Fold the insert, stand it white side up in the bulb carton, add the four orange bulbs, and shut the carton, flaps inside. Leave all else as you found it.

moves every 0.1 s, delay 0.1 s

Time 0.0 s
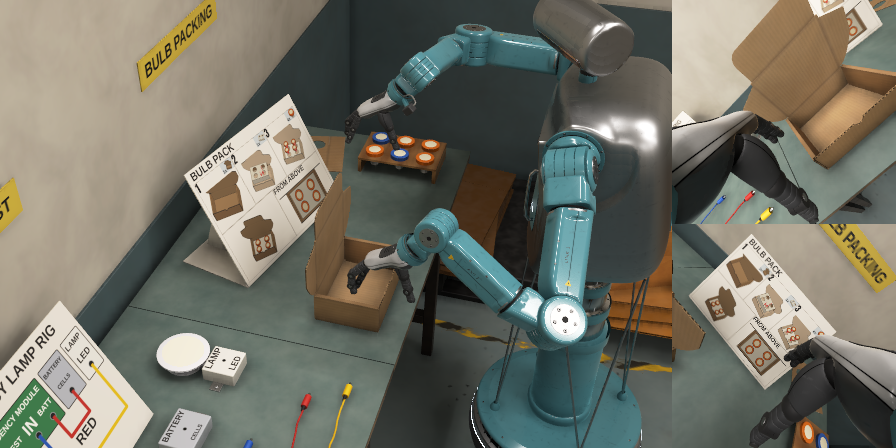C537 R522775697500600500406500534096t515488623i521606624m504606625e586738749 L524797587500600500594500466096t515512623i521394624m504394625e601781545

hold
R500496500e500507497 L500497500
R501488499e501516492 L500489500e501489499
R501481499e504516486 L500481500e501481498
R501479500e506512483 L501478500e501477498
R500483501e506512482 L500481500e501479498
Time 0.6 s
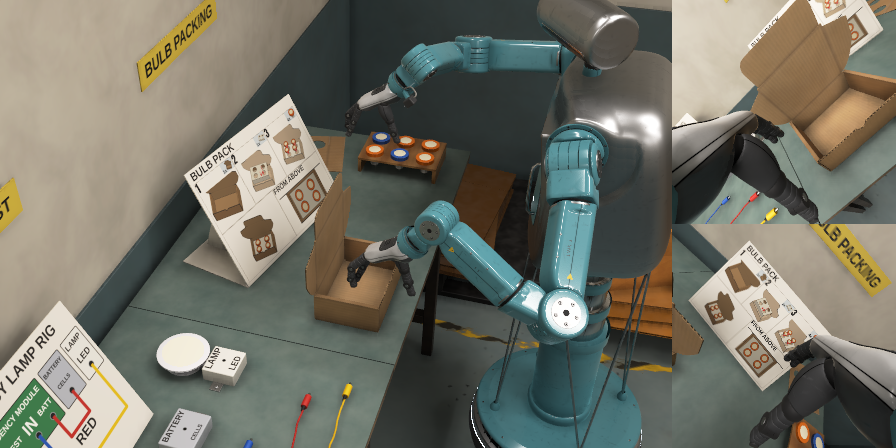C537 R523769696500600499406500534096t515488623i521606624m504606625e587743746 L524791587500600500594500466096t515512623i521394624m504394625e601777545

R499491501e505517482 L499489500e501486499
Re503517485 L499497500e501495499
hold
hold
R500499500
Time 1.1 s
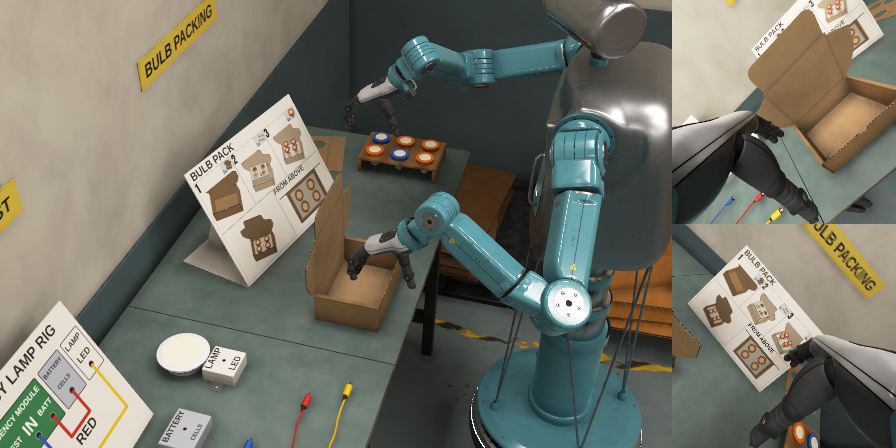C537 R522766697500600500406500534096t515488623i521606624m504606625e589750738 L524787587500600500594500466096t515512623i521394624m504394625e602770544

hold
Rm500499500
Ri498500500m500488501
Ri496500500m500457488
Ri495500500m501442464
Rm502455454
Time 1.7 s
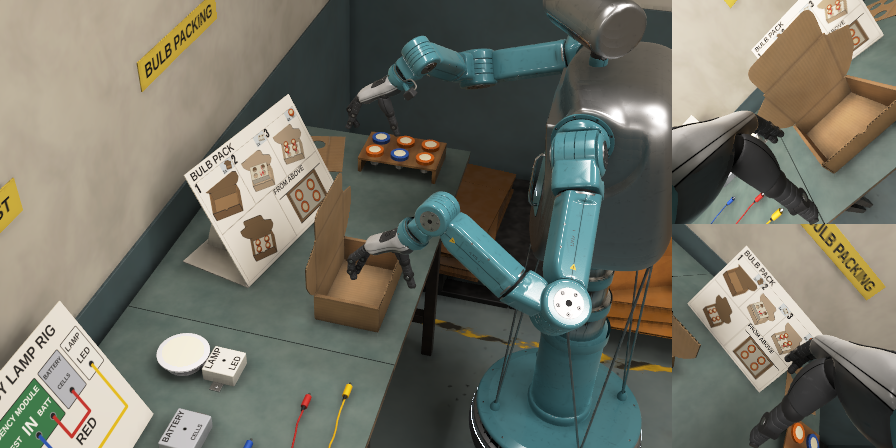C537 R522765697500600500406500534088t515488623i518605624m504577621e589749738 L524787587500600500594500466096t515512623i521394624m504394625e601770544

Ri498500500m502479464
Rm501495484
Rm500498493
Rm500499495
R502501503t500505501i499495501 L501501500500501500500
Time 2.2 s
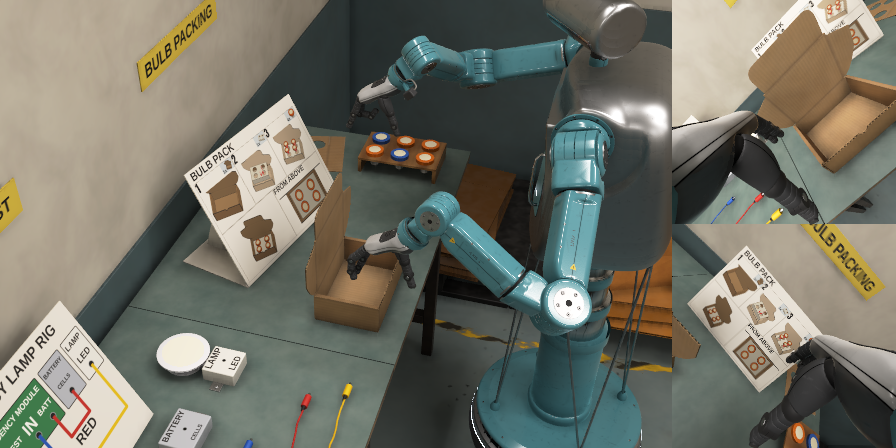C537 R522765697500600500406500534072t515488623i516605624m506544577e589749738 L524787587500600500594500466096t515512623i521394624m504394625e601770544

R506504508500499500500t500510501i499489501e504500514 L504503500500504500500
R512509517500498500500t500512501i500489501e509498528 L509507501500508500500
R520513528500497500500t500511499i500488496e517496544 L514511502500513500500
R526518535500496500500t500511494i500487488e525499551 L517513502500516500500
R529520540500496499500t500512487i501486483e531507549 L519515501500518500500
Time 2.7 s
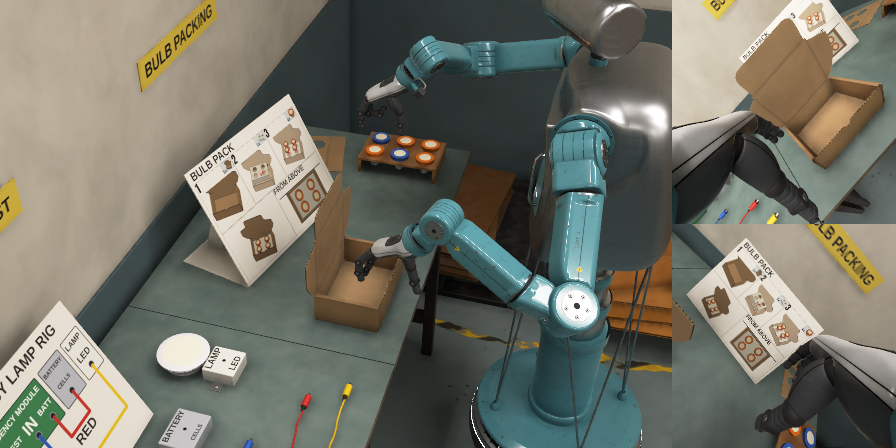C537 R529770706499600500405499531049t516502624i515589623m506543574e593749749 L528791587500600500588500453096t515512623i521394624m504394625e605772545

R530521541499496499500t500512484i501489486e537513544 L520516501500519500500
R531521541500496499500t500510487i501490493 L520517502500519500500
R531521541500495499500t501512493i501491498 L520516502500519500500
R530521541500495500500t500503499i500498499 L520516501500519499500
R530521542500496500500t501508498i502491497m500500498 L519515501500517499500
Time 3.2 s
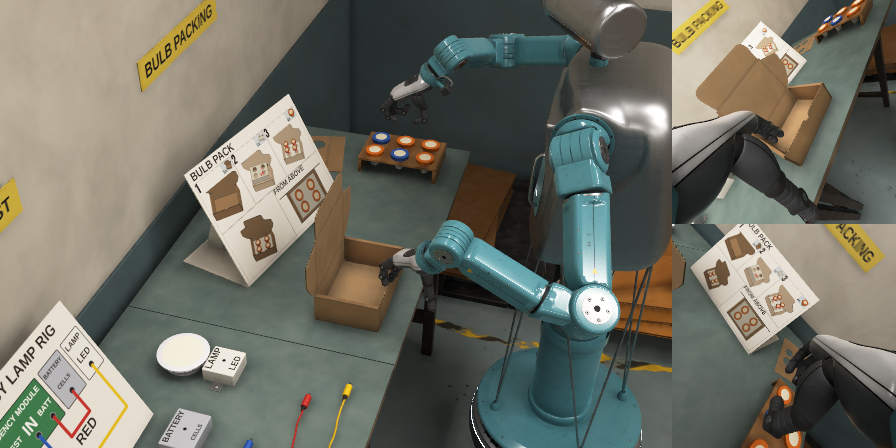C537 R545781727500600500403500523022t516520607i517571607m506543574e613754773 L539799588499600500566501425096t515512623i521394624m504394625e615774545

R530521542500496499500t500501499i500498500m500500501 L516513502500515500500
R530521541500496499500t501502499i500498501m500500501 L511509501500511500500
R530521541500495500500t500501500 L506505500500506499500
R530521540500495500500t501504499i501495499m500500499 L503502500
R528520539500496500500t501511497i502488495m500500497
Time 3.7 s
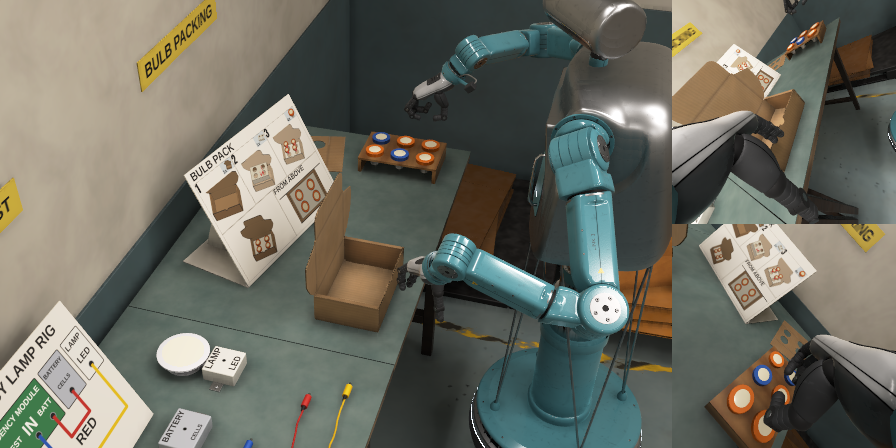C537 R562792749500600500401500515017t517524606i517568607m506543574e642754787 L545804588500600500550500413096t515512623i521394624m504394625e620774545

R524517533500497499500t500501500i500499500m500501500
R517512524500498499500i499505502m500500501
R510507514500499500500
R504503506
Rt500499501
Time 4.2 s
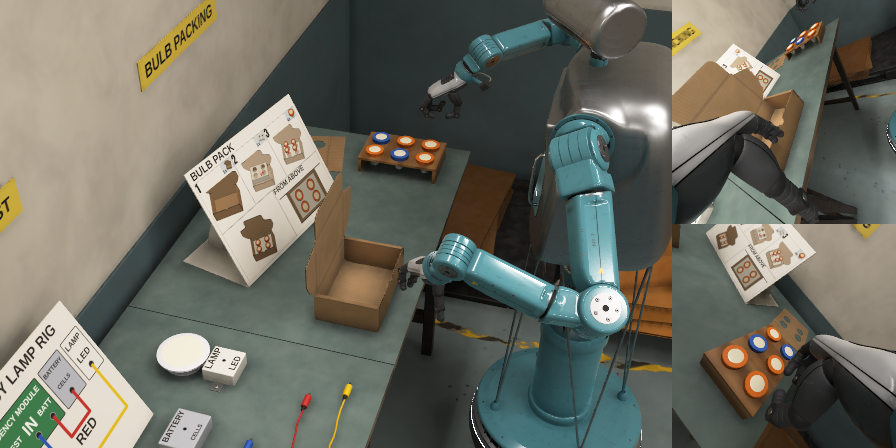C537 R571799762500600500401500510014t517526606i517568608m506543574e661746792 L545804588500600500550500413096t515512623i521394624m504394625e620774545

hold
R500500500
B503498500
B512493502
B524486504
B536479505
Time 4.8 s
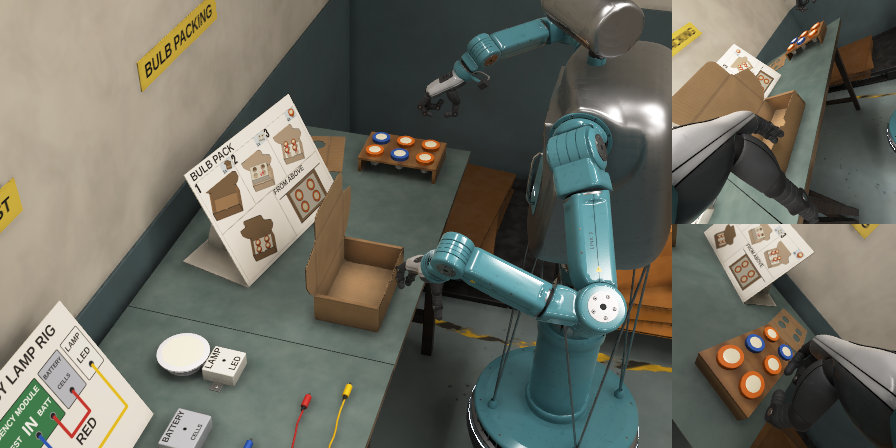C537 R569798765500600500401500510015t517525607i517568608m506543574e660746793 L543804590500600501551500414096t515512623i521394624m504394625e618774547

B545475506
B548473507
B546473507
B540477506
B531483505
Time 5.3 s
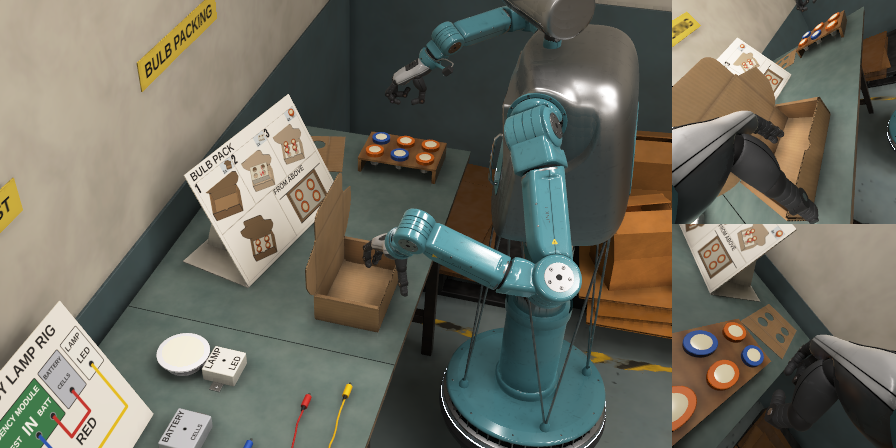C537 R547799784500600500400500508015t517525607i517568608m506543574e639746814 L526804610500600500553500415096t515512623i521394624m504394625e603774566

B518490503
hold
hold
hold
hold
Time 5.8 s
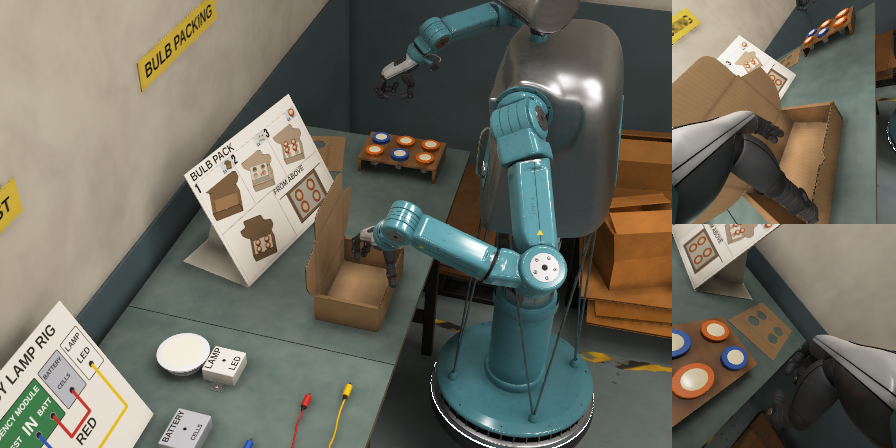C537 R542799789500600500400500507015t517525607i517568608m506543574e631746822 L522804614500600500553500415096t515512623i521394624m504394625e598774574

hold
hold
hold
hold
R492502500
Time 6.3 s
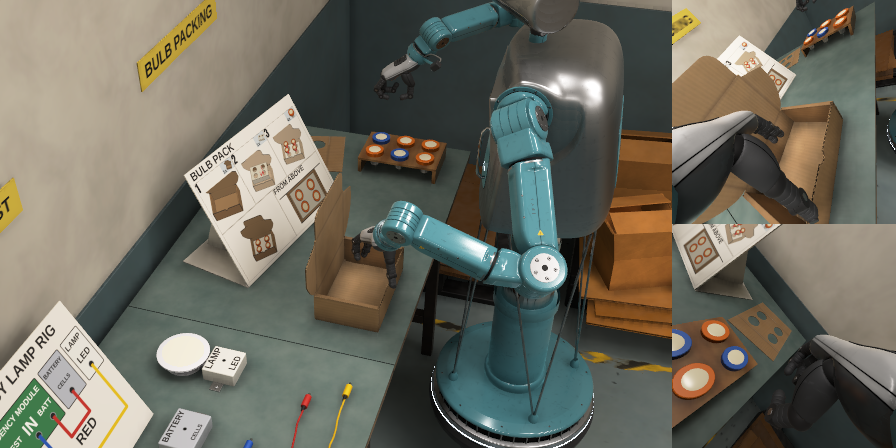C537 R542799789500600500400500507015t517525607i517568608m506543574e631746821 L522804614500600500553500415096t515512623i521394624m504394625e598774574

R483504499
R470507497
R459509497
R452511496
R449511496
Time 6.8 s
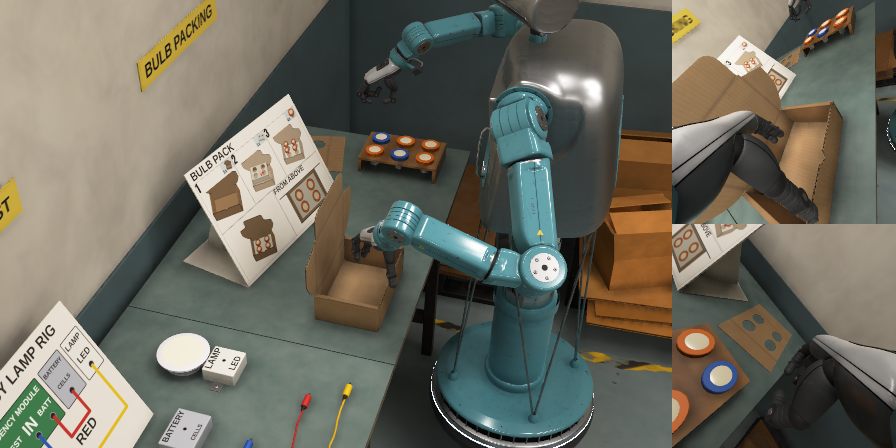C537 R527802788500600500400500507015t517525607i517568608m506543574e620753819 L522804614500600500553500415096t515512623i521394624m504394625e598774574

R448512496
R447512496
R447512496
R448511496
R450511497e457498470
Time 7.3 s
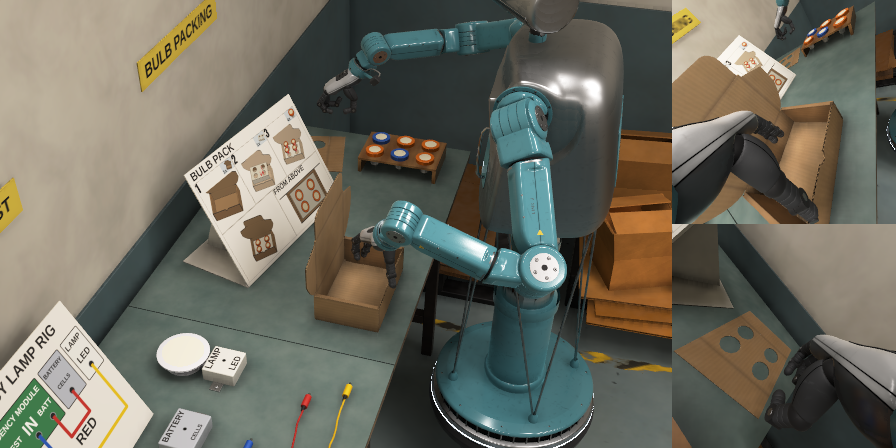C537 R500809786501600499400501507015t517525607i517568608m506543574e596761807 L522804614500600500553500415096t515512623i521394624m504394625e598774574

R454510497e460494469
R465507498
R477505499
R489503500
hold
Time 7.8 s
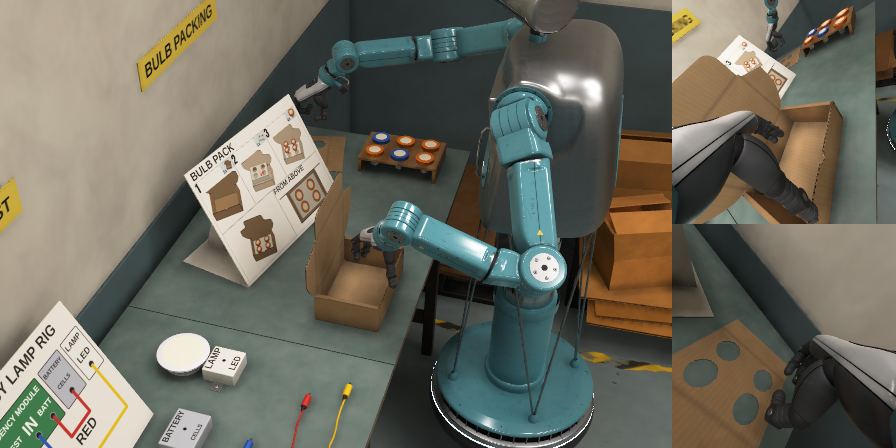C537 R481813785501600500400501507015t517525607i517568608m506543574e577759792 L522804614500600500553500415096t515512623i521394624m504394625e598774574

hold
hold
R500506501
R500512501
R500521500
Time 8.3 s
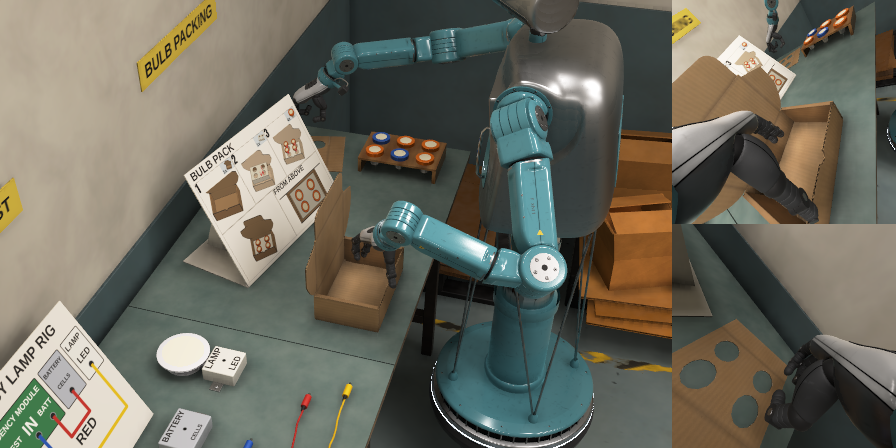C537 R481815785500600500400500507015t517525607i517568608m506543574e577759791 L522804614500600500553500415096t515512623i521394624m504394625e598774574

R500527500
R500529500
R500526500
R500521500
R500516500
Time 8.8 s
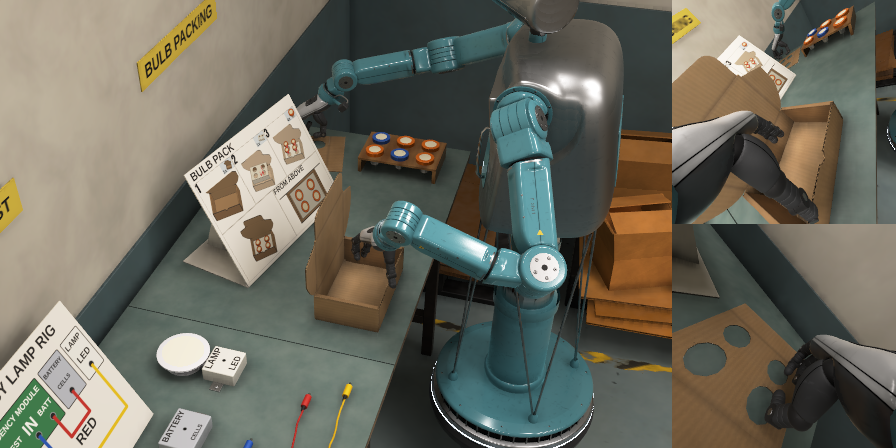C537 R481829785500600500400500507015t517525607i517568608m506543574e575764785 L522804614500600500553500415096t515512623i521394624m504394625e598774574

R500510500
R500506500
R500503500
hold
hold
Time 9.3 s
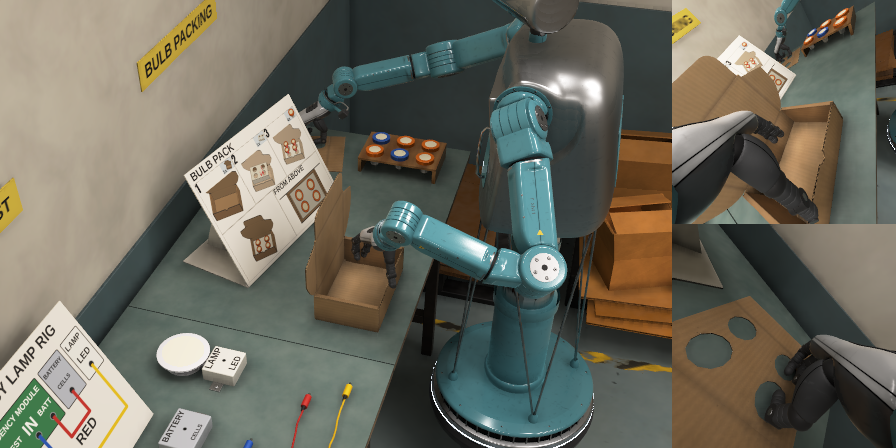C537 R481832785500600500400500507015t517525607i517568608m506543574e575765783 L522804614500600500553500415096t515512623i521394624m504394625e598774574

hold
R500501500
R500502500
R500503500
R500503500
hold
Ri500501501
hold
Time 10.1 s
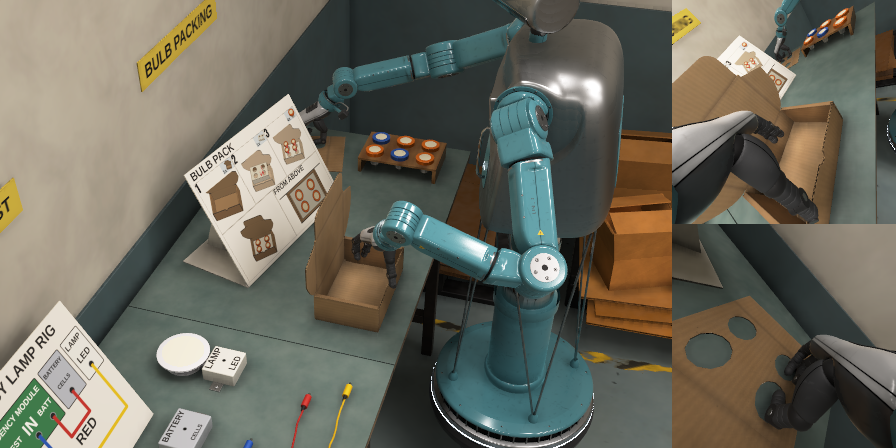C537 R481832785500600500400500507015t517525606i517568607m506543574e574765783 L522804614500600500553500415096t515512623i521394624m504394625e598774574

hold
Rt501505500i501496501
hold
Ri500495500
Rt500503500i500495500
Ri500495500
hold
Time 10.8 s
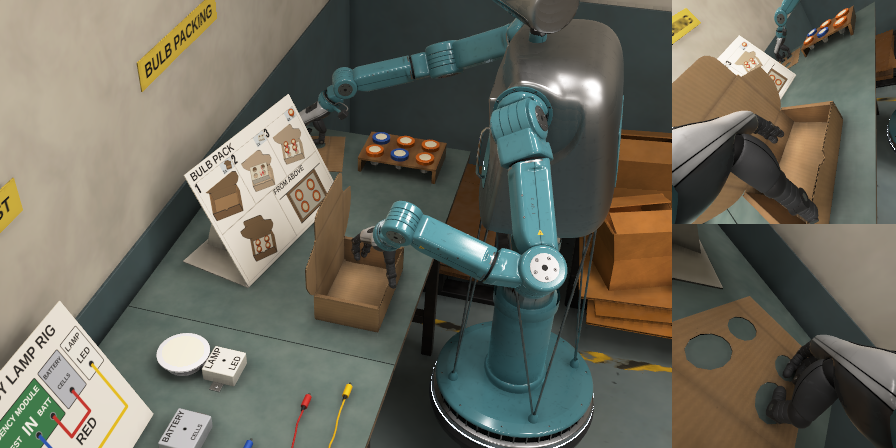C537 R480832785499600500400499507007t518531606i518562607m506543574e574765783 L522804614500600500553500415096t515512623i521394624m504394625e598774574

Rt500502500i500496501
R501504501t500503500i500496501
Rt500503500i500496500
R502504500t500504500i500495500
Rt500502500i500498500
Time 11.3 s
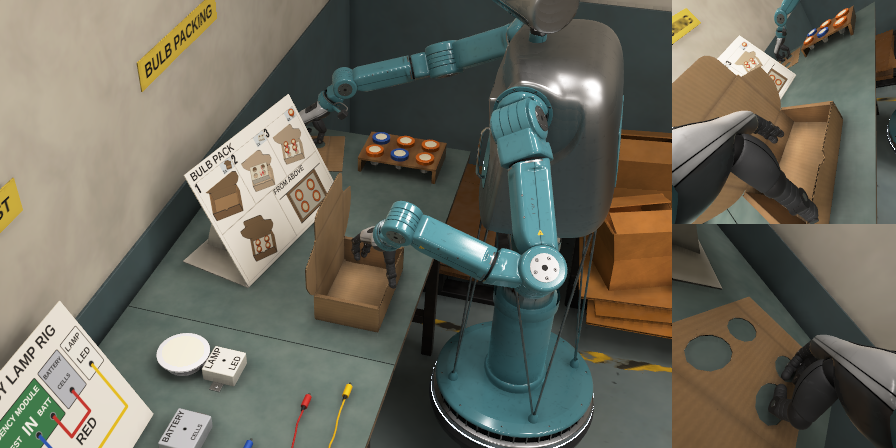C537 R480832785499600500400499507002t517534607i518558608m506543574e574765782 L522804614500600500553500415096t515512623i521394624m504394625e598774574

Rt501504497i501495497m500500499
R502504501t501510494i502490494m500500497
Rt502514491i503485491
Ri503486492m500500497
Rt502515491i503485491m500500497
R502503500m500500497
Rm500500497
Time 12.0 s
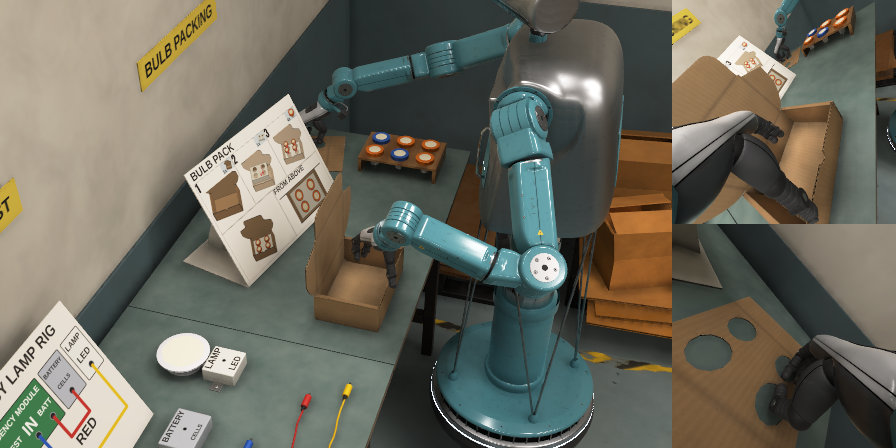C537 R480832785499600500400499507001t518534606i519557607m506543570e574765783 L522804614500600500553500415096t515512623i521394624m504394625e598774574

hold
R500500500500500500500m500500497
R501500500500500499500
R501498500m500500497
R501494500
R501488500
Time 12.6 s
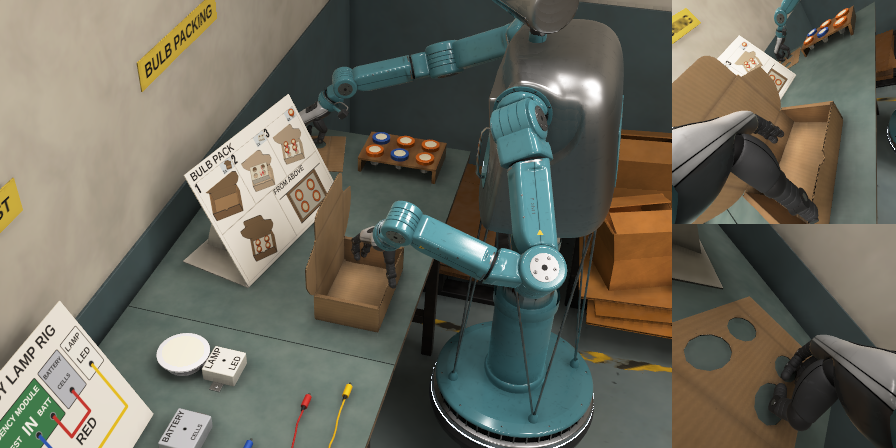C537 R481832785500600500400500507001t518534607i519557608m506543565e574765783 L522804614500600500553500415096t515512623i521394624m504394625e598774574

R501481500t501516491m500501499
R501474500
R502468500500501500500
R507466498500502500500
R513467495500503500500
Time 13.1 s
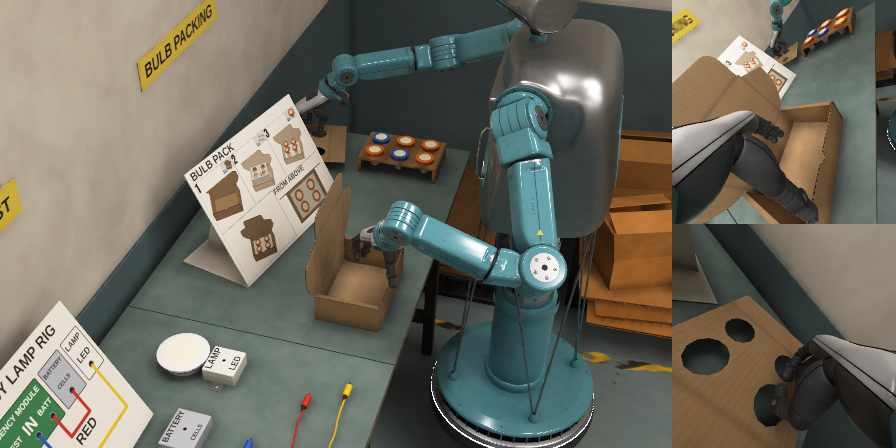C537 R481821785500600500400500508002t518534607i519557608m506544563e577762789 L522804614500600500553500415096t515512623i521394624m504394625e598774574

R523473491500505500500
R533481487500507499500
R541489485499508499500e527504522
R547495482499509499500
R550499480500510499500
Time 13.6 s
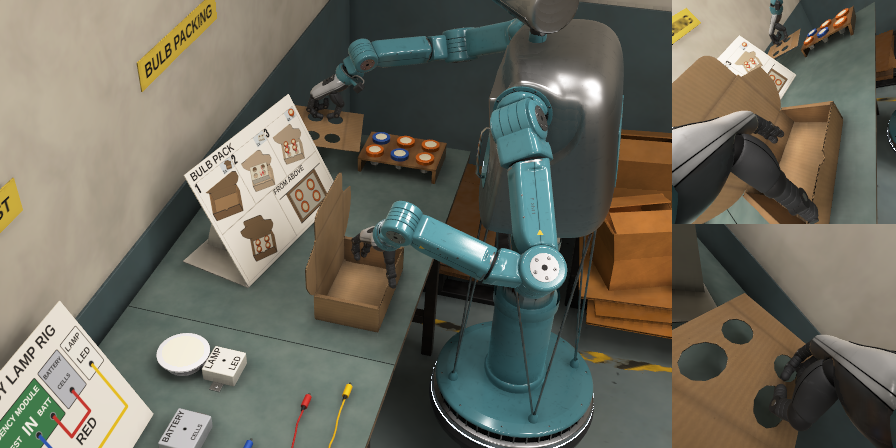C537 R495808780500600500402500518002t517534607i519556607m506544563e588763800 L522804614500600500553500415096t515512623i521394624m504394625e598774574

R551502479500511499500
R547503481500510499500
R541504483500509499500t502517489i502487493m500501499
R532504487500507499500
R523503491500505499500e508502502
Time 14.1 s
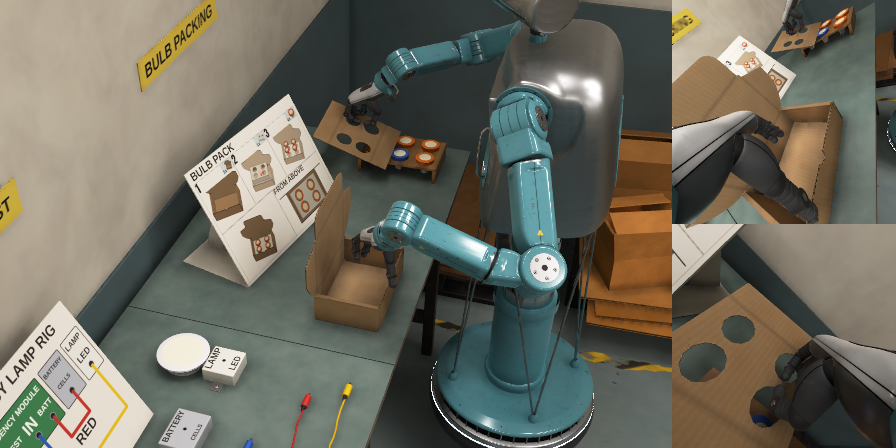C537 R520808770499600501406499535002t518533608i519555606m506545563e602768805 L522804614500600500553500415096t515512623i521394624m504394625e598774574

R514502494499503499500
Rt502518487i502489494
hold
hold
Ri502489495 B497502501
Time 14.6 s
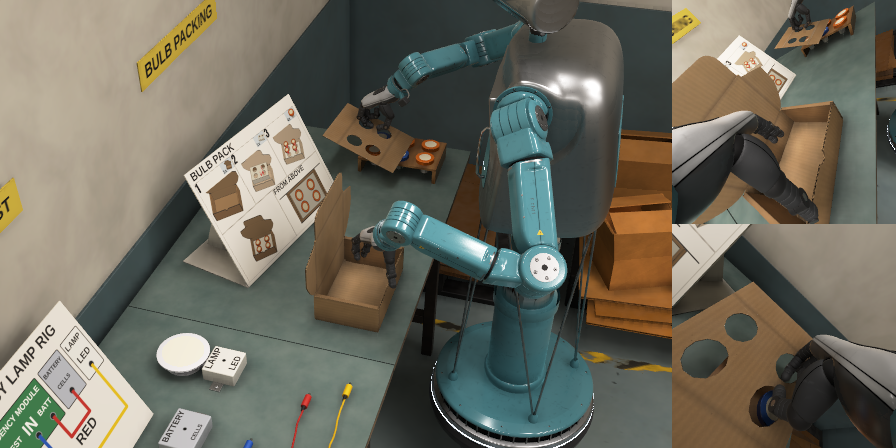C537 R527809767500600500408500540002t518533608i519555606m506545562e604769806 L522804614500600500553500415096t515512623i521394624m504394625e598774574

B490506503
B479512505
B469519508
B460525511
B453528513
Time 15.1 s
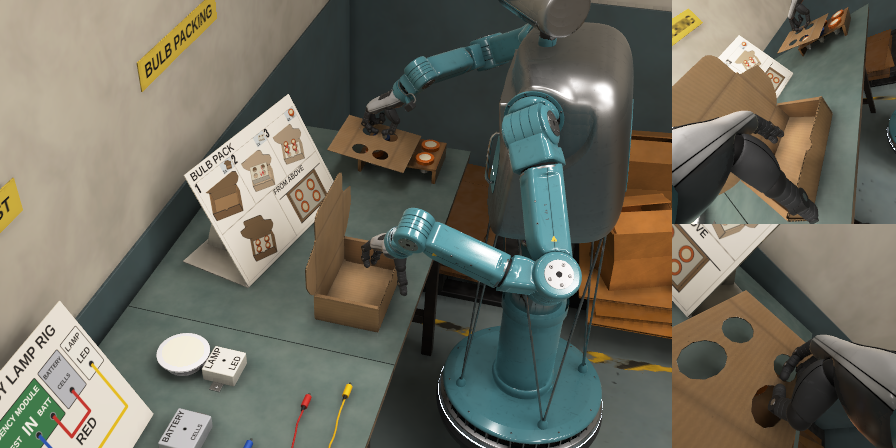C537 R532809758501600500408501539002t519534608i520556608m506545562e609769798 L529804606501600500555500416096t515512623i521394624m504394625e606774566

Rt501516489i501486491 B448531514
B446532514
Rt501515493i502481487 B447532514
Rt501509497i502488492 B450530513
B454527512
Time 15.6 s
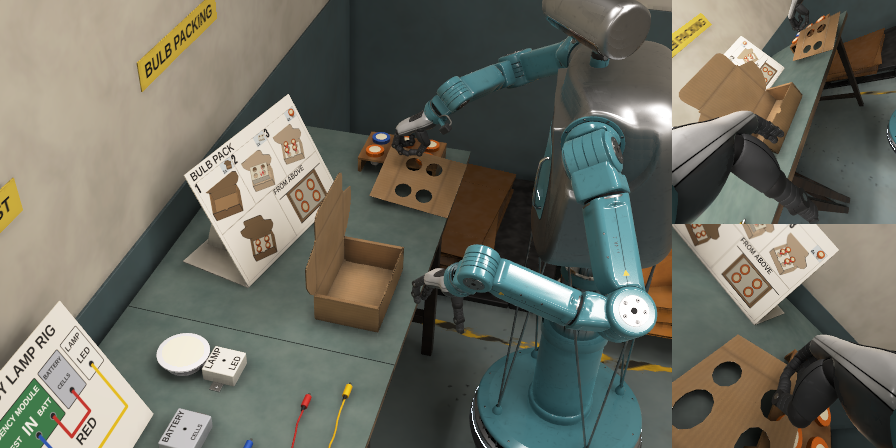C537 R550809728500600500406500534000t518542601i519552606m506545562e625769773 L556804576500600500559500419096t515512623i521394624m504394625e634774541

Rt500499504i500499501m500498512 B513492497
Rt499501503
Ri499500501
Rt500499501i500497499
Rt501505497i501491494m500501499
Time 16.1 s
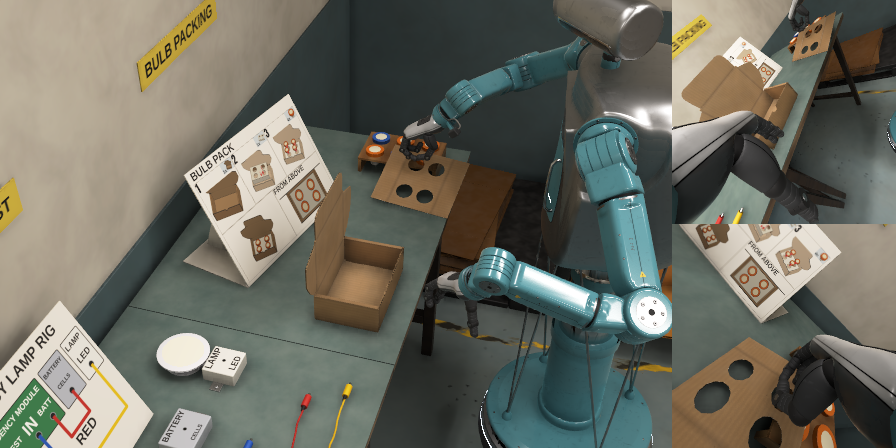C537 R550811730501600499406502534000t517542605i519553609m506543574e627769771 L556804577501600499559499419096t515512623i521394624m504394625e637774539

Rt502511493i503486490m500500497
Rt502514491i502485488m500500497
Ri499487490m500500497
Rt503513491i502488490m500500497
Rm500500497
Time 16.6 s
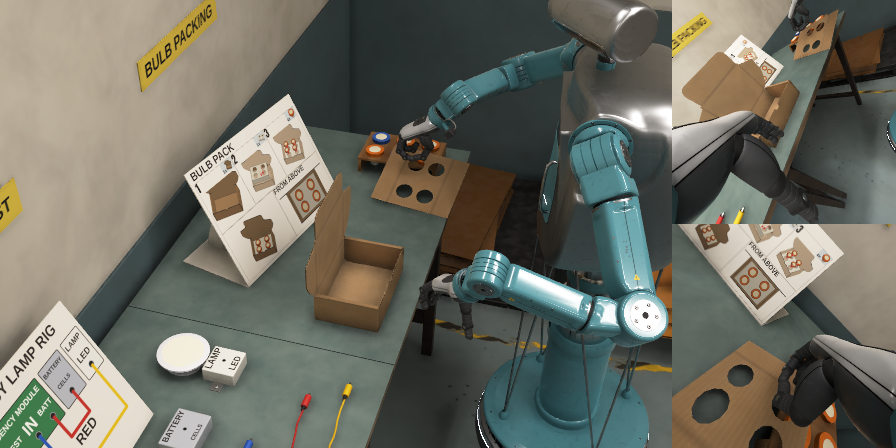C537 R551809727501600500406501533000t516541605i520550607m506543571e625769771 L557804574501600500559500419096t515512623i521394624m504394625e636774539

Rt504512491i503489490m500500497 B501500500
Rt504512491i504489491m500500497
Rt504511491m500500497
Ri504490491m500500497
Rm500500497
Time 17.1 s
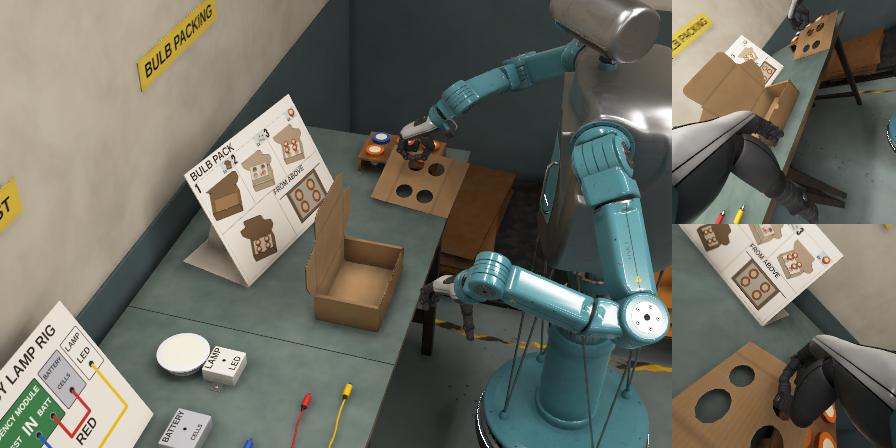C537 R551809726500600500406501533000t516541605i519550607m506544566e625769771 L557804574500600500559500419096t515512623i521394624m504394625e636774539

Rt503508494i503493494m500500497 B498501500
Rt502504497i502497497m500500497 B489505502
Rt502499500i502501500m500501497 B476513506
Rt501496501i501504501m500501499 B465519508
Rm500501502 B461521509
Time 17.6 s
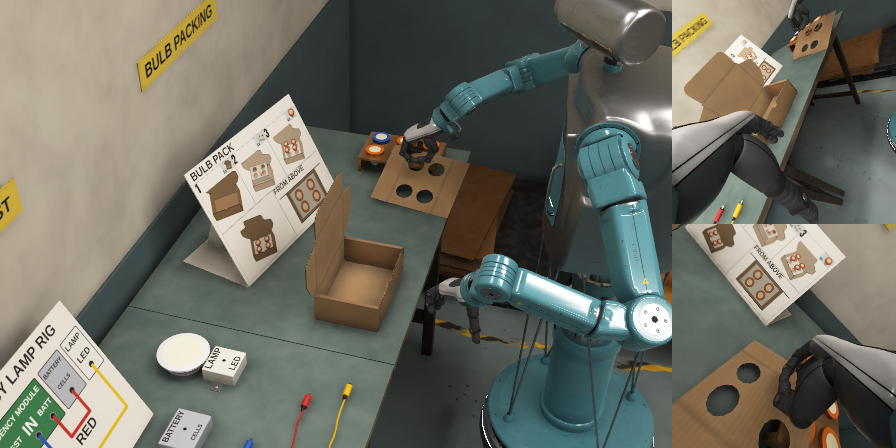C537 R554809722501600499405501532000t517541604i521551606m507544562e629769767 L561804570501600500560500420096t515512623i521394624m504394625e641774535

Rt500498500i499501500m500500504 B466518508
Rt501507497i501494497m500499505 B478511505
Rt502513493i502488492m500500503
Rt503514493i502487492m500501500
Rt502509495i501492495m500500497
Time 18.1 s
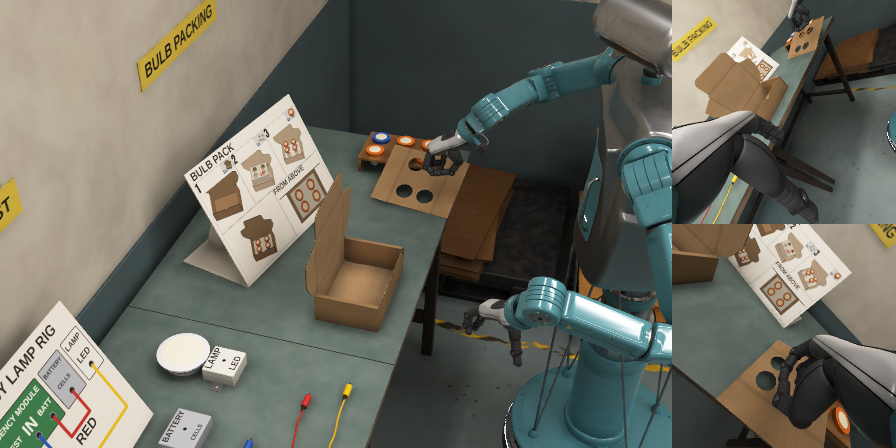C537 R566809708500600500405500530000t517541603i521551605m507544566e639769755 L577804556500600501562500421096t515512623i521394624m504394625e656774524

Rt502505498i502495498m500500497
Rt501500500i501500500m500500497
Rt501498501i501502501m500501498
Rm500500501
Rm500499503
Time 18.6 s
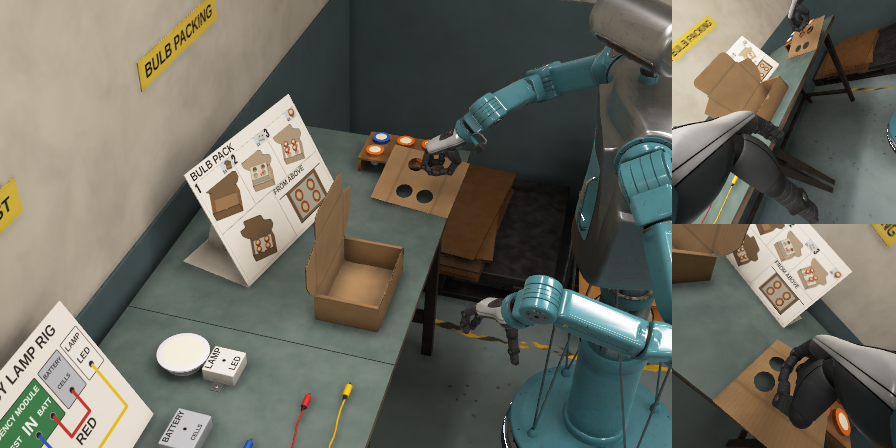C537 R565809709500600500405500530000t517540604i521551606m507545562e638769756 L576804557500600500562500421096t515512623i521394624m504394625e656774524

Rt501504498i500496498m500499505
Rt502510495i502490494m500500503
Rt502513492i502487491m500500501
R499500503501500500500t502507496i502494495m500500501
R499501506503501499500t500496501i500507500m500499503
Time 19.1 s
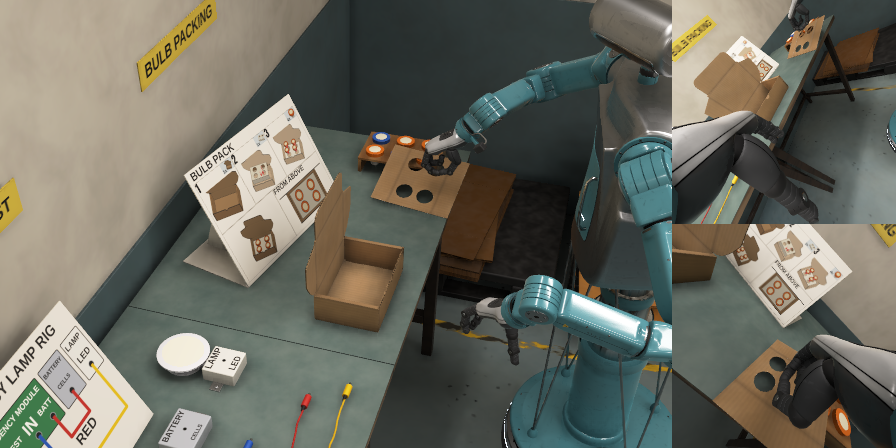C537 R565809709500600500405500530000t517541604i519551606m507544566e638769756 L576804557500600500562500421096t515512623i521394624m504394625e656774524

R497502512505502498500t500486501i499519502m500498505
R496503516508503498500t499482503i498520503m500498505
R495504520510503498500
R495505522510503498500t500493501m500501504
R494505524511504497500t500498500i499501499
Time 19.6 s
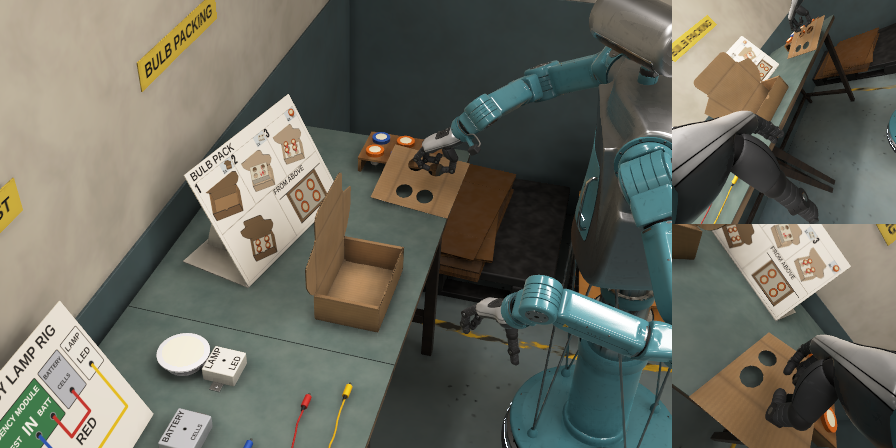C537 R564810716503599511406500534016t516525606i518570608m507542572e637768756 L576804557500600500562500421096t515512623i521394624m504394625e656774524

R494504524511504497500t501500500i500499499
R494504522510503497500t500501500
R495504520510503498500i500499500
R496503516508503499500i500499500
R497502511505502499500t500501500
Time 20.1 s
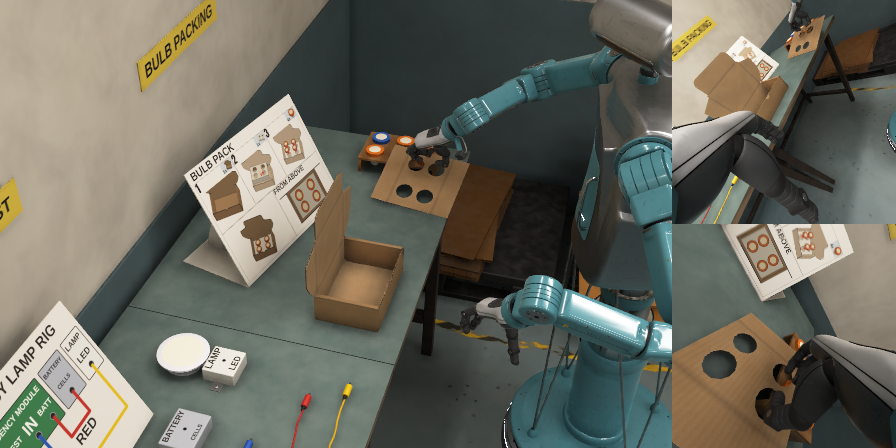C537 R561812729510595529408497540018t517524606i517570608m507543575e634767755 L576804557500600500562500421096t515512623i521394624m504394625e656774524

R499501505503501499500
R500501502i500499500
hold
R500500500
hold
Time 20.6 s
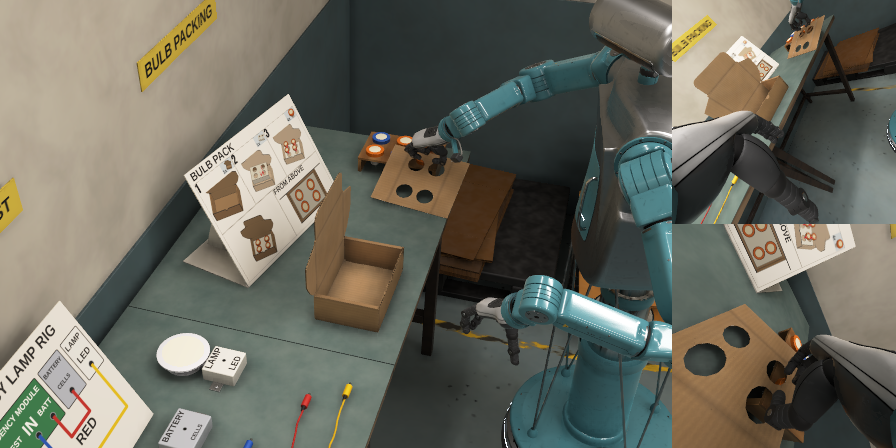C537 R560813732511593534409496541016t517525606i517569608m507543575e633767754 L576804557500600500562500421096t515512623i521394624m504394625e656774524

R500503501
R501507503
R502511505
R501514505
R501512504
R501508502
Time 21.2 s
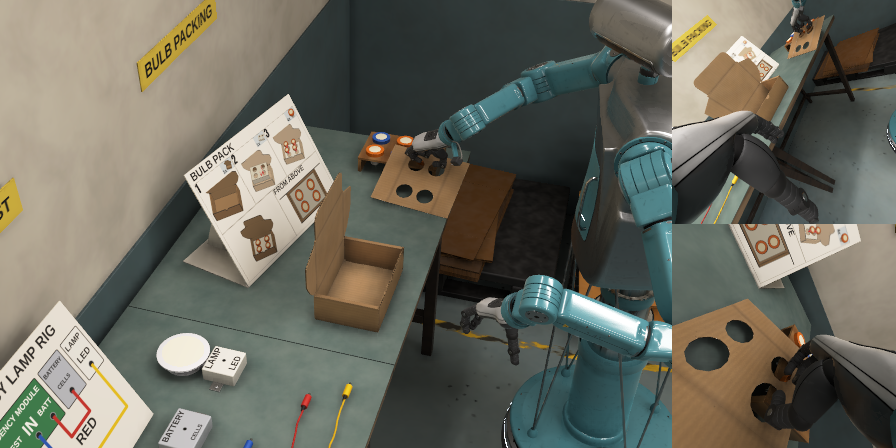C537 R561817734512593534409496541016t517525606i517569608m507543575e635768754 L576804557500600500562500421096t515512623i521394624m504394625e656774524

Re500498502
R500501501
hold
Rt500501500i500498500
Rt501504500i501495500
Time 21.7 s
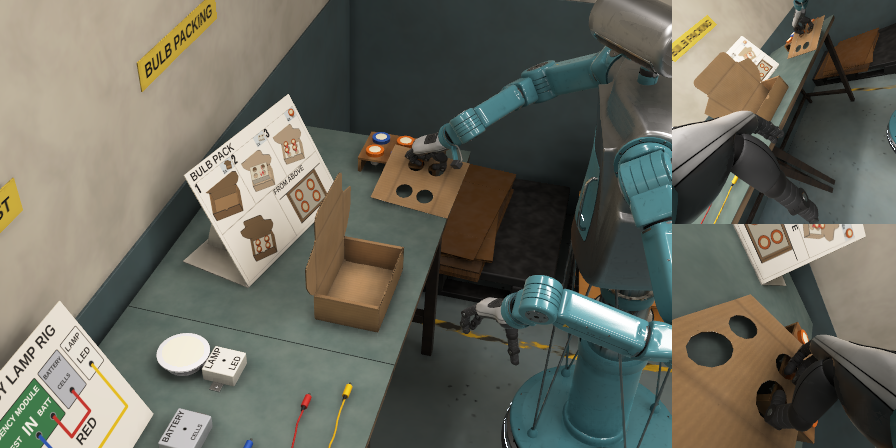C537 R561819735511594534409496541016t517525606i517569608m507543575e635768755 L576804557500600500562500421096t515512623i521394624m504394625e656774524

hold
Rt501504500i501495500
Ri500495500
Rt500502500i500495500
Rt500502500i500495500
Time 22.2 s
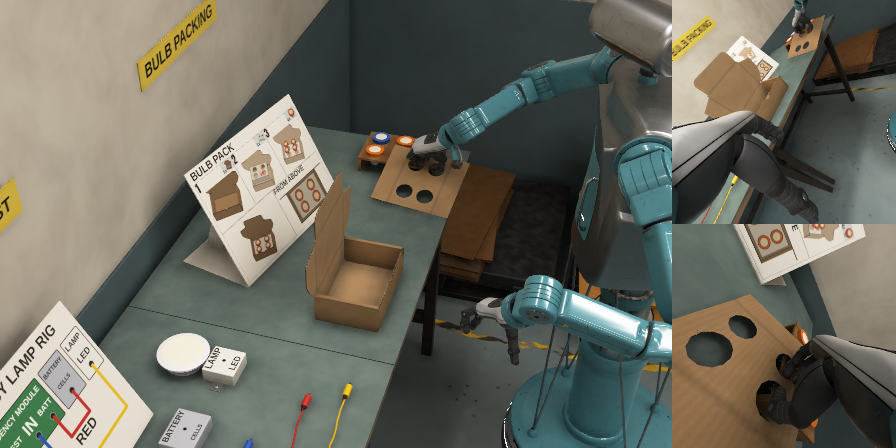C537 R561819735511594534409496541007t518530606i518561608m507543575e635768755 L576804557500600500562500421096t515512623i521394624m504394625e656774524

Rt500503500i501495500
Rt500504500i501495500
Rt500504500i501495500
Rt500501499i500498499m500500499
Rt500502498i500497498m500500498
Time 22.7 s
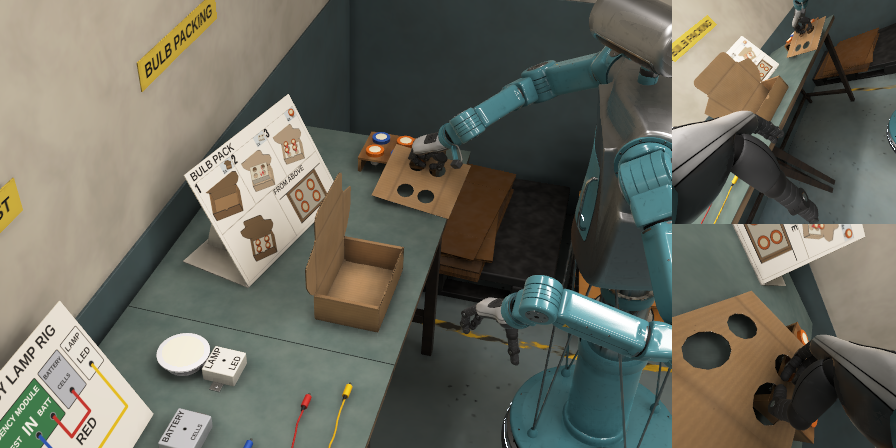C537 R561819735511594534409496541002t518533607i519556609m507543575e635768755 L576804557500600500562500421096t515512623i521394624m504394625e656774524

Rt500504498i500496498m500500497
hold
Rm500500498
hold
hold
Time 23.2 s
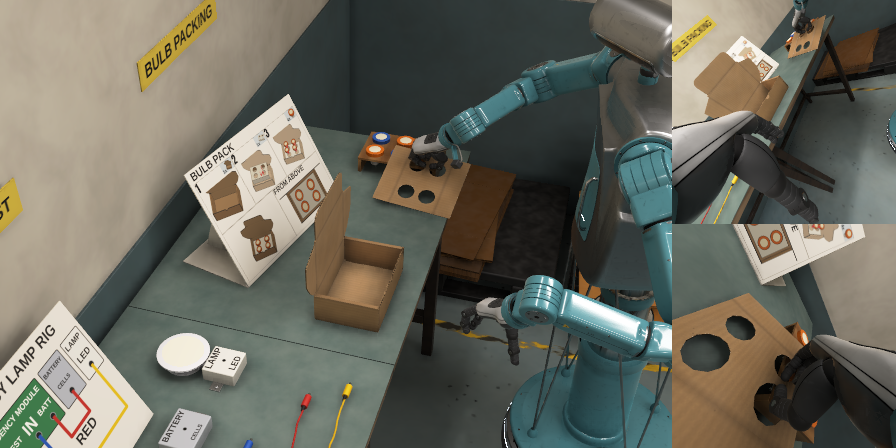C537 R561819735511594533409496541001t517533607i518556608m507543571e635768755 L576804557500600500562500421096t515512623i521394624m504394625e656774524

R500500501
R500498500
R500495499
R499492498i501495497m500500499
R499490497
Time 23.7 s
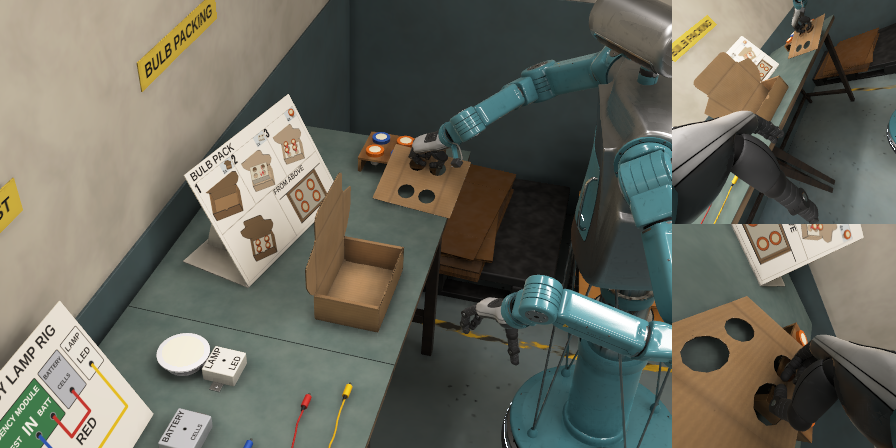C537 R561818735511594533409496541001t517534607i518556609m507543571e635767755 L576804557500600500562500421096t515512623i521394624m504394625e656774524

R498489495
R498491495
R499494496
hold
hold
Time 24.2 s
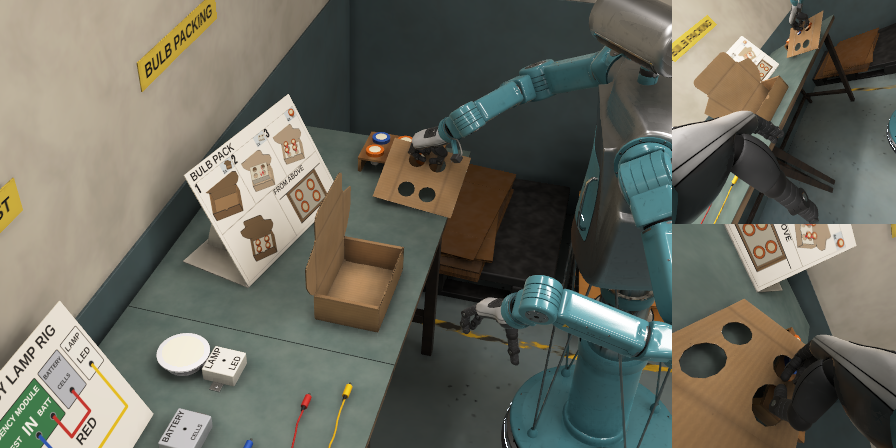C537 R560813733511594534409496541001t517533607i519556608m507543570e633766754 L576804557500600500562500421096t515512623i521394624m504394625e656774524

hold
Lt505497501i500497499m500499500
Lt534476501i501487494m500492499
Lt557446489i503478488m500478495
Lt554419469i505468477m500465486
Lt517410453i504474479m500468483
Lt486431460i503484485m500479486
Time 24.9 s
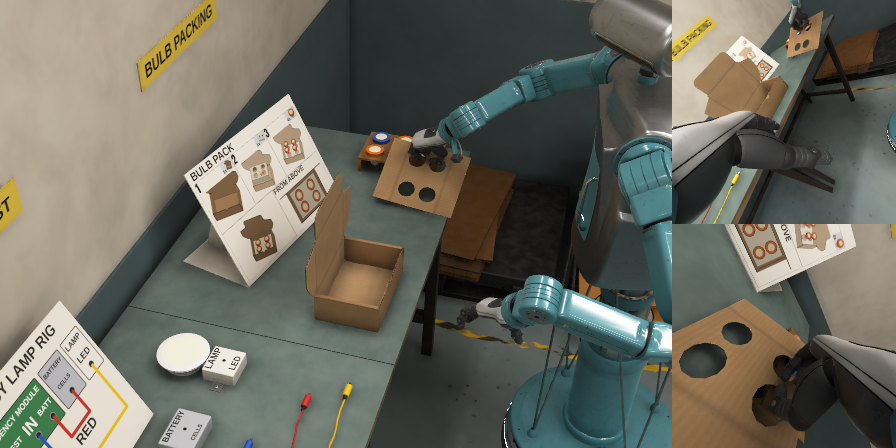C537 R560813733511594534409496541001t517533607i519556608m507543570e633766754 L576804557500600500562500421078t572466615i524374614m504372621e656774524

Li501495494m500489491
Li501497496m500494494
Lt492495498m500495495
R499500498499500500500 L501502504
R499499495497499501500t501504498i501496498 L503505510501501501500
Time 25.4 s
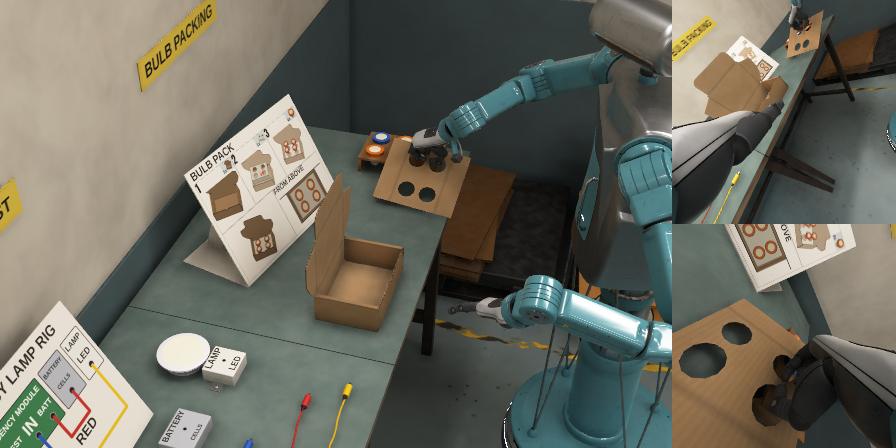C537 R560813732511594534409496541001t517533607i519556608m507543570e633766754 L576804557500600500562500421027t558397574i526361602m504349604e656774524

R499498491494498502500 L506510521502503501500
R498497486491498503500 L509515533503504502500
R497498481489498503500 L510518542504505503500t501501500
R498498477488497503500 L511521546505505503500
R499500474489497503500 L512522547505505503500t500500501
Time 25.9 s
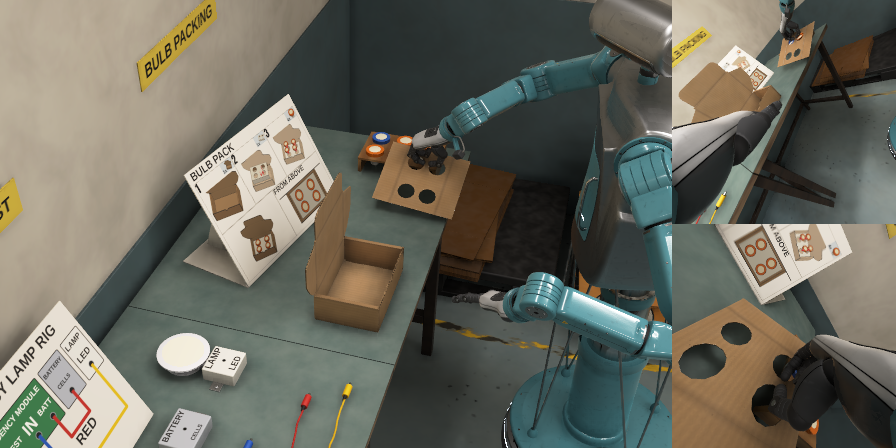C537 R559813726507597522408498539001t518533607i519556608m507543570e634767754 L579810570498600504557505418027t556396574i526360602m504347602e659778528

R501502470490498503500e498505494 L513522548505505503500e509517522
R503505466492498502500 L513522548506506503500e508518524
R503506464494498502500 L512522548506506503500e508517524
R503508464494499502500 L512522548505506503500e507516525
R502509466495499501500 L512522548505506503500e507514526
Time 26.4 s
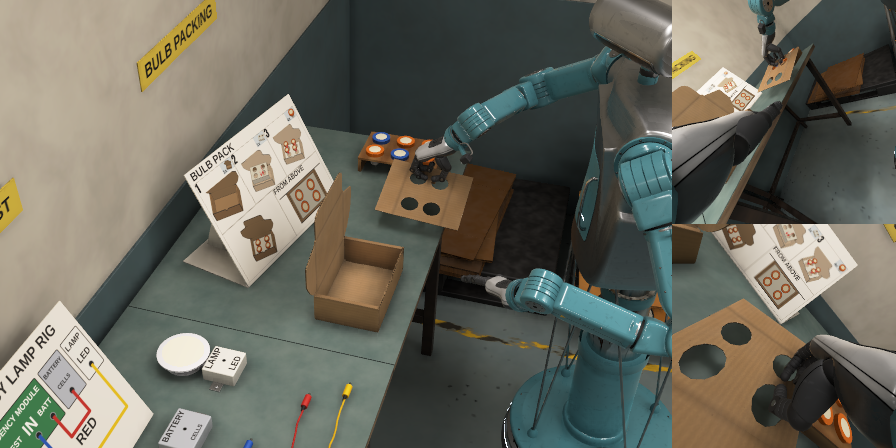C537 R560814709502600506406500535001t518533607i519556608m507543570e633771750 L586822596494599514548515414028t556396575i526360602m504347602e663787540

R501512469496499501500 L512522548505505503500e507513526
R498515473 L512522547505505503500e506513527
R496518479 L511523547505505503500e504513528
R496518484 L509524547504504502500e502512530
R497518490 L505525546e498512532
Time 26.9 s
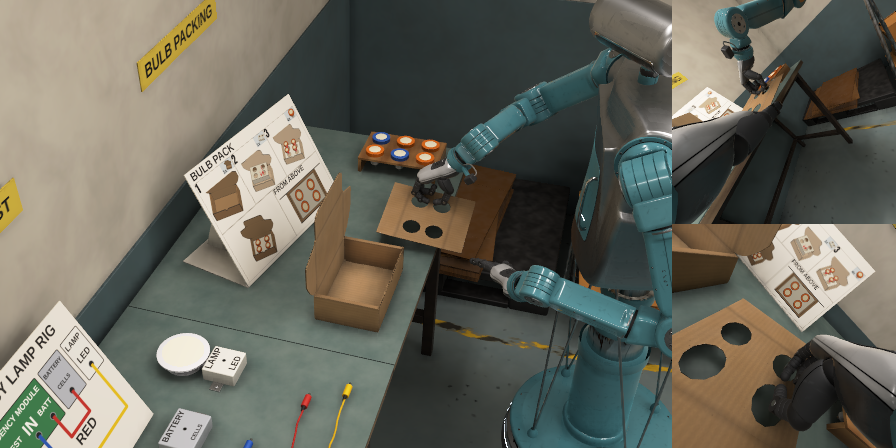C537 R559821693500600500406500534001t518533607i519556608m507543570e629777741 L592834622490597523539525411028t556396575i526360602m504347602e666795554

R498517495 L502526545501501501500e491511527
R499516498 L498524542e482509517
R500513499 L493519536e475508509
R501510500 L491513527e475506506
R500507500t501504497 L491507517e480504504
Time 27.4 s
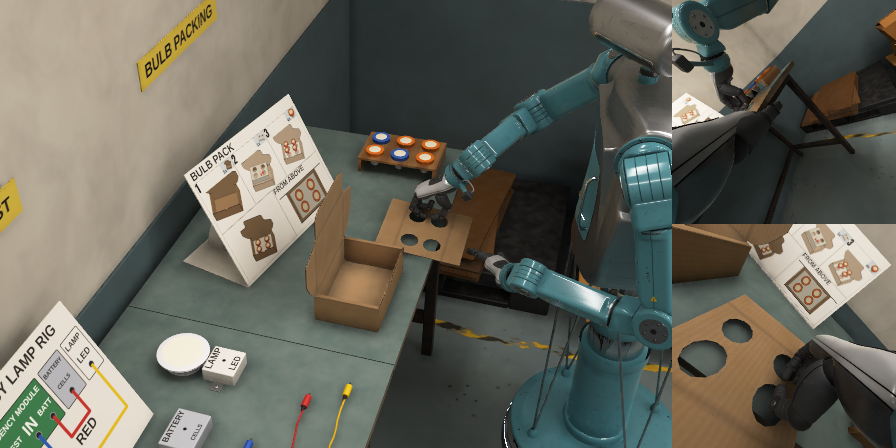C537 R558830690500600500406500534001t518533607i519556608m507543570e630780737 L592847645489596525536527411028t556396575i526360602m504347602e659800566

R500504500t500502499i500498499 L493502509
Rt500500501i500499500
Rt500499501i500501500
Rt500498500i500502499
Rt500497499i500503499
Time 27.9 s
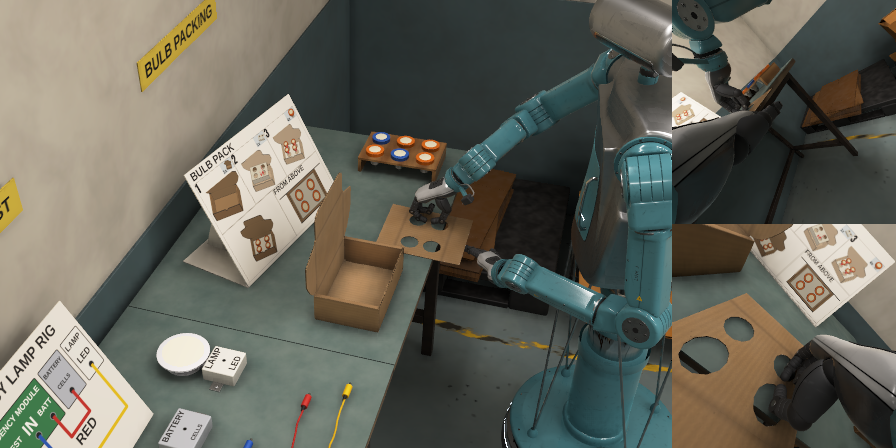C537 R558832690500600500406500534002t518533607i519556609m507543570e630781737 L590849650489596525536527411028t556396575i526360602m504347602e654801568

Rt500496500i500503500
Rt500492500i499510500m500500502
Rt499493501i498510500m500500503
Rt500497500
Rm499500502
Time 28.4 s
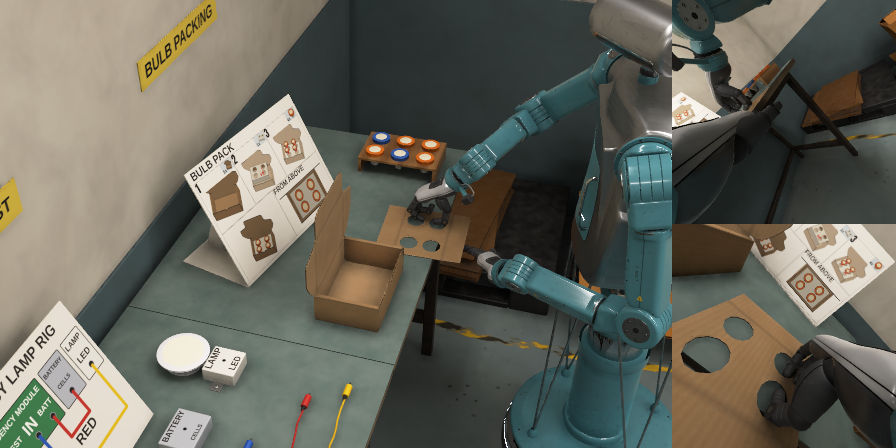C537 R558832690500600500406500534014t517525607i518566608m507543572e630781737 L590849650489596525536528411028t556396575i526360602m504347602e654801568

R500497500t500501499
R500493500
R497488500499499501500
R493484498496497502500
R488484495493494503500
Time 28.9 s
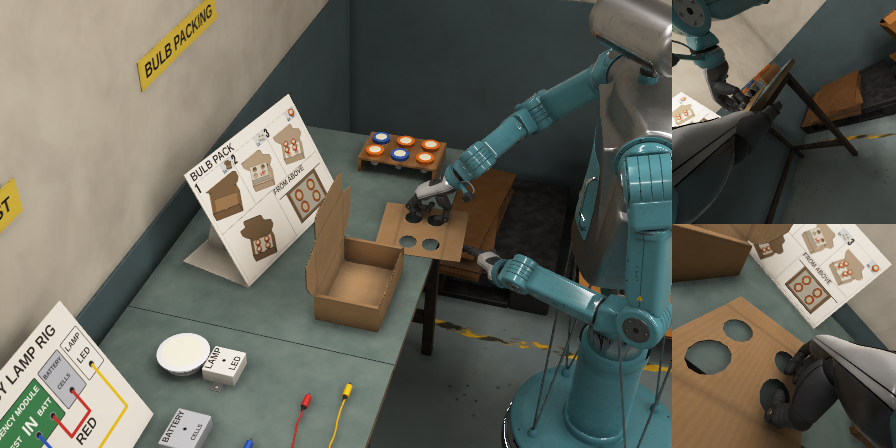C537 R558829690499600500406499534016t517525606i517569608m506543574e630780738 L590849650489596525536528411028t556396575i526360602m504347602e654801568

R482487492490491505500
R477490491489489507500
R475490491487489508500
R475491490487489508500
R476492490487489508500
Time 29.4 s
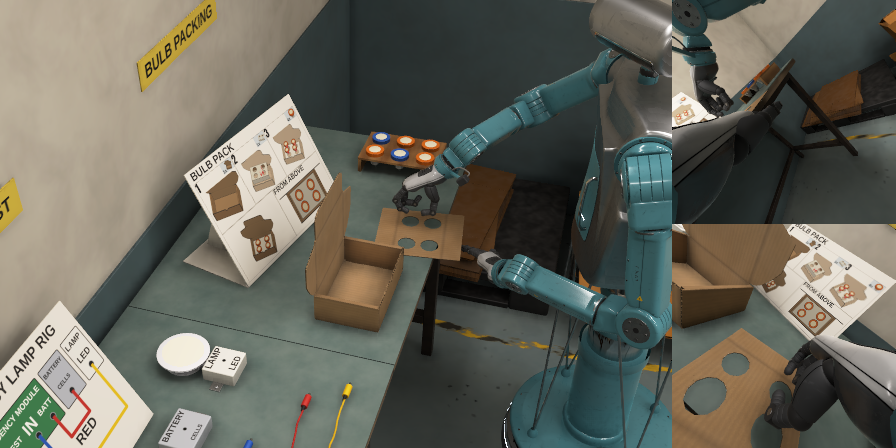C537 R548822685491598481402495519016t517525606i517569608m506543574e629777741 L590849650489596525536527411028t556396575i526360602m504347602e654801568

R480494492489490507500
R486496495492493505500
R491497497495496503500
hold
hold
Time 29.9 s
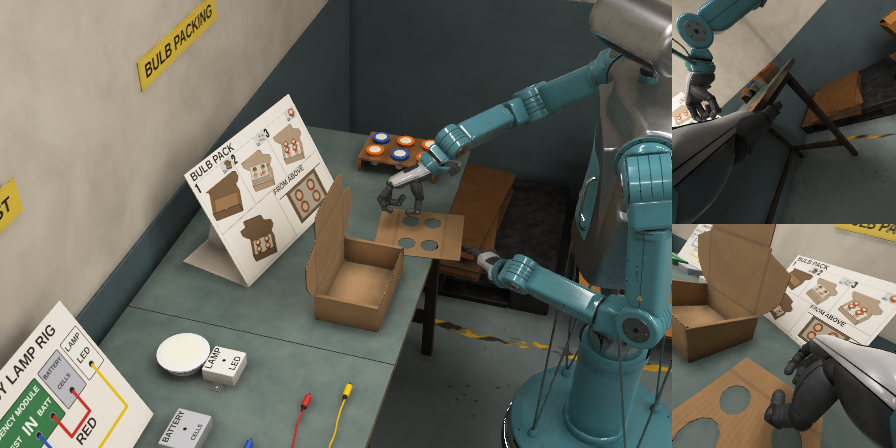C537 R538819681485592464401486505016t517525606i517569608m506543574e628776741 L590849650489596525536527411028t556396575i526360602m504347602e654801568

hold
hold
Rt500498504i500503506m500500505
Rt501488513i500515514m499503521
Rt500475517i501528516m498525542
Rt499469512i503531509m499549544
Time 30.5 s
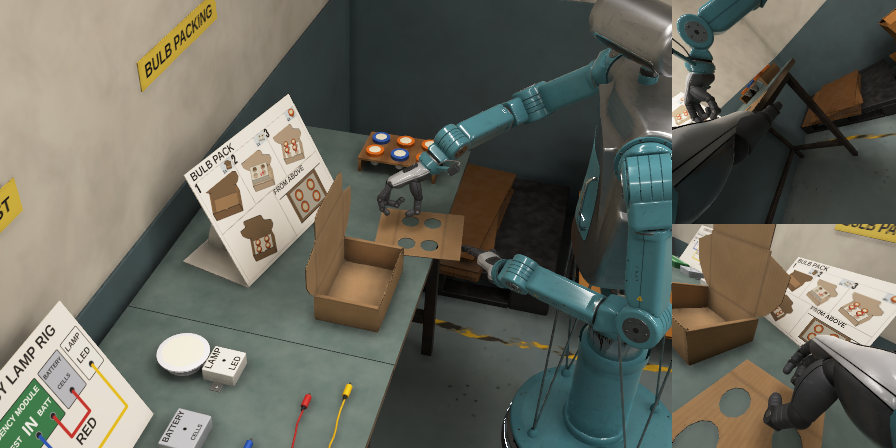C537 R538819681485592463401486505027t518519615i516579619m505543587e628776741 L590849650489596525536528411028t556396575i526360602m504347602e654801568

Rt500474505i502518503m499558530
Rt499485500i503506500m500536512
Rt498493499i502503500m500521501
hold
hold
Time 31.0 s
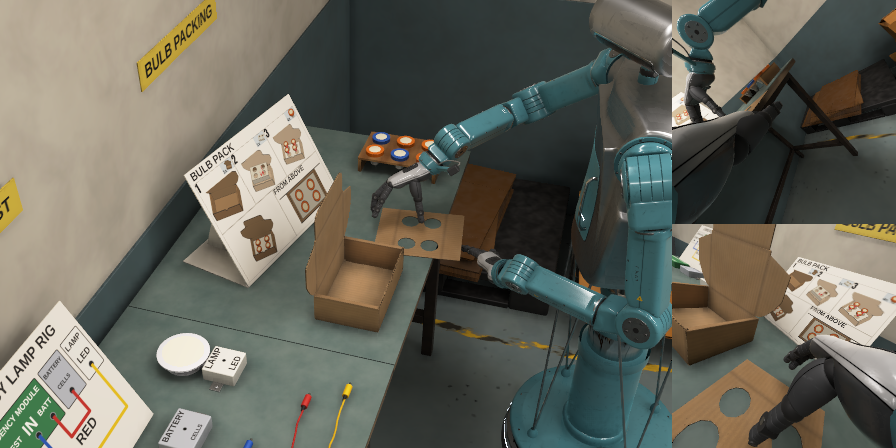C537 R538819681485592463401486505096t516488623i520604625m504603626e628776741 L590849650489596525536528411028t556396575i526360602m504347602e654801568

R498504499500497500500 L501500501
R496507498500495500500 L502499502500498500500
R494512496500493500500e491493498 L503499503500497500500e506500503
R494515496500492500500 L505499504500496500500e507500503
R495514498500494500500 L506498506500495500500e509499504
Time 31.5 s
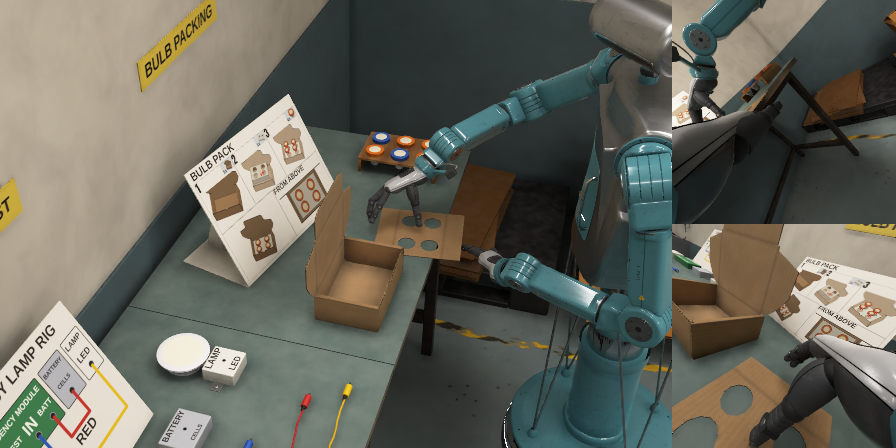C537 R536822680488592462401486497096t515488623i521606624m504606625e626774741 L591848651489596525539527412028t556396575i526360602m504347602e655801569

R498512499500496500500 L506497507500494500500e511499506
R500508500 L505497506500495500500e510499506
R502504499 L505499504500496500500e508499504
R504504499 L503499503500497500500e504500501
R506504498 L502499502e500500498
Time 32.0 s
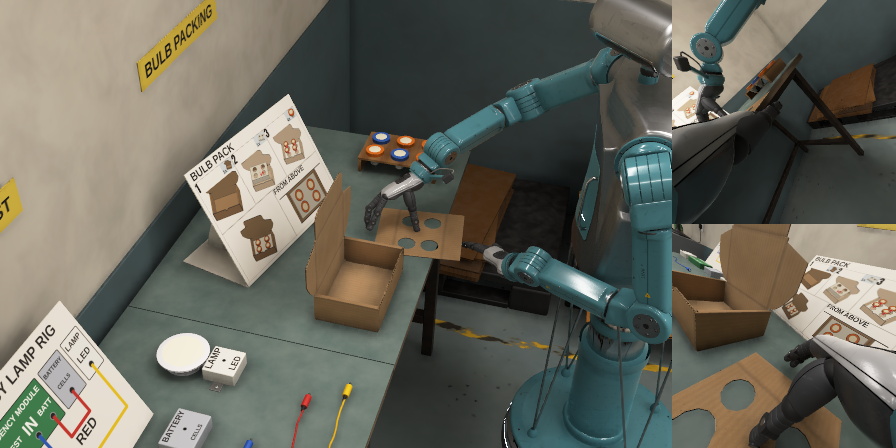C537 R535826679491592462401486492096t515488623i521606624m504606625e623773740 L593848654487596524547527416028t556396575i526360602m504347602e660801571

R508504498
R508504498
R507504499
R505504499
hold
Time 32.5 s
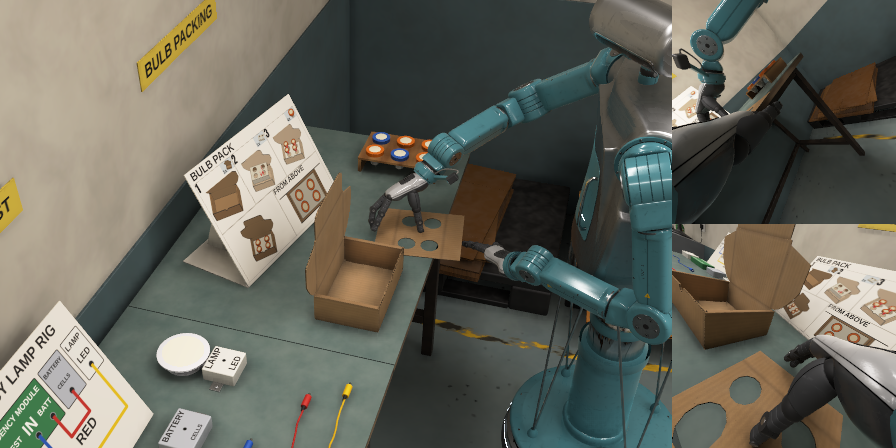C537 R538826678491592462401487492096t515489623i521606624m504606625e625774741 L594847654487596524547527416028t556396575i526360602m504347602e660801571

hold
hold
R502500501t500498499
R501497504
R498494512
R495494519
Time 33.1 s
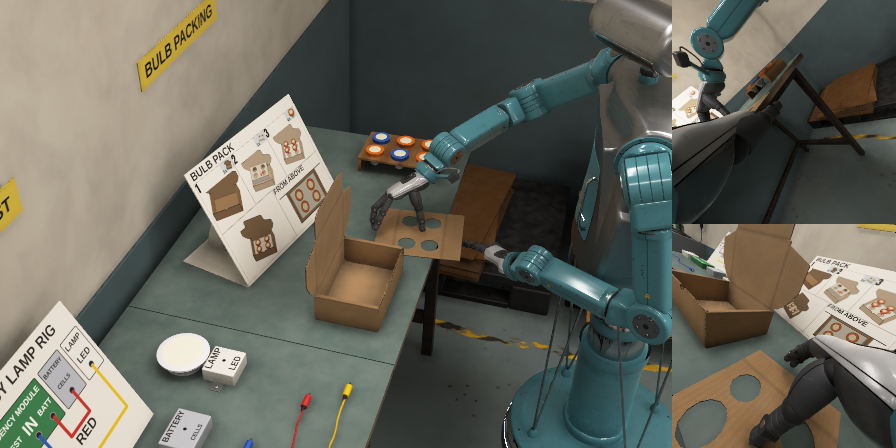C537 R539825680491592462401487492096t515487623i521606624m504606625e626774741 L594847654487596524547527416028t556396575i526360602m504347602e660801571

R494498524t500501500
R494502523
R496505516
R499507507
R502506502
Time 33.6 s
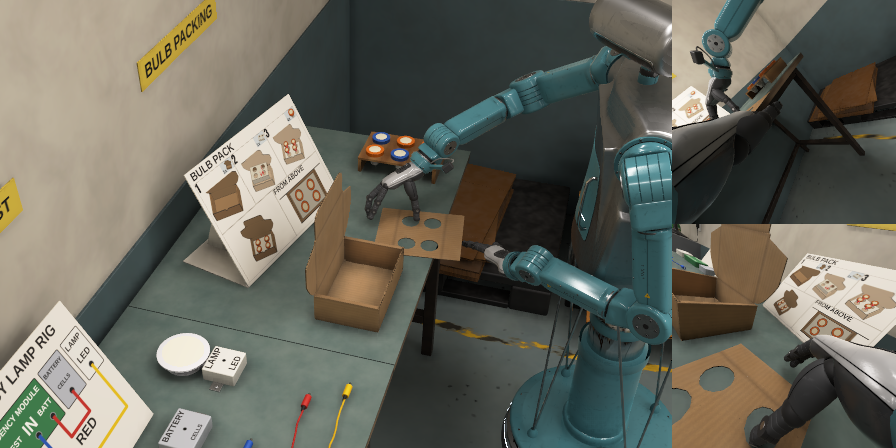C537 R536825690490592462401486492096t515488623i521606624m504606625e626770746 L594847654487596524547527416028t556396575i526360602m504347602e660801571

R503503499
R506502498
R509502497t500499500
R510502497
R510502497
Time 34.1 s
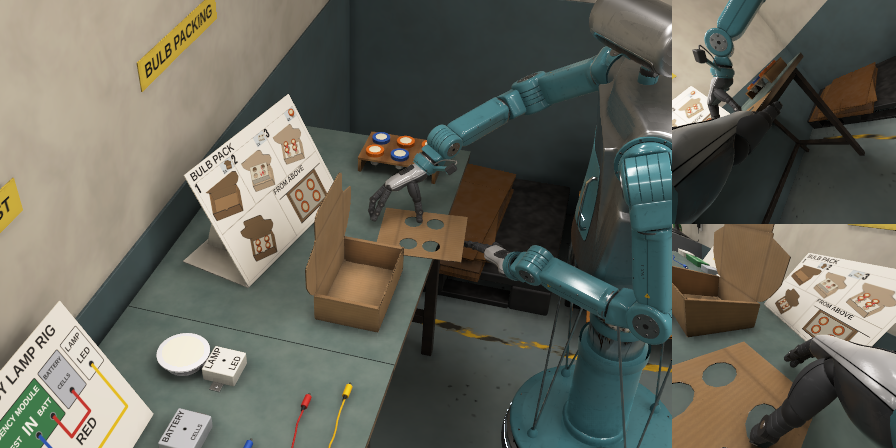C537 R539826689490592462401486492096t516489623i521606624m504606625e628771746 L594847654487596524547527416028t556396575i526360602m504347602e660801571

R509501497t499498499
R507500497t499498499
R503496497
R500492495
R496492487
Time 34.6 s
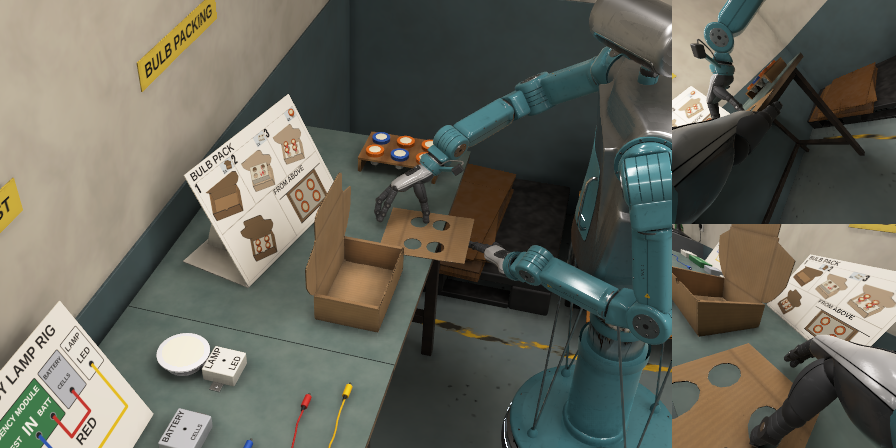C537 R542825687490592462401487492096t515488622i521606624m504606625e631772747 L594847654487596524547527416028t556396575i526360602m504347602e660801571

R493494479t500500501
R492497478
R494499483
R497500491 L500500501
hold
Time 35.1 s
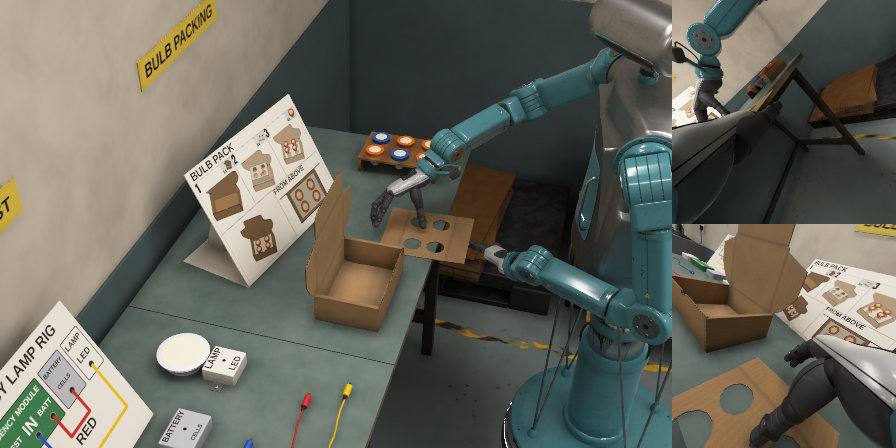C537 R539823678490592462401486492096t515488623i521606624m504606625e626774742 L594847654487596524547527416028t556396575i526360602m504347602e660801571

R500500500
hold
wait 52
R501501501500502500500 L499500497500502500500
R501502502500504500500 L497500494500504500500
R501505503500505500500 L496500493500505500500
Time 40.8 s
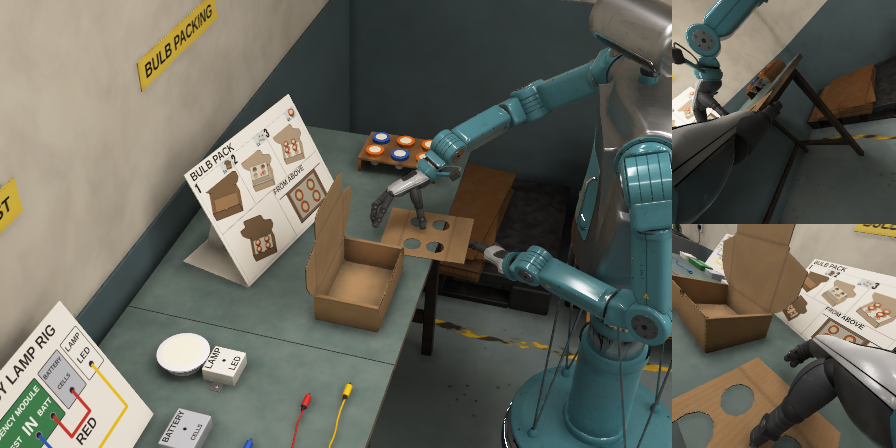C537 R539823679490592462401486494096t515488623i521606624m504606625e626774741 L593847653487596524546527415028t556396575i526360602m504347602e659801570

R501507503500505500500 L497500494500505500500
R502508502 L498500496
R501507500
R500505500500501500500
hold
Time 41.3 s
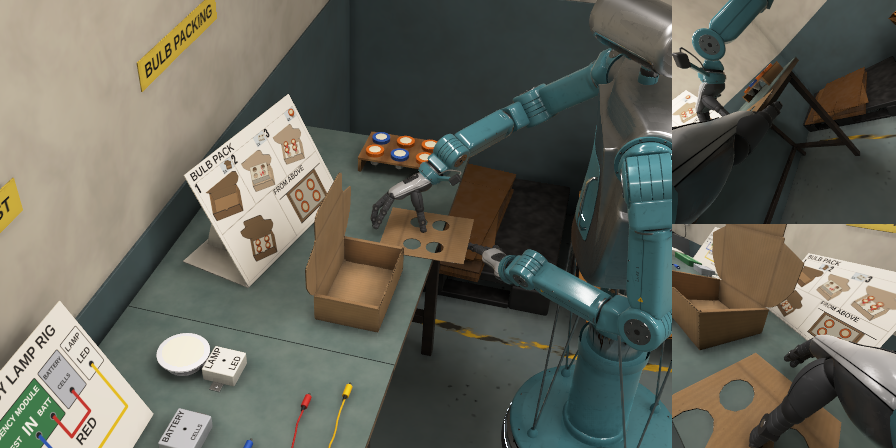C537 R539826680488592462401486499096t515487623i521606624m504606625e628777740 L592847651488596525541527413028t556396575i526360602m504347602e654801565

hold
hold
Rt500502501
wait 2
R501505500
R501507500
R501510500
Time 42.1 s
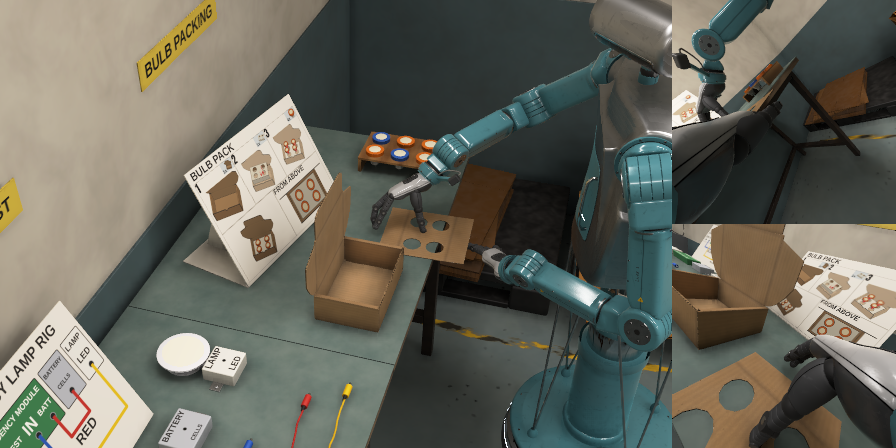C537 R539826680488592462401487500096t515487623i521606624m504606625e628777740 L592847651488596525541527413028t556396575i526360602m504347602e654801565

R502511500t500502501
R502511499
Rt499503501
Rt499504501
hold
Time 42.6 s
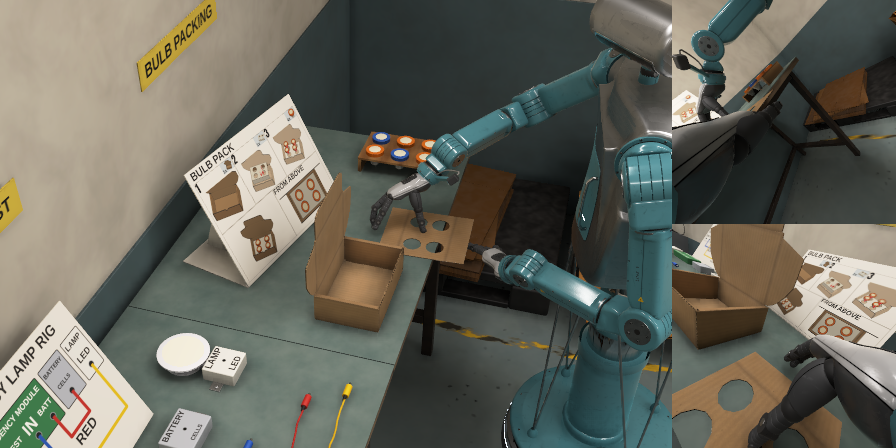C537 R539826680489592462401488500096t516486622i521606624m504606625e628777740 L592847651488596525541527413028t556396575i526360602m504347602e654801566

hold
R503512499t499505502 L499497500
L498492500
Rt499506502 L498486500
R502512500 L497481501
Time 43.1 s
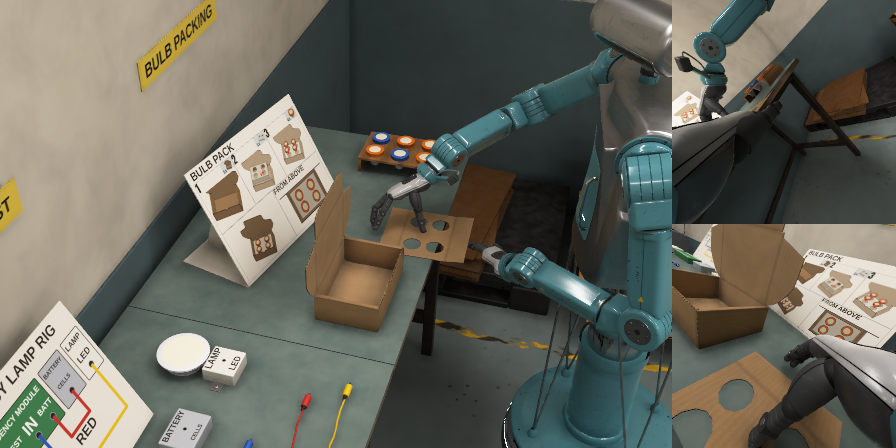C537 R539826680490592462401489499096t516486623i521606624m504606625e627776740 L592845651488596524541527413027t556396575i526360602m505347603e654801565

Rt498506502 L493478502
R502512499 L489478503m500497497
L485482505501499500500m500497496
R503513499t497507502 L482487506501498500500
L479494507m498496496e482502506
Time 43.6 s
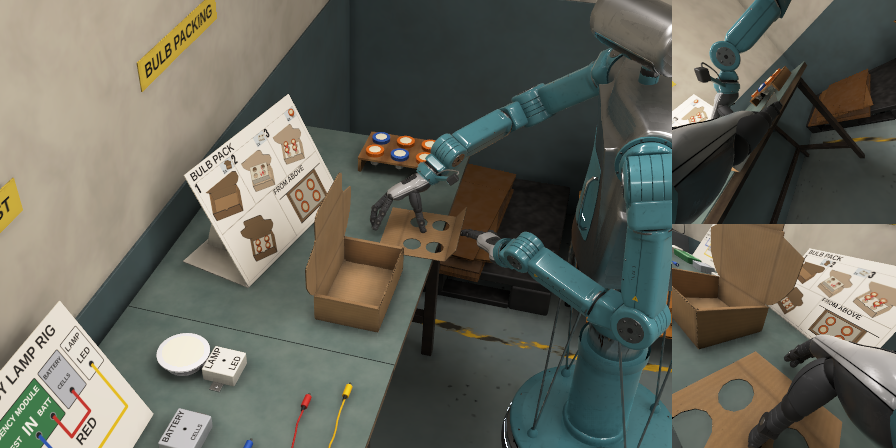C537 R539826680490592462401489499096t516486623i521606624m504606625e627776740 L588835653489596524542527413025t556396575i526360602m507352607e651801568

L477502507501498501500m496493492e477501503
Rt497507502 L478509506501497500500e481501503
Rt497507502 L483514505500497500500m495495494e488501505
L488514503m494496494e493501505
L492512501m494496494
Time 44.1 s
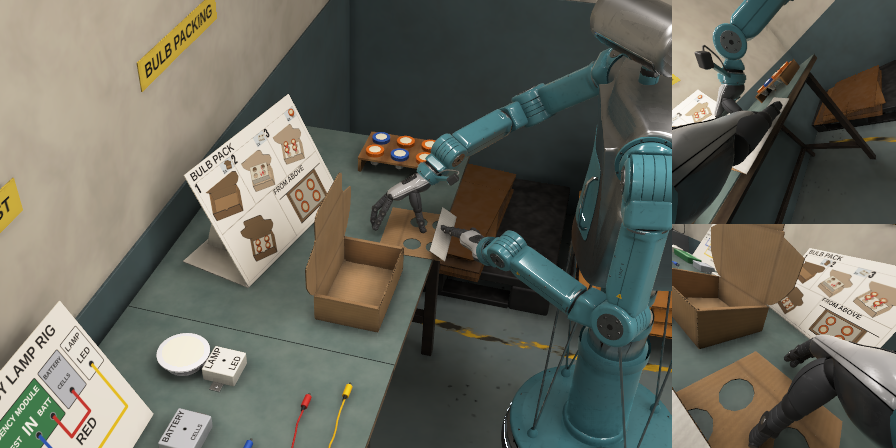C537 R539827680490592462401489500096t516487623i521606624m504606625e627776740 L578838656487596525544528415028t556396575i526360602m507345601e642802570

Rt497507502 L496508500m495498497
L498504500m496499498
Rt497508502 L499503500i500497496m497500498
hold
Li500496495m498500499
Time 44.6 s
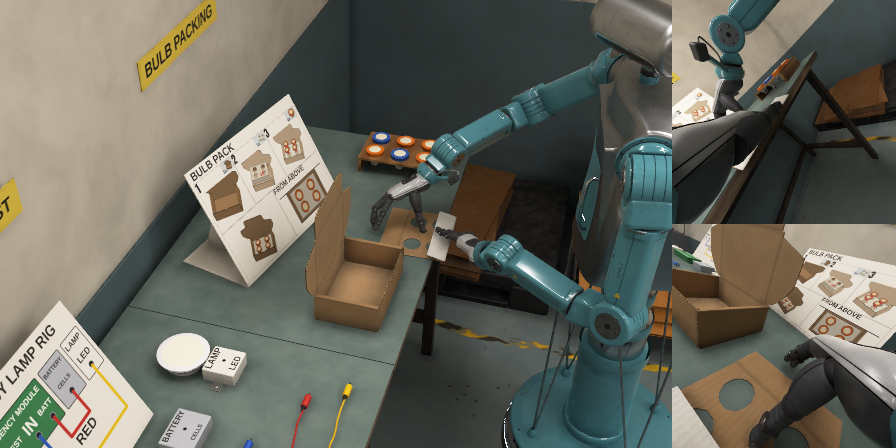C537 R539826680490592462401489500096t515487623i521606624m504606625e627777740 L577840656486596526544529415029t556396575i527359601m503344599e641802570

R502513500 Lm498500498
Li500496494m499500498
Li500496495m499501498
Li500497496m499500497
Rt497509502 Li500498498m500499496
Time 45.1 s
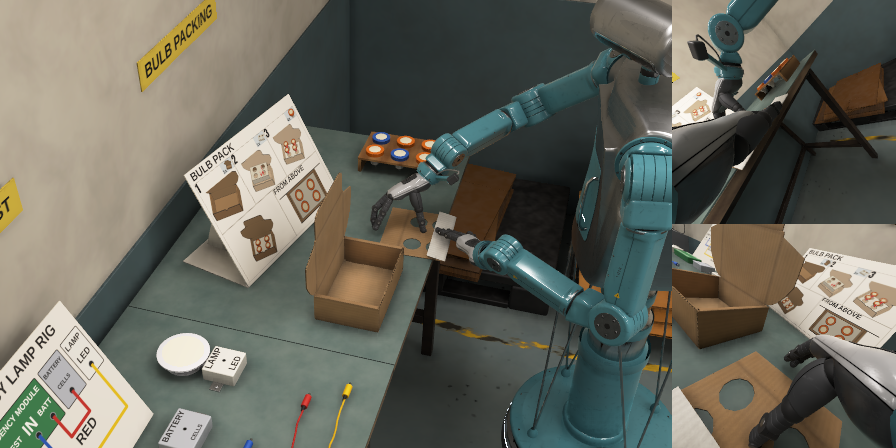C537 R539826680490592462401489500096t516487623i521606624m504606625e627776740 L577840656486596525544529415031t556396575i527357598m503343598e641802571

Li500498497m500502500
L499500500m500503503
Rt497509502 L501497500i500499499m500504505
L504493498i500501501m500503505
L509490496i500502502m500503505
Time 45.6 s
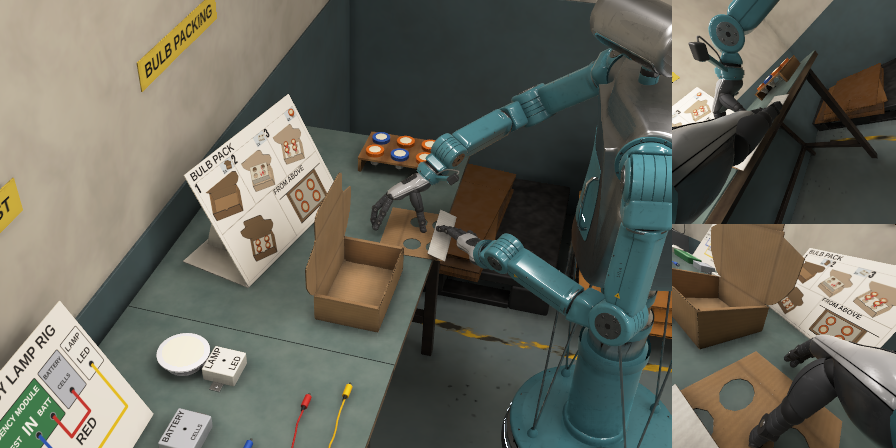C537 R539826680490592462401489499096t515487623i521606624m504606625e627776740 L577839656487596525544528415032t556396575i527355595m503344596e641802571

L514488495500501499500m500503505
Rt497510503 L518490494500502499500m501503504
L519494494499502500500m501502503
L516498495499502500500
L511501497m500500501
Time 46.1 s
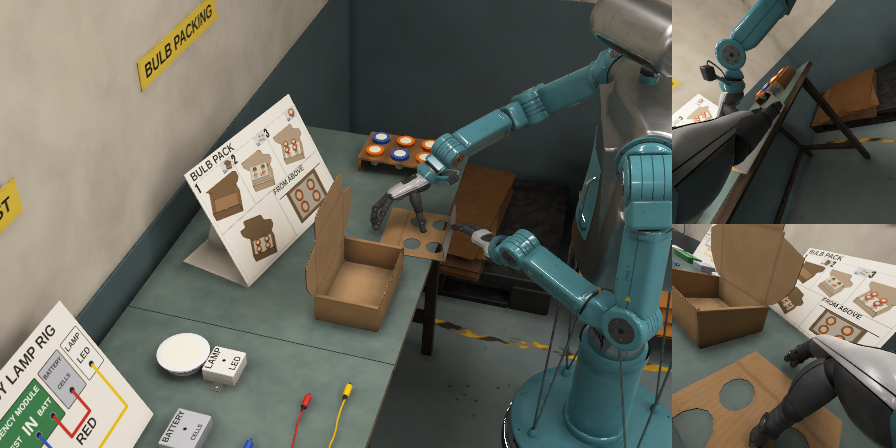C537 R539826680490592462401489499096t515487623i521606624m504606625e627776740 L586834653487596525542528414029t556396575i527357597m504347601e647802567

Lm500500501
L501501500m500499500
hold
Rt496510502
hold
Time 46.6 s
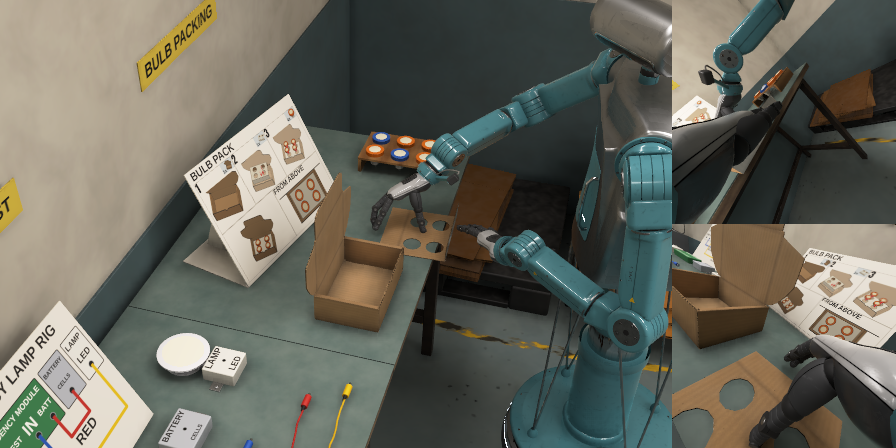C537 R539826680490592462401489500096t515488623i521606624m504606625e627777740 L588834653488596525542528413030t556396575i527357597m504346602e649801565

hold
L498501500
hold
hold
Rt497510503
L499501501
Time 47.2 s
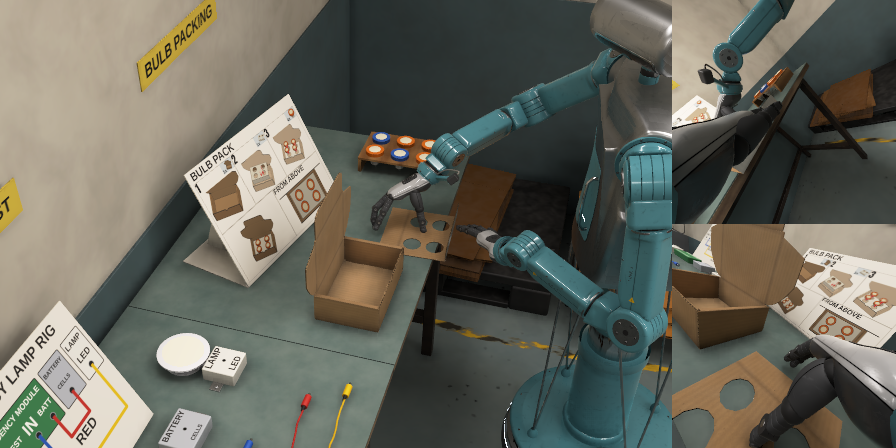C537 R539826680490592462401489500096t515487623i521606624m504606625e627776740 L588835653488596525542528413030t556396575i527357597m504346602e648801565

hold
hold
R502509500t499508502i500491501m500495500 L502506498500501500500
R502504500t500506502 L504513497
R500497505499501504500m500495500 L503523498
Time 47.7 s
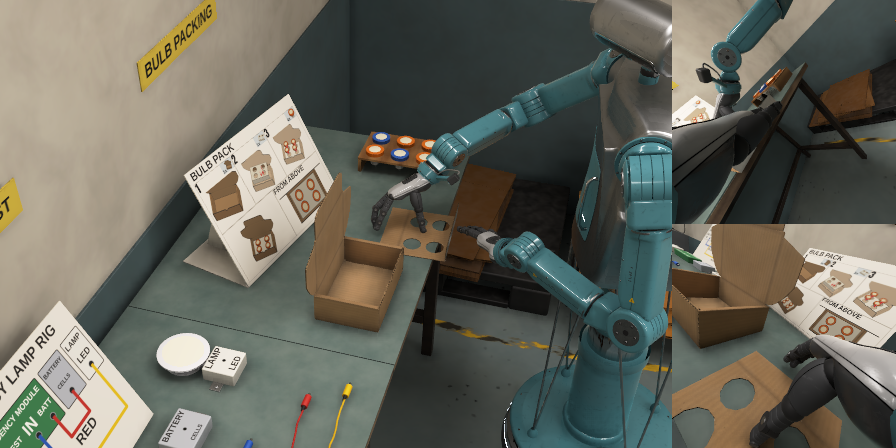C537 R539826680490592462401489499096t515489623i521600625m504604625e627777740 L589836652488596525541527413030t556396575i527357597m504346602e648801565

R497491511496502505500t500503501m500495500 L499528499
R491489523493504506500t500505500m500495500 L492526502
R488493534490505505500 L486520504
R484498542487505505500t500504500 L485512505500499500500
R483500544486505506500i500497501m500498500 L487505504
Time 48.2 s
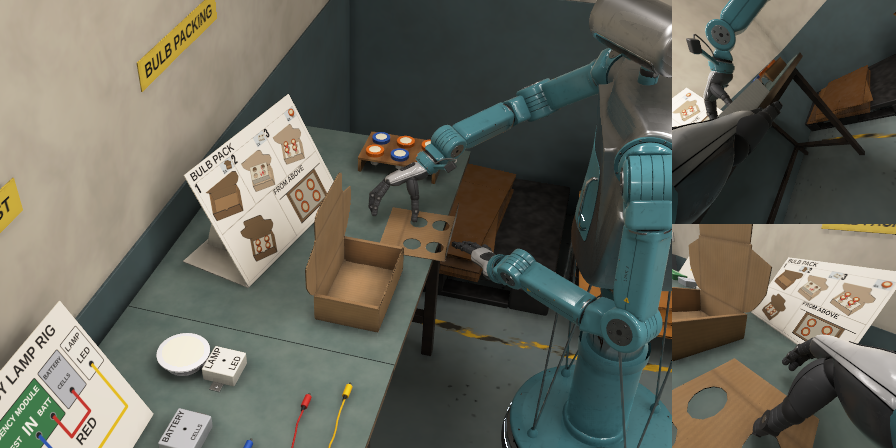C537 R535822690482586453402483507085t516496624i521596625m504597625e631776745 L585848653488596525541527413030t556396575i527357597m504346602e646801565

R486502535489505505500i501500500m500499500e497483513 L492501503501499500500
R491504524493503503500m499500500e493484508
R494505516495502502500i500501500m500501500 L499500500
R494507514496502502500
R495510510497502501500
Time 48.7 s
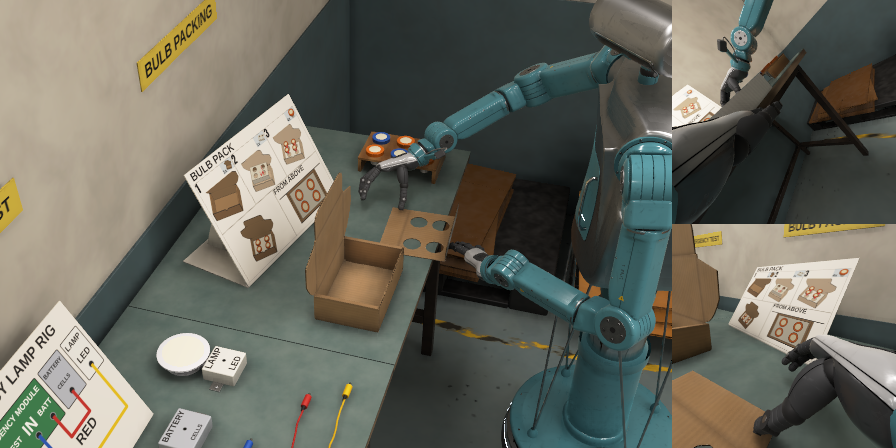C537 R530824705472576441404478516084t515497625i521596625m504596625e630768751 L582849654488596525542528414030t556396575i527357597m504346602e643801566

R497512506
R501513502t498501500
R502513499t495502500
Rt491502500
R502511496t488502500
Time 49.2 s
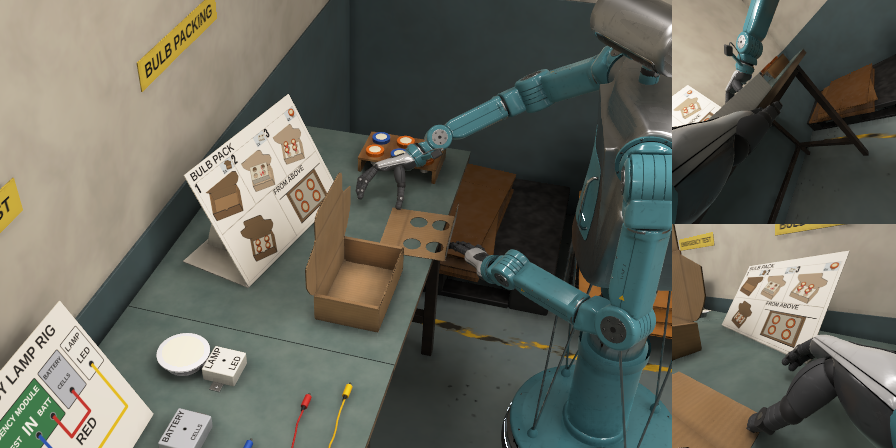C537 R528826708472575440404478518085t524496624i521596626m504596625e630771748 L582849654487596525542528414030t556396575i527357597m504346602e643801567

R502510496t486503500
R502510496501500502500t485503500
Rt483504499
Rt482505499
Rt481505499
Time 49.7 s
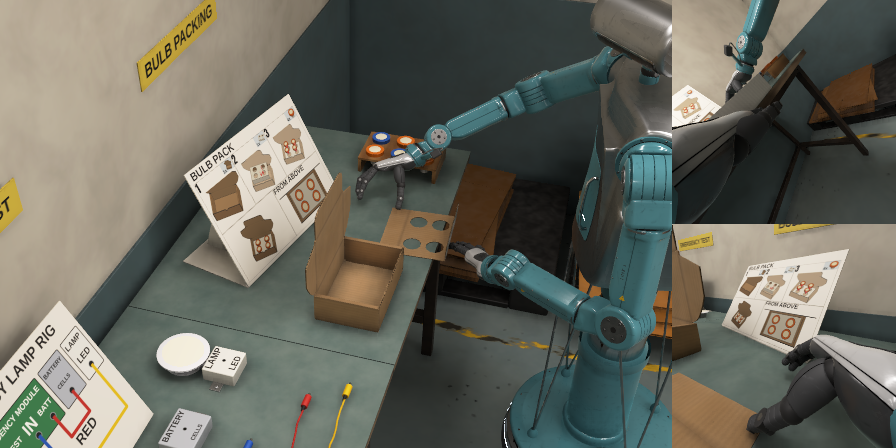C537 R528826708472574439404479519086t523495624i521596626m504596625e630771748 L582849654487596525542528414030t556396575i527357597m504346602e643801566

Rt480506499
R503511496t479506499
R503512497t478507499
Rt477508499
Rt475508499
Rt474509498
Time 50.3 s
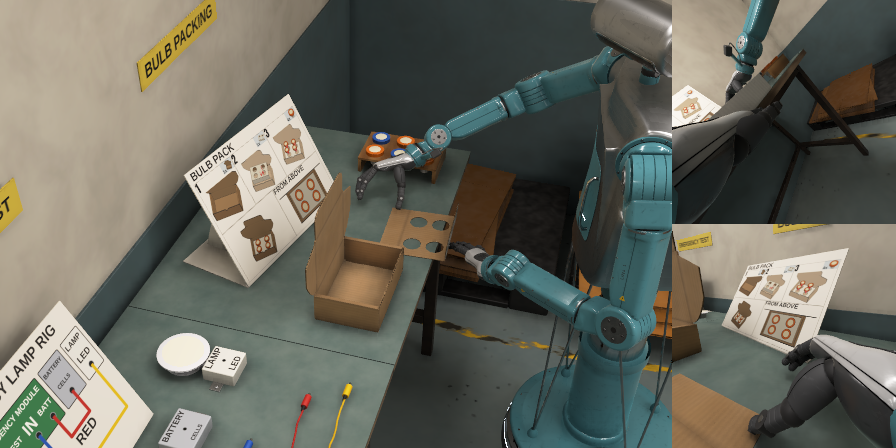C537 R528826708472574439404480519086t521495624i521596626m504596625e630771748 L582849654487596525542528414030t556396575i527357597m504346602e643801566

Rt474509498
Rt473510498
Rt472510497
Rt472511497 L498499501
Rt472511497 L498496501
R503512498 L497491501e503501504
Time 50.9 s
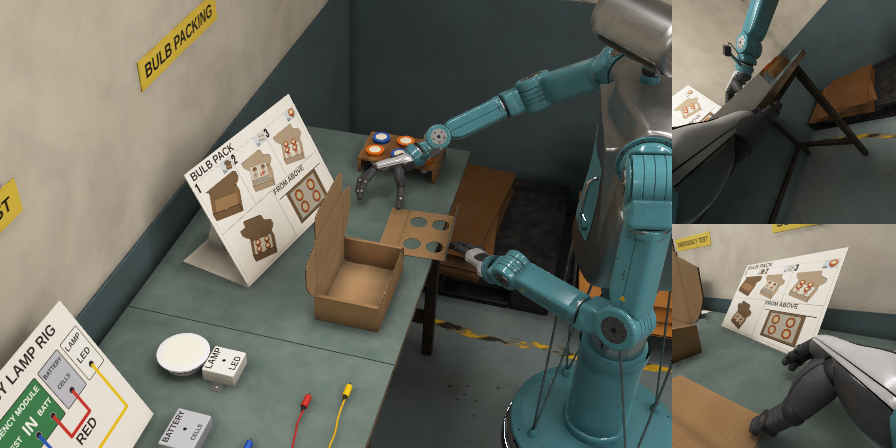C537 R528825708472574438404480520086t520495624i521596626m504596625e629771748 L582849654487596525542528414030t556396575i527357597m504346602e643801566

R503511498t472512497 L497486501e503501504
Rt471512497 L496481502e500501503
Rt472513497 L494477503500499499500e497501503
Rt472513497 L491475504
R503511499 L487475504500499500500
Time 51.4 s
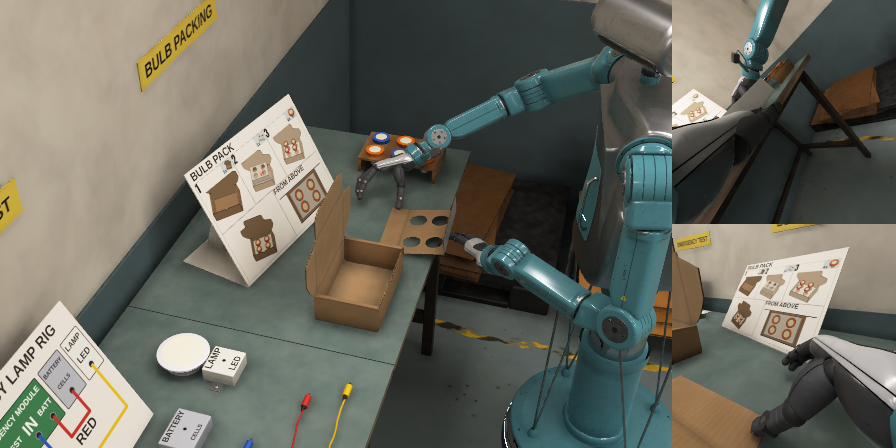C537 R528825707472574438404480520086t518495624i521596626m504596625e629770748 L581840654488596525542528414029t556396575i527357597m505347602e643802568

Rt472514497 L484477505500498500500
L481479507m499499498
L479482508499498500500
R503510499t474514497 L476485509500498500500e475498507
L474490509500498499500e472496505
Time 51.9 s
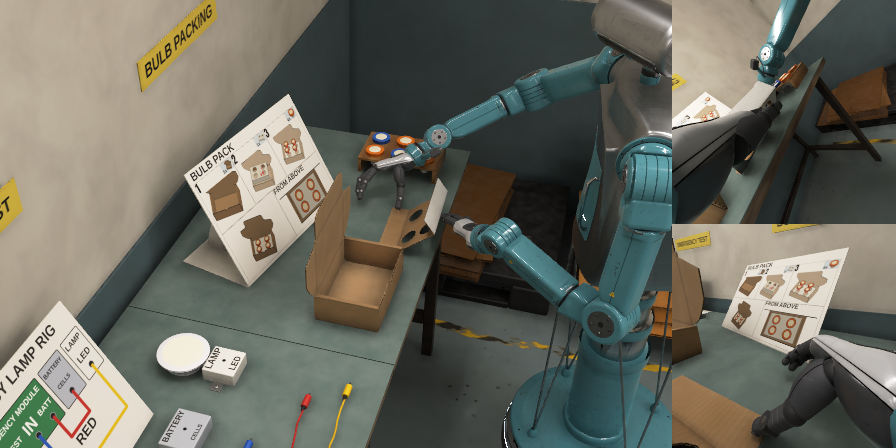C537 R528825707472574438404480520086t517495624i521596626m504596625e629770748 L573828657487596524545528415029t556396575i527357597m505347602e636802573

Rt475514497 L472496509500497499500m498500499e473495506
L472501510500497500500m498500500e474494506
Rt475515497 L472506510500497500500m498500501e476494505
Rt476514497 L474510509e479494506
L477513508500498500500m498500500e481493505
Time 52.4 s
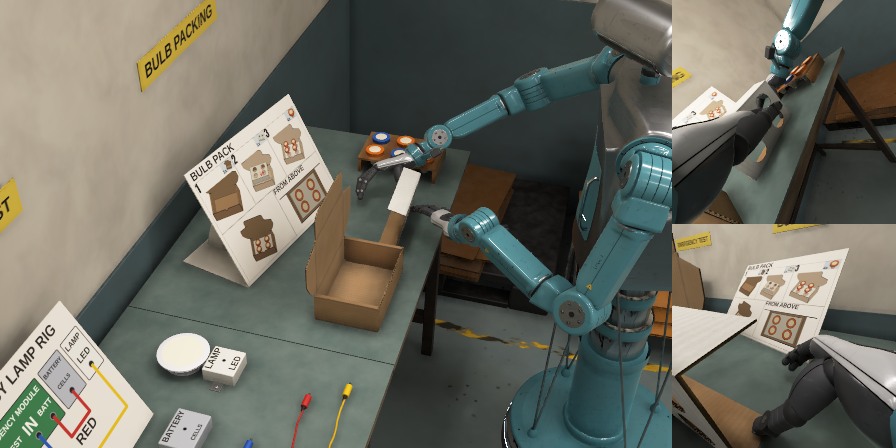C537 R528825707472574438404480520085t517496624i521596626m504596625e629770748 L560826662486596524548528417029t556396575i527357597m505347602e622799576

Rt476514497 L479513507500498500500m498499499e483493504
L483513505500498499500e488495505
Rt477514498 L487510504500498499500e492497505
L490507503m497501501e493498503
L494505502m497502502e495498500
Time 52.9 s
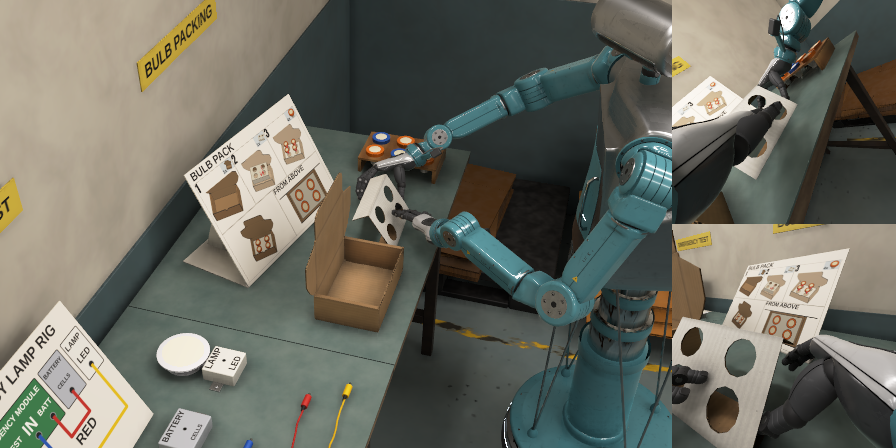C537 R528825707472574439404480520085t517496624i521596626m504596625e629770748 L551831665485596524551528418030t556396575i527357597m505345600e614796578

Rt478514498 L496503501e497499500
Le499499500
Rt478514498 Lm497502502
hold
R502510500 Lm497502502
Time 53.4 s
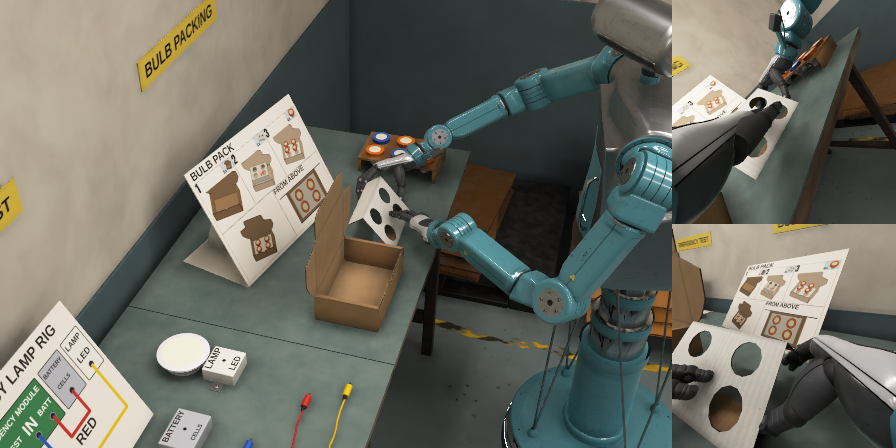C537 R528825707472574439404480519084t517497624i521596626m504596625e629770748 L549832665485596524551529419030t556396575i527357597m505346601e612796578

Rt479514499 L498503501
R503510502 L499503501m497503503
R503509502 L499503500
R503508503t479511498 L499504500
R503507505 L499504500m498503504
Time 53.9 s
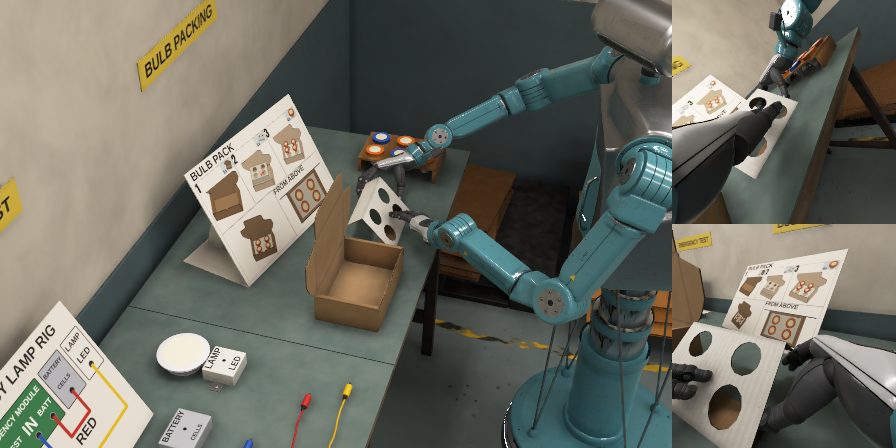C537 R528825708472574439404480519081t517500625i521596626m504596625e630770749 L550832665485596524551529419030t556396575i527357597m504346601e613796578

R503505506t479508497 L499504501
R504504506t480505497 L499504501
R505501506t487499498 L498504501m499503503
R505498509t489495498 L498504501m500503503
R506493511t492492498 L497505502
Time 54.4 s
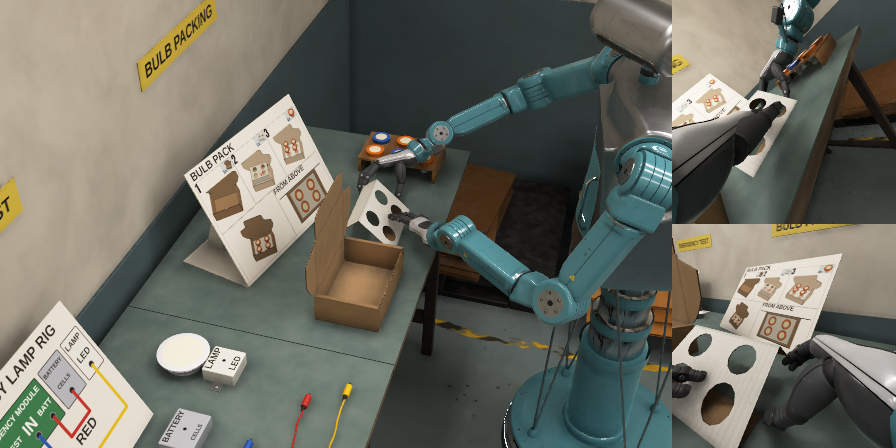C537 R529824711471574440404478519072t507509625i521596626m504596625e632770750 L549834665485596524551529419030t556396575i527357597m503346602e613796578

R508487513t495491498 L496506502
R508482514t505492500 L495507502m501503503
R508482513t512495501 L494507502499499500500
R506485510t512497502 L494507502
R503491506t508499501 L495505501m501502503
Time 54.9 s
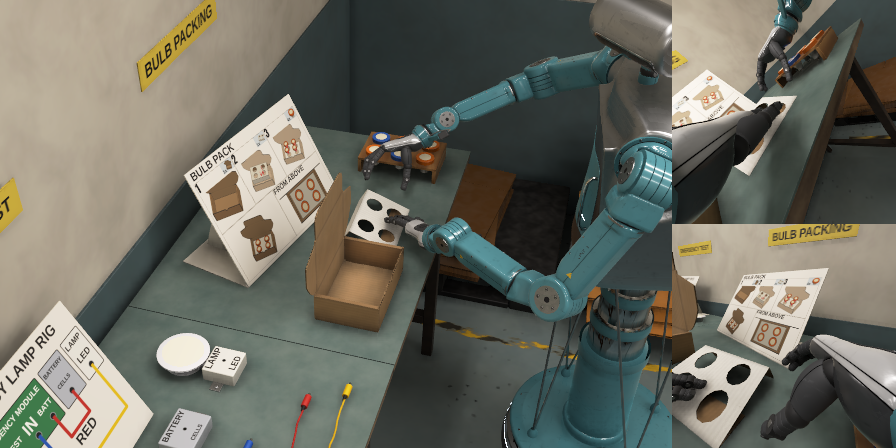C537 R533817719471575440404477518084t509498624i521596626m504596625e637766757 L547837666485596524552528419029t556396575i527357597m504348603e612795580

R501496503t504500500
L499502500m500502502
Rt501500500
hold
Lm499502502
Lm499502503
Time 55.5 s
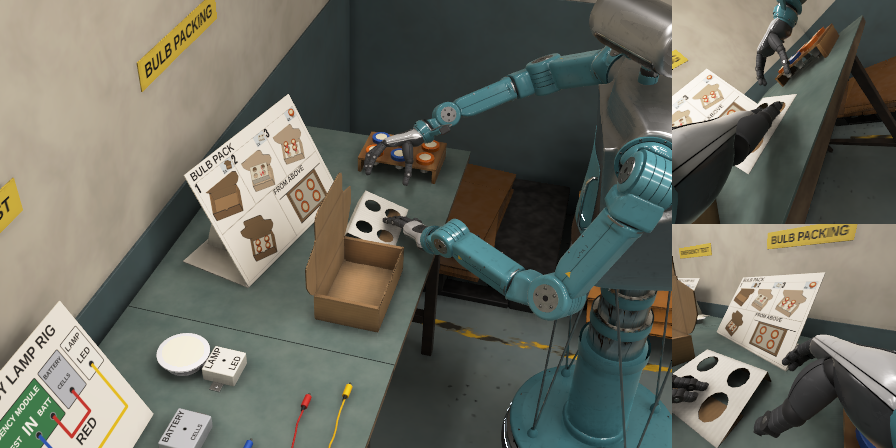C537 R533815720471575440404477518084t515497624i521596626m504596625e638765759 L546837666484596524552529419029t556396575i527357597m505347602e611795580

R500500500
Lm499502503
hold
Lm499502502
R500499501501499499500 L499501500
R502496502503497499500 L498499501
R504491504505494498500 L496496501
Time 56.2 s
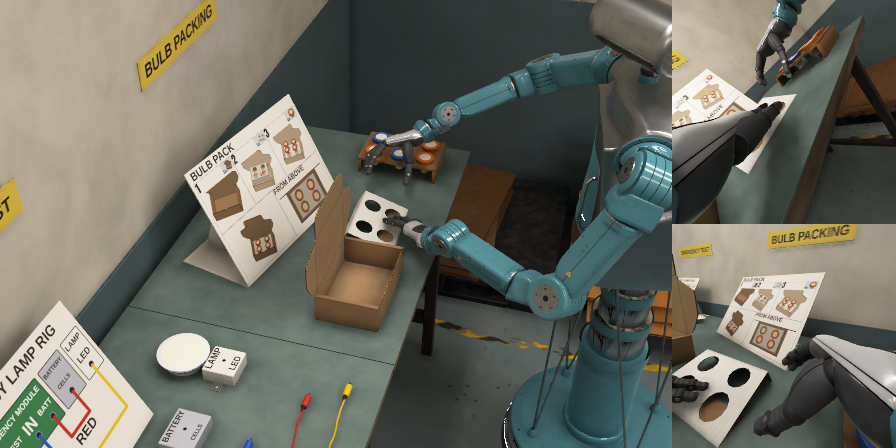C537 R534815720471575440404477518084t515497624i521596626m504596625e638764759 L546837666484596524551529419029t556396575i527357597m505347602e611795580

R506485506508491496500 L495492502
R506484507508491496500 L495492501m499501501
R504491504505494498500
hold
hold
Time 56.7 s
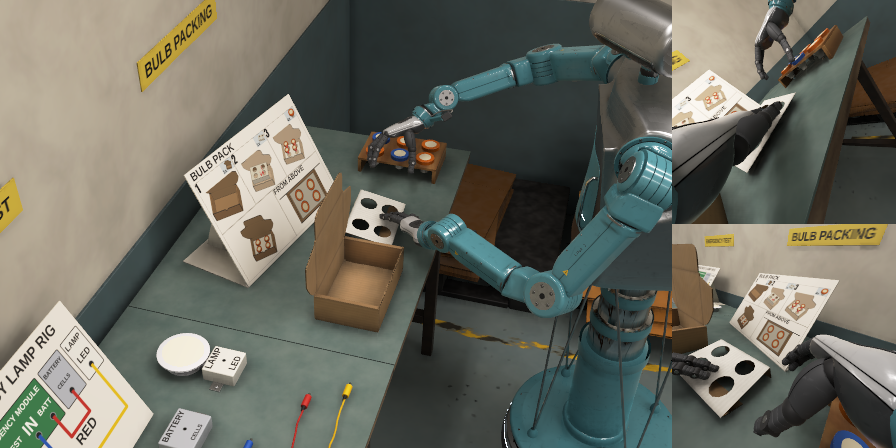C537 R537809723482582446402481503084t515497624i521596626m504596625e638759762 L544834667484596524552528419029t556396575i527357597m504347602e609794581

R503491504505495498500 L496496501
R507482507510489496500e495480507 L492492502
R509481508513486495500e495479506 L490490503
R511485506513485496500e496485504 L490492503
R511491505512485499500e498490503 L489491503
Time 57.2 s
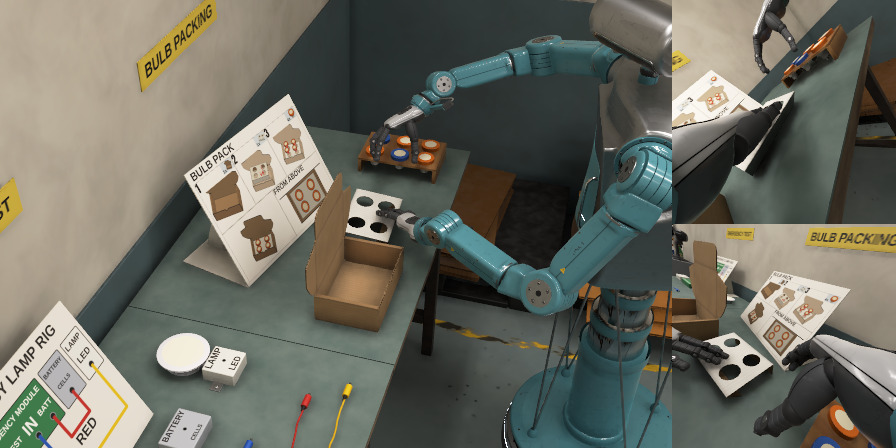C537 R539804725493589455402486488084t515497624i521596626m504597625e636753764 L541831668485596523552528419029t556396575i527357597m504347602e607793582

R511496503511484501500 L490491503
R511499501511484503500 L493487501m501500500
R511500500511484503500 L498484497m501499499e493494493
R512500500511484503500 L506478489500500499500
R512500499511484503500 L514474481499500498500
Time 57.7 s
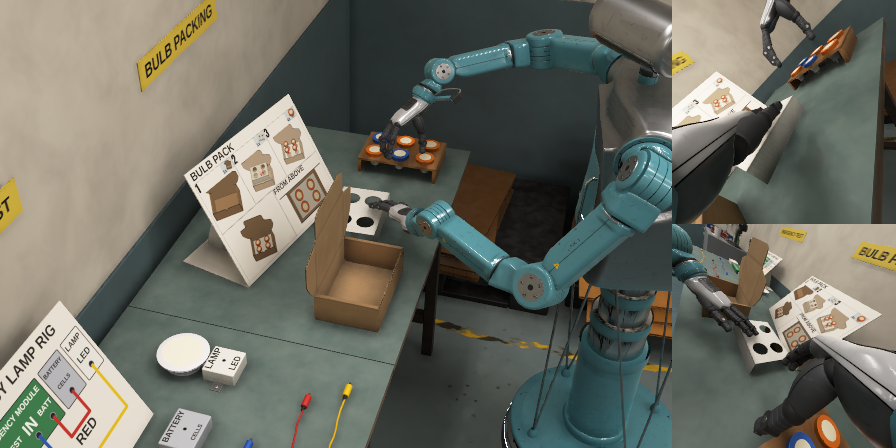C537 R546802727501597475410490458084t515497624i521596626m504597625e636749765 L537825668485596523552528419029t556396575i527357597m504348603e603790582

R512501500511484503500 L520476470496499497500
R512501500511484503500 L522480461494499496500
R511501500510485503500 L521486453492498494500
R510501500509486502500 L520490450491498493500
R508501500507490502500 L520492449491498492500
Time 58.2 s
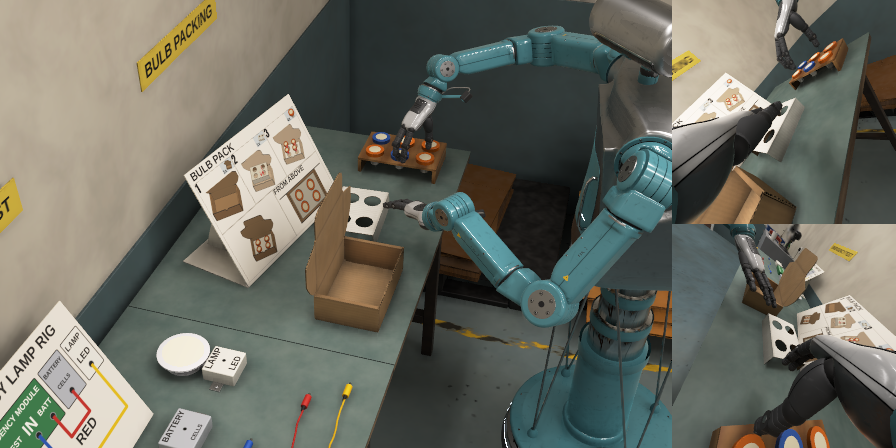C537 R552802728499600495427496432084t515497624i521596626m504597625e637748766 L547814651490598515555518418029t556396575i527357597m504347602e605790567

R505501500505493501500 L520492449491498492500
L520492448490498493500
R501500500 L520492448490498493500
L520493448490498492500
L520493449491498492500
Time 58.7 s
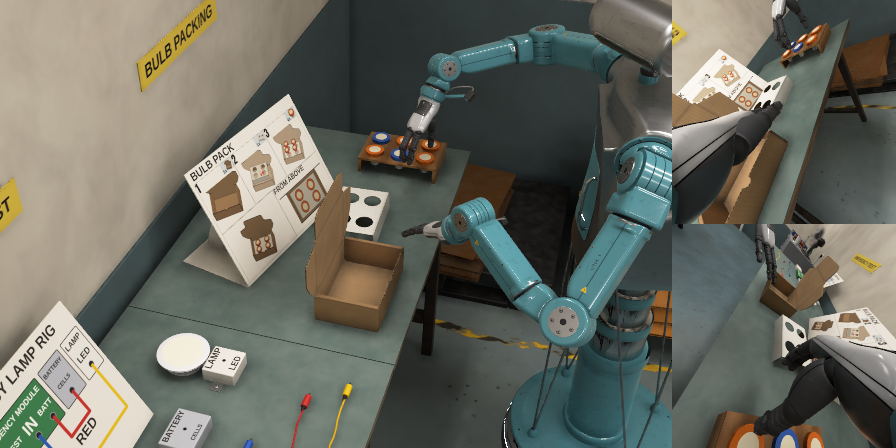C537 R555802728498600502435500424084t515497624i521596626m504597625e637747766 L558809623501600499559498419029t556396575i527357597m504347602e609784547

L520492449491498492500
L519492448490498492500
L519492448490498492500
L520493448491497493500
L519493450491497493500
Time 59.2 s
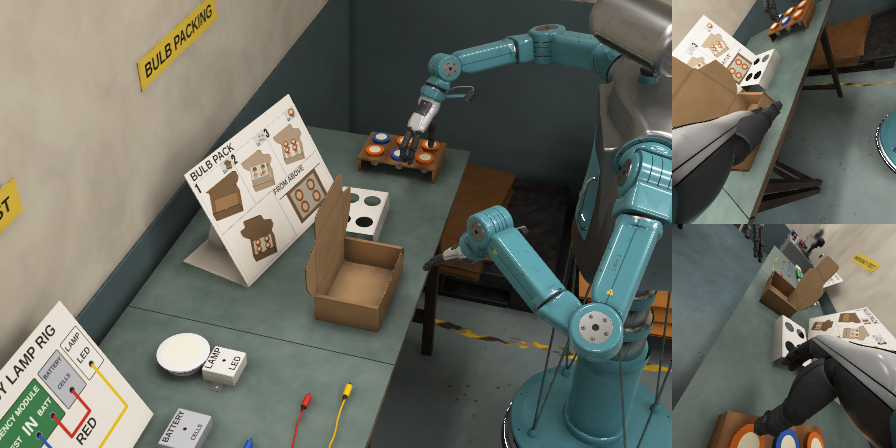C537 R555802728498600502435500424084t515497624i521596626m504597625e637747766 L569805595515597482560477423029t556396575i527357597m504347602e616771528

L517493455491498493500
L513495466493499495500e513471481
L509497477496499496500e510480488
L505498488
L501499496499500499500
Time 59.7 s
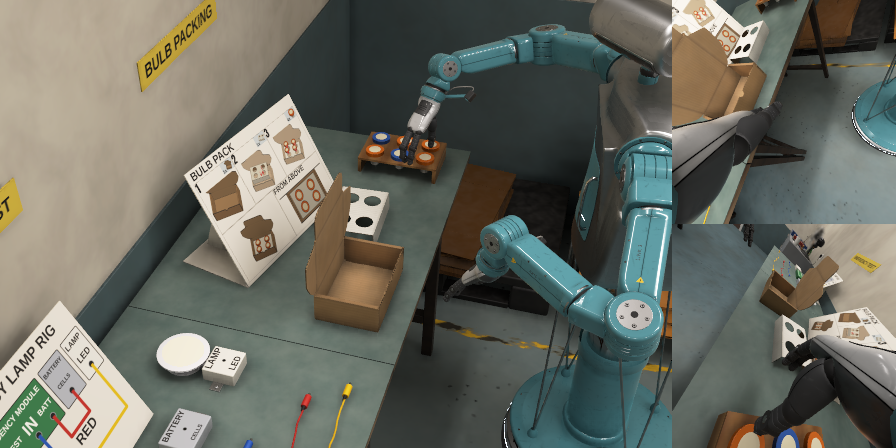C537 R555802728498600502435500424084t515497624i521596626m504597625e637747766 L577802574525593471560462429029t556396575i527357597m504347602e624754515

hold
hold
hold
hold
L501500499
hold
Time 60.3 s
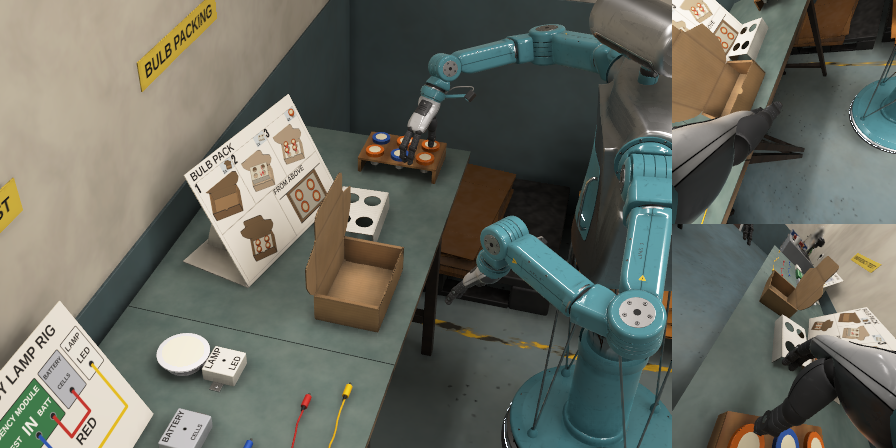C537 R555802728498600502435500424084t515497624i521596626m504597625e637747766 L577802573525592470559461430029t556396575i527357597m504347602e624753515

hold
hold
B501502499
B505510497
B511521495
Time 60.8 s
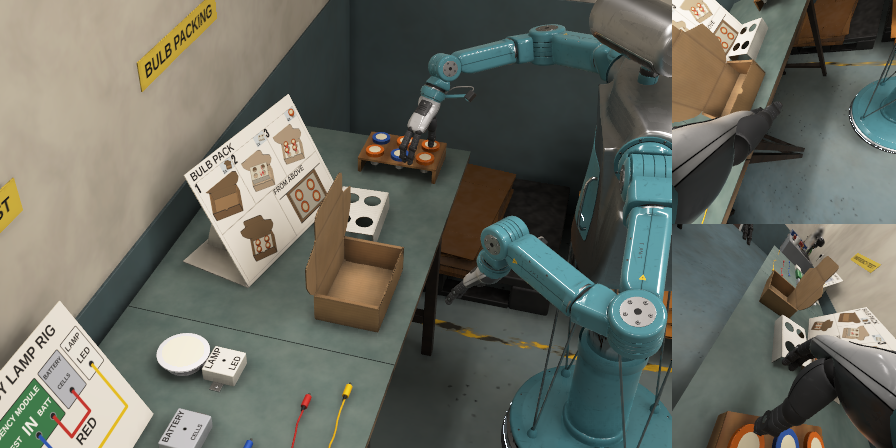C537 R555802728498600502435500424084t515497624i521596626m504597625e637747766 L577802573525592470559461429029t556396575i527357597m504347602e624753515

R498500498 B517532493
B521541490
B525548488
B528552487
B529555486
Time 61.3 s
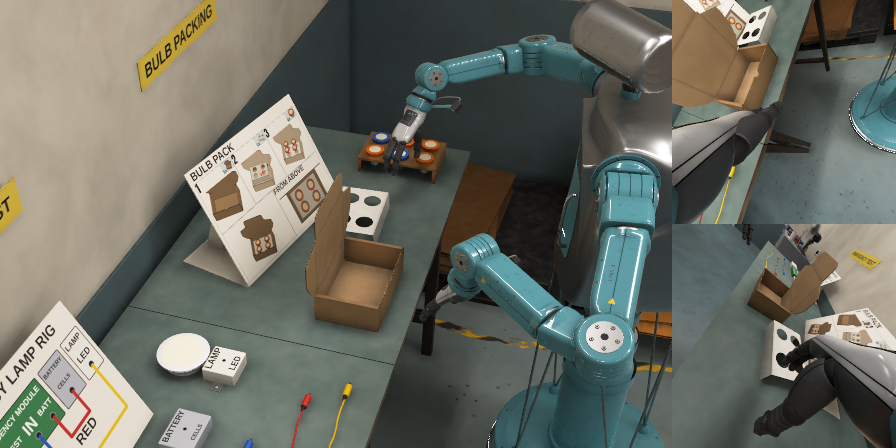C537 R543802714498600502432500427084t515497624i521596626m504597625e628747751 L560802558524592469557461427029t556396575i527357597m504347602e607753500

B529556486
B529555486
B527551487
B524545489
B519537491
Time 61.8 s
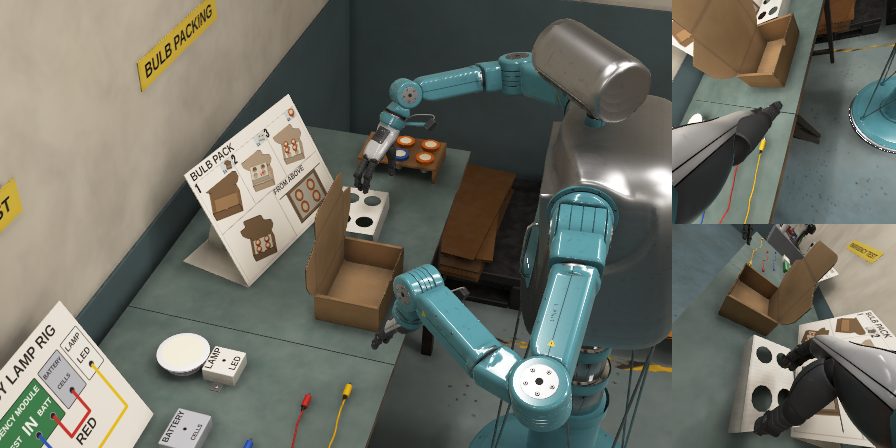C537 R524802695498600503428500430084t515497624i521596626m504597625e612747727 L533802538523592468553461424029t556396575i527357597m504347602e578753478

B515528492
B510518495
B504508498
hold
hold
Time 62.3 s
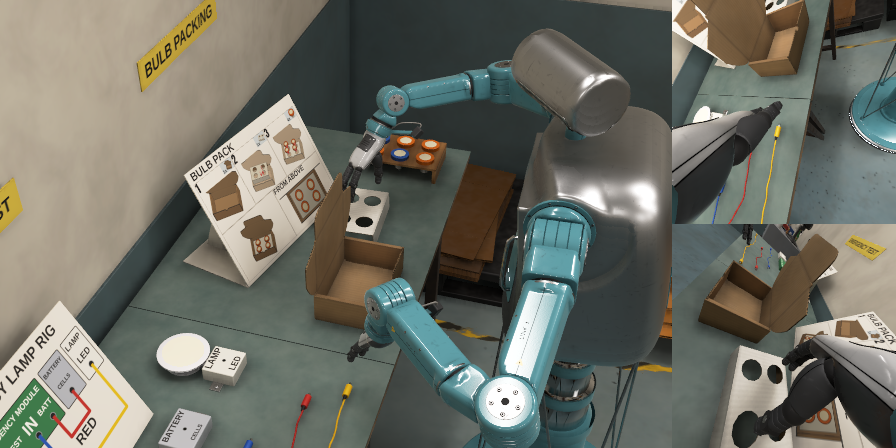C537 R517802688498600503427501432084t515497624i521596626m504597625e604747717 L523802531522592468551461423029t556396575i527357597m504347602e564753468

hold
hold
hold
hold
hold
Lt509506503i499504505m500501502
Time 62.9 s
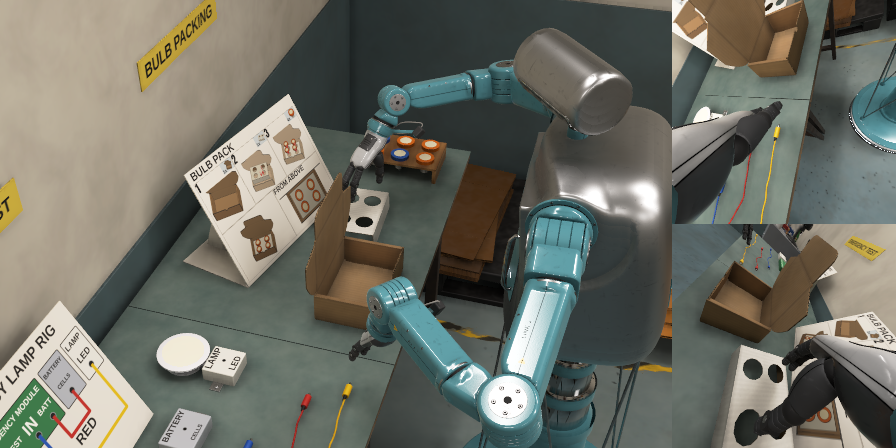C537 R518802689498600503427500432084t515497624i521596626m504597625e604747717 L524802531522592468551461424029t556396575i527357597m504347602e564753469

Lt522529518i498512513m500511510
Lt516559537i496527523m500528519
Lt485584546i496529521m500535519
Lt447589534i497521513m500531512
Lt448562516i498514507m500519506
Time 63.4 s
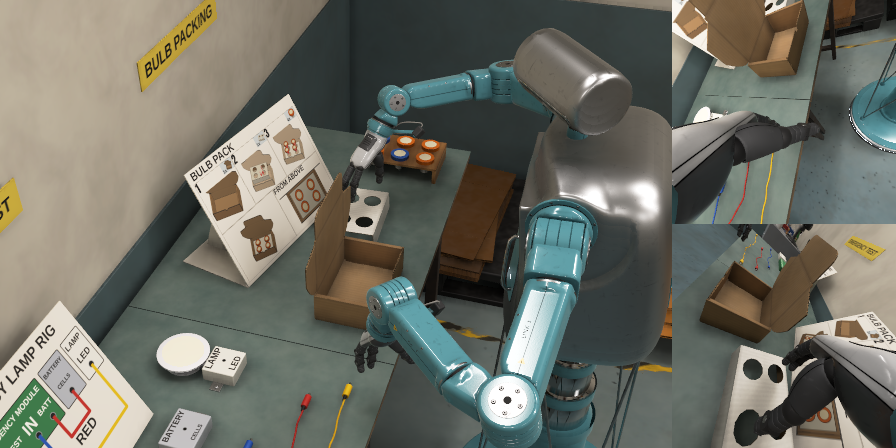C537 R518802689498600503427500432084t515497624i521596626m504597625e604747717 L524802531522592468551461423067t566462617i523384620m505377622e564753469

Lt462531502m500512502
Lt484515497
R500501500 Lt491507498
R498506500
R496514501499500499500
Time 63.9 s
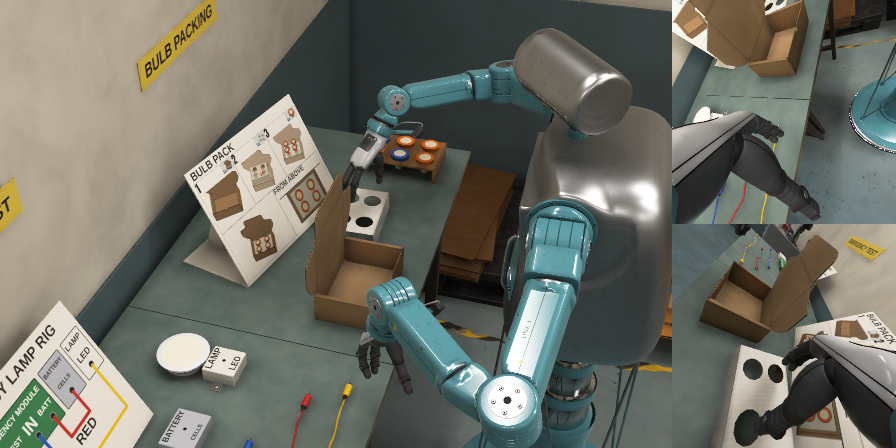C537 R518803689498600503427500432084t515497624i521596626m504597625e604747717 L524802531522592468551461423096t517511623i521394624m505394625e564753469

R493524501
R491532501498500499500
R493533501
R496528501
R498519500500501500500
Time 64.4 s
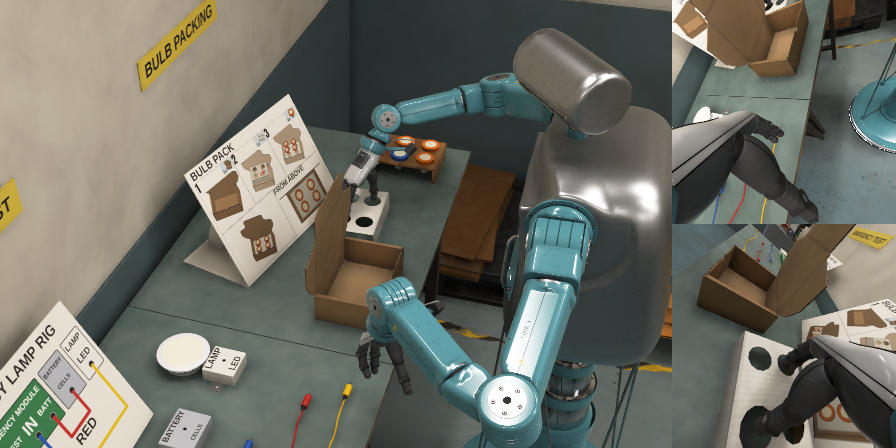C537 R514817689500600500427500432084t515497624i521596626m504597625e600753713 L524802531522592468551461424096t515512623i521394624m505394625e564753469

R499512500
R500506500
R500502500
hold
Rt500502500i500499500m500498500
Rt500505500i500496500m500495500
hold
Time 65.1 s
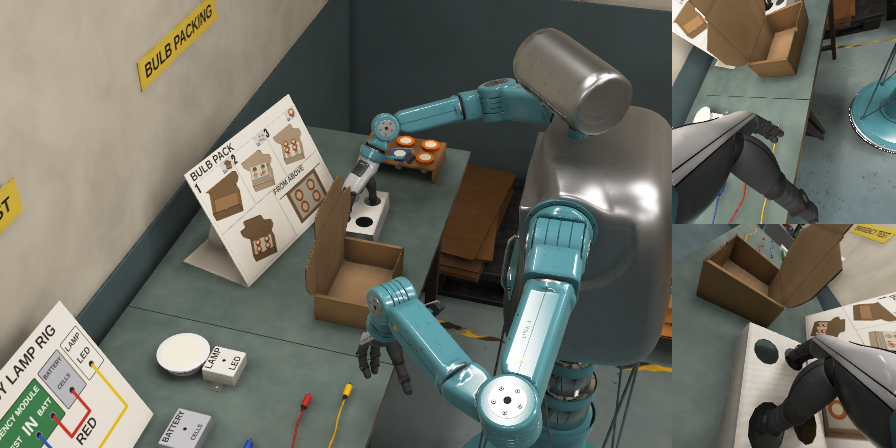C537 R514821689500600500426500432082t515498625i521595626m504596625e599756711 L524802531522592468551461423096t515512623i521394624m505394625e564753469

Rt500504500i500497500m500495500
Rt500504500i500497500m500495500
Rt500504500i500496500m500495500
Rt500504500m500495500
Rt500504500i501497500m500495500
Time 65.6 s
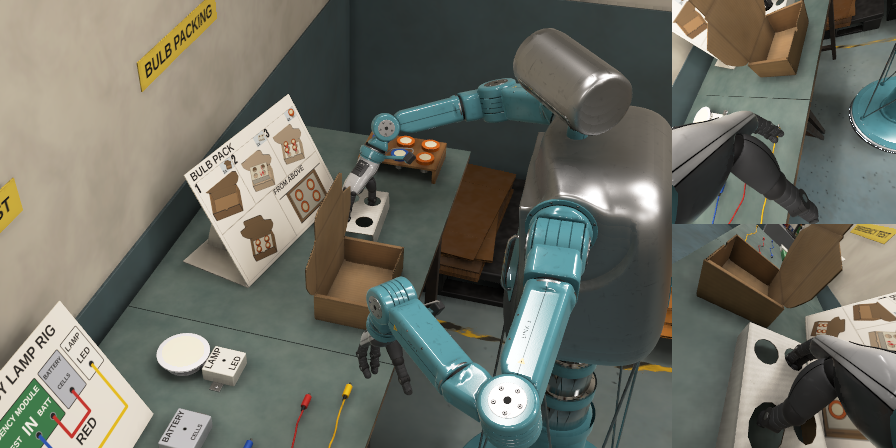C537 R514821689500600500426500432069t515505625i521589626m504588625e599756711 L524802531522592468551461423096t515512623i521394624m505394625e564753469

Rt500504500i501497500m500495500
Rt500504500i500496500m500495500
Rt500504500i500496500m500495500
Rt500504500i500496500m500495500
Rt500504500i500496500m500495500
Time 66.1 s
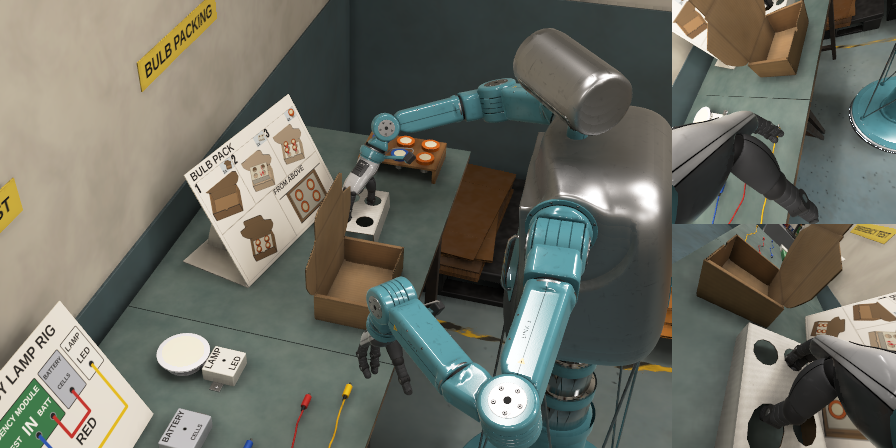C537 R514821689500600500426500432057t515510625i521584626m504580625e599756711 L524802531522592468551461423096t515512623i521394624m505394625e564753469

Rt500504500i500496500m500495500
Rt500499500i500499500m500495500
Rt500501500m500499500
Rt500508499i500496499m500499499
Rt501515498i500492499m500498499
Rt501517498i500490499m500496499
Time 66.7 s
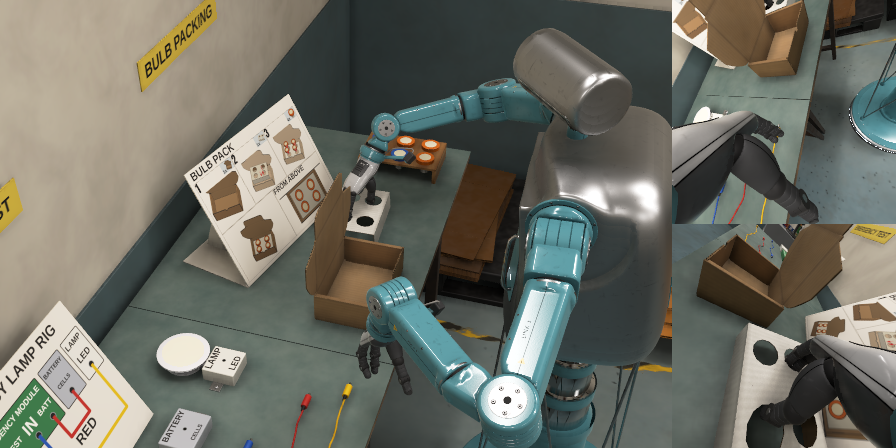C537 R514821689500600500426500432051t515512624i521582625m504576625e599756711 L524802531522592468551461423096t515512623i521394624m505394625e564753469

Rt501516498i500489499m500493499
Ri500489499m500492499
hold
hold
hold
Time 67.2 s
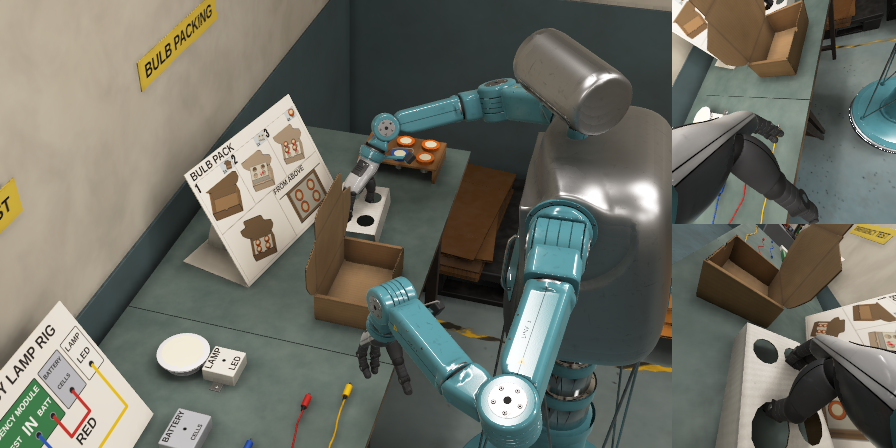C537 R514821689500600500426500432042t516518624i521577625m505573625e599756711 L524802531522592468551461423096t515512623i521394624m505394625e564753469

hold
hold
R500500501
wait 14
R502496500
R505490500
R512480498
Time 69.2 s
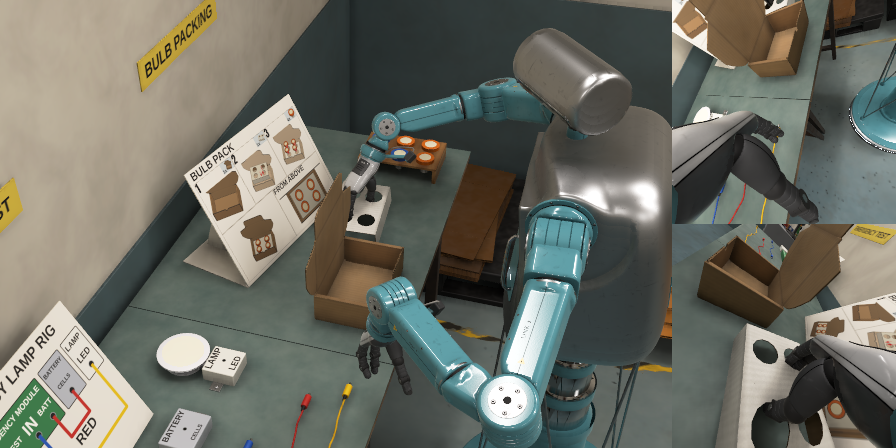C537 R515820689500600500427500432042t516518624i521577625m505573625e599756712 L524802531522592468551461423096t515512623i521394624m505394625e564753469

R520472497
R530468493500501500500e529479518
R538469488500502499500e534477518
R538473481500503499500
R532478474499503499500
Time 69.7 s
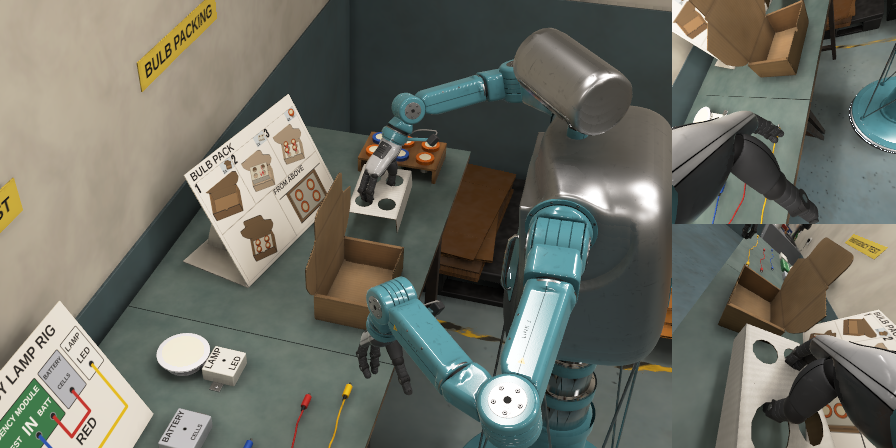C537 R529805685500600501425500434042t516518624i521577625m505573625e612747719 L524802531522592468551461423096t515512623i521394624m505394625e564753469

R516485465
R502491458
R491496451500500500500
R485498448
R483498446
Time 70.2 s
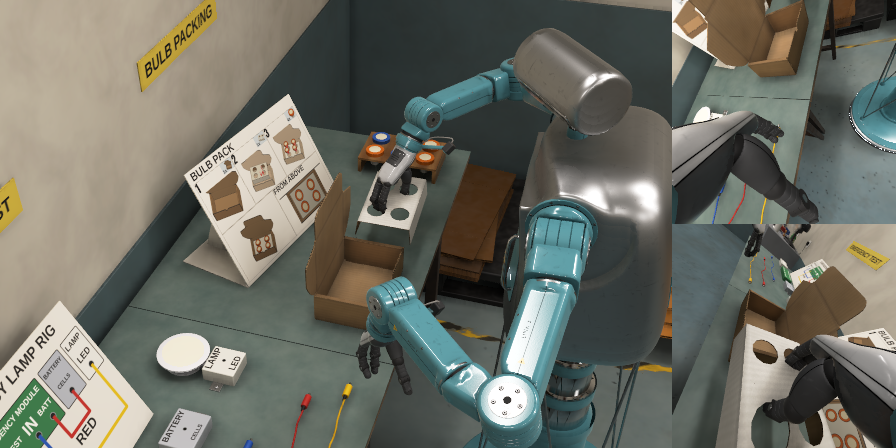C537 R532799664500600500423500436042t516518624i521577625m505573625e612746720 L524802531522592468551461424096t515512623i521394624m505394625e564753469

R483498446499500500500e458510479
R481499447
R479500449
R477501452
R476501458
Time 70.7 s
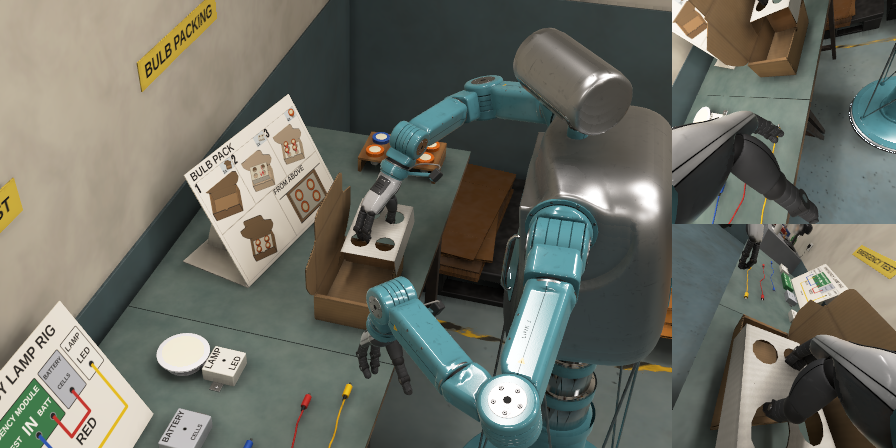C537 R522799636501600500423500436042t516518624i521577625m505573625e590753708 L524802531522592468551461424096t515512623i521394624m505394625e564753469

R480501469
R487501479
R494500490
R498500497
Rt499513498m499494498
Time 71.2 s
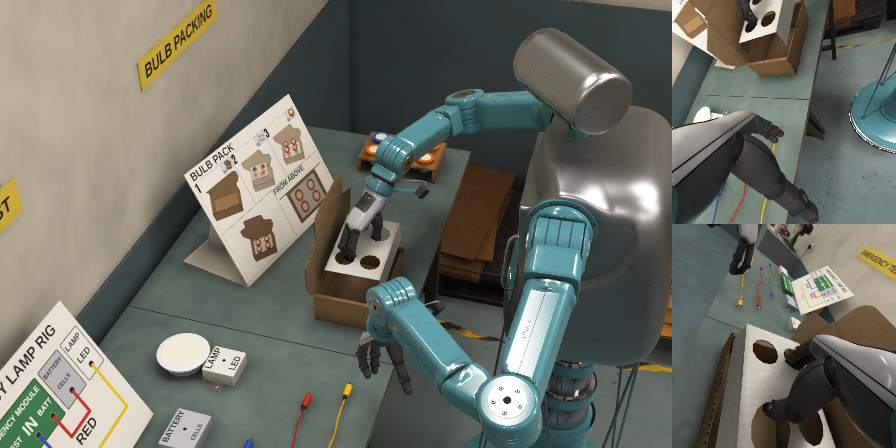C537 R515799623500600500423500436042t516518624i521577625m505573625e578755696 L524802531522592468551461423096t515512623i521394624m505394625e564753469

hold
hold
hold
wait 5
Rt502513498m499495499
hold
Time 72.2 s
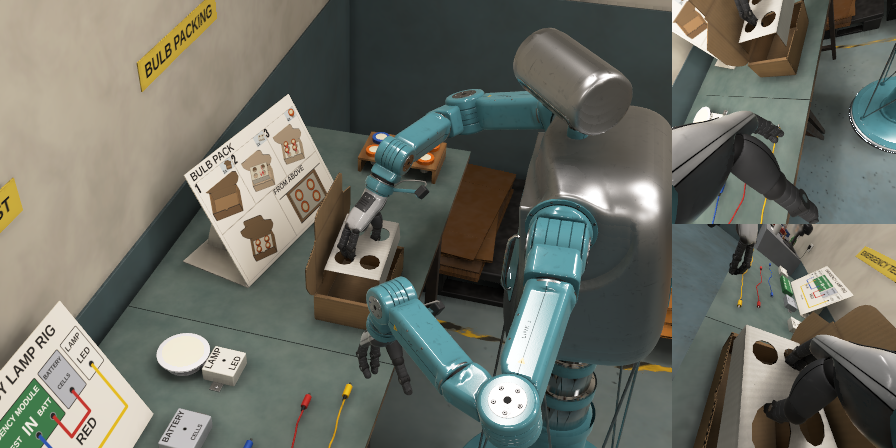C537 R514799624500600500423500436041t514518624i521577625m504572624e578755696 L524802531522592468551461424096t515512623i521394624m505394625e564753469

hold
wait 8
Rt499513498
hold
hold
hold
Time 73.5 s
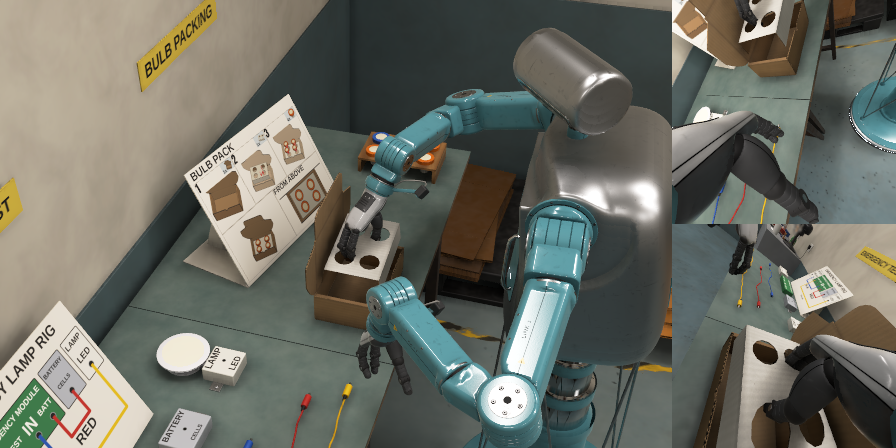C537 R514799624500600500423500436041t515518623i521577625m504572624e578755696 L524802531522592468551461423096t515512623i521394624m505394625e564753469

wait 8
Rt501513498
hold
hold
hold
hold
hold
hold
hold
R499502500499500500500
R498504500498501500500
R497507499495501500500
R497510499494501500500
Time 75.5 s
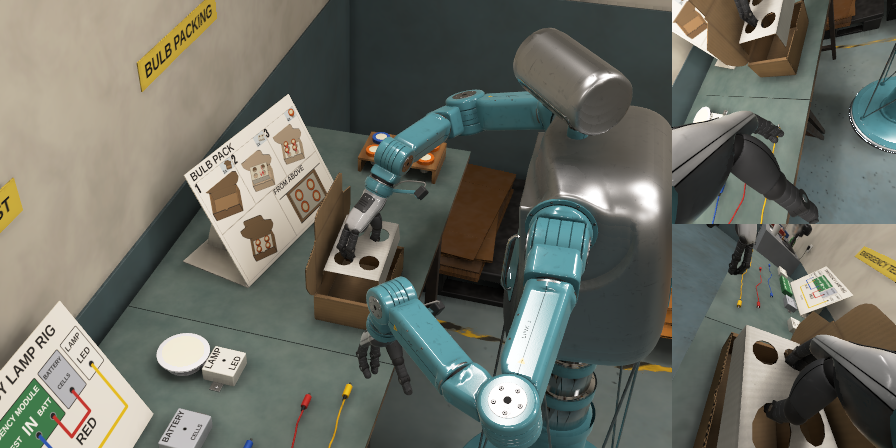C537 R514800623500600498423499436041t514518623i521577625m504572624e578756696 L524802531522592468551461423096t515512623i521394624m505394625e564753469

R497513499494501501500
R497516499495501501500
R498520500
R500523500499500500500e503508498
R500525500t502513499e503508497
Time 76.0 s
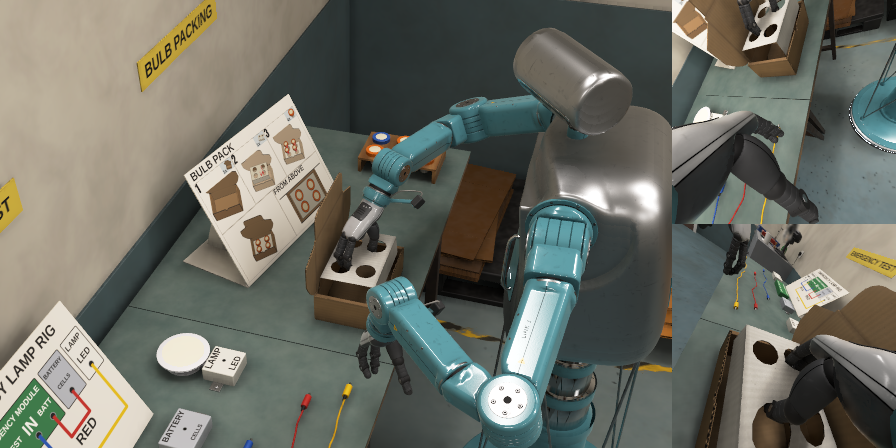C537 R512808623499599489422493438041t514518623i521577625m504572624e581761696 L524802531522592468551461423096t515512623i521394624m505394625e564753469

R500526500e503510496
R500524500
R500520500
R500513500
R500507499t500510499i501494500m500497500
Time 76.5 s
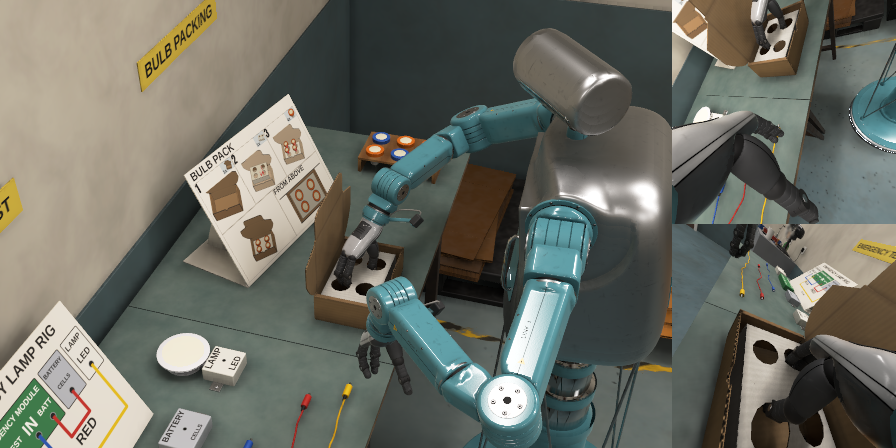C537 R512820623499599489422493437042t515518624i521577625m504572624e582766694 L524802531522592468551461424096t515512623i521394624m505394625e564753469

R500503500t500503500i500498500m500499500
R500501500t500499500i500501500m500501500
Rt500499500
Rt500498500i500501500m500501500
Rt500498500i500502500m500502500
Rt500495500i500505500m500508500
Rt500488500i500512500m500517500
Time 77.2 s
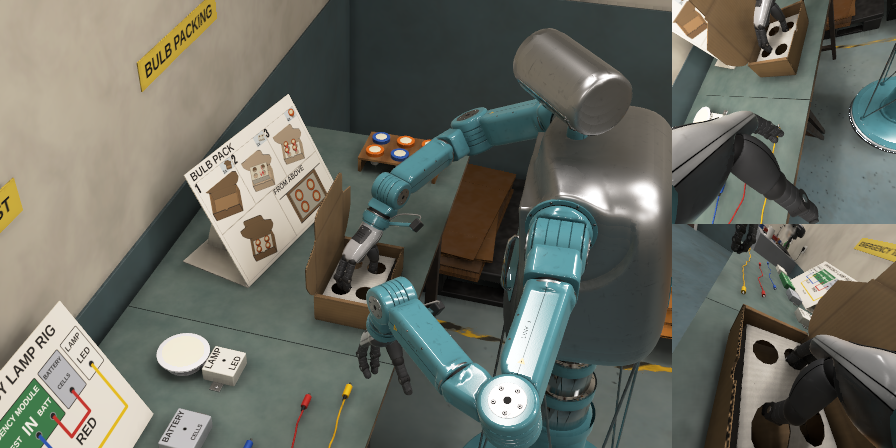C537 R513822623499599489422493437048t515514624i521580625m504575625e583767693 L524802531522592468551461424096t515512623i521394624m505394625e564753469

Rt500484500i500516500m500520500
Rt500488500i500511500m500514500
hold
hold
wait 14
R500492500
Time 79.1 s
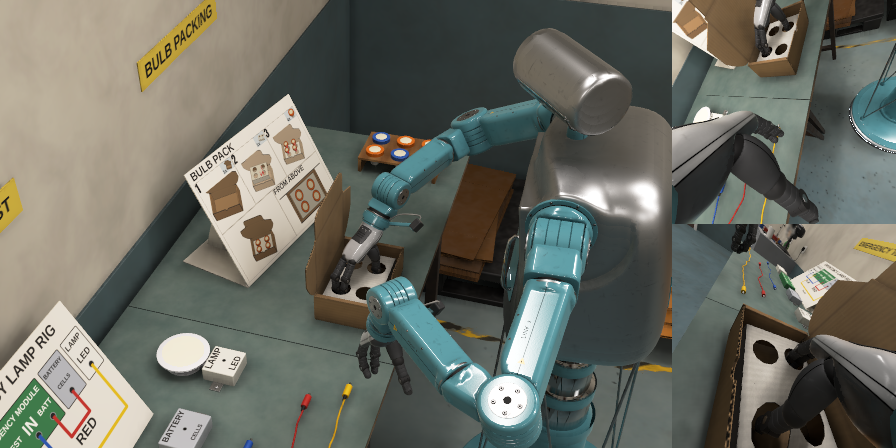C537 R513822623499599489422493438082t515498624i521595625m504595625e583767693 L524802531522592468551461423096t515512623i521394624m505394625e564753469

R501483501
R502473504500501500500
R505466508500503500500
R512466519500506500500
R518471530501508500500
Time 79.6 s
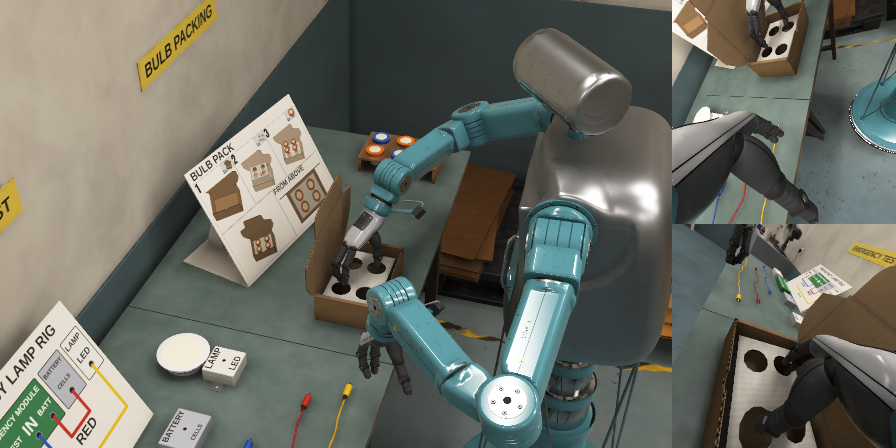C537 R514810625498599489420492440082t515498624i521595625m504595625e585761699 L524802531522592468551461423096t515512623i521394624m505394625e564753469

R521480540502509500500
R522487547504508500500e532483531
R522491551505507500500e535481529
R521493551505507501500t500505500i500496500m500497500e537482525
R520495550505508500500t500507500i500491500m500491500
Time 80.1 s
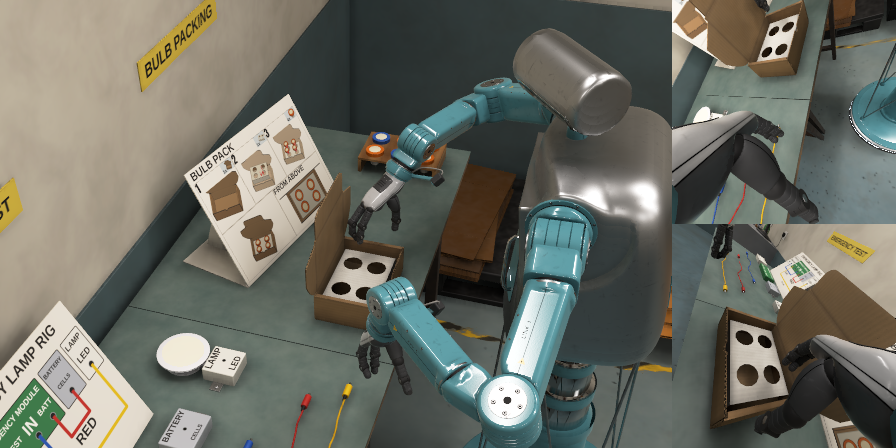C537 R524801646496600495413494451082t515498624i521595625m504595625e599755712 L524802531522592468551461423096t515512623i521394624m505394625e564753468

R519496549504510500500t500507500i500494500m500489500
R517498546503513500500t500507500i500494500m500495500
R516501543502516499500t500503500i500498500m500500501
R515502541500518499500t500507500i500495500m500499500
R514502541500519499500t500502500i500498500m500498500
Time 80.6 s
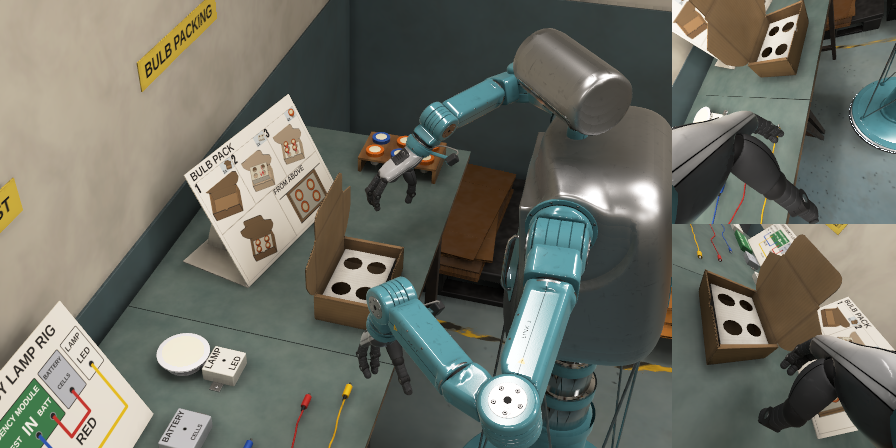C537 R534800671496600502405496470064t515507624i521587625m504587625e618747721 L524802531522592468551461423096t515512623i521394624m505394625e564753468

R514502540500520500500t500506500i500496500
R514502540499520500500t500499500i501500500
R515503540499519499500m500499500
R515503541500519499500i500501500
R514503541500520499500
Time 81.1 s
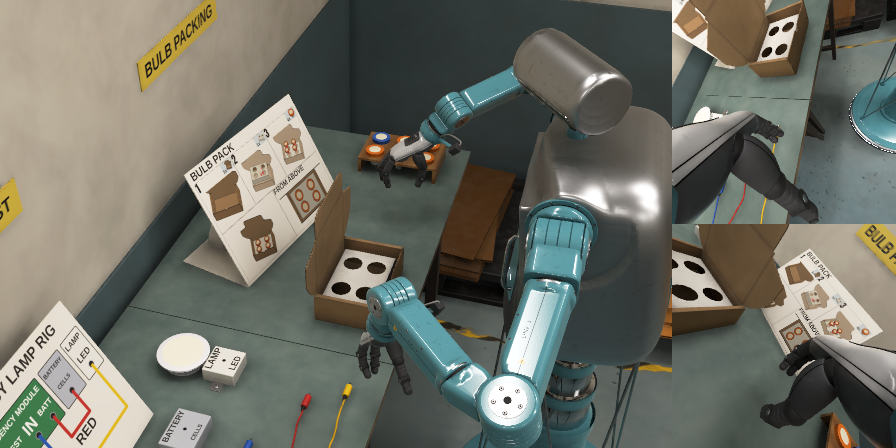C537 R542801693497600501400497506059t515511624i521584625m504585625e633741723 L524802531522592468551461423096t515512623i521394624m505394625e564753468

R514503540500520500500
R514502540500520500500
R515502540500520499500
R514502540499519499500
R514502541499519500500
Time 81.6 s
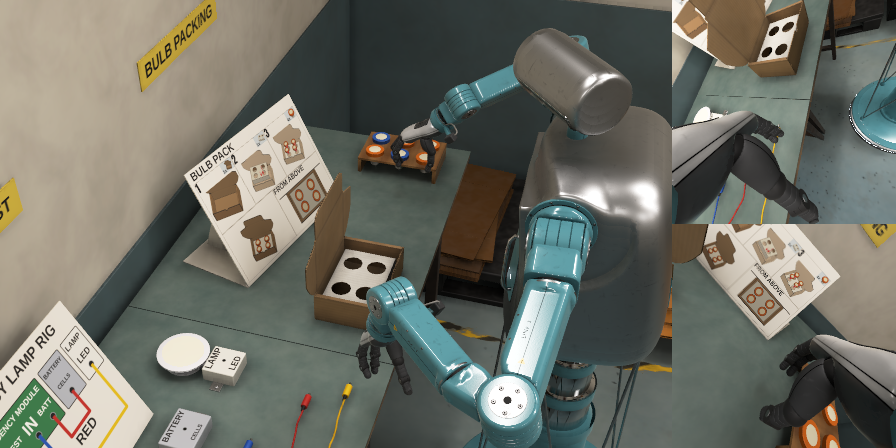C537 R550802715499600501409498542060t515510624i521584625m504584625e641735723 L524802531522592468551461423096t515512623i521394624m505394625e564753469

R515503541500520500500
R515503540500520499500
R514502538500518499500
R512502535500517500500
R509502526500513500500
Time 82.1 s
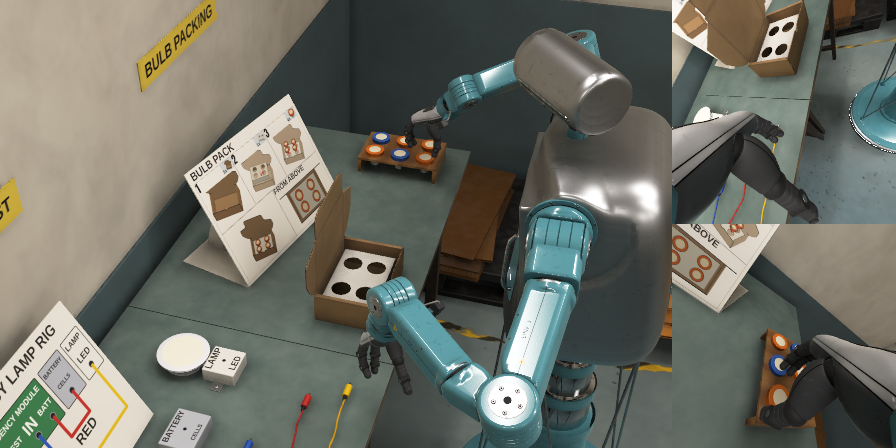C537 R558804736500600500429500571060t515510624i521584625m504584625e645732723 L524802531522592468551461423096t515512623i521394624m505394625e564753469

R506501517500509500500
R503500509
hold
hold
hold
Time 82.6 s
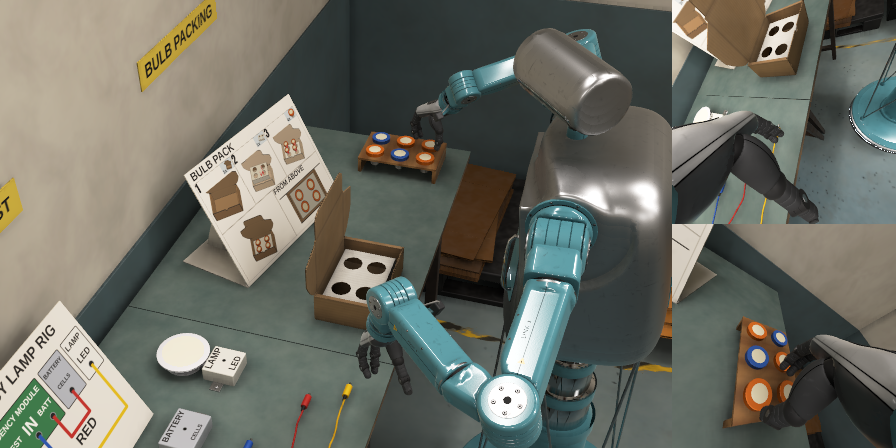C537 R561804745500600500440500580060t515510624i521584625m504584625e645732722 L524802531522592468551461423096t515512623i521394624m505394625e564753469

hold
hold
R500500499
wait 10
R499506499
R498513499
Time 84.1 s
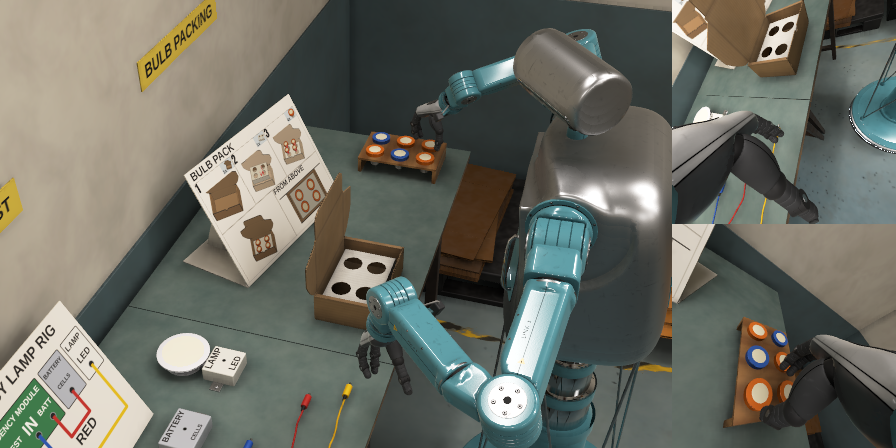C537 R561804744500600500440500580060t515510624i521584625m504584625e645732723 L524802531522592468551461423096t515512623i521394624m505394625e564753469

R498519499
R498522499t500504500i500497500m500497500
R499520499t500506500i500491500m500492500
R500514499i500489500m500489500
R500508500t500505500i500495500m500495500
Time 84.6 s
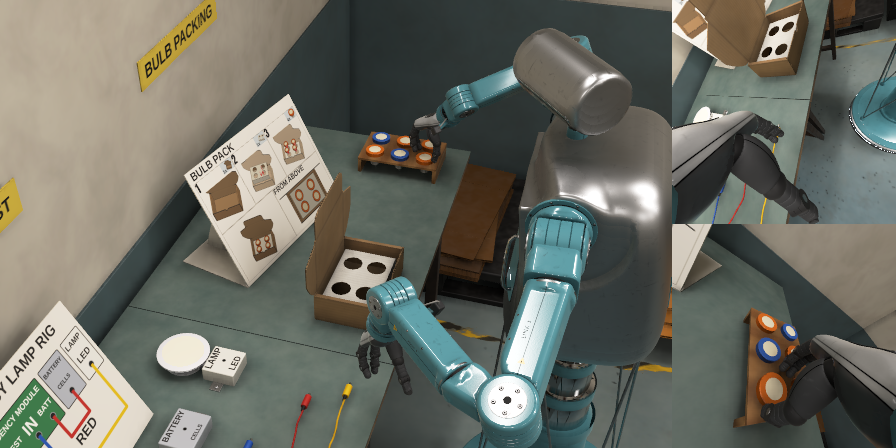C537 R560814744500600500440500580051t515513624i521579625m504580625e643736723 L524802531522592468551461423096t515512623i521394624m505394625e564753469

R500504500t500504500i500496500m500496500
Rt500502500i500499500m500500499
Rt500507500i500495500m500498500
Rt501512499i500492499m500497499
R500501500t501513499
Rt501514498i500490498m500495499
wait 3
R500494500
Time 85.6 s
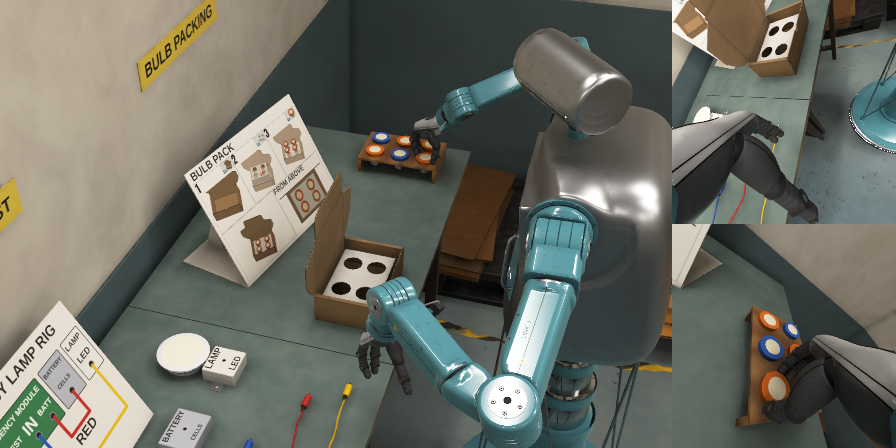C537 R560815744500600500440500580043t515516624i521574625m504574625e642737723 L524802531522592468551461423096t515512623i521394624m505394625e564753469

R500485499
R499472497500499500500
R497465492500497500500
R493470482500493500500
R489480470501488500500
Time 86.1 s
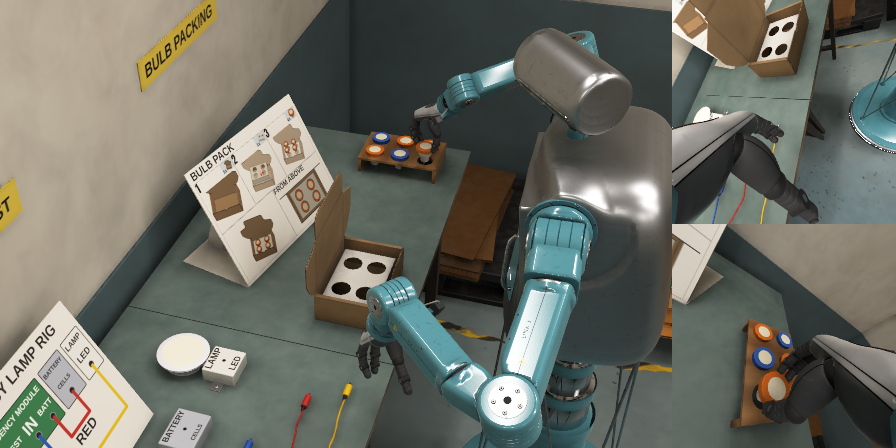C537 R559803741500600500438500578043t515516624i521574625m504574625e644733723 L524802531522592468551461423096t515512623i521394624m505394625e564753469

R485489460501483500500
R483494453501481500500
R483497450500480500500
R483498450500480500500e485509501
R482498450500480500500e484509502
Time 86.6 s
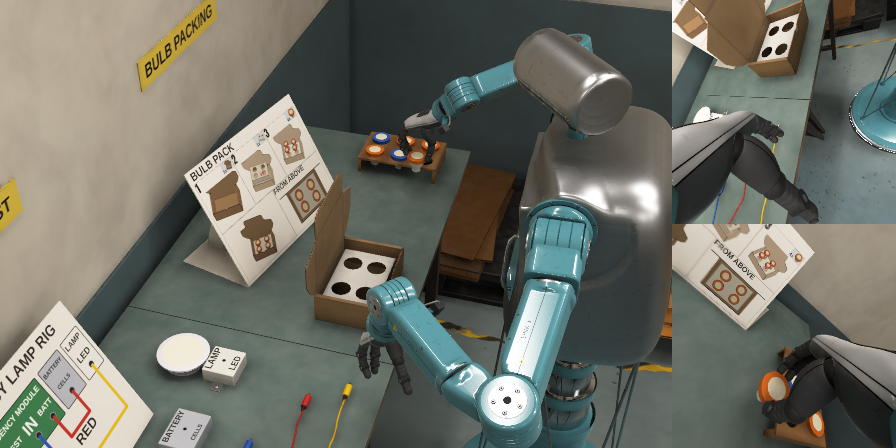C537 R551799718499600502416499554043t515516624i521574625m504574625e642734723 L524802531522592468551461424096t515512623i521394624m505394625e564753469

R482498450501480501500
R483499450500480501500
R483498450500480500500
R483497451501480500500
R482497450500480501500
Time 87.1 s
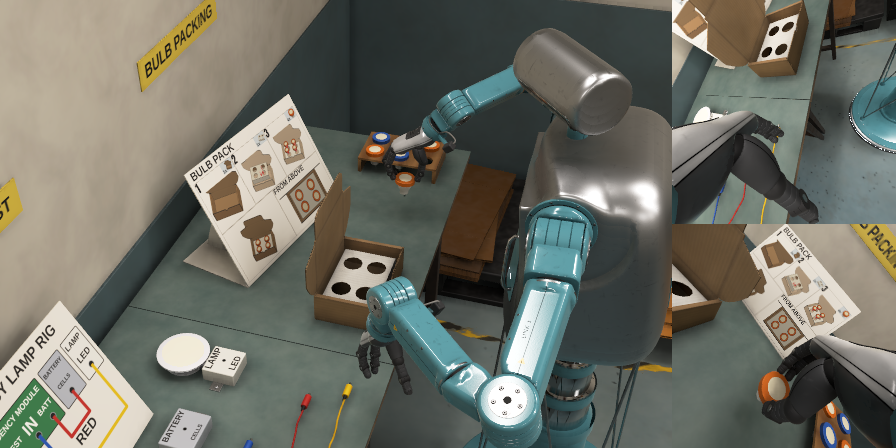C537 R542798692498600503402498520043t515516624i521574625m504574625e631741723 L524802531522592468551461424096t515512623i521394624m505394625e564753469

R482498450500480501500e467513494
R483499450500480500500
R482498450501480500500
R481498450501480501500
R480499449500480501500
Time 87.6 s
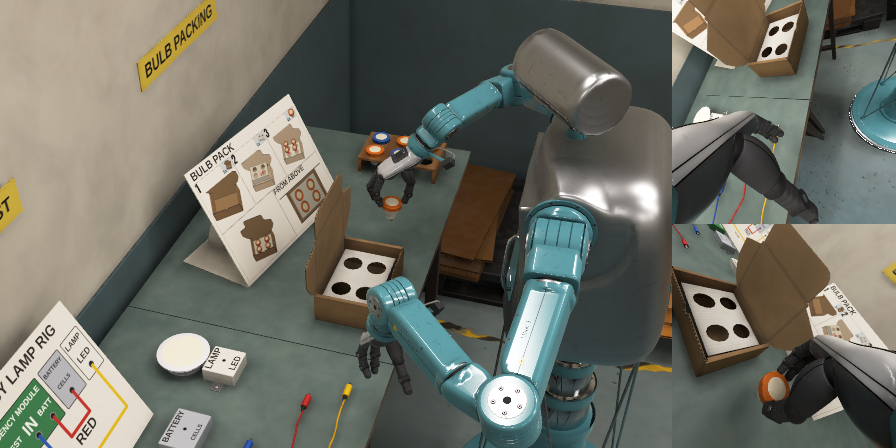C537 R532797665496600503402497483043t515516624i521574625m504574625e613749719 L524802531522592468551461424096t515512623i521394624m505394625e564753469

R480500448500480501500
R479500448500480501500
R479500448500480501500e459504474
R479500447500480501500e460501472
R479500448500480502500e462500469
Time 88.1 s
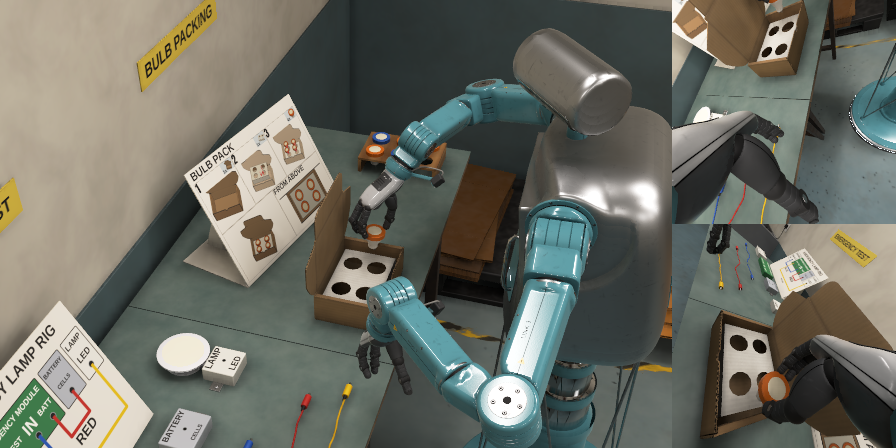C537 R520797637494600502415496448043t515516624i521574625m504574625e591755708 L524802531522592468551461424096t515512623i521394624m505394625e564753469

R480499450500481502500
R481499454500483501500
R486500464500487501500
R491500477500491501500
R496500489
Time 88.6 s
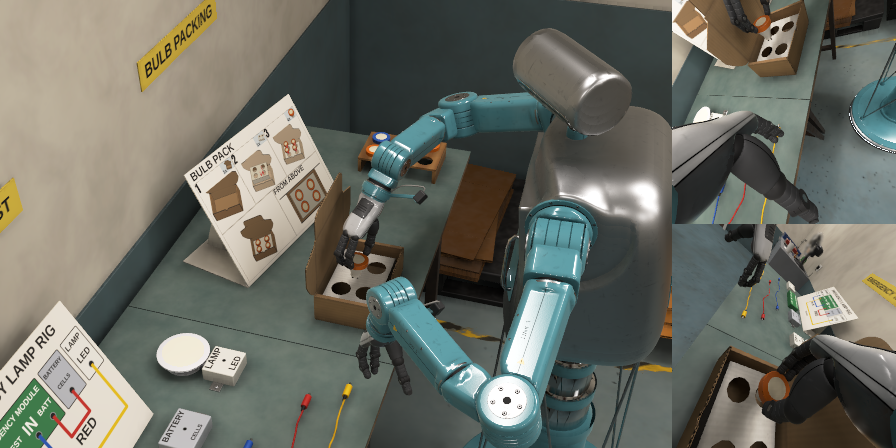C537 R511797614492600501434495425043t515516624i521574625m504574625e573754691 L524802531522592468551461424096t515512623i521394624m505394625e564753469

hold
hold
hold
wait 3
R500499501
hold
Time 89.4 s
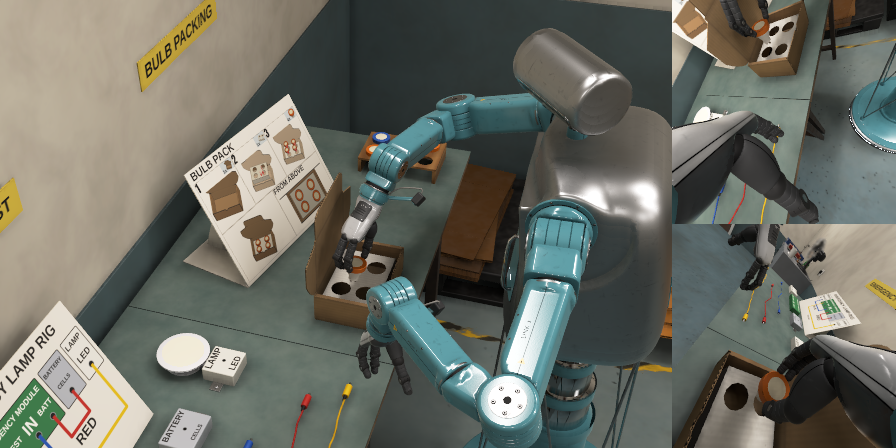C537 R510797612491600500436495424043t515516624i521574625m504574625e572754689 L524802531522592468551461423096t515512623i521394624m505394625e564753469

hold
hold
Rt502514498i499491499m500497500
hold
hold
hold
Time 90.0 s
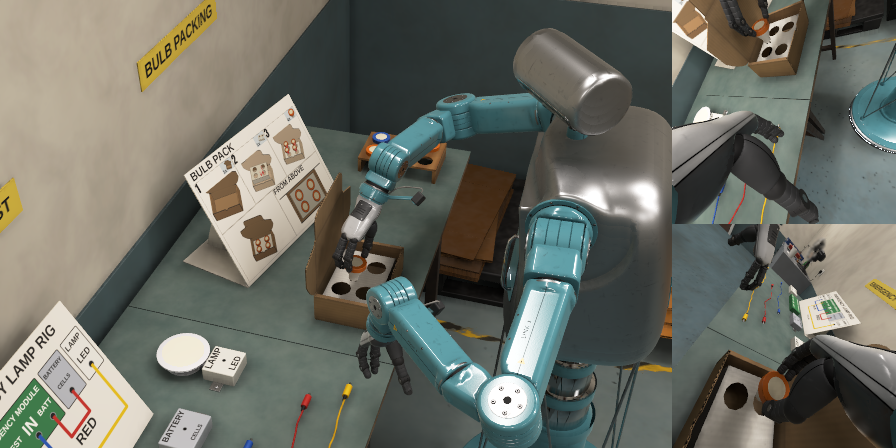C537 R510797612491600500436495424043t516516624i521575626m504574626e572754689 L524802531522592468551461424096t515512623i521394624m505394625e564753469

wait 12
Rt500514498m501496499
R499501500
R494504502
R489509503
R486518505
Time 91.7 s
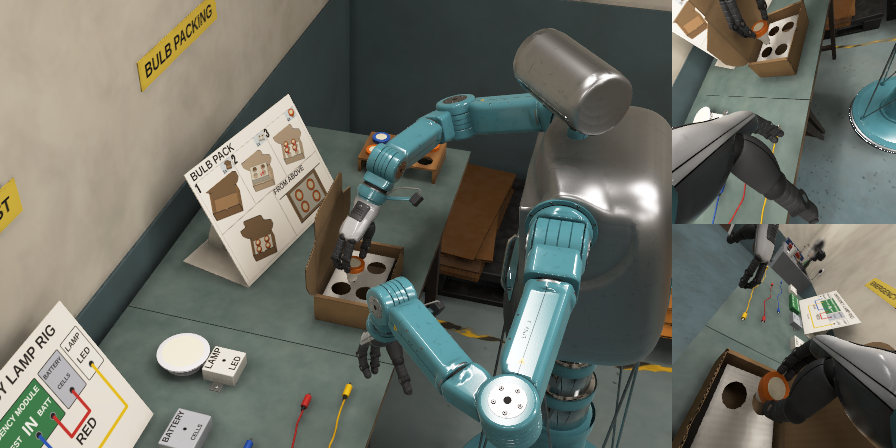C537 R508798613491600500436495424043t515516624i521574626m505574626e572754689 L524802531522592468551461424096t515512623i521394624m505394625e564753469

R486526505
R490530504
R495529502t500511499i499493499m500497500
R498523501t500504500i500498500m500499500
R500515500t500499500i500501500m500501500
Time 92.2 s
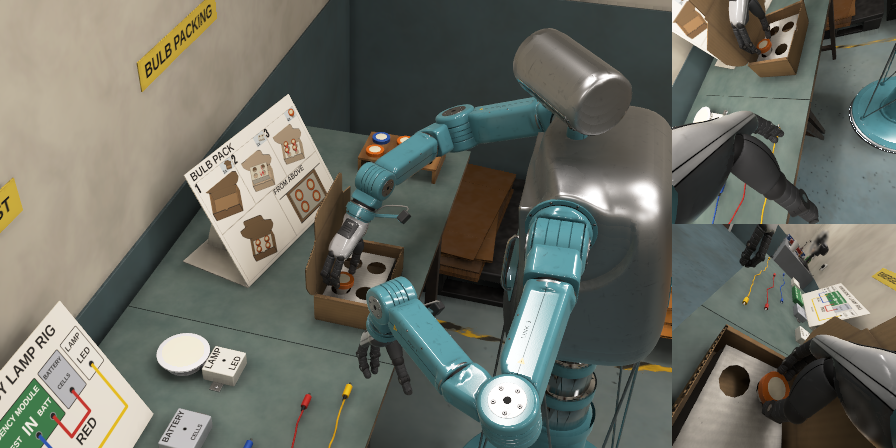C537 R503812615492600500436495424044t515516624i521575626m505574626e572760685 L524802531522592468551461424096t515512623i521394624m505394625e564753469

R500508500t500499500i500501500m500501500
Rt500498500i500502500m500502500
Rt500498500i500502500m500502500
Rt500495500i500507500m500507500
Rt500497500i500505500
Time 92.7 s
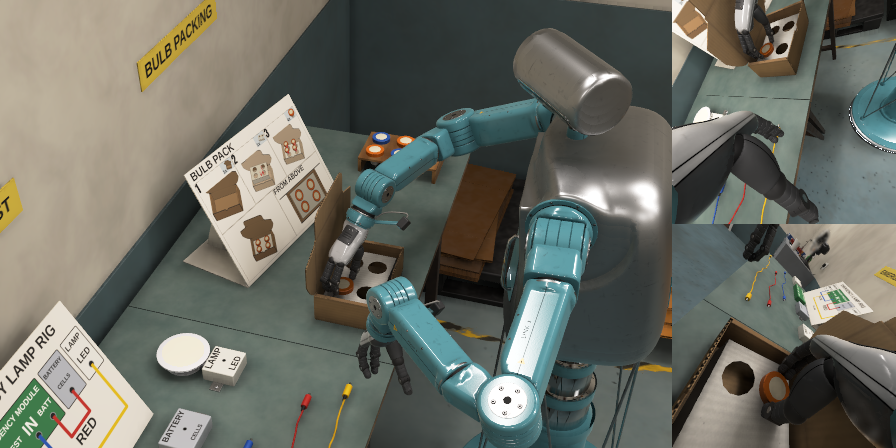C537 R503815615491600500436495424049t515513625i521578626m505577626e573762684 L524802531522592468551461423096t515512623i521394624m505394625e564753469

R500500500t500499500m500504500
hold
Rt500501500m500500499
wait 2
R501493500
R503485501
R509476505500502500500
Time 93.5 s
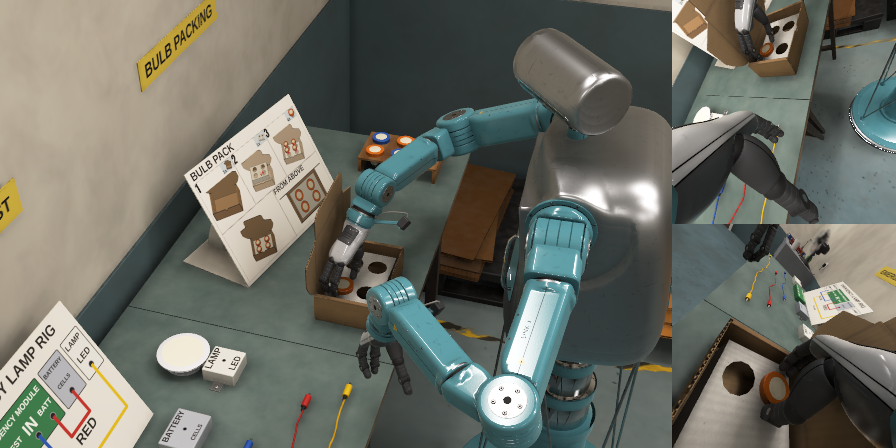C537 R504814615492600500435495424056t515511625i521582626m505582625e572761685 L524802531522592468551461423096t515512623i521394624m505394625e564753469

R516472512500505500500e507487521
R523475522500509500500
R527482532500513499500
R526489540500516499500
R524494545499518499500
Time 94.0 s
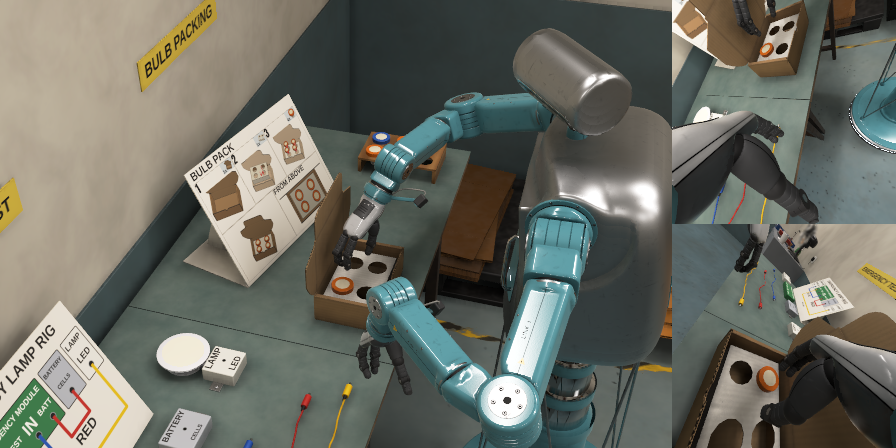C537 R513801624491600501426495432056t515511625i521582626m505582625e579757697 L524802531522592468551461423096t515512623i521394624m505394625e564753468

R522498547499518498500
R521499549500519498500
R520499549500519498500
R520500549499519499500t500498500i500502499m500502500e538489523
R520500549499519499500
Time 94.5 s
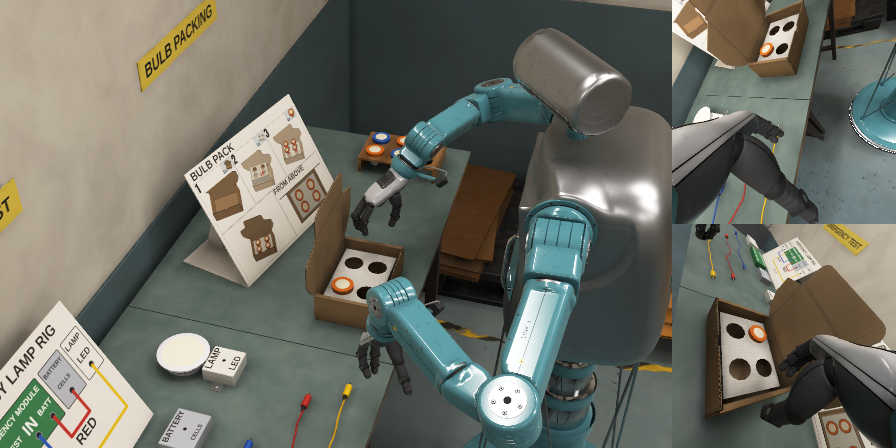C537 R525800649494600503408496461056t515511625i521582626m505582625e599756712 L524802531522592468551461423096t515512623i521394624m505394625e564753468

R520501550500519499500i500502500
R519501551500518499500
R519502552499518499500
R519503552499518499500
R518503553500518499500
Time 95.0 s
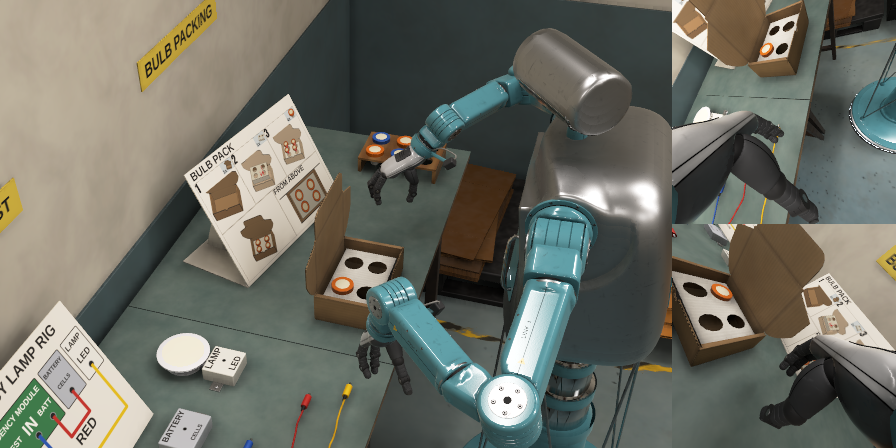C537 R536800676496600502400496495059t515510625i521584626m505584625e620748721 L524802531522592468551461423096t515512623i521394624m505394625e564753468

R518503553500517499500
R518503553500517500500
R519502553500518500500
R519502553499518499500
R518503553499518499500
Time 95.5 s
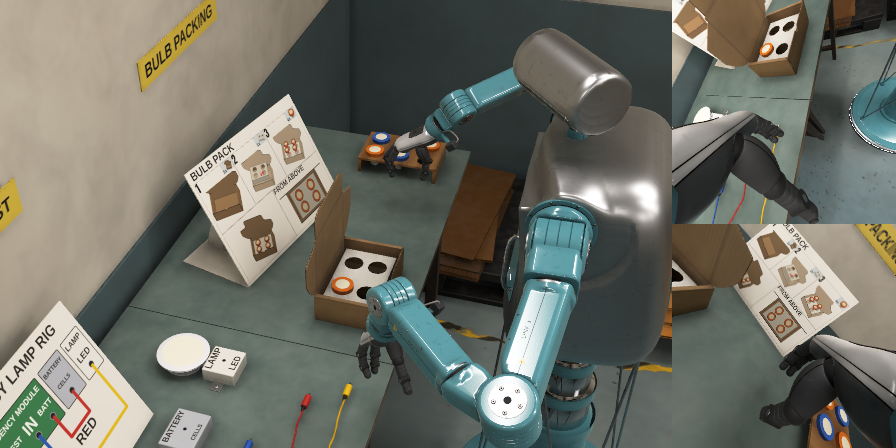C537 R546801704498600502404497527059t515510625i521584626m505584625e637739723 L524802531522592468551461423096t515512623i521394624m505394625e564753468

R518503553500518500500
R519503553500518500500
R519502553500518500500
R518502553499518499500
R518503553499517499500
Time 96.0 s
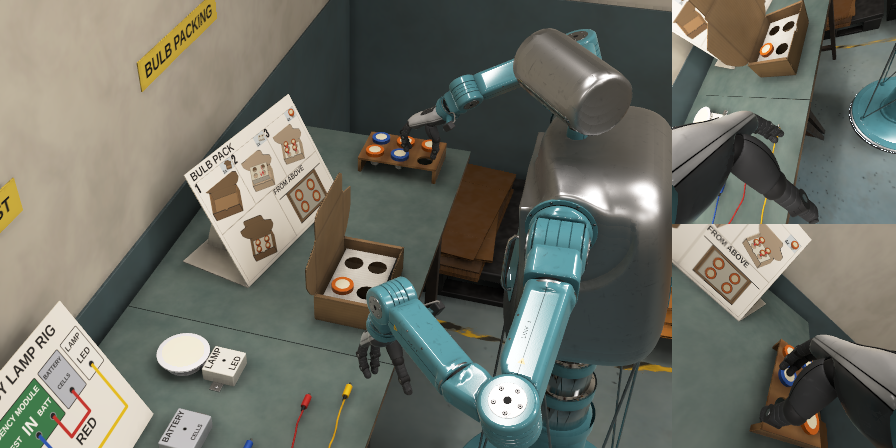C537 R556803732499600501418498557059t515510625i521584626m505584625e646731722 L524802531522592468551461423096t515512623i521394624m505394625e564753468

R517503550500516500500
R516502546500515500500
R513501535500512500500
R508501523500508500500
R504501511
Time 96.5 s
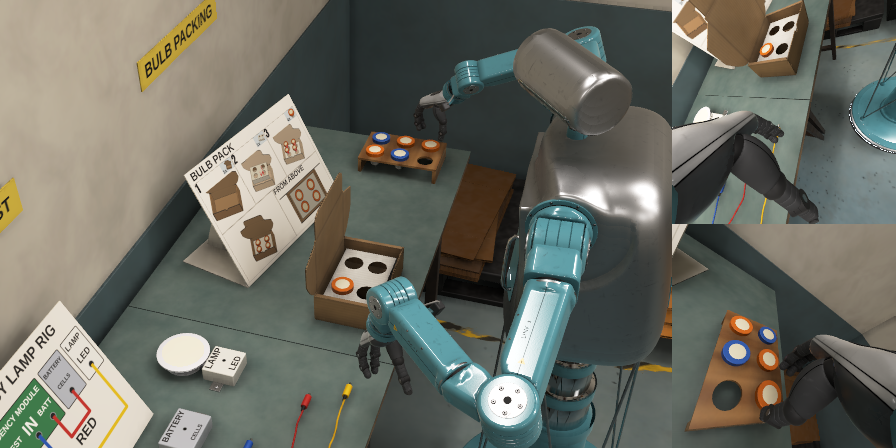C537 R565804757500600500437500578059t515510625i521584626m505584625e647730722 L524802531522592468551461423096t515512623i521394624m505394625e564753469

R501500503501501499500
R500500500
R500500499500500500500
hold
R500500500
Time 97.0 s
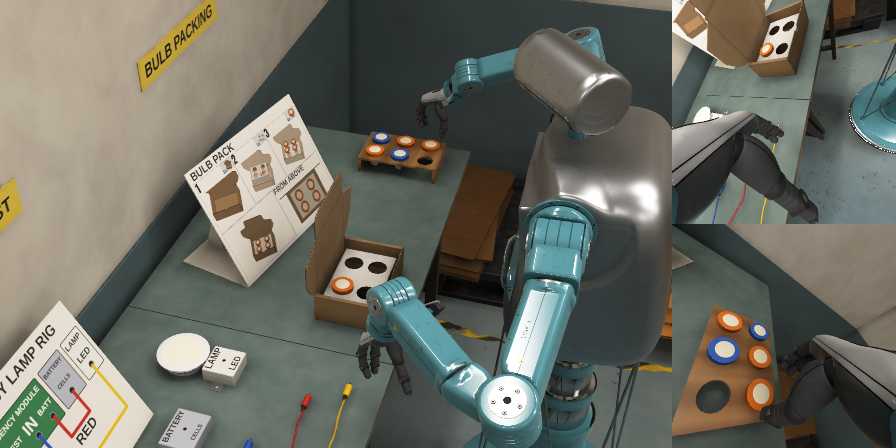C537 R566804760500600500440500580059t515510625i521584626m505584625e647730722 L524802531522592468551461424096t515512623i521394624m505394625e564753468

hold
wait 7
R499506500
R499513500
R499520500
R499522501t500503500i500498500m500497500
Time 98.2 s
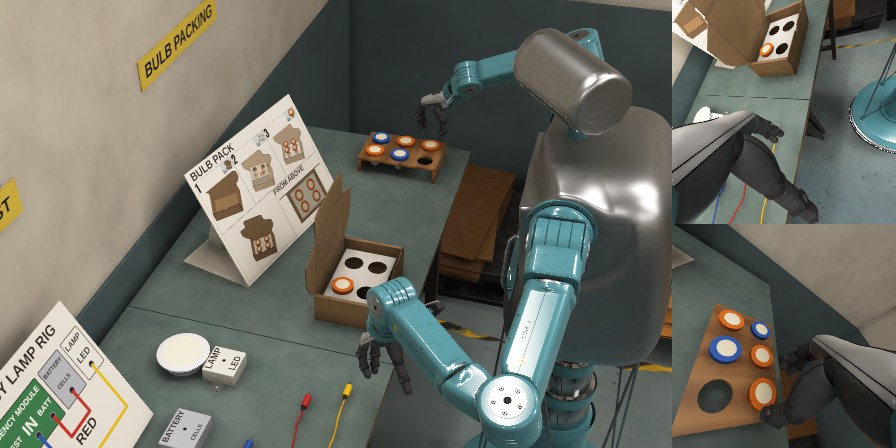C537 R566807760500600500440500580059t515510625i521584626m505584625e646731722 L524802531522592468551461423096t515512623i521394624m505394625e564753469

R499519500t500508500i500492500m500492500
R500514500t500501500i500500499m499500500
R500508500t500505500i500497500m500499500
R499504501t500501500i500498500m500498500
Rt500504500i500495500m500495500
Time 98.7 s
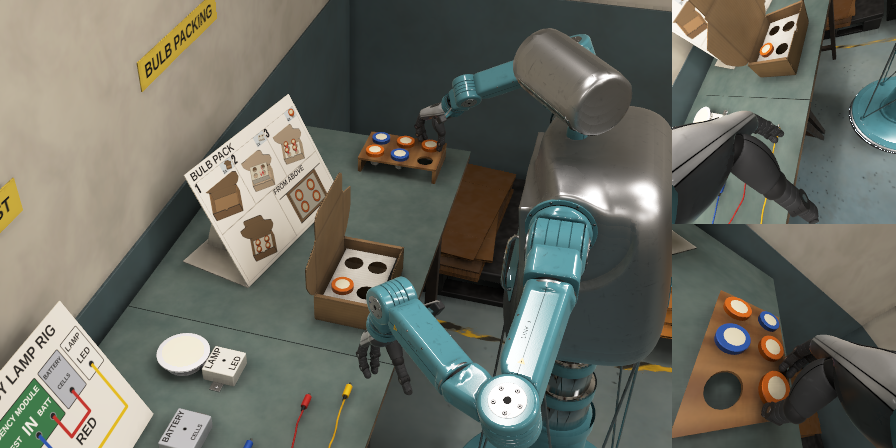C537 R565815760500600500440500580052t515514625i521581625m504581625e644735723 L524802531522592468551461423096t515512623i521394624m505394625e564753469

R500500500t500499500i500495500m500495500
Ri500495500m500495500
Rt501505500i500497500m500500499
Rt501512498i500496499m500499499
Rt501516498i500495499
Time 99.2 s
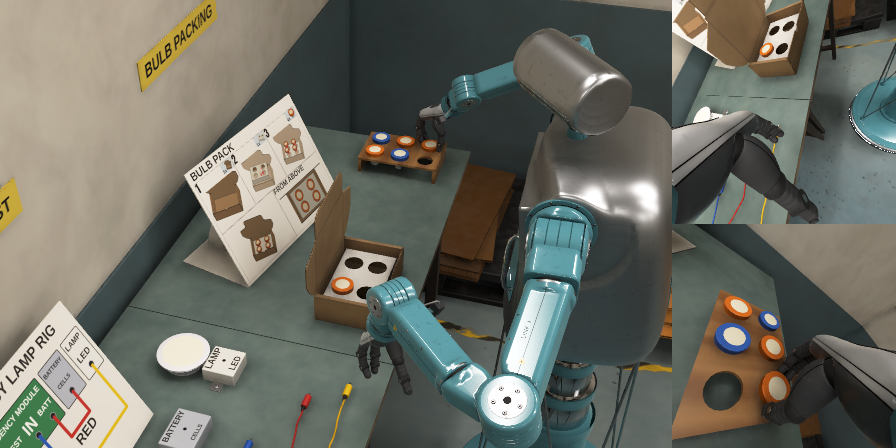C537 R565816760500600500440500580046t515514625i521575626m504575625e643736723 L524802531522592468551461424096t515512623i521394624m505394625e564753469

Rt501513498i500493499m500497500
R500500500t501513498i500490499m500495500
R500497500
R500490500m500495499
R499481499
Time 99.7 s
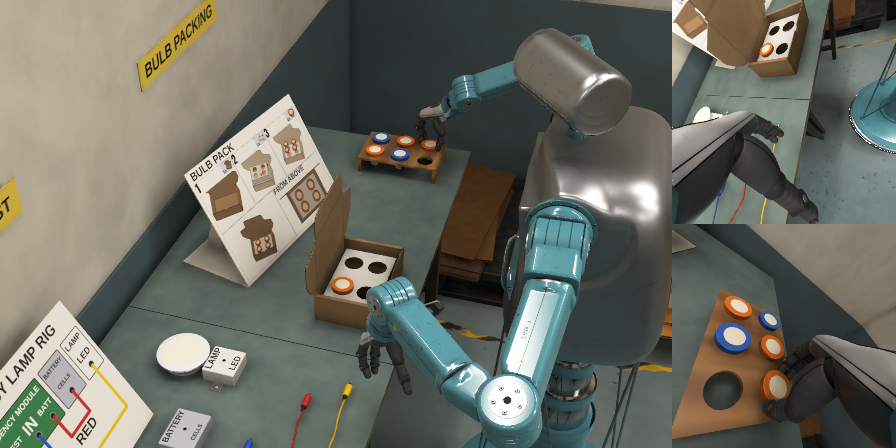C537 R565815760500600500440500580044t515517624i522576626m504576625e644735723 L524802531522592468551461424096t515512623i521394624m505394625e564753469

R498470496500499500500
R496467489500496500500
R493473478500491500500
R489482467501486500500
R486491458501483500500
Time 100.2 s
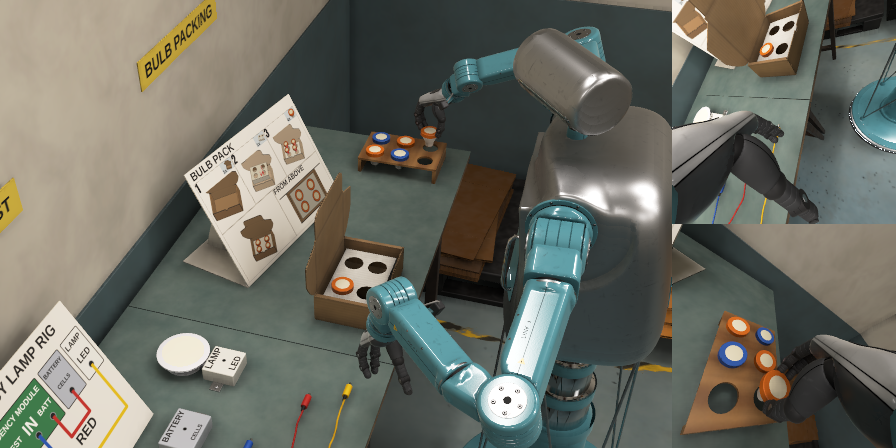C537 R563802755500600500435500576043t515517624i522576626m504575625e647730722 L524802531522592468551461424096t515512623i521394624m505394625e564753469

R484497453500481500500
R483499451500480501500
R482498451500479501500
R483498450500480500500
R483499450500480500500
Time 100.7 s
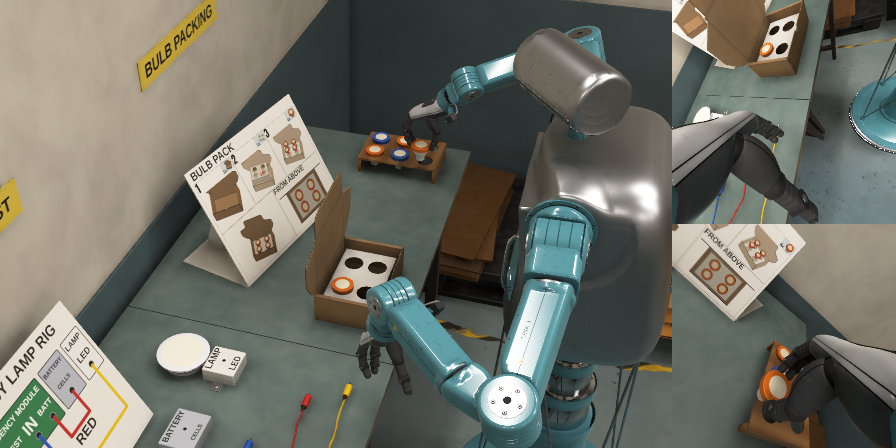C537 R555799731499600502413498549043t515517624i522576626m504575625e647730722 L524802531522592468551461424096t515512623i521394624m505394625e564753469

R483498451500480500500
R483498451500480501500e483510502
R483498451500480501500
R483497451500480501500
R484499451500480500500
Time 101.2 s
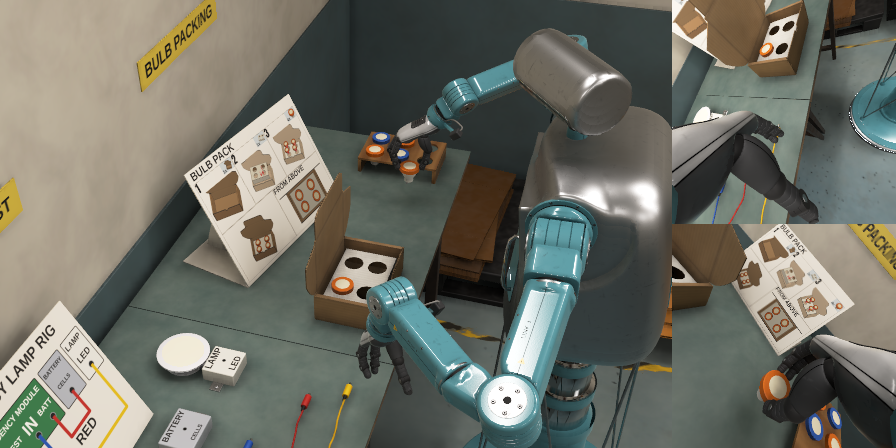C537 R545798704497600502401497514043t515517624i522576626m504575625e639736723 L524802531522592468551461424096t515512623i521394624m505394625e564753469

R483498451500480500500
R483498451500480500500
R483498451500480500500
R483499451500480501500
R483499451501480501500
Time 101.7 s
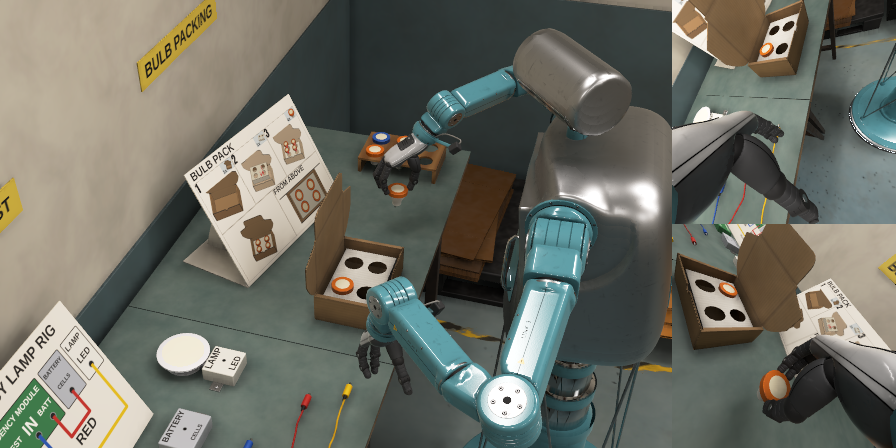C537 R536797678497600502403497477043t515517624i522576626m504575625e623745722 L524802531522592468551461424096t515512623i521394624m505394625e564753469

R482499451501480501500e460511487
R480498452500480501500
R479499452500480502500
R479500453500481502500
R479500455501482502500
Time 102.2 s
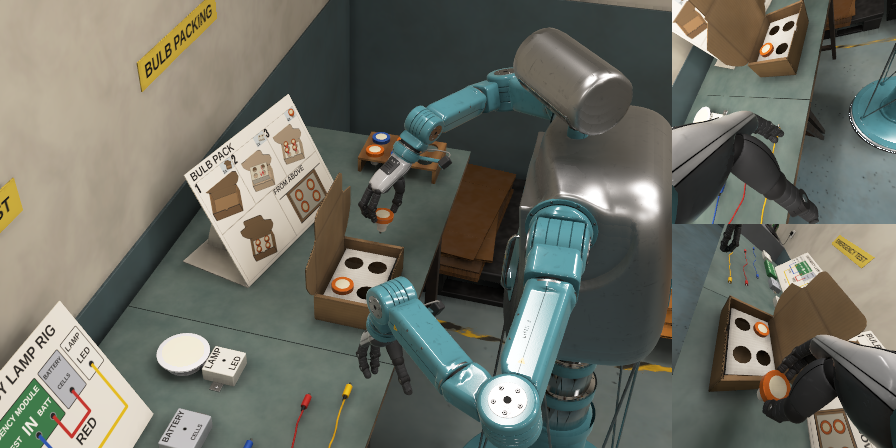C537 R526797652494600501418496443043t515517624i522576626m504575625e602752714 L524802531522592468551461424096t515512623i521394624m505394625e564753469

R482499461501484502500
R487500471500488501500
R492500482500492501500
hold
hold
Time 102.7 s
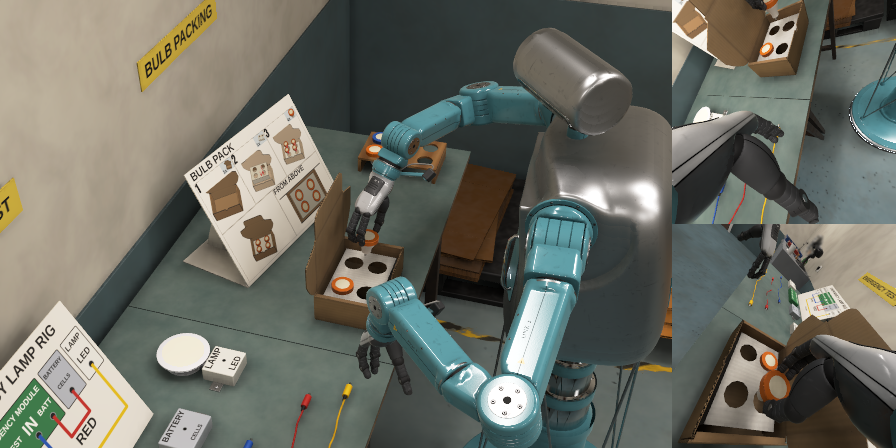C537 R518797634491600501435495424043t515517624i522576626m504575625e586754704 L524802531522592468551461424096t515512623i521394624m505394625e564753469

R500499500
hold
R500500500
hold
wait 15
R495504502
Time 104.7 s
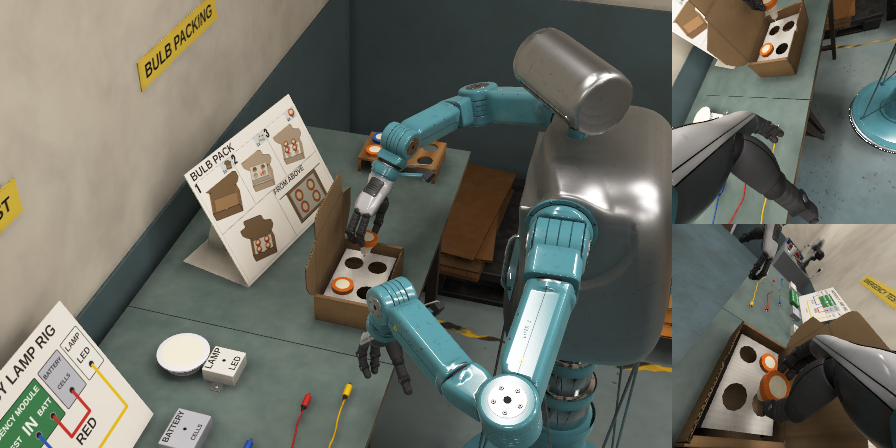C537 R517797634491600501436495424043t515517624i522576626m504575625e586755704 L524802531522592468551461423096t515512623i521394624m505394625e564753469

R489509504
R486518505
R485526505
R489530504
R495530501t501510499i499493499m501496499
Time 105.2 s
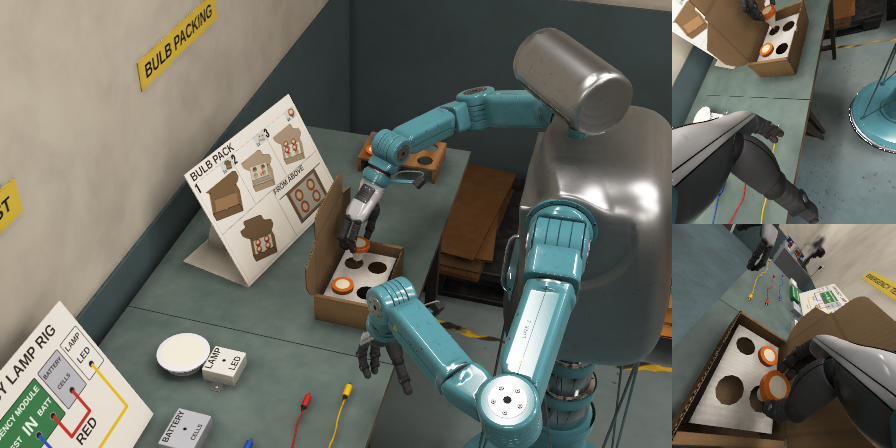C537 R512804636491600500436495424043t515517624i522576626m504575625e585757702 L524802531522592468551461424096t515512623i521394624m505394625e564753469

R498523501t500503500i500498500m500499500
R499515500t500499500i500501500m500501500e499503498
R499507500t500499500m500502500
R500503500t500499500i500502500m500502500
Rt500498500i500502500m500503500
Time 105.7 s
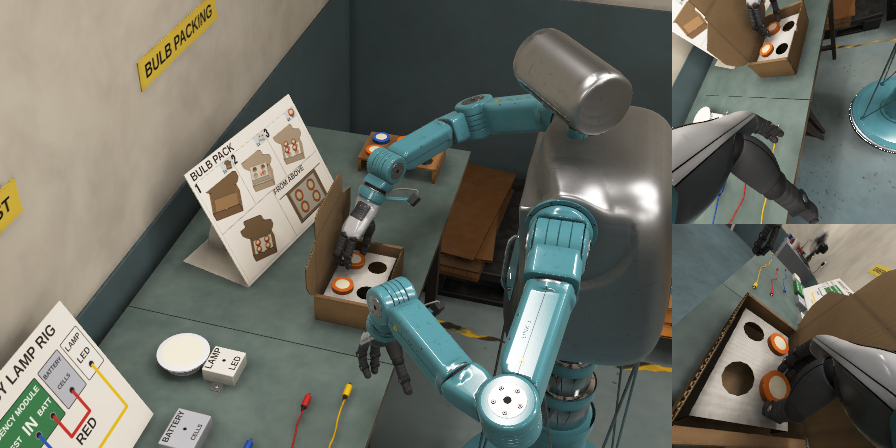C537 R510814636491600501436495424047t515515625i522577626m504577625e585761699 L524802531522592468551461423096t515512623i521394624m505394625e564753469

Rt500496500i500505500m500504500
Rt500497500i500504500m500504500
hold
hold
hold
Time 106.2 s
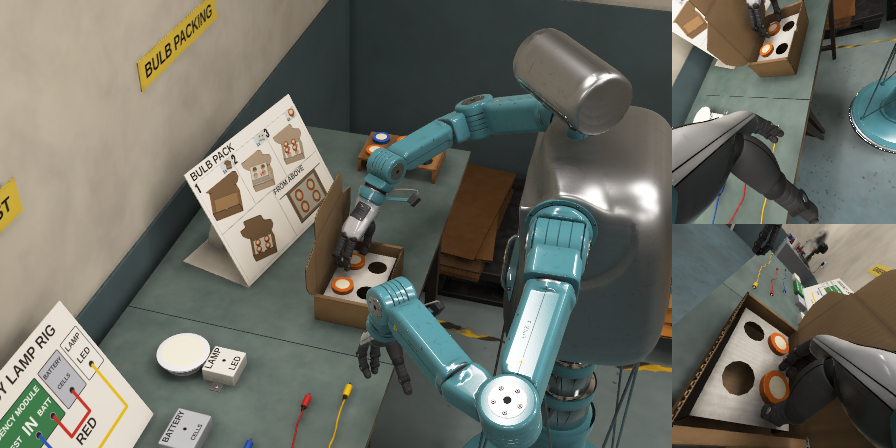C537 R510815636491600501436495424055t515512625i521582626m504582625e585761700 L524802531522592468551461424096t515512623i521394624m505394625e564753469

hold
Ri499500500
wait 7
R500499500
R501493500
R503485501
R510476505500502500500
R517471512500505499500
R524475523500510499500
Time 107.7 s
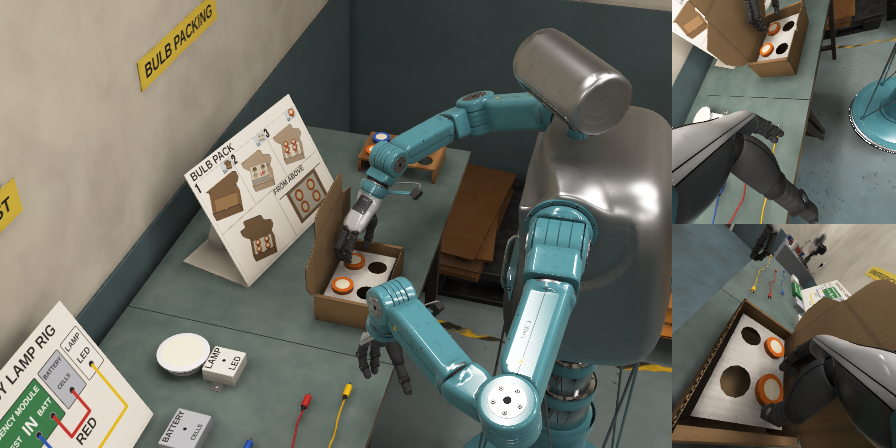C537 R512808637491600501435495424055t515512625i521582626m504582625e586759702 L524802531522592468551461423096t515512623i521394624m505394625e564753469

R527482532500514499500
R527489537499516499500
R524494540499518498500t500498500i500502500m500503500
R520498542499519498500
R516500543499519498500t500498500m500502500
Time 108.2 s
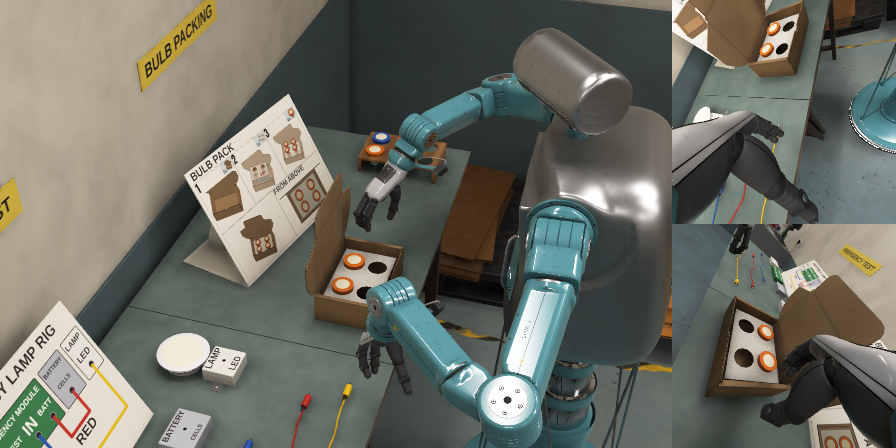C537 R526800654493600502418495443056t515512625i521582626m504582625e603753714 L524802531522592468551461423096t515512623i521394624m505394625e564753468

R510501544499519498500
R505502545499520499500
R501502545499520499500
R498502545500520499500e514491505
R497502545500520499500e511491504
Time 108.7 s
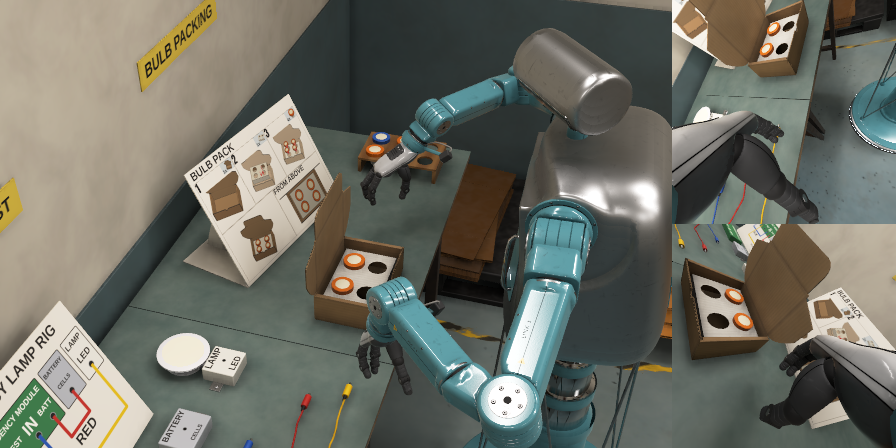C537 R531800677496600501403496476059t515510625i521584626m504584625e618749720 L524802531522592468551461423096t515512623i521394624m505394625e564753468

R497502546500519500500
R498503546500519500500
R498503545500520500500
R498503545500520499500
R498502545500520499500
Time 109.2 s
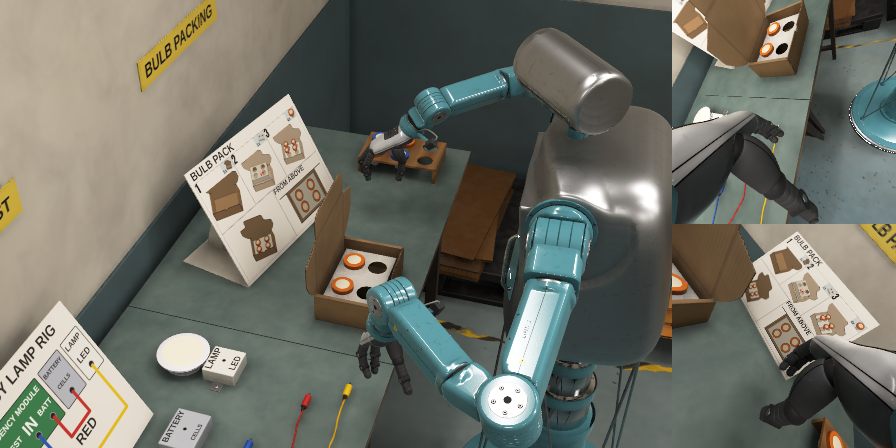C537 R530801702497600502401497513059t515510625i521584626m504584625e624746722 L524802531522592468551461423096t515512623i521394624m505394625e564753469

R497502546500520500500
R498503546500520500500
R498502545499519500500
R497502545500519500500
R497502545500520500500
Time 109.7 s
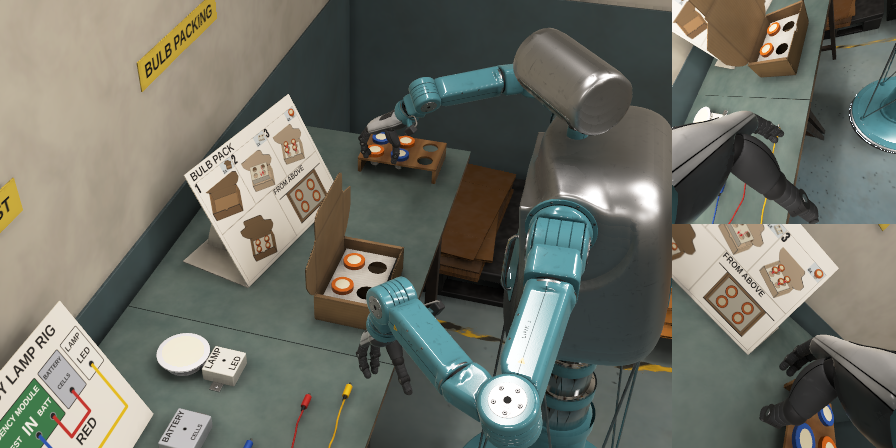C537 R529803726499600501412499548059t515510625i521584626m504584625e623746722 L524802531522592468551461423096t515512623i521394624m505394625e564753469

R498502545500520500500e487499499
R498502543500519500500e485500498
R498502540500517500500
R498502530500513500500
R499501520501509500500
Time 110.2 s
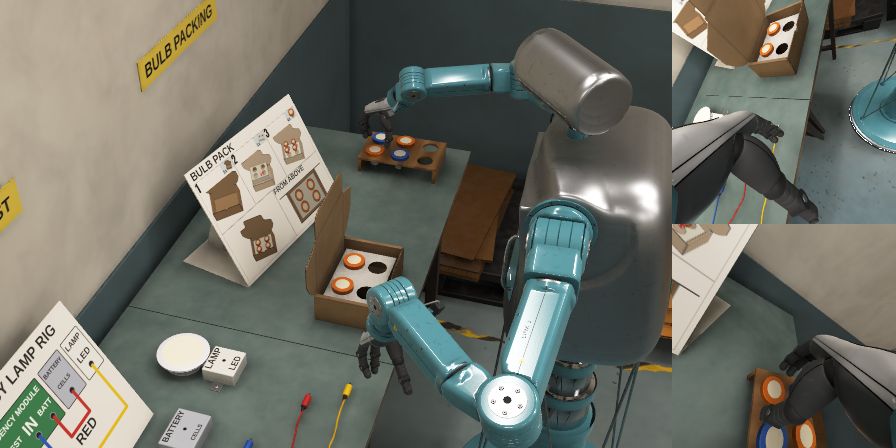C537 R528804749500600500434500575059t515510625i521584626m504584625e616747720 L524802531522592468551461424096t515512623i521394624m505394625e564753469

R500500510
R500500503
R500500500500500500500
hold
hold
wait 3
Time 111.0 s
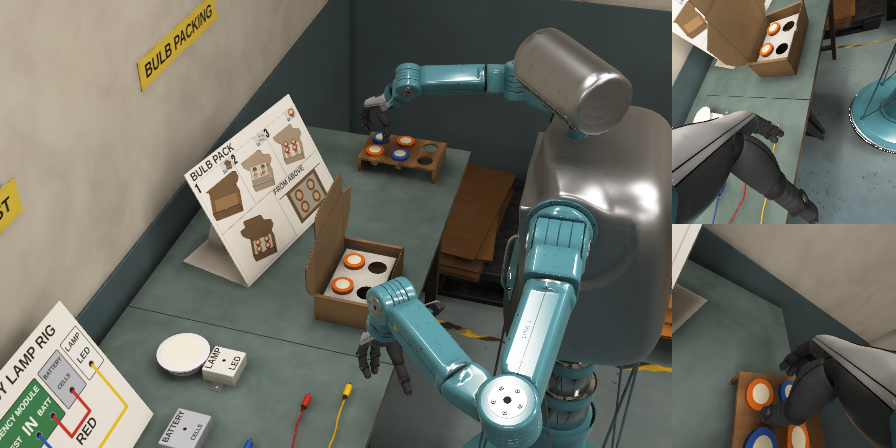C537 R527804755500600500440500580059t515510625i521584626m504584625e614748720 L524802531522592468551461423096t515512623i521394624m505394625e564753469

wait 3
R500501500
R499506500
R499512500
R499519500
R499522500t500503500i500498500m500497500
R499520499t500508500i500493500m500492500
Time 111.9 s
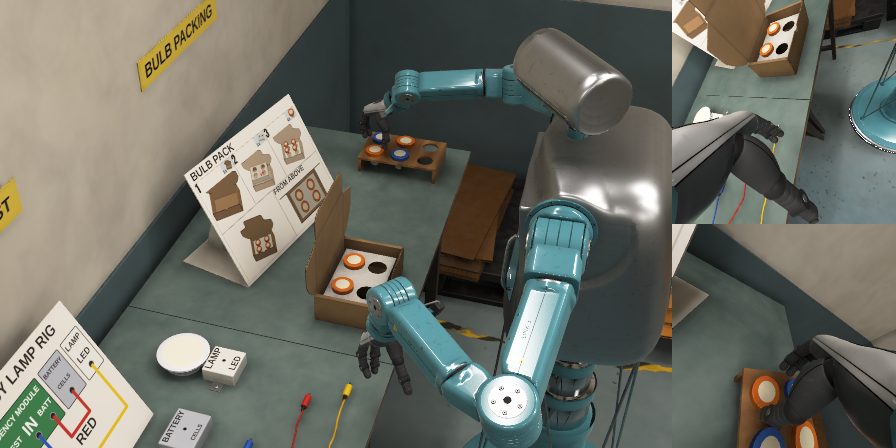C537 R527810755500600500440500580059t515510625i521584626m504584625e613750719 L524802531522592468551461423096t515512623i521394624m505394625e564753469

R499515500t500501500i500500499m500499500
R499508500t500505500i500498500m500499500
R500504500t500499500i500497500m500498500
Rt500499500m500495500
Ri500495500m500495500
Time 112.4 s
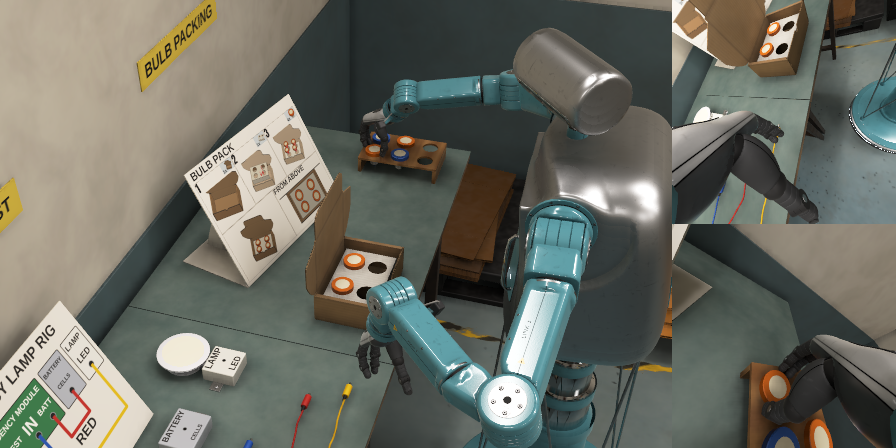C537 R527816755500600500440500580049t515515625i521579626m504579625e611753718 L524802531522592468551461423096t515512623i521394624m505394625e564753469

Rt500501500i500498500m500498500
Rt501507499i500496499
Rt501512499i500494499m500498500
Rt501514498i500492499m500497499
Ri500491499
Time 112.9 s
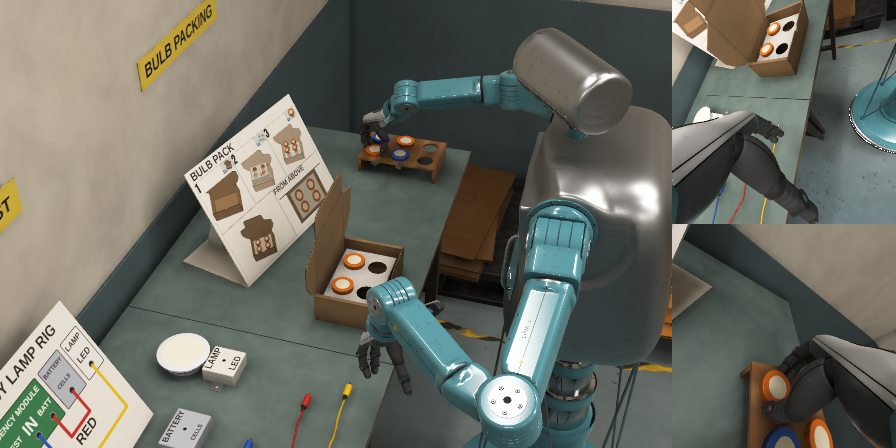C537 R527816755500600500440500580045t515516624i521576625m504576625e612753718 L524802531522592468551461424096t515512623i521394624m505394625e564753469

Rt501513498i500489498m500495499
R500497500
R500490500
R500480498t500514498
R500470495500499500500
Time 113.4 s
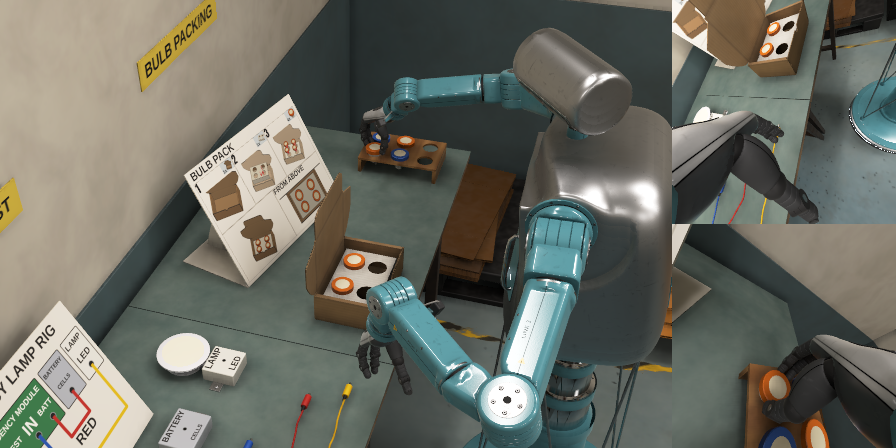C537 R527813755500600500440500580044t515516624i521575625m504575625e612752718 L524802531522592468551461424096t515512623i521394624m505394625e564753469

R500466489500496500500
R501473476500491500500
R502482463501487500500
R503491452501483500500e515492505
R503496446500481500500e513493504
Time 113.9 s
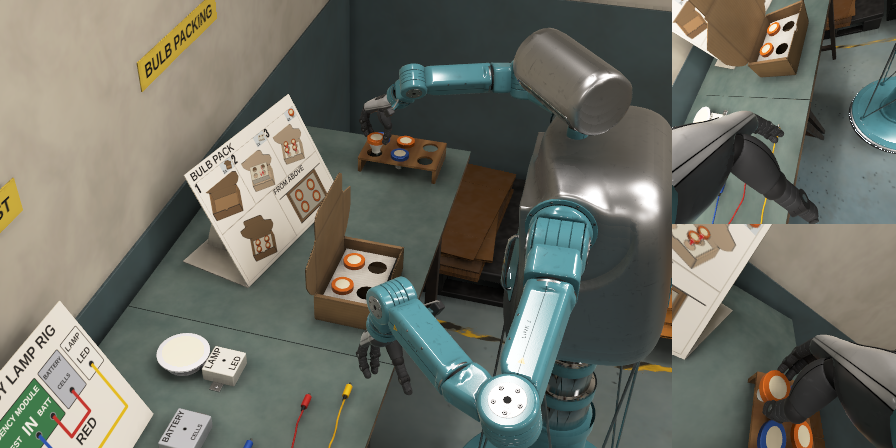C537 R527799739499600502426498568044t514516624i521575625m504575625e619746721 L524802531522592468551461423096t515512623i521394624m505394625e564753469

R503498444500480500500
R503498444500480500500
R503498444500480500500
R503499444500479500500
R503499444500479500500
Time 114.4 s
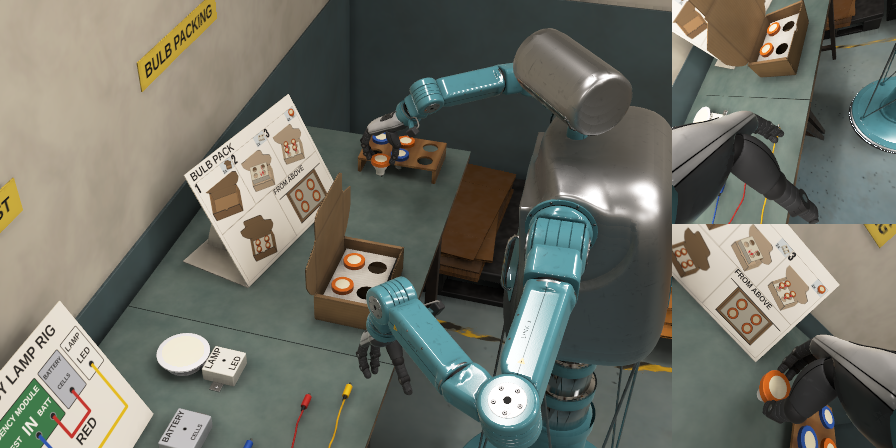C537 R529798713498600502409497540044t514516624i521575625m504575625e623745722 L524802531522592468551461424096t515512623i521394624m505394625e564753469

R503498444500480500500
R503498444500480500500t502514498
R503498443500480500500e486506496
R503498444501480500500e482505495
R502498445501480500500
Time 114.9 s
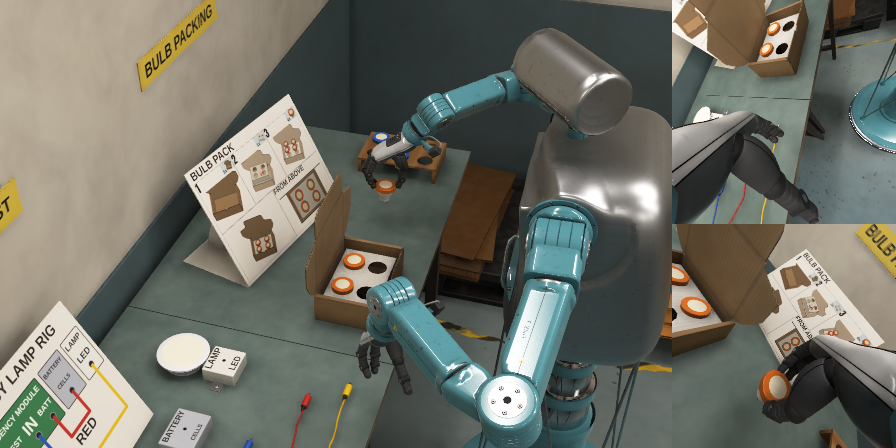C537 R530797682497600503400497504044t515516624i521575625m504575625e619748721 L524802531522592468551461424096t515512623i521394624m505394625e564753469

R500498445500481500500
R496499444499481500500
R491499444499481500500
R488499444499481499500
R486500445499481499500e460507477
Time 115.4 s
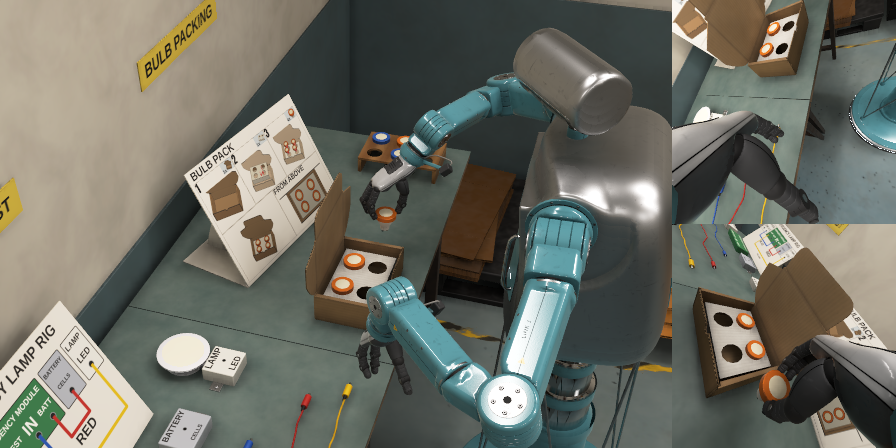C537 R528797653496600502405497469044t515516624i521575625m504575625e604754715 L524802531522592468551461424096t515512623i521394624m505394625e564753469

R485500445499482499500e460505474
R486500444499482499500e461504471
R486499445499482500500
R486499448498483500500
R488500454499485499500
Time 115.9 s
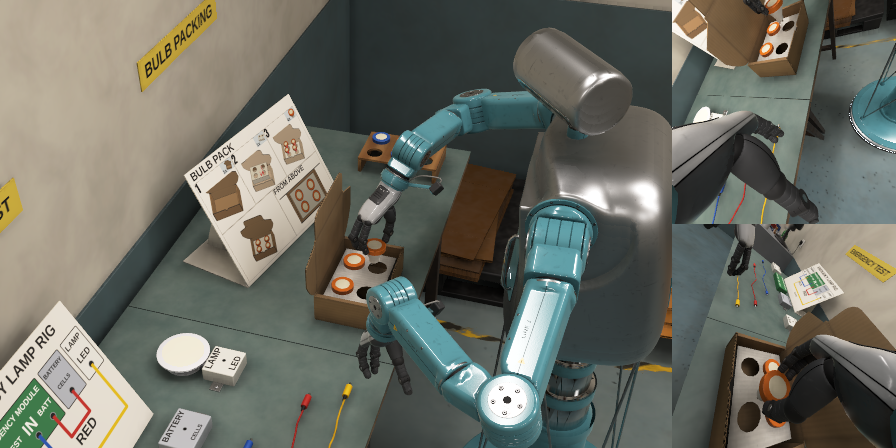C537 R520796623498600500421498439044t515516624i521575625m504575625e583757700 L524802531522592468551461424096t515512623i521394624m505394625e564753469

R491499466499489500500
R494499479499493500500
hold
R500500498
hold
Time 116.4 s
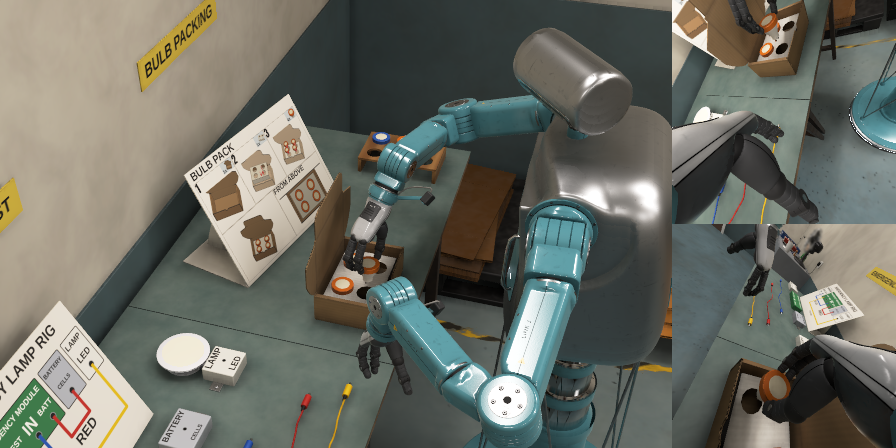C537 R517796610499600498431498428044t515516624i521575625m504575625e573757689 L524802531522592468551461423096t515512623i521394624m505394625e564753469

hold
hold
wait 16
R500506500
R500513500
R500523500
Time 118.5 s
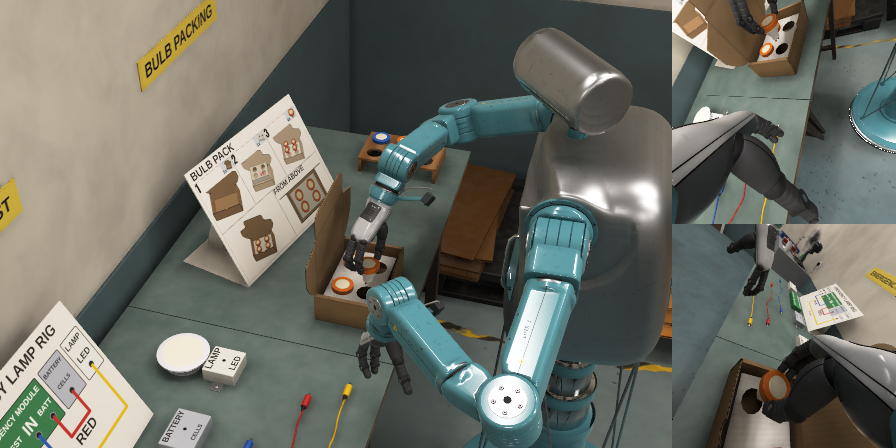C537 R517797610499600498431498428044t515516624i521575625m504575625e573758689 L524802531522592468551461423096t515512623i521394624m505394625e564753469

R500529500
R499530500
R499526500t501511499i499493499m501497499
R499519500t500504500i500498500m500499500
R499512500t500499500i500501500m500501500
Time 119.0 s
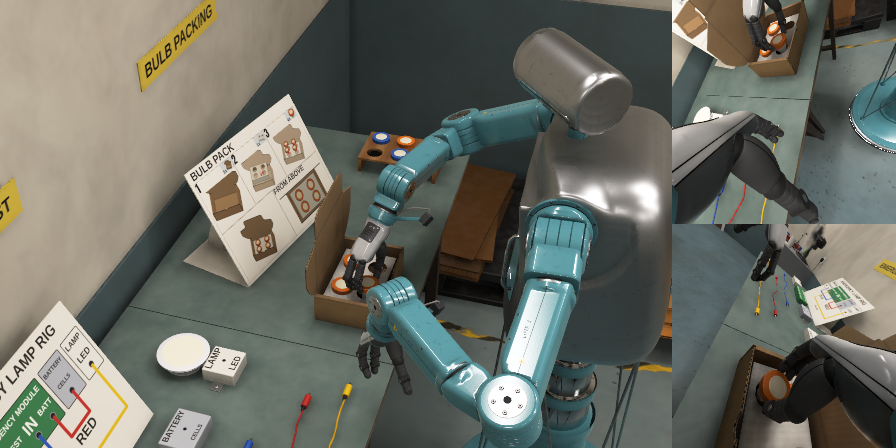C537 R517811610499600498431498428044t515516624i521575625m504575625e576764687 L524802531522592468551461423096t515512623i521394624m505394625e564753469

R500506500t500499500i500501500
R500503500t500498500i500502500m500502500
Rt500498500i500502500m500503500
Rt500496500i500504500m500506500
Rt500498500
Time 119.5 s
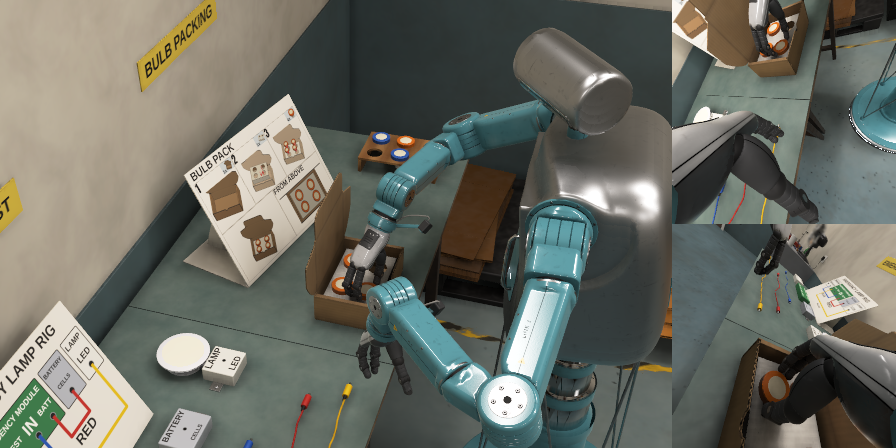C537 R516815610499600498431498428049t515514625i521578625m504577625e577766687 L524802531522592468551461423096t515512623i521394624m505394625e564753469

Rm500503500
hold
Ri500501500
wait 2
R500493501
R501485502e497491506
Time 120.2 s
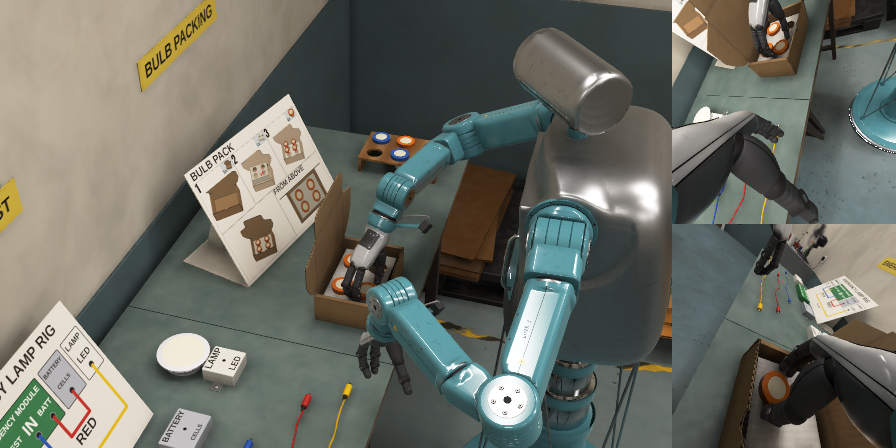C537 R516814610499600498431498428055t515511625i521582625m504582625e577766687 L524802531522592468551461423096t515512623i521394624m505394625e564753469

R505476507500503500500e499488512
R509472515500505500500e505488517
R514474527500509500500e515490525
R517481538500513500500
R516489546501516500500
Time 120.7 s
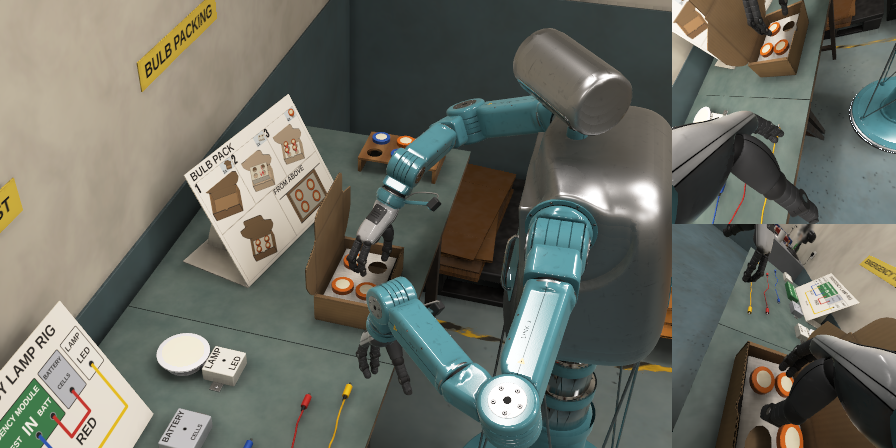C537 R521802619498600498424497436055t515511625i521582625m504582625e579761694 L524802531522592468551461423096t515512623i521394624m505394625e564753468

R513495551501517501500
R512498553501517501500
R511499554501517500500
R511500554501517500500
R510500554502518500500t500498500i500503500m500503500e535486522
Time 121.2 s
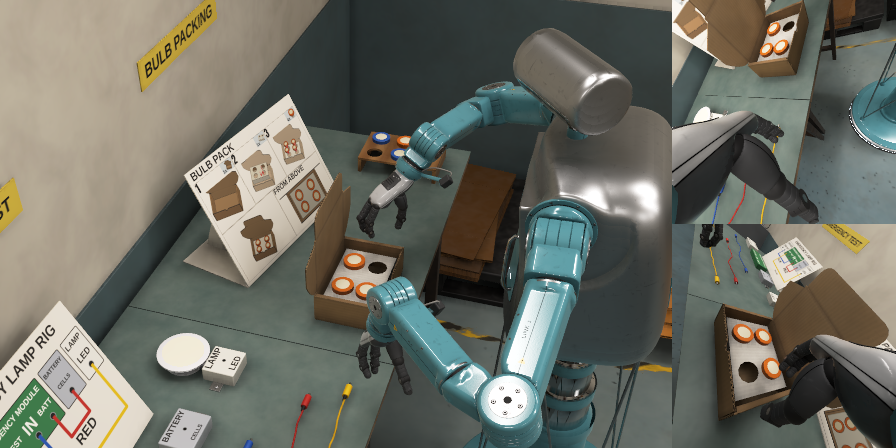C537 R528799647496600500407497462055t515511625i521582625m504582625e597758710 L524802531522592468551461423096t515512623i521394624m505394625e564753468

R510500554501518500500
R510500554501518500500i500502500
R510502555500517500500
R509502555500517500500
R509503555500517499500
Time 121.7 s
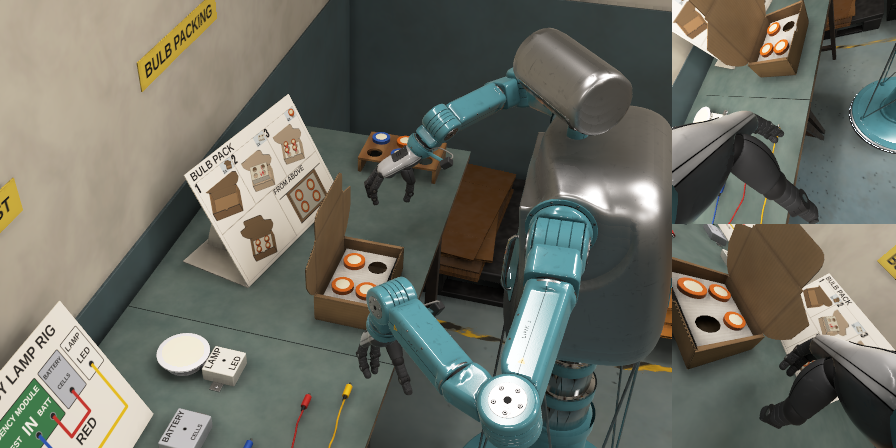C537 R533800676496600502400497494059t515510625i521584625m504584625e617751719 L524802531522592468551461423096t515512623i521394624m505394625e564753469

R509503554500517499500
R509503554499517500500
R509502555499518500500
R509502555500518500500
R509502554500517500500
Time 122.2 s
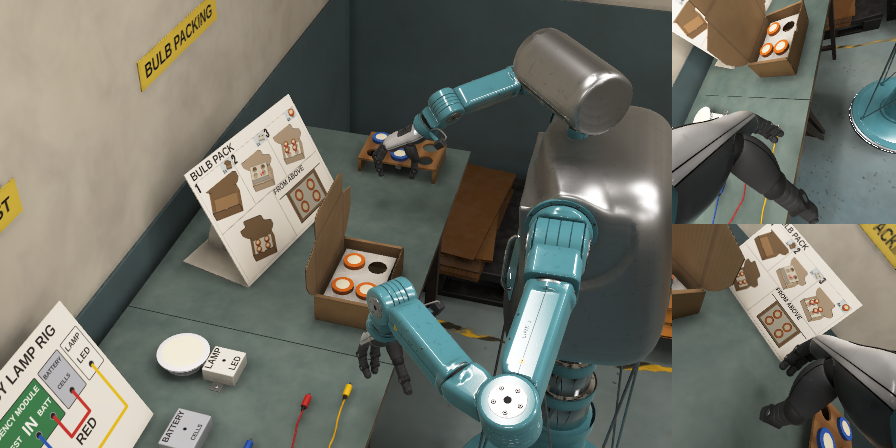C537 R539801705498600502404498526059t515510625i521584625m504584625e630743723 L524802531522592468551461423096t515512623i521394624m505394625e564753469

R509503555500517499500
R509503555500517499500
R509503554500518500500
R509502554500518500500
R510502555500517500500
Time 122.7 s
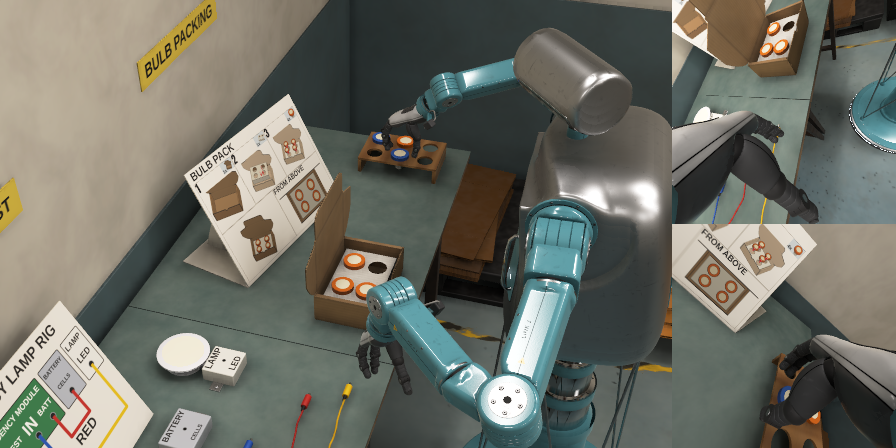C537 R544803734499600501417499556059t515510625i521584625m504584625e636739723 L524802531522592468551461423096t515512623i521394624m505394625e564753469

R509503554499517500500e495497501
R508503551500516500500e491500501
R507502547500515500500
R507502535500511499500
R504501523500507499500
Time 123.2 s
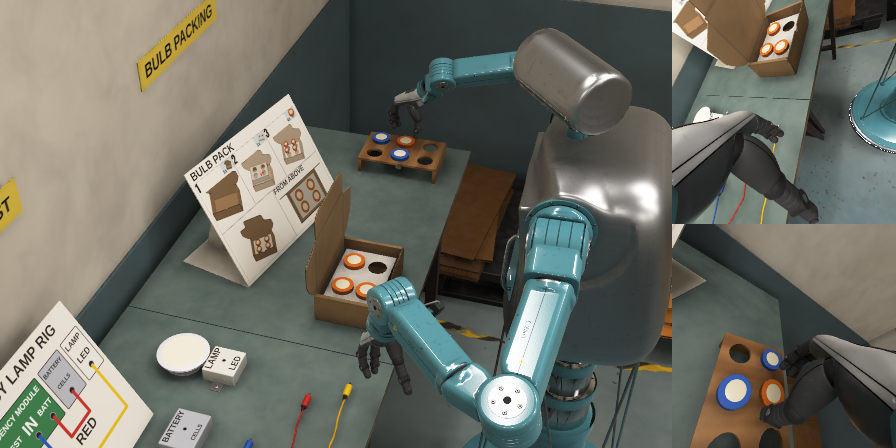C537 R548804761500600500436500577059t515510625i521584625m504585625e634740723 L524802531522592468551461423096t515512623i521394624m505394625e564753469

R502500511501504500500
R501500504
hold
hold
hold
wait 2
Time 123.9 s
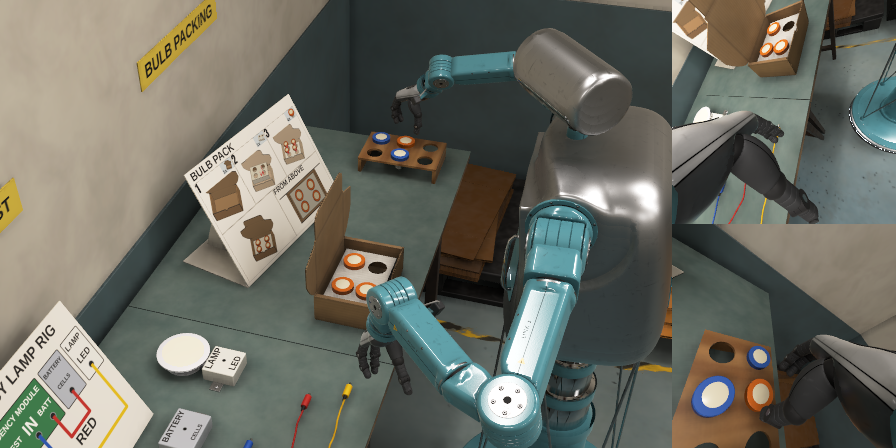C537 R549804765500600500440500580059t515510625i521584625m504585625e632740723 L524802531522592468551461423096t515512623i521394624m505394625e564753469

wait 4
R499506500
R499512500
R498519499
R498522500t500503500i500497500m500497500
R500520500t500508500i500491500m500492500
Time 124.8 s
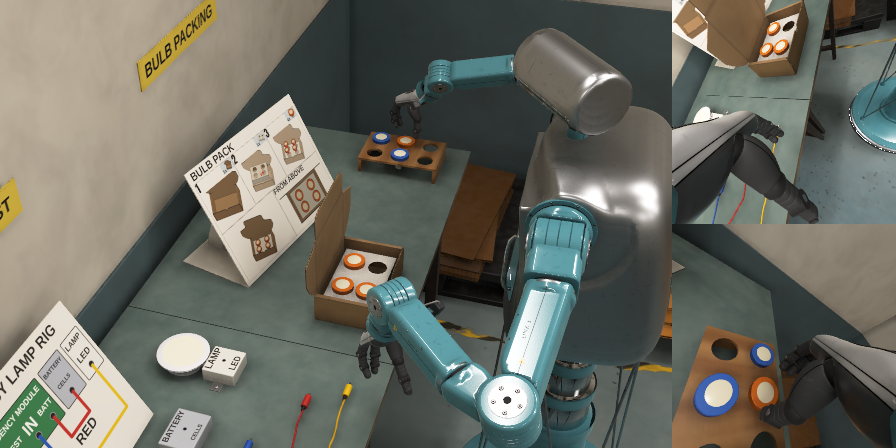C537 R549809765500600500440500580059t515510625i521584625m504585625e631742723 L524802531522592468551461423096t515512623i521394624m505394625e564753469

R500514500t500502500i500499500m500499500
R500508500t500506500i500497500m500498500
R500504500t500502500i500497500m500496500
R500502500t500499500i500495500
Ri500495500m500495500
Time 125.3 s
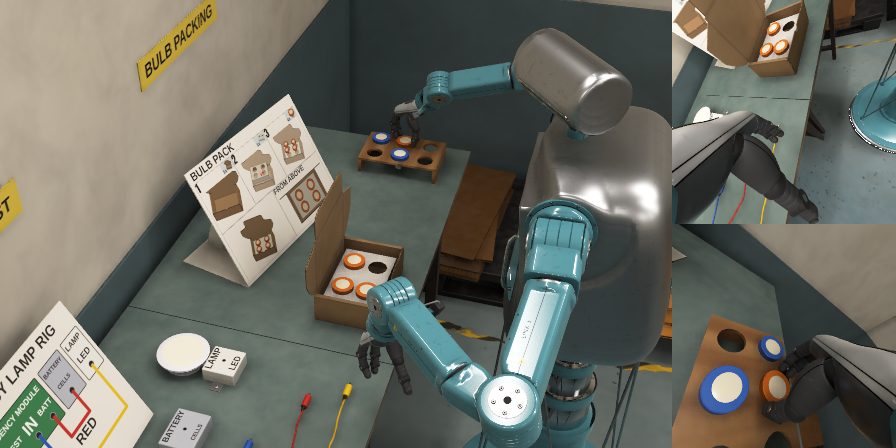C537 R549815765500600500440500580048t515516625i521579625m504580625e629745722 L524802531522592468551461423096t515512623i521394624m505394625e564753469

Rt500503500i500499500m500500499
Rt501511499i499497500m500499500
Rt501516498i499495499m500498499
Ri499493499
Rt501514498i500490499m500494499
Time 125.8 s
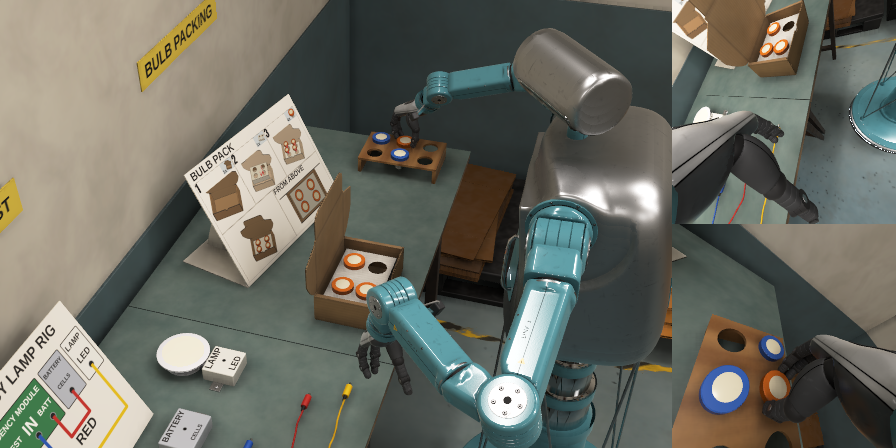C537 R549815765500600500440500580044t515517625i521577626m504576625e629745722 L524802531522592468551461423096t515512623i521394624m505394625e564753469

hold
R500495500
R500487500i500490498
R500476498500499500500
R499467495500498500500
R497468486500495500500
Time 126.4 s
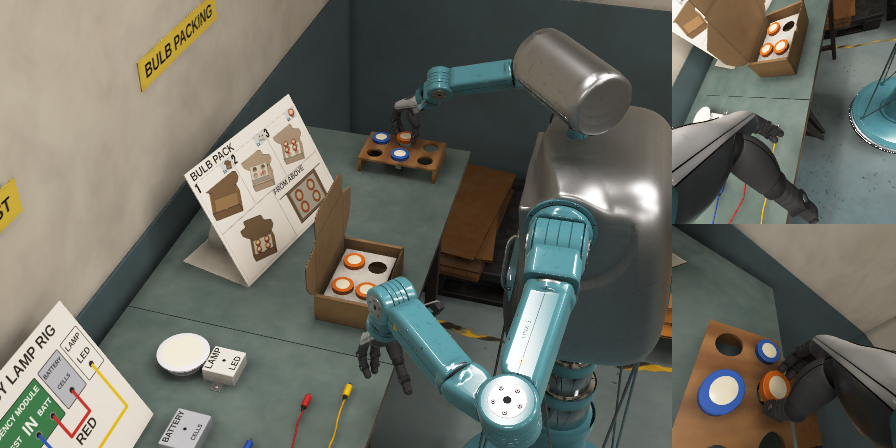C537 R549810765500600500440500580044t515517625i522576626m504575625e631743723 L524802531522592468551461424096t515512623i521394624m505394625e564753469

R496476474500490500500
R494486462500485500500
R492493454500482500500
R492497450500481500500
R492499449500480501500
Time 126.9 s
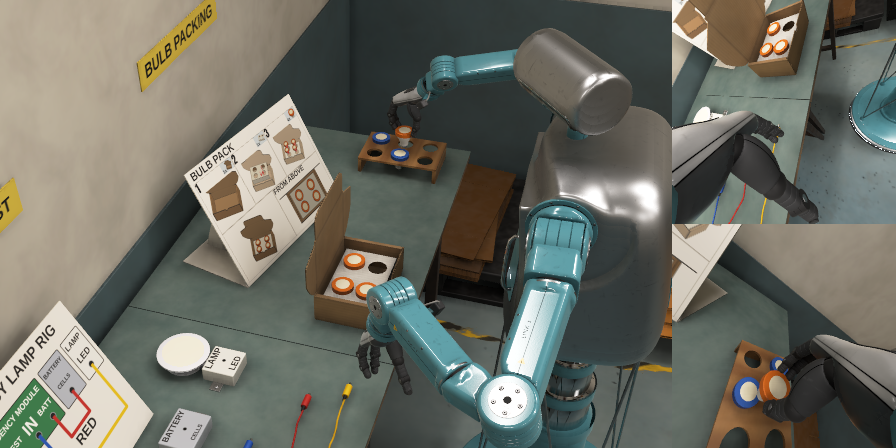C537 R546799750500600501425499566043t515517625i522576625m504575625e636738723 L524802531522592468551461424096t515512623i521394624m505394625e564753469

R492499449500480501500
R492498449500481500500
R491498449500481500500
R491498450500480500500
R492499450500480500500e490504500
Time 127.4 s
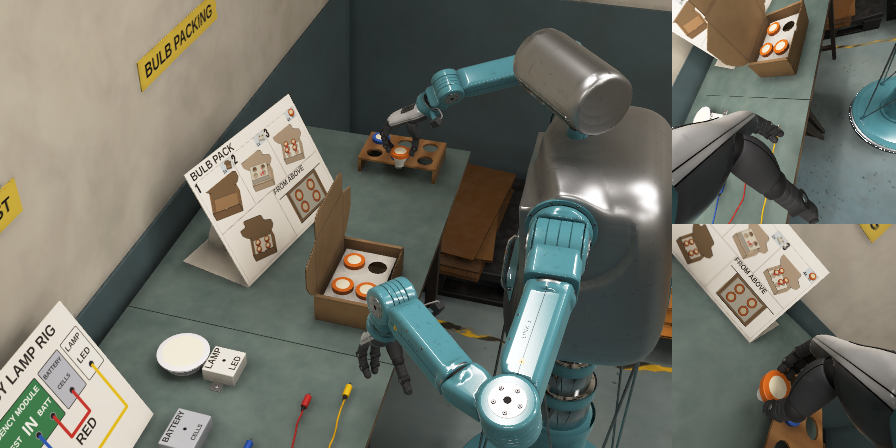C537 R541798722498600502406498535043t515517625i522576625m504575625e636738723 L524802531522592468551461424096t515512623i521394624m505394625e564753469

R492499449500480500500
R491498449500480501500
R492498449500481500500
R492498450500481500500
R492498449500480500500
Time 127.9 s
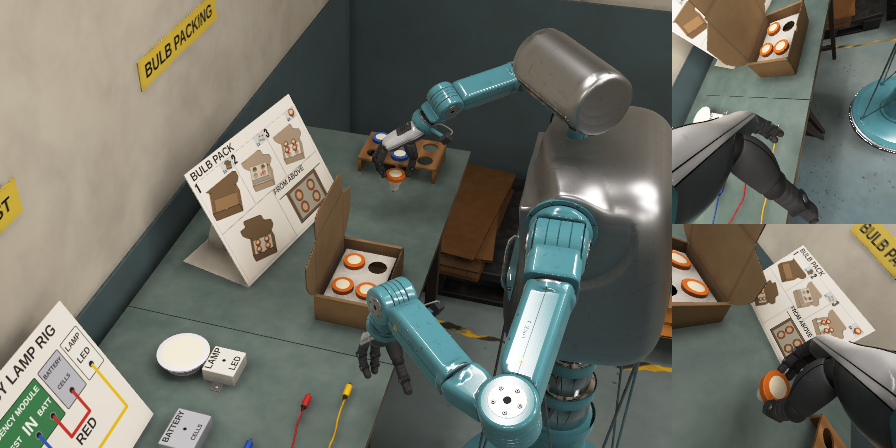C537 R537798695497600502400497499043t515517625i522576625m504575625e629743723 L524802531522592468551461424096t515512623i521394624m505394625e564753469

R492498449500480500500
R491498450500481501500e471511493
R491499449500481500500e468510491
R490499447500481500500
R489499446499481500500
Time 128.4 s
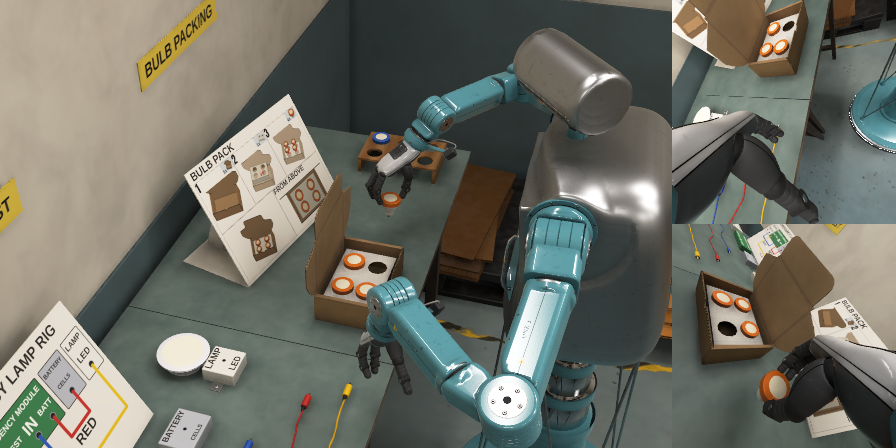C537 R532797668496600502407497464043t515517625i522576625m504575625e615749720 L524802531522592468551461424096t515512623i521394624m505394625e564753469

R488499446498481499500
R488499447498482499500
R489500450499483499500
R491500460499487499500
R493499472499491499500
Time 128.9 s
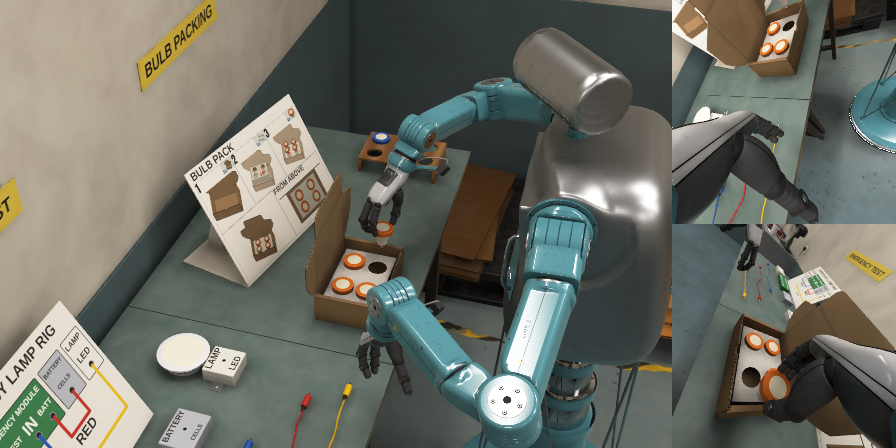C537 R526796640497600499424497435043t515517625i522576625m504575625e594755709 L524802531522592468551461424096t515512623i521394624m505394625e564753469

R497500485499495500500
R499500494500498500500
R500500499
hold
hold
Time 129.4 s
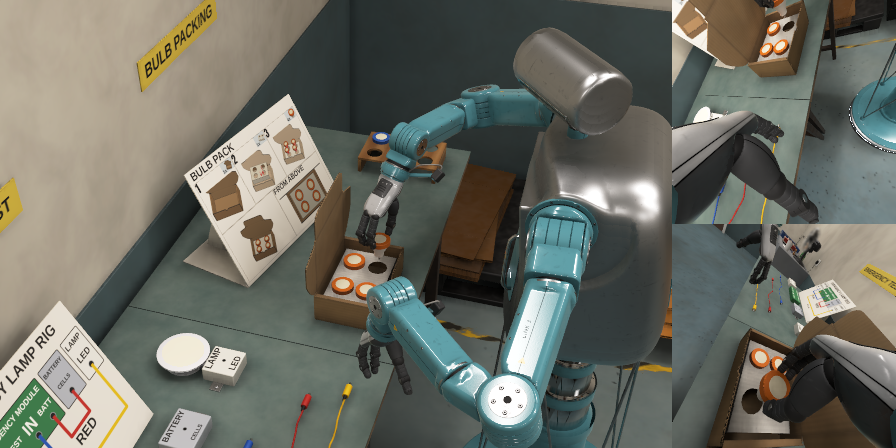C537 R524796632499600498431498428043t515517625i522576625m504575625e588756704 L524802531522592468551461423096t515512623i521394624m505394625e564753469

hold
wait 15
R500506500
R500513500
R500522500e503507499
R500529500e504510498
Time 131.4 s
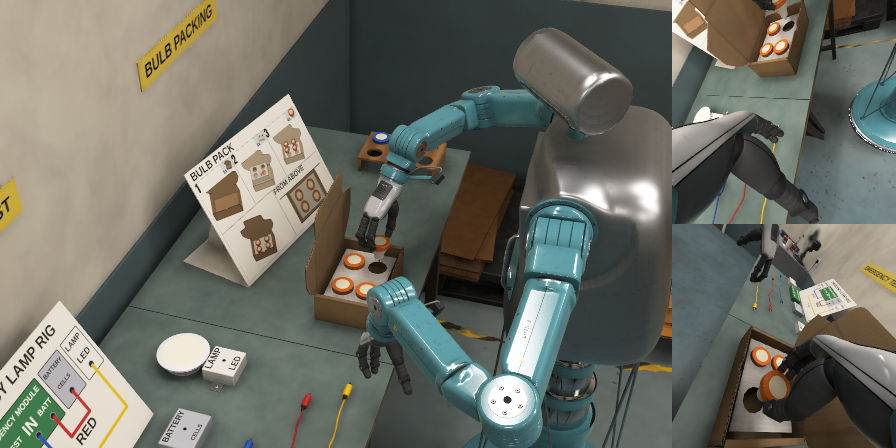C537 R524799632499600498430498428043t515517625i522576625m504575625e588758704 L524802531522592468551461423096t515512623i521394624m505394625e564753469

R499530500e504512497
R499526500t501511498i499493499m500496499e504511496
R499519500t500504500i500498500m500499500e503508497
R499512499t500499500i500501500m500501500
R500507499t500499500i500501500m500502500
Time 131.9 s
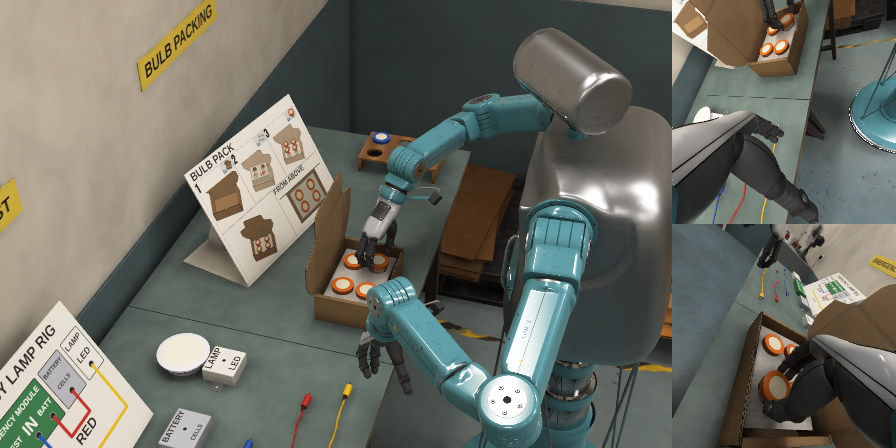C537 R523813632499600498430498428044t515516625i521576625m504575625e590763703 L524802531522592468551461424096t515512623i521394624m505394625e564753469

Rt500499500i500502500m500502500
R500500500t500498500i500502500m500503500
Rt500495500i500505500m500505500
Rt500496500i500504500m500504500
Rt500498500i500502500
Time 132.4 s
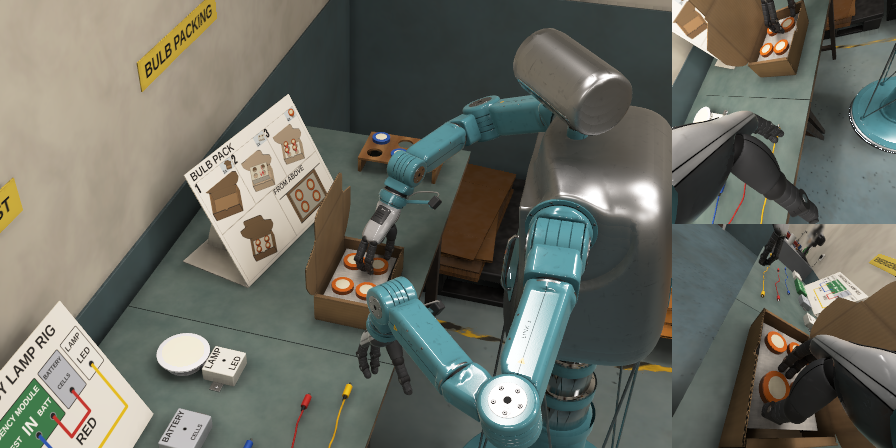C537 R523814632499600498431498428051t515513625i522580626m504579625e590764702 L524802531522592468551461423096t515512623i521394624m505394625e564753469

hold
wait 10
R500493500 L499499503500503500500t500493502i500506502m500502500
R500485500500499500500t501503500i499497500m500497500 L497497507501507500500t500488502i500511502m500508500
R500476502500497500500t501509500i499492500m500491500 L494494512502511501500t500484501i500514501m500512500
R500471504500494500500t500512500i500488500m500488500 L492492515502515501500i500511500m500512500
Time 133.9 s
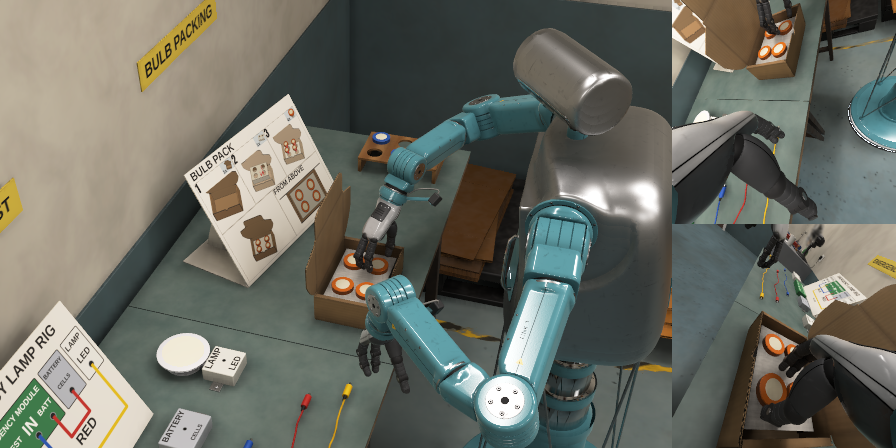C537 R523811632498600498431498428055t515512625i521581626m504581625e590762703 L523801533520592467548461421094t515507624i521399626m505396625e563754470

R499471507500489500500t500512500i500488500m500488500 L491491517502518501500t500491499i500508499m499512500
R499475510501485499500t500506500i500494500m500495500 L491490519502519500500t500490500i500510500m499512500
R499477512501482499500t500504500i500496500m500496500 L490490520503519500500t500486500i500511500m500512500
R499478512500481500500t500502499i500497499 L490490519503519501500t500487500i500512500m500512500
R499478513500481500500t500507498i500494499m500497499 L490491519503519501500t500490500i500511500m500512500
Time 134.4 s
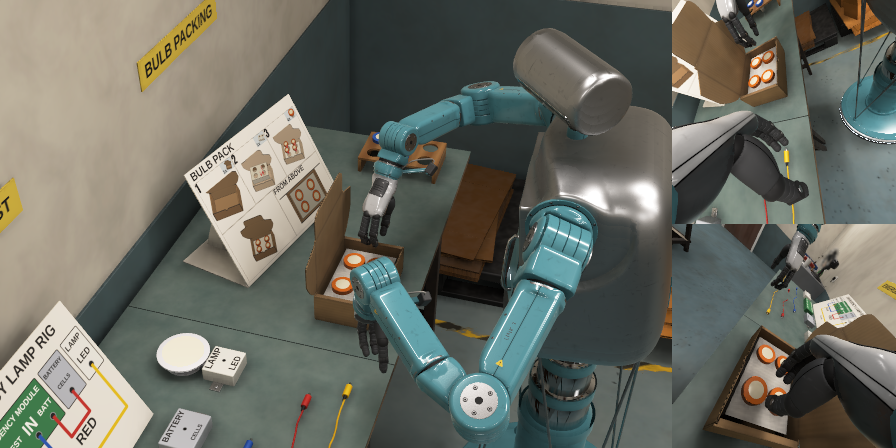C537 R523797636499600499448499414029t515524625i521568626m504568626e587754705 L518796542509594467520466408057t515488625i521417626m504416626e554761478

R499479513501481499500t500502500i500498500m500499500 L491490519502519501500t500491500i500512500m500512500
R499481512502480499500t500506499i500497499m500498499 L490490519502519501500t500492500i500506500m500511500
R498482512503480500500t500499500i500502500m500501500 L490490518503519501500t500498500i500506500m500506500
R497485512504481501500t500499500 L490490518503519500500t500497500m500503500
R496488512505482502500t500497501i500503501 L491491518502520500500t501494499i500507499m500503499e481494517
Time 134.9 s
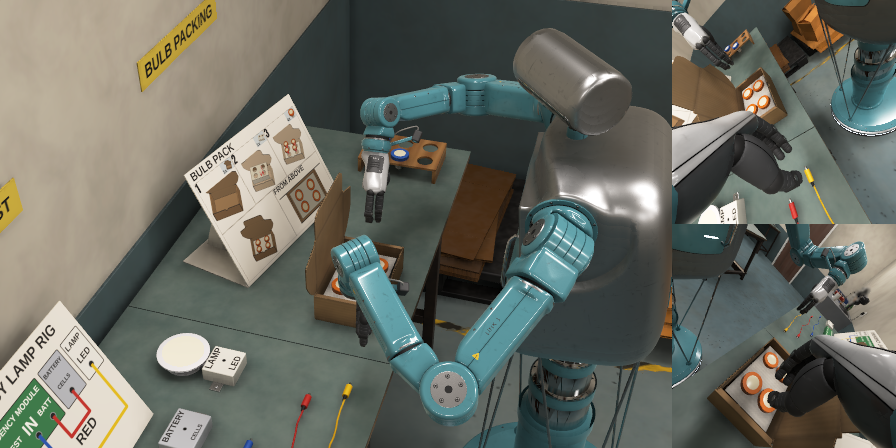C537 R523786643499600501482501402019t515530624i521563624m504565625e583748705 L512791552496595470487470405028t515475625i521431626m504433626e544764489

R495490512505482503500 L490491519502520501500t500498500i500501500m500501500e481489515
R495491512506482504500 L490490519503519501500t500499500e481486514
R496491512506482504500 L490490518503519501500i500498500e483490517
R496491512506482504500 L490490518503519501500e484490517
R495491512507482503500 L490490518503519501500e484488517
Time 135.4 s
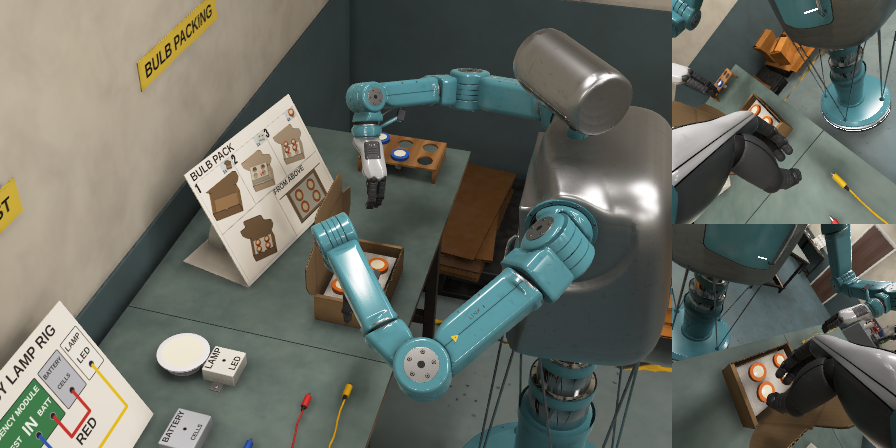C537 R520781649492599509515510402024t515527625i521566625m504567625e578743701 L507786562485596478454474415023t515472624i521434626m504434626e534760498

R495491512507482503500 L490490518503519501500e484485517
R493492511505482503500 L490491518503519501500e485484518
R491494511504481503500 L490491518502519501500e486483518
R487497510502481502500 L490491519502519501500e486483520
R484499510501481500500 L489491519502519500500e486482522
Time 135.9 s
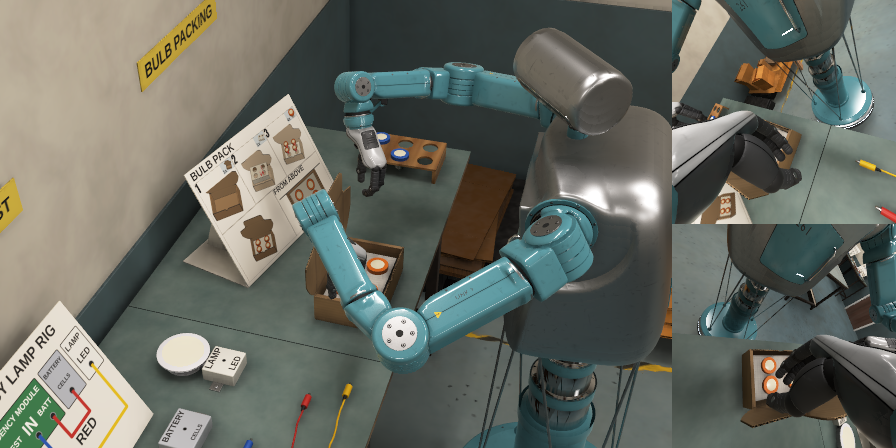C537 R516776656482597514546521414024t515527625i521566625m504567625e573737697 L501781573478597490428477435023t515473624i521434625m504434626e526752508

R483499510501482500500 L487492521502519500500e487483525
R484499509501483500500 L485493523502519501500e487480529
R488500507501486501500 L484495525501519501500e489481533
R492500504500491501500 L483496526500519500500e490479538
R496500502500496500500 L484497526500519500500e493479540
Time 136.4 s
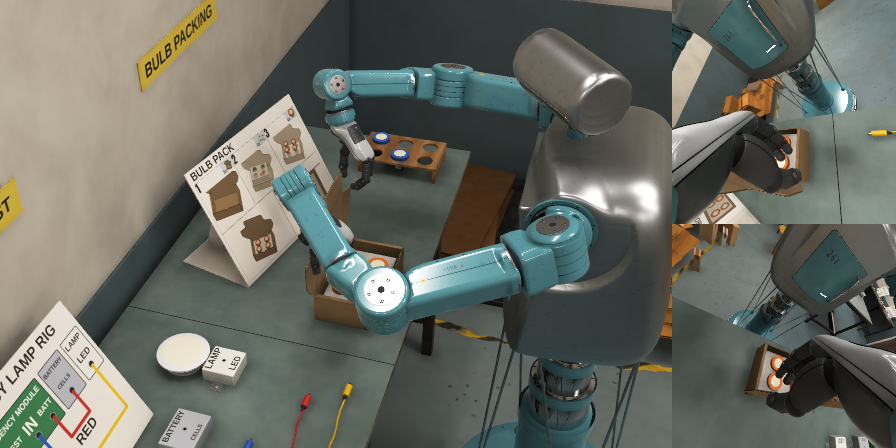C537 R508776660478597508571522433024t515527625i521566625m504567625e565733688 L494777585476597501409478464023t515473624i521434625m504434626e519742523

R498500501 L484497525500517501500e496482540
L488498519500513501500
L492499512500509501500
L495499506
hold
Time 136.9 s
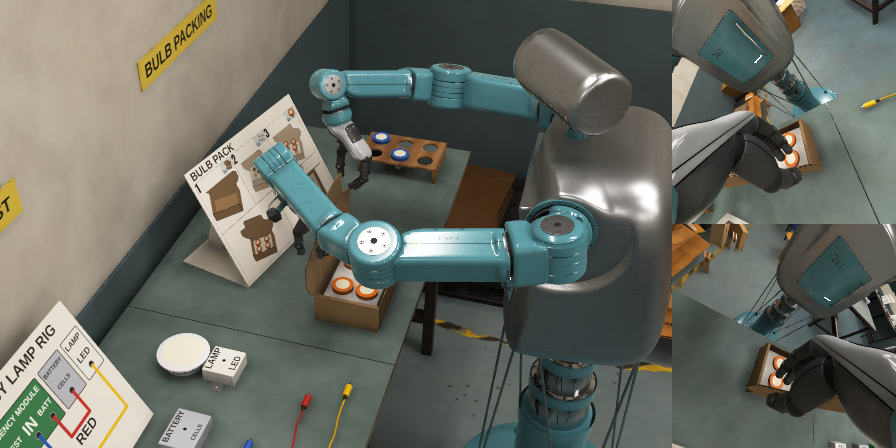C537 R507776661477597507573522436024t515527625i521566625m504567625e564733686 L487776596478597507403478490024t515473624i521434625m504434626e517734541

L500500500
hold
R500501500
R500505500 L500505500
R500510500 L500510500500501500500
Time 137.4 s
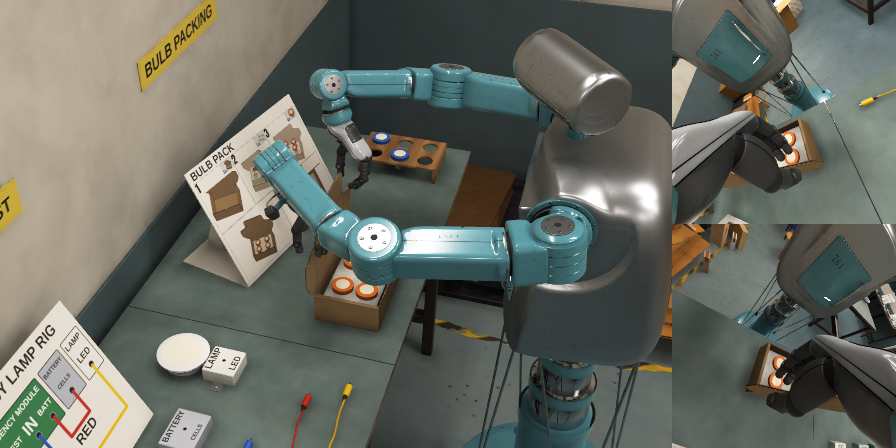C537 R507776661477597507573522435024t515527625i521566625m504567625e564733686 L486776597477597507403478491024t515473624i521434625m504434626e517734542

R500517500 L499517500
R500522500t500504500i500497500m500498500 L499522500t500497500i500502500m500503500
R500521500501500500500t500506500i500495500m500496500 L501522500t500495500i500505500m500506500
R501516499t500506500i500495500m500496500 L502516500499500500500t500495500
R501510499501500500500t500505500i500494500m500496500 L502509500t500495500i500505500m500506500
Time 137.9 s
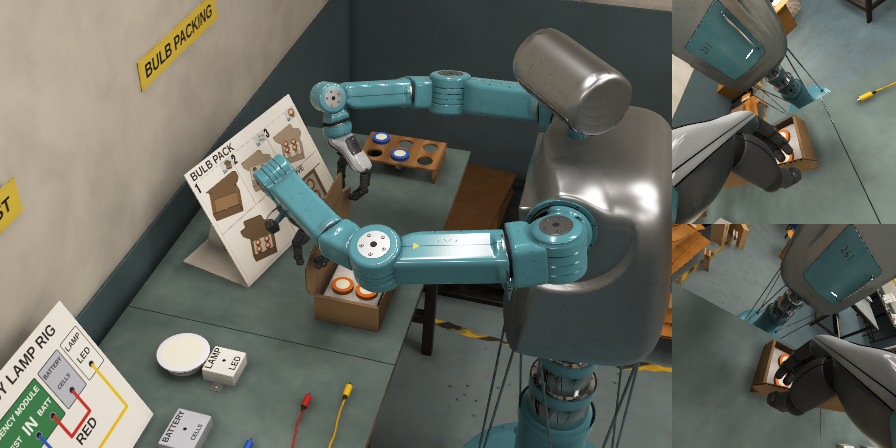C537 R507785661478597508573522436020t515530625i521564626m504565625e565737686 L486785597477597507403478492019t515470624i521436625m504436626e518739542

R502504500t500505500i500494500m500496500 L501504500499500501500t500496500i500505500m500506500
R502501499501500499500t500505500i500494500m500496500 L501501500t500496500i500505500m500506500
Rt500505500i500494500m500495500 L502500499499499500500t500495500i500505500m500506500
R501500499501500500500t500500499i500494499m500495500 Lt499500500i500505500m500500499
R501500499501500500500i500495499m500495500 L501500500499500500500i500505500m500500499
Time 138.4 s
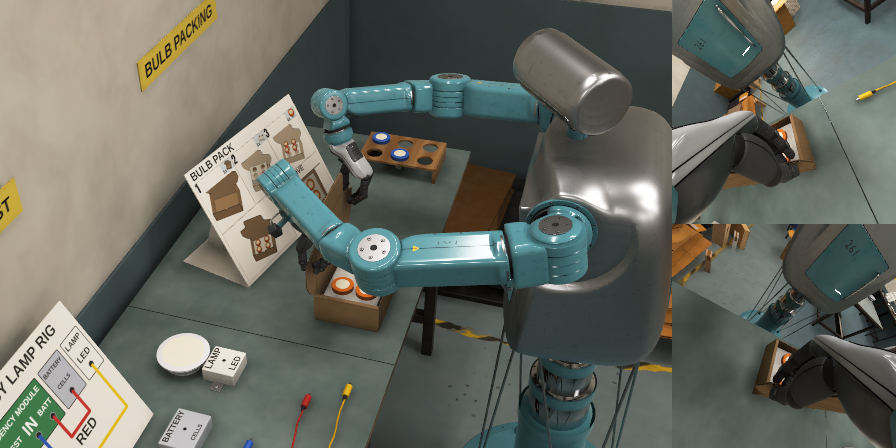C537 R508787661478597509573523436006t515537625i521556626m504559625e565739686 L487787596476597505403477492007t515466625i521443625m504444626e518740542

R501500499501500499500t500505498i500498499m500500499 Lt500497499i500503500m500503499
Rt501511498i500497499m500500499 L501500500499500500500t501492498i500502499m500505499
R500500500t501515496i499496498m500499499 Lt501488497i500503498m500506498
Rt501512497i499495498
Ri499494498m500496499 Lt501489497i499503499m501507497
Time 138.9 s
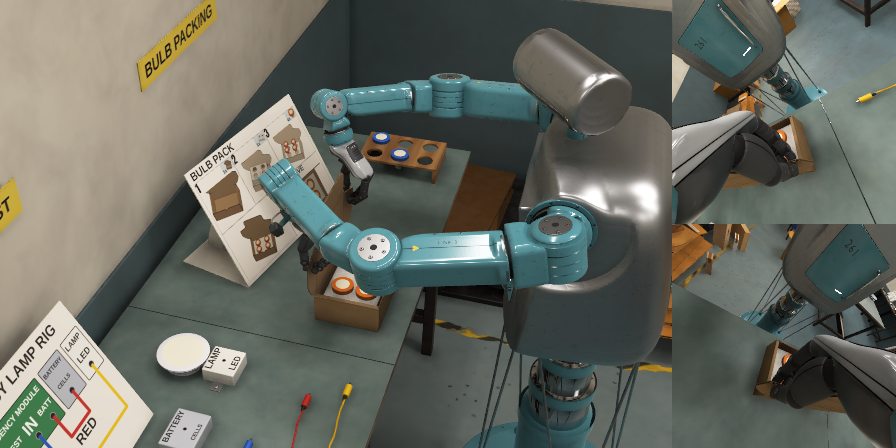C537 R508787660479597511574523436001t515539624i521552625m504558625e565739686 L488787596476597504403477492002t515464625i521449625m504444626e518740542

Li499503499
hold
R501500499500503500500i500494497 L500500501500497500500
R501500498500506500500 L502500501500494500500
R502500497500511501500e505500508 L504500501500489500500
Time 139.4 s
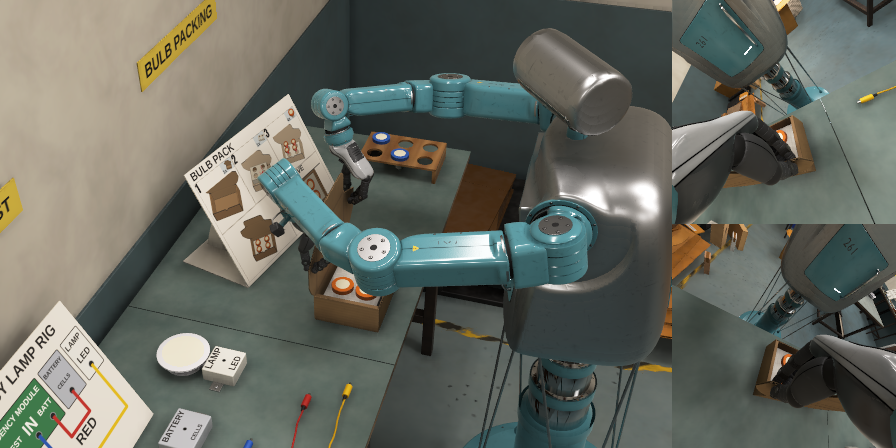C537 R509787660479597511572523434001t515538625i521551625m504557625e565739686 L488787596477597503403477489001t515463625i520449624m504444626e518740542

R503500496500515501500 L505500501500484500500
R504500495500518500500 L506500502501482500500
R504500495500519500500 L506500502501481501500
R503500494500519500500 L506500503500481500500
R503500494499520500500i500496499m501497498 L506500503500480500500
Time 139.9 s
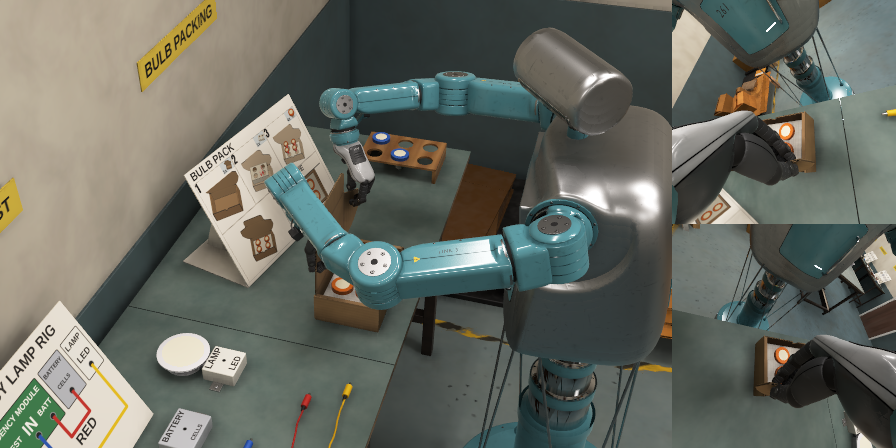C537 R511787659483597518549524416001t515538625i521550624m504558626e568740691 L491787596476597496411476461001t515464625i520450624m505444626e518742536

R503500494499520501500 L505500503501480500500e500502487
R502500493500519501500 L505500504501481500500t500489496i500501499
R502500493500519500500e507500509 L505500504500481500500
R502500493500520500500 L506500504500480500500
R502500493500520500500 L505500504501480500500
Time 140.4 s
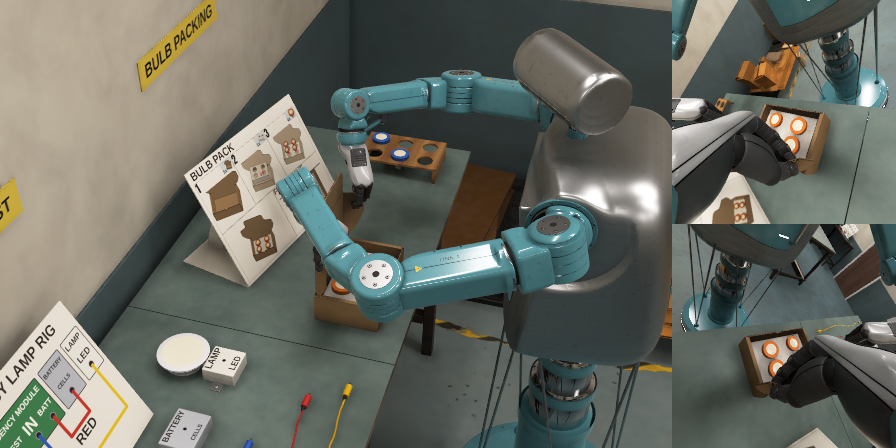C537 R512787656490597522517524404001t515538625i522550625m505557625e573742696 L494787598479597488430476433001t515464625i520450624m505445626e518744530

R501500493499519501500 L505500504501481500500
R501501493499519502500 L505500505500481501500
R501501493500519502500 L505501505500481501500
R501501493500519502500 L505501505501480501500
R501501492500519502500 L505501505502480502500
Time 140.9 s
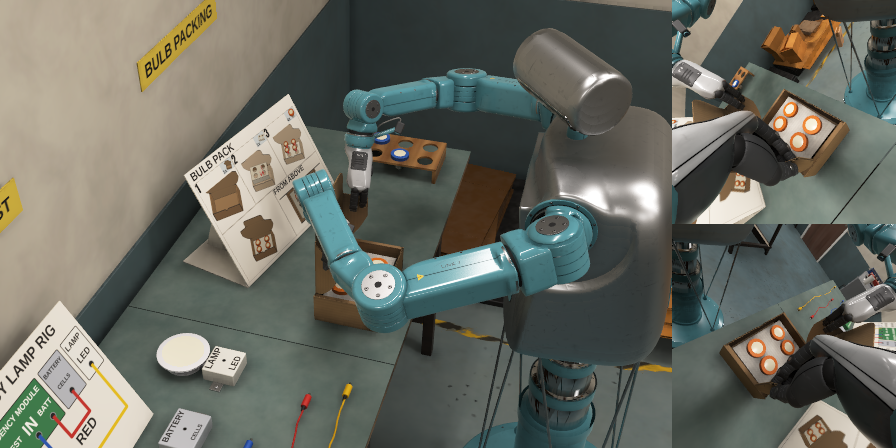C537 R514787652496597525482523405001t515538625i522550625m505557625e576743700 L497787600483597482458476412001t515463624i520450624m504445626e519746525

R502502492500519503500 L506501504502481503500
R503503493500519505500 L507502504502482504500e502500490
R504503493500518506500 L508503503503482505500
R505504493501517508500 L509504503504483507500
R507505492501516510500 L510505502505484508500i500501500m500507497
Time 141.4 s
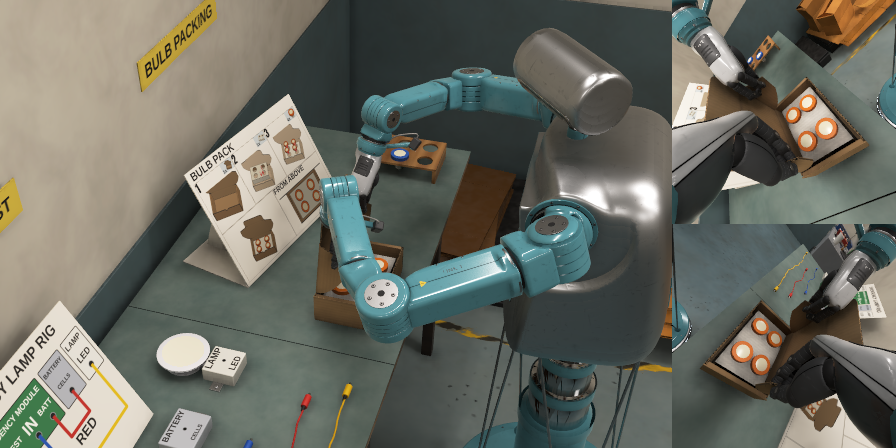C537 R515788649497597526449521417001t515538625i522550625m505557625e580744703 L500788602482596481492479402001t515463624i520450624m504445626e520747520

R508507493502514511500e509504507 L511506501505486509500
R510509494502510513500t502512496i499496498 L513509499506490512500
R512511494503507516500 L514511498507493515500
R513513494504504517500 L515513496507496516500
R513515495505502518500 L515515496506497517500
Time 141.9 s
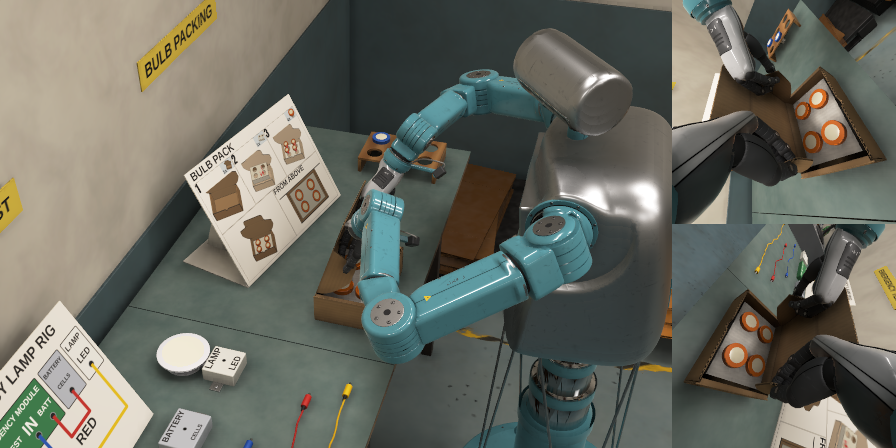C537 R520792645479593531430508429001t515538625i521550624m505557625e586748707 L506792602464592487515492401001t514463624i520449624m504445626e523752514

R513516496506501518500 L514516495506498518500
R513517497506501519500 L512517495506499518500
R511517498507500518500 L511518495505501519500
R510518498508499518500 L510518495503501519500
R509518499509498517500 L508519495502502519500
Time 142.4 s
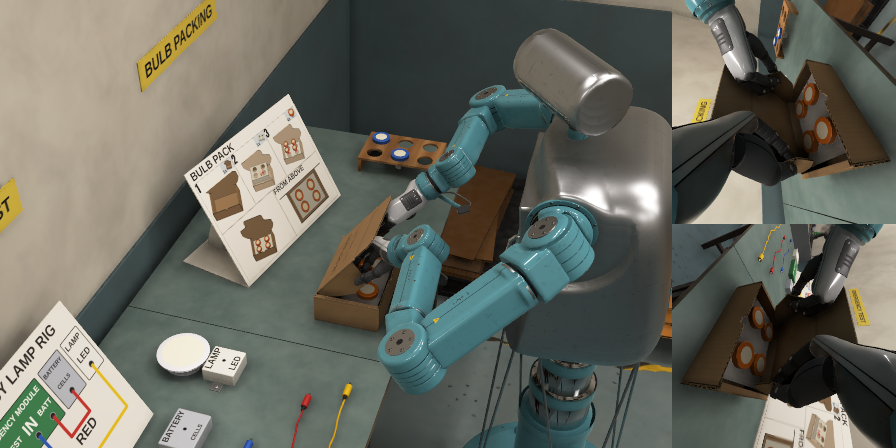C537 R526799643451577541429492430001t515538625i521551624m505557625e595760707 L512799600436577497516509402000t514463624i520449624m504445626e531764507

R509518500510496516500 L507519495501503519500e516516492
R508518500511496515500t503511496 L506519495500504518500
R507517501511496514500e512513496 L505518495499504517500t502491497m500508495
R505513500508497510500 L503514496499503513500
R503508500506498506500 L502509497499502509500
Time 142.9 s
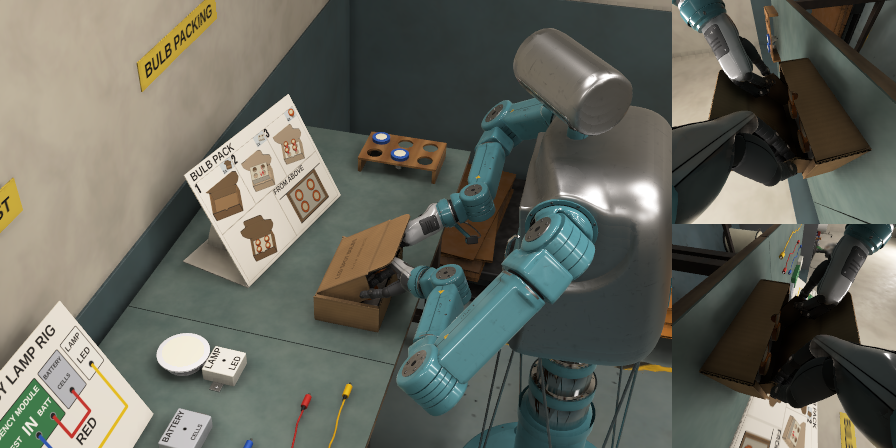C537 R530807643430553548437486423001t515539624i521551624m505558625e603770705 L515807598415553503505514401001t514463624i521449624m504445626e539772503

R501504500503499503500
L500502499
R500500500
hold
Rt503508498i500496499m500498499 Lt502493498m501506497
Rt501503500i500499500m500499500 Lt501498499i500501500m500502499
Rt500499500i500501500m500501500 Lt500501500i500499500m500499500
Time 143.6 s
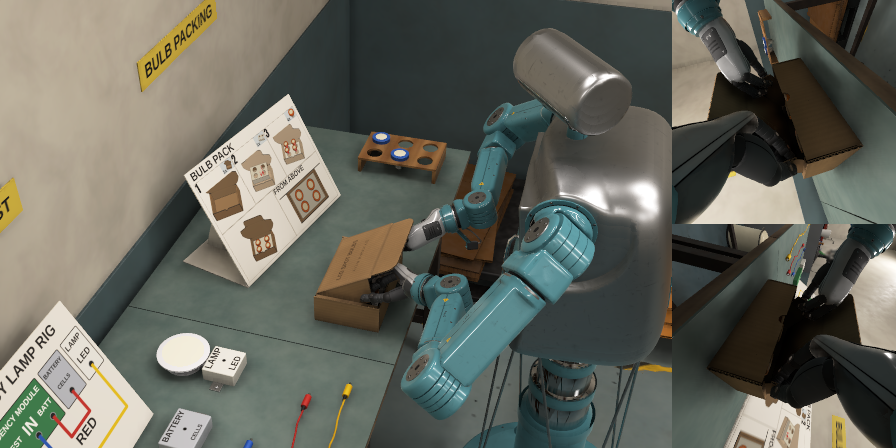C537 R530808643427548549439487422001t515539624i521551625m505558625e605772705 L516808598412548504503514401001t514463624i521449624m503445626e541774503

Rt500499500 Lt500501500i500498500
Rt500498500i500502500m500502500 Lt500501500i500497500m500498500
Rt500498500i500503500m500503500 Lt501502500i500497500m500497500
Rt500496499i500505500m500504500 Lt501504500i500496500m500496500
Rm500502500
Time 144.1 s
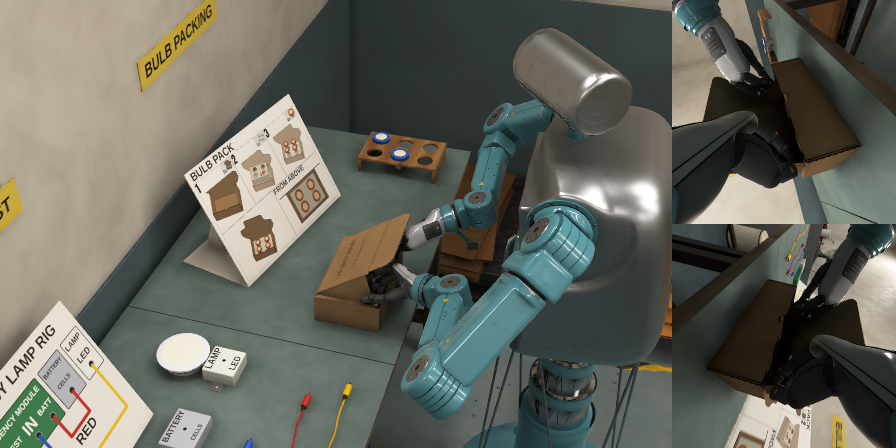C537 R530808643427548549439487422006t515536625i521554625m505560625e605772705 L516808598412548503504514401006t513466624i521447624m503442626e541774503

Ri500505500m500499500 Lt501501500i500495501m500497500
Ri500504500m500499500 Li500495501m501499500
R501500500t500497500i500505500m500501500 Lt501501500i500494501m501498500
R505500499500499501500 L504499498500501501500t501502500
R511500499501497502500 L510499495500503502500
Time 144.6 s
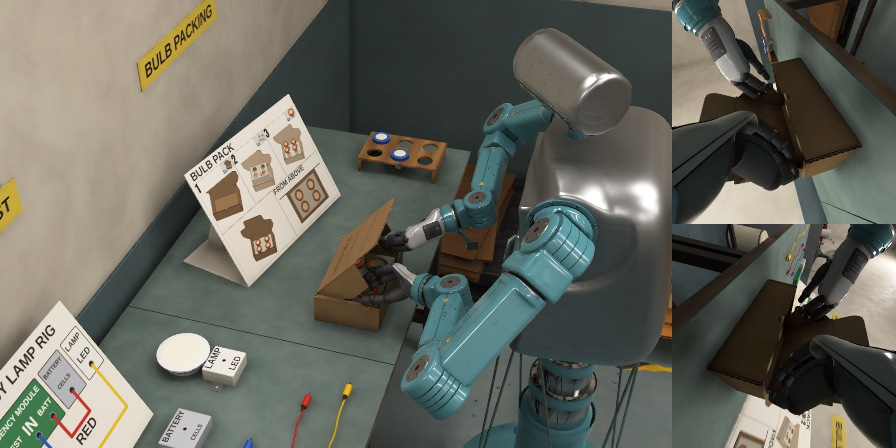C537 R530808643427548549439487422013t515532624i521560625m505561625e605772705 L516808598412548503504514401013t514468624i521440625m504438626e541774503

R519499498501495502500 L517499491501505502500i501498500
R524498498501493503500 L520499487501507502500
R522497506500490503500 L515498482501510503500
R517497515500488502500 L506497478501512502500
R506494524498487499500 L495497478502511499500
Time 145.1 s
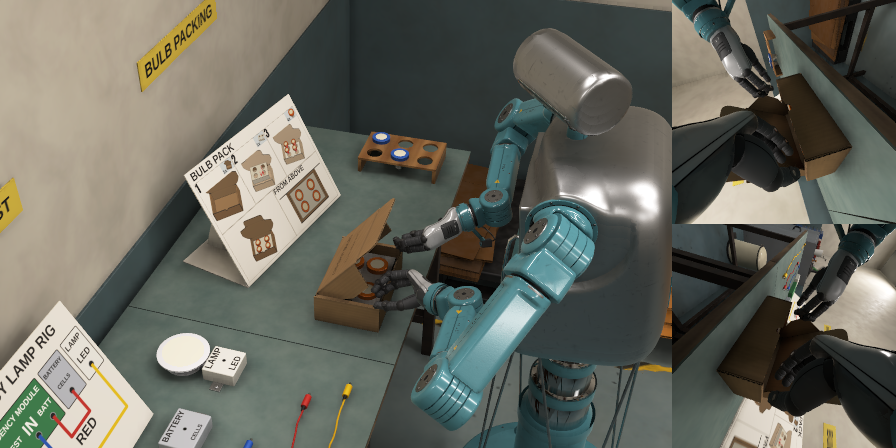C537 R539807643420544541448485416017t515530624i521563625m505563625e613769710 L523807592411544514492515401018t515470624i521437625m504437626e545771494

R496491530496488496500 L486496480503508496500
R488487532492493492500 L484496485504501492500
R483483530490497489500 L486497491505495489500
R482480526488499487500 L487496495506491487500e496493499
R483478523487500486500t500496500i500504500m499504500 L487496496507489487500e495494501
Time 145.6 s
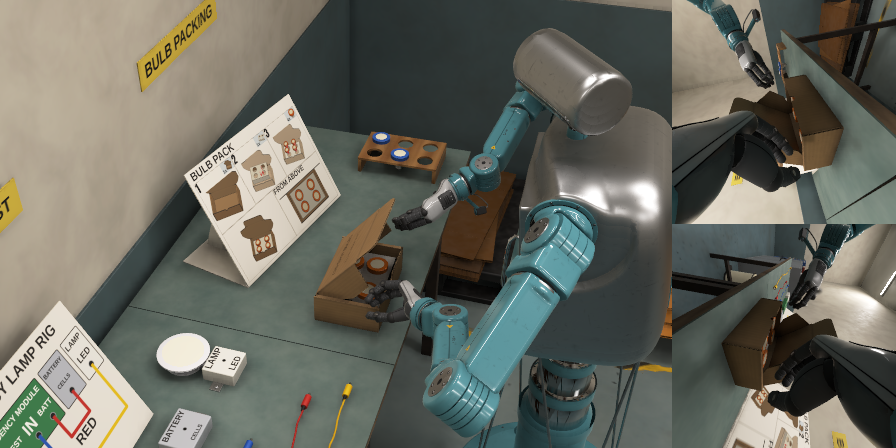C537 R537802657420555523461480410017t515530624i521563625m505563625e625750721 L518806584418552524486522403018t515470624i522436625m504437626e548759481

R486477518487500486500t500491500i500510500m499510500 L488496497507489486500
R490477514488500486500t500486500i500515500m500515500 L488497497507489486500
R493477510488501486500t500483500i500517500m500517500 L488497497506489487500
R495477507488501487500t500482500i500518500m500518500 L488497497506490488500
R497484504492501491500t500486500i500513500m500513500 L493497498504493492500
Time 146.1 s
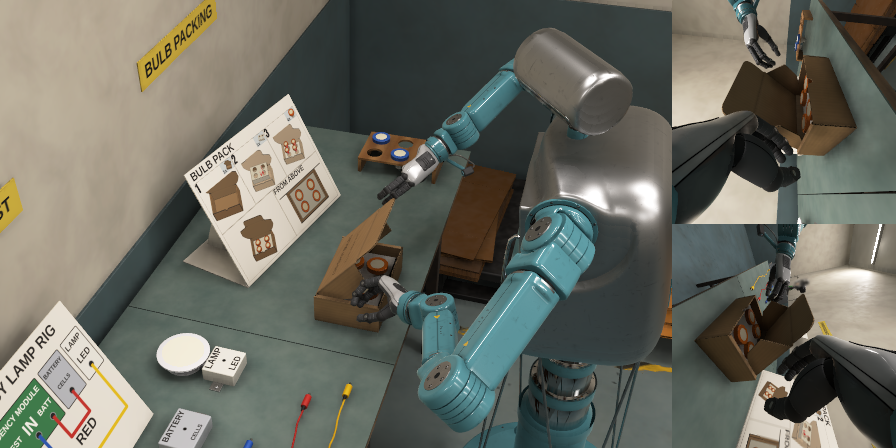C537 R531791665437577507454470416045t515517624i521577625m504577625e624733724 L512805582429569515513534407018t515470624i522436625m504437626e546757482

Re499494500
Re503509500
Re504511500
Re504509500
Re505511500
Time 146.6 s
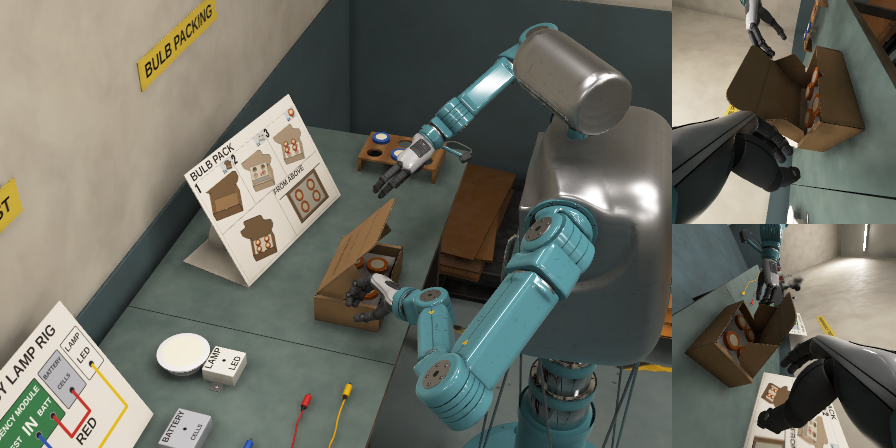C537 R531787666443582502451468419071t515504624i521590625m504590625e624729724 L510804581433573514521536409018t515470624i522436625m504437626e545756482

Re505511500
Re505510500
Re505512499
Re505513499
Re505513499
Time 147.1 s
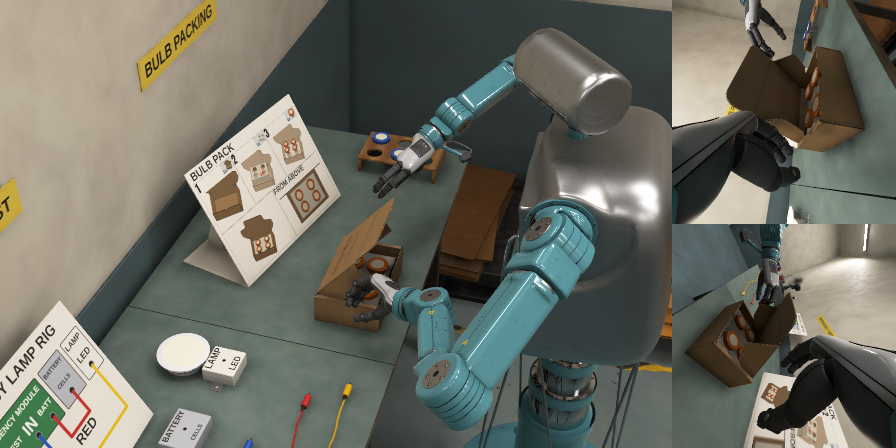C537 R531787666443582502451468419071t515504624i521590625m504590625e626735724 L510804581433573514521536409018t515470624i522436625m504437626e545756482

Re505512499
Re504513498
Re505514498
Re504514497
Re504514497
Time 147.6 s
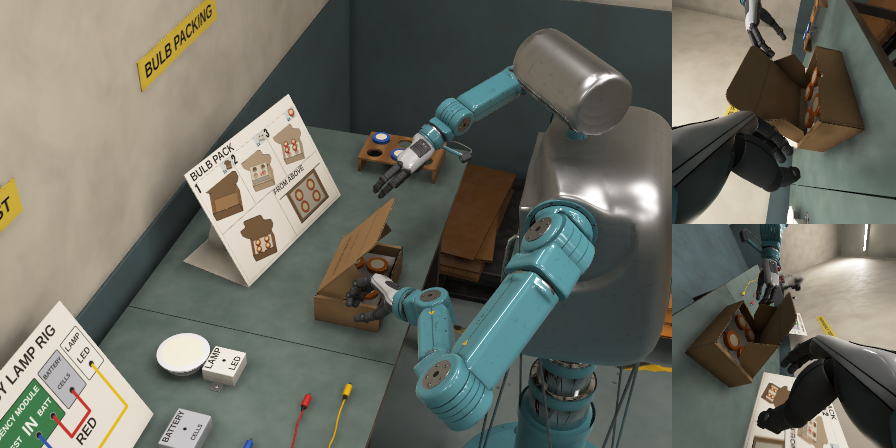C537 R531787666443582502451468419071t515504624i521590625m504590625e628742723 L510804581433573514521536409018t515470624i522436625m504437626e545756482

Re504516496
R499499501499500500500e504516496 L499500500500500499500t500502500i500499500m500498499
R498492503495500496500e500507498 L496499499502497495500t500507500i500493500m500492499
R496483506491500490500 L493498499505492490500t500508500i500492500m500491500
R495476507488500487500 L493498499507489487500
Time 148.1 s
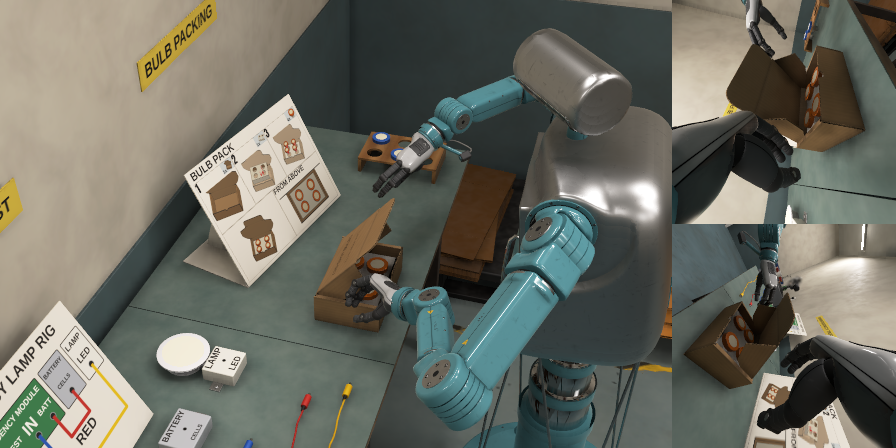C537 R531786666445583500451467420071t515504624i521590625m504590625e630749721 L510804581435575513523536410022t515472624i522435625m504435625e545756482

R495476507487501486500 L495498500507489486500
R495476506487501486500 L497499501506489486500
R494476505488500486500 L498499502506489486500
R490478498490500489500 L498499502507489487500
R485480488492500491500 L498499501507489487500
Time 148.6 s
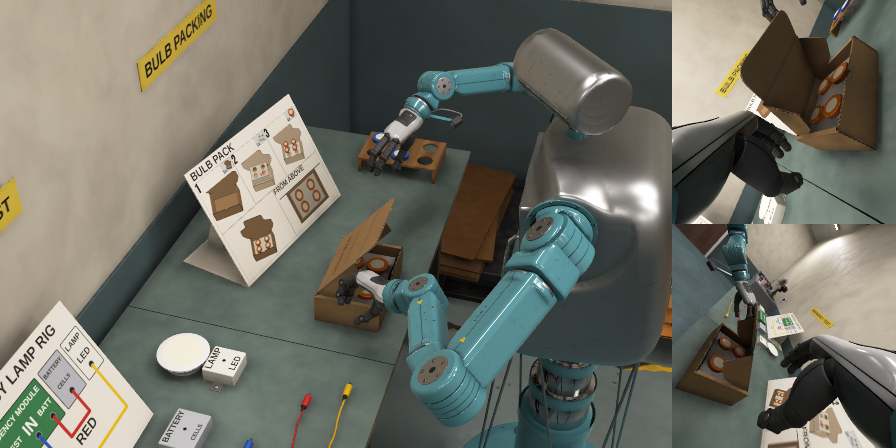C537 R529774669467592480441463428071t515504624i521590625m504590625e623746722 L508804581453588512550537422034t515478624i522428625m504428625e543756484

R479483475495500494500 L499500501507489486500
R474486465 L498499501507489486500
R471488460 L498500501506489486500
R470488457 L498500501506489487500e495497504
R473491456 L498500501507489487500
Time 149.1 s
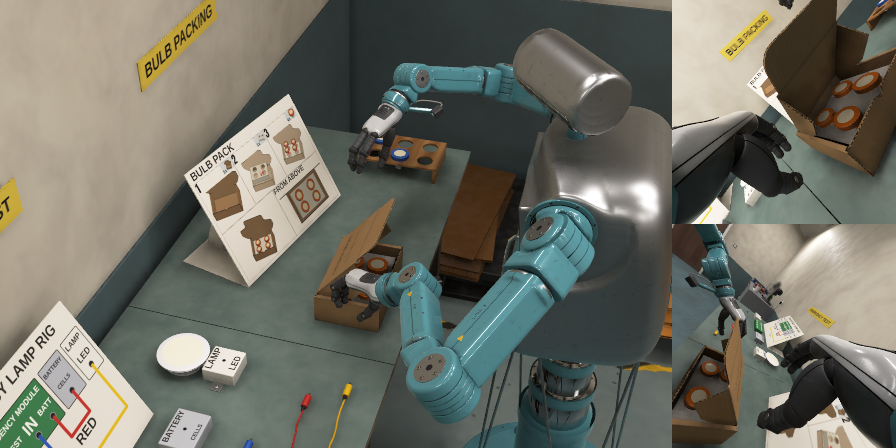C537 R518765655476593472438463431071t515504624i521590625m504590625e604749716 L508804582474595516573530439034t515478624i522428625m504428625e541756486

R477495455 L498500501507489486500
R483500456 L499500501507489486500
R488502459e475501482 L499500501506489487500
R493503469e482500486 L499500501506490487500
R495503480 L498500501507490486500
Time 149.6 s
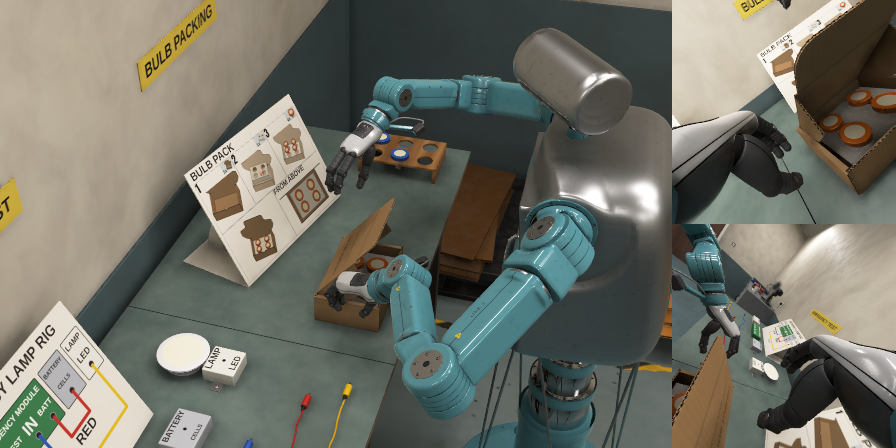C537 R506763632476593473438463431071t515504624i521590625m504590625e585749705 L508804583494597524590516459034t515478624i522428625m504428625e540756488

R498502490 L498501501507489486500
L499502501506489487500
L499503505505491489500
L500504510504493492500
L500504512503496495500
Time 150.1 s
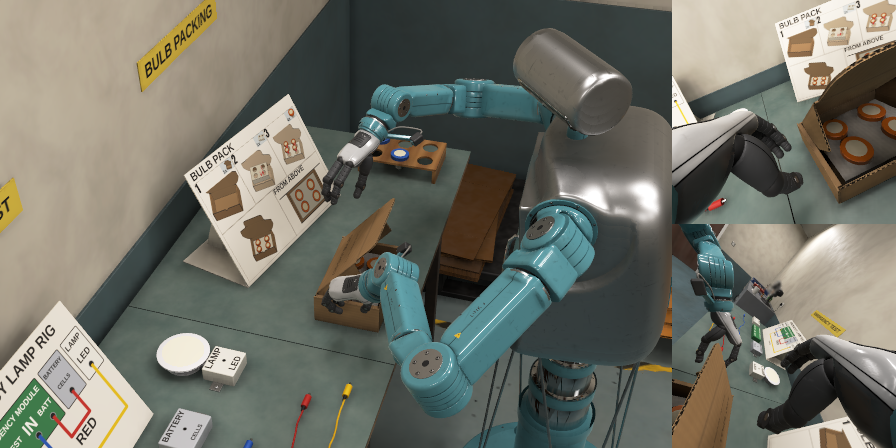C537 R505764626475593473438463431071t515504624i521590625m504590625e582750703 L508805584512593536597496477034t515478624i522428625m504428625e539756489

L500504511
L501503507
L501501503500500500500
L500500500
hold
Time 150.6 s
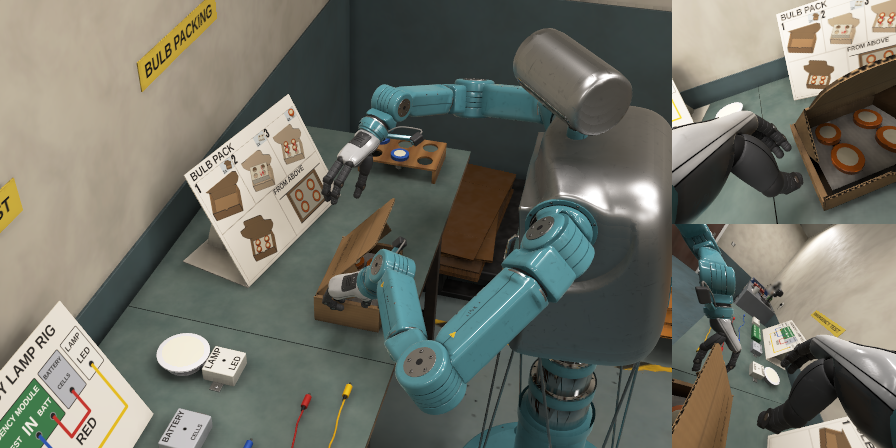C537 R505764626475593472438463431071t515504624i521590625m504590625e582750703 L508806589515591539598492481034t515478624i522428625m504428625e537759493

hold
R504502498499500501500
R511505495499498502500 L501501501
R521509490499496504500 L502501502
R530513486499494506500 L502502504500499500500
R535517484498493508500 L503504507
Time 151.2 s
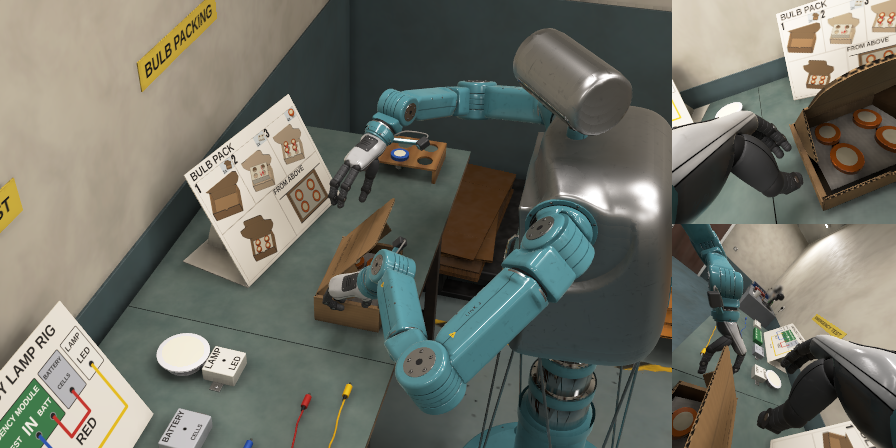C537 R510766624473592471441460429071t515504624i521590625m504590625e584752704 L508806589515591539598492481034t515478624i522428625m504428625e537760493

R536519484498493509500 L504506510
R530518486498494507500 L504508511
R522515490498495505500 L503510509
R512509494499497503500t502499500 L502509506
R505504497 L501507503e499501503
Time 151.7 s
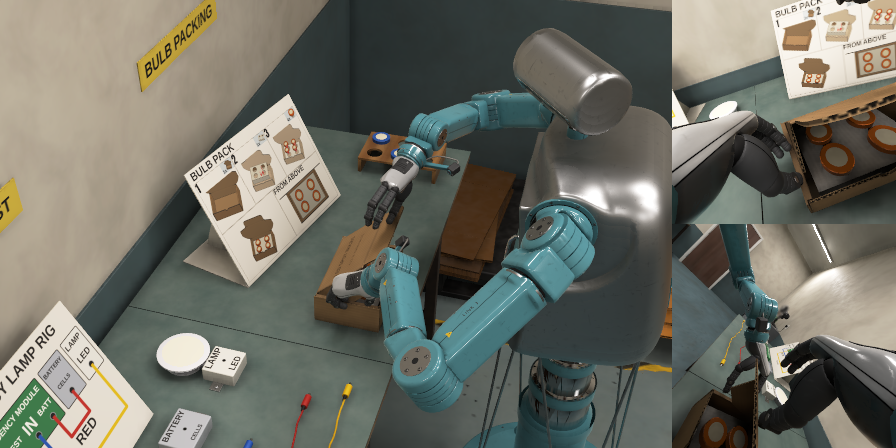C537 R525774616464586465456451425071t514504624i521590625m504590625e595761707 L510810594515591539598492482034t515478624i522428625m504428625e537764497

R501501499500499500500 L501506501
Rt503499501 Li500498501
hold
Li499497501
L502506501
L502508501
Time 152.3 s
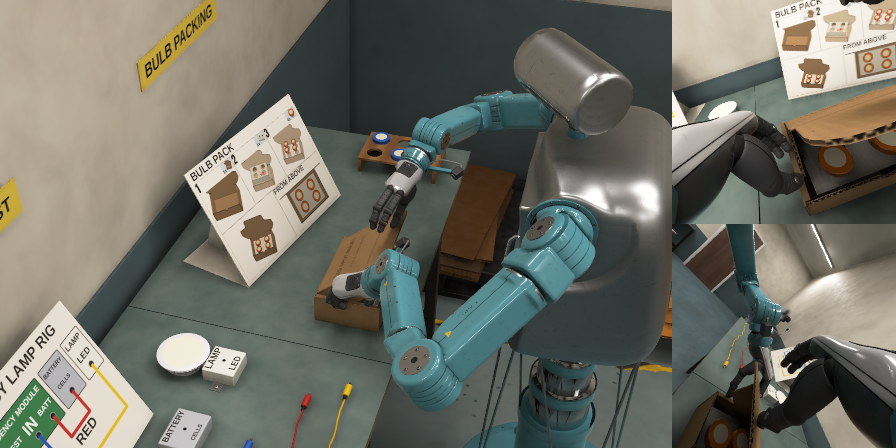C537 R527775615464586464457450424071t515503625i521590625m504590625e596762707 L510810595513591540598494482034t515478624i521430625m504428625e536763498

Rt502499500 L502511500i500496502
L502513500t501500501
L502514500i500495502
Rt502499499
Li499493501
Rt503499499 L503515501
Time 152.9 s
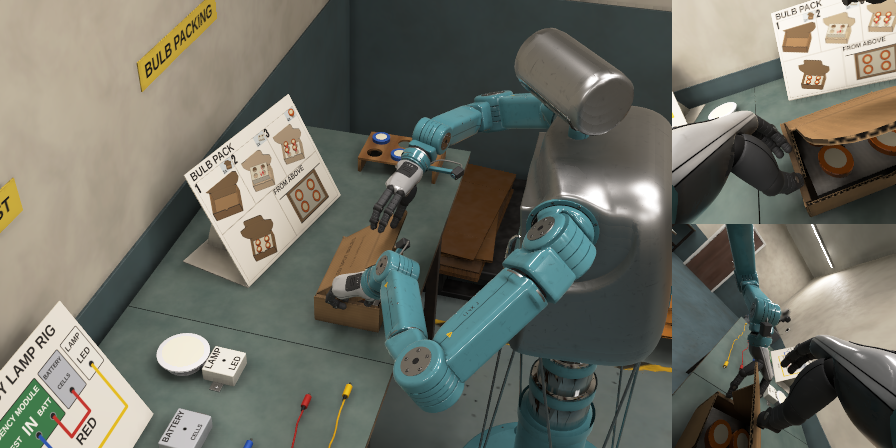C537 R527775615464586464458450424071t515503625i521590625m504590625e596762707 L510810594513591540598494481034t515479625i521431625m504428625e537763497

Li499492501
R499501500 Li499492501
R502505499499499501500 Li500491501
R507511497498498503500 L502516501t500500499
R513520495497496505500t501500501 Li500491501
R518529493496494507500 Li499490501
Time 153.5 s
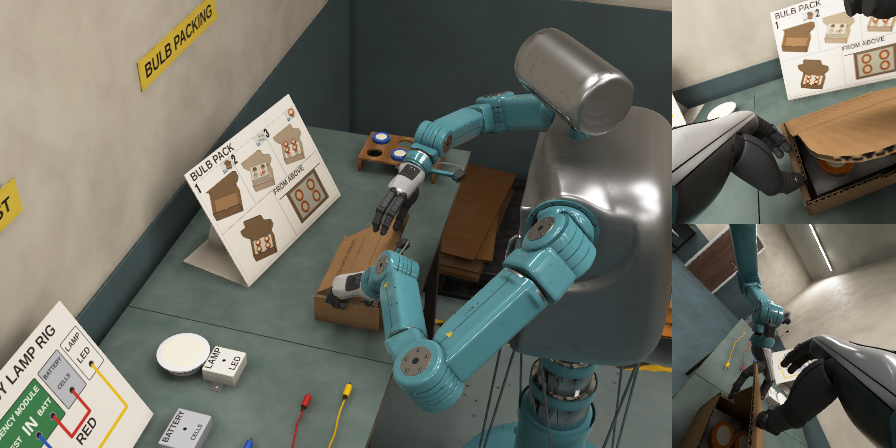C537 R529777614462585462460448424072t516503624i521590625m504590625e598763707 L510810595513591540598494481034t515478625i521430625m504428625e537763497

R520536492495492509500
R520540492494491510500e514499507 Li499489502
R514534496495494507500e504491508 Li500495501m500501499
R506526500497497504500t501500500e501495504 L502515500t500495500i500501501m500502500
R503521500498498503500t501500500e507510497 Lt501491499i500504500m500503499
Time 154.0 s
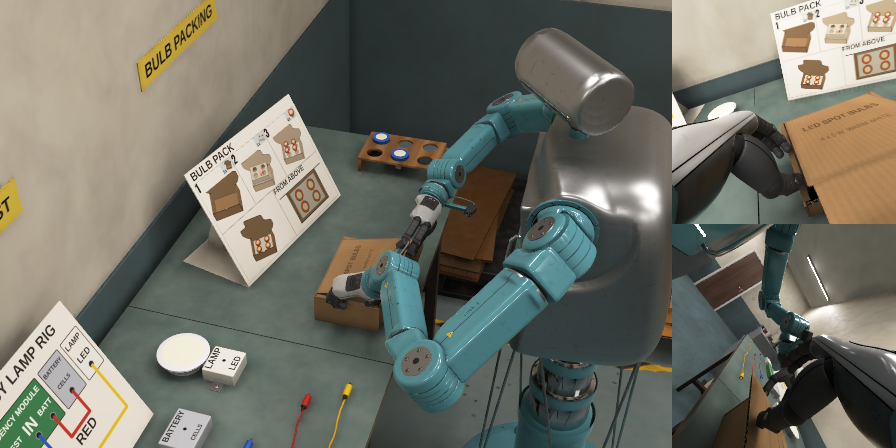C537 R539794610456575450478437425072t516503625i521590625m504590625e606765710 L510810595513591540598494481034t515479624i521430624m504428625e537764497

R503520500498498503500e518525490 Lt501490499
R503521500498497503500e526535483 Lt500490499
R502526500498498502500 Lt500492499
R500528501498499502500t500499500 Lt500495499i499501500m500499500
R499527501499499501500 Lt500497500i499500501
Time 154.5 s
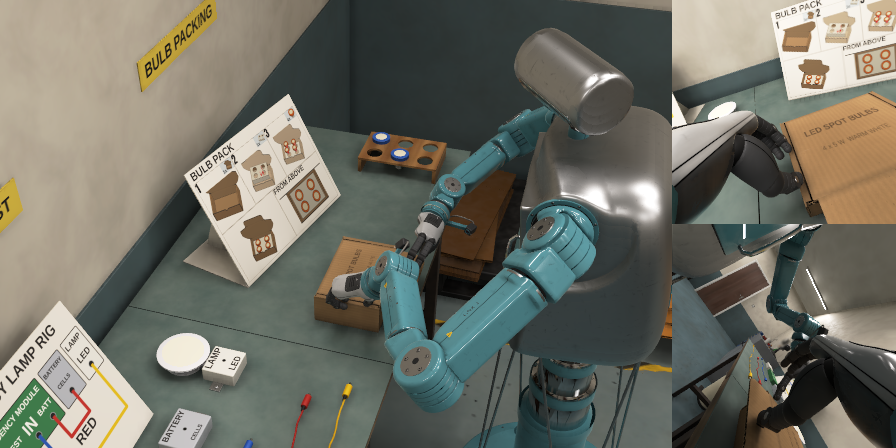C537 R541805610454571446484434427070t515505625i521590625m504590625e615777704 L509811594513591540598494481031t516477624i522431625m504431624e537763497

R498524500 Lt500498500m500498501
R496521500t502493499 Li499499500
R496517501t502492499 Lt500499500
R495512502t501490499
R494506502t499489499 Li500499501
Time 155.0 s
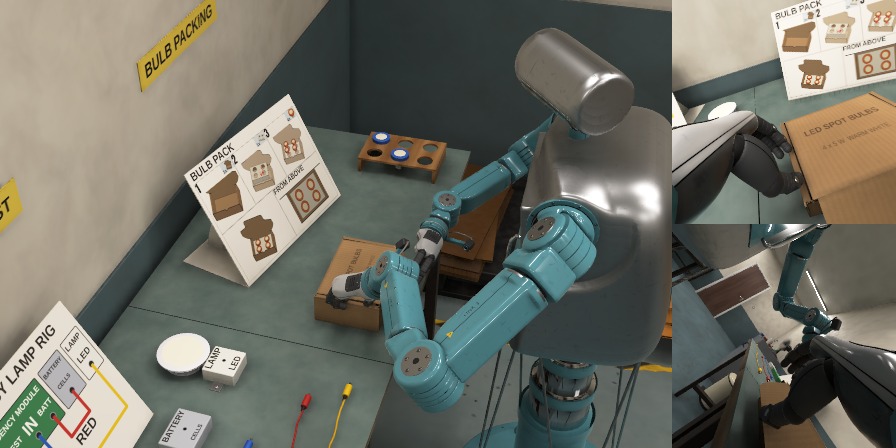C537 R541815610454570445485433427066t517509624i521590625m504590625e620785697 L510811594513591540598494481032t516477624i522431624m504429625e537764497

R492499503 Lt500499500
R489494504t496495499 Lt500497500i499500501
R486490505t494497499 L503515501
R484485506t492498500
R485482506t491499500e486489509 Lt500498500
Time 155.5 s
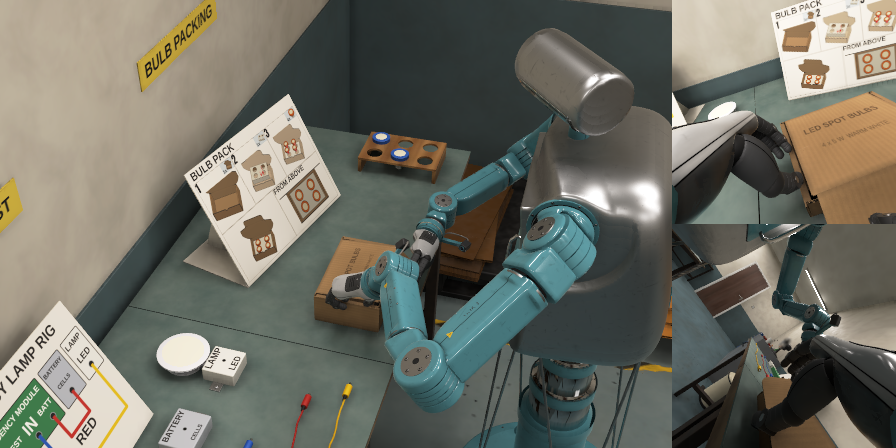C537 R538815610455570445485433428075t521500624i521590625m504590625e618785696 L509811594513591540598494481032t516478624i522431624m504429625e537764497

R488481505t490500500e486487511
R490480504t490501499 Lt500499500i500499501
R491479504t492502499
R491479504t493502499
R491481504t494501500 L504516501i499498501
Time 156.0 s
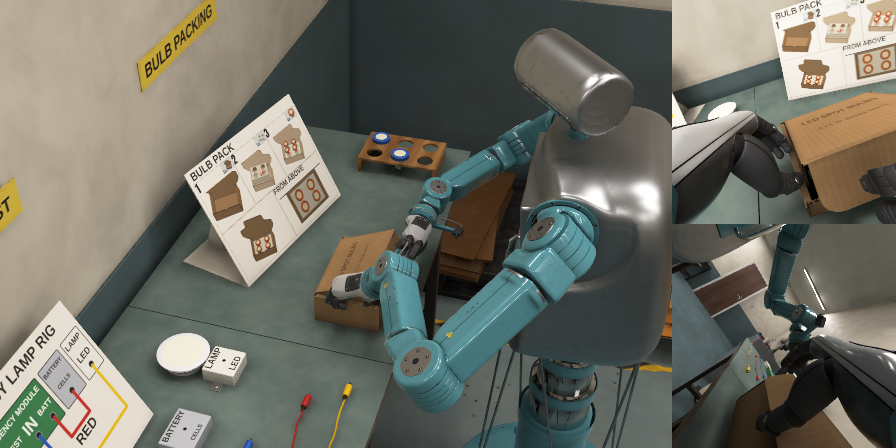C537 R534805612454570445485433428073t514501624i521590625m504590625e612780701 L509811594513591540598494481032t516478624i522432624m504429625e537764497

R489483504t495500500
R489487504t497500500
R490491503
R493495502t499500500
hold
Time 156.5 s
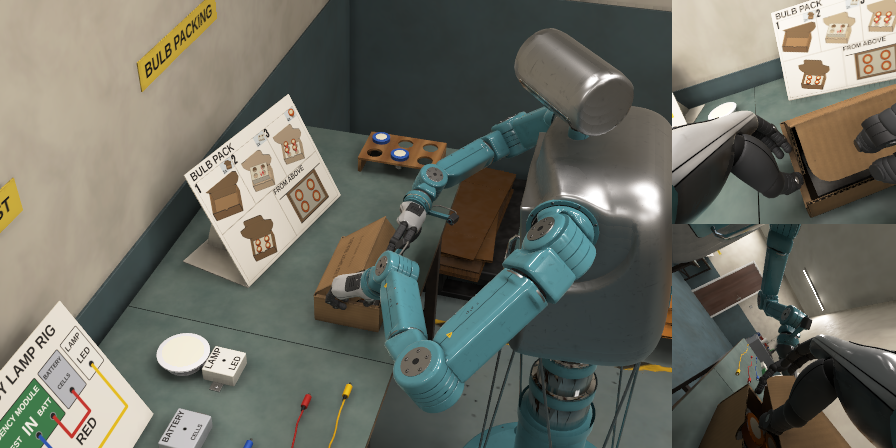C537 R530798613454570445485433427072t512503624i521590625m504590625e608776703 L509811595513591540598494481032t516478624i522432625m504429625e537764497

R496499501t499500500 Lt500498501
Rt499500500
Rt499500500
R499498501t499500500 L503516501
R503495500t500501500
R509491497 Lt499499500
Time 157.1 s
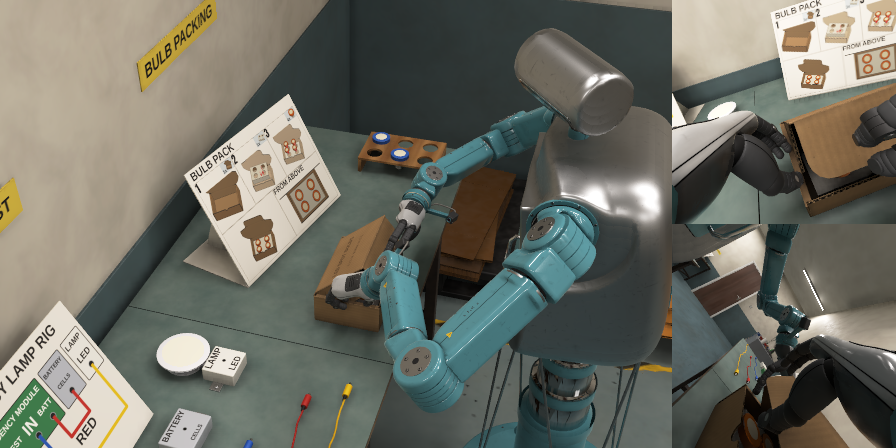C537 R530797613454570445485433427072t514503624i521590625m504590625e608775703 L509810594513591540598494481032t516477624i521431625m504429625e537764497

R514486495
R515485495500500500500t500499500e497479514 Lt499500500
R511487497501501499500e492474515 Li500497501
R508489498502502499500t501499500e490473513
R507489498501502499500t501500500 Lm500499500
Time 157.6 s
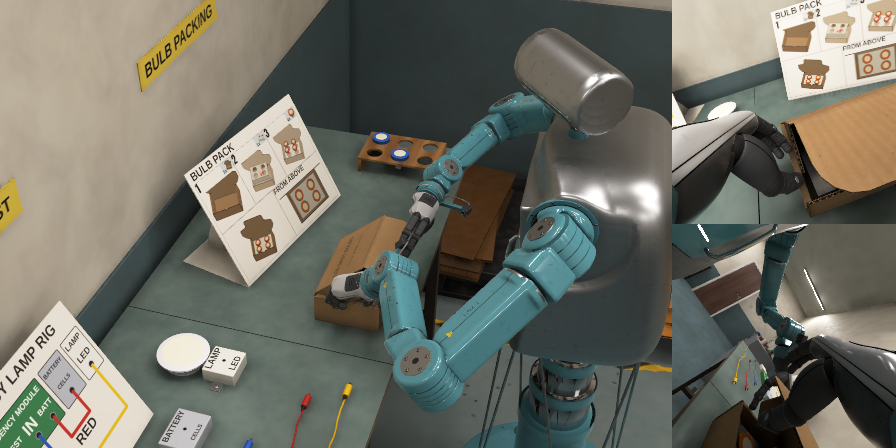C537 R537790611454571447484434427072t514503624i521590625m504590625e607766709 L509811595513591540598494481032t516478624i521432625m504429625e537764497

R508486496502501498500
R505483498504505496500
R498482503506510495500
R489481507508513494500
R484482508509514493500
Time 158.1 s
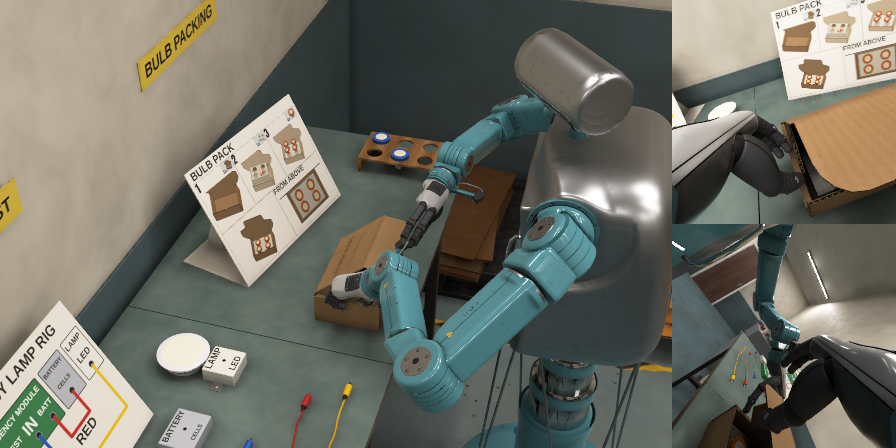C537 R540782611453577457473441424071t515503625i521590625m504590625e609767709 L509811594513591540598494481033t516478624i522432625m504428625e537764497

R481485508508514493500
R481488509507512493500
R484492507505509494500
R489495505503506496500
hold
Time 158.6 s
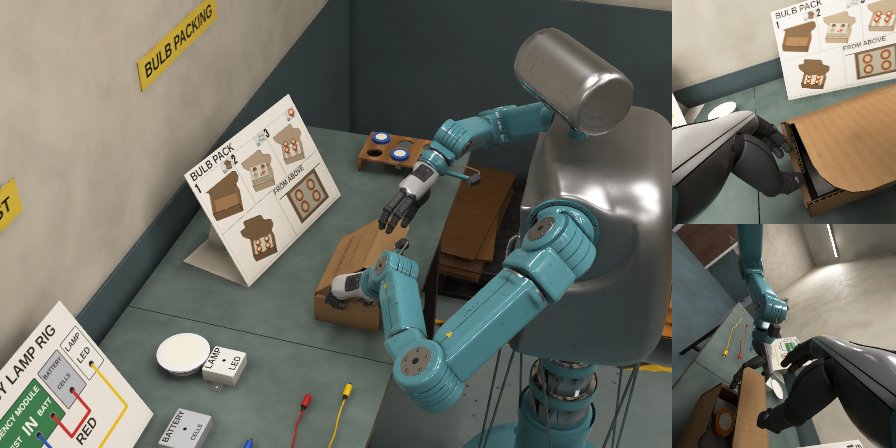C537 R531775615456587477451455426071t515503625i521590625m504590625e599770704 L509811594513591540598494481033t516478624i522432625m504428625e537764497

R497500501501501500500
hold
hold
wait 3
R498502501
hold
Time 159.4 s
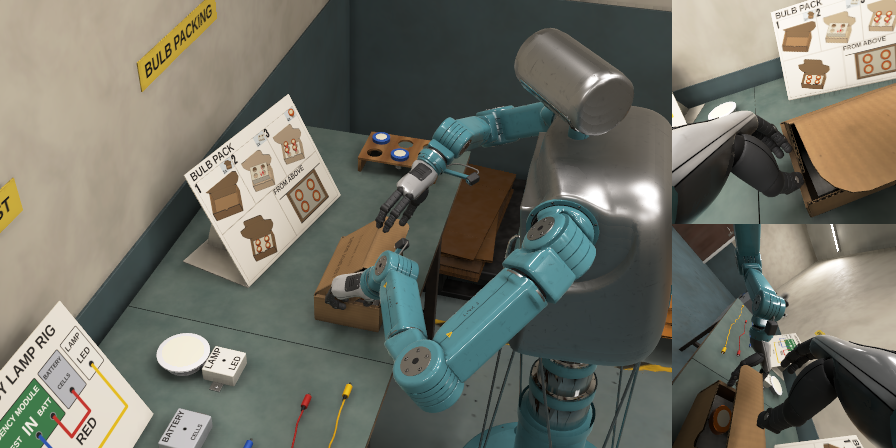C537 R531775616456587479449456426071t515503625i521590625m504590625e597769703 L509811594513591540598494481033t516478624i522432625m504428625e537764497

hold
R498502501
R497506501
R495511502
R494517503
R494522503
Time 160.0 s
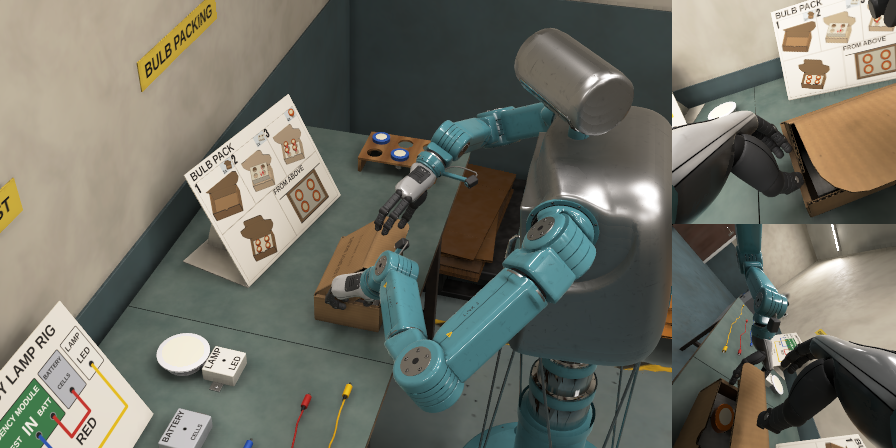C537 R530777616456587479449456426071t515503625i521590625m504590625e598770703 L509811594513591540598494481033t516478624i522432625m504428625e537764497

R494524503
R494523502
R494522502
R494521502
R493521503
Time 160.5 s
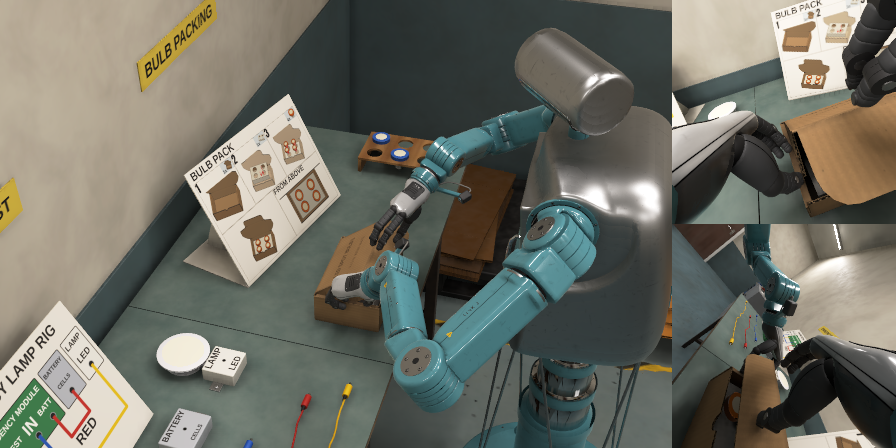C537 R528789617456587479449456426071t516503625i521590625m504590625e602774702 L509811594513591540598494481033t516478624i522432625m504428625e537764497

R492520503
R493520503t497500500
R494519502t495501499
R496518501
R498516501t493501499
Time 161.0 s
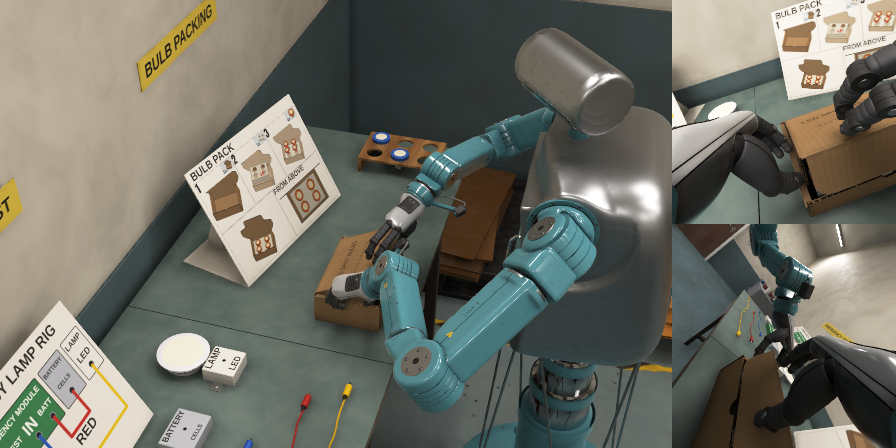C537 R526798618456587479449457426072t519502624i521590625m504590625e604776700 L509811594513591540598494481033t516478624i522431625m504428625e537764497

R499512501t493502500
R499508501500499501500t492502500
hold
Rt492502500
hold
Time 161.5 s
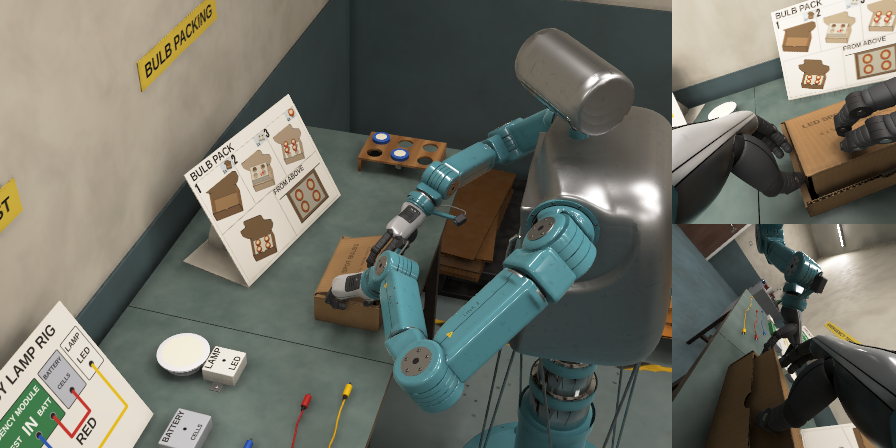C537 R526803617456587479449456426072t517503624i521590625m504590625e606778700 L509811594513591540598494481033t516478624i522431625m504428625e537764497

hold
R496501502t493501500
hold
R497501502499500500500
R498502502498502499500
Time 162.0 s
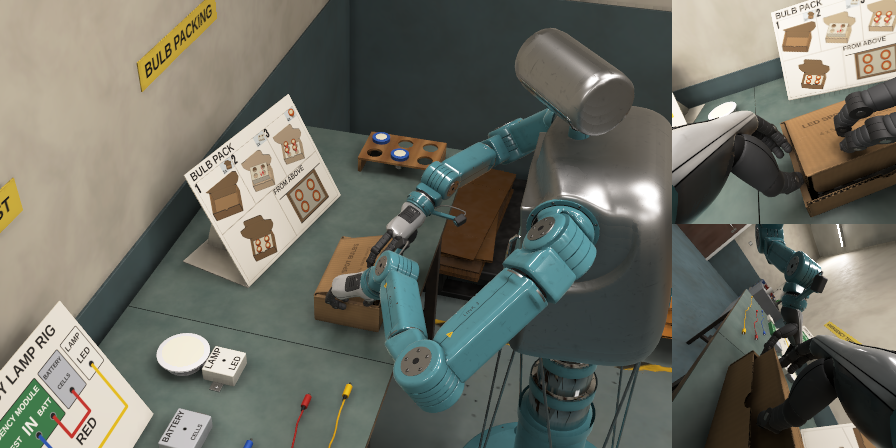C537 R526803617456587479449456426071t515504624i521590625m504590625e606778700 L509811594513591540598494481033t516478624i522431625m504428625e537764497

R499502502497505497500
R501503502496508495500t495500500
R502505502495510494500t496499500
R503509502494510494500
R503512501494509495500t501499500
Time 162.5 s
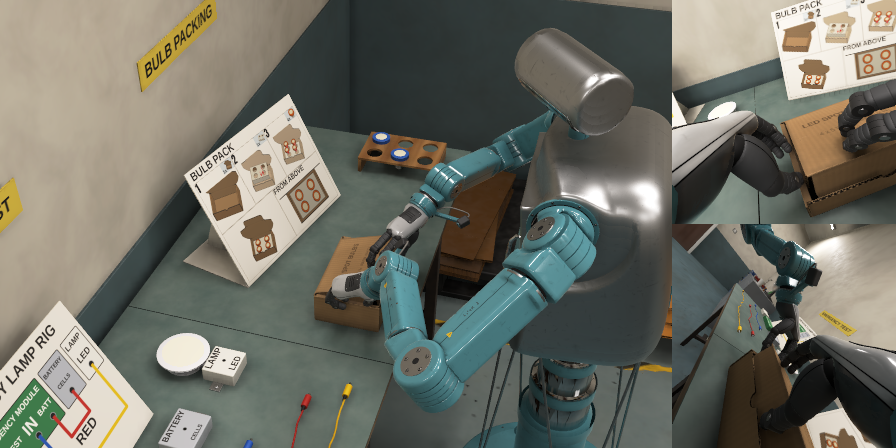C537 R528805618460589478438456435071t510504625i521590625m504590625e610782697 L509811595513591540598494481033t516478624i522432625m504428625e537764497

R503515500496506496500t504500500i500499501
R501517501498504497500t505500500
R499517501
R499515501i499497501
R499512501
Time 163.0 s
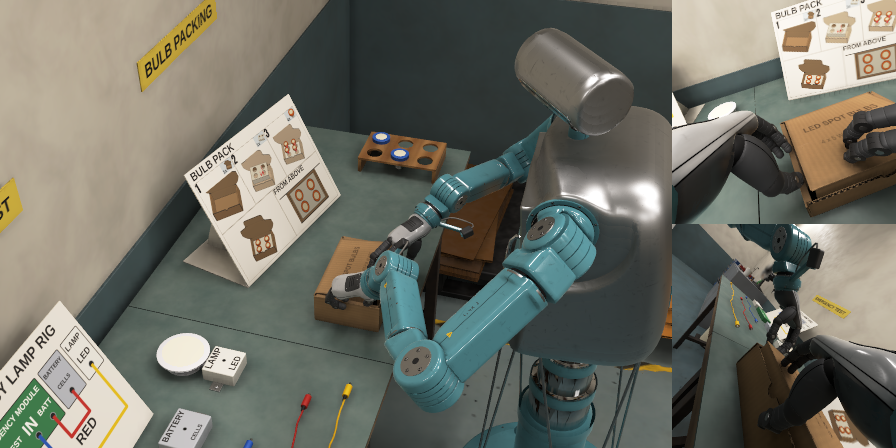C537 R529812618463590476429456445072t514504625i522592625m504590625e616787693 L509811595513591540598494481033t516478624i522432625m504428625e537764497

R499509501i499498500
R499506501
hold
R498503500i500498500
hold
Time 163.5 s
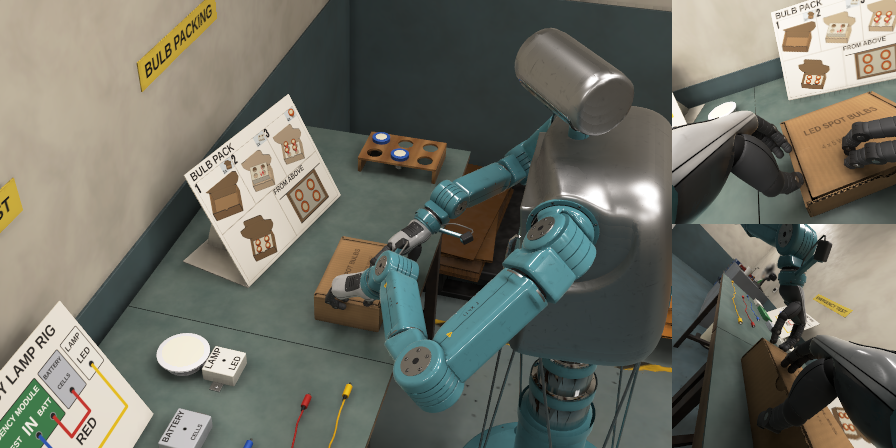C537 R530815618463590476429456445072t515504625i521591626m504591625e617788693 L509811595513591540598494481033t516478624i522432625m504428625e537764497

hold
hold
R499498501 L503512501
R500493502 L503507500
R501485504 L503498499
R503478508t500496500i500504500m500503500 L502488495
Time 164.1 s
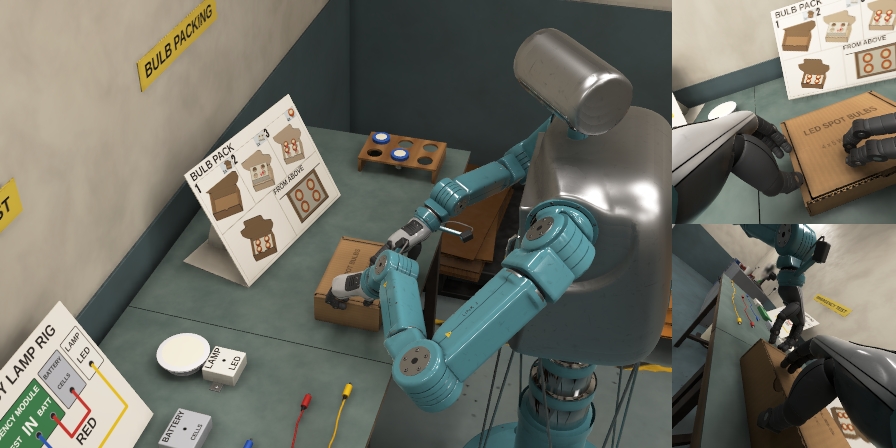C537 R530813619463590476429456445071t515504625i521589626m504590625e616787693 L510810594514591540598493482033t515477624i522430625m504428625e537764497

R506473515t500491500i500510500m500509500 L500478486t500504500i499495500m500496500
R508470523 L499474475t500512500i500488500m500488500
R511469530 L498473465t500517500i500483500m500484500
R511468535 L498474459t500515500m500487500
R511471533 L498476459
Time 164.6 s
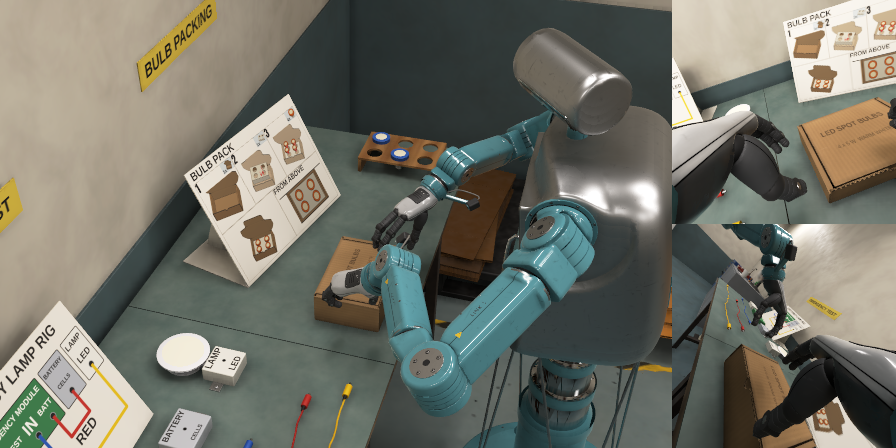C537 R534798630463590476429456445089t515495625i521599626m504599625e619779703 L509798582514591539598493482059t515490625i521415626m504415625e539755488

R509475529 L499478463m500497500
R506483520 L499484472
R503490512 L499490481
R502497506 L499495491
hold
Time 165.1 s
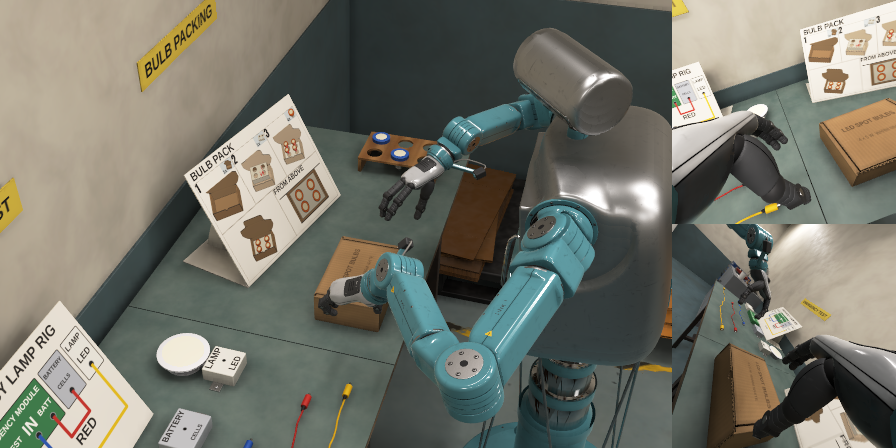C537 R537788641463590476429456445089t515495625i521599626m504599625e625764714 L509789567514591539598493482070t515496624i521411626m504411625e549742474

L500500500
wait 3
R500500500
R501500499
hold
R500500500
hold
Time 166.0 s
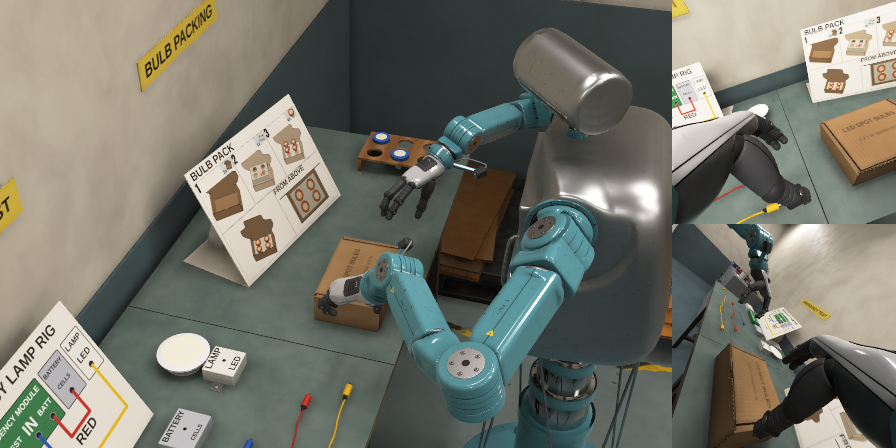C537 R538788641463590476429456445089t515495625i521599626m504599625e625764715 L509789567514591539598492482070t515496624i521411626m504411625e549741473

hold
hold
hold
hold
hold
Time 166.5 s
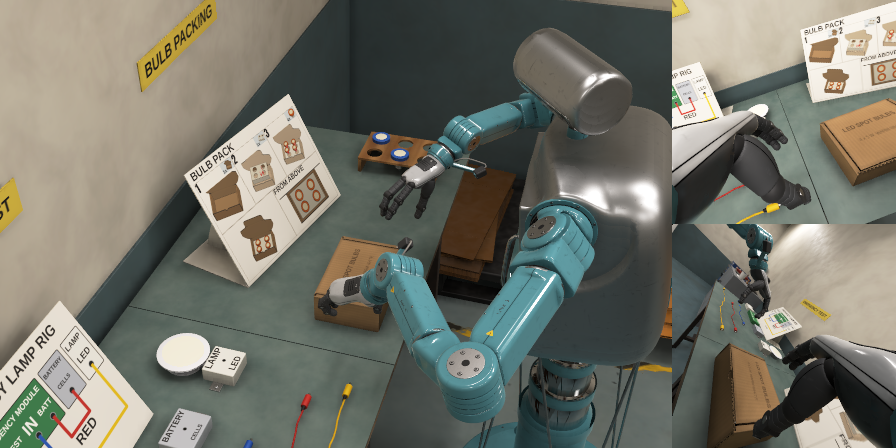C537 R538788642463590476429456445089t515495625i521599626m504599625e625764715 L509789567514591539598492482070t515496624i521411626m504411625e549741473

hold
hold
hold
hold
hold
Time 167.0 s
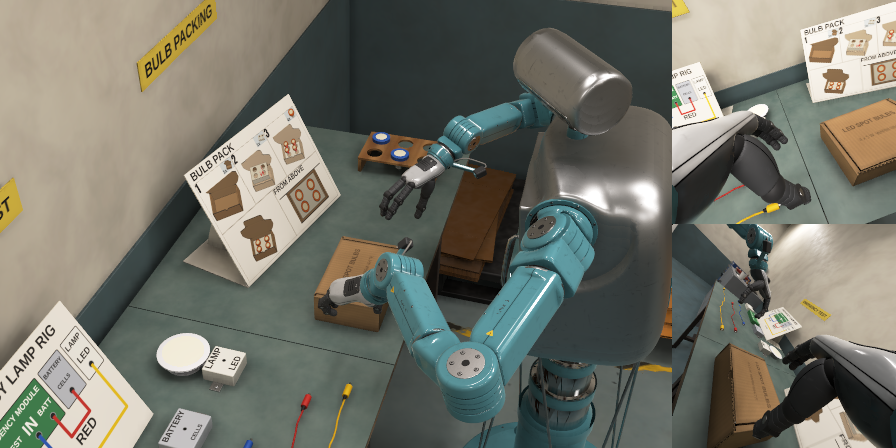C537 R538788642463590476429456445089t515495625i521599626m504599625e625764715 L509789567514591539598492482070t515496624i521411626m504411625e549741473

done
